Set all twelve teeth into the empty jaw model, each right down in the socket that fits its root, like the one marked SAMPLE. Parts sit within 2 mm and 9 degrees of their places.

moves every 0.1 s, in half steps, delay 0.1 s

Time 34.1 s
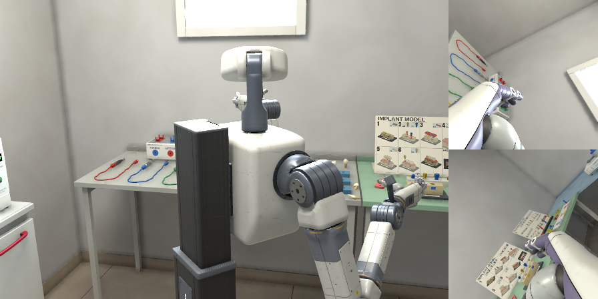C515 R637617589502490599599489496096t515488623i521606624m504606625r487607622l472604602e571667484 L526560700528483595594484470096t515512623i521394624m504394625r487393622l472396602e536647634

hold
Lm500502500
Li498500500m500519499r500511501l500502501
Li496500500m500544485r500542494l502524507
Li495500500m502556462r502564467l506554496
Lm502542456r503552448l507562468
Li498500500m502519468r502525456l504539454
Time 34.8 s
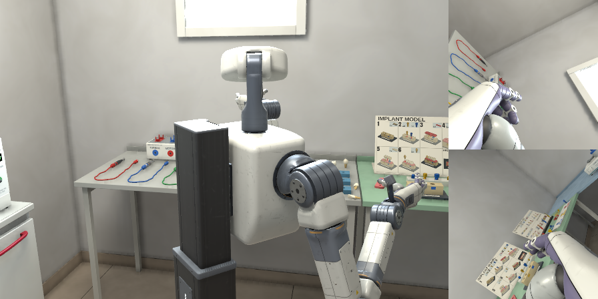C515 R637617589502490599599489497096t515488623i521606624m504606625r487607622l472604602e571667484 L526560700528483595594484470073t515512623i516395624m505452592r489457592l477449599e536647634

Ll502512462
Lm500501494r500500495
Lm500500495r500499495l501499494
R504492492
R510482480 Ll500500499
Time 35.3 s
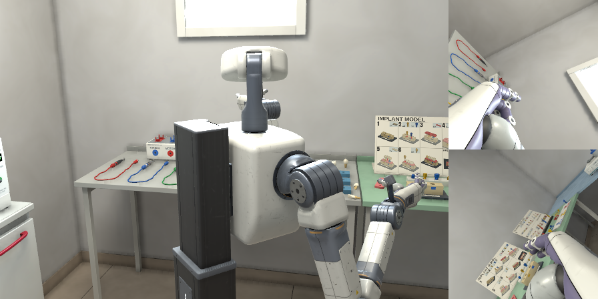C515 R637616589502490599599489497096t515488623i521606624m504606625r487607622l472604602e572667484 L526560700528483595594484470072t515512623i516395624m506457575r490460567l479461560e536647634

R517474459
R523472439
R529474420
R533476409
R532480401
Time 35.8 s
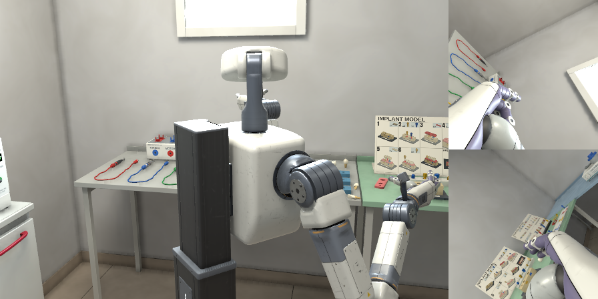C515 R643610573502490599599489496096t515488623i521606624m504606625r487607622l472604602e578661468 L526560700528483595594484470072t515512623i516395624m506457574r490460567l479461560e536647634

R527484398
R522488402e499434384
R519492410
R514500426
R508510445
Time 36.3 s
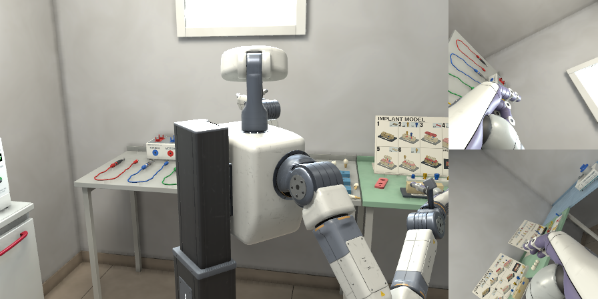C515 R648607549502490600599489497096t515488623i521606624m504606625r487607622l472604602e578646441 L526560700528482594594484470072t515512623i516395624m506457574r490460567l479461560e536647634

R504512466
hold
hold
hold
B500501499
B500504494
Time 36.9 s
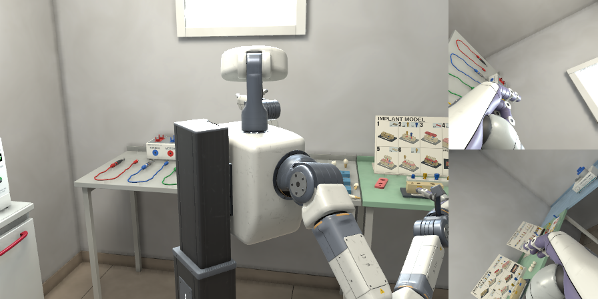C515 R649609545502490599599489496096t515488623i521606624m504606625r487607622l472604602e575642437 L526560700528483595594484470072t515512623i516395624m506457574r490460567l479461560e536647634

B500511485
B500519475
B499527466
B498535456
B498542448
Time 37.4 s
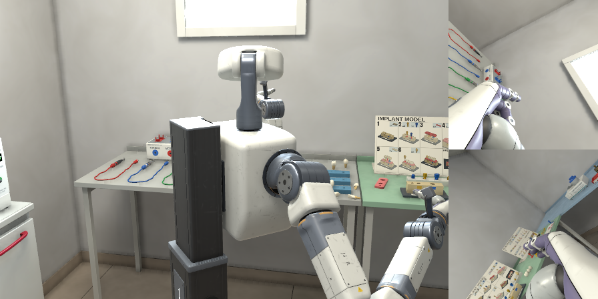C515 R643609540513490599598489486096t515488623i521606624m504606625r487607622l472604602e559642440 L538560707537483591590484460072t515512623i516395624m506457574r490460567l479461560e541647641

B495548441
B491553434
B489557429
B485561425
B480563422
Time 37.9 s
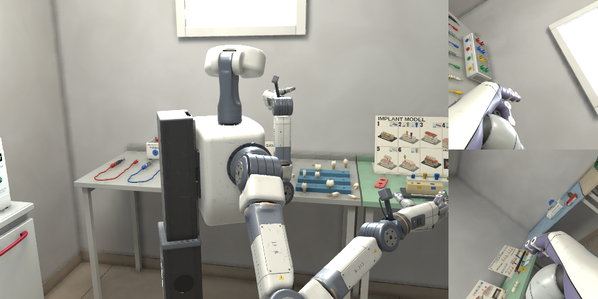C515 R626609531535490593593489464096t515488623i521606624m504606625r487607622l472604602e526642451 L560560718557482581579484441072t515512623i516395624m506457574r490460567l479461560e548647651

B476564420
B472563420
B469560421
B467555424
B465550427
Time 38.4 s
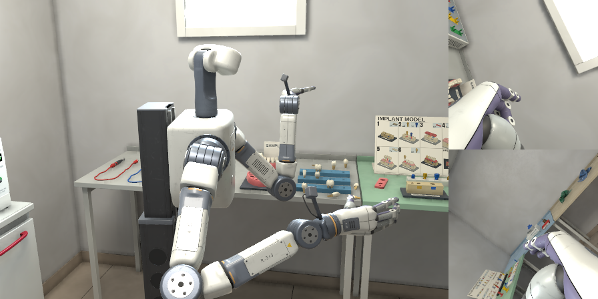C515 R586608524563490577576489436096t515488623i521606624m504606625r487607622l472604602e462642484 L585560723580483558555484418072t515512623i516395624m506457574r490460567l479461560e552647664

B464545431
B466538438
B469533443
B473526451
B476520460
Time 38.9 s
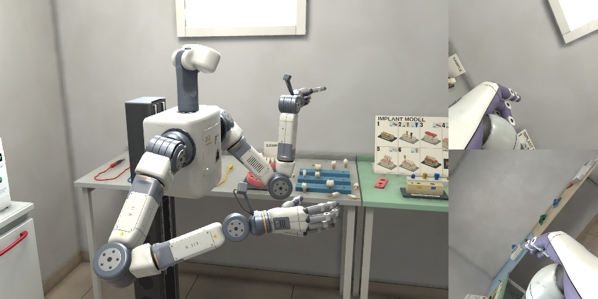C515 R554608523578490562561489421096t515488623i521606624m504606625r487607622l472604602e427642508 L595560717590482539537484408072t515512623i516395624m506457574r490460567l479461560e551647666

B481515469
B487510479
B493505489
hold
hold
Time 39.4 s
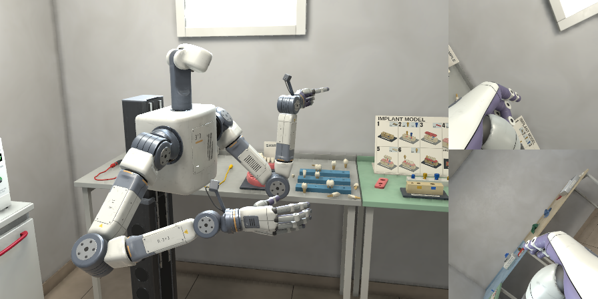C515 R540609523583490555554489416096t515488623i521606624m504606625r487607622l472604602e409643522 L597560713593483531528484406072t515512623i516395624m506457574r490460567l479461560e549647666

hold
hold
hold
L508482497506500498500t500489501i500511501e508496524
L517464489514500495500e515490536
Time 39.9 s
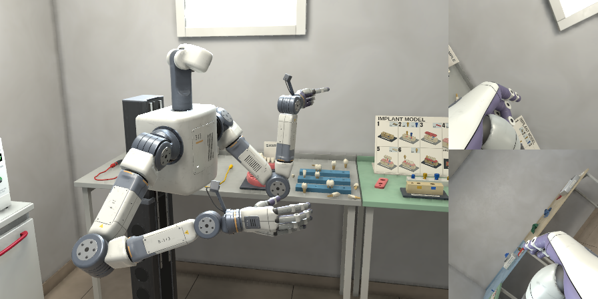C515 R540609523583490555554489416096t515488623i521606624m504606625r487607622l472604602e409643522 L597560713593482531528484406071t515512623i516395624m506457574r490460567l479461560e549647666

L526444485524500492500t500487501i500514501
L534434479530500490500t500488500i500513500
L541428471536500487500t500487500i499514500
L543430464537502486500t500488500i500512500
L545434457539504488500t500488500i500512500
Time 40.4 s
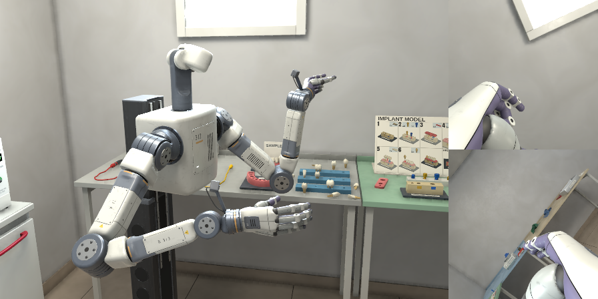C515 R540609523583490555554489416096t515488623i521606624m504606625r487607622l472604602e409643522 L606542706591466524528507404036t515490624i515419625m506457574r490460567l479461560e555642677

L544438453539504488500t500489500i500505500
L545444450540506489500i500505500
L545450447540506489500t500495499i500508499m500500499r500500499l500500499
L546458444539508492500t500499500i500502500m500500501l501500500
L549464442539510492500t501491498i501510498m500500499r500500498l500500499
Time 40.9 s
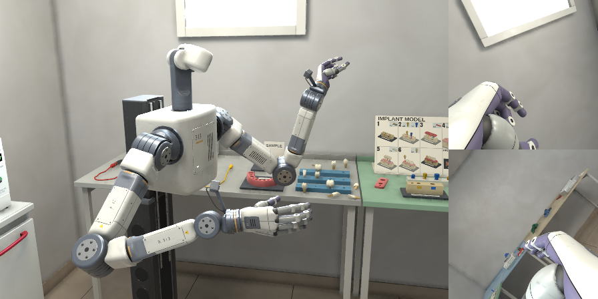C515 R540609523583490555554489416096t515488623i521606624m504606625r487607622l472604602e409643522 L617529694588453509526533409020t515478624i515429625m506457574r490460566l478461559e558638685

L549470439539510495500t500501500i500498500m500500501r501500500l500500501
L549478439539510495500r500500501
L549486439539512498500r500500501
L550492441540512499500
L550500441538512501500
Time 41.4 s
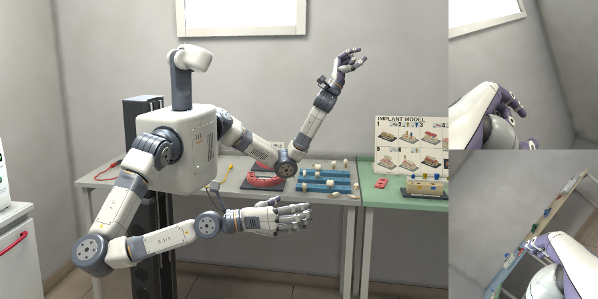C515 R540609523583490555554489416096t515488623i521606624m504606625r487607622l472604602e409643522 L629523677586451484521561423021t515479624i516428625m506457574r490460566l478461560e560633694

L552510442538512503500
L553518444538514503500
L552524447538514506500
L553532451537514509500
L553540457537514509500
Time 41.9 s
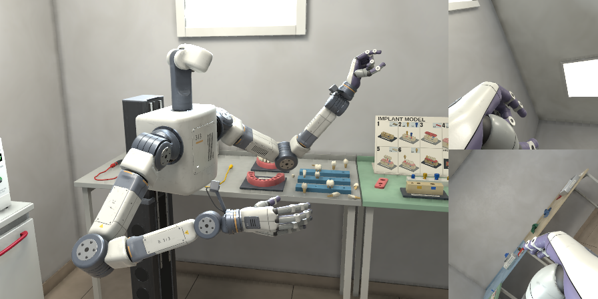C515 R540609523583490555554489416096t515488623i521606624m504606625r487607622l472604602e409643522 L643528661584465458510585448022t515479624i516428625m506457574r490460566l478461560e562626703

L553548461537514512500
L553554467537514515500
L550558474535514516500
L548564480533514517500
L546572487533512520500
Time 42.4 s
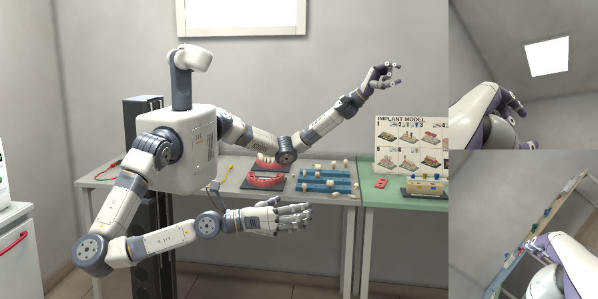C515 R540609523583490555554489416096t515488623i521606624m504606625r487607622l472604602e409643522 L655541652580487442496596474022t515479624i516428625m506457574r490460566l478461560e562623708

L545576496532512521500
L542582505531512524500
L540584512530510525500
L536586520529508528500
L532588525528508529500
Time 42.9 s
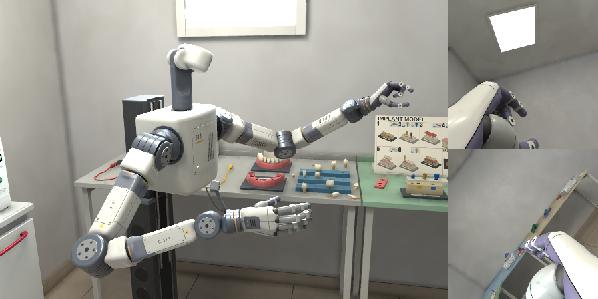C515 R540609523583490555554489416096t515488623i521606624m504606625r487607622l472604602e409643522 L666565653572523435474596505022t515479624i516428625m506457574r490460566l478461560e561616716

L527590535528508529500
L522590541526508530500e492474529
L518590552524506532500e490470533
L513588559523504533500
L506586564521504534500
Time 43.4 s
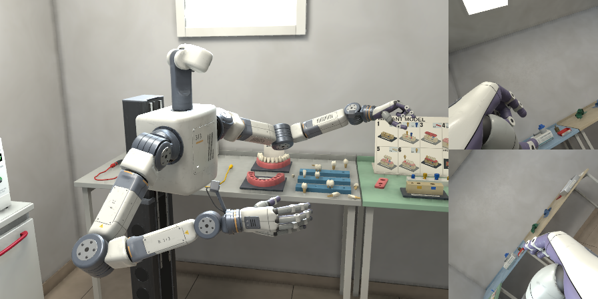C515 R540609523583490555554489416096t515488623i521606624m504606625r487607622l472604602e409643522 L671586662560552439453585525022t515479624i516428625m506457574r490460566l478461560e559611722

L500582566520502535500
L494580571517500535500
L490578576517500535500
L486574579517500535500
L480570579514498535500
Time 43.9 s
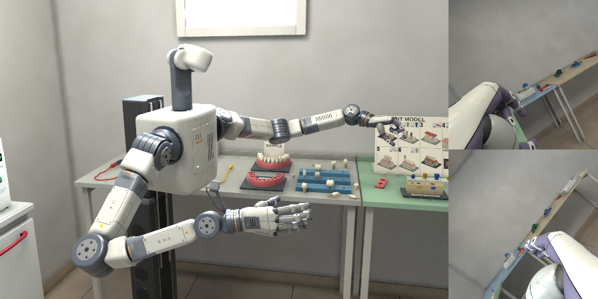C515 R540609523583490555554489416096t515488623i521606624m504606625r487607622l472604602e409643522 L669610683537578450429559539022t515479624i516428625m506457574r490460566l478461560e557606728

L474564581514496535500
L469562584513496536500
L466556587510496535500
L461554586510494535500
L455550586510492535500
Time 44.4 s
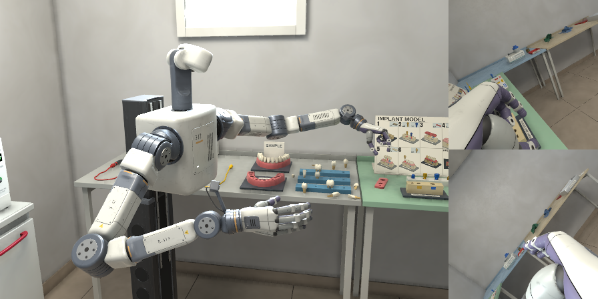C515 R540609523583490555554489416096t515488623i521606624m504606625r487607622l472604602e409643522 L660626704513590459414531540022t515479624i516428625m506457574r490460566l478461560e554602733

L452546585509492534500
L451542581506492534500e489482516
L452536572505492532500
L460528559504494525500
L469522542503496518500
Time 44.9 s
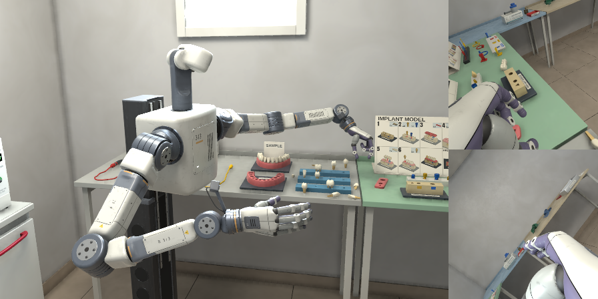C515 R540609523583490555554489416096t515488623i521606624m504606625r487607622l472604602e409643522 L649635723492593463407506535022t515479624i516428625m506457574r490460566l478461560e551599736

L483514523
L493506508
hold
L502500499500500500500
hold
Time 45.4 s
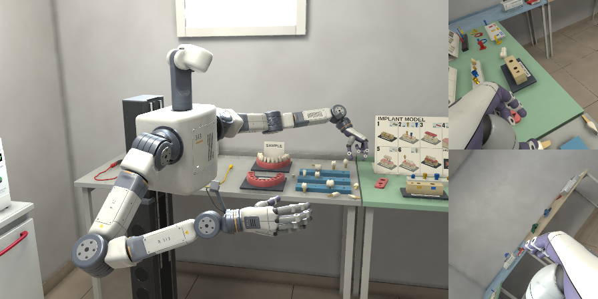C515 R540609523583490555554489416096t515488623i521606624m504606625r487607622l472604602e409643522 L645638727488593464406500534022t515479624i516428625m506457574r490460566l478461560e550598737

hold
R500504500 L500504500
R500516500e500516500 L500516500e500514500
R500534500e500534500 L500534500e500532500
R500550500e498548501 L500548500e500546500
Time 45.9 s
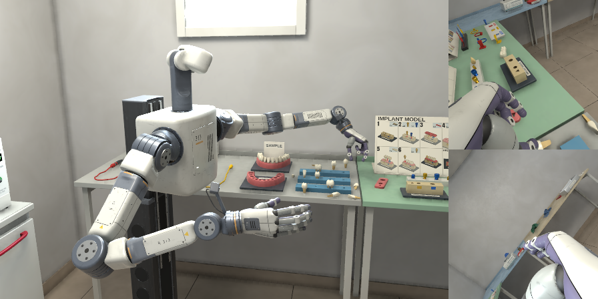C515 R540612523583490555554489416096t515488623i521606624m504606625r487607622l472604602e409646522 L645641727487593464406500534022t515479624i516428625m506457574r490460566l478461560e551601737

R500556500e498550504 L502556499e500550500
R500552500e500548503 L500552500e500548500
R500546500e500546500 L499548498e500546500
R500544500e502544499 L500544500e500546500
R500538500e502544496 L500538500e500544500
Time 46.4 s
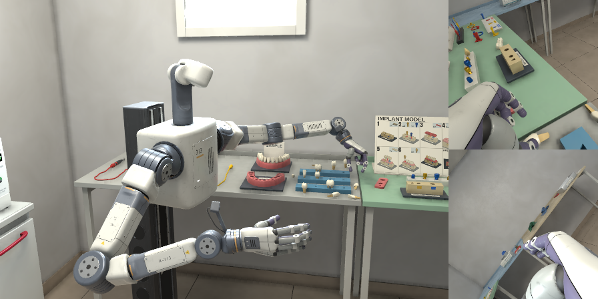C515 R540625523583490555554489416096t515488623i521606624m504606625r487607622l472604602e409658523 L646654727488593464406500534022t515479624i516428625m506457574r490460566l478461560e550613737

R500524500e504534495 L500524500e500534500
R500508500
hold
hold
hold
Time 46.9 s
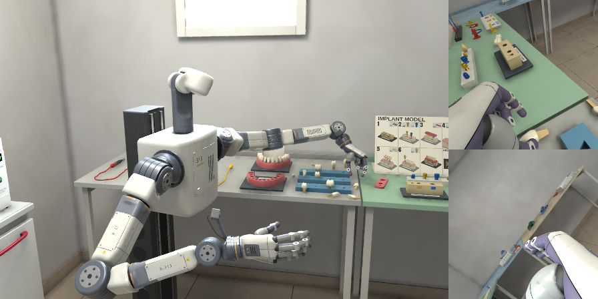C515 R540628523583490555554489416096t515488623i521606624m504606625r487607622l472604602e409662522 L646657727488593464406500534022t515479624i516428625m506457574r490460566l478461560e550618737

hold
L502520499
L500538497
L500550497501500502500
L502552499
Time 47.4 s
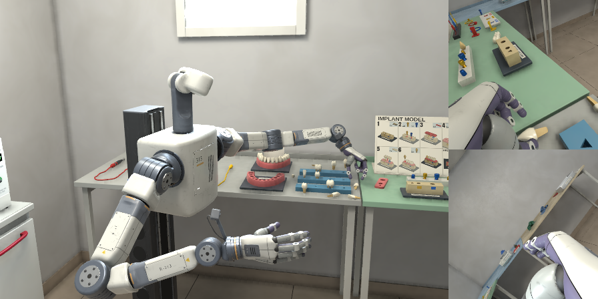C515 R540628523583490555554489416096t515488623i521606624m504606625r487607622l472604602e409662522 L646662726487593464406500534022t515479624i516428625m506457574r490460566l478461560e551619737

L500546500
L500534500
L500518500
hold
hold
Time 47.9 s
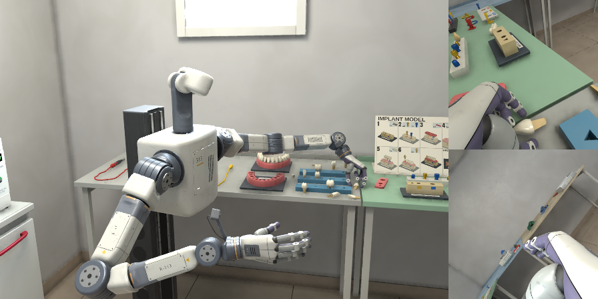C515 R540628523583490555554489416096t515488623i521606624m504606625r487607622l472604602e409662522 L646670726487593465406500534021t515479624i516428625m506457574r490460566l478461560e551622735

Lt500496501i500503501
hold
Li500504500
Lt500494500i500506500
Lt500493500i500506500
L502506499i499505500
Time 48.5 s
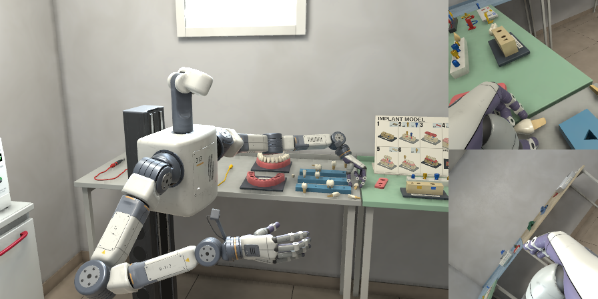C515 R540628523583490555554489416096t515488623i521606624m504606625r487607622l472604602e409662522 L646669726487593465406499534016t516476625i516433626m506457574r490460566l478461560e551622735

Lt499493499i500506499
Lt499493499i500507499
Lt499495499i500502500
Lt499493498i501505499m500500499r500500499l501500499
Lt500488497i502509497m500500497r500500497l501500497
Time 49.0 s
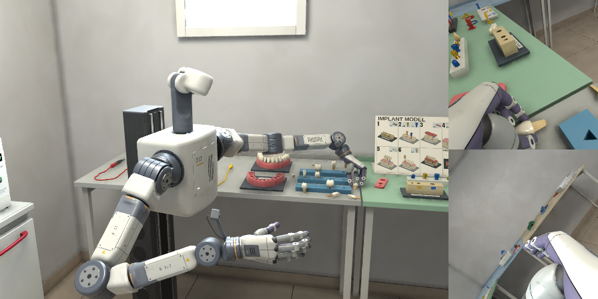C515 R540628523583490555554489416096t515488623i521606624m504606625r487607622l472604602e409662522 L646669726487593465406499534010t516472625i515438626m506457574r490460566l478461560e551622735

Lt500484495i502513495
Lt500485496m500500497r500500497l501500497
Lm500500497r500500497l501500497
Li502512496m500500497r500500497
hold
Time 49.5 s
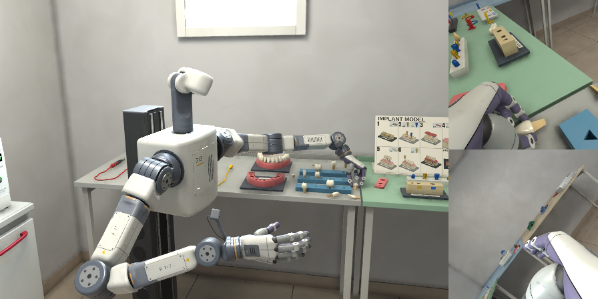C515 R540628523583490555554489416096t515488623i521606624m504606625r487607622l472604602e409662522 L646670726487593465406500534008t517471625i515439625m506456570r490460562l479461556e551622735

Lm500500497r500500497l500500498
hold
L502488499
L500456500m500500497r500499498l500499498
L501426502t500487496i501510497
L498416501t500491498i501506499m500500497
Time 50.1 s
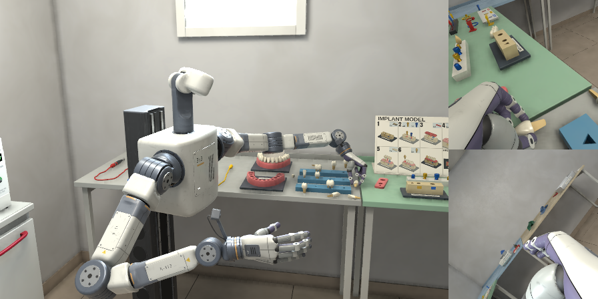C515 R540628523583490555554489416096t515488623i521606624m504606625r487607622l472604602e409662522 L646662727487593465406499534007t516470624i516439625m506456565r491460558l479460552e551620736

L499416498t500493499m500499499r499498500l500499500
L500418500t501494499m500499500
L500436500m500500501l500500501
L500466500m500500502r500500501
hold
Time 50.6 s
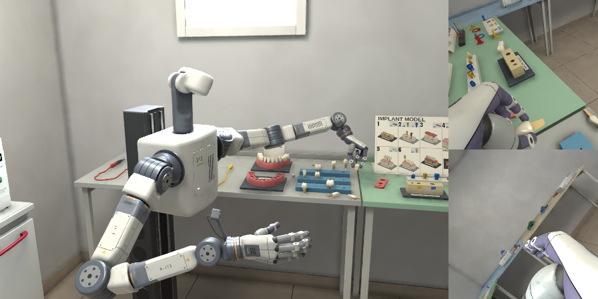C515 R540628523583490555554489416096t515488623i521606624m504606625r487607622l472604602e409662522 L646645726487593465406500534008t516470625i516438626m506456565r490458558l478459553e552614737

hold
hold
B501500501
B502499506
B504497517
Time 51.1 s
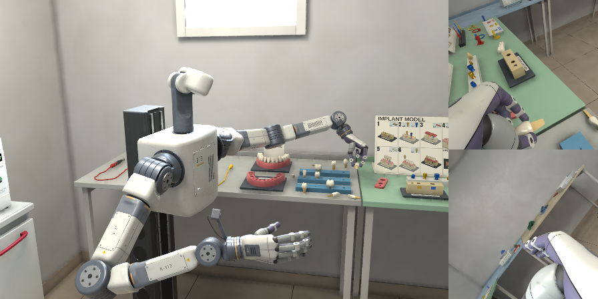C515 R541628523583490555554489417096t515488623i521606624m504606625r487607622l472604602e410662521 L645645727487593465406500533008t516470625i516438626m506456566r490458558l478459553e551614737

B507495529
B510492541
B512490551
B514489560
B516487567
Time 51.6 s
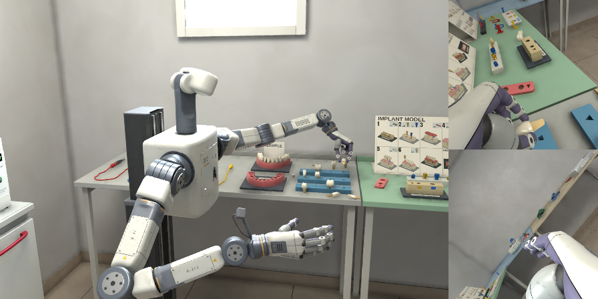C515 R558628532574490566565489425096t515488623i521606624m504606625r487607622l472604602e426662513 L633645748492593463402500520008t516470625i516438626m506456566r490458558l478459553e541614743

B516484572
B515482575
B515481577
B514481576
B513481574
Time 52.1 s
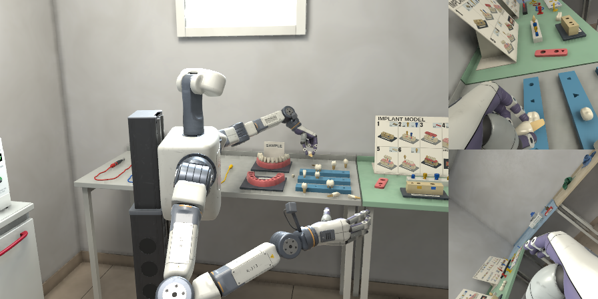C515 R587628553553490584584489446096t515488623i521606624m504606625r487607622l472604602e465662499 L599645782503593463400500492008t516470625i516438626m506456566r490458558l478459553e513614752

B511481569
B508482563
Lt502494498i500506498 B506485554
B505488545
B503491533
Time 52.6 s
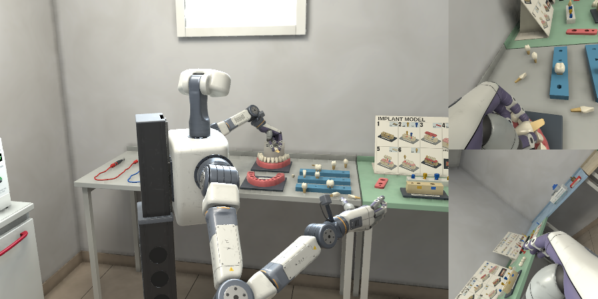C515 R604628576531490594594489468096t515488623i521606624m504606625r487607622l472604602e500662494 L561645801512593464405500468008t517470625i515438626m506456566r490458558l478459553e483614751

B501494522
B501497510
hold
hold
hold
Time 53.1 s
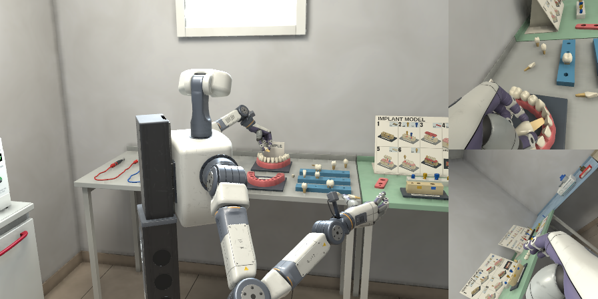C515 R607628582526490596596489473096t515488623i521606624m504606625r487607622l472604602e510662495 L552645804514593465407500463008t517470624i515438625m506456566r490458558l478459553e474614750

hold
hold
hold
L500494490506504498500
L500488477513508497500t499494499
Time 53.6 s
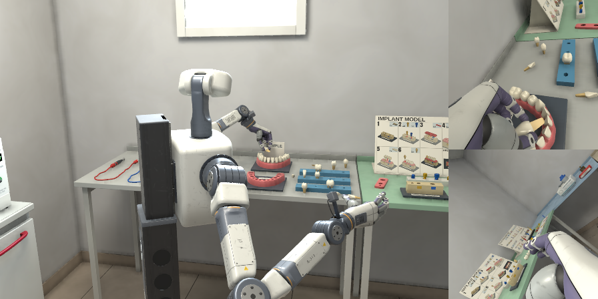C515 R607628582526490596596489473096t515488623i521606624m504606625r487607622l472604602e510662495 L552645804514593465407500463008t517470624i515438625m506456566r490458558l478459553e475614750

L499488463520514497500
L500490452526518495500
L500494444529522492500
L501496439531522491500t500493498i501507498
L499498437532522493500t500491498i501508498m500500499
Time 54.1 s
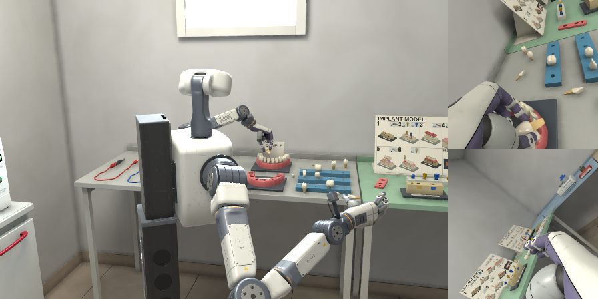C515 R607628582526490596596489473096t515488623i521606624m504606625r487607622l472604602e510662495 L552643793515598486403512480008t516470625i515439625m506456566r490458558l478459553e455609749

L500498434532524493500t501490497i502509497r500499499l500499499
L499500437532524493500t501492498i501508498m500500498
L499502437532522493500t501493498i501507498m500500499
L498504438532522493500t500494499l501500500
L498504438531524491500i501506498m500500501l501501501
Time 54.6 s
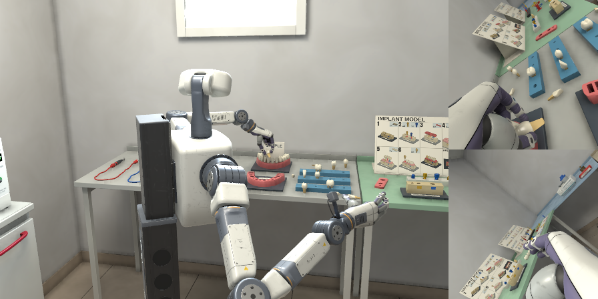C515 R607628582526490596596489473096t515488623i521606624m504606625r487607622l472604602e510662495 L551643778521597512402520504008t517470624i515438625m506456564r490457558l478459552e442595746

L499504440534524491500r500501501
L499506440534524491500m500500502
L498506438532522493500
L499506440532522493500
L499508440532522493500
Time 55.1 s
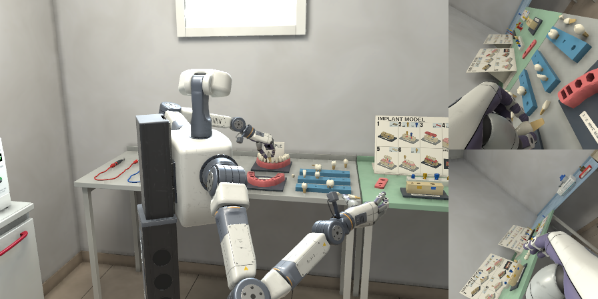C515 R607628582526490596596489473096t515488623i521606624m504606625r487607622l472604602e510662495 L551644763532589534407522530008t517471625i516439625m507456566r490458559l479460553e436586742

L499510440532524493500e491472489
L498510438532524493500e493482491
L498510438532524493500e484510495
L499510440532524493500
L500510442534524491500
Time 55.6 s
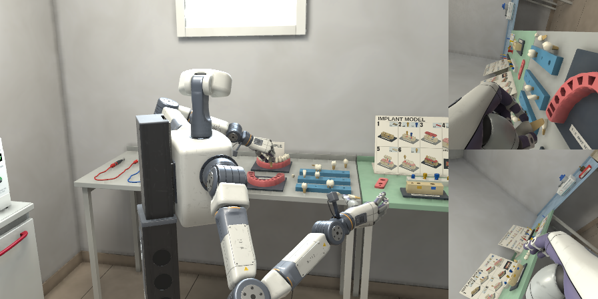C515 R607628582526490596596489473096t515488623i521606624m504606625r487607622l472604602e510662495 L551646750544576548416517551008t516471625i516439625m507456566r490458559l479460553e434583740

L499514443534522491500
L499514443534522491500
L498516446534522494500
L498518448531520494500
L499524463522514496500
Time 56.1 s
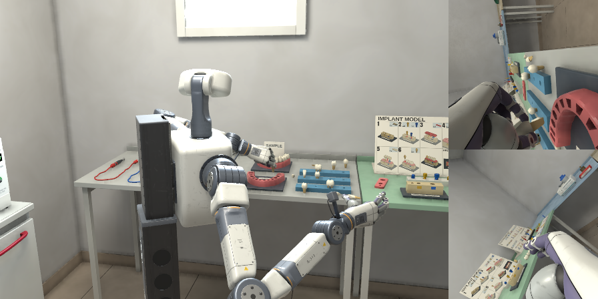C515 R607628582526490596596489473096t515488623i521606624m504606625r487607622l472604602e510662495 L551649735561555557430503571008t516471625i516439625m507456566r490458559l479460553e429596740

L500526474515510496500
L500520487507506499500
hold
hold
hold
hold
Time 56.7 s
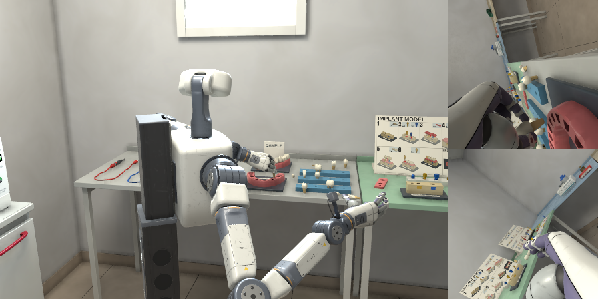C515 R607628582526490596596489473096t515488623i521606624m504606625r487607622l472604602e510662495 L551652731564550558433499574008t517471625i516439625m507456566r490458559l479460553e430599741

hold
L500500503
hold
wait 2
L499502498506498501500
L499506498510494503500
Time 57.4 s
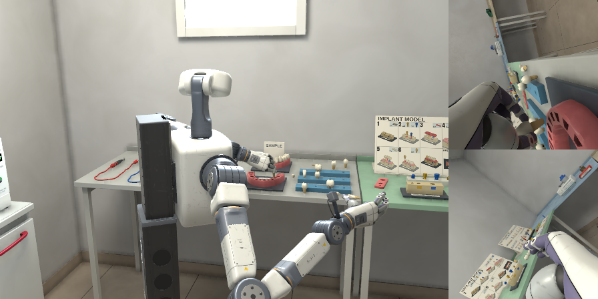C515 R607628582526490596596489473096t515488623i521606624m504606625r487607622l472604602e510662495 L551653732564550558433499574008t516471625i516439625m507456566r490458559l479460553e430599741

L498506497512494503500
L498508497512494503500
L499510496
L500516497504498502500
L500518500
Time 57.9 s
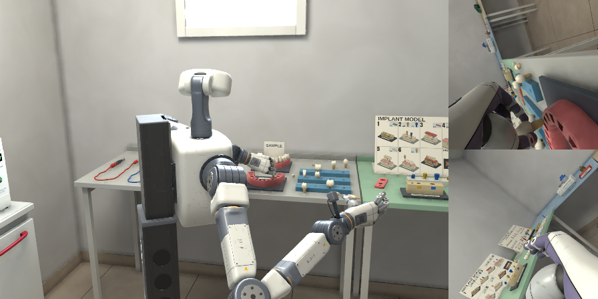C515 R607628582526490596596489473096t515488623i521606624m504606625r487607622l472604602e510662495 L551654731561546565430492571008t516471625i516439625m507456566r490458559l479460553e432601742

L500518503
L500516500
L500516500
L500516500
L500514500
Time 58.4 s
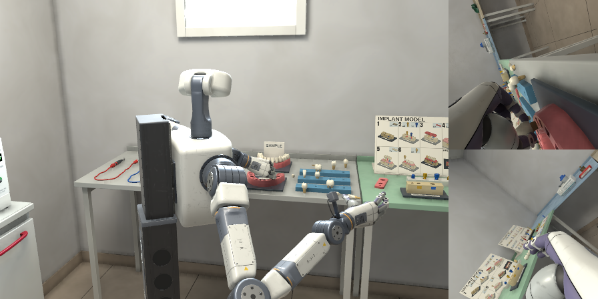C515 R607628582526490596596489473096t515488623i521606624m504606625r487607622l472604602e510662495 L551659731560546565430491571008t516470625i516439625m507456566r490458559l479460553e433602743

L500512500
L501508502
L501504502
hold
Lt502492498i501507498
Lt502491498i501508498m500500499r500499499
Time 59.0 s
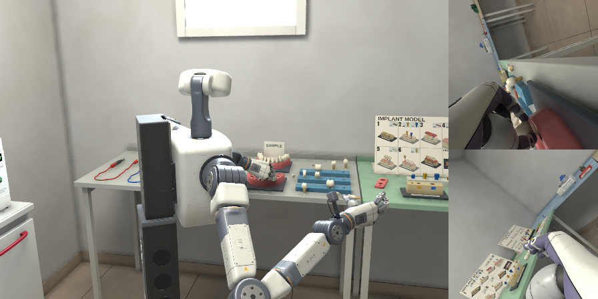C515 R607628582526490596596489473096t515488623i521606624m504606625r487607622l472604602e510662495 L551661731560546565430491571008t516470625i516439625m507456566r490458559l479460553e434602743

Lt502489497i501510497m500500498r500499498l500499499
Lt501495499i501505499m500500499r500500499
Lt499500500i501500500m500500501r500501501l500500501
Lt500503500i500498500l500501501
Lt500505500i500496500
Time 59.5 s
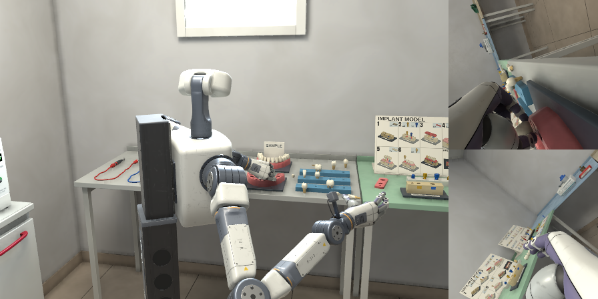C515 R607628582526490596596489473096t515488623i521606624m504606625r487607622l472604602e510662495 L551661731560546565430491571009t516471625i516438625m507456565r490458558l478459553e434602743

Lt499507500i499493500m500500502r500500502l500500501
Lt499505500i499492500m500502504r500500503l501501504
Lt499502500i499496500m500501504r500500504
Lm500501504l501501504
Lr500500502l500501502
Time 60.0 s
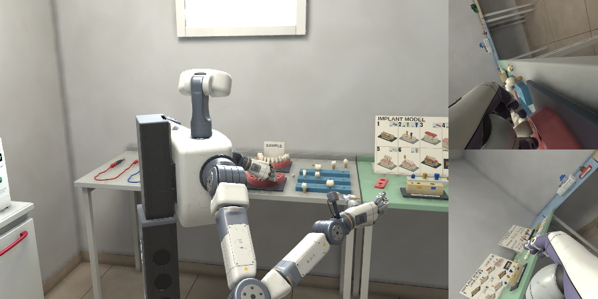C515 R607628582526490596596489473096t515488623i521606624m504606625r487607622l472604602e510662495 L551661732560546565430491571019t515477625i515430625m507457571r490459563l479461557e434602743

Lm500500502r500500502l500500502
L500486500m500500502
L500462500r500500502
L500444500m500499502r500501501l500500501
L499436498t500499500r500501501
L499448498
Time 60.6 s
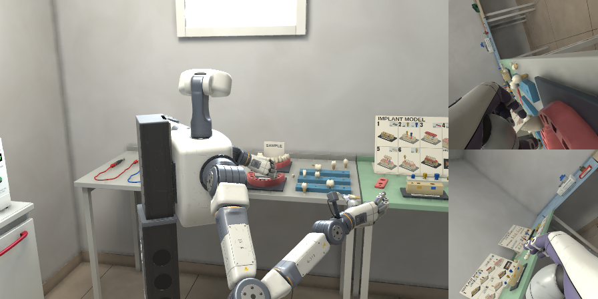C515 R607628582526490596596489473096t515488623i521606624m504606625r487607622l472604602e510662495 L551654732560546565430491571019t515477625i515430625m507457573r490459565l479461559e432600742

L500472500
hold
hold
hold
L500498500
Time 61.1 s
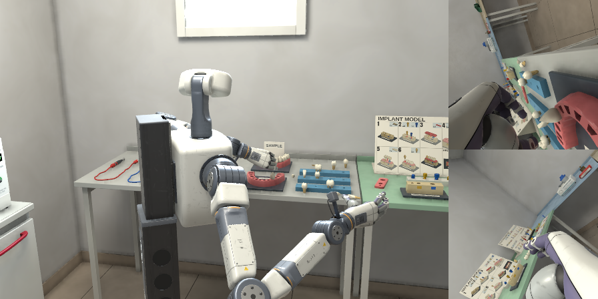C515 R607628582526490596596489473096t515488623i521606624m504606625r487607622l472604602e510662495 L551648732560546565430491571018t515476625i515430625m507457574r490460566l478461560e430598741

R500492500e500492500 L500492500e497496500
R500480500e500478500 L500480500e497484500
R500464500e500464500 L500466500e500468500
R500454500e500456500 L500454500e500456500
R500444500e504452499 L500444500e499448498
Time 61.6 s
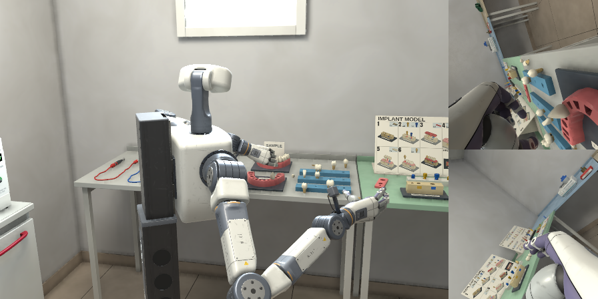C515 R607623582526490596596489473096t515488623i521606624m504606625r487607622l472604602e510658495 L551643732560546565430491571018t515476625i515430625m507457574r490460566l478461560e430595741

R500448500e502454499 L500446500e499450498
R500450500e502454499 L500450500e499454498
R500454500e500456500 L500454500e500456500
R500454500e500456500 L500456500e500456500
R500458500e498456501 L500458500e500456500
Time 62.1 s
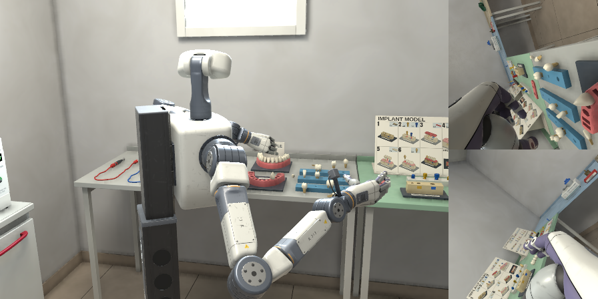C515 R607610582526490596596489473096t515488623i521606624m504606625r487607622l472604602e511647494 L551630732560546565430491571018t515476625i515430625m507457574r490460566l478461560e430583741

R500456500e500454500 L500456500e500454500
R500456500e500454500 L500456500e500454500
R500456500e500456500 L500456500e500456500
R500458500e498456501 L500458500e500458500
R500462500e496456501 L500462500e501458502
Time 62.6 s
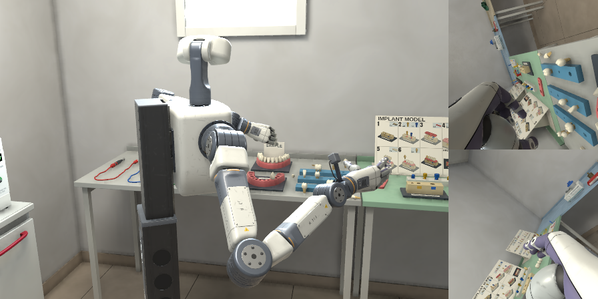C515 R607599582526490596596489473096t515488623i521606624m504606625r487607622l472604602e511635494 L551619732560546565430491571018t515476625i515430625m507457574r490460566l478461560e430572741

R500474500e494462502 L500472500e504464502
R500488500 Le501480502
hold
hold
hold
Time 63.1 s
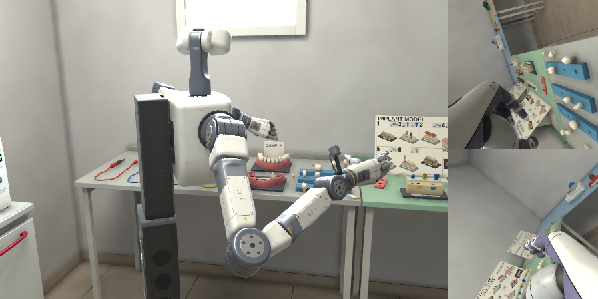C515 R607595582526490596596489473096t515488623i521606624m504606625r487607622l472604602e510628495 L551614731560546565430491571018t515476625i515430625m507457574r490460566l478461560e430565741

L500498500
hold
L503500508497496500500
L512504521494490502500
L519512538490482503500
L528524552486476505500
L533532563483470508500
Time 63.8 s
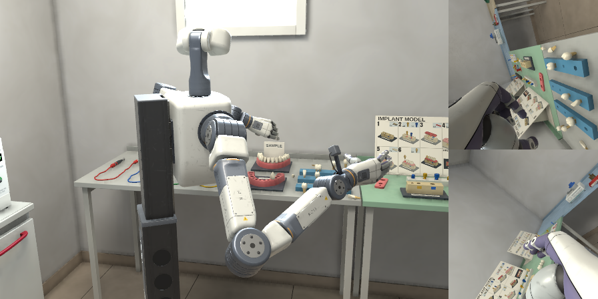C515 R607594582526490596596489473096t515488623i521606624m504606625r487607622l472604602e510628495 L552615735555549567426493567018t515476625i515430625m507457574r490460566l478461560e433566742

L537538565483468508500
L539540563482466506500
L538542562482464506500
L537542557482462506500
L536544553485462507500
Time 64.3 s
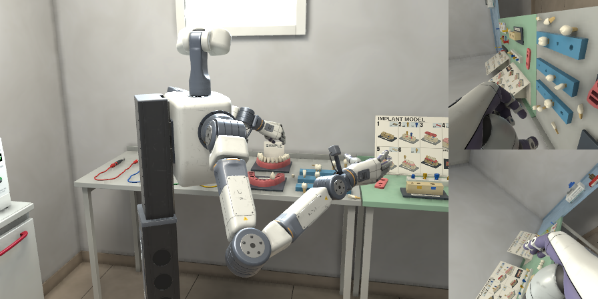C515 R607594582526490596596489473096t515488623i521606624m504606625r487607622l472604602e510628495 L561625751532563571410496544018t515476625i515430625m507457574r490460566l478461560e447571748

L535544549485462507500
L533542545486462505500
L532540541486464505500
L533540535488462504500
L534538531490462503500
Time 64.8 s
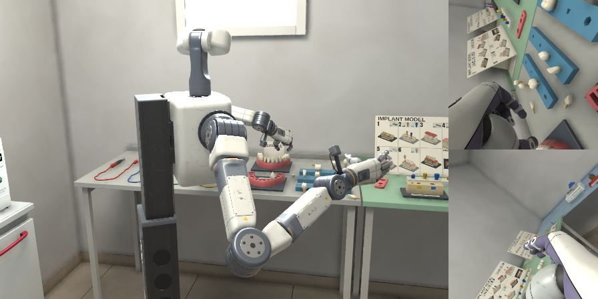C515 R607594582526490596596489473096t515488623i521606624m504606625r487607622l472604602e510628495 L569638765502574567401494510018t515476625i515430625m507457574r490460566l478461560e467579750

L532536525491462505500
L531532524491462505500
L529530518492460503500e573518489
L528530514494460502500
L530526510497460502500
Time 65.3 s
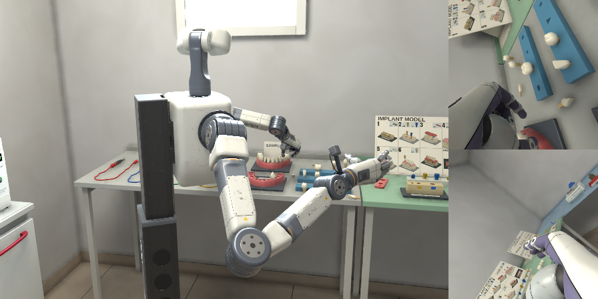C515 R607594582526490596596489473096t515488623i521606624m504606625r487607622l472604602e510628495 L575646770480579558403491480018t515476625i515430625m507457574r490460566l478461560e482584748

L529524505497460502500
L528522501498460501500
L526518495498460501500
L525514490500460500500
L525510486502460499500
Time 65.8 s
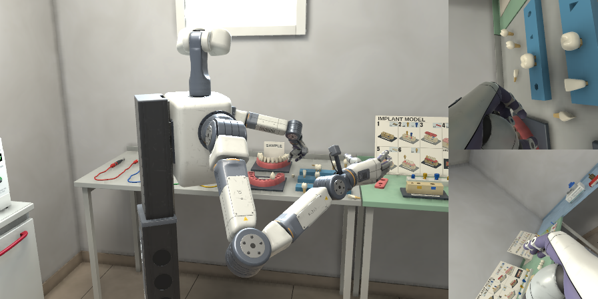C515 R607594582526490596596489473096t515488623i521606624m504606625r487607622l472604602e510628495 L582652770460580545416488447018t515476625i515430625m507457574r490460566l478461560e500590742

L525508483503460500500
L526506478504460499500
L525504473506460498500
L521500468506460498500
L520496464506460498500
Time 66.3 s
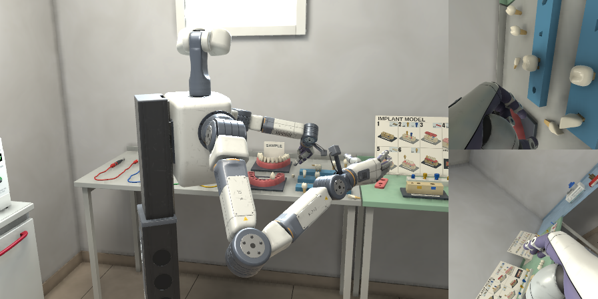C515 R607594582526490596596489473096t515488623i521606624m504606625r487607622l472604602e510628495 L588654764447580529442491419018t515476625i515430625m507457574r490460566l478461560e519594730

L521496461509462498500
L519496460509464498500
L515496461509468498500
L510498467508472497500
L506502475506480498500
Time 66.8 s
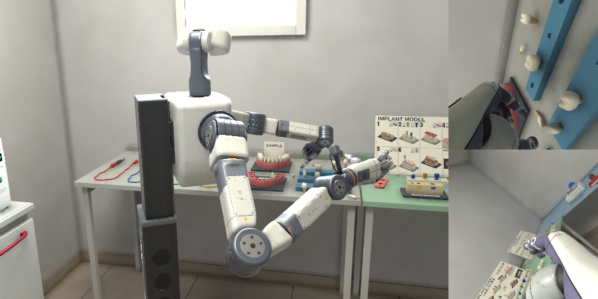C515 R607594582526490596596489473096t515488623i521606624m504606625r487607622l472604602e510628495 L592653754441579516470498405018t515476625i515430625m507457574r490460566l478461560e532596716

hold
hold
hold
L501514502
L501528502501500502500
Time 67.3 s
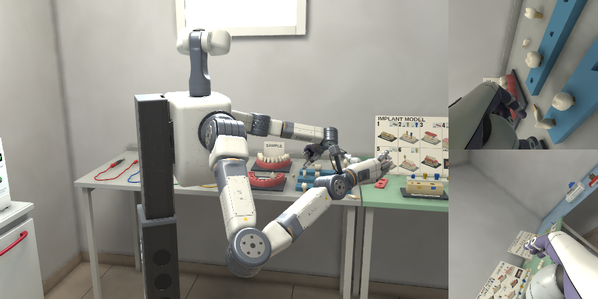C515 R607594582526490596596489473096t515488623i521606624m504606625r487607622l472604602e510628495 L593654752441580514476500403018t515476625i515430625m507457574r490460566l478461560e534596714

L500538500
L500538500
L500534500
L500526500
L500514500
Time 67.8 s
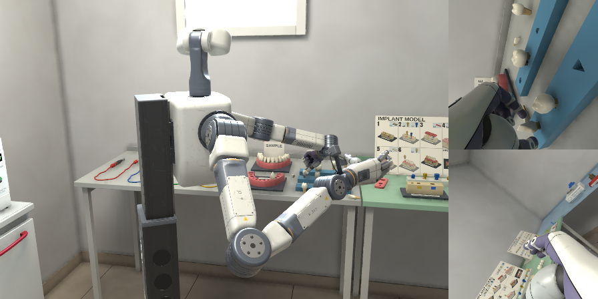C515 R607594582526490596596489473096t515488623i521606624m504606625r487607622l472604602e510628495 L593662752440579514476500403018t515476625i515430625m507457574r490460566l478461560e536599709

hold
hold
Lt499494500i500505500
hold
Lt500494500i500505500
Lt500494500i500505500
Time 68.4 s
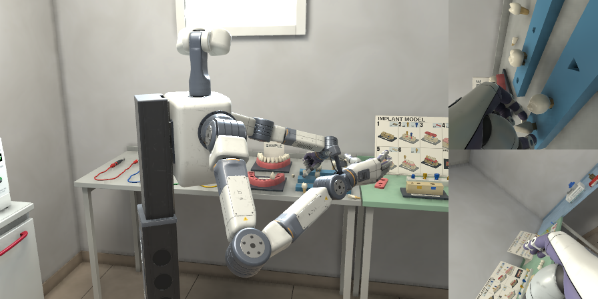C515 R607594582526490596596489473096t515488623i521606624m504606625r487607622l472604602e510628495 L593663752440579515476500403011t515471625i515434625m507457574r490460566l478461560e537600708

Lt500494500i500505500
Lt500494500i501506500
Lt500498499i500502500
Lt501493498i501506498
Lt502489496i502510496m500500497r500500497l501500497
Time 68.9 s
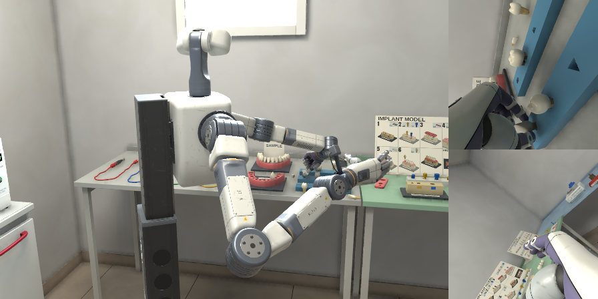C515 R607594582526490596596489473096t515488623i521606624m504606625r487607622l472604602e510628495 L593663752440579515476500403006t515468625i515438626m507456574r490460566l478461560e537600708

Lt502485495i502513495
Lm500500497r500500497
Lm500500497r500500497l501500497
Lm500500497
Lm500500497r500500497
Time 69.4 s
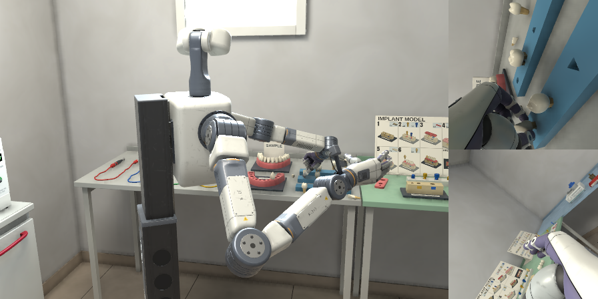C515 R607594582526490596596489473096t515488623i521606624m504606625r487607622l472604602e510628495 L593663752440579515476500403004t515466624i515439625m507456570r490460562l479461556e537600708

Lt501487496m500500497r500500497l500500498
hold
Lm500500497r500499497l500499498
hold
L500502497m500500497l500499499
hold
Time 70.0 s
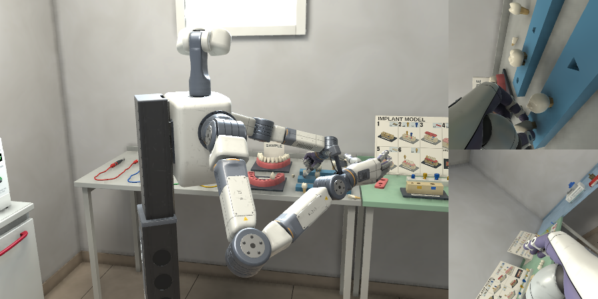C515 R607594582526490596596489473096t515488623i521606624m504606625r487607622l472604602e510628495 L593663752440579515476500403004t515466624i515439625m507456565r491459557l479460552e537600708

Lm499499498r499499499l500499499
hold
hold
L500480500e495484516
L501458502r500498499l500499500
L502436509504508495500
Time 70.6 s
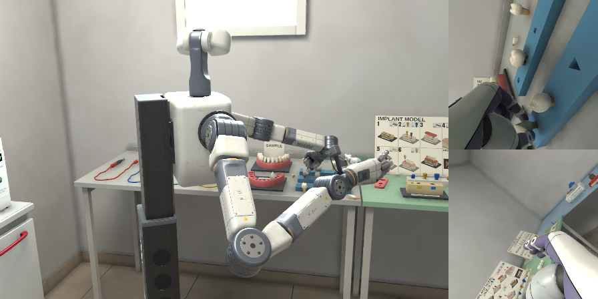C515 R607594582526490596596489473096t515488623i521606624m504606625r487607622l472604602e510628495 L593660752441579515476500403004t515466624i515439625m506455563r490458556l478459551e536597711

L500430513507516492500
L499440521509526488500
L500458523510532487500
L500472523513534487500
L502478522514536489500
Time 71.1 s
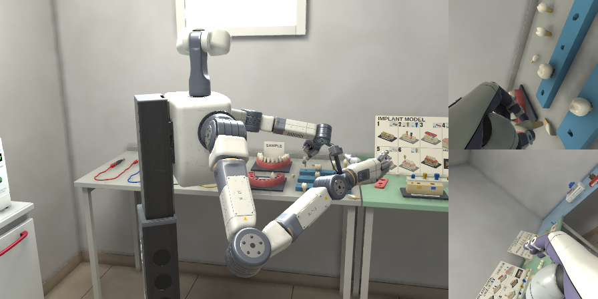C515 R607594582526490596596489473096t515488623i521606624m504606625r487607622l472604602e510628495 L593647756452582531458510410004t515466624i515439625m506455563r490457556l478458551e526593724

L502482519514536492500
L501484517514538492500
L501486514514538492500
L500488513514538495500
L500490510515538496500e455482530
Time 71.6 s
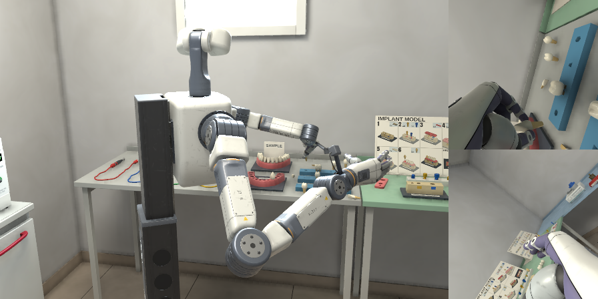C515 R607594582526490596596489473096t515488623i521606624m504606625r487607622l472604602e510628495 L595643761472580554433524430004t515466624i515439625m506455563r490457556l478458551e513591735

L499492508513538497500e455486527
L499492506513538497500e456490524
L495494504513536497500e450492524
L496494501514538499500
L494494499513538500500
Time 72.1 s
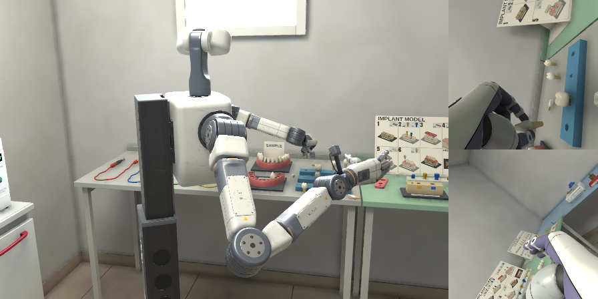C515 R607594582526490596596489473096t515488623i521606624m504606625r487607622l472604602e510628495 L595640764496572570414533461004t515466624i515439625m506455563r490457556l478458551e499587743

L495494496514538502500
L494494495514538502500
L492496493515538503500
L489498493514536505500
L488498491514536505500
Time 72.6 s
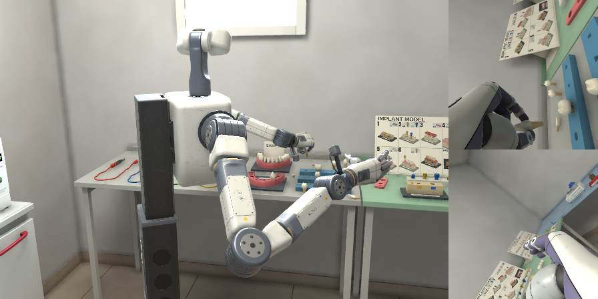C515 R607594582526490596596489473096t515488623i521606624m504606625r487607622l472604602e510628495 L594639762519563576406533496004t515466624i515439625m506455563r490457556l478458551e487585747

L489496489514538505500
L486498488512538506500
L485498487512538506500
L482498486512538509500
L481498482512538509500
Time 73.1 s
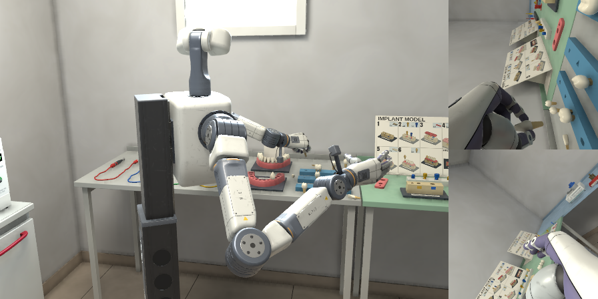C515 R607594582526490596596489473096t515488623i521606624m504606625r487607622l472604602e510628495 L591638759540556573409527531004t515466624i515439625m506455563r490457556l478458551e476582749

L479498483512536509500
L478500482512536509500
L475500481510538510500
L474500480510538510500
L472498481510538510500
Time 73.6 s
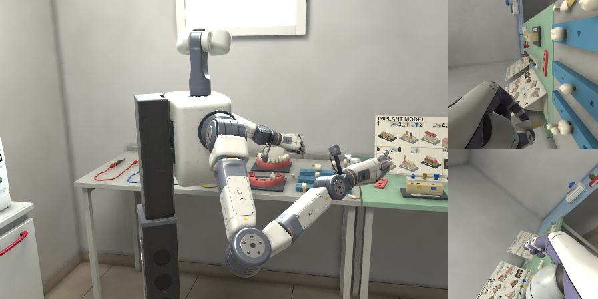C515 R607594582526490596596489473096t515488623i521606624m504606625r487607622l472604602e510628495 L587638754557553563420516558004t515466624i515439625m506455563r490457556l478458551e468580750

L471500479509538511500
L468500479509538511500
L467500480509538511500
L464502480507538512500
L461502479507538512500
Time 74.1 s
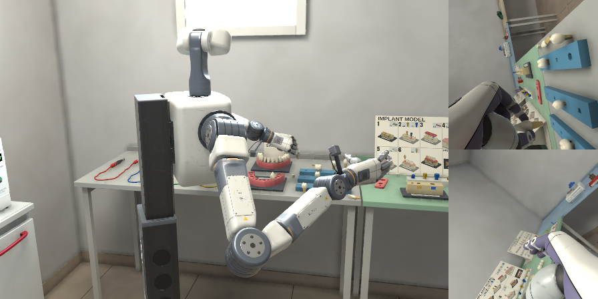C515 R607594582526490596596489473096t515488623i521606624m504606625r487607622l472604602e510628495 L579637748570554547443504582004t515466624i515439625m506455563r490457556l478458551e459577750

L460502481507538512500
L458502479505538514500
L457502480503538513500
L456504479503536513500
L454504480503536513500
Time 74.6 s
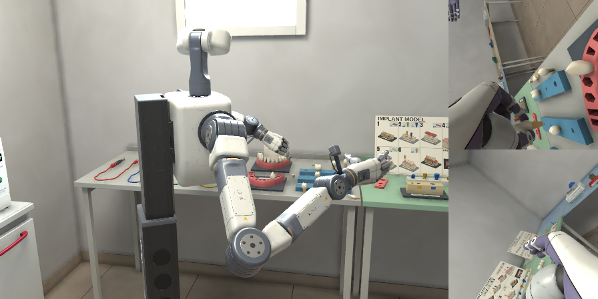C515 R607594582526490596596489473096t515488623i521606624m504606625r487607622l472604602e510628495 L569638742576560525473495596004t515466624i515439625m506455563r490457556l478458551e453575749

L451506480504538515500
L450506481501538514500
L448508482499538516500
L447510483499538516500
L445514484499538516500
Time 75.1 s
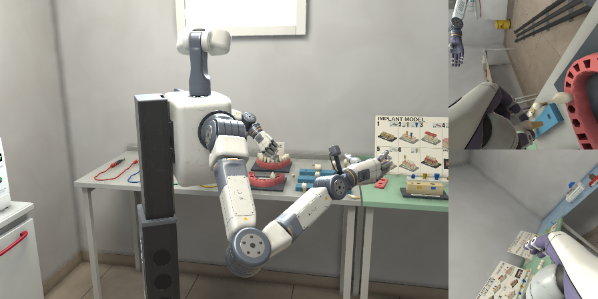C515 R607594582526490596596489473096t515488623i521606624m504606625r487607622l472604602e510628495 L556640737572569502506492599004t515466624i515439625m506455563r490457556l478458551e451573749

L444516483497538515500
L444520483495538516500
L443526486495536516500
L447534488495532514500
L463540491496522511500
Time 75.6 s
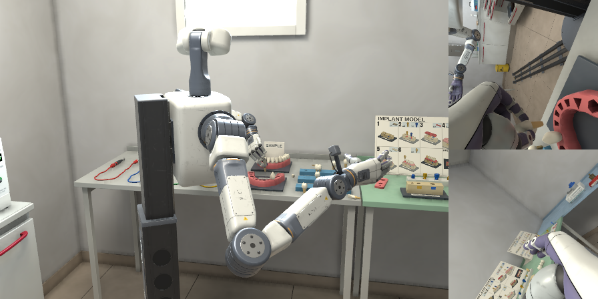C515 R607594582526490596596489473096t515488623i521606624m504606625r487607622l472604602e510628495 L541646732559577478538497592004t515466624i515439625m506455563r490457556l478458551e452574749

L479542493498514507500
L493530498
hold
L500502500
hold
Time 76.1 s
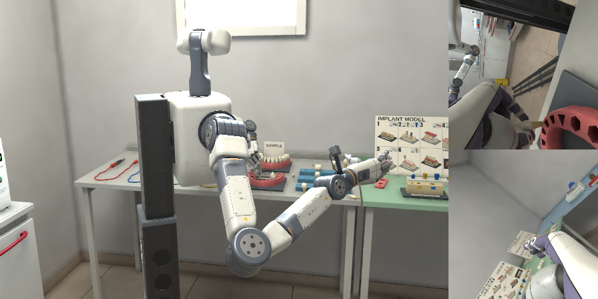C515 R607594582526490596596489473096t515488623i521606624m504606625r487607622l472604602e510628495 L537652731554579472546500589004t515466624i515439625m506455563r490457556l478458551e455576749

hold
L498502501503500500500
L500506503507498499500
L500510503
L500514500
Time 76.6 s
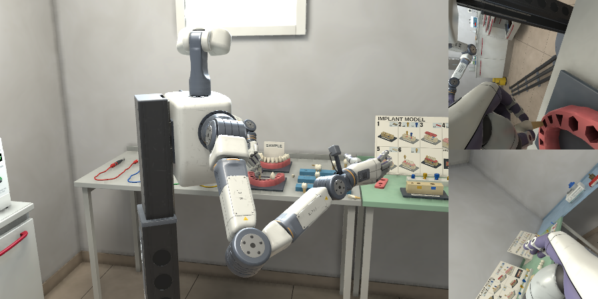C515 R607594582526490596596489473096t515488623i521606624m504606625r487607622l472604602e510628495 L537653731555580475545497589004t515466624i515439625m506455563r490457556l478458551e455576749

L499518498
L500518500
L500518500
L500516500
L500514500
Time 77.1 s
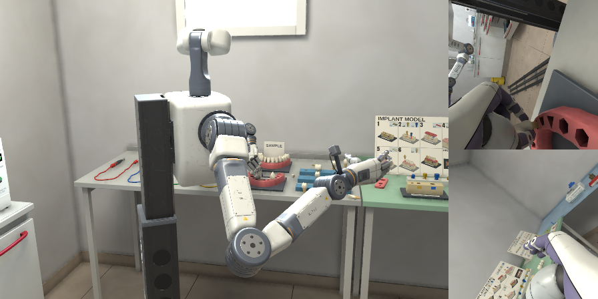C515 R607594582526490596596489473096t515488623i521606624m504606625r487607622l472604602e510628495 L537658731555580475545497589004t515466624i515439625m506455563r490457556l478458551e456577749

L500512500
L500510500
L500508500
hold
hold
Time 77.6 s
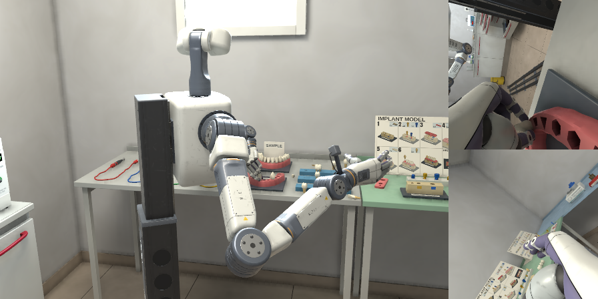C515 R607594582526490596596489473096t515488623i521606624m504606625r487607622l472604602e510628495 L537660731555580475545497589004t515466624i515439625m506455563r490457556l478458551e457578749

hold
Lt500493498i501506498
Lt500499500i500501500
Lt500502500i500498500
Lt500504500i500496500
Lt500507500i500494500m500500502r500501502l500501501
Lm500503504r500504504l501502505
Li500498500m500500505r500501505l500501503
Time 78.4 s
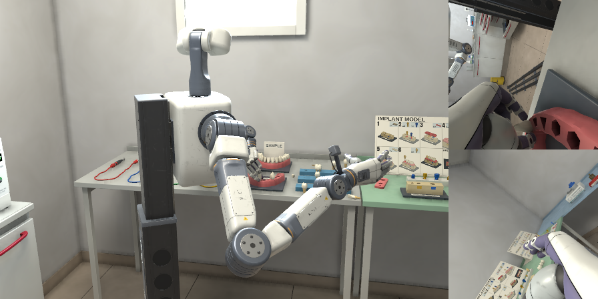C515 R607594582526490596596489473096t515488623i521606624m504606625r487607622l472604602e510628495 L537660731555580475545497589012t515472625i515433625m506455564r490457557l478458552e457578749

Lt500501500m500500506r500501503l501502506
Lm500500506r500499504
Lm500500505r500500504
L500488500m500501503l500500502
L500470500m500500502r500500502
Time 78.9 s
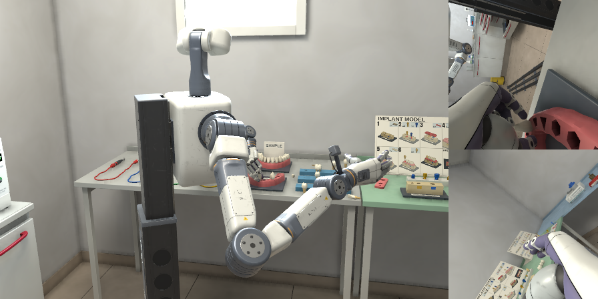C515 R607594582526490596596489473096t515488623i521606624m504606625r487607622l472604602e510628495 L537660731555580475545497589015t515474625i515432625m506457572r490459563l479461558e457578749

L509452495500496497500t500505499i499495500m500500502r500500502
L524442489498490491500
L544448481496480485500t500505500r500501501
L560462476494472479500i500499500
L566480474491468479500
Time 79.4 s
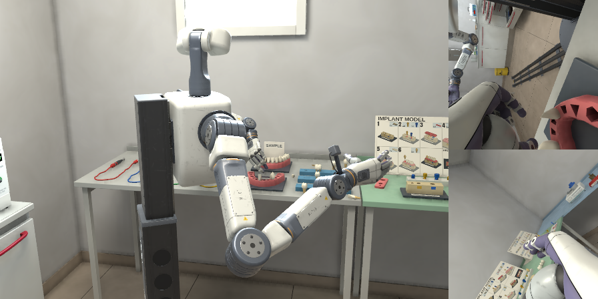C515 R607594582526490596596489473096t515488623i521606624m504606625r487607622l472604602e510628495 L543648729562575480536495593022t515479624i515427625m506457574r490459566l478461559e453575749

L566488474492466481500
L565492473491464482500
L562494475491464485500
L558498477490462487500
L557500479491462489500
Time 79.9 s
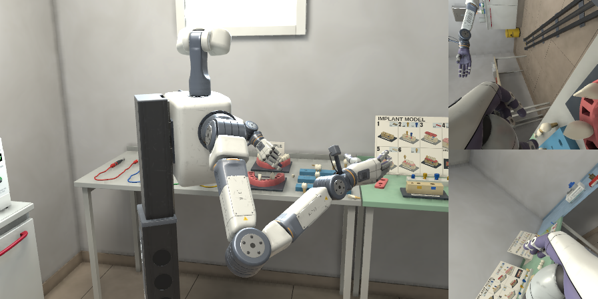C515 R607594582526490596596489473096t515488623i521606624m504606625r487607622l472604602e510628495 L561645722577563498503500600023t515480625i515427625m506457574r490460566l478461559e455576749

L554500478491462492500
L551500481491462495500
L547502482490460497500
L544504481492460499500
L542504483491462502500
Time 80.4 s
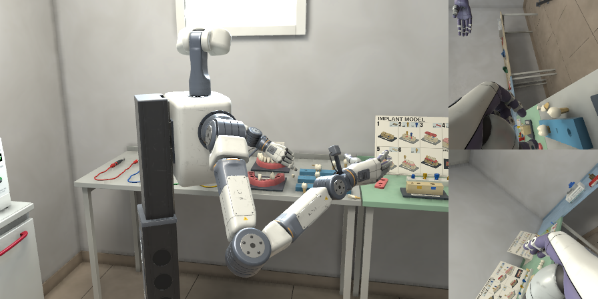C515 R607594582526490596596489473096t515488623i521606624m504606625r487607622l472604602e510628495 L573645718577561517472508596023t515480625i515427625m506457574r490460566l478461559e459579749

L538504483491462505500
L536504485492462506500e556482504
L532506486495462509500e560484502
L525514486494462515500e563486499
L522512486495462516500e568488496
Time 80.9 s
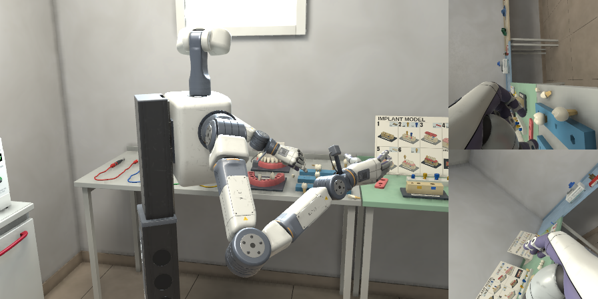C515 R607594582526490596596489473096t515488623i521606624m504606625r487607622l472604602e510628495 L581647715564567537442511581023t515480625i515427625m506457574r490460566l478461559e471577750

L517516487498464517500e568490493
L513522485499468518500
L509528488499472516500
L505534491501478514500
L502530493502486509500
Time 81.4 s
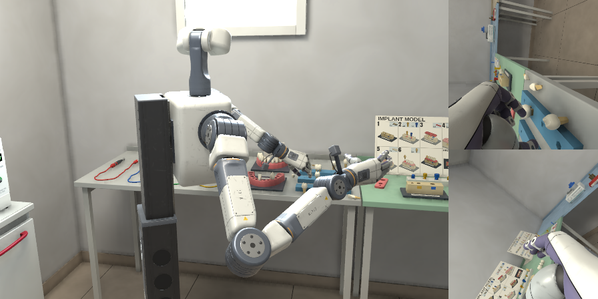C515 R607594582526490596596489473096t515488623i521606624m504606625r487607622l472604602e510628495 L584654712540576551420502560023t515480625i515427625m506457574r490460566l478461559e490576748

hold
L500504500
hold
hold
L501510502
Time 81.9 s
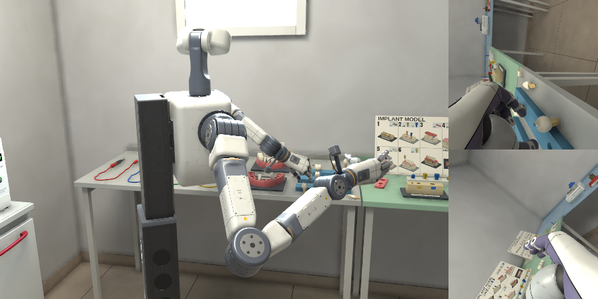C515 R607594582526490596596489473096t515488623i521606624m504606625r487607622l472604602e510628495 L584656712537576553418500558023t515480625i515427625m506457574r490460566l478461559e492577747

L501522502
L500530500
L499530498501502502500
L500524500
L500518500500500500500
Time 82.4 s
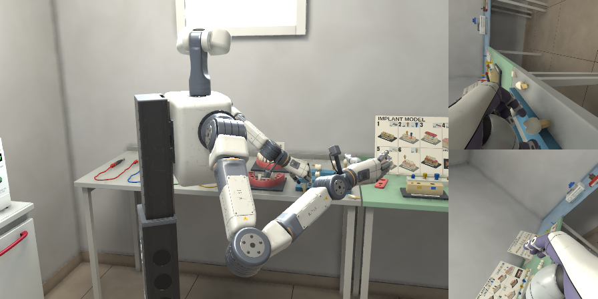C515 R607594582526490596596489473096t515488623i521606624m504606625r487607622l472604602e510628495 L584662712537576553419499558023t515480625i515427625m506457574r490460566l478461559e493580746

L502512499
hold
hold
Lt500494500i500504500
hold
Lt500494500i500504500
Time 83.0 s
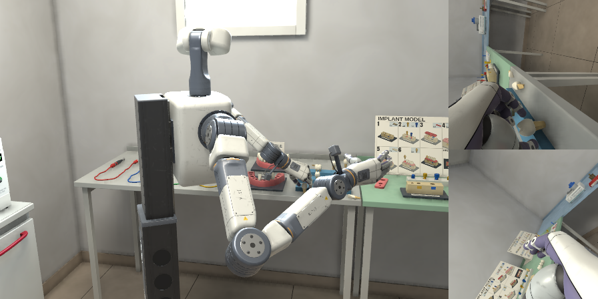C515 R607594582526490596596489473096t515488623i521606624m504606625r487607622l472604602e510628495 L584664712537576553419500558021t515479625i515428625m506457574r490460566l478461559e494581746

Lt500495500i500504500
Lt500495500i500504500
Lt500495500i500505500
Lt500495500i500505500
Lt500498499i500502499
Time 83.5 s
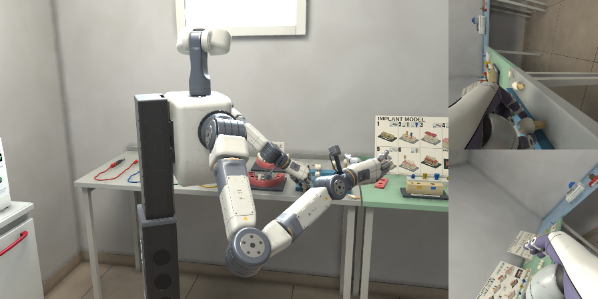C515 R607594582526490596596489473096t515488623i521606624m504606625r487607622l472604602e510628495 L584664712537576553419500558010t515470625i515434626m506457574r490460566l478461559e494581746

Lt501493498i501507498m500500498r500500499l500500499
Lt502489496i502511496m500500497r500500497l501500497
Lt502487496i502512497m500500497
Lm500500497r500500497
Lt501488497i501512497m500500497r500500497l501500498
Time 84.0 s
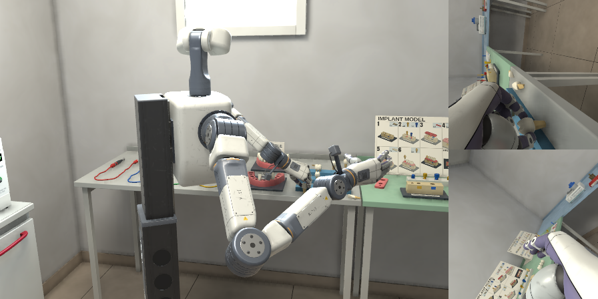C515 R607594582526490596596489473096t515488623i521606624m504606625r487607622l472604602e510628495 L584664712537576553419500558008t515469624i516435625m506457572r490460563l479461557e494581746

Lm500500497l501500498
Lm500500497r500500497l500500498
Lm500500497r500500497l500500498
hold
Lm500500497r500499498l500499498e488516501
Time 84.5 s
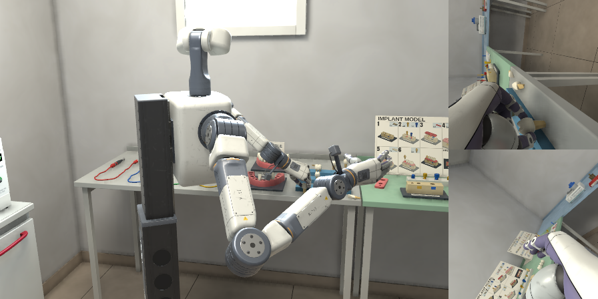C515 R607594582526490596596489473096t515488623i521606624m504606625r487607622l472604602e510628495 L584664712537576553419500558008t515469624i515435625m506456567r491460560l479461554e494581746

Le476536501
Le470544500
Lm500499498r499499499l500499499e472540499
Le473538498
Le475538497
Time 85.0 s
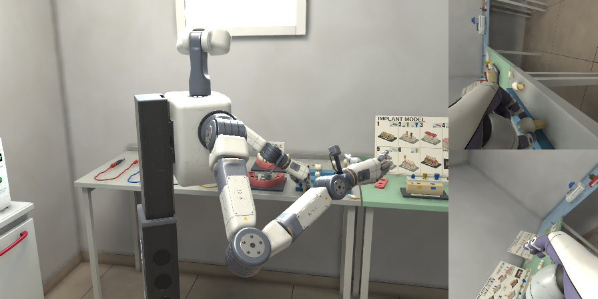C515 R607594582526490596596489473096t515488623i521606624m504606625r487607622l472604602e510628495 L584664712537576553419500558008t515469624i515435625m506456564r490459558l479460552e489588746

Lt500488496r500499499l500499499e476538496
Le477540493
Le477538493
Le477538490
Le479540489
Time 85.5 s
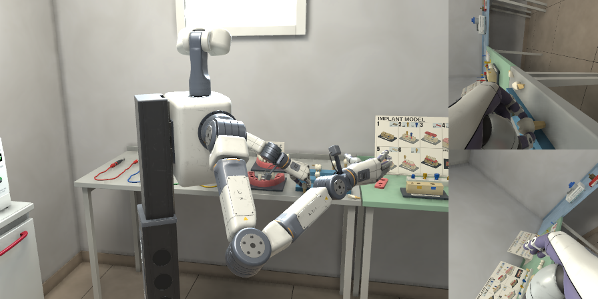C515 R607594582526490596596489473096t515488623i521606624m504606625r487607622l472604602e510628495 L584664712537576553418500558009t514469624i515435625m506455563r490458556l478458551e482600744

Le479542486
L500500500e479540486
Le487524490
hold
hold
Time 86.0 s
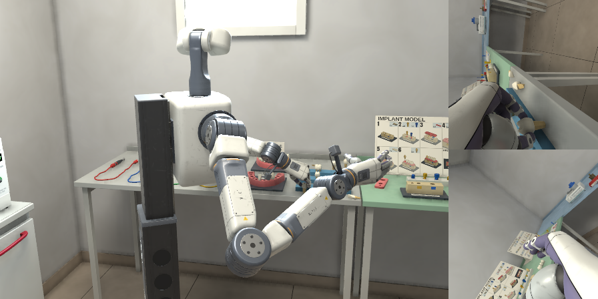C515 R607594582526490596596489473096t515488623i521606624m504606625r487607622l472604602e510628495 L584664712537576553418500558009t514469624i515435625m506455563r490458556l478458551e478607742

hold
L500484500
L497464502
L487448515
L473442531
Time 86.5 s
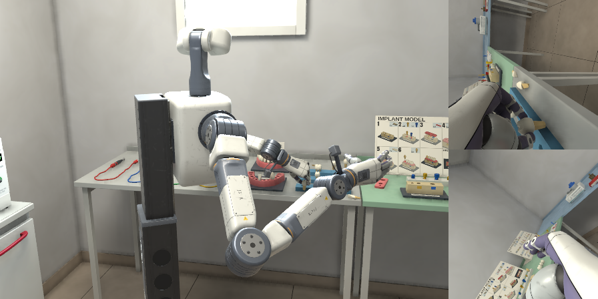C515 R607594582526490596596489473096t515488623i521606624m504606625r487607622l472604602e510628495 L583658713537576553419500558009t514469624i515435625m506455563r490458556l478458551e477604743

L457444549499502498500
L443452560
L433458564499504498500
L429462562
L424468559498506501500
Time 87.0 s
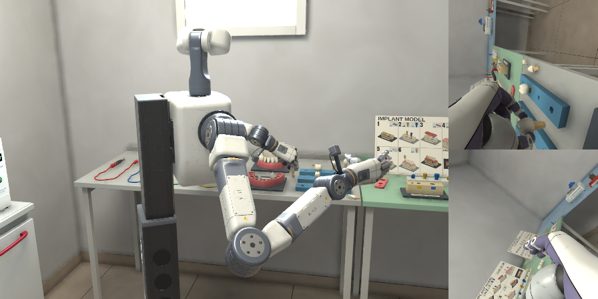C515 R607594582526490596596489473096t515488623i521606624m504606625r487607622l472604602e510628495 L571647726539576552420501560009t514469624i515435625m506455563r490458556l478458551e464589748

L424478552500508503500
L433504541
L451532528500506500500
L474548515498504501500
L492546506
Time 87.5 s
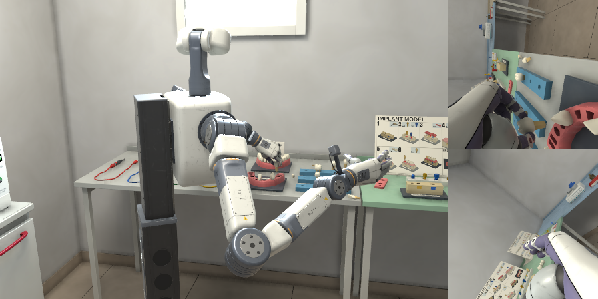C515 R607594582526490596596489473096t515488623i521606624m504606625r487607622l472604602e510628495 L555647736542576549423501564009t514469624i515435625m506455563r490458556l478458551e448571748

L500528500
hold
hold
hold
hold
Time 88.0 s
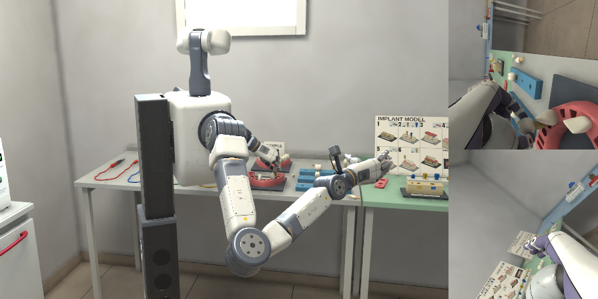C515 R607594582526490596596489473096t515488623i521606624m504606625r487607622l472604602e510628495 L555652736541577549423500564009t514469624i515435625m506455563r490458556l478458551e449572748

L500504503498498491500
L498510504495496486500
L497516502494496489500
L498516501
L500518500
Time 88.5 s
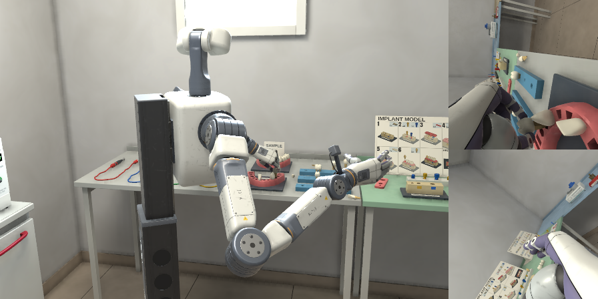C515 R607594582526490596596489473096t515488623i521606624m504606625r487607622l472604602e510628495 L555654737545575548422507562009t514469624i515435625m506455563r490458556l478458551e449573748

L500518500
L500518500
L500516500
L500514500
L500512500
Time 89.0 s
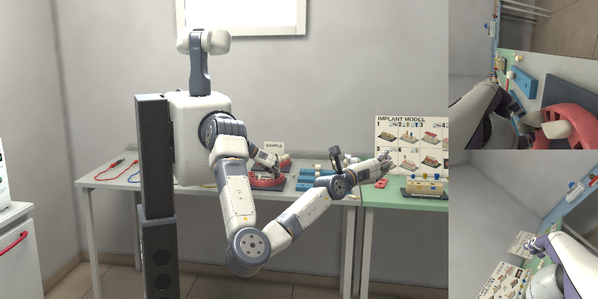C515 R607594582526490596596489473096t515488623i521606624m504606625r487607622l472604602e510628495 L555658737545575548422507562009t514469624i515435625m506455563r490458556l478458551e450575748

L500510500
L500510500t502488497r500499499
hold
hold
hold
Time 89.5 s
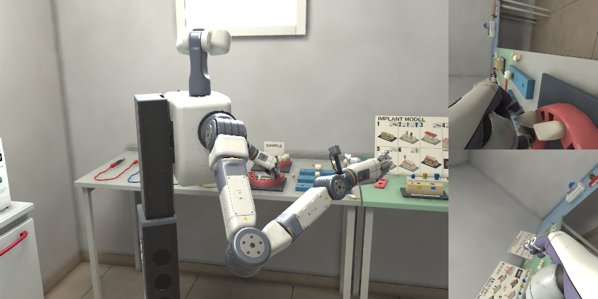C515 R607594582526490596596489473096t515488623i521606624m504606625r487607622l472604602e510628495 L555660737545575548422507562010t514470624i515435625m506455563r490457556l478458551e451576748

Lt502491498i502509498
Lt501497499i501503499
Lt500501500i500499500
L500502500t500503500i500497500
Lt500505500i500495500
hold
Lt500504500i500498500m500501503r500501502l500501501
Lm500501506r500502506l501503503
Lt501502500m500500507r500501504l500501504
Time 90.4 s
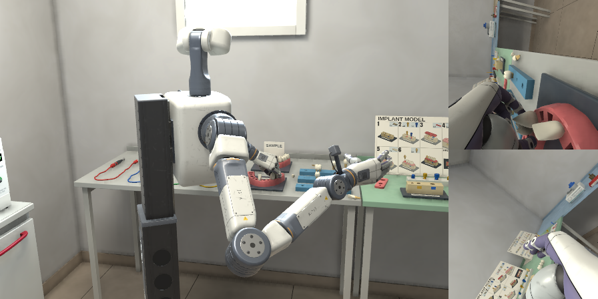C515 R607594582526490596596489473096t515488623i521606624m504606625r487607622l472604602e510628495 L555660737545576548422507562017t514475624i515430625m506456564r490458557l478459551e451576748

Lm500500506r500503504l500501503
L500496500m500500506r500501505l500501506
L500482500m500500502
L501466502t500499500m500500503r500499504
L511458514502494499500t500495499i500505499m499500500r500499501l501500500
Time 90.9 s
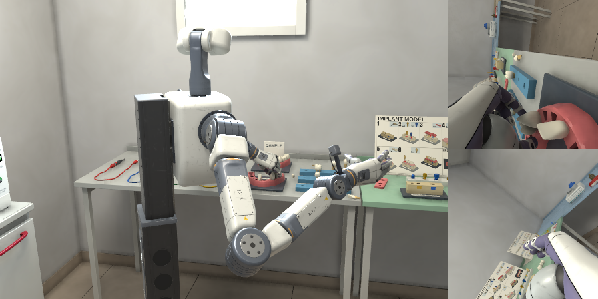C515 R607594582526490596596489473096t515488623i521606624m504606625r487607622l472604602e510628495 L555657737545576548422507562018t515476624i515430625m507456573r490460565l478461559e450575748

L524460532503486500500t500500501i500501500m500500502r500500501l501500501
L542478554502476503500t500501500m500500501
L555500568502468503500i500498501
L560514575502464503500
L561520572502464503500t500501500
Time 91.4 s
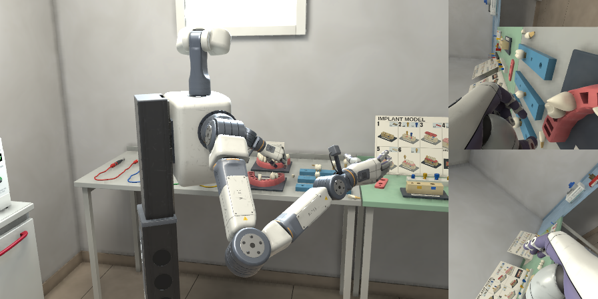C515 R607594582526490596596489473096t515488623i521606624m504606625r487607622l472604602e510628495 L564652749535575556412505547017t515476624i515430626m506457574r490460566l479461560e453578749

L559524566505464504500
L557528560505464504500e569558495
L552530551505466504500e569550492
L547532544504468502500
L534532531504476502500
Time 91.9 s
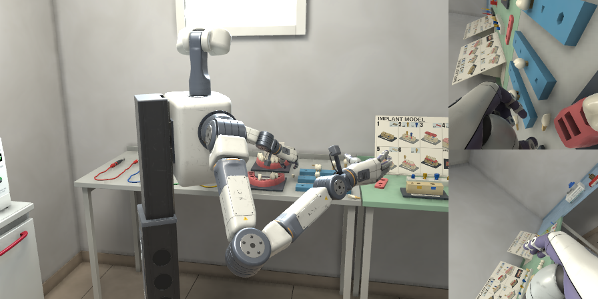C515 R607594582526490596596489473096t515488623i521606624m504606625r487607622l472604602e510628495 L578660765511574566401501516018t515477624i515430626m506457574r490460566l479461560e472595747

L523530520503484500500
L511520511
L504508505502496499500
hold
L500500497
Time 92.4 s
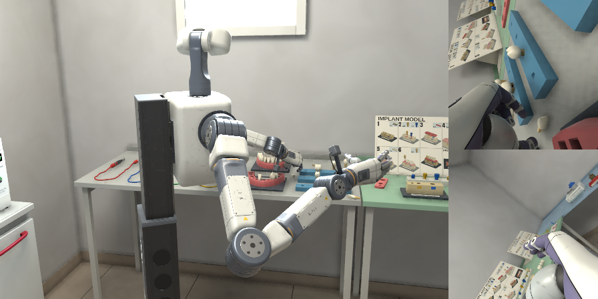C515 R607594582526490596596489473096t515488623i521606624m504606625r487607622l472604602e510628495 L581664768506573568400500508018t515477624i515430626m506457574r490460566l479461560e477599745

hold
hold
L500514500501500502500
L500528500
L499532498503502500500
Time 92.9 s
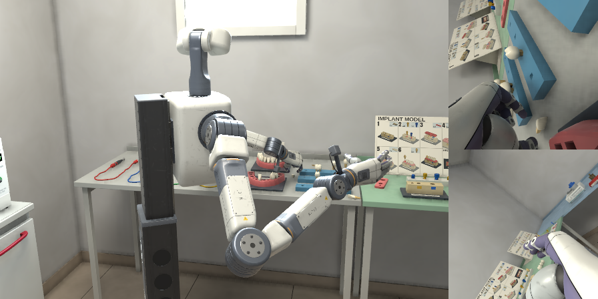C515 R607594582526490596596489473096t515488623i521606624m504606625r487607622l472604602e510628495 L581666768506573568400500508018t515477624i515430626m506457574r490460566l479461560e477600745

L500526500
L500516500500500500500
hold
hold
Lt500495500i500506499
hold
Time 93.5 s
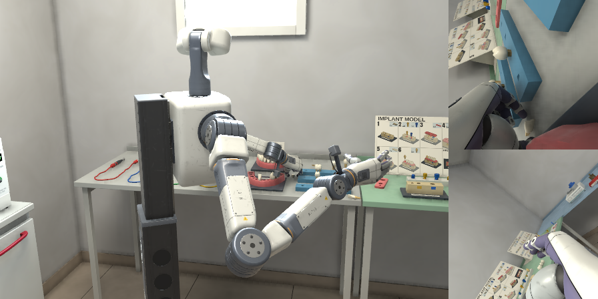C515 R607594582526490596596489473096t515488623i521606624m504606625r487607622l472604602e510628495 L581670768506572569400500509018t515477624i515430626m506457574r490460566l479461560e478602744

Li500506500
Lt500496500i500504500
Lt500496500i500504500
Li500506500
Lt501496500i501505500
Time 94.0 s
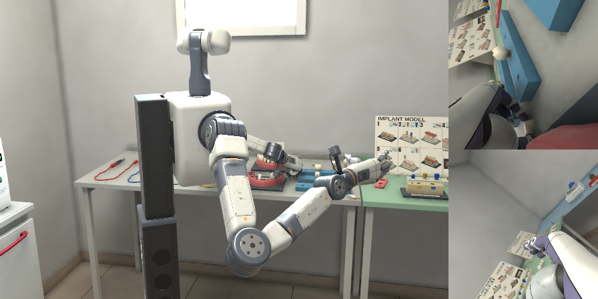C515 R607594582526490596596489473096t515488623i521606624m504606625r487607622l472604602e510628495 L581670768506572569400500509009t515470624i515436626m506457574r490460566l479461560e478602744

Lt500496500i501506500
Lt501500500i500504499
Lt500495498i501508497m500500499r500500499l500499499
L498502501t501490497i502512496m500500497r500500497l500500497
Lt501488496i502512496l501500497
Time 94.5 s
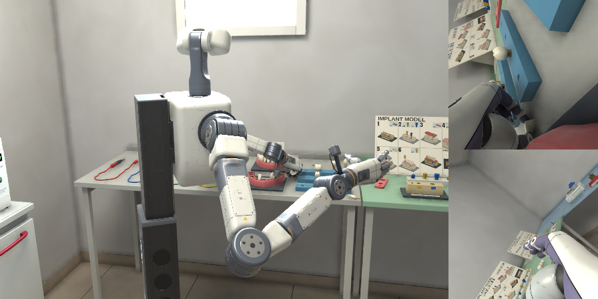C515 R607594582526490596596489473096t515488623i521606624m504606625r487607622l472604602e510628495 L581670768506572569400500509005t515469624i516440626m506457574r490460565l479461559e478602744

Lt501487496i502512496m500500497r500500497l501500497
Lm500500497r500500497l501499497
Lt501493498i502509497m500500497
Lt501494499i501508498m500500497r500500497l500500498
Lt501493498i501509497m500500497r500500497l500500498
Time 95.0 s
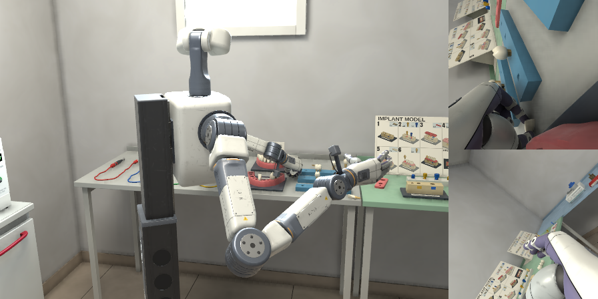C515 R607594582526490596596489473096t515488623i521606624m504606625r487607622l472604602e510628495 L581670768506572569400500509004t515467624i516441626m507456569r491460561l480460555e478602744

Lt501491498i501510497m500500497l500500498
L500492500t501488497i502512496m500500497r499499498l500499498
L499474498497498500500t501488496m500500497
L491460495492496496500t501490497i501510497r499499499l500499499
L479460486482492493500t501494498i501506498m500499498r500499499l500499499
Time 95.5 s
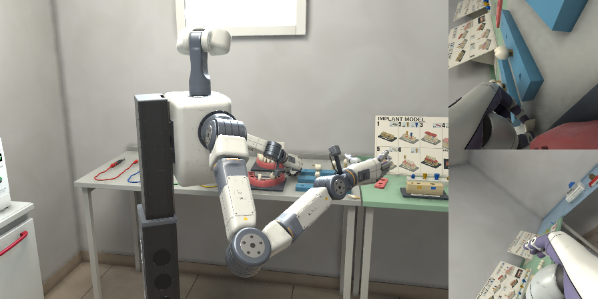C515 R607594582526490596596489473096t515488623i521606624m504606625r487607622l472604602e510628495 L581668768506573569400500508004t515468624i516441626m507456565r490459558l479460552e477601744

L467466480473488491500t501496499i501505498m500499500r500498499l500499500
L462470477466484489500m500500501r500499500
L459474476466484489500r500499501l500500501
L462476477466484489500m500500502
L462478477466484489500
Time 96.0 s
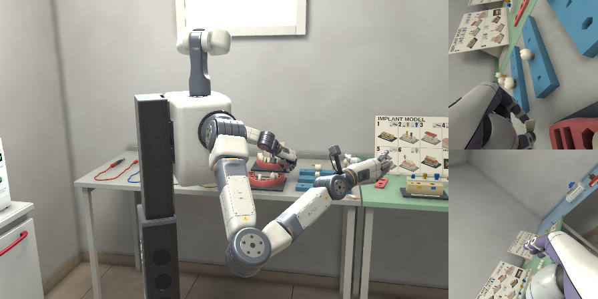C515 R607594582526490596596489473096t515488623i521606624m504606625r487607622l472604602e510628495 L572659762506587549401509495005t515468624i516440625m507456565r490458557l478459552e466591748

L460478478466484489500
L459478476466484489500
L459480476465484487500
L459482476463484488500
L460482478464484490500
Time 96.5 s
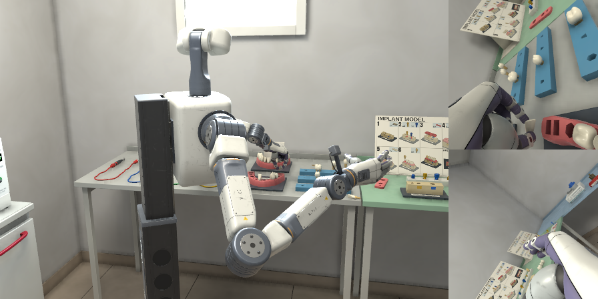C515 R607594582526490596596489473096t515488623i521606624m504606625r487607622l472604602e510628495 L562654755511597522404516478006t515468624i516440625m507455566r490458558l478459553e455580749

L459482476466484489500
L459484476466484489500
L457486477466484489500
L457486477466484489500
L457488477466484489500
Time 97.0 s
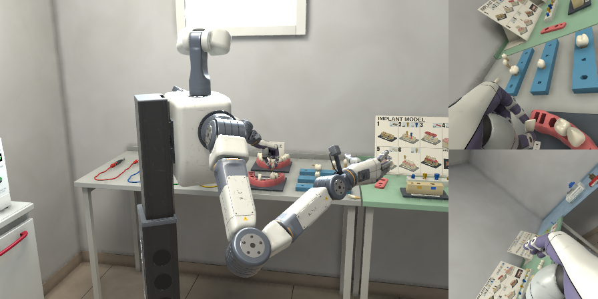C515 R607594582526490596596489473096t515488623i521606624m504606625r487607622l472604602e510628495 L552650748520598494410515459006t515468624i516440625m507455566r490458558l478459553e446567747

L459488476466484489500
L459488476466484489500
L458490475466484489500
L456492476465484487500
L456494476465484487500
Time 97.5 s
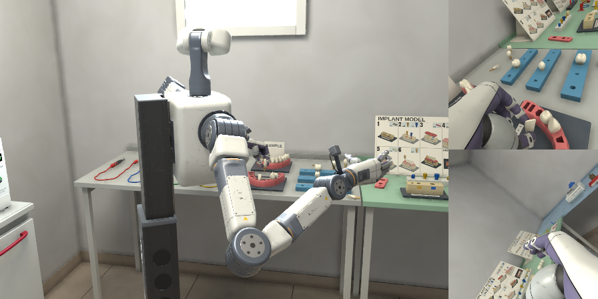C515 R607594582526490596596489473096t515488623i521606624m504606625r487607622l472604602e510628495 L543647742530591472417510445006t515468624i516440625m507455566r490458558l478459553e440560745

L459500476466486489500
L462508477468486492500
L472522484477490493500
L485538491
L496538498
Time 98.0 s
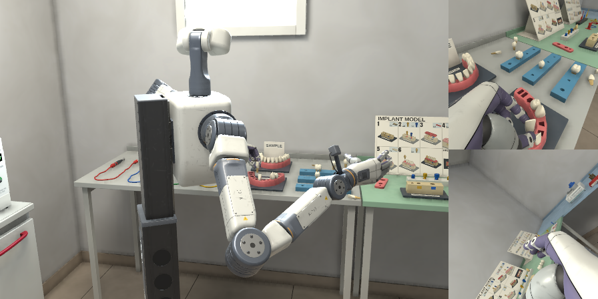C515 R607594582526490596596489473096t515488623i521606624m504606625r487607622l472604602e510628495 L533648735543577453425501434006t515468624i516440625m507455566r490458558l478459553e428564740

L500524500498500501500
hold
hold
hold
L496502501505496496500
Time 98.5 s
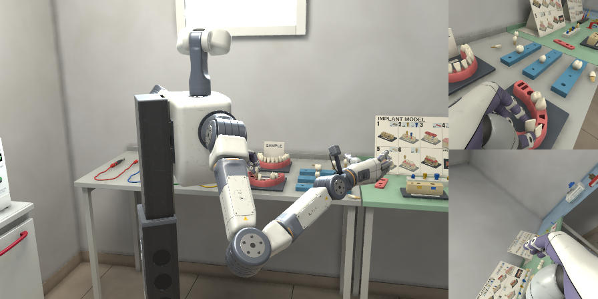C515 R607594582526490596596489473096t515488623i521606624m504606625r487607622l472604602e510628495 L533653735543576452426500433006t515468624i516440625m507455566r490458558l478459553e427569740

L494506499507494492500
L498510497504496492500
L500516497
L500518500
L501518502
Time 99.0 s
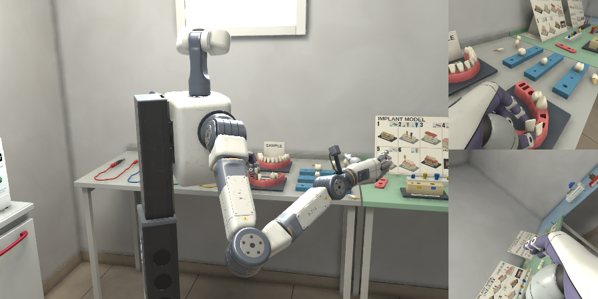C515 R607594582526490596596489473096t515488623i521606624m504606625r487607622l472604602e510628495 L532655735548576455427505432006t515468624i516440625m507455566r490458558l478459553e423576737

L500516500
L500516500
L500514500
L500514500t500494498i500505499r500500501l501501501
L500510500
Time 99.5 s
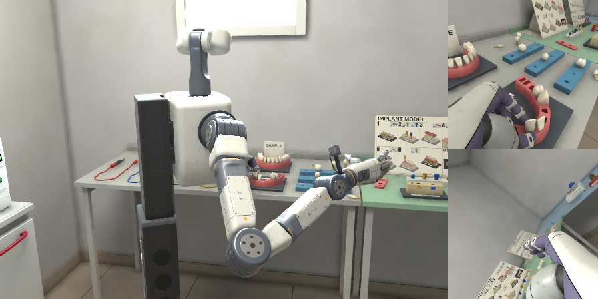C515 R607594582526490596596489473096t515488623i521606624m504606625r487607622l472604602e510628495 L533659735548576455427505432006t515468624i516440625m507455566r490458558l478459553e423581736

L500506500
L500504500
hold
hold
Lt500496499i500504499
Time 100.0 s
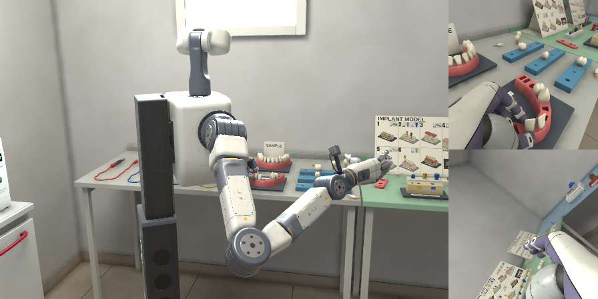C515 R607594582526490596596489473096t515488623i521606624m504606625r487607622l472604602e510628495 L533660735548576455427505432005t515468624i515440626m507455566r490458559l479460553e423581736

Lt500499500i500501500
Lt500501500i500499500
L500500500t500503500i500497500
Lt500505500i499495500
hold
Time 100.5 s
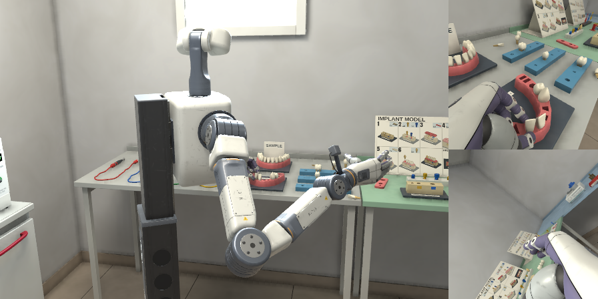C515 R607594582526490596596489473096t515488623i521606624m504606625r487607622l472604602e510628495 L532660735547576455427505431007t515469624i515438626m507455566r490458559l479460553e423581736

Lt500502500i499495500m500500502r500500502l500500502
Lm500502504r500502503l500502503
Li500499499m500500503r500502504
Lt500501501m499500502r500501504l501501503
Lm499500502r500500504
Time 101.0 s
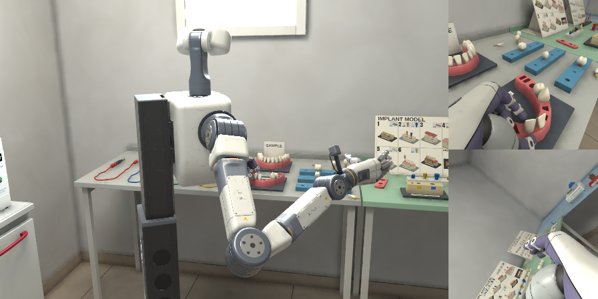C515 R607594582526490596596489473096t515488623i521606624m504606625r487607622l472604602e510628495 L533660735547576455427505431013t515473624i515432626m507457569r490459562l478461556e423581736

Lm500500502r500500502
L500496500m500500502r500500502l500500501
L500480500m500500502l500500501
L502462499500498500500t500506500i500494501m500500502l500500501
L517448492500490500500m500500502
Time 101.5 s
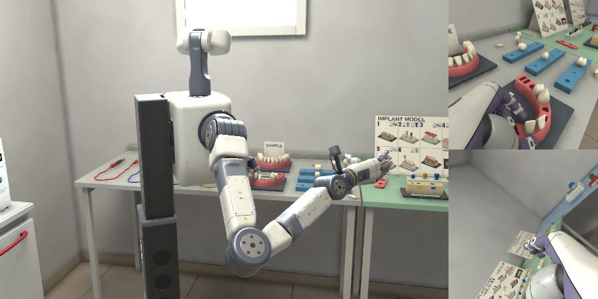C515 R607594582526490596596489473096t515488623i521606624m504606625r487607622l472604602e510628495 L533658735548576455427505431014t515474625i515432625m506456572r490460566l479461559e423578737

L537444482498482501500i500495500m500500502
L559458472498472501500
L574476465500464503500e561524533
L581488465500460503500e611498555
L583494466500460503500e658460567
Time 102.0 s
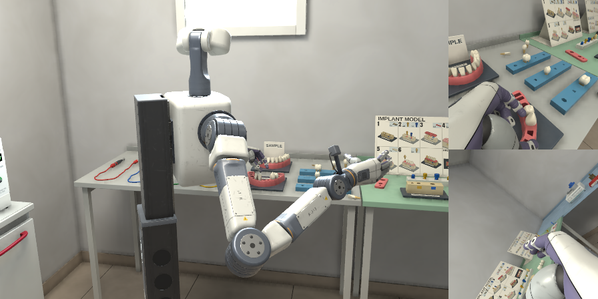C515 R607594582526490596596489473096t515488623i521606624m504606625r487607622l472604602e510628495 L543648730554576464441503419023t515480625i515427625m506456574r490459566l479461559e428580740

L583500466498460501500e690448555
Re501500502 L583502463500460500500e697462535
Re501500502 L582504462500460500500e688488511
Re500498500 L582508459498458501500e673514492
L585510462498458501500e655530478
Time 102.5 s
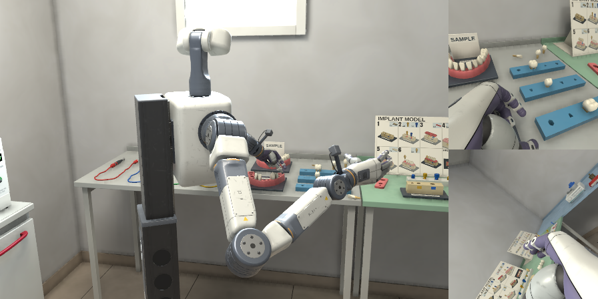C515 R607594582526490596596489473096t515488623i521606624m504606625r487607622l472604602e510629495 L564648722562576484472502404023t515480625i515427625m506456574r490459566l479461559e472572750

L583512461500460503500e640544465
L582512462500460503500e626556453
L583512461500460503500e612564446
L585516462498460501500e602572436
L585520462498460501500e594578425
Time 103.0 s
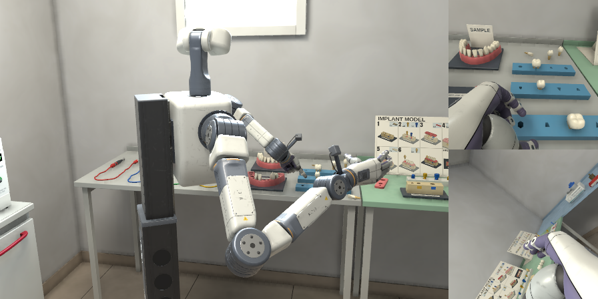C515 R607594582526490596596489473096t515488623i521606624m504606625r487607622l472604602e510628495 L585651713563577505507501400023t515480625i515427625m506456574r490459566l479461559e507583741

L585522462498460501500e588574414
L585524462498460501500e583566405
L579528464498462501500e577556400
L571534468498466501500e566548399
L554538476500474500500e548538412
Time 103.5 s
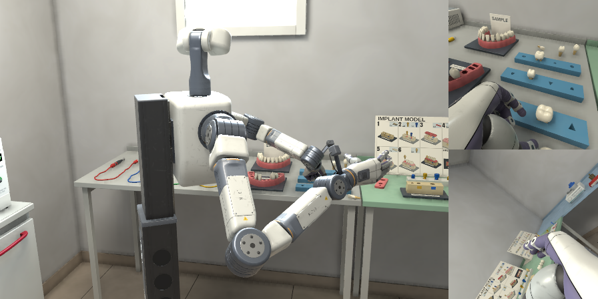C515 R607594582526490596596489473096t515488623i521606624m504606625r487607622l472604602e510628495 L606656704557579525540500408023t515480625i515427625m506456574r490459566l479461559e528600719

L535536486501484502500e531528436
L518522497502492499500
hold
L501500502
hold
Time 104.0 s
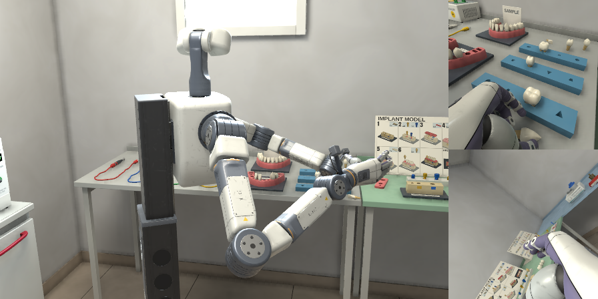C515 R607594582526490596596489473096t515488623i521606624m504606625r487607622l472604602e510629495 L614663701552579533553500415023t515480625i515427625m506456574r490459566l479461559e536607704

hold
L499516498
L498530497500502500500
L498534497
L499526498
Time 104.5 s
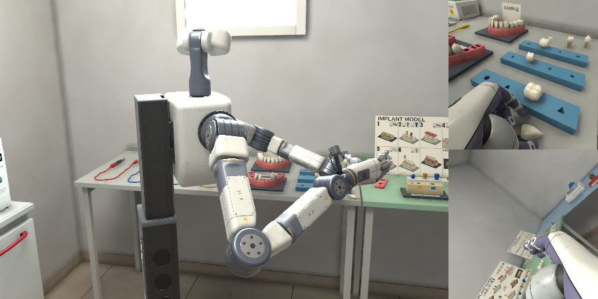C515 R607594582526490596596489473096t515488623i521606624m504606625r487607622l472604602e510628495 L614667700553579532552500415023t515480625i515427625m506456574r490459566l479461559e535608704

L500516500
hold
hold
Lt500493500i500505500
hold
Li500505500
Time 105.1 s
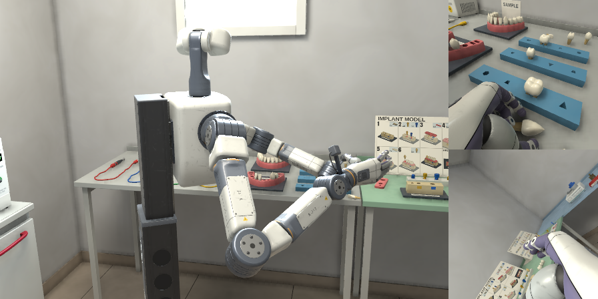C515 R607594582526490596596489473096t515488623i521606624m504606625r487607622l472604602e510628495 L614670700553579532552500414022t515479625i515427625m506456574r490459566l479461559e535610702

Lt499494500i500505500
Lt499495500i500505500
Lt499495500i500505500
L500502500t499494499i500505500
Lt499496499i500504499
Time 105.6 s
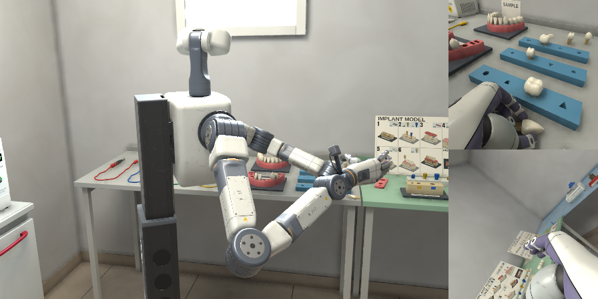C515 R607594582526490596596489473096t515488623i521606624m504606625r487607622l472604602e510628495 L614670700553579532552500414010t516470625i515434626m506456574r490459566l479461559e535610702

Lt499491497i501508497m500500498r500500498l500499499
Lt500487496i502513496m500500497r500500497l501500497
Lm500500497
Lt500487496m500500497r500500497l501500497
Lm500500497r500500497
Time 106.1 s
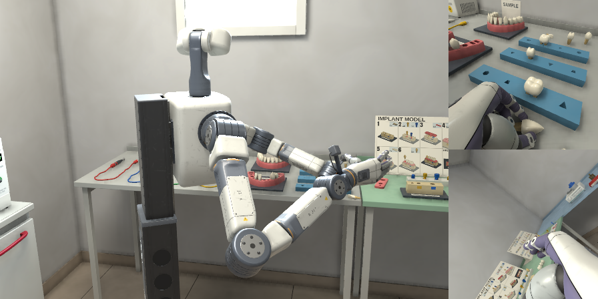C515 R607594582526490596596489473096t515488623i521606624m504606625r487607622l472604602e510628495 L614670700553579532552500414008t516469625i515436625m507456572r490460564l479461557e535610702

Lt500491498i501508498m500500497l500500498
Lt499494499i500505499m500500497r500500497l500500498
Lt500493498i501506498m500500497
L501490502t499491497i501509497m500500497r500500497l500499498
L501470502t500489497i502510497m500500497r500499498
L494446515500506500500t500494498i501506499
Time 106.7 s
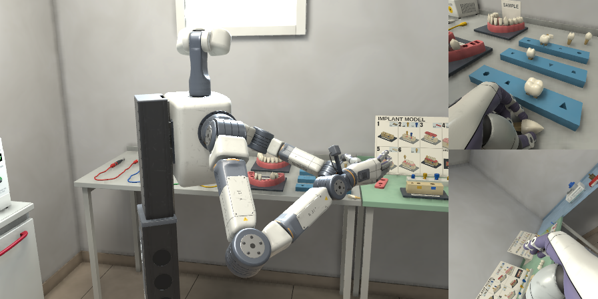C515 R607594582526490596596489473096t515488623i521606624m504606625r487607622l472604602e510629495 L614669700553579532552500414008t516469624i515436625m507456566r491460559l479460553e535610703

L483432536500516500500m500499499r499498499l500499500
L469434562500526500500r499499500
L461444583500534500500m500500501
L454460594500538500500
L451470596500542500500e391454605
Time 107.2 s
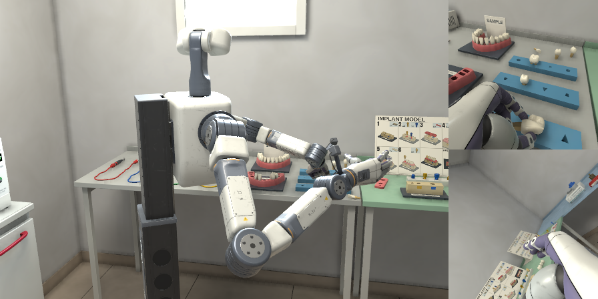C515 R607594582526490596596489473096t515488623i521606624m504606625r487607622l472604602e510628495 L608654713558579521534500406009t516469624i515435625m507456565r490458558l479459553e525602721

L452480595500542500500e386452591
L454486597498542501500m500500501r500500501l500500501e380456577
R500500500 L452496595498540501500e381460562
L452500598500540500500e384458549
L452506598500542500500t501494499
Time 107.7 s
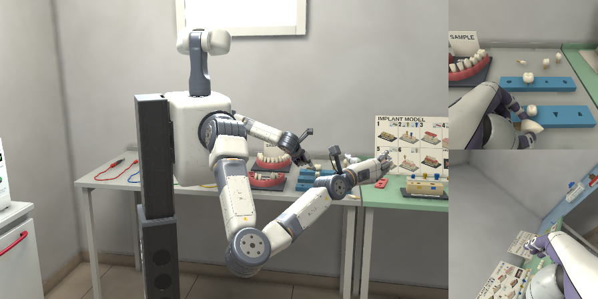C515 R607594582526490596596489473096t515488623i521606624m504606625r487607622l472604602e510628495 L595650739561579497495500400009t516469624i515435625m507456566r490458559l478459553e491589745

L455510598500542500500t501492499i501508498m500500499r500500499l501500499
L454520597499542498500t501491498i501509497m500499498r500499498
L454532597497542500500t501490497i501511497l500499498
L459546590500538500500t501488497i501512497m500499498r500499498
L466560574500530500500t501487496i502512497
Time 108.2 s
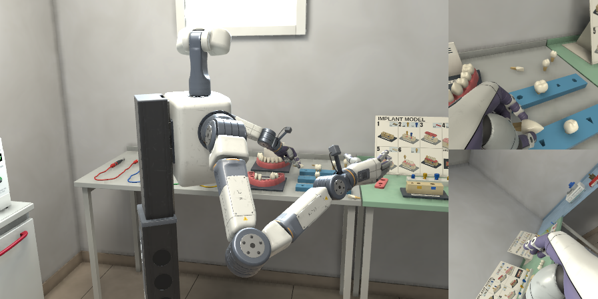C515 R607594582526490596596489473096t515488623i521606624m504606625r487607622l472604602e510628495 L584655760556579477463499407009t516469624i515436625m507455564r490457557l478458552e474584749

L477568548500520500500
L491562525499510498500
L499546506i502513496
L502522499t500492498i501509498
Lt500495499i500506499
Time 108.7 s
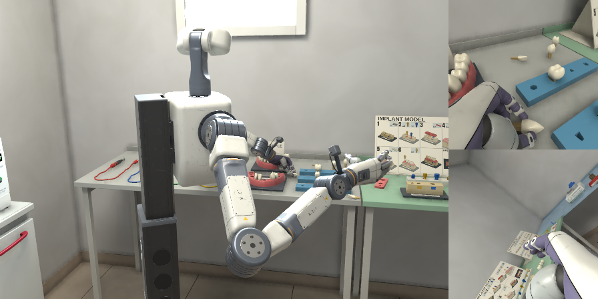C515 R607594582526490596596489473096t515488623i521606624m504606625r487607622l472604602e510628495 L580669769553579470452499412008t516469624i515435625m507455563r490457556l478458551e474588749

Lm500501501r500500501l501501501
Li501506498m500501502
Lt500496499i501505499
Lt500498500i500501500m500499500l500499500
Lt500501500i500499500m500499499r500500499
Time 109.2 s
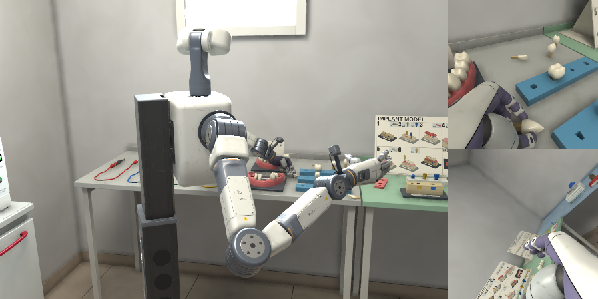C515 R607594582526490596596489473096t515488623i521606624m504606625r487607622l472604602e510628495 L580669769554579470452499412009t516470625i515435626m507456565r490457558l479459552e474588748

Lt500503500i500497500
Lt500505500i500495500m500500499l500500499
Lt500508500i500493500m500502503r500502503l500501501
Lt499505500i500497500m500500506r500503504l501503503
Lm499500506r500502506l500501503
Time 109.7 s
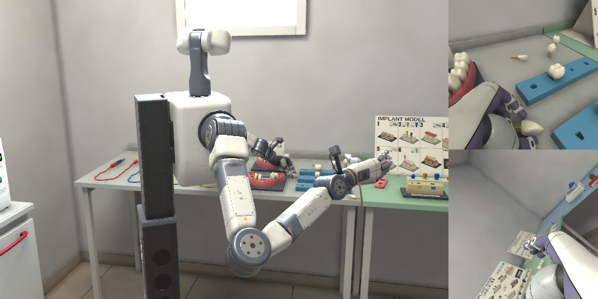C515 R607594582526490596596489473096t515488623i521606624m504606625r487607622l472604602e510628495 L580669769554579470452499412020t516477625i515428626m507456566r490459559l478459553e474588748

Lm499500506r500500505l501501505
Lm500500502r500500504
Lm500500502l501501504
Lm500500502r500500502l500500502
L500496500t500498500i500502500m500500503l500500502
L500480500t500494499i500506499l500500501
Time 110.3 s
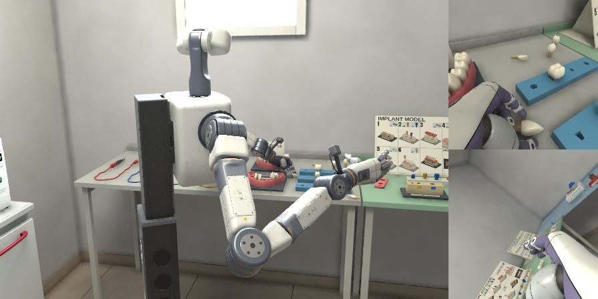C515 R607594582526490596596489473096t515488623i521606624m504606625r487607622l472604602e510628495 L580669769554579470452499412020t515477625i515428626m506456572r490460565l479461559e474588749

L502460496t500497500i500504500e495470506
L516448475t500494499i500505499
L534448449499498498500t499500500i499500500
L548458425499496498500t500501500i499500500
L558470412499494496500i500499500
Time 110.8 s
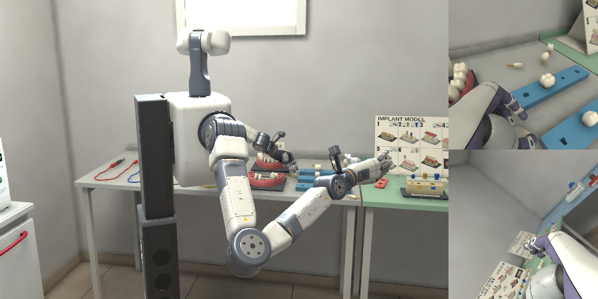C515 R607594582526490596596489473096t515488623i521606624m504606625r487607622l472604602e510629495 L583660764554579470453499412012t515472624i515434625m506456574r490460566l479461560e473584749

L562480404499494496500t500501500
L562486404499494496500e553520490
L562490404499494496500e565522485
L564492403499494496500e567524481
L562496404498494497500e570530476
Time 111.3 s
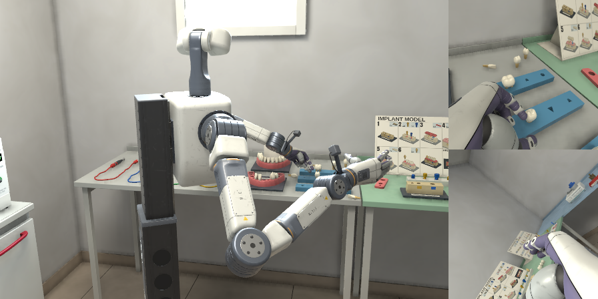C515 R607594582526490596596489473096t515488623i521606624m504606625r487607622l472604602e510628495 L600655738559576473458500409014t515474624i515433625m506456574r490460566l479461560e488590746

L562498404498494497500e574530471
L562504404499494496500e579532464
L564504403499494496500e579532459
L562508404499494496500e579534452
L561512405499494496500e578534444
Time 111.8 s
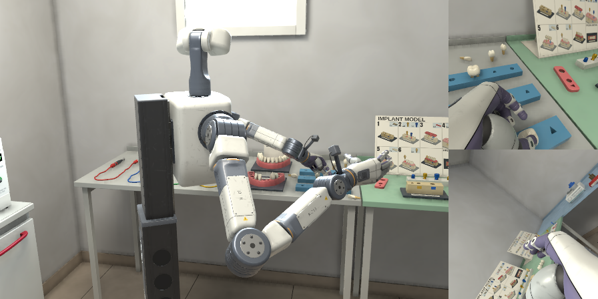C515 R607594582526490596596489473096t515488623i521606624m504606625r487607622l472604602e510629495 L614655716562574475462500407014t515474624i515433625m506456574r490460566l479461560e503596739

L557520410498494497500e575534440
L552526420498494497500e565532440
L537532441e548530448
L523534462500498497500e531524461
L511524484
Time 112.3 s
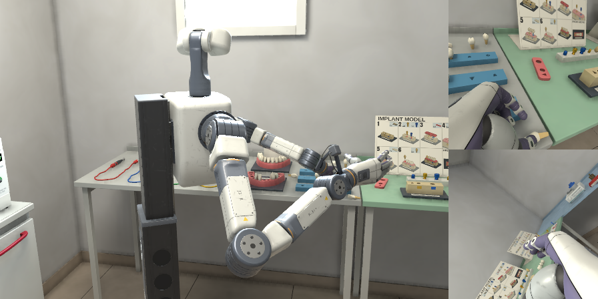C515 R607594582526490596596489473096t515488623i521606624m504606625r487607622l472604602e510628495 L627660695565572477467500406014t515474624i515433625m506456574r490460566l479461560e520604725

hold
hold
hold
hold
L510508503499498498500
L518516504
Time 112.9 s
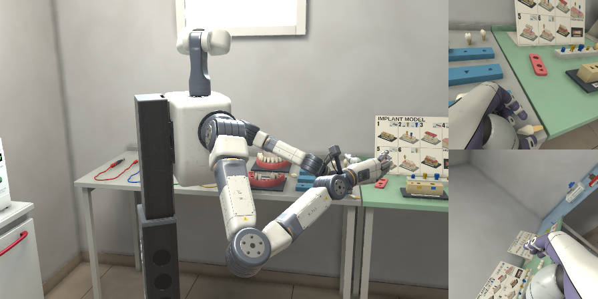C515 R607594582526490596596489473096t515488623i521606624m504606625r487607622l472604602e510628495 L629663693566572477467500406014t515474624i515433625m506456574r490460566l479461560e522606722

L518526504
L512530503499500498500
L507528502
L503520500
L500512500
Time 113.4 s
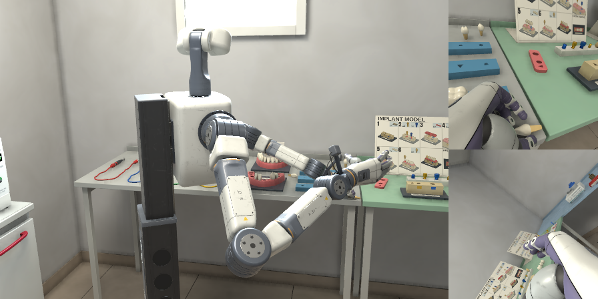C515 R607594582526490596596489473096t515488623i521606624m504606625r487607622l472604602e510628495 L632668694567571477468500405014t515474624i515433625m506456574r490460566l479461560e523609718

hold
hold
L500500500t500495500i500504500
hold
Lt500495500
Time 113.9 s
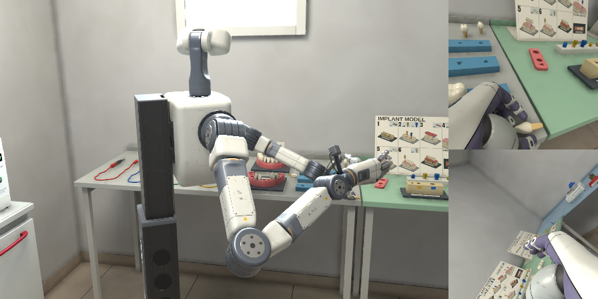C515 R607594582526490596596489473096t515488623i521606624m504606625r487607622l472604602e510628495 L632670694567570477468500405010t515471625i515435625m506456574r490460566l479461560e523610718

Lt500501500i500504500
hold
Li500504501
Li500504500
Li501505500
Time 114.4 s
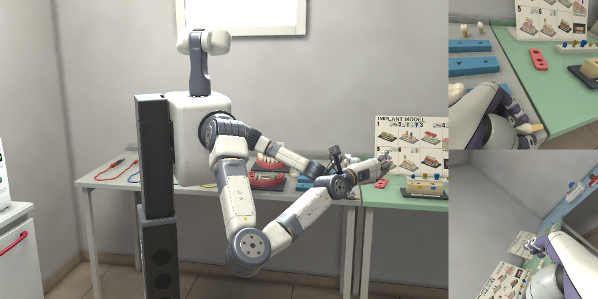C515 R607594582526490596596489473096t515488623i521606624m504606625r487607622l472604602e510628495 L632670694567570477468500405009t515472625i516440626m506456574r490460566l479461560e523610718

Li501507500
Li500504500
Lt500493499i500504498
Lt501488497i501507496m500500497r500500497l500500497
Lt501491498i501504498
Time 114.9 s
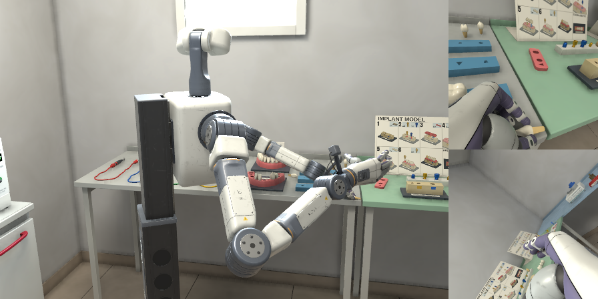C515 R607594582526490596596489473096t515488623i521606624m504606625r487607622l472604602e510628495 L632670694567571477468500405007t515471625i516444625m506456573r490460565l479461559e523610718

Lm500500497r500500497l501500497
Lt500494499m500500497r500500497l501499498
Li501506498m500500497r500500497l501499498
hold
Lm500500497r500499498l500500498
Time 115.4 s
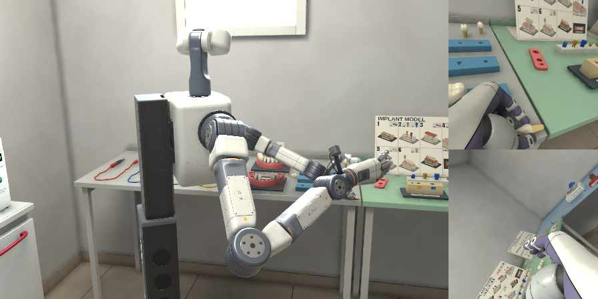C515 R607594582526490596596489473096t515488623i521606624m504606625r487607622l472604602e510628495 L632670694567571477468500405006t515471625i516443625m507456569r490460561l479460555e523610718

L498490501
L494474502501502504500
L485464507500508510500e492466529
L470468513500514520500
L453474518502520526500t501493498r499499499l500499500
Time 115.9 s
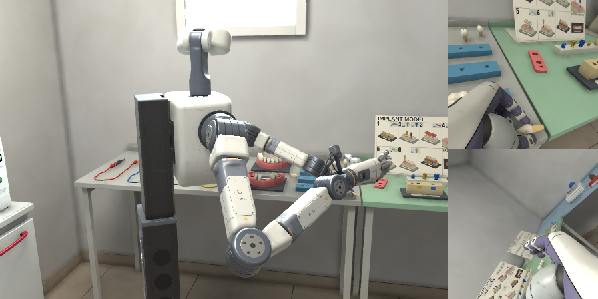C515 R607594582526490596596489473096t515488623i521606624m504606625r487607622l472604602e510628495 L630665695563574475465499406006t515471625i516444625m507456566r490459559l479460554e522607721

L443478518502526529500i500504498
L442480517500528530500
L440482514499530528500t501493498i501506498m500500499l500500499
L439484512500534526500t501492498i501508498m500500498r500499499e462452542
L437484513499536521500t501494498i501507498r500499498e458454540
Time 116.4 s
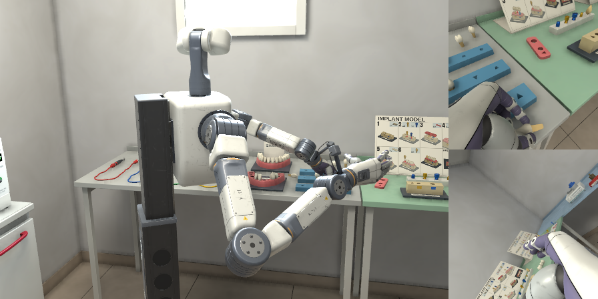C515 R607594582526490596596489473096t515488623i521606624m504606625r487607622l472604602e510628495 L613660699534587464444488418006t515470624i516443625m507456566r490458558l478459553e513593735

L437484513499536518500t501492498i501508497m500500498l500500499e455458537
L437486511499538516500t501491498i501509497l500499499
L437486511501538512500t501491498i501507498r500500499
L437486511503540510500t501493498i501506498
L440486511502540506500t501494499i501505499
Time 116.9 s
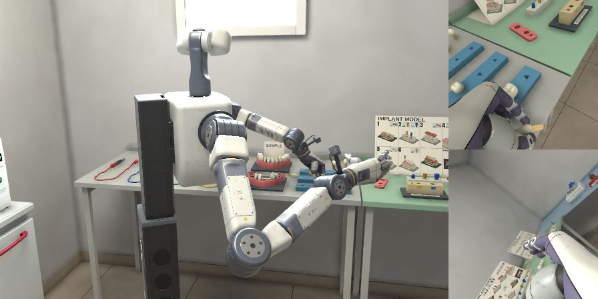C515 R607594582526490596596489473096t515488623i521606624m504606625r487607622l472604602e510628495 L598657701512590458424481438006t515470624i516443625m507456564r490457557l478458552e503586742

L443488511502540503500i501506498m500500501r500500501l501501501
L443490514504540499500
L445488514506540498500i501505498
L447488516508540494500m500500501
L449488516508540491500r500500501
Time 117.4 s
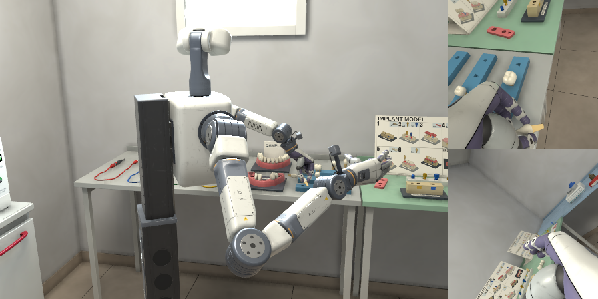C515 R607594582526490596596489473096t515488623i521606624m504606625r487607622l472604602e510628495 L583654705497592460408482466006t515471624i516443625m507456565r490458558l478459552e490581747

L452490517510540490500
L455490517511538489500
L459490519513536487500
L459490519515534486500
L462490519516534485500
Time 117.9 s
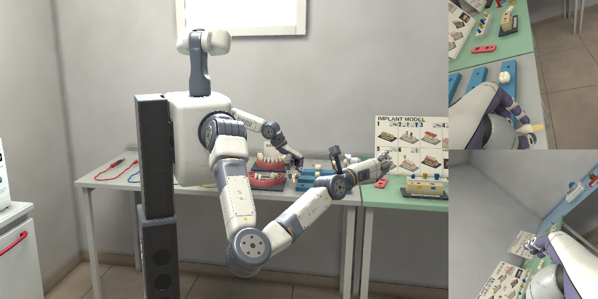C515 R607594582526490596596489473096t515488623i521606624m504606625r487607622l472604602e510628495 L571651710495596472400495500006t515471624i516443625m507456565r490458559l478459553e474578750

L463490518518532484500
L466492519518532484500
L468492520519532482500
L468492520519530482500
L470492520519530482500
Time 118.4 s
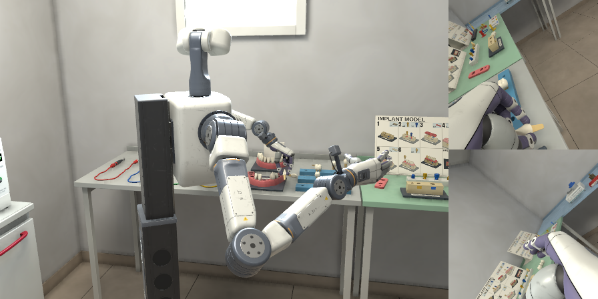C515 R607594582526490596596489473096t515488623i521606624m504606625r487607622l472604602e510628495 L563649715503599487403507525006t515471624i516443625m507456565r490458559l478459553e465576750

L472494519522530483500
L473494518522528483500
L473494518522528483500
L475494517524528482500
L475496517525528483500
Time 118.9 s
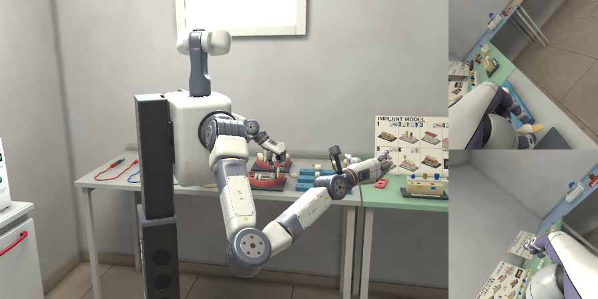C515 R607594582526490596596489473096t515488623i521606624m504606625r487607622l472604602e510628495 L557647721518598503414514550006t515471624i516443625m507456565r490458559l478459553e455574749

L477498516525526483500
L478498514525526483500
L478498514525526483500
L478498514525526483500
L479498512525526483500
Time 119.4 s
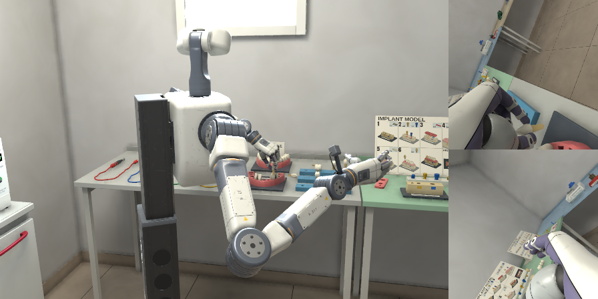C515 R607594582526490596596489473096t515488623i521606624m504606625r487607622l472604602e510628495 L551646726536591519432512572006t515471624i516443625m507456565r490458559l478459553e445572747

L479500512528526484500
L480502510528526484500
Re501500502 L481504508526526485500e474502490
L482508506526524485500
L486520505519518488500
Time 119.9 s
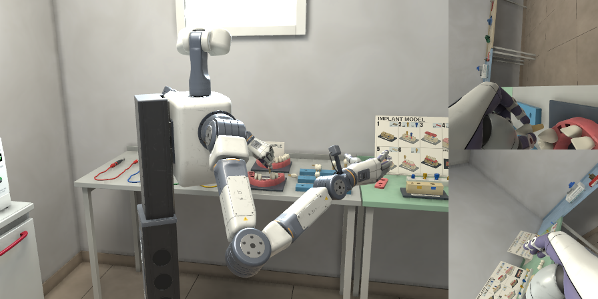C515 R607594582526490596596489473096t515488623i521606624m504606625r487607622l472604602e510628495 L547646728554579529451502587006t515471624i516443625m507456565r490458559l478459553e438571745

L492538503511510494500
L500538503
L501522502
hold
hold
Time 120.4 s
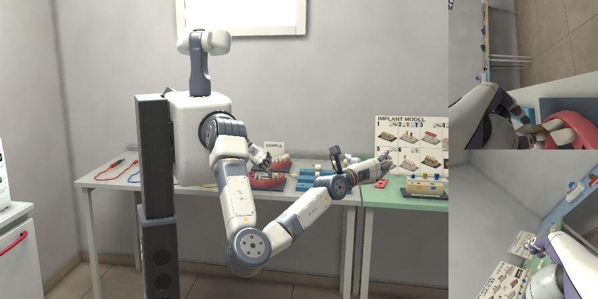C515 R607594582526490596596489473096t515488623i521606624m504606625r487607622l472604602e510628495 L546653729557576530455499589006t515471624i516443625m507456565r490458559l478459553e440572745

hold
L499502498502494503500
L500504497505490504500
L502506496507488502500
L502504496506490501500
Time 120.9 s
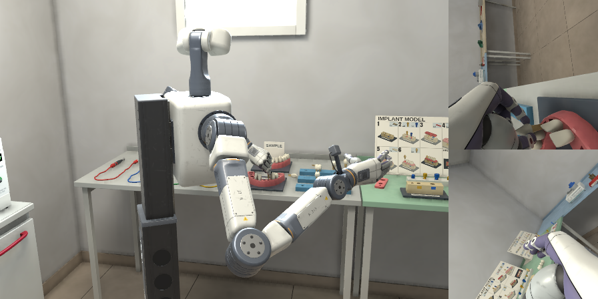C515 R607594582526490596596489473096t515488623i521606624m504606625r487607622l472604602e510628495 L546653729555576534451496587006t515471624i516443625m507456565r490458559l478459553e440571746

L500508497503494500500
L500512500
L500518500
L500518500
L500518500
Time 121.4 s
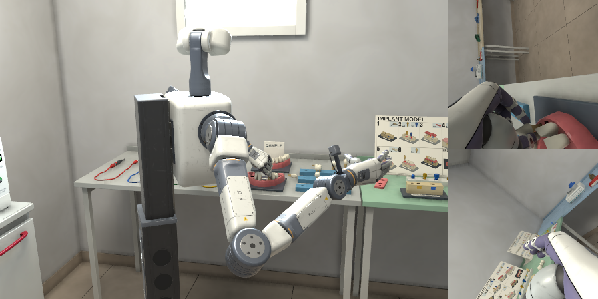C515 R607594582526490596596489473096t515488623i521606624m504606625r487607622l472604602e510628495 L546656728553576537448495585006t515471624i516443625m507456565r490458559l478459553e443572747

L500516500
L500514500
L500512500
L500510500t502494498i500504499m500500501l500500501
L500508500
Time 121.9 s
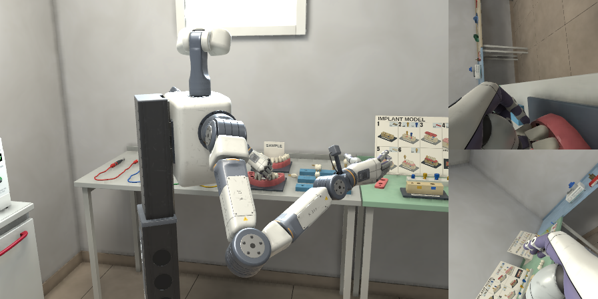C515 R607594582526490596596489473096t515488623i521606624m504606625r487607622l472604602e510628495 L546660729553576537448495585006t515471624i516443625m507456565r490458559l478459553e445572747

hold
hold
hold
Lt500497499i500503499
Lt500500501i500501500
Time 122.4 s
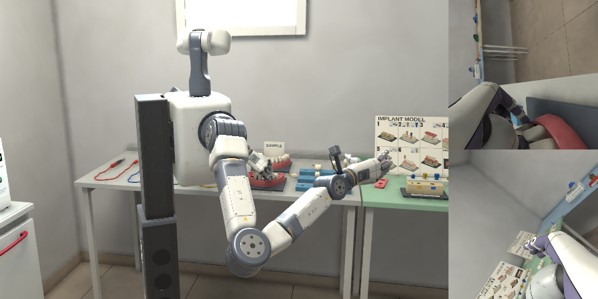C515 R607594582526490596596489473096t515488623i521606624m504606625r487607622l472604602e510628495 L546660729553576537448495585006t516470624i516442626m507456566r490458559l478459553e445573747

Lt500502500i500498500
Lt500504500i499496500
Lt500506500i499490500m500500502r500501502l500500501
Li499491500m500502504r500502503l501502503
Lt500499500i500494500m500501505r500502504
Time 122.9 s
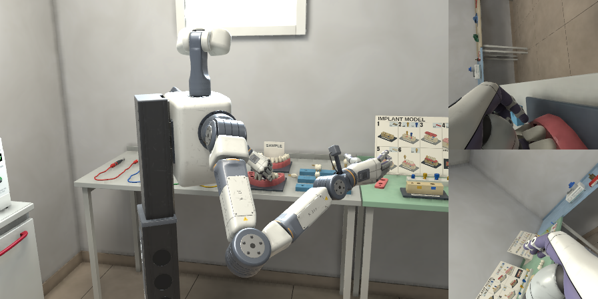C515 R607594582526490596596489473096t515488623i521606624m504606625r487607622l472604602e510628495 L546660729553576537448495585015t515475624i515436626m507456567r490458560l478459554e445573747

Lm499500505r500502503l501501503
Lm499500502r500501503
Lm500500502r500500502l500500502
L500488500m500500502r500500502l500500502
L500470500
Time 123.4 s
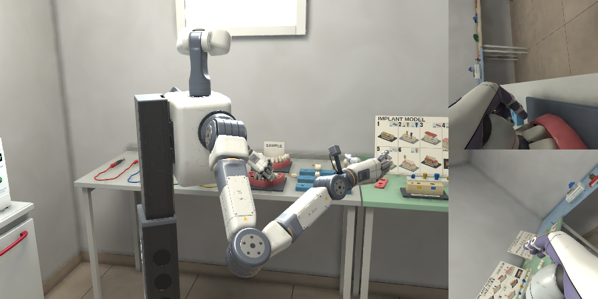C515 R607594582526490596596489473096t515488623i521606624m504606625r487607622l472604602e510628495 L546660729553576537448495585014t515473624i515432626m506457573r490460565l479461558e445573747

L505458506500494500500t500505500i500496500r500500501
L515458516500486500500
L528470529502476499500
L537486537502468499500
L540496542502464499500t500501500
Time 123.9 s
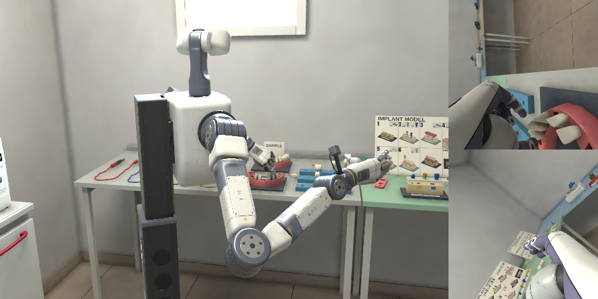C515 R607594582526490596596489473096t515488623i521606624m504606625r487607622l472604602e510628495 L549652733549575544438494579021t515478624i516428626m506457574r490460566l479461559e443572746

L543500545502460499500
L540502545503460498500
L541502544502460496500
L539504543502460496500
L537506542502458499500
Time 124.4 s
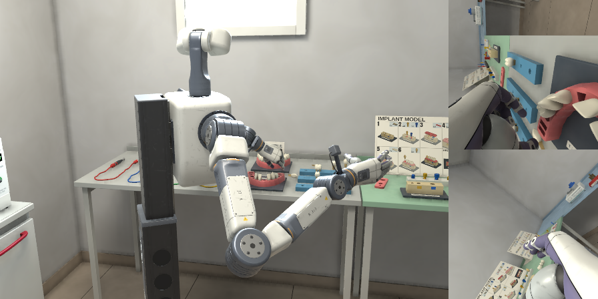C515 R607594582526490596596489473096t515488623i521606624m504606625r487607622l472604602e510628495 L559652744533574559416494554021t515479624i515428626m506457574r490460566l479461559e453574749

L536506540502458499500e565504508
L535506539503460498500
L534506537503460498500
L531508534502460499500
L532508531502460499500
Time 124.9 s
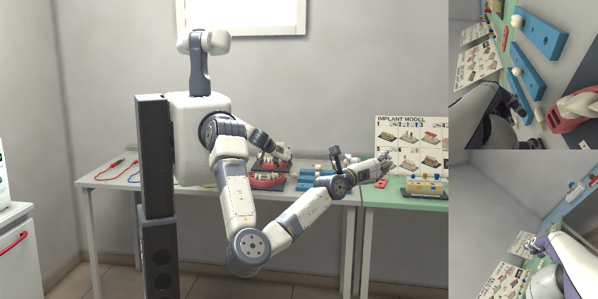C515 R607594582526490596596489473096t515488623i521606624m504606625r487607622l472604602e510628495 L567654755511573568402495520021t515479624i515428626m506457574r490460566l479461559e468576750

L530510530503462498500
L529510528503460498500
L528512526502460499500
L527512525502460499500
L527510522503462498500
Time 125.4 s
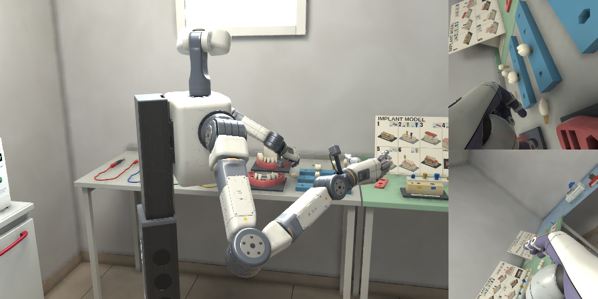C515 R607594582526490596596489473096t515488623i521606624m504606625r487607622l472604602e510628495 L574656762488572569401497486021t515479624i515428626m506457574r490460566l479461559e485579748

L525512519503462498500e570514479
L523514517502460499500
L524514514502460499500
L521516511502464499500
L519516508502468499500
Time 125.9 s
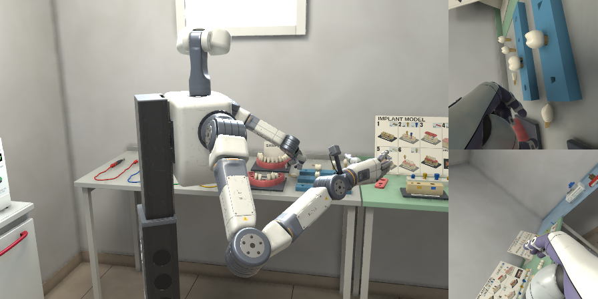C515 R607594582526490596596489473096t515488623i521606624m504606625r487607622l472604602e510628495 L580660767464571561413499450021t515479624i515428626m506457574r490460566l479461559e504585741

L514518505502474499500
L510516503502482499500
hold
hold
L500500500
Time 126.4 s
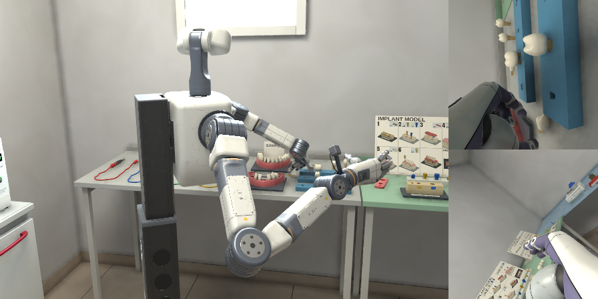C515 R607594582526490596596489473096t515488623i521606624m504606625r487607622l472604602e510628495 L582663767457571556421500439021t515479624i515428626m506457574r490460566l479461559e510588737

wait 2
L503512500501496502500
L504528502504490502500
L504536502504490502500
L503532500
L500518500500498500500
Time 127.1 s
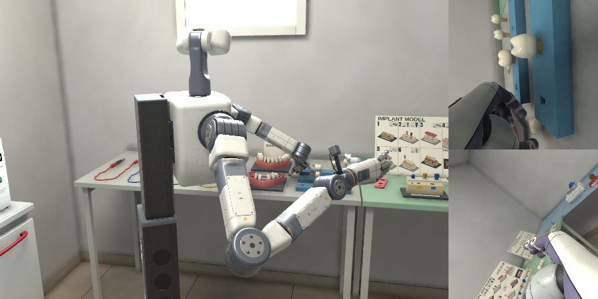C515 R607594582526490596596489473096t515488623i521606624m504606625r487607622l472604602e510628495 L582668767454569555424500435021t515479624i515428626m506457574r490460566l479461559e514591734

L497508500
hold
Lt500497500i500504500
Lt500495500i500506500
hold
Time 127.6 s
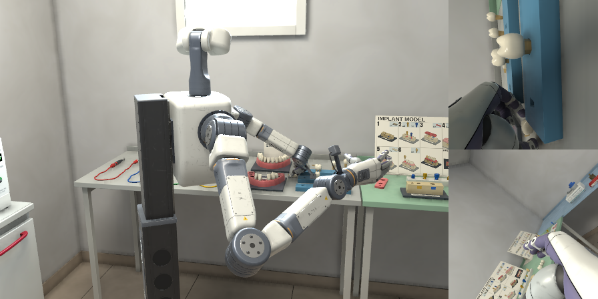C515 R607594582526490596596489473096t515488623i521606624m504606625r487607622l472604602e510628495 L582670767453569555424500435021t515478624i515428626m506457574r490460566l479461559e515593733

Lt500496500i500506499
Lt500496500i500506499
Li500506500
Lt500496500
Lt500498499i500501499
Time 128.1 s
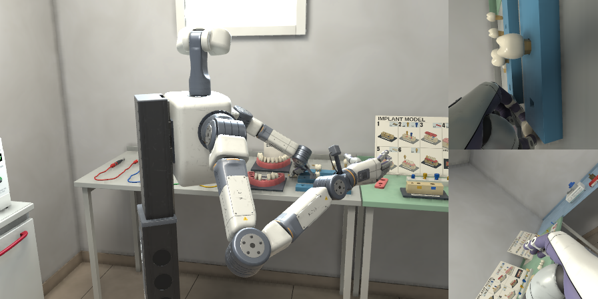C515 R607594582526490596596489473096t515488623i521606624m504606625r487607622l472604602e510628495 L582670767453569555424500435011t515473624i515437625m506457574r490460566l479461559e515593734

Lt501493498i501505497m500500498r500499499l500500499
Li501506497m500500497r500500497l501500497
Lt500496499i500504499
Lt500496499m500500497r500500497
Lm500500497r500500497l500500498
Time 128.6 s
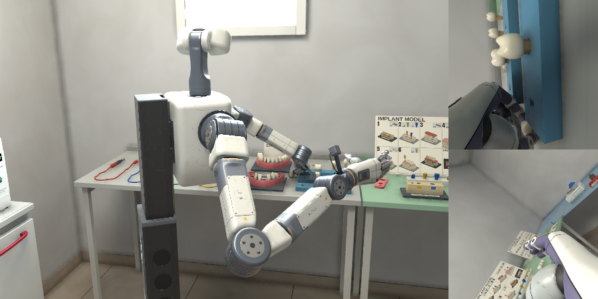C515 R607594582526490596596489473096t515488623i521606624m504606625r487607622l472604602e510628495 L582670767453569555424500435010t515471624i515437625m506456572r490460563l479461557e515593734

Lm500500497
hold
Li501505499m500500497r500499498l500499499
L500494500
L498476501499500498500e493480511
L491462502494502495500e476470524
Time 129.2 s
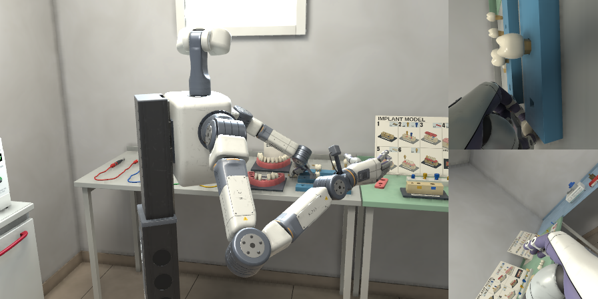C515 R607594582526490596596489473096t515488623i521606624m504606625r487607622l472604602e510628495 L582669767453570555424500435010t515472624i516437625m506456567r490459559l478460554e514592734

L477460503484502489500e451462538
L463464501475504484500e427468546
L454468500471504479500t501494499i501506499r500499499l500499499e408468548
L452470497470504478500i500505499e402468543
L452472494468504479500t500495499i500504499m500499499
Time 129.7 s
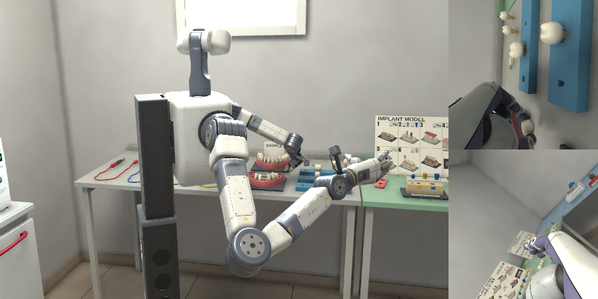C515 R607594582526490596596489473096t515488623i521606624m504606625r487607622l472604602e510628495 L575661767464583543422499437010t515471624i516437625m506456566r490459559l478459554e496583745

L451472490467506477500
L449476486467506477500
L451478485468504479500t500494499i501506498
L451480482468504479500t500493499i501508498r499499499l501500499
L451480480467504477500t501494499i501506498m500500499r499499498
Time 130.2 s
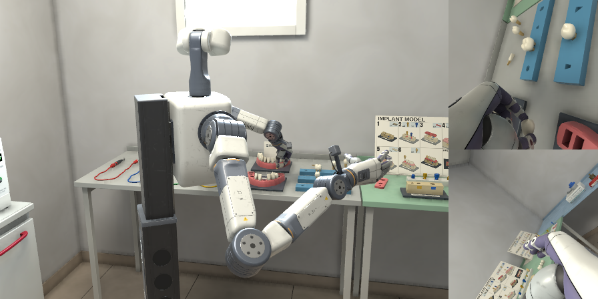C515 R607594582526490596596489473096t515488623i521606624m504606625r487607622l472604602e510628495 L563655763483597519419497441010t515471624i515437625m506455565r490458558l478459553e471578750

L449480476467506477500t501496499i501504499r500499499
L449480476467506477500t501495499i501505499
L449482474468504479500m500500501r500500501
L450484471468504479500t500493498i500507498
L450486468468506479500t500496499i500505499
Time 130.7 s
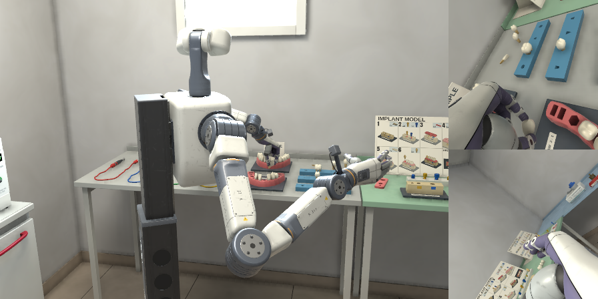C515 R607594582526490596596489473096t515488623i521606624m504606625r487607622l472604602e510628495 L551650756502600492416497446010t515471624i516437625m506455565r490458558l479459552e449573748

L450488468467506477500t500494498i501506498
L449488466467504477500t500493499i501507498m500500499r500500499
L447488465467504477500t500492498i501509497l500500499
L448490462468506479500t500493498i501507498m500500498r500499498e442490474
L450496465468504479500t501492498i502508498e444506473
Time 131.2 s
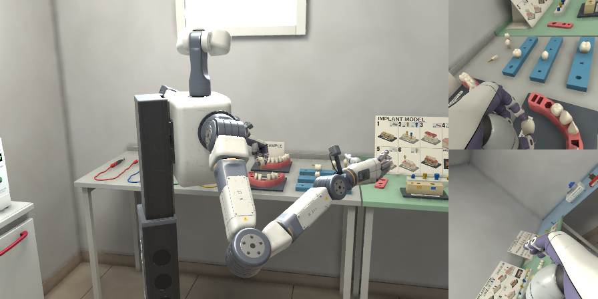C515 R607594582526490596596489473096t515488623i521606624m504606625r487607622l472604602e510628495 L540647747518593467414499450010t515471624i515438625m507455565r490458558l479459552e435569744

L456504466471504479500t501490497i502509497
L465518471477504483500t501489497i501511497l500499500
L482532483t500493499i500507498
L495536494t500496499i500504499
L502524499m500500501r500501501l501501501
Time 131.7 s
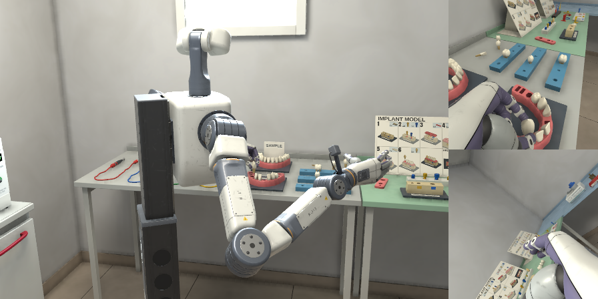C515 R607594582526490596596489473096t515488623i521606624m504606625r487607622l472604602e510628495 L531650740529580448412501452010t515471624i515438625m507455563r490457556l478458551e425574738

Lm500500502
L500500500r500501502l501501502
hold
hold
L497502500500498497500
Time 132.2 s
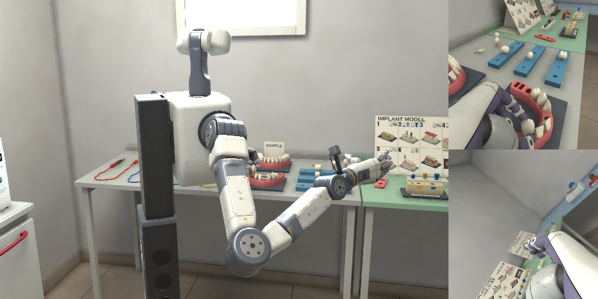C515 R607594582526490596596489473096t515488623i521606624m504606625r487607622l472604602e510628495 L531652740529580448412501453010t515471624i515437625m507456565r490458558l479459553e425575738

L496506498499498493500
L496510498
L499514498499498498500
L500518500500498500500
L500518500
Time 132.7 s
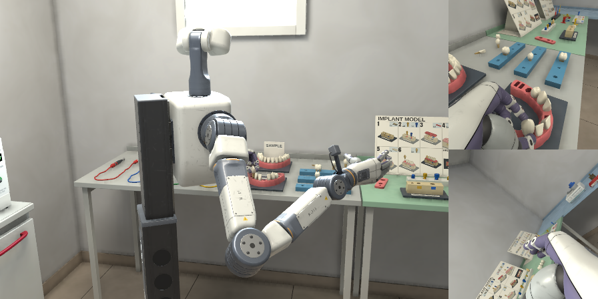C515 R607594582526490596596489473096t515488623i521606624m504606625r487607622l472604602e510628495 L530654739532579448413504452010t515471624i515437625m507456565r490458559l479459553e424577738

L500516500
L500516500
L500516500
L500514500
L500510500
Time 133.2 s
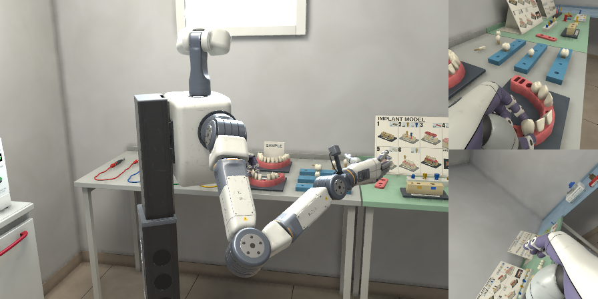C515 R607594582526490596596489473096t515488623i521606624m504606625r487607622l472604602e510628495 L530658739533579448413504451010t515471624i515437625m507456565r490458559l479459553e425580738

L500508500
L500506500
hold
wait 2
Ri499500500m500496500
Ri497500500m500476497r500484501l500495502
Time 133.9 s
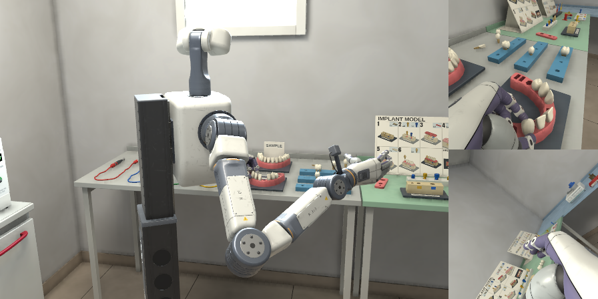C515 R607594582526490596596489473096t515488623i521606624m504606625r487607622l472604602e510628495 L530660739533579448413504451010t515471624i515437625m507456565r490458559l479459553e425581738

Ri496500500m501449480r500456492l502471507
Ri495500500m502445456r502438465l506442491
Rm502465456r503451448l507441464
Rm501487472r503477457l505466455
Rr501496479l501493467
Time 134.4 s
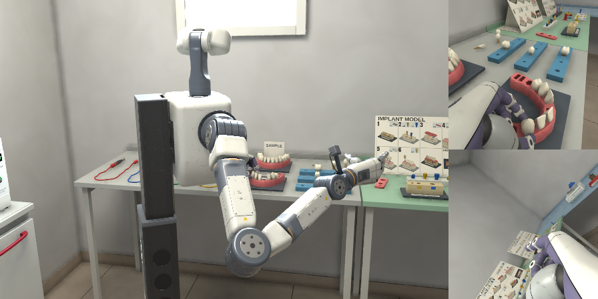C515 R607594582526490596596489473073t515488623i516605624m506546586r489543590l477547595e510628495 L530660739533579448413504451010t515471624i515437625m507456565r490458559l479459553e425581738

Rm500499495l500501486
Rr500501496l501500495
Rl500499497 Lt501495499i501507498
Rr500500498 Lt501494499i501508498r500500499l500500499
Rr500500499l500500499 Lt501492498i502509497m500500499r500499498l500499499
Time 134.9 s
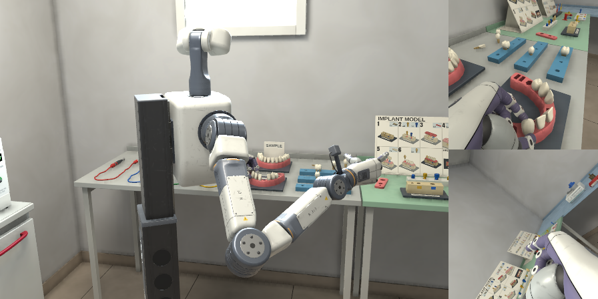C515 R607594582526490596596489473072t515488623i515605624m506544575r490540567l479539560e510628495 L530660739533579448413504451010t515471624i515437625m507456565r490458559l479459553e425581738

Lt501491498i502510497m500500498l500499498
Lt501490498i502511497
Lt500494499i500507498r500500499
Lt500497500i500505499
Lm500500501r500500501l500501501
Lt500496499m500500502
Lt501494498i501507498
Lt501493498i501508498m500499500
Lt500496499i500505498m500500499r499500499l501499500
Lt500498500i500503499m500500499
L500500500t500500501i500501500m500501501r501500500l499500500
Lt500502500i500498500m500500501r501500500l500501500
Lt500504500i500496500
Lt500504499i500496500
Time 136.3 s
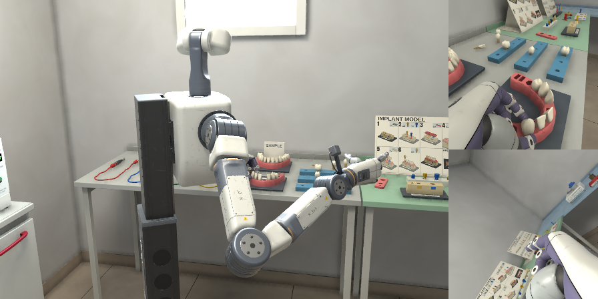C515 R607594582526490596596489473072t515488623i515605624m506544574r490540566l479539559e510628495 L530660739533579448413504451012t515472625i515436625m507456565r491457557l478459552e425581738

Lt500503500i500496500r500500501
Lm500501505r500502503l500501503
Li500498500m500501507r500503504
Lm499501507r500502504
Lm500500502r500502503l501502503
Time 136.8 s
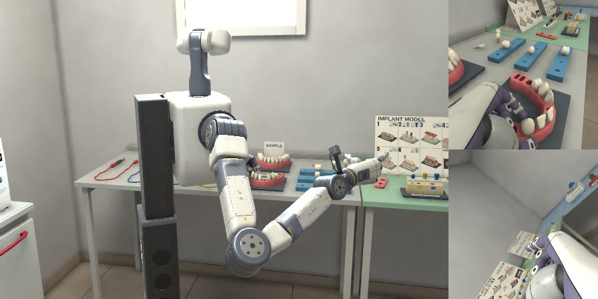C515 R607594582526490596596489473072t515488623i515605624m506544574r490540566l479539559e510628495 L530660739533579448413504451017t515476624i515431625m507457569r491459560l478460554e425581738

L500490500m500500502r499500502l501501503
L500470500m500500502r499500502
L500446500499500498500r500500502
L501424502498502497500r500500502l500500502
L503406500495506494500r500500502
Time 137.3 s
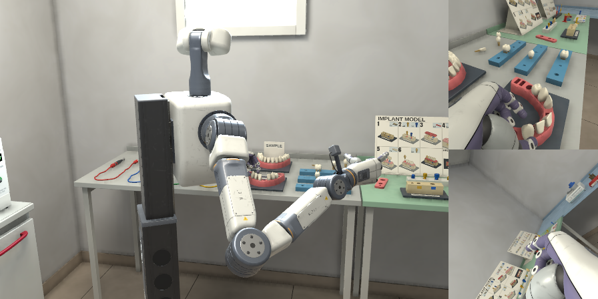C515 R607594582526490596596489473072t515488623i515605624m506544574r490540566l479539559e510628495 L530655739533579448413504451018t515476624i515430625m506457573r490460564l479462558e424578737

L506396501491508492500
L508390501490510490500l500499501
L511388501491510492500
L511388501495508496500
L513386500498504501500
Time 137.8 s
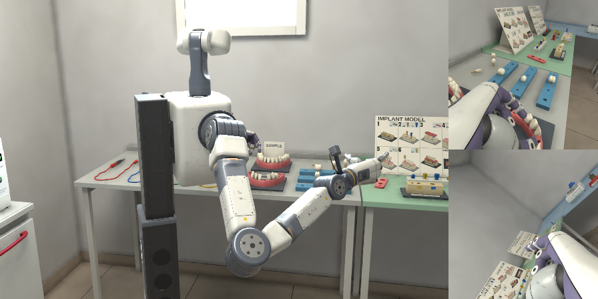C515 R607594582526490596596489473072t515488623i515605624m506544574r490540566l479539559e510628495 L532628739534574441410507456018t515476624i515430625m506457573r490460566l478461560e418574734

L513390500504500505500
L512396499506496508500
L512410499506492508500
L509430498508488507500
L507456499506488505500
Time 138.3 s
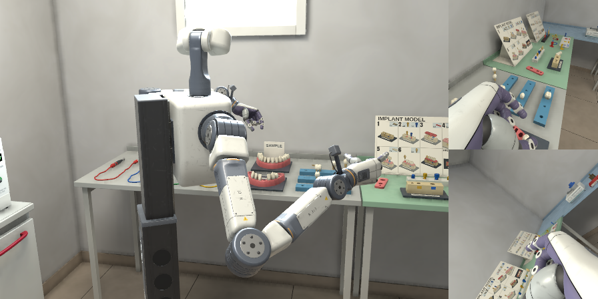C515 R607594582526490596596489473072t515488623i515605624m506544574r490540566l479539559e510628495 L535602739531577444411504456018t515476624i515430625m506457573r490460566l478461560e418568734

L503480500
hold
hold
L500500500
hold
hold
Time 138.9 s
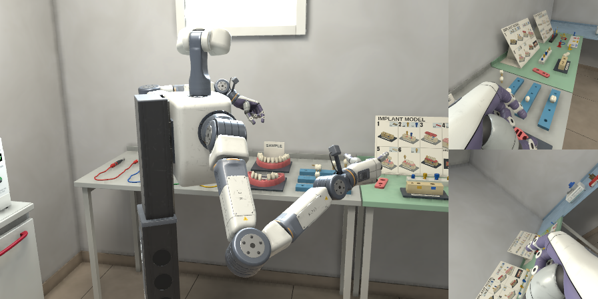C515 R607594582526490596596489473072t515488623i515605624m506544574r490540566l479539559e510628495 L536596739532579448413504451018t515476624i515430625m506457573r490460566l478461560e418566734

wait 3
B500501503
B499501510
B499502518
B500503525
B499504532
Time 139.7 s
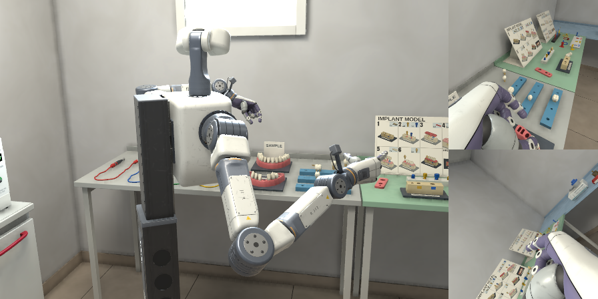C515 R608594586523490597596489476072t515488623i515605624m506544574r490540566l479539559e513628497 L531596741534579449414504449018t515476624i515430625m506457573r490460566l478461560e414566733

B499505539
B499507544
B499508550
B499508556
B499509562
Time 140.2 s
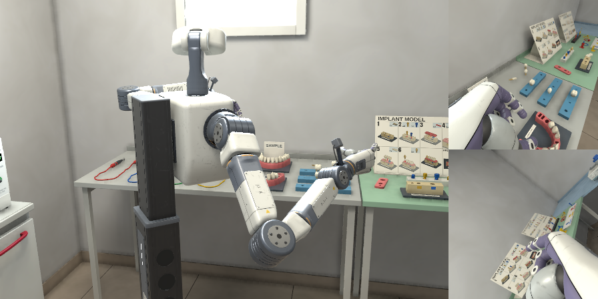C515 R607594615506490599599489493072t515488623i515605624m506544574r490540566l479539559e532628511 L505596754542579456425504434018t515476624i515430625m506457573r490460566l478461560e388566724

B500510566
B501511571
B501512574
B501513577
B503513580
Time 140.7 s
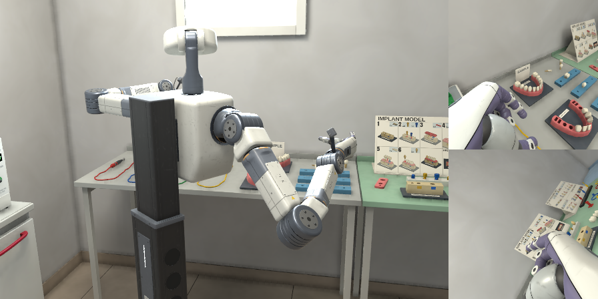C515 R600594653483490598598489516072t515488623i515605624m506544574r490540566l479539559e549628532 L468596764552579467442504419018t515476624i515430625m506457573r490460566l478461560e364566709

B504513582
B504514583
B505514584
B507513584
B507512582
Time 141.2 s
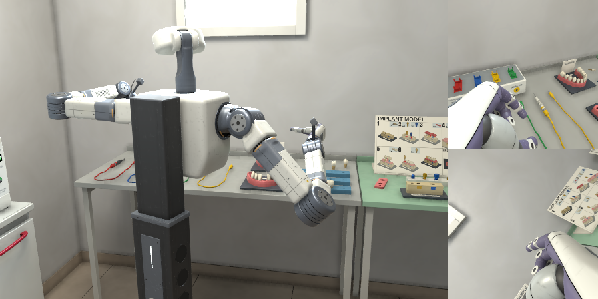C515 R574594704450490586587489549072t515488623i515605624m506544574r490540566l479539559e569628578 L412596765560579486473504404018t515476624i515430625m506457573r490460566l478461560e332566674

B507512582
B508510579
B508509576
B508509573
B508508569
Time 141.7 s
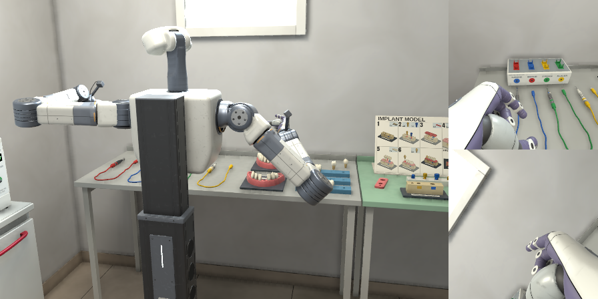C515 R544594739429490569570489570072t515488623i515605624m506544574r490540566l479539559e573628611 L372596752561579503500504400018t515476624i515430625m506457573r490460566l478461560e320566647

B508506566
B508505560
B507505555
B506504549
B505503544
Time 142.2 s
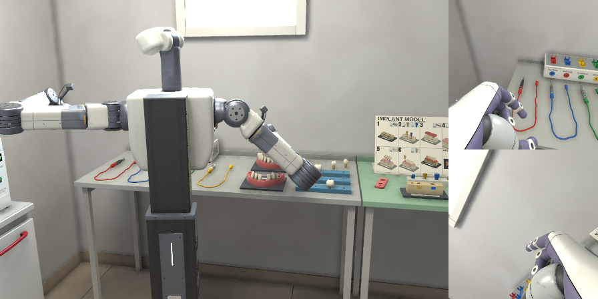C515 R510594763413490549550489586072t515488623i515605624m506544574r490540566l479539559e570628650 L340596732558579519526504404018t515476624i515430625m506457573r490460566l478461560e317566615

B504502537
B504501531
B503501523
B502501515
B501501508
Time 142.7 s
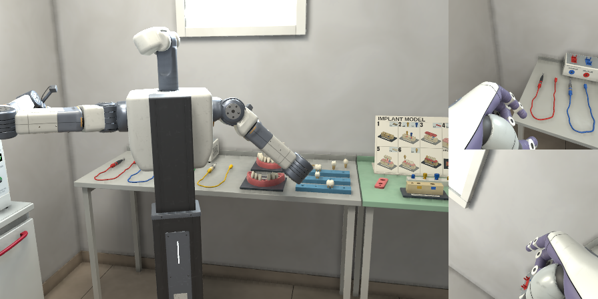C515 R494594771408490538539489591072t515488623i515605624m506544574r490540566l479539559e567628663 L328596720556579526537504407018t515476624i515430625m506457573r490460566l478461560e318566603

L500500500
hold
hold
hold
hold
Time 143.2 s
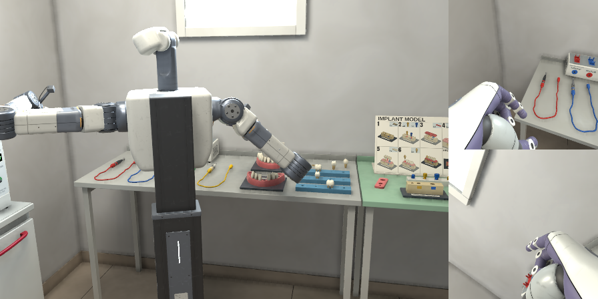C515 R492594772408490537538489592072t515488623i515605624m506544574r490540566l479539559e566628665 L327596719555579526538504408018t515476624i515430625m506457573r490460566l478461560e318566602

hold
hold
hold
hold
hold
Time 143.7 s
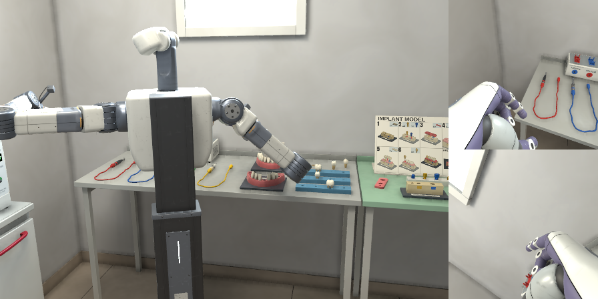C515 R491594772408490537538489592072t515488623i515605624m506544574r490540566l479539559e566628665 L327596719555579526538504408018t515476624i515430625m506457573r490460566l478461560e318566602

hold
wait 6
R502500506499500493500t500510502i500484502
R505500514496500485500t500512502i500483502
R512506521493500475500t500512501i500485501
R518512527493500468500t500510500i500489500
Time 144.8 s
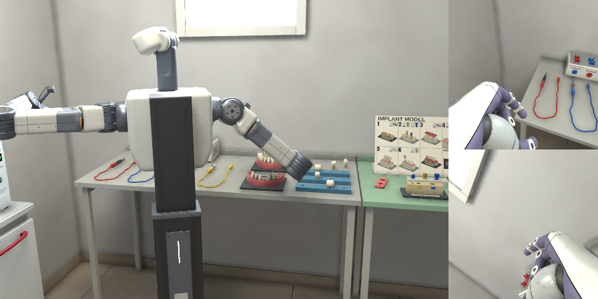C515 R492594773407495537538488592058t515495625i515593626m506544574r490540566l479539559e569626666 L327596719556579526538504408018t515476624i515430625m506457573r490460566l478461560e318566602

R524518532492500463500t500509500i500489500
R530520532492500461500t500510500i500489500
R534522531492500461500t500510500i500489500
R538524529491500459500t500509500i500495500
R544526527491500459500t500508500i500496500
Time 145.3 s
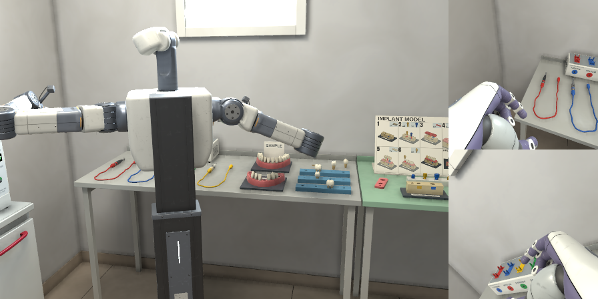C515 R498600780410526536533484593035t515511625i515576626m506544574r490540566l479539559e581603674 L327596719556579526538504408018t515476624i515430625m506457573r490460566l478461560e318566602

R548526526491500459500t500504500
R552526525492500461500t500506499i501489498m500500499r500500499l500500499
R560526525492502461500i500499500m500499500l500500501
R564526521491502459500t500510498i500491498m500500499l500500499
R567528521489500460500t500502500i499504500m500500501l500500501
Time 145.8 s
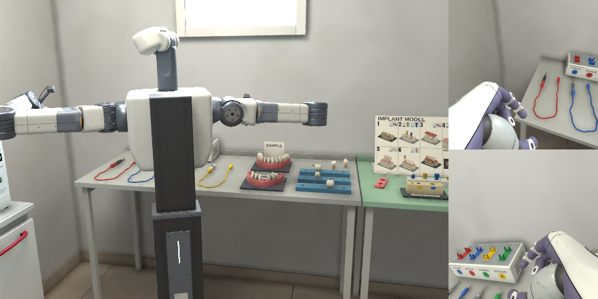C515 R511608786425558533527481594020t515520624i516567625m506544574r490540566l479539559e586577679 L327596719556579526538504408018t515476624i515430625m506457573r490460566l478461560e318566602

R570530519489500460500
R573532516491498459500
R578530516491500459500
R581530516491500459500
R585532515491500459500
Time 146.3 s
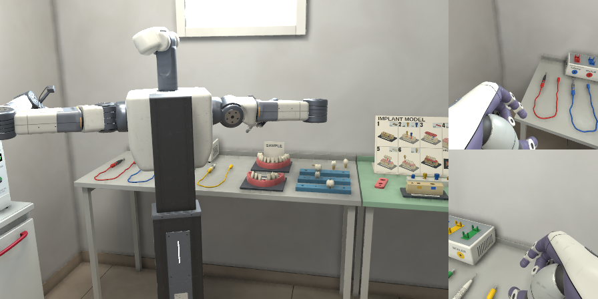C515 R531616791450582527520481596020t515523624i515571625m506544575r490540566l479539560e586576680 L327596719555579526538504408018t515476624i515430625m506457573r490460566l478461560e318566602

R588532513491500459500
R590534511492500461500
R594534511492500461500
R596534509491500459500
R597534508491500459500
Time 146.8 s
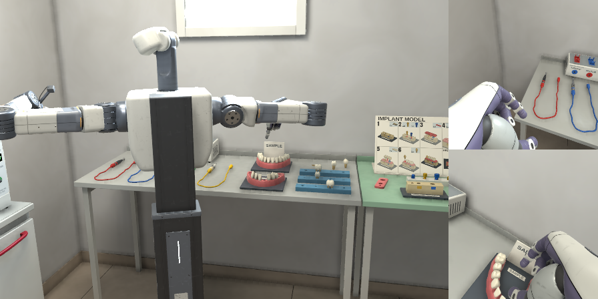C515 R554625793481596520514483598020t515523624i515571625m506544575r490540566l479539560e586579681 L327596719556579526538504408018t515476624i515430625m506457573r490460566l478461560e318566602

R600536508493500458500
R602536507491500459500
R601536506491500459500
R602538504491500459500
R602540504493500458500
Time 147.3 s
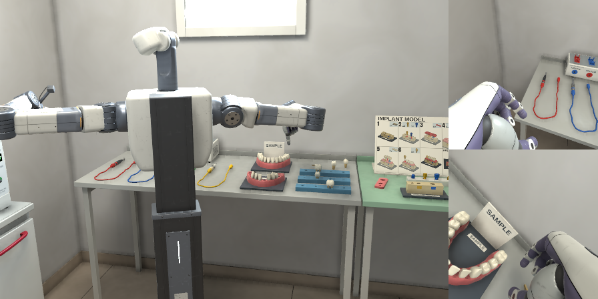C515 R581634795516598511508487599020t515523624i515571625m506544575r490540566l479539560e585584683 L327596719555579526538504408018t515476624i515430625m506457573r490460566l478461560e318566602

R604538503494500459500
R601540503492500461500
R602542502491500459500
R601542503491500459500
R600544501492500461500
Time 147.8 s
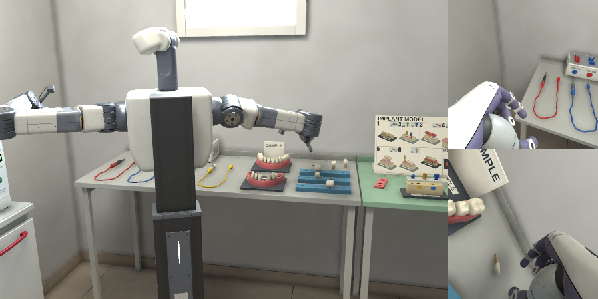C515 R608644795549587504504493600020t515523624i515571625m506544575r490540566l479539560e582591687 L327596719555579526538504408018t515476624i515430625m506457573r490460566l478461560e318566602

R597544501493500462500
R586544499495500464500
R568538500494500469500
R548532500496500478500
R527518502499500488500
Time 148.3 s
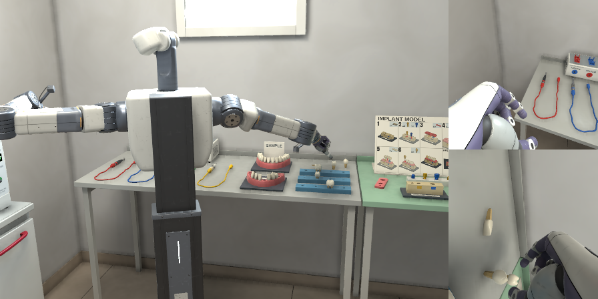C515 R633655794574567498503500600020t515523624i515571625m506544575r490540566l479539560e575602695 L327596719555579526538504408018t515476624i515430625m506457573r490460566l478461560e318566602

R508506501501500494500
hold
hold
hold
R500518500501498502500
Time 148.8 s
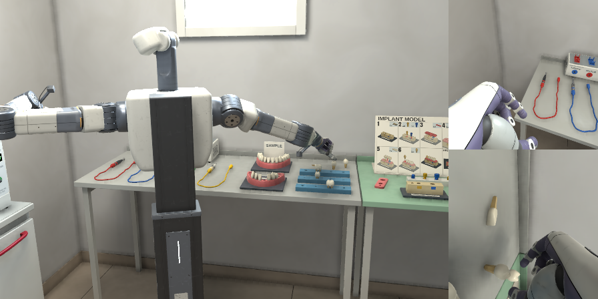C515 R635656794577564498503500600020t515523624i515571625m506544575r490540566l479539560e575603695 L327596719556579526538504408018t515476624i515430625m506457573r490460566l478461560e318566602

R502534499501496502500
R502540499501496502500
R500530500
R498518501
hold
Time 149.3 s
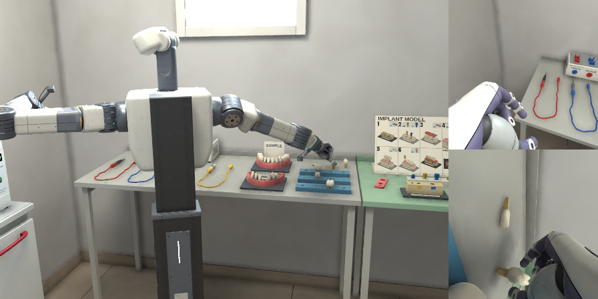C515 R636663794576565500501499600020t515523624i515571625m506544575r490540566l479539560e573605696 L327596719555579526538504408018t515476624i515430625m506457573r490460566l478461560e318566602

R502500499
Rt500505500i500497500
hold
hold
Rt500504500i500497500
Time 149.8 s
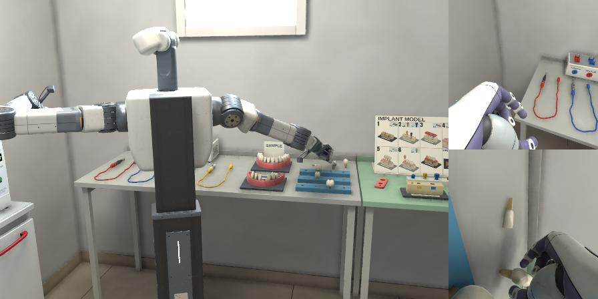C515 R636663794576565500500499600015t515527624i515569625m506544575r490540566l479539560e573606697 L327596719555579526538504408018t515476624i515430625m506457573r490460566l478461560e318566602

Rt500503500
Rt500503500i500497500
Rt500503500i500497500
Rt500503500i500497500
Rt500503500i500497500
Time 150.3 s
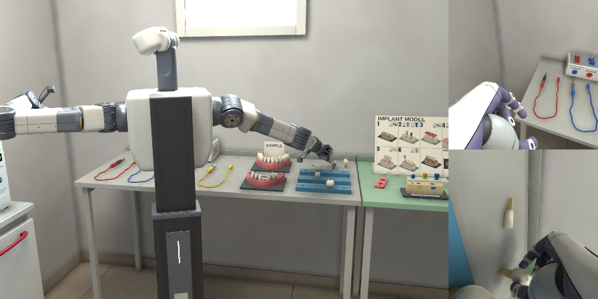C515 R636663794576564500501499600009t516530624i515566625m506544575r490540566l479539560e573606697 L327596719555579526538504408018t515476624i515430625m506457573r490460566l478461560e318566602

Rt500499500i500501500
Rt500504499i500496499m500500499l500500499
Rt500508498i501492498m500500497r500500497l501500497
Rt500505499i500495499
Rt500505499m500500497r500500497
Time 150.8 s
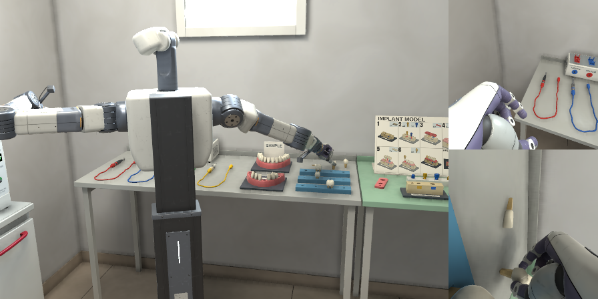C515 R636663794576564500501499600007t515532624i516564625m506544573r490540564l479539558e573606697 L327596719555579526538504408018t515476624i515430625m506457573r490460566l478461560e318566602

Ri500496499m500500497r500500497l500500497
Rt501506499i501495499m500500497
Ri501494499m500500497r500500497
Rt500506498m500500497r500501498l500501498
R497490500t500507498i501493498m500500497
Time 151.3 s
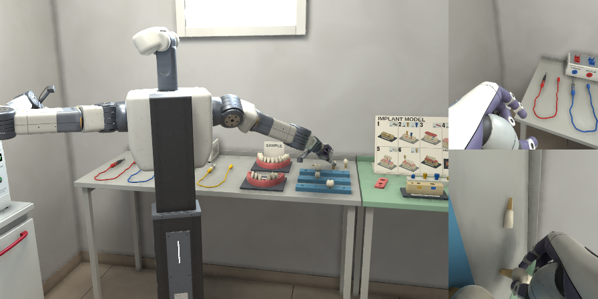C515 R636663794576564500501499600007t516532624i516564625m506544568r491540560l479539555e573606697 L327596719555579526538504408018t515476624i515430625m506457573r490460566l478461560e318566602

R493474501t500508498i501492498m500500497r499501498
R475464497r499501498l500501499
R442468494m500501498l500501499
R413474489m500501498r500501499l500501498e526476465
R398478486t501509497i501491497r500501499
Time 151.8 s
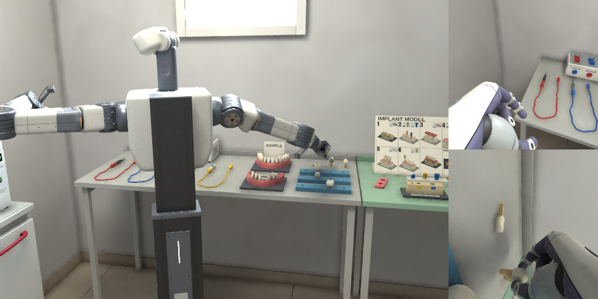C515 R630658794577564500500499600006t515533624i516564625m506544565r490541558l478541553e576603692 L327596719555579526538504408018t515476624i515430625m506457573r490460566l478461560e318566602

R394480481t501510497i501490497r500501499l500501499
R393484479498498501500t501512497i501489497r500501499
R394484474t501513496i502488497r500501499
R395484472m500500499
R394484468500500500500i502487496
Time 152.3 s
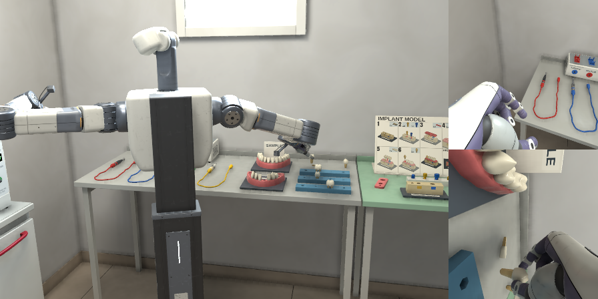C515 R601652788576564501499499600006t515533624i515564625m506545563r490543556l478542551e581598685 L327596719555579526538504408018t515476624i515430625m506457573r490460566l478461560e318566602

R395486465
R396488464500498500500
R397488461
R399488457
R400488453497500500500e491518507
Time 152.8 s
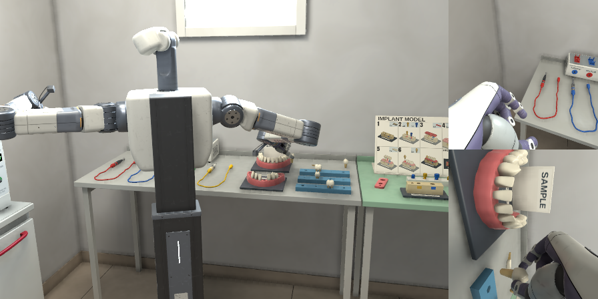C515 R575649780576564503498499600006t515533624i515564625m506545562r490543556l478542551e580600684 L327596719555579526538504408018t515476624i515430625m506457573r490460566l478461560e318566602

R401490450
R402490449498498501500
R404490445
R409490441
R408492437
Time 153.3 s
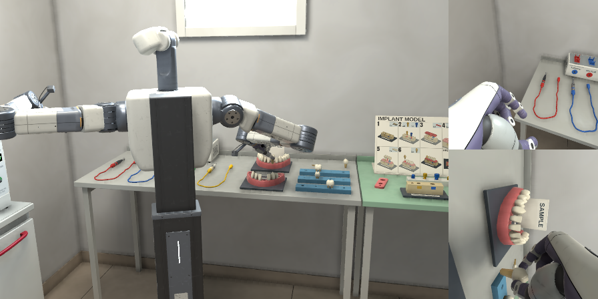C515 R550646767576565503497499600006t515533624i515564625m506545562r490543556l478542551e576608687 L327596719555579526538504408018t515476624i515430625m506457573r490460566l478461560e318566602

R410494436499498498500
R415498437
R423506440
R444522454
R473538478
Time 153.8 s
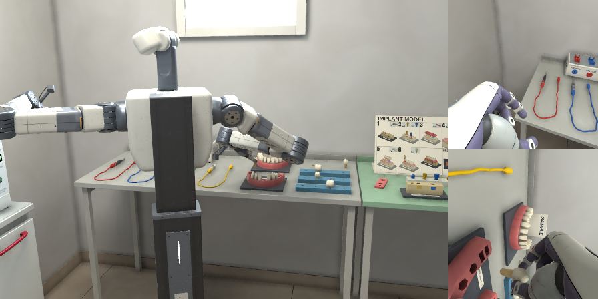C515 R530645753576564504495499600006t515533624i515564625m506545562r490543556l478542551e568619689 L327596719555579526538504408018t515476624i515430625m506457573r490460566l478461560e318566602

R495538494
R503522500
hold
hold
hold
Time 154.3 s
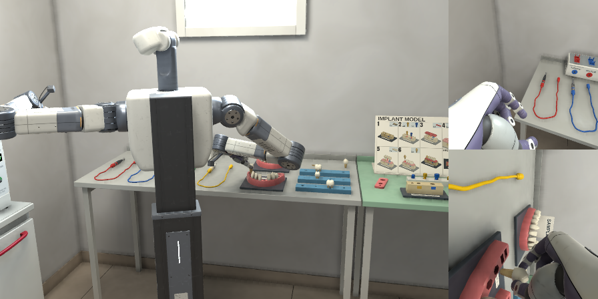C515 R527652750577564503496500600006t515533624i515564625m506545562r490543556l478542551e566623688 L327596719555579526538504408018t515476624i515430625m506457573r490460566l478461560e318566602

R499504498503498500500
R499508498504498502500e508494497
R499512498504498502500
R500514500
R500518500
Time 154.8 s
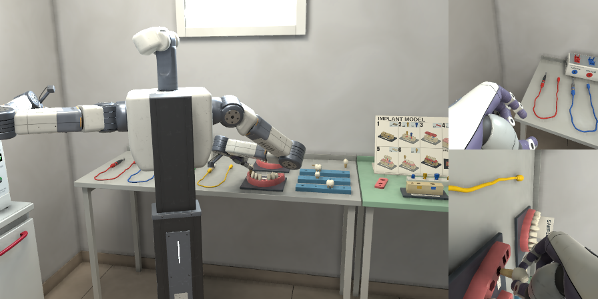C515 R527653750576565506495497600006t515533624i515564625m506545562r490543556l478542551e566622687 L327596719555579526538504408018t515476624i515430625m506457573r490460566l478461560e318566602

R500518500
R500518500
R500516500
R500514500
R500512500
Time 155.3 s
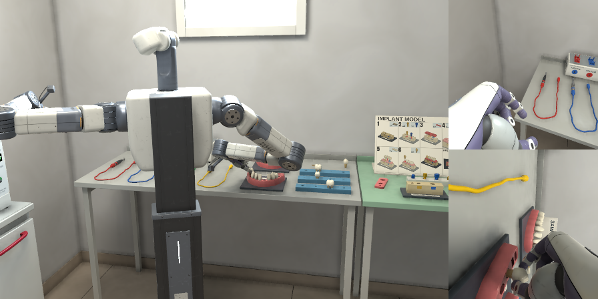C515 R527658750576565506495497600006t515533624i515564625m506545562r490543556l478542551e566623686 L327596719555579526538504408018t515476624i515430625m506457573r490460566l478461560e318566602

R500512500
R500510500
hold
hold
Rt501509497i501491497
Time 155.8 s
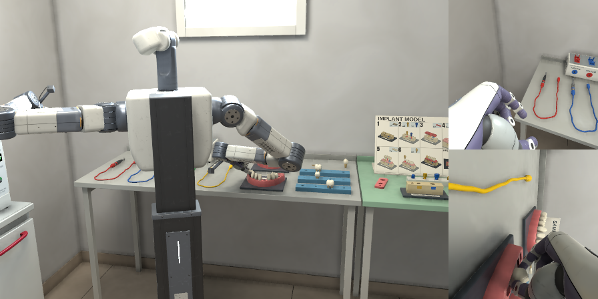C515 R527660750576565506495497600008t515532624i515565625m506545562r490543556l478542551e566624685 L327596719556579526538504408018t515476624i515430625m506457573r490460566l478461560e318566602

Rt500503499i500497499
Rt500499500i500501500
Rt500497500i500503500
R500500500t500495500i500505500
Rt501492500i500506500m500499505r500499502l501498502
Rt501494500i500502500m500499506r500498506l500499503
Rm500501507r500499504l501498505
Rm500500506r500499503l500499503
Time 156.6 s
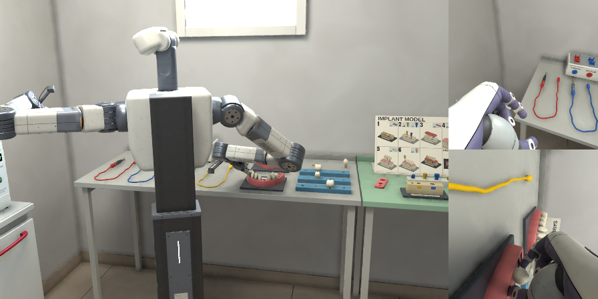C515 R527660750576565506495497600017t515524624i515570625m506544568r490541561l478540554e566624685 L327596719555579526538504408018t515476624i515430625m506457573r490460566l478461560e318566602

Rm500500505r500500502l500500502
R500496500m500499504l500500502
R500480500r500500502
R504462502t500493500i500507500r500500502
R524454514500502500500r500500502l500500502
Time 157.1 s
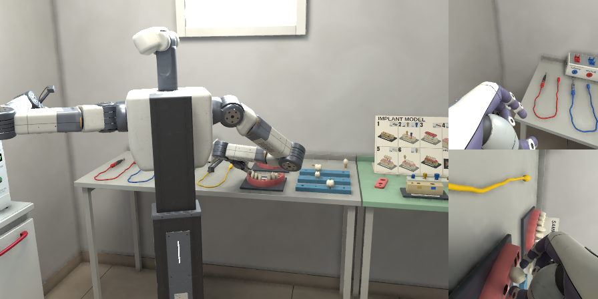C515 R527657750576565506494497600017t515524624i515569625m507543573r490541563l478540557e566624685 L327596719555579526538504408018t515476624i515430625m506457573r490460566l478461560e318566602

R548456529500506500500r500500502
R573470542500510500500l501500501
R590486551500512500500r500499501e539444498
R600496551500512500500r500499501l501499501
R603498552500512500500
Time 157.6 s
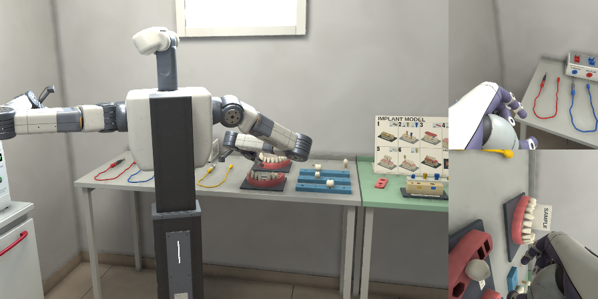C515 R546649760576565500503498600028t515517624i515576625m506543574r490540566l479539559e574611686 L327596719556579526538504408018t515476624i515430625m506457573r490460566l478461560e318566602

R604500546500510500500
R604502543500510500500
R608504538499510498500
R608504535500510500500
R607506531500510500500
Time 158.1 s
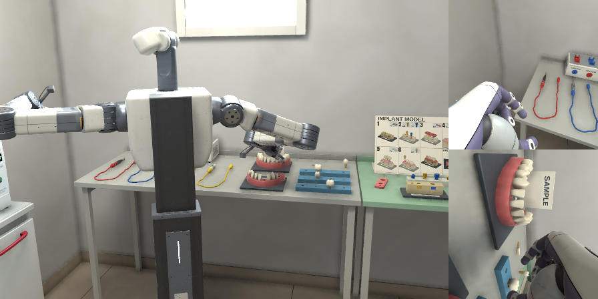C515 R570650769576565492511499599028t515517624i515576625m506543574r490540566l479539560e579602684 L327596719556579526538504408018t515476624i515430625m506457573r490460566l478461560e318566602

R608506528500510500500
R611508525500510500500
R610510521500510500500
R605512518500510500500
R597512514500508500500
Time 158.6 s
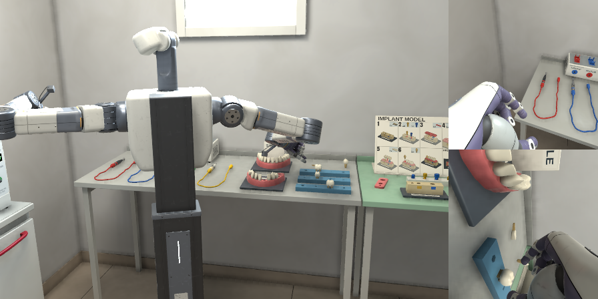C515 R600652775575565484521499598028t515517624i515576625m506543574r490540566l479539560e582596683 L327596719556579526538504408018t515476624i515430625m506457573r490460566l478461560e318566602

R576516510500506500500
R552518505
R527512502e500498503
R510504500
hold
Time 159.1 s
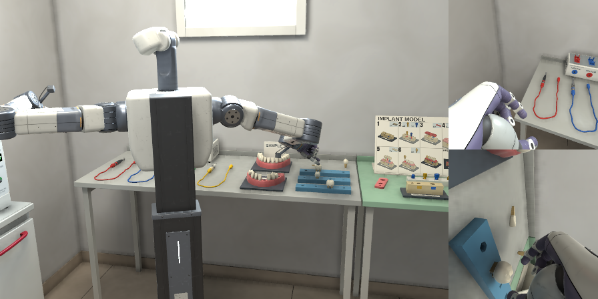C515 R612656776574565482524499597028t515517624i515576625m506543574r490540566l479539560e582597683 L327596719555579526538504408018t515476624i515430625m506457573r490460566l478461560e318566602

hold
R499516498
R500532500
R500540500499498498500
R498532501
R499520498
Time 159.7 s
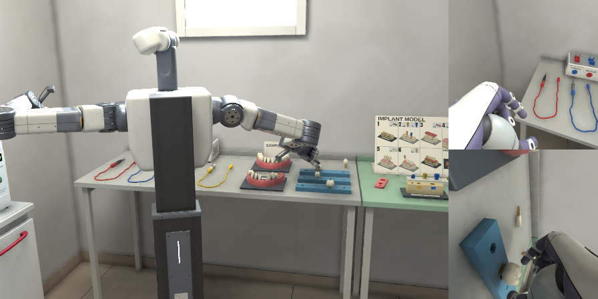C515 R612661776575564482523500597028t515517624i515576625m506543574r490540566l479539560e580600684 L327596719555579526538504408018t515476624i515430625m506457573r490460566l478461560e318566602

hold
R500500500
Rt500505500i500496500
hold
Ri500496500
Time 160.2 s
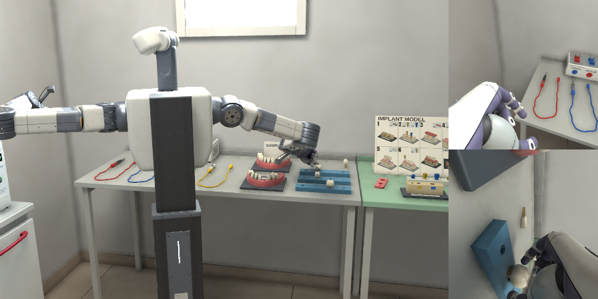C515 R612663776575564483523499597027t515518624i515576625m506543574r490540566l479539560e580601684 L327596719556579526538504408018t515476624i515430625m506457573r490460566l478461560e318566602

R500500500t500504500i500496500
hold
Rt500503500i500496500
Rt500503500i500496500
Rt500504500
Ri500501500
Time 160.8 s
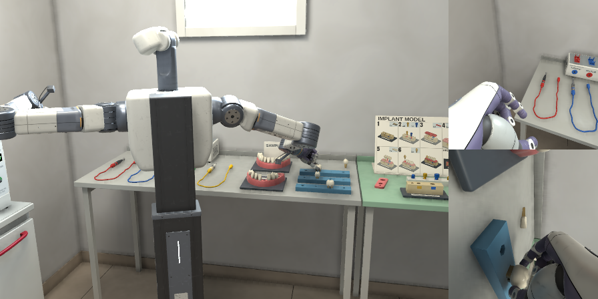C515 R612663776575564483523499597017t515525624i515569625m506543574r490540566l479539560e580601684 L327596719555579526538504408018t515476624i515430625m506457573r490460566l478461560e318566602

Ri500497499l500500499
Rt500506498i501492498m500500498r500501498l500501498
Rt501511497i502486497m500500497r500500497l501500497
Rm500500497r500500497l501500497
Rt501511497m500500497r500500497l501500497
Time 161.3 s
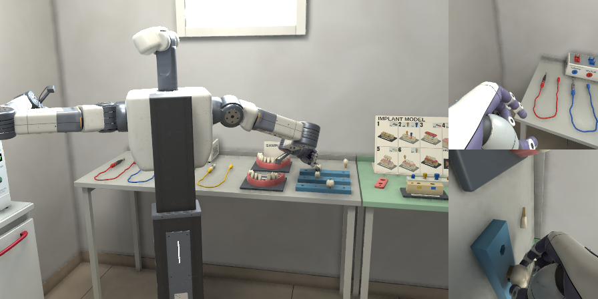C515 R612663776575564483523499597014t515527624i516567625m507544572r490540564l479539558e580601684 L327596719555579526538504408018t515476624i515430625m506457573r490460566l478461560e318566602

Rm500500497r500500497
Rm500500497r500500497l500500498
Rm500500497r500500497l500500498
hold
R500490500m500500497r500501497l500501498
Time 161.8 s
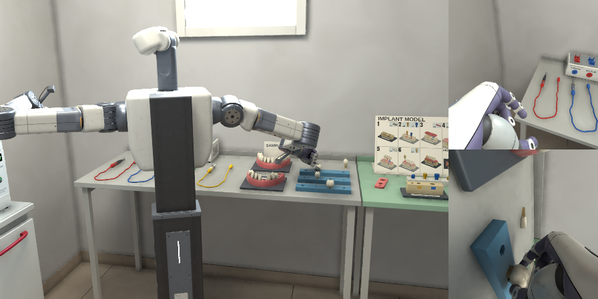C515 R612663776575564483523499597014t515527624i516567625m507544568r490540560l479539554e580601684 L327596719555579526538504408018t515476624i515430625m506457573r490460566l478461560e318566602

R500472500
R494454499500496500500
R482450499500486500500m500501498r499501499l500501499
R466456499500476500500
R452470497500468500500
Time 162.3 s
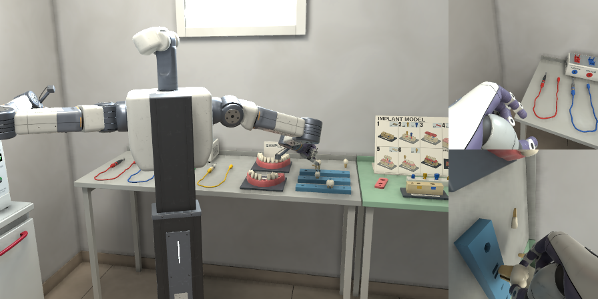C515 R611655776576564486519499598014t515527624i516567625m507544564r490541557l479540552e582595682 L327596719555579526538504408018t515476624i515430625m506457573r490460566l478461560e318566602

R445480494500464500500r500501499l500501499
R442486494500462500500
R439488494500462500500
R438490492498462501500
R439490489498460501500
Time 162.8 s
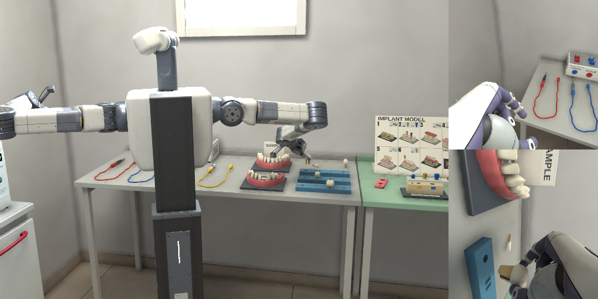C515 R597650776577563509489499599014t515527624i516567625m507545563r490542556l478542551e587579678 L327596719555579526538504408018t515476624i515430625m506457573r490460566l478461560e318566602

R439490489501460502500
R436492486500462500500
R435492487500462500500
R435492485498462501500
R434492483498460501500
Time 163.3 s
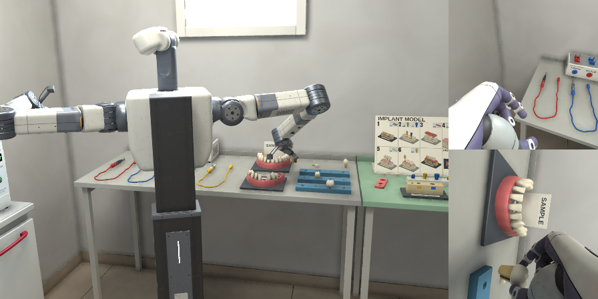C515 R579647774568564537453499588014t515527624i516567625m507545563r490542556l478542551e586561678 L327596719555579526538504408018t515476624i515430625m506457573r490460566l478461560e318566602

R435492482500462500500
R434494480500462500500
R433494479500462500500
R433494476500460500500
R432496474501460502500
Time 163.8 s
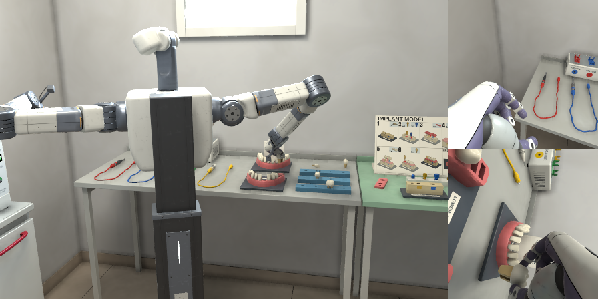C515 R563645770554564555429500570014t515527624i516567625m507545563r490542556l478542551e586556677 L327596719556579526538504408018t515476624i515430625m506457573r490460566l478461560e318566602

R434496473500462500500
R432496471500462500500
R432496471500462500500
R434498470500460500500
R434500467498460501500
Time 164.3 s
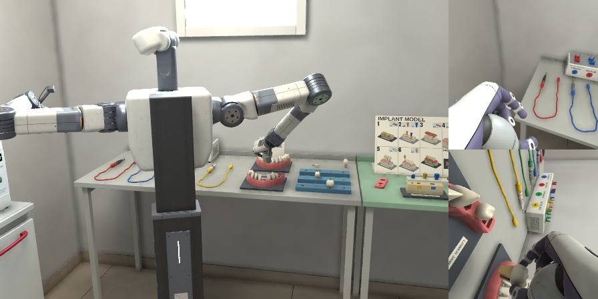C515 R545644764533563570409500542014t515527624i516567625m507545563r490542556l478542551e586555674 L327596719556579526538504408018t515476624i515430625m506457573r490460566l478461560e318566602

R437506468498462501500
R443512468500466500500t502511498r500501500
R456524476500474500500
R479538489
R493536498
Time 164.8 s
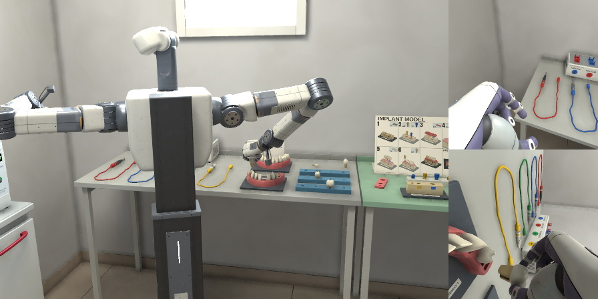C515 R529647757510564576401500514014t516527624i516567625m507545563r490543556l478542551e587559672 L327596719556579526538504408018t515476624i515430625m506457573r490460566l478461560e318566602

R498522501
hold
hold
hold
R502502499502496499500
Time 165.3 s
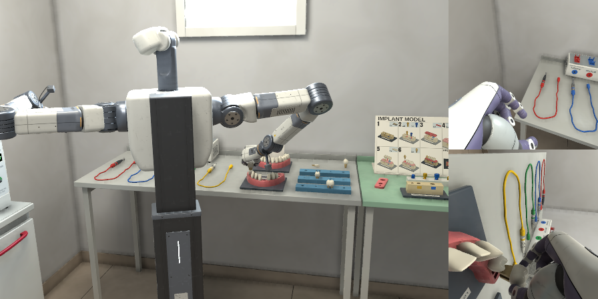C515 R528652757509564576401500512014t516527624i516567625m507545563r490543556l478542551e587563673 L327596719555579526538504408018t515476624i515430625m506457573r490460566l478461560e318566602

R502506499500494497500
R502512499
R500514500
R500516500
R500516500
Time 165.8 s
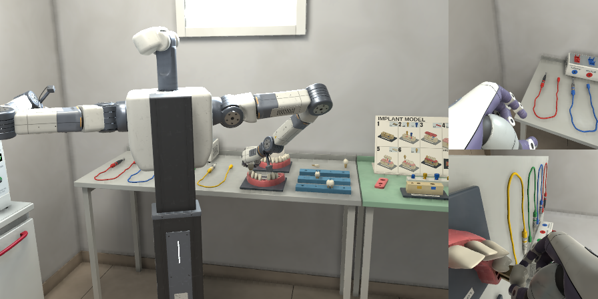C515 R529654756508564577400501509014t516527624i516567625m507545563r490543556l478542551e587564674 L327596719555579526538504408018t515476624i515430625m506457573r490460566l478461560e318566602

R500516500
R500516500
R500516500
R500514500
R500510500
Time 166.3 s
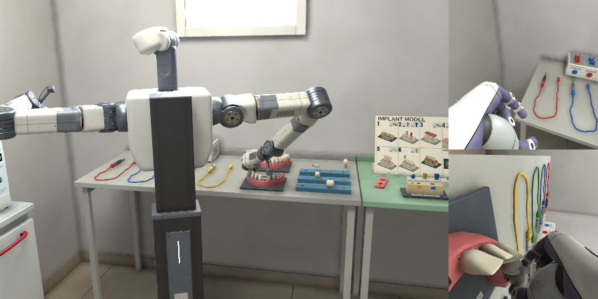C515 R529658756508564577400501509014t516527624i516567625m507545563r490543556l478542551e587567675 L327596719555579526538504408018t515476624i515430625m506457573r490460566l478461560e318566602

R500508500
hold
hold
hold
Rt500506499i500494499
Rt500499500i500499500
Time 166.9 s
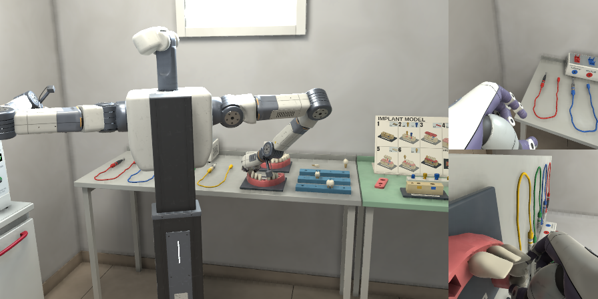C515 R529659756508564577400501509015t516526624i516567625m507545563r490543556l478542551e587569675 L327596719556579526538504408018t515476624i515430625m506457573r490460566l478461560e318566602

Rt500498500i500502500
Rt500496500i500504500
Rt500496500i500505500
Rt500496500i500503500m500500501
Ri500502500m500499505r500498504l500499501
Rt499498500i500501500m500498507r500499504l501498505
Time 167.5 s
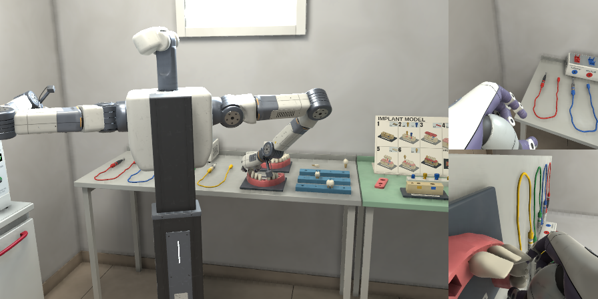C515 R529659756508564577400501509022t516521624i515572625m507545563r490543556l478542551e587569675 L327596719555579526538504408018t515476624i515430625m506457573r490460566l478461560e318566602

Rm500499507r500498507l500498504
Ri500501500m500500506l501498506
R500488500r500499505
R500468500r500500502l501500504
R511454507506502498500t500501500i500499500m500500501r500500502l500500502
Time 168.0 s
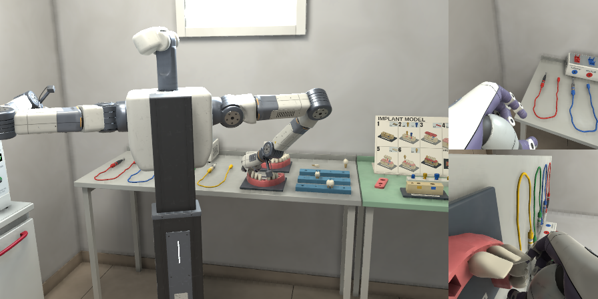C515 R529659756508564577400501509024t515520624i515574625m507543573r490540564l479539558e587568675 L327596719555579526538504408018t515476624i515430625m506457573r490460566l478461560e318566602

R530452522514508495500
R549458538524514492500
R564468547529520488500
R572478548532522486500
R578482548532524486500
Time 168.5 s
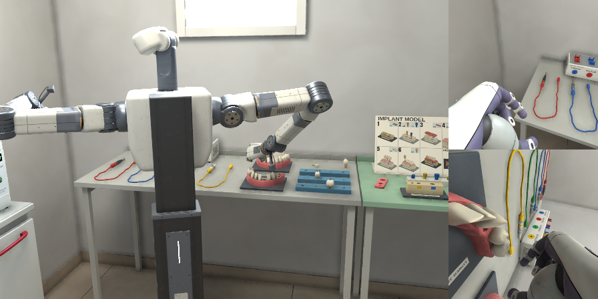C515 R538648763518552584402504518022t515521624i515573625m507543574r490540566l479539559e587562673 L327596719556579526538504408018t515476624i515430625m506457573r490460566l478461560e318566602

R578484546530526487500
R580484544529530485500
R582486540527530486500
R583486539526532488500
R585484535521534488500
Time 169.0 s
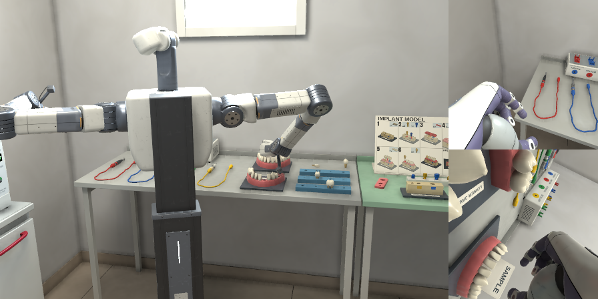C515 R561642775545524586411508545022t515521624i515573625m507543574r490540566l479539559e587567674 L327596719556579526538504408018t515476624i515430625m506457573r490460566l478461560e318566602

R587482534520536490500
R589482533518536491500
R592482530517538492500
R594482526514540495500
R595480525510540497500
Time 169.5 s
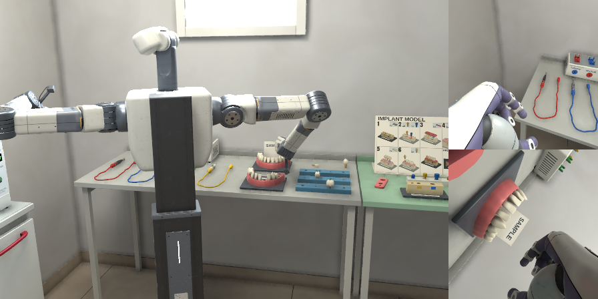C515 R585637783572506570430506571022t515521624i515573625m507543574r490540566l479539559e587573677 L327596719556579526538504408018t515476624i515430625m506457573r490460566l478461560e318566602

R597480524506540501500
R600478521504540505500
R599476520500540510500
R600476518497540512500
R599476520493536518500
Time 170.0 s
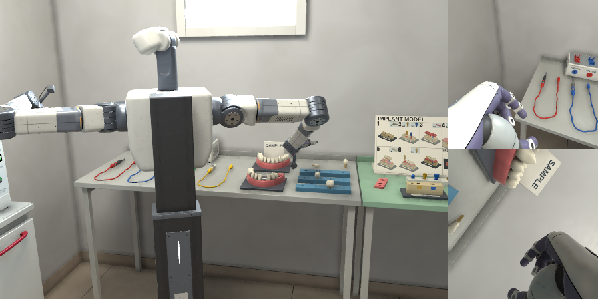C515 R608632786590506544456502590022t515521624i515573625m507543574r490540566l479539559e587576679 L327596719555579526538504408018t515476624i515430625m506457573r490460566l478461560e318566602

R597474521492532522500
R594470523489528529500
R590472524487524533500
R582472525488516537500
R578474528489508539500
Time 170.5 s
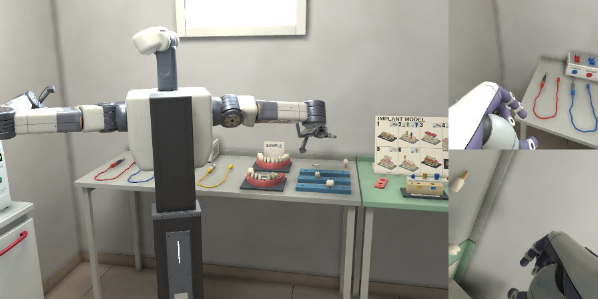C515 R633626790595527517482503598022t515521624i515573625m507543574r490540566l479539559e585579683 L327596719555579526538504408018t515476624i515430625m506457573r490460566l478461560e318566602

R567476531494502538500
R554482531497496535500
R545486529499494531500
R538490526500492526500
R530498522502492522500
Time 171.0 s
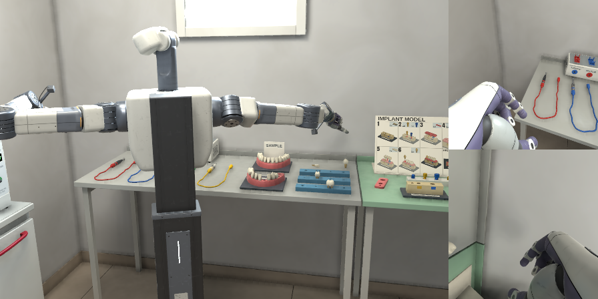C515 R649622797582556512483503598022t515521624i515573625m507543574r490540566l479539559e581583694 L327596719555579526538504408018t515476624i515430625m506457573r490460566l478461560e318566602

R517502515
R506502505501498504500
hold
hold
hold
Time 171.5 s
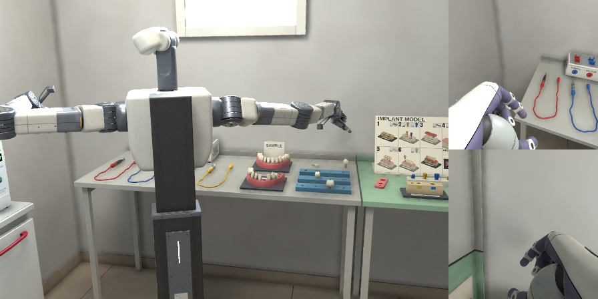C515 R653622801575564516479500598022t515521624i515573625m507543574r490540566l479539559e576584704 L327596719555579526538504408018t515476624i515430625m506457573r490460566l478461560e318566602

R500502500
hold
R500508500e502504499 L500508500e500508500
R500518500e500516500 L500520500e500520500
R500534500e500532500 L500534500e500532500
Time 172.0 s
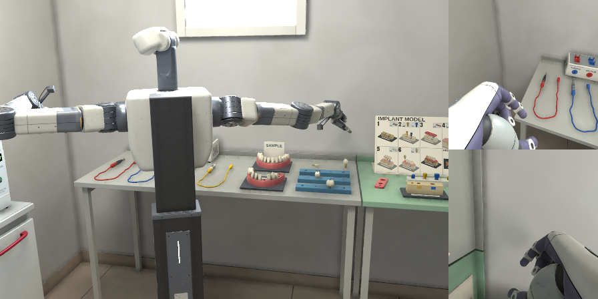C515 R653623801575564516479500598022t515521624i515573625m507543574r490540566l479539559e576586704 L327597719555579526538504408018t515476624i515430625m506457573r490460566l478461560e318568602

R500548500e498544501 L500546500e500540500
R501552502e498546501 L500552500e500542500
R500550500e498546501 L500548500e500546500
R500542500e500542500 L500542500e500542500
R500544500e500544500 L500542500e500542500
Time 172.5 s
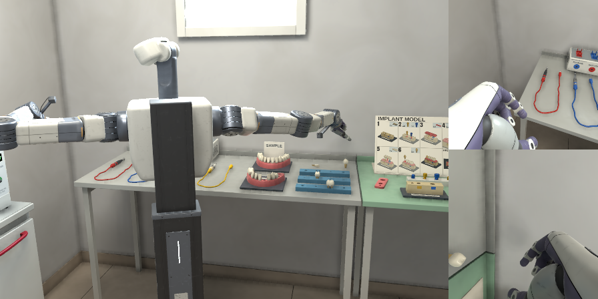C515 R653635801575564516479500598022t515521624i515573625m507543574r490540566l479539559e576597704 L327609719556579526538504408018t515476624i515430625m506457573r490460566l478461560e318578602

R500546500e500546500 L500550500e500546500
R500544500e502544499 L500544500e500546500
R500544500e502544499 L500542500e500546500
R500546500e500548500 L500546500e500548500
R500548500e500548500 L500548500e500548500
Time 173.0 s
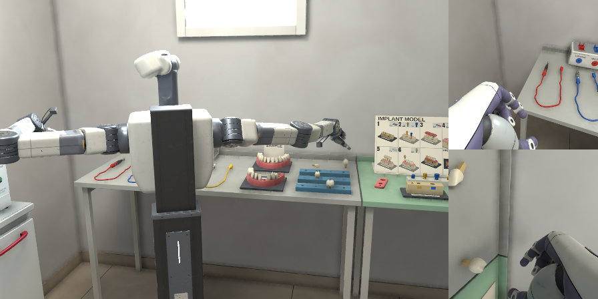C515 R653645801575564516479500598022t515521624i515573625m507543574r490540566l479539559e576606704 L327619719556579526538504408018t515476624i515430625m506457573r490460566l478461560e318587602

R500548500e500548500 L500548500e500548500
R500540500e502546499 L500540500e500548500
R500528500e503538498 L500530500e500544500
R500514500
hold
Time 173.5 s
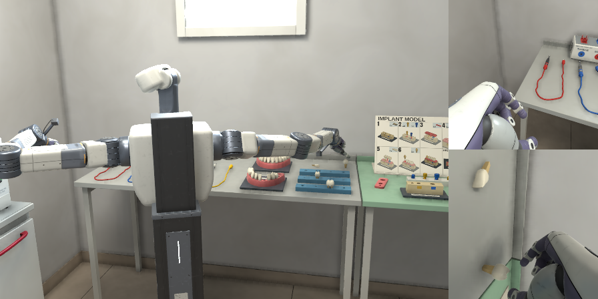C515 R653656801575564516479500598022t515521624i515573625m507543574r490540566l479539559e576618704 L327630719555579526538504408018t515476624i515430625m506457573r490460566l478461560e318600602

hold
hold
hold
L500502500
R500506500
R502516499
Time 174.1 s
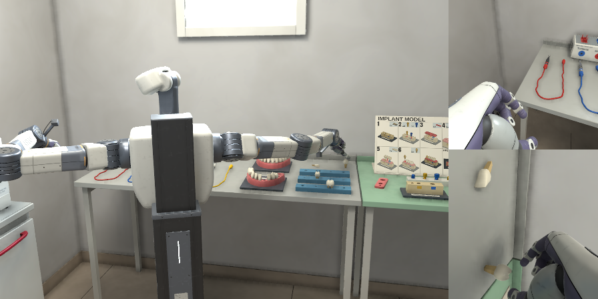C515 R653656801575564516479500598022t515521624i515573625m507543574r490540566l479539559e576618704 L327630719555579526538504408018t515476624i515430625m506457573r490460566l478461560e318600602

R502524499502502499500
R502530499
R500528500
R500524500
R498518501
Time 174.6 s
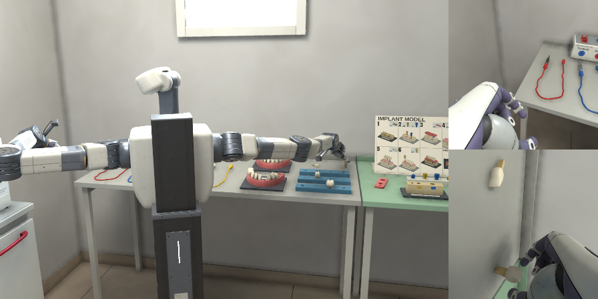C515 R653662800576564516480500598022t515521624i515573625m507543574r490540566l479539559e575620704 L327630719555579526538504408018t515476624i515430625m506457573r490460566l478461560e318600602

hold
hold
hold
Rt500505500i500495500
hold
Ri500495500
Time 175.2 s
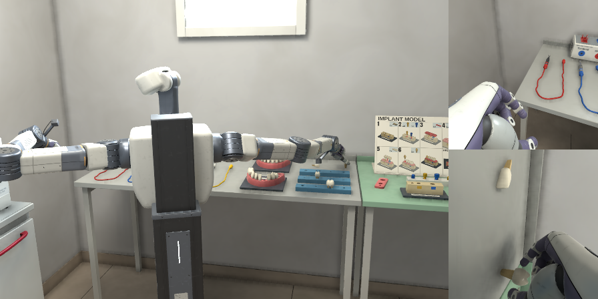C515 R653664800576564516480500598021t515521624i515572625m507543574r490540566l479539559e575621705 L327630719555579526538504408018t515476624i515430625m506457573r490460566l478461560e318600602

Rt500504500i500495500
Rt500504500i500495500
Rt500504500i500495500
Rt499504500i500495500
Rt500502499i500497499
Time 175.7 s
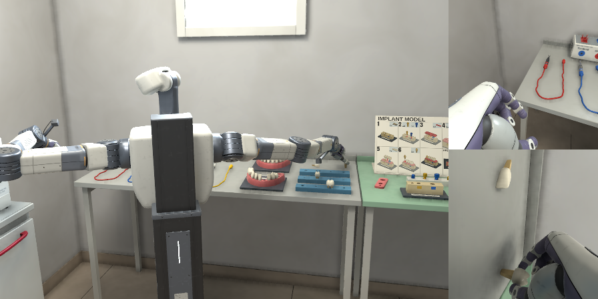C515 R653664800576564516480500598011t516528625i515565626m507543574r490540566l479539559e575621705 L327630719555579526538504408018t515476624i515430625m506457573r490460566l478461560e318600602

Rt500507498i501493498m500500499r500500499l500500499
Rt501512496i502489496m500500497r500500497l501500497
Rt501513496i502488496
Rt501513496m500500497r500500497l501501497
Rt501513497m500500497r500500497l501501497
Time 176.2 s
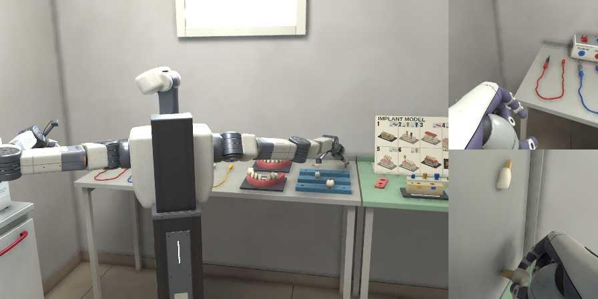C515 R653664800576564516480500598009t515529624i516563625m507543571r490540563l479539557e575621705 L327630719555579526538504408018t515476624i515430625m506457573r490460566l478461560e318600602

Rm500500497
Rm500500497r500500497l500500498
Rm500500497r500500497l500500498
R498486497500498500500
R492468493m500500497r500501498l500501498
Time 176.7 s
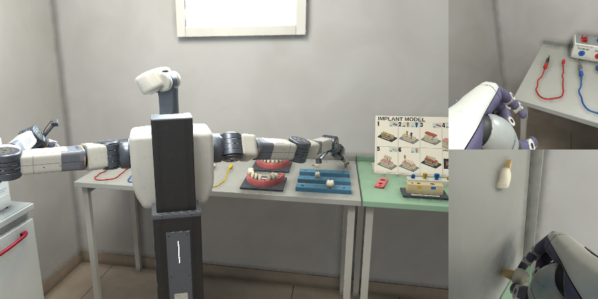C515 R653664801576564516480500598009t515529624i516563625m507543567r490540559l479540553e575621704 L327630719555579526538504408018t515476624i515430625m506457573r490460566l478461560e318600602

R477460480500492500500
R455466464500486500500
R435472449500480500500t502513497m500501498r499501499l500501499
R421476440498476501500
R410478436500474503500
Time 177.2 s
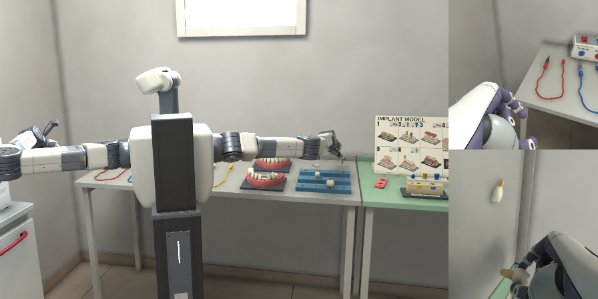C515 R645656795574563522472500596009t515529624i516563625m507544564r490541557l479541552e584613687 L327630719556579526538504408018t515476624i515430625m506457573r490460566l478461560e318600602

R406480434500474503500r500501499
R405482432500474503500
R406484434498474501500
R404486435498474501500
R403486436500474503500e490446432
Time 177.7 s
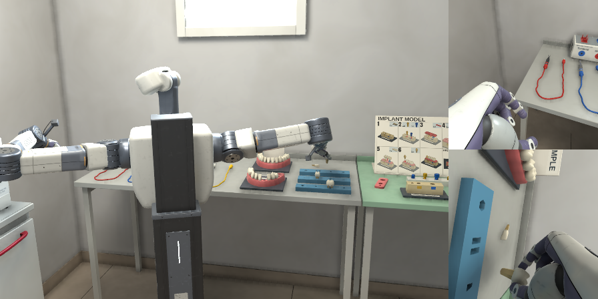C515 R622651779568563538451500587010t516529624i516563625m507544563r490542556l478542551e587591665 L327630719556579526538504408018t515476624i515430625m506457573r490460566l478461560e318600602

R403486436500474503500
R403488436500476503500
R404490438500476500500
R402490439500476500500
R404490438498476501500
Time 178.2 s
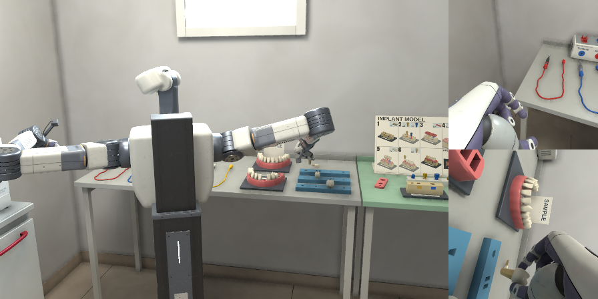C515 R595647763557564552432500574009t516529624i516563625m507544563r490542556l478542551e583579645 L327630719556579526538504408018t515476624i515430625m506457573r490460566l478461560e318600602

R405490439498476501500
R403492441500476500500
R402494442501476502500
R406498441500478503500
R413506446498480501500
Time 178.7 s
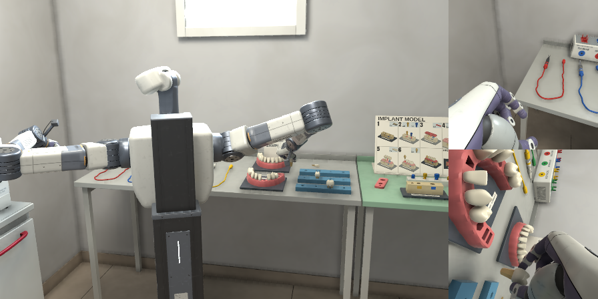C515 R570645748545564562419500559009t516529624i516563625m507544563r490542556l478542551e577571633 L327630719555579526538504408018t515476624i515430625m506457573r490460566l478461560e318600602

R433518459500484500500
R464536480500490500500
R491540495
R498526501
hold
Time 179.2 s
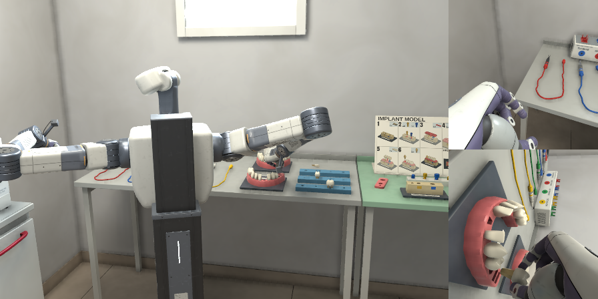C515 R559651741539564566414500551009t516529624i516563625m507544563r490542556l478542551e578580628 L327630719555579526538504408018t515476624i515430625m506457573r490460566l478461560e318600602

hold
hold
R501506502499502496500
R500512503498504491500e511558484
R498514501e509558485
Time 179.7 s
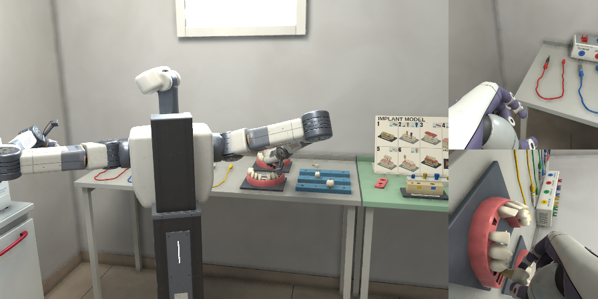C515 R559652741541564565414502552009t516529624i516563625m507544563r490542556l478542551e579585627 L327630719556579526538504408018t515476624i515430625m506457573r490460566l478461560e318600602

R498516501499500496500
R498518501499500498500
R498518501
R500516500
R502516499
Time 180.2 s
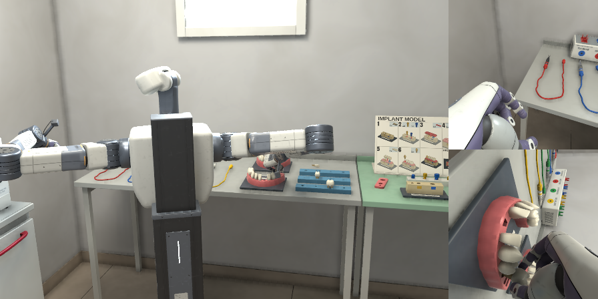C515 R558656742543563565415504552009t516529624i516563625m507544563r490542556l478542551e580592627 L327630719556579526538504408018t515476624i515430625m506457573r490460566l478461560e318600602

R502516499
R500512500
R500510500
R500508500
R500506500
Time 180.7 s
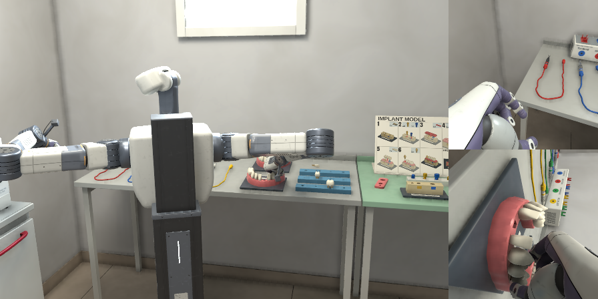C515 R559659742543563565415504552009t516529624i516563625m507544563r490542556l478542551e581595627 L327630719555579526538504408018t515476624i515430625m506457573r490460566l478461560e318600602

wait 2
Rt501507498i501494498
Rt501500500i501500500
Rt500498500i500502500
Rt500496500i500504500
R500500500t500495500i499506500m500499503r500499502l500499501
Rm500499506r500497503l501497503
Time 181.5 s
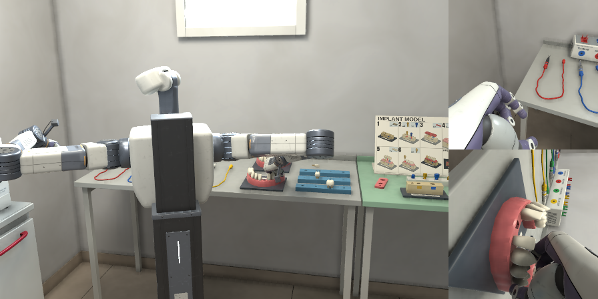C515 R559660741543563565415504552014t515526624i516566625m507544563r490542556l478541551e581596627 L327630719556579526538504408018t515476624i515430625m506457573r490460566l478461560e318600602

Rr500499506l500498505
Rm499500506r500499504l500499503
Rm499500506r500500503l500500502
Rr500500502l500501503
R500488500r500500502
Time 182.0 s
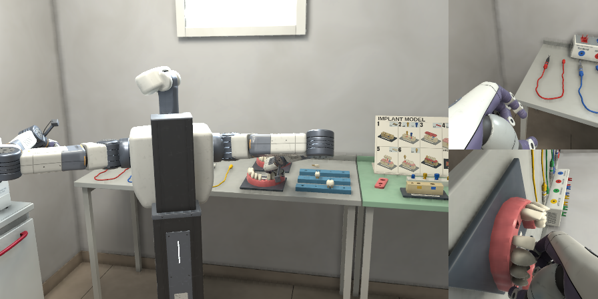C515 R559660741543563565415504552019t515523625i515571625m506543571r490540562l478539555e581596627 L327630719555579526538504408018t515476624i515430625m506457573r490460566l478461560e318600602

R500470500r500500502
R504458505501504504500t500501500i500499500r500500502l501499502
R513458513500510513500m500500501r500500502
R526468523499516521500r500500502
R534484531498520527500
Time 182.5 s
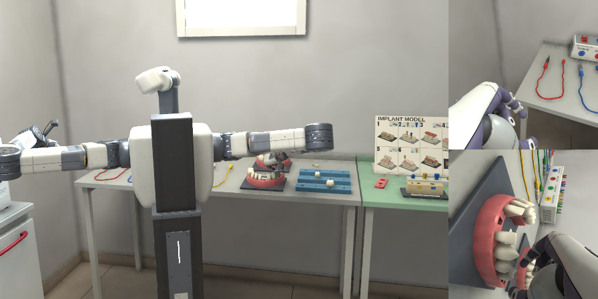C515 R560652743542565563417500556018t515524625i515571625m506543574r490540565l479539559e580587628 L327630719556579526538504408018t515476624i515430625m506457573r490460566l478461560e318600602

R537494535500524530500
R537498535499526531500
R537498535500526533500e512526519
R538500536499524531500e512522521
R538500536499524531500
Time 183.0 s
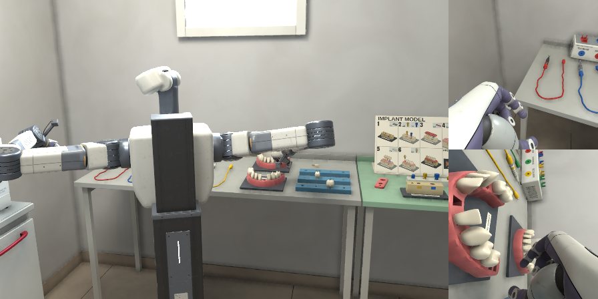C515 R568651750536575555431482570018t515524625i515570625m506543574r490540566l479539560e582589633 L327630719555579526538504408018t515476624i515430625m506457573r490460566l478461560e318600602

R538500536499524531500
R538500536500526530500
R538502536500526530500
R538502536499524531500
R538504536499524531500
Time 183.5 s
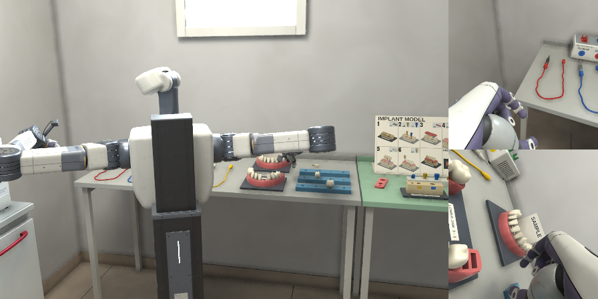C515 R577652759525584548455466583018t515524625i515570625m506543574r490540566l479539560e585595639 L327630719556579526538504408018t515476624i515430625m506457573r490460566l478461560e318600602

R538504536499524531500
R538504536500526530500e508524527
R539502538500526530500
R539504538499526531500
R538506536499524531500
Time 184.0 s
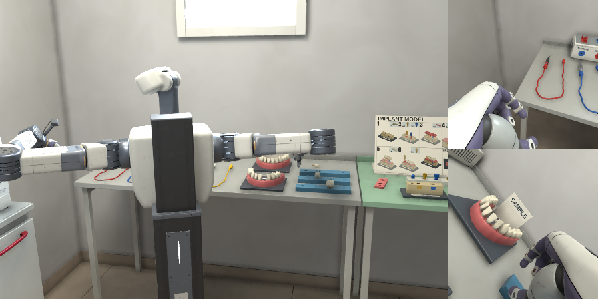C515 R587653769509590543488458590018t515524625i515570625m506543574r490540566l479539560e588599649 L327630719555579526538504408018t515476624i515430625m506457573r490460566l478461560e318600602

R537506537499524531500
R539506538499526531500
R539506538499526531500
R538508536500524530500
R537508537500524530500
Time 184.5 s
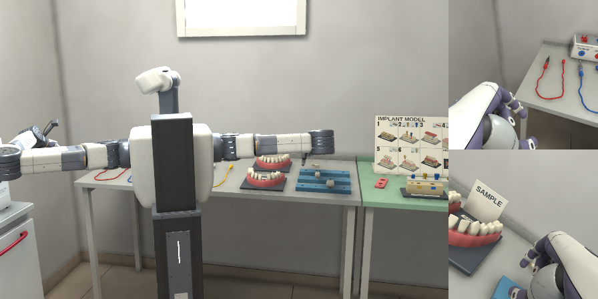C515 R596655779493590542519460589018t515524625i515570625m506543574r490540566l479539560e589602658 L327630719555579526538504408018t515476624i515430625m506457573r490460566l478461560e318600602

R538508539499526531500
R538508539499526531500
R538508539499526531500
R537510537499524531500
R537510537499524531500
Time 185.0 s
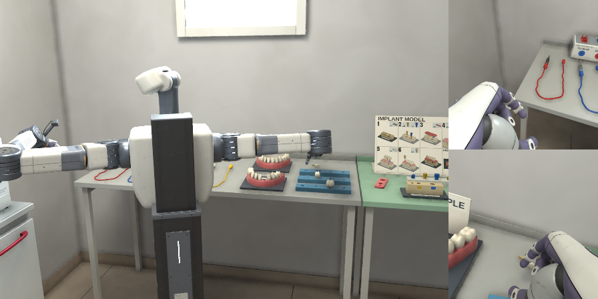C515 R604656787479587545546468583018t515524625i515570625m506543574r490540566l479539560e588604667 L327630719555579526538504408018t515476624i515430625m506457573r490460566l478461560e318600602

R537512537500526530500
R535512539499526531500
R535514539499526531500
R534514537499524528500
R533516535498522527500
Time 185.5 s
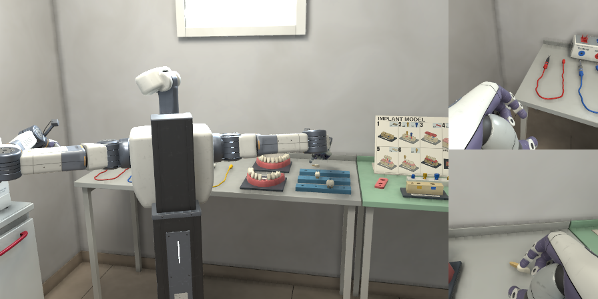C515 R613659798465579551571487569018t515524625i515570625m506543574r490540566l479539560e586608682 L327630719555579526538504408018t515476624i515430625m506457573r490460566l478461560e318600602

R526514530498520524500
R521516524500516520500
R514514515501510512500
R508508507501506504500
R501502502
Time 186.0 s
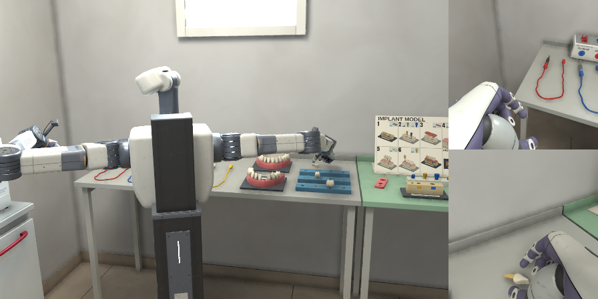C515 R618663804459572556581500559018t515524625i515570625m506543574r490540566l479539560e583610690 L327630719555579526538504408018t515476624i515430625m506457573r490460566l478461560e318600602

hold
hold
R500508510497500500500
R499516518496500498500
R498526520
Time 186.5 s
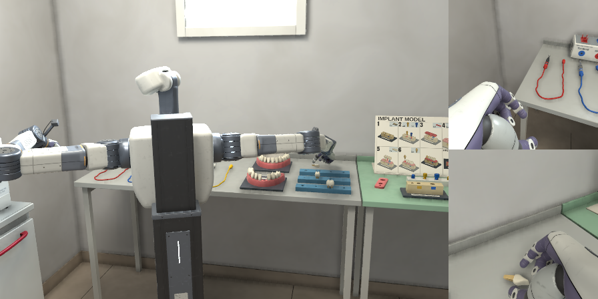C515 R618663805460572556581500558018t515524625i515570625m506543574r490540566l479539560e583611691 L327630719556579526538504408018t515476624i515430625m506457573r490460566l478461560e318600602

R500528513498500497500
R501526507
R500520503
R500512500
hold
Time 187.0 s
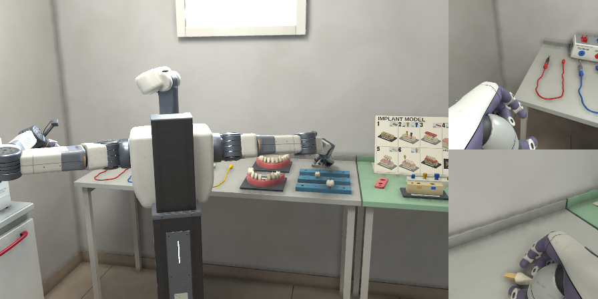C515 R618670808461574554581500558018t516524625i515570625m506543574r490540566l479539560e580614697 L327630719555579526538504408018t515476624i515430625m506457573r490460566l478461560e318600602

Rt499500500
Rt499505500i500496500
hold
Rt499505500i500495500
Rt499505500i500495500
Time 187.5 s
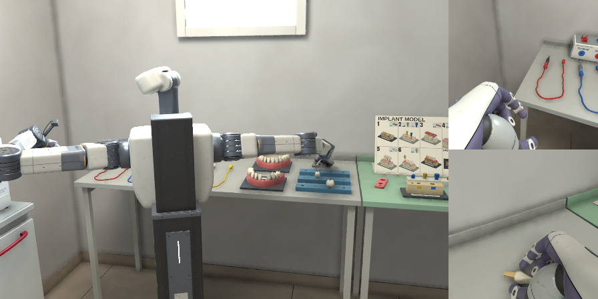C515 R618670808461574554581500558012t516528625i515567625m506543574r490540566l479539560e580614697 L327630719556579526538504408018t515476624i515430625m506457573r490460566l478461560e318600602

Rt499505500i500495500
Rt499505500i500495500
Rt499505500i500495500
Rt499506500i501495500
Rt499504499i500496499
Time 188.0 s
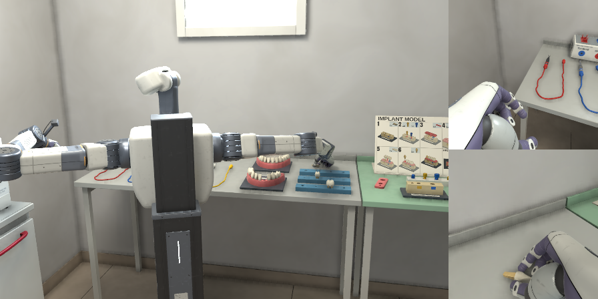C515 R618670808461574555581500558005t516533625i515562626m506543574r490540566l479539560e580614696 L327630719556579526538504408018t515476624i515430625m506457573r490460566l478461560e318600602

Rt499508497i501492497m500500498r500500498l500501498
Rt500512496i502489496m500500497r500500497l501500497
Rt500507497i501493498m500500497
Rt500506498i501496499m500500497r500500497l501500497
Rm500500497r500500497
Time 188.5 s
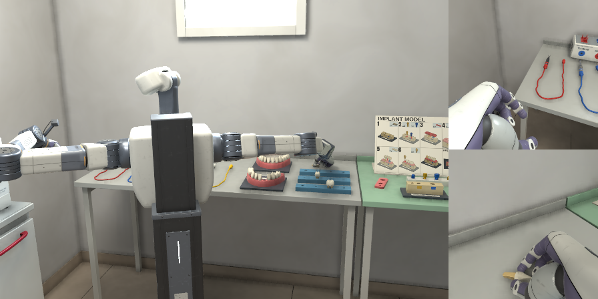C515 R618670808461574554581500558004t516533624i516561626m506543571r490540563l479539556e580614697 L327630719556579526538504408018t515476624i515430625m506457573r490460566l478461560e318600602

Rm500500497l500500498
Ri500495498m500500497r500501498l500501498
hold
hold
R500484500m500501499r499501499
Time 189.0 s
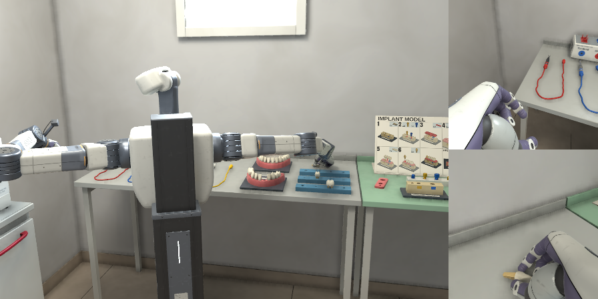C515 R618670808461574554581500558004t516533624i515561625m506544567r490541560l479540554e580614697 L327630719556579526538504408018t515476624i515430625m506457573r490460566l478461560e318600602

R494468499
R476458488
R453462476
R439472467
R434484467i501494498m500500499
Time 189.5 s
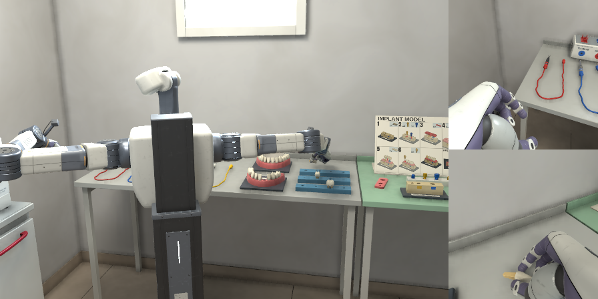C515 R612662805461574554581500558004t516533624i515561625m506544567r490541559l479540554e583609690 L327630719556579526538504408018t515476624i515430625m506457573r490460566l478461560e318600602

R445500474t500505499r500501499
R461512479501498502500t500507498i501493498
R481512489t501506499i501495499
R492506496
hold
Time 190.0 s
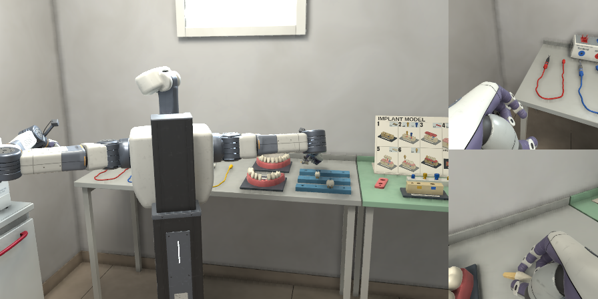C515 R602663800460574555581500559004t516534625i516561625m506544566r490542559l479540553e586607680 L327630719555579526538504408018t515476624i515430625m506457573r490460566l478461560e318600602

Rt500505498
hold
R502496499 L500496500
R500486500e500486500 L500488500e500490500
R500472500e500470503 L500474500e500474500
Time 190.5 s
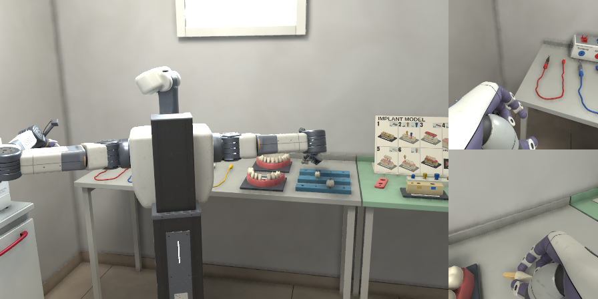C515 R602662800460574555581500559004t516534624i516561625m506544566r490542559l479540553e586607680 L327630719556579526538504408018t515476624i515430625m506457573r490460566l478461560e318600602

R500460500e500456503 L500460500e500458500
R500450500e500452500 L500448500e500452500
R500442500e500452497 L500442500e500450500
R500444500e500452497 L500444500e500452500
R500450500e500452500 L500450500e500452500
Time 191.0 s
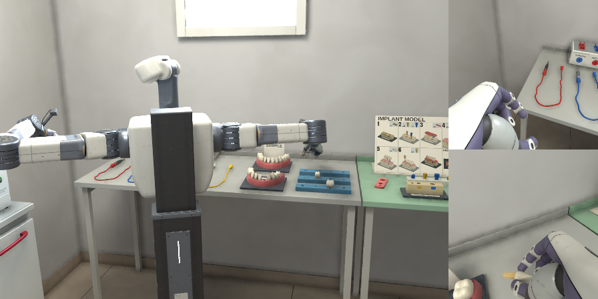C515 R602649800460574555581500559004t516534624i516561625m506544566r490542559l479540553e587595680 L327616719556579526538504408018t515476624i515430625m506457573r490460566l478461560e318588602

R500454500e500452500 L500452500e500454500
R500452500e500452500 L500452500e500452500
R500454500t501505499e500452500 L500456500e500452500
R500454500e500452500 L500454500e500452500
R500452500e500452500 L500452500e500452500
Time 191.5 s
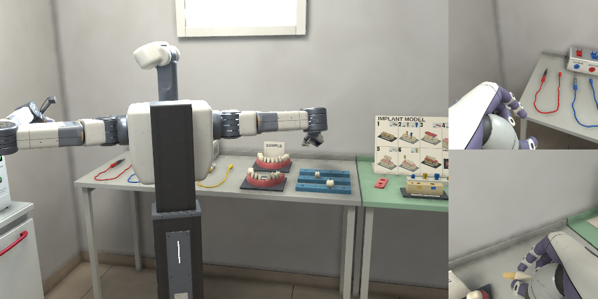C515 R602637800460574555581500559005t516533624i516561625m506544566r490542559l479540553e587582680 L327605719556579526538504408018t515476624i515430625m506457573r490460566l478461560e318576602

R500452500e500452500 L500452500e500452500
R500460500e500454503 L500462500e500452500
R500474500e498462504 L500474500e502460499
R500488500e500480503 L500488500
hold
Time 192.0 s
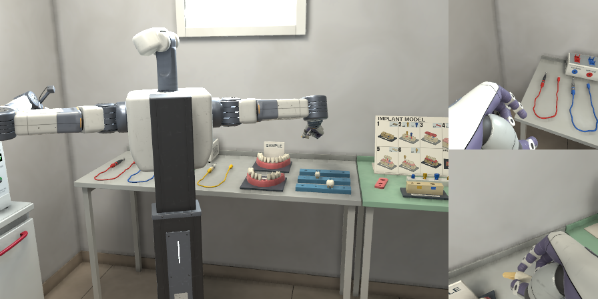C515 R602629800460574555581500559005t516533624i516561625m506544566r490542559l479540553e586573680 L327596719555579526538504408018t515476624i515430625m506457573r490460566l478461560e318567602

R500500500
hold
hold
B497499498
B489496494
B477491488
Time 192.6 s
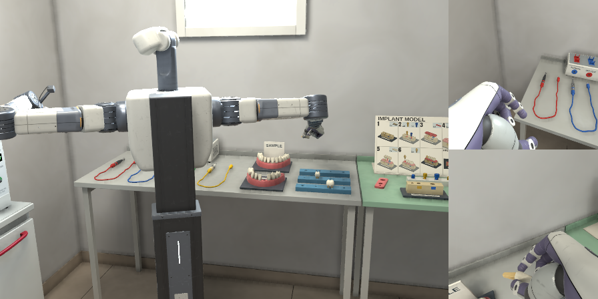C515 R603629798461574555581500558005t516533624i516561625m506544566r490542559l479540553e588573677 L328597719556579525538503407018t515476624i515430625m506457573r490460566l478461560e319566601

B466486481
B456483476
B448479472
B445475469
B443473467
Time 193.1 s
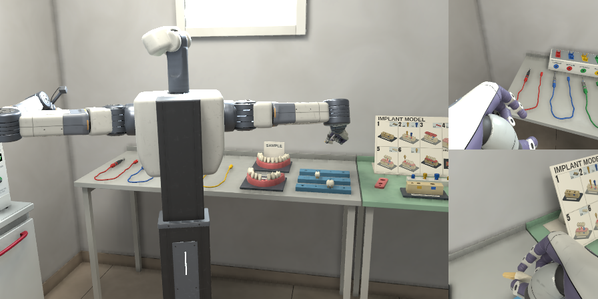C515 R628628764465574558586500551005t516533624i516561625m506544566r490542559l479540553e600573651 L347596708558579521530504405018t515476624i515430625m506457573r490460566l478461560e327566593

B444473468
B448473470
B454474473
B461477476
B470481481
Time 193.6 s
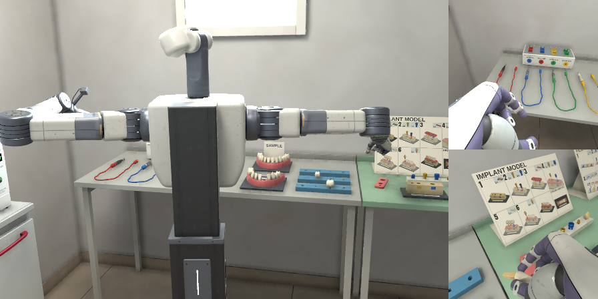C515 R660628716472573562591500541005t516533624i516561625m506544566r490542559l479540553e619573606 L374596692560579515519504402018t515476624i515430625m506457573r490460566l478461560e341566581

B480487488
B491495495
hold
hold
hold
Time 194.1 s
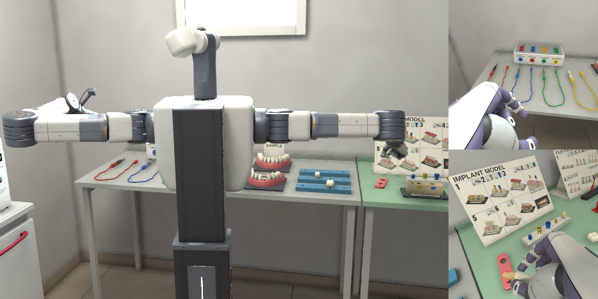C515 R668628703474573563592500539005t516533624i516561625m506544566r490542559l479540553e625573590 L381596688560579513516504401018t515476624i515430625m506457573r490460566l478461560e346566576

hold
hold
hold
hold
hold
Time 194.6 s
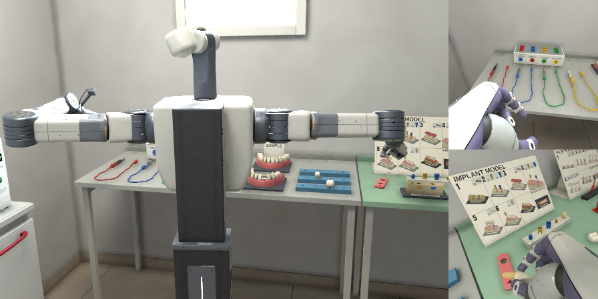C515 R668628703474574563592500539005t516533624i516561625m506544566r490542559l479540553e625573591 L381596689560579513516504401018t515476624i515430625m506457573r490460566l478461560e346566577

hold
hold
R488488507498496497500
R471478518494494492500
R447476533491488485500
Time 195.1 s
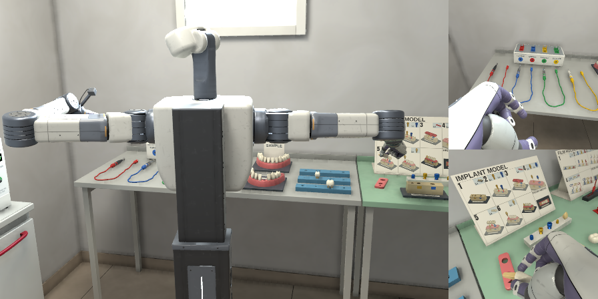C515 R666627704474575561592499540004t516533624i516561625m506544566r490542559l479540553e625573591 L382596689560579513516504401018t515476624i515430625m506457573r490460566l478461560e346566577

R429482542486484478500
R413488547483480475500
R406494548484480472500
R404498546484480472500
R400502544481478472500
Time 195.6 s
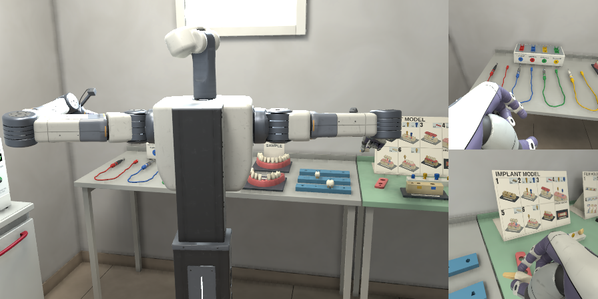C515 R645624716484587546582486555005t516533624i516561625m506544566r490542559l479540553e625573598 L381596689560579513516504401018t515476624i515430625m506457573r490460566l478461560e346566577

R401504542481478472500
R398506538481478472500
R397508534482478473500e489498561
R398510531482478473500e487492561
R396508530482478471500
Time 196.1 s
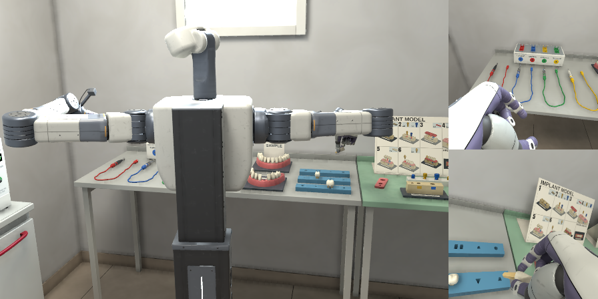C515 R620626725499596529566479573005t516533624i516561625m506544566r490542559l479540553e623573612 L381596689560579513516504401018t515476624i515430625m506457573r490460566l478461560e346566577

R396512525482480471500
R394514524481480472500
R396514520481480472500
R397514517481478472500
R397516514482478473500e461494573
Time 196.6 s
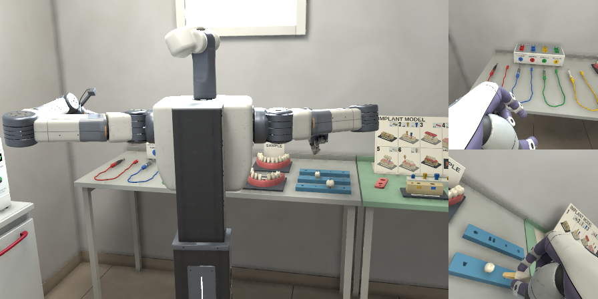C515 R597629730517597516548478585005t516533624i516561625m506544566r490542559l479540553e618573626 L381596689560579513516504401018t515476624i515430625m506457573r490460566l478461560e346566577

R396518510482478473500
R395518508481478472500
R397522504481480472500
R398524503481480472500e435498576
R399526500482478473500e431498571
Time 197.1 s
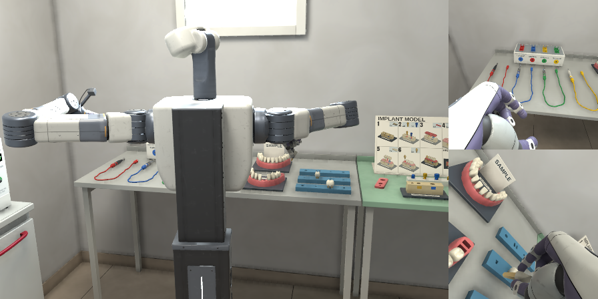C515 R572634731538592505526484595005t516533624i516561625m506544566r490542559l479540553e606573645 L381596689560579513516504401018t515476624i515430625m506457573r490460566l478461560e346566577

R399526497484478472500e427502566
R401530493482480471500e422508563
R404536491481480472500e417512559
R414546491483482475500e418520551
R429554490487484480500e431526538
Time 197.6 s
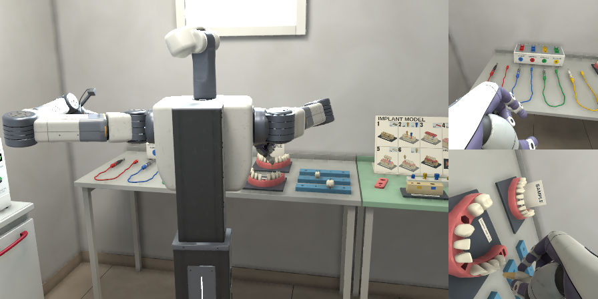C515 R546642730560580500504497600005t516533624i516561625m506544566r490542559l479540553e583575664 L381596689560579513516504401018t515476624i515430625m506457573r490460566l478461560e346566577

R457556493493490488500e450530524
R483550498e475528510
R500530500
hold
hold
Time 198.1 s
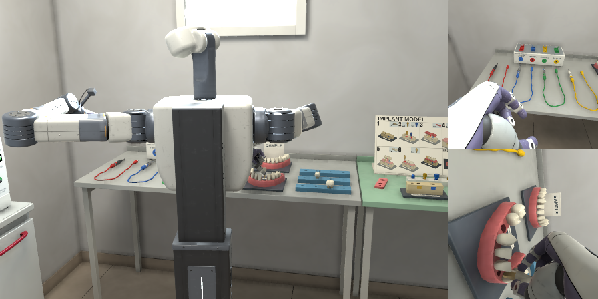C515 R541652729565576500500500600005t516533624i516561625m506544566r490542559l479540553e576580668 L381596689560579513516504401018t515476624i515430625m506457573r490460566l478461560e346566577

R500500500
hold
R500502500504498499500
R496506498512494496500
R498512497514492495500
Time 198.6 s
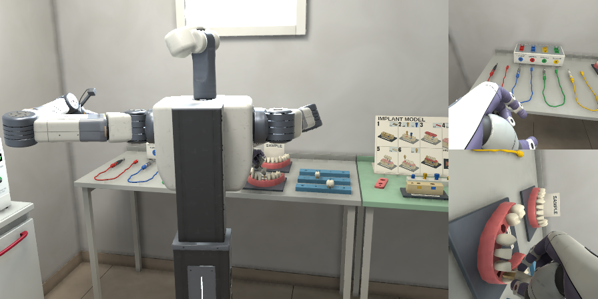C515 R541652729565575504498496600004t516533624i516561625m506544566r490542559l479540553e577581667 L381596689560579513516504401018t515476624i515430625m506457573r490460566l478461560e346566577

R498516497
R500518500
R500518500
R500518500
R500516500
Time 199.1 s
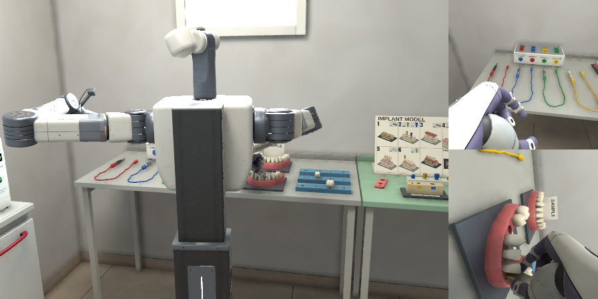C515 R540657729566574508496493600004t516533624i516561625m506544566r490542559l479540553e576584667 L381596689560579513516504401018t515476624i515430625m506457573r490460566l478461560e346566577

R500516500
R500514500
R500512500
R498510501
hold
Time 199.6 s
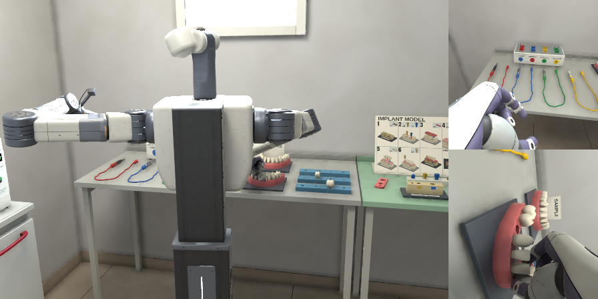C515 R540660729566574508496493600005t516533624i516561625m506544566r490542559l479540553e576586667 L381596689560579513516504401018t515476624i515430625m506457573r490460566l478461560e346566577

R500502500
hold
hold
Rt501503499i500497499
R500500500t501500500i500499500
Rt500498500i500502500
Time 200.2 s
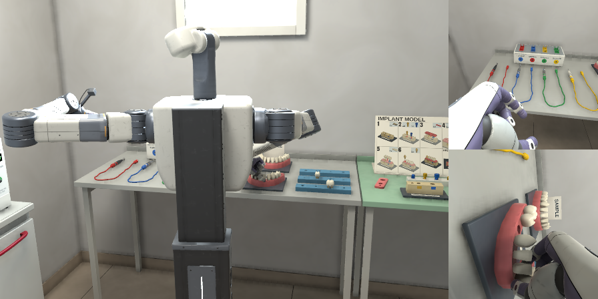C515 R540660729566574508496493600005t516533624i516561625m506544566r490542559l479540553e575586667 L381596689560579513516504401018t515476624i515430625m506457573r490460566l478461560e346566577

Rt500496500i500504500
Rt500494500i500506500m500500502r500500502l500500502
Rt499495500i499504500m500498504l500499504
Rm500499504
Rm500499504r500500502l500499504
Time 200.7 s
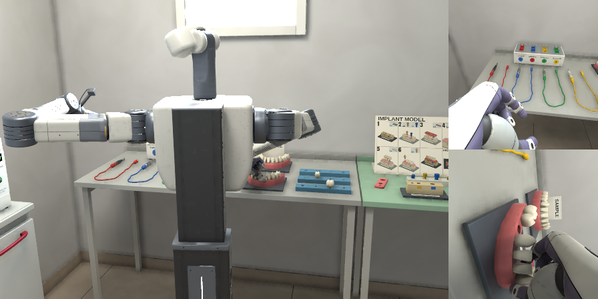C515 R540660729566574508496493600013t516527624i516567626m506544568r490542560l479540555e575586667 L381596689560579513516504401018t515476624i515430625m506457573r490460566l478461560e346566577

Rm500499503l500500502
Rm500500502r500500502
R500490500m500500502r500500502l501500501
R500472500r500500502e502478503
R512456499500502500500t500491500i500509500m500501502
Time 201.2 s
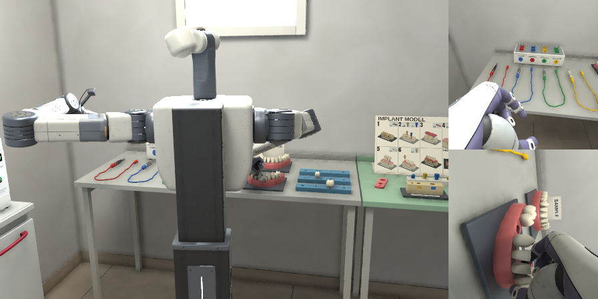C515 R540659729566574508496493600014t515526624i515567625m507542572r490542563l479539559e575586667 L381596689560579513516504401018t515476624i515430625m506457573r490460566l478461560e346566577

R534452499499504498500r500499501
R563462497498508497500r500499501
R589476494496510495500
R604490493495512494500r500499501e557480469
R608496492497514492500e550484469
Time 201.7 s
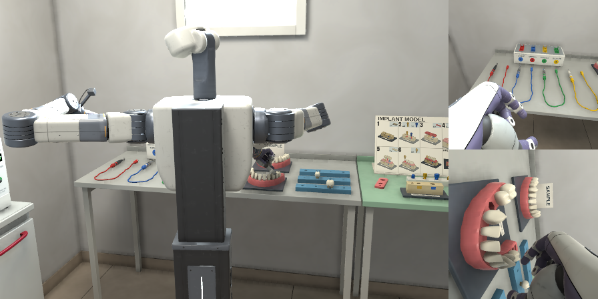C515 R557650728569572502502495600027t515518624i515576626m507543574r490541565l479539559e587578662 L381596689560579513516504401018t515476624i515430625m506457573r490460566l478461560e346566577

R605500489498514494500e550486466
R606502486498512494500e550490464
R606506484498512494500e549498459 Le500500497
R606502484498512494500e547492459
R605508479495512494500
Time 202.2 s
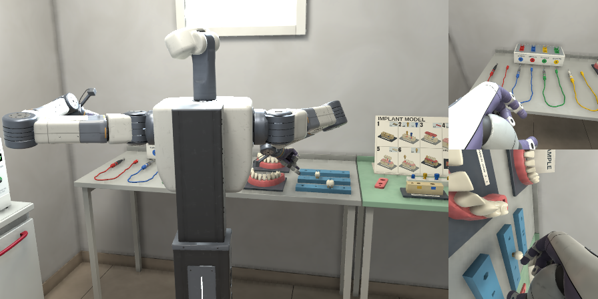C515 R584650724572569493513497599028t515517624i515576626m507543574r490540566l479539559e599576653 L381596689560579513516504401018t515476624i515430625m506457573r490460566l478461560e346566577

R605510479495512494500
R600510478498512494500
R592512479498512494500e528498468
R578516480499510496500
R559518485498506497500
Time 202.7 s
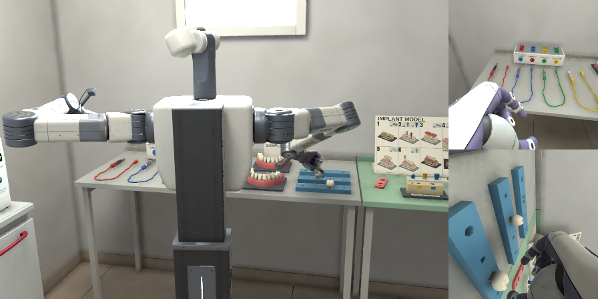C515 R606653718574565484522499598028t515517624i515576626m507543574r490540566l479539559e606576645 L381596689560579513516504401018t515476624i515430625m506457573r490460566l478461560e346566577

R535518490499504498500
R515510496
hold
hold
hold
hold
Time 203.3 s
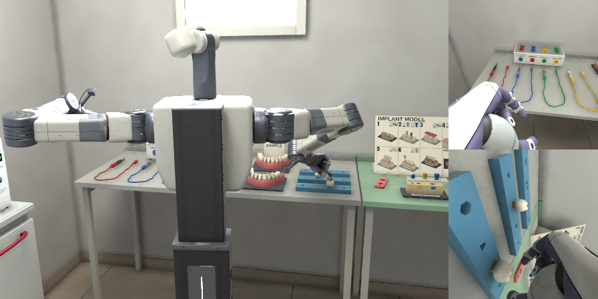C515 R612655716574564482525499597028t515517624i515576626m507543574r490540566l479539559e608577643 L381596689560579513516504401018t515476624i515430625m506457573r490460566l478461560e346566577

R501510502500498500500
R500522503500496500500
R500530503
R500528500
R500524500
R500518500
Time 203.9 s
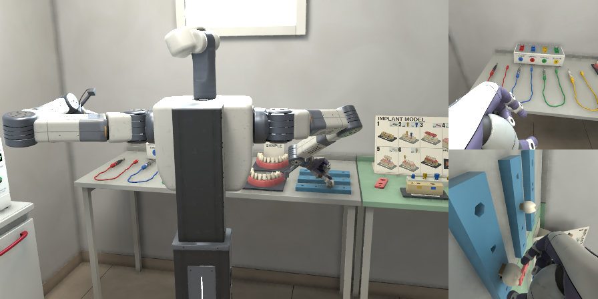C515 R613660717575564483523499597028t515517624i515576626m507543574r490540566l479539559e607580643 L381596689560579513516504401018t515476624i515430625m506457573r490460566l478461560e346566577

R500510500
hold
hold
R500500500t500505500i500495500
hold
Rt500505500i500495500
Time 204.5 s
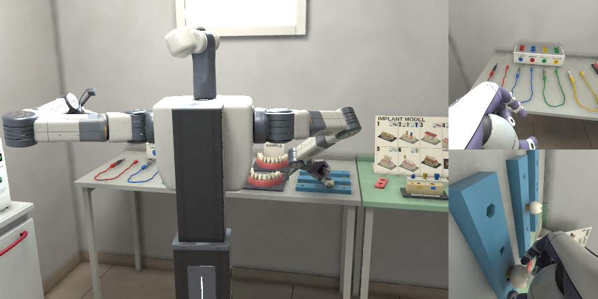C515 R613663717575564483523499597026t515518624i515576626m507543574r490540566l479539559e606581644 L381596689560579513516504401018t515476624i515430625m506457573r490460566l478461560e346566577

Rt500504500i500494500
Rt500504500
Rt500504500i500494500
Rt500504500i500494500
Rt500502499i500496499
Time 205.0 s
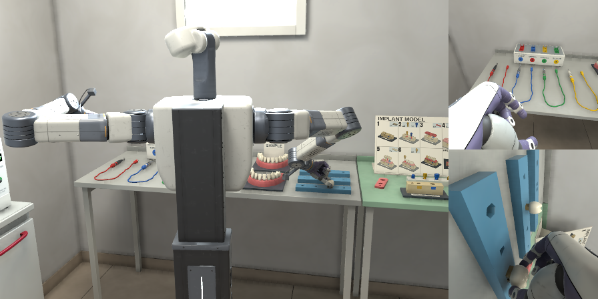C515 R613663717575564483523499597016t515525625i515568626m507543574r490540566l479539559e606581644 L381596689560579513516504401018t515476624i515430625m506457573r490460566l478461560e346566577

Rt500506499i501493498m500500498r500500499l500500499
Rt501509498i502491497m500500497r500500497l500500497
Rt500510498m500500497l501500497
Rt500511498i501490498m500500497r500500497
Rm500500497r500500497l501501498
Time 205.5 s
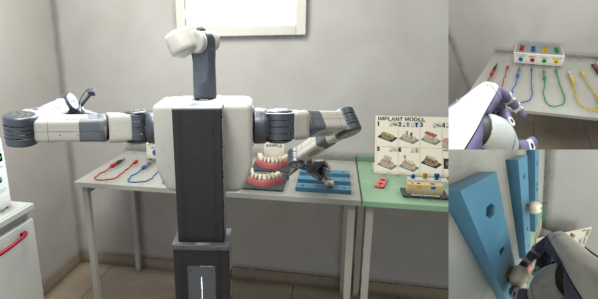C515 R613663717575564483523499597015t515525624i516566625m507544571r490540563l479539557e606581644 L381596689560579513516504401018t515476624i515430625m506457573r490460566l478461560e346566577

Rt501511498m500500497l500500498
Ri502489497m500500497r500500497l500500498
R500498500t502511497m500500497r500500497l500500498
R500482500i502488497m500500497l500501498
R498462501500498500500t501512497m500500497r500501498l500501498e509476493
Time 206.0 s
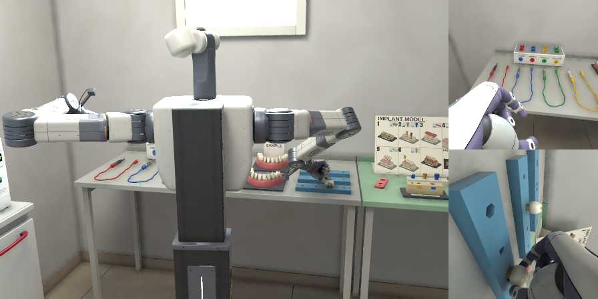C515 R613663717575564483523499597014t515526624i515566626m507544567r490540559l479539554e606581644 L381596689560579513516504401018t515476624i515430625m506457573r490460566l478461560e346566577

R492450509500490500500l500501498e511466491
R482450519500480500500m500501498r500501499e511470489
R469462529500472500500
R464474535500466500500t501513497i501487496r499501499l500501499
R458484537500462500500
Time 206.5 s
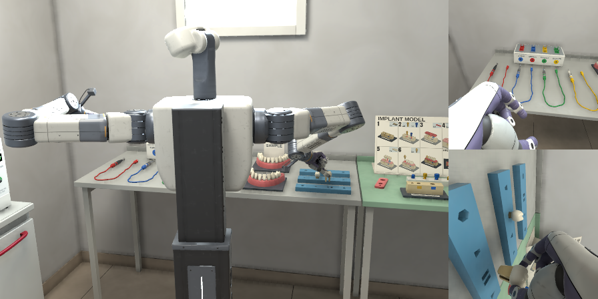C515 R608652721576564494508499600014t515526624i515566626m507545563r490541557l478541551e609575641 L381596689560579513516504401018t515476624i515430625m506457573r490460566l478461560e346566577

R458484537500460500500i502487496r499501499
R456486534500460500500r500502499
R456486531500460500500e502488499
R455490530500460500500e502486499
R453490531500462500500
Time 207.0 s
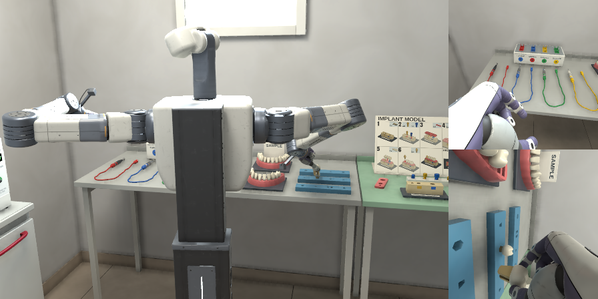C515 R597648731574564520474500597014t515526624i515566625m507545563r490543556l478542551e609572641 L381596689560579513516504401018t515476624i515430625m506457573r490460566l478461560e346566577

R454492528500462500500
R452490527500462500500
R453492524501460502500
R451492525501460502500
R452492522500462500500
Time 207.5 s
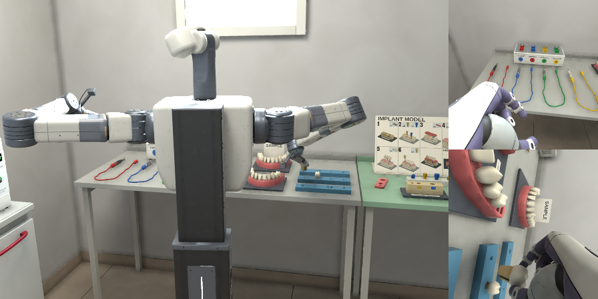C515 R586646739565564542446500584014t515526624i515566625m507545563r490543556l478542551e609571641 L381596689560579513516504401018t515476624i515430625m506457573r490460566l478461560e346566577

R450492521500462500500e495490506
R451496518500460500500e495490506
R449496516500460500500
R451498515500462500500
R453500514500462500500
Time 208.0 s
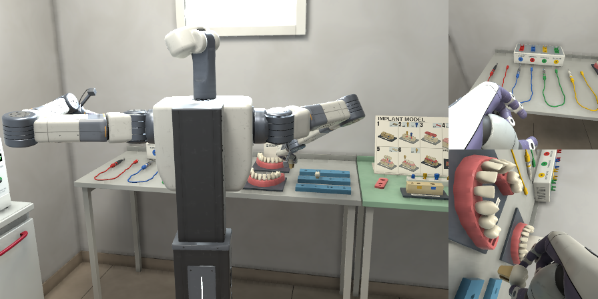C515 R573645745547564561421500561014t515526624i515566625m507545563r490543556l478542551e608569642 L381596689560579513516504401018t515476624i515430625m506457573r490460566l478461560e346566577

R456508511498464501500
R461518508498468501500
R475532504500480500500
R491540502
R500530500
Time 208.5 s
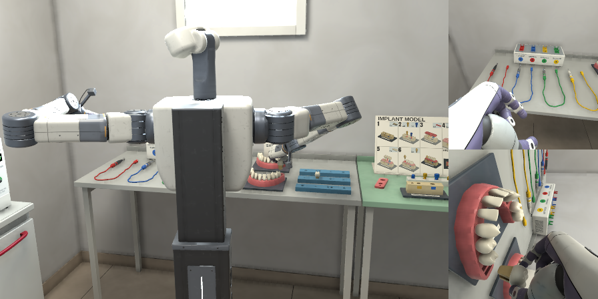C515 R562648748529564571407500537014t515526624i515566625m507545563r490543556l478542551e606572645 L381596689560579513516504401018t515476624i515430625m506457573r490460566l478461560e346566577

hold
hold
hold
hold
R501504502501500504500
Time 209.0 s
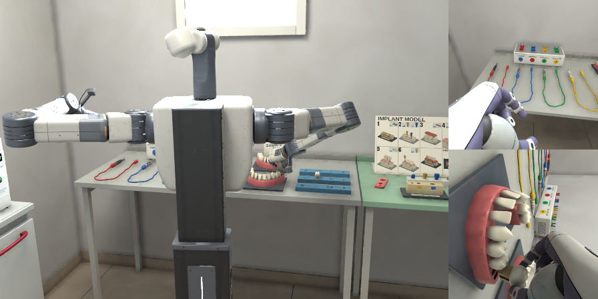C515 R562651748528564572407500537014t515526624i515566625m507545563r490543556l478542551e606576645 L381596689560579513516504401018t515476624i515430625m506457573r490460566l478461560e346566577

R502506503
R502512503502500503500
R501514502
R502520499
R500516500
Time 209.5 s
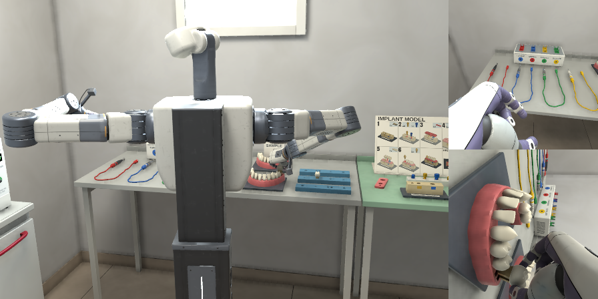C515 R562654748527564572407498537014t515526624i515566625m507545563r490543556l478542551e606581644 L381596689560579513516504401018t515476624i515430625m506457573r490460566l478461560e346566577

R500516500
R498516501
R500516500
R500514500
R500510500
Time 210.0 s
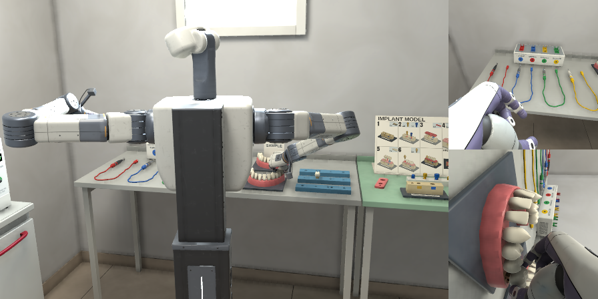C515 R562658748527564572407498537014t515526624i515566625m507545563r490543556l478542551e606585644 L381596689560579513516504401018t515476624i515430625m506457573r490460566l478461560e346566577

R500508500
hold
R500502500
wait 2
Rt501507499i501494499
Rt501500500i500499500
Rt500498500i500502500
Rt500496500i500504500
Rt500494500i500507500m500499503r500499502l500499501
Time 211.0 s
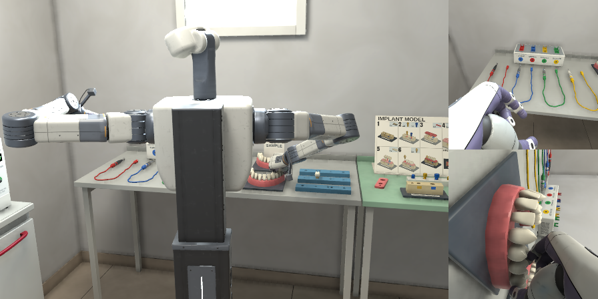C515 R562659748527563572407498537017t515524624i515567626m507545563r490543556l478542551e605586643 L381596689560579513516504401018t515476624i515430625m506457573r490460566l478461560e346566577

Ri500507500m500499506r500496504l501497503
Rt500498500i500504500r500499505l501498505
Rm499500506r500499503
Rm499500506r500501505l500500502
Rl500501503
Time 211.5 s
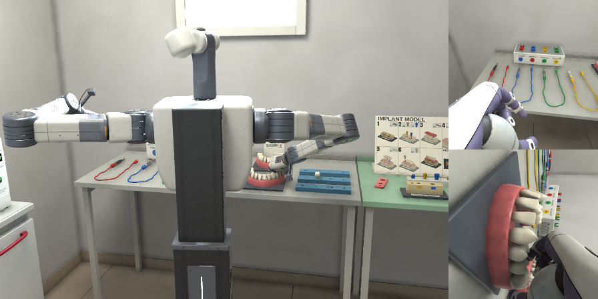C515 R562660748527564572407498537025t515519624i515575626m507544569r490541561l479539555e605586643 L381596689560579513516504401018t515476624i515430625m506457573r490460566l478461560e346566577

R500488500
R500468500r500500502l500500503
R515456503498498501500t500504499i500496499r500499502l501499502
R540460509496496501500t501508499i501491499m500500498r500499499l501499499
R572474515491494502500t500503500i500497500m500500501r500499501l501500501
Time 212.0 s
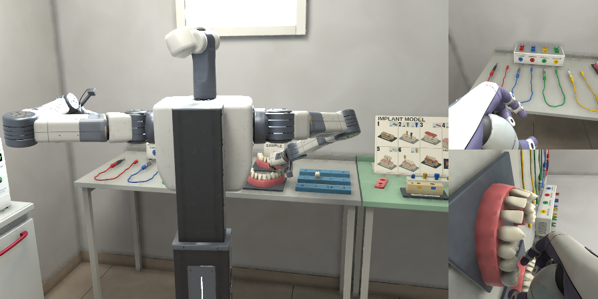C515 R563655748526564572407497536024t515520624i515574625m506543574r490541565l478539559e606582644 L381596689560579513516504401018t515476624i515430625m506457573r490460566l478461560e346566577

R596492516488492501500t500498500i499502500l500500501
R610504511487490503500t500495501
R615508502487490503500i500503500
R612506494487492503500i500502500
R603504489487494503500t500499500
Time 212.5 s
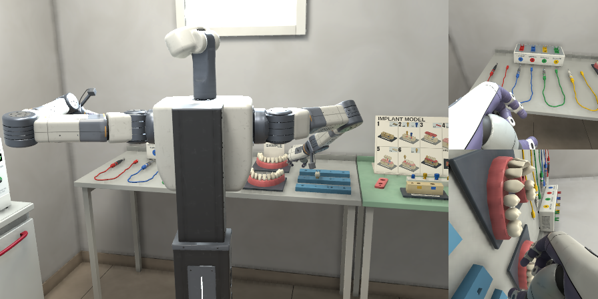C515 R589653750520571567404499529023t515520625i515573625m506543574r490540566l479539560e607575643 L381596689560579513516504401018t515476624i515430625m506457573r490460566l478461560e346566577

R585508485488494501500t500501500i500499500
R565514485491496502500
R540514489
R518506497497500500500
R504502499
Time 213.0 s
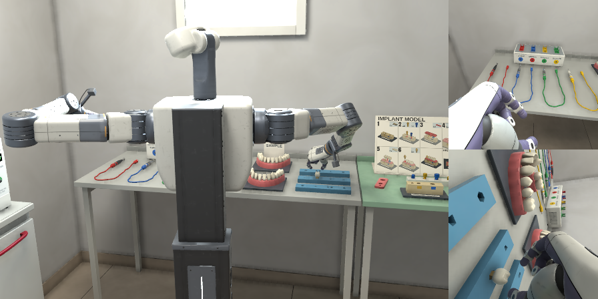C515 R605655747516576563403499526022t515521625i515573625m506543574r490540566l479539560e606578644 L381596689560579513516504401018t515476624i515430625m506457573r490460566l478461560e346566577

hold
hold
R500512500502498499500
R500522500502496499500
R500530500
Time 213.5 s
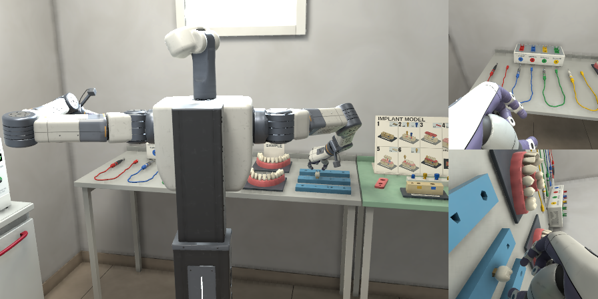C515 R606656747516576562403500525022t515521625i515573625m506543574r490540566l479539560e606579644 L381596689560579513516504401018t515476624i515430625m506457573r490460566l478461560e346566577

R500528500
R500524500
R500518500
R500510500
R500504500
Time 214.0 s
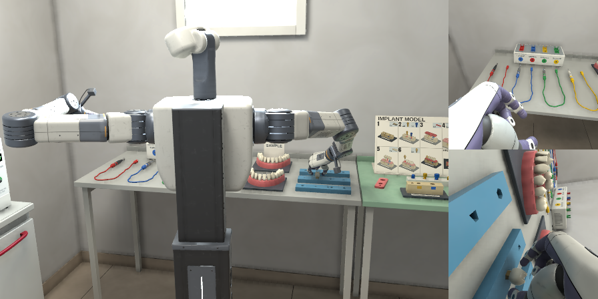C515 R606662747515576563403500524022t515521625i515573625m506543574r490540566l479539560e604584646 L381596689560579513516504401018t515476624i515430625m506457573r490460566l478461560e346566577

hold
Rt500506500i500496500
hold
hold
Rt500505500i500496500
Rt499505500i499496500
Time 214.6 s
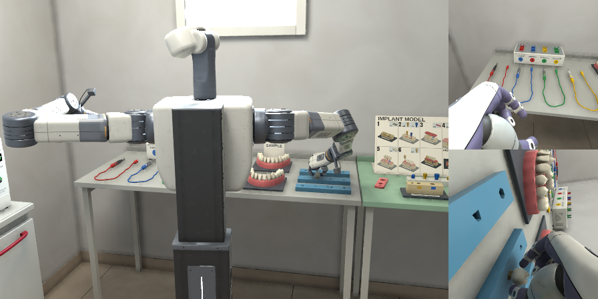C515 R606663747515576563403500524015t515526625i516570625m506543574r490540566l479539560e604584646 L381596689560579513516504401018t515476624i515430625m506457573r490460566l478461560e346566577

Ri499496500
Rt500505500i500496500
Rt500501500i500499500
Rt501506498i501495499m500500499r500500499l500500499
Rt501510496i501490497m500500497r500500497l500500497
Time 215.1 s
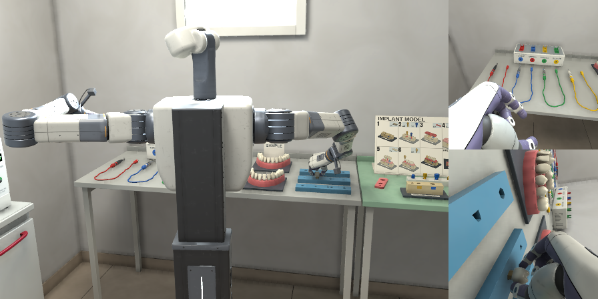C515 R606663747515576563403500524010t515530625i515567626m506543574r490540566l479539560e604584646 L381596689560579513516504401018t515476624i515430625m506457573r490460566l478461560e346566577

Rt501514495i502487496l501500497
Rt501512496m500500497r500500497
Rt501512497m500500497r500500497l501501497
Rm500500497
Rm500500497r500500497
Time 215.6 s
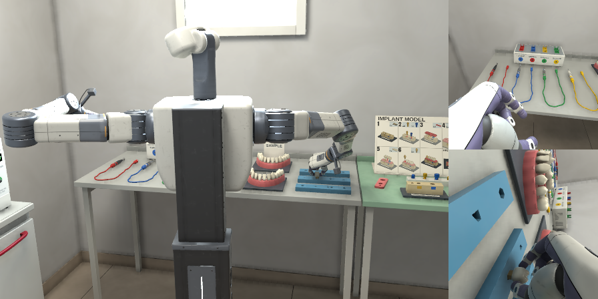C515 R606663747515576563403500524008t515532624i516565625m506543570r490540562l479540555e604584646 L381596689560579513516504401018t515476624i515430625m506457573r490460566l478461560e346566577

Rm500500497r500500497l500500498
R500490500
R500472500m500500497r500501497l500500498
R491450502500498500500
R475438504498496501500m500500497l500501499
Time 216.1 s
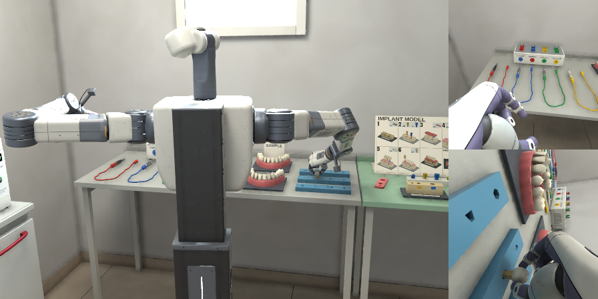C515 R606659747515576563403500524008t515532624i516565625m506544566r490540558l479540553e605582646 L381596689560579513516504401018t515476624i515430625m506457573r490460566l478461560e346566577

R448440508497492502500
R419452510497488502500m500501498r499501499l500501499
R402468510497484502500
R395476508497482500500
R392480505497482500500m500501500r500502499
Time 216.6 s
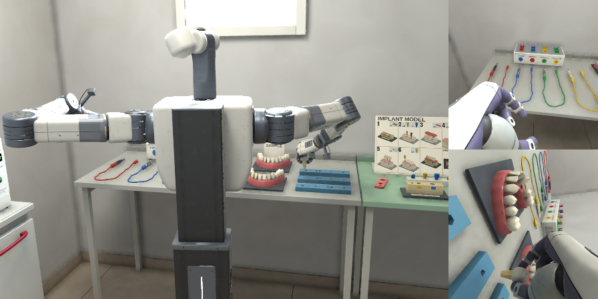C515 R585647749507578562401499513008t515532624i516565625m506545563r490542556l478541551e604571647 L381596689560579513516504401018t515476624i515430625m506457573r490460566l478461560e346566577

R394482501498484501500
R394484496498482501500
R394484494500482500500
R394488491500482500500
R393490486501482502500
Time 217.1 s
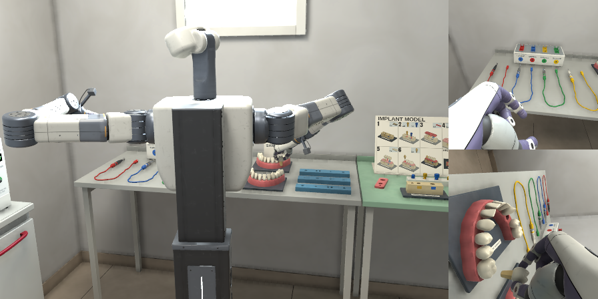C515 R558643749498578562400499498009t515532624i516565625m506545563r490543556l478541551e599566652 L381596689560579513516504401018t515476624i515430625m506457573r490460566l478461560e346566577

R395492482503482500500
R394496478503480500500
R403510476503482500500
R417528478503484500500
R445542484503490500500
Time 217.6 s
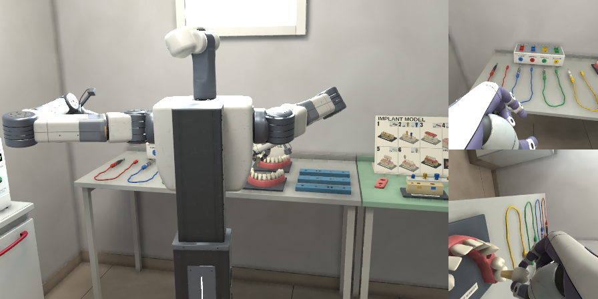C515 R533644744488577563402500482009t515532624i516565625m506545563r490543556l478541551e594566657 L381596689560579513516504401018t515476624i515430625m506457573r490460566l478461560e346566577

R473548491
R496540498
hold
R500506500
hold
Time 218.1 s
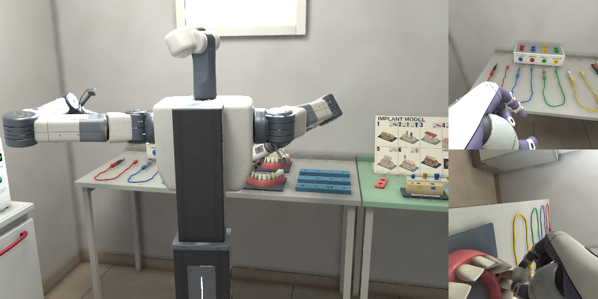C515 R530651743487576563402499480009t515532624i516565625m506545563r490543556l478541551e592571658 L381596689560579513516504401018t515476624i515430625m506457573r490460566l478461560e346566577

hold
R503504500498498507500
R504508502496498511500
R506514501497500510500
R503516500
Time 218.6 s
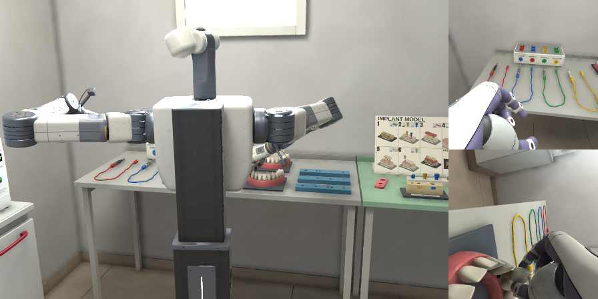C515 R530652743483577562402495480009t515532624i516565625m506545563r490543556l478541551e593574658 L381596689560579513516504401018t515476624i515430625m506457573r490460566l478461560e346566577

R500518500
R498516501
R500516500
R500516500
R500516500
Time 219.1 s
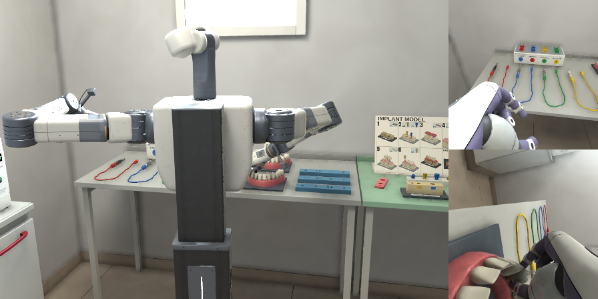C515 R530657743482577562402494480009t515532624i516565625m506545563r490543556l478541551e592578658 L381596689560579513516504401018t515476624i515430625m506457573r490460566l478461560e346566577

R500512500
R500510500
R500510500
hold
hold
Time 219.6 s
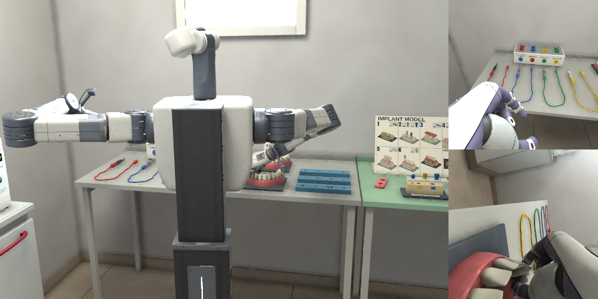C515 R530660743482576562402494480009t515532624i516565625m506545563r490543556l478541551e592580658 L381596689560579513516504401018t515476624i515430625m506457573r490460566l478461560e346566577

Rt502509498i501491498
Rt500503499i500497499
Rt500499500i500501500
Rt500497500i500503500
R500500500t500495500i500504500
hold
Rt500495500m500499502r500499501l500499501
Rm500499505r500499502l501498503
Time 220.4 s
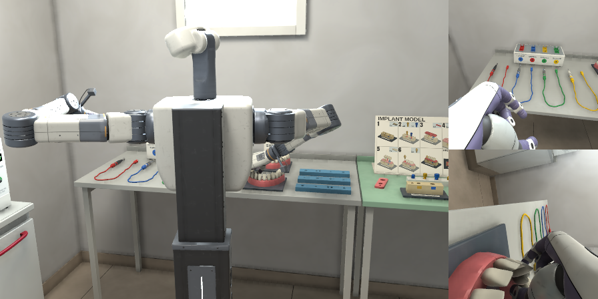C515 R530660743482577562402494480017t515526624i515570625m506545563r490543556l478541551e592581658 L381596689560579513516504401018t515476624i515430625m506457573r490460566l478461560e346566577

Rm500500506r500498506l501498505
Rm500500506r500499504
R500496500m500500503r500497504
R500480500m500500502r500499505l500500502
R502460499m500500502
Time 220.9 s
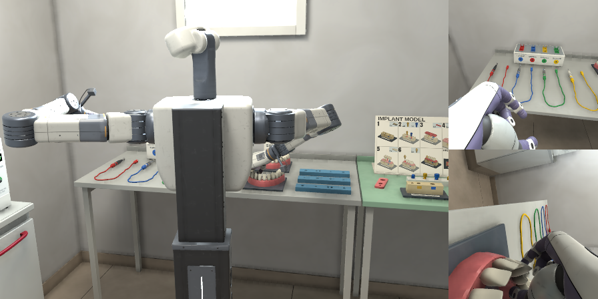C515 R530658743482577562402494480019t515524624i515571625m506544570r490539563l479539556e592579658 L381596689560579513516504401018t515476624i515430625m506457573r490460566l478461560e346566577

R508438494500502503500l500500502
R519424485496508505500m500500502l500500502
R534414476494512512500m500500502r500500501
R547412466492516516500t501493500i500506500
R551420461492518519500t501481500i500518500m500500502
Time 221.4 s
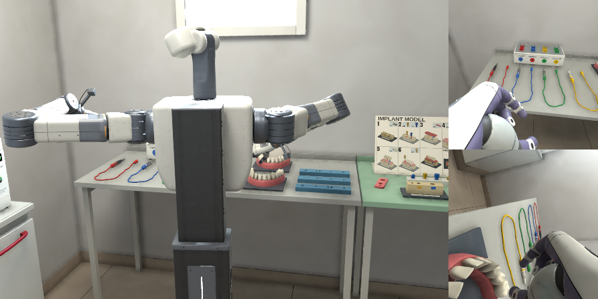C515 R535642740482577561402488486019t515524624i515571625m506544573r490540566l478539559e598570653 L381596689560579513516504401018t515476624i515430625m506457573r490460566l478461560e346566577

R548430460493520518500t500480500i500519500
R537454466494516515500
R528476474493512511500
R515492486
R506498495500502503500
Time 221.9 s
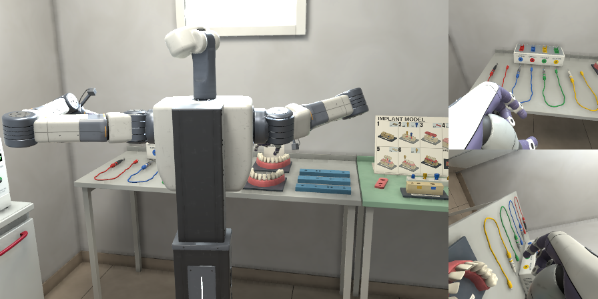C515 R544629731481578559403475501050t515503624i515590625m506544574r490540566l478539559e611563638 L381596689560579513516504401018t515476624i515430625m506457573r490460566l478461560e346566577

hold
hold
hold
hold
hold
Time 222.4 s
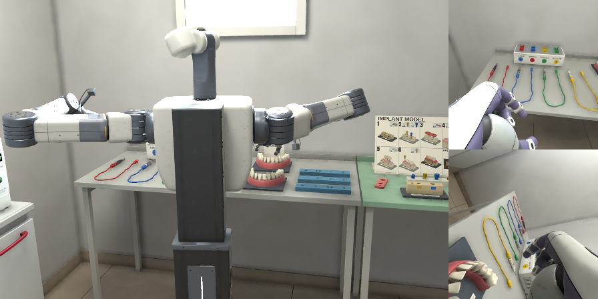C515 R545629731480578560403475501050t515502624i515590625m506544574r490540566l478539559e611563638 L381596689560579513516504401018t515476624i515430625m506457573r490460566l478461560e346566577

hold
hold
hold
hold
hold
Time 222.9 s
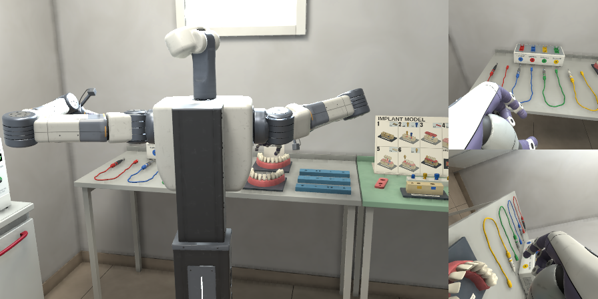C515 R545629731480578560403475501050t515502624i515590625m506544574r490540566l478539559e611563638 L381596689560579513516504401018t515476624i515430625m506457573r490460566l478461560e346566577

done
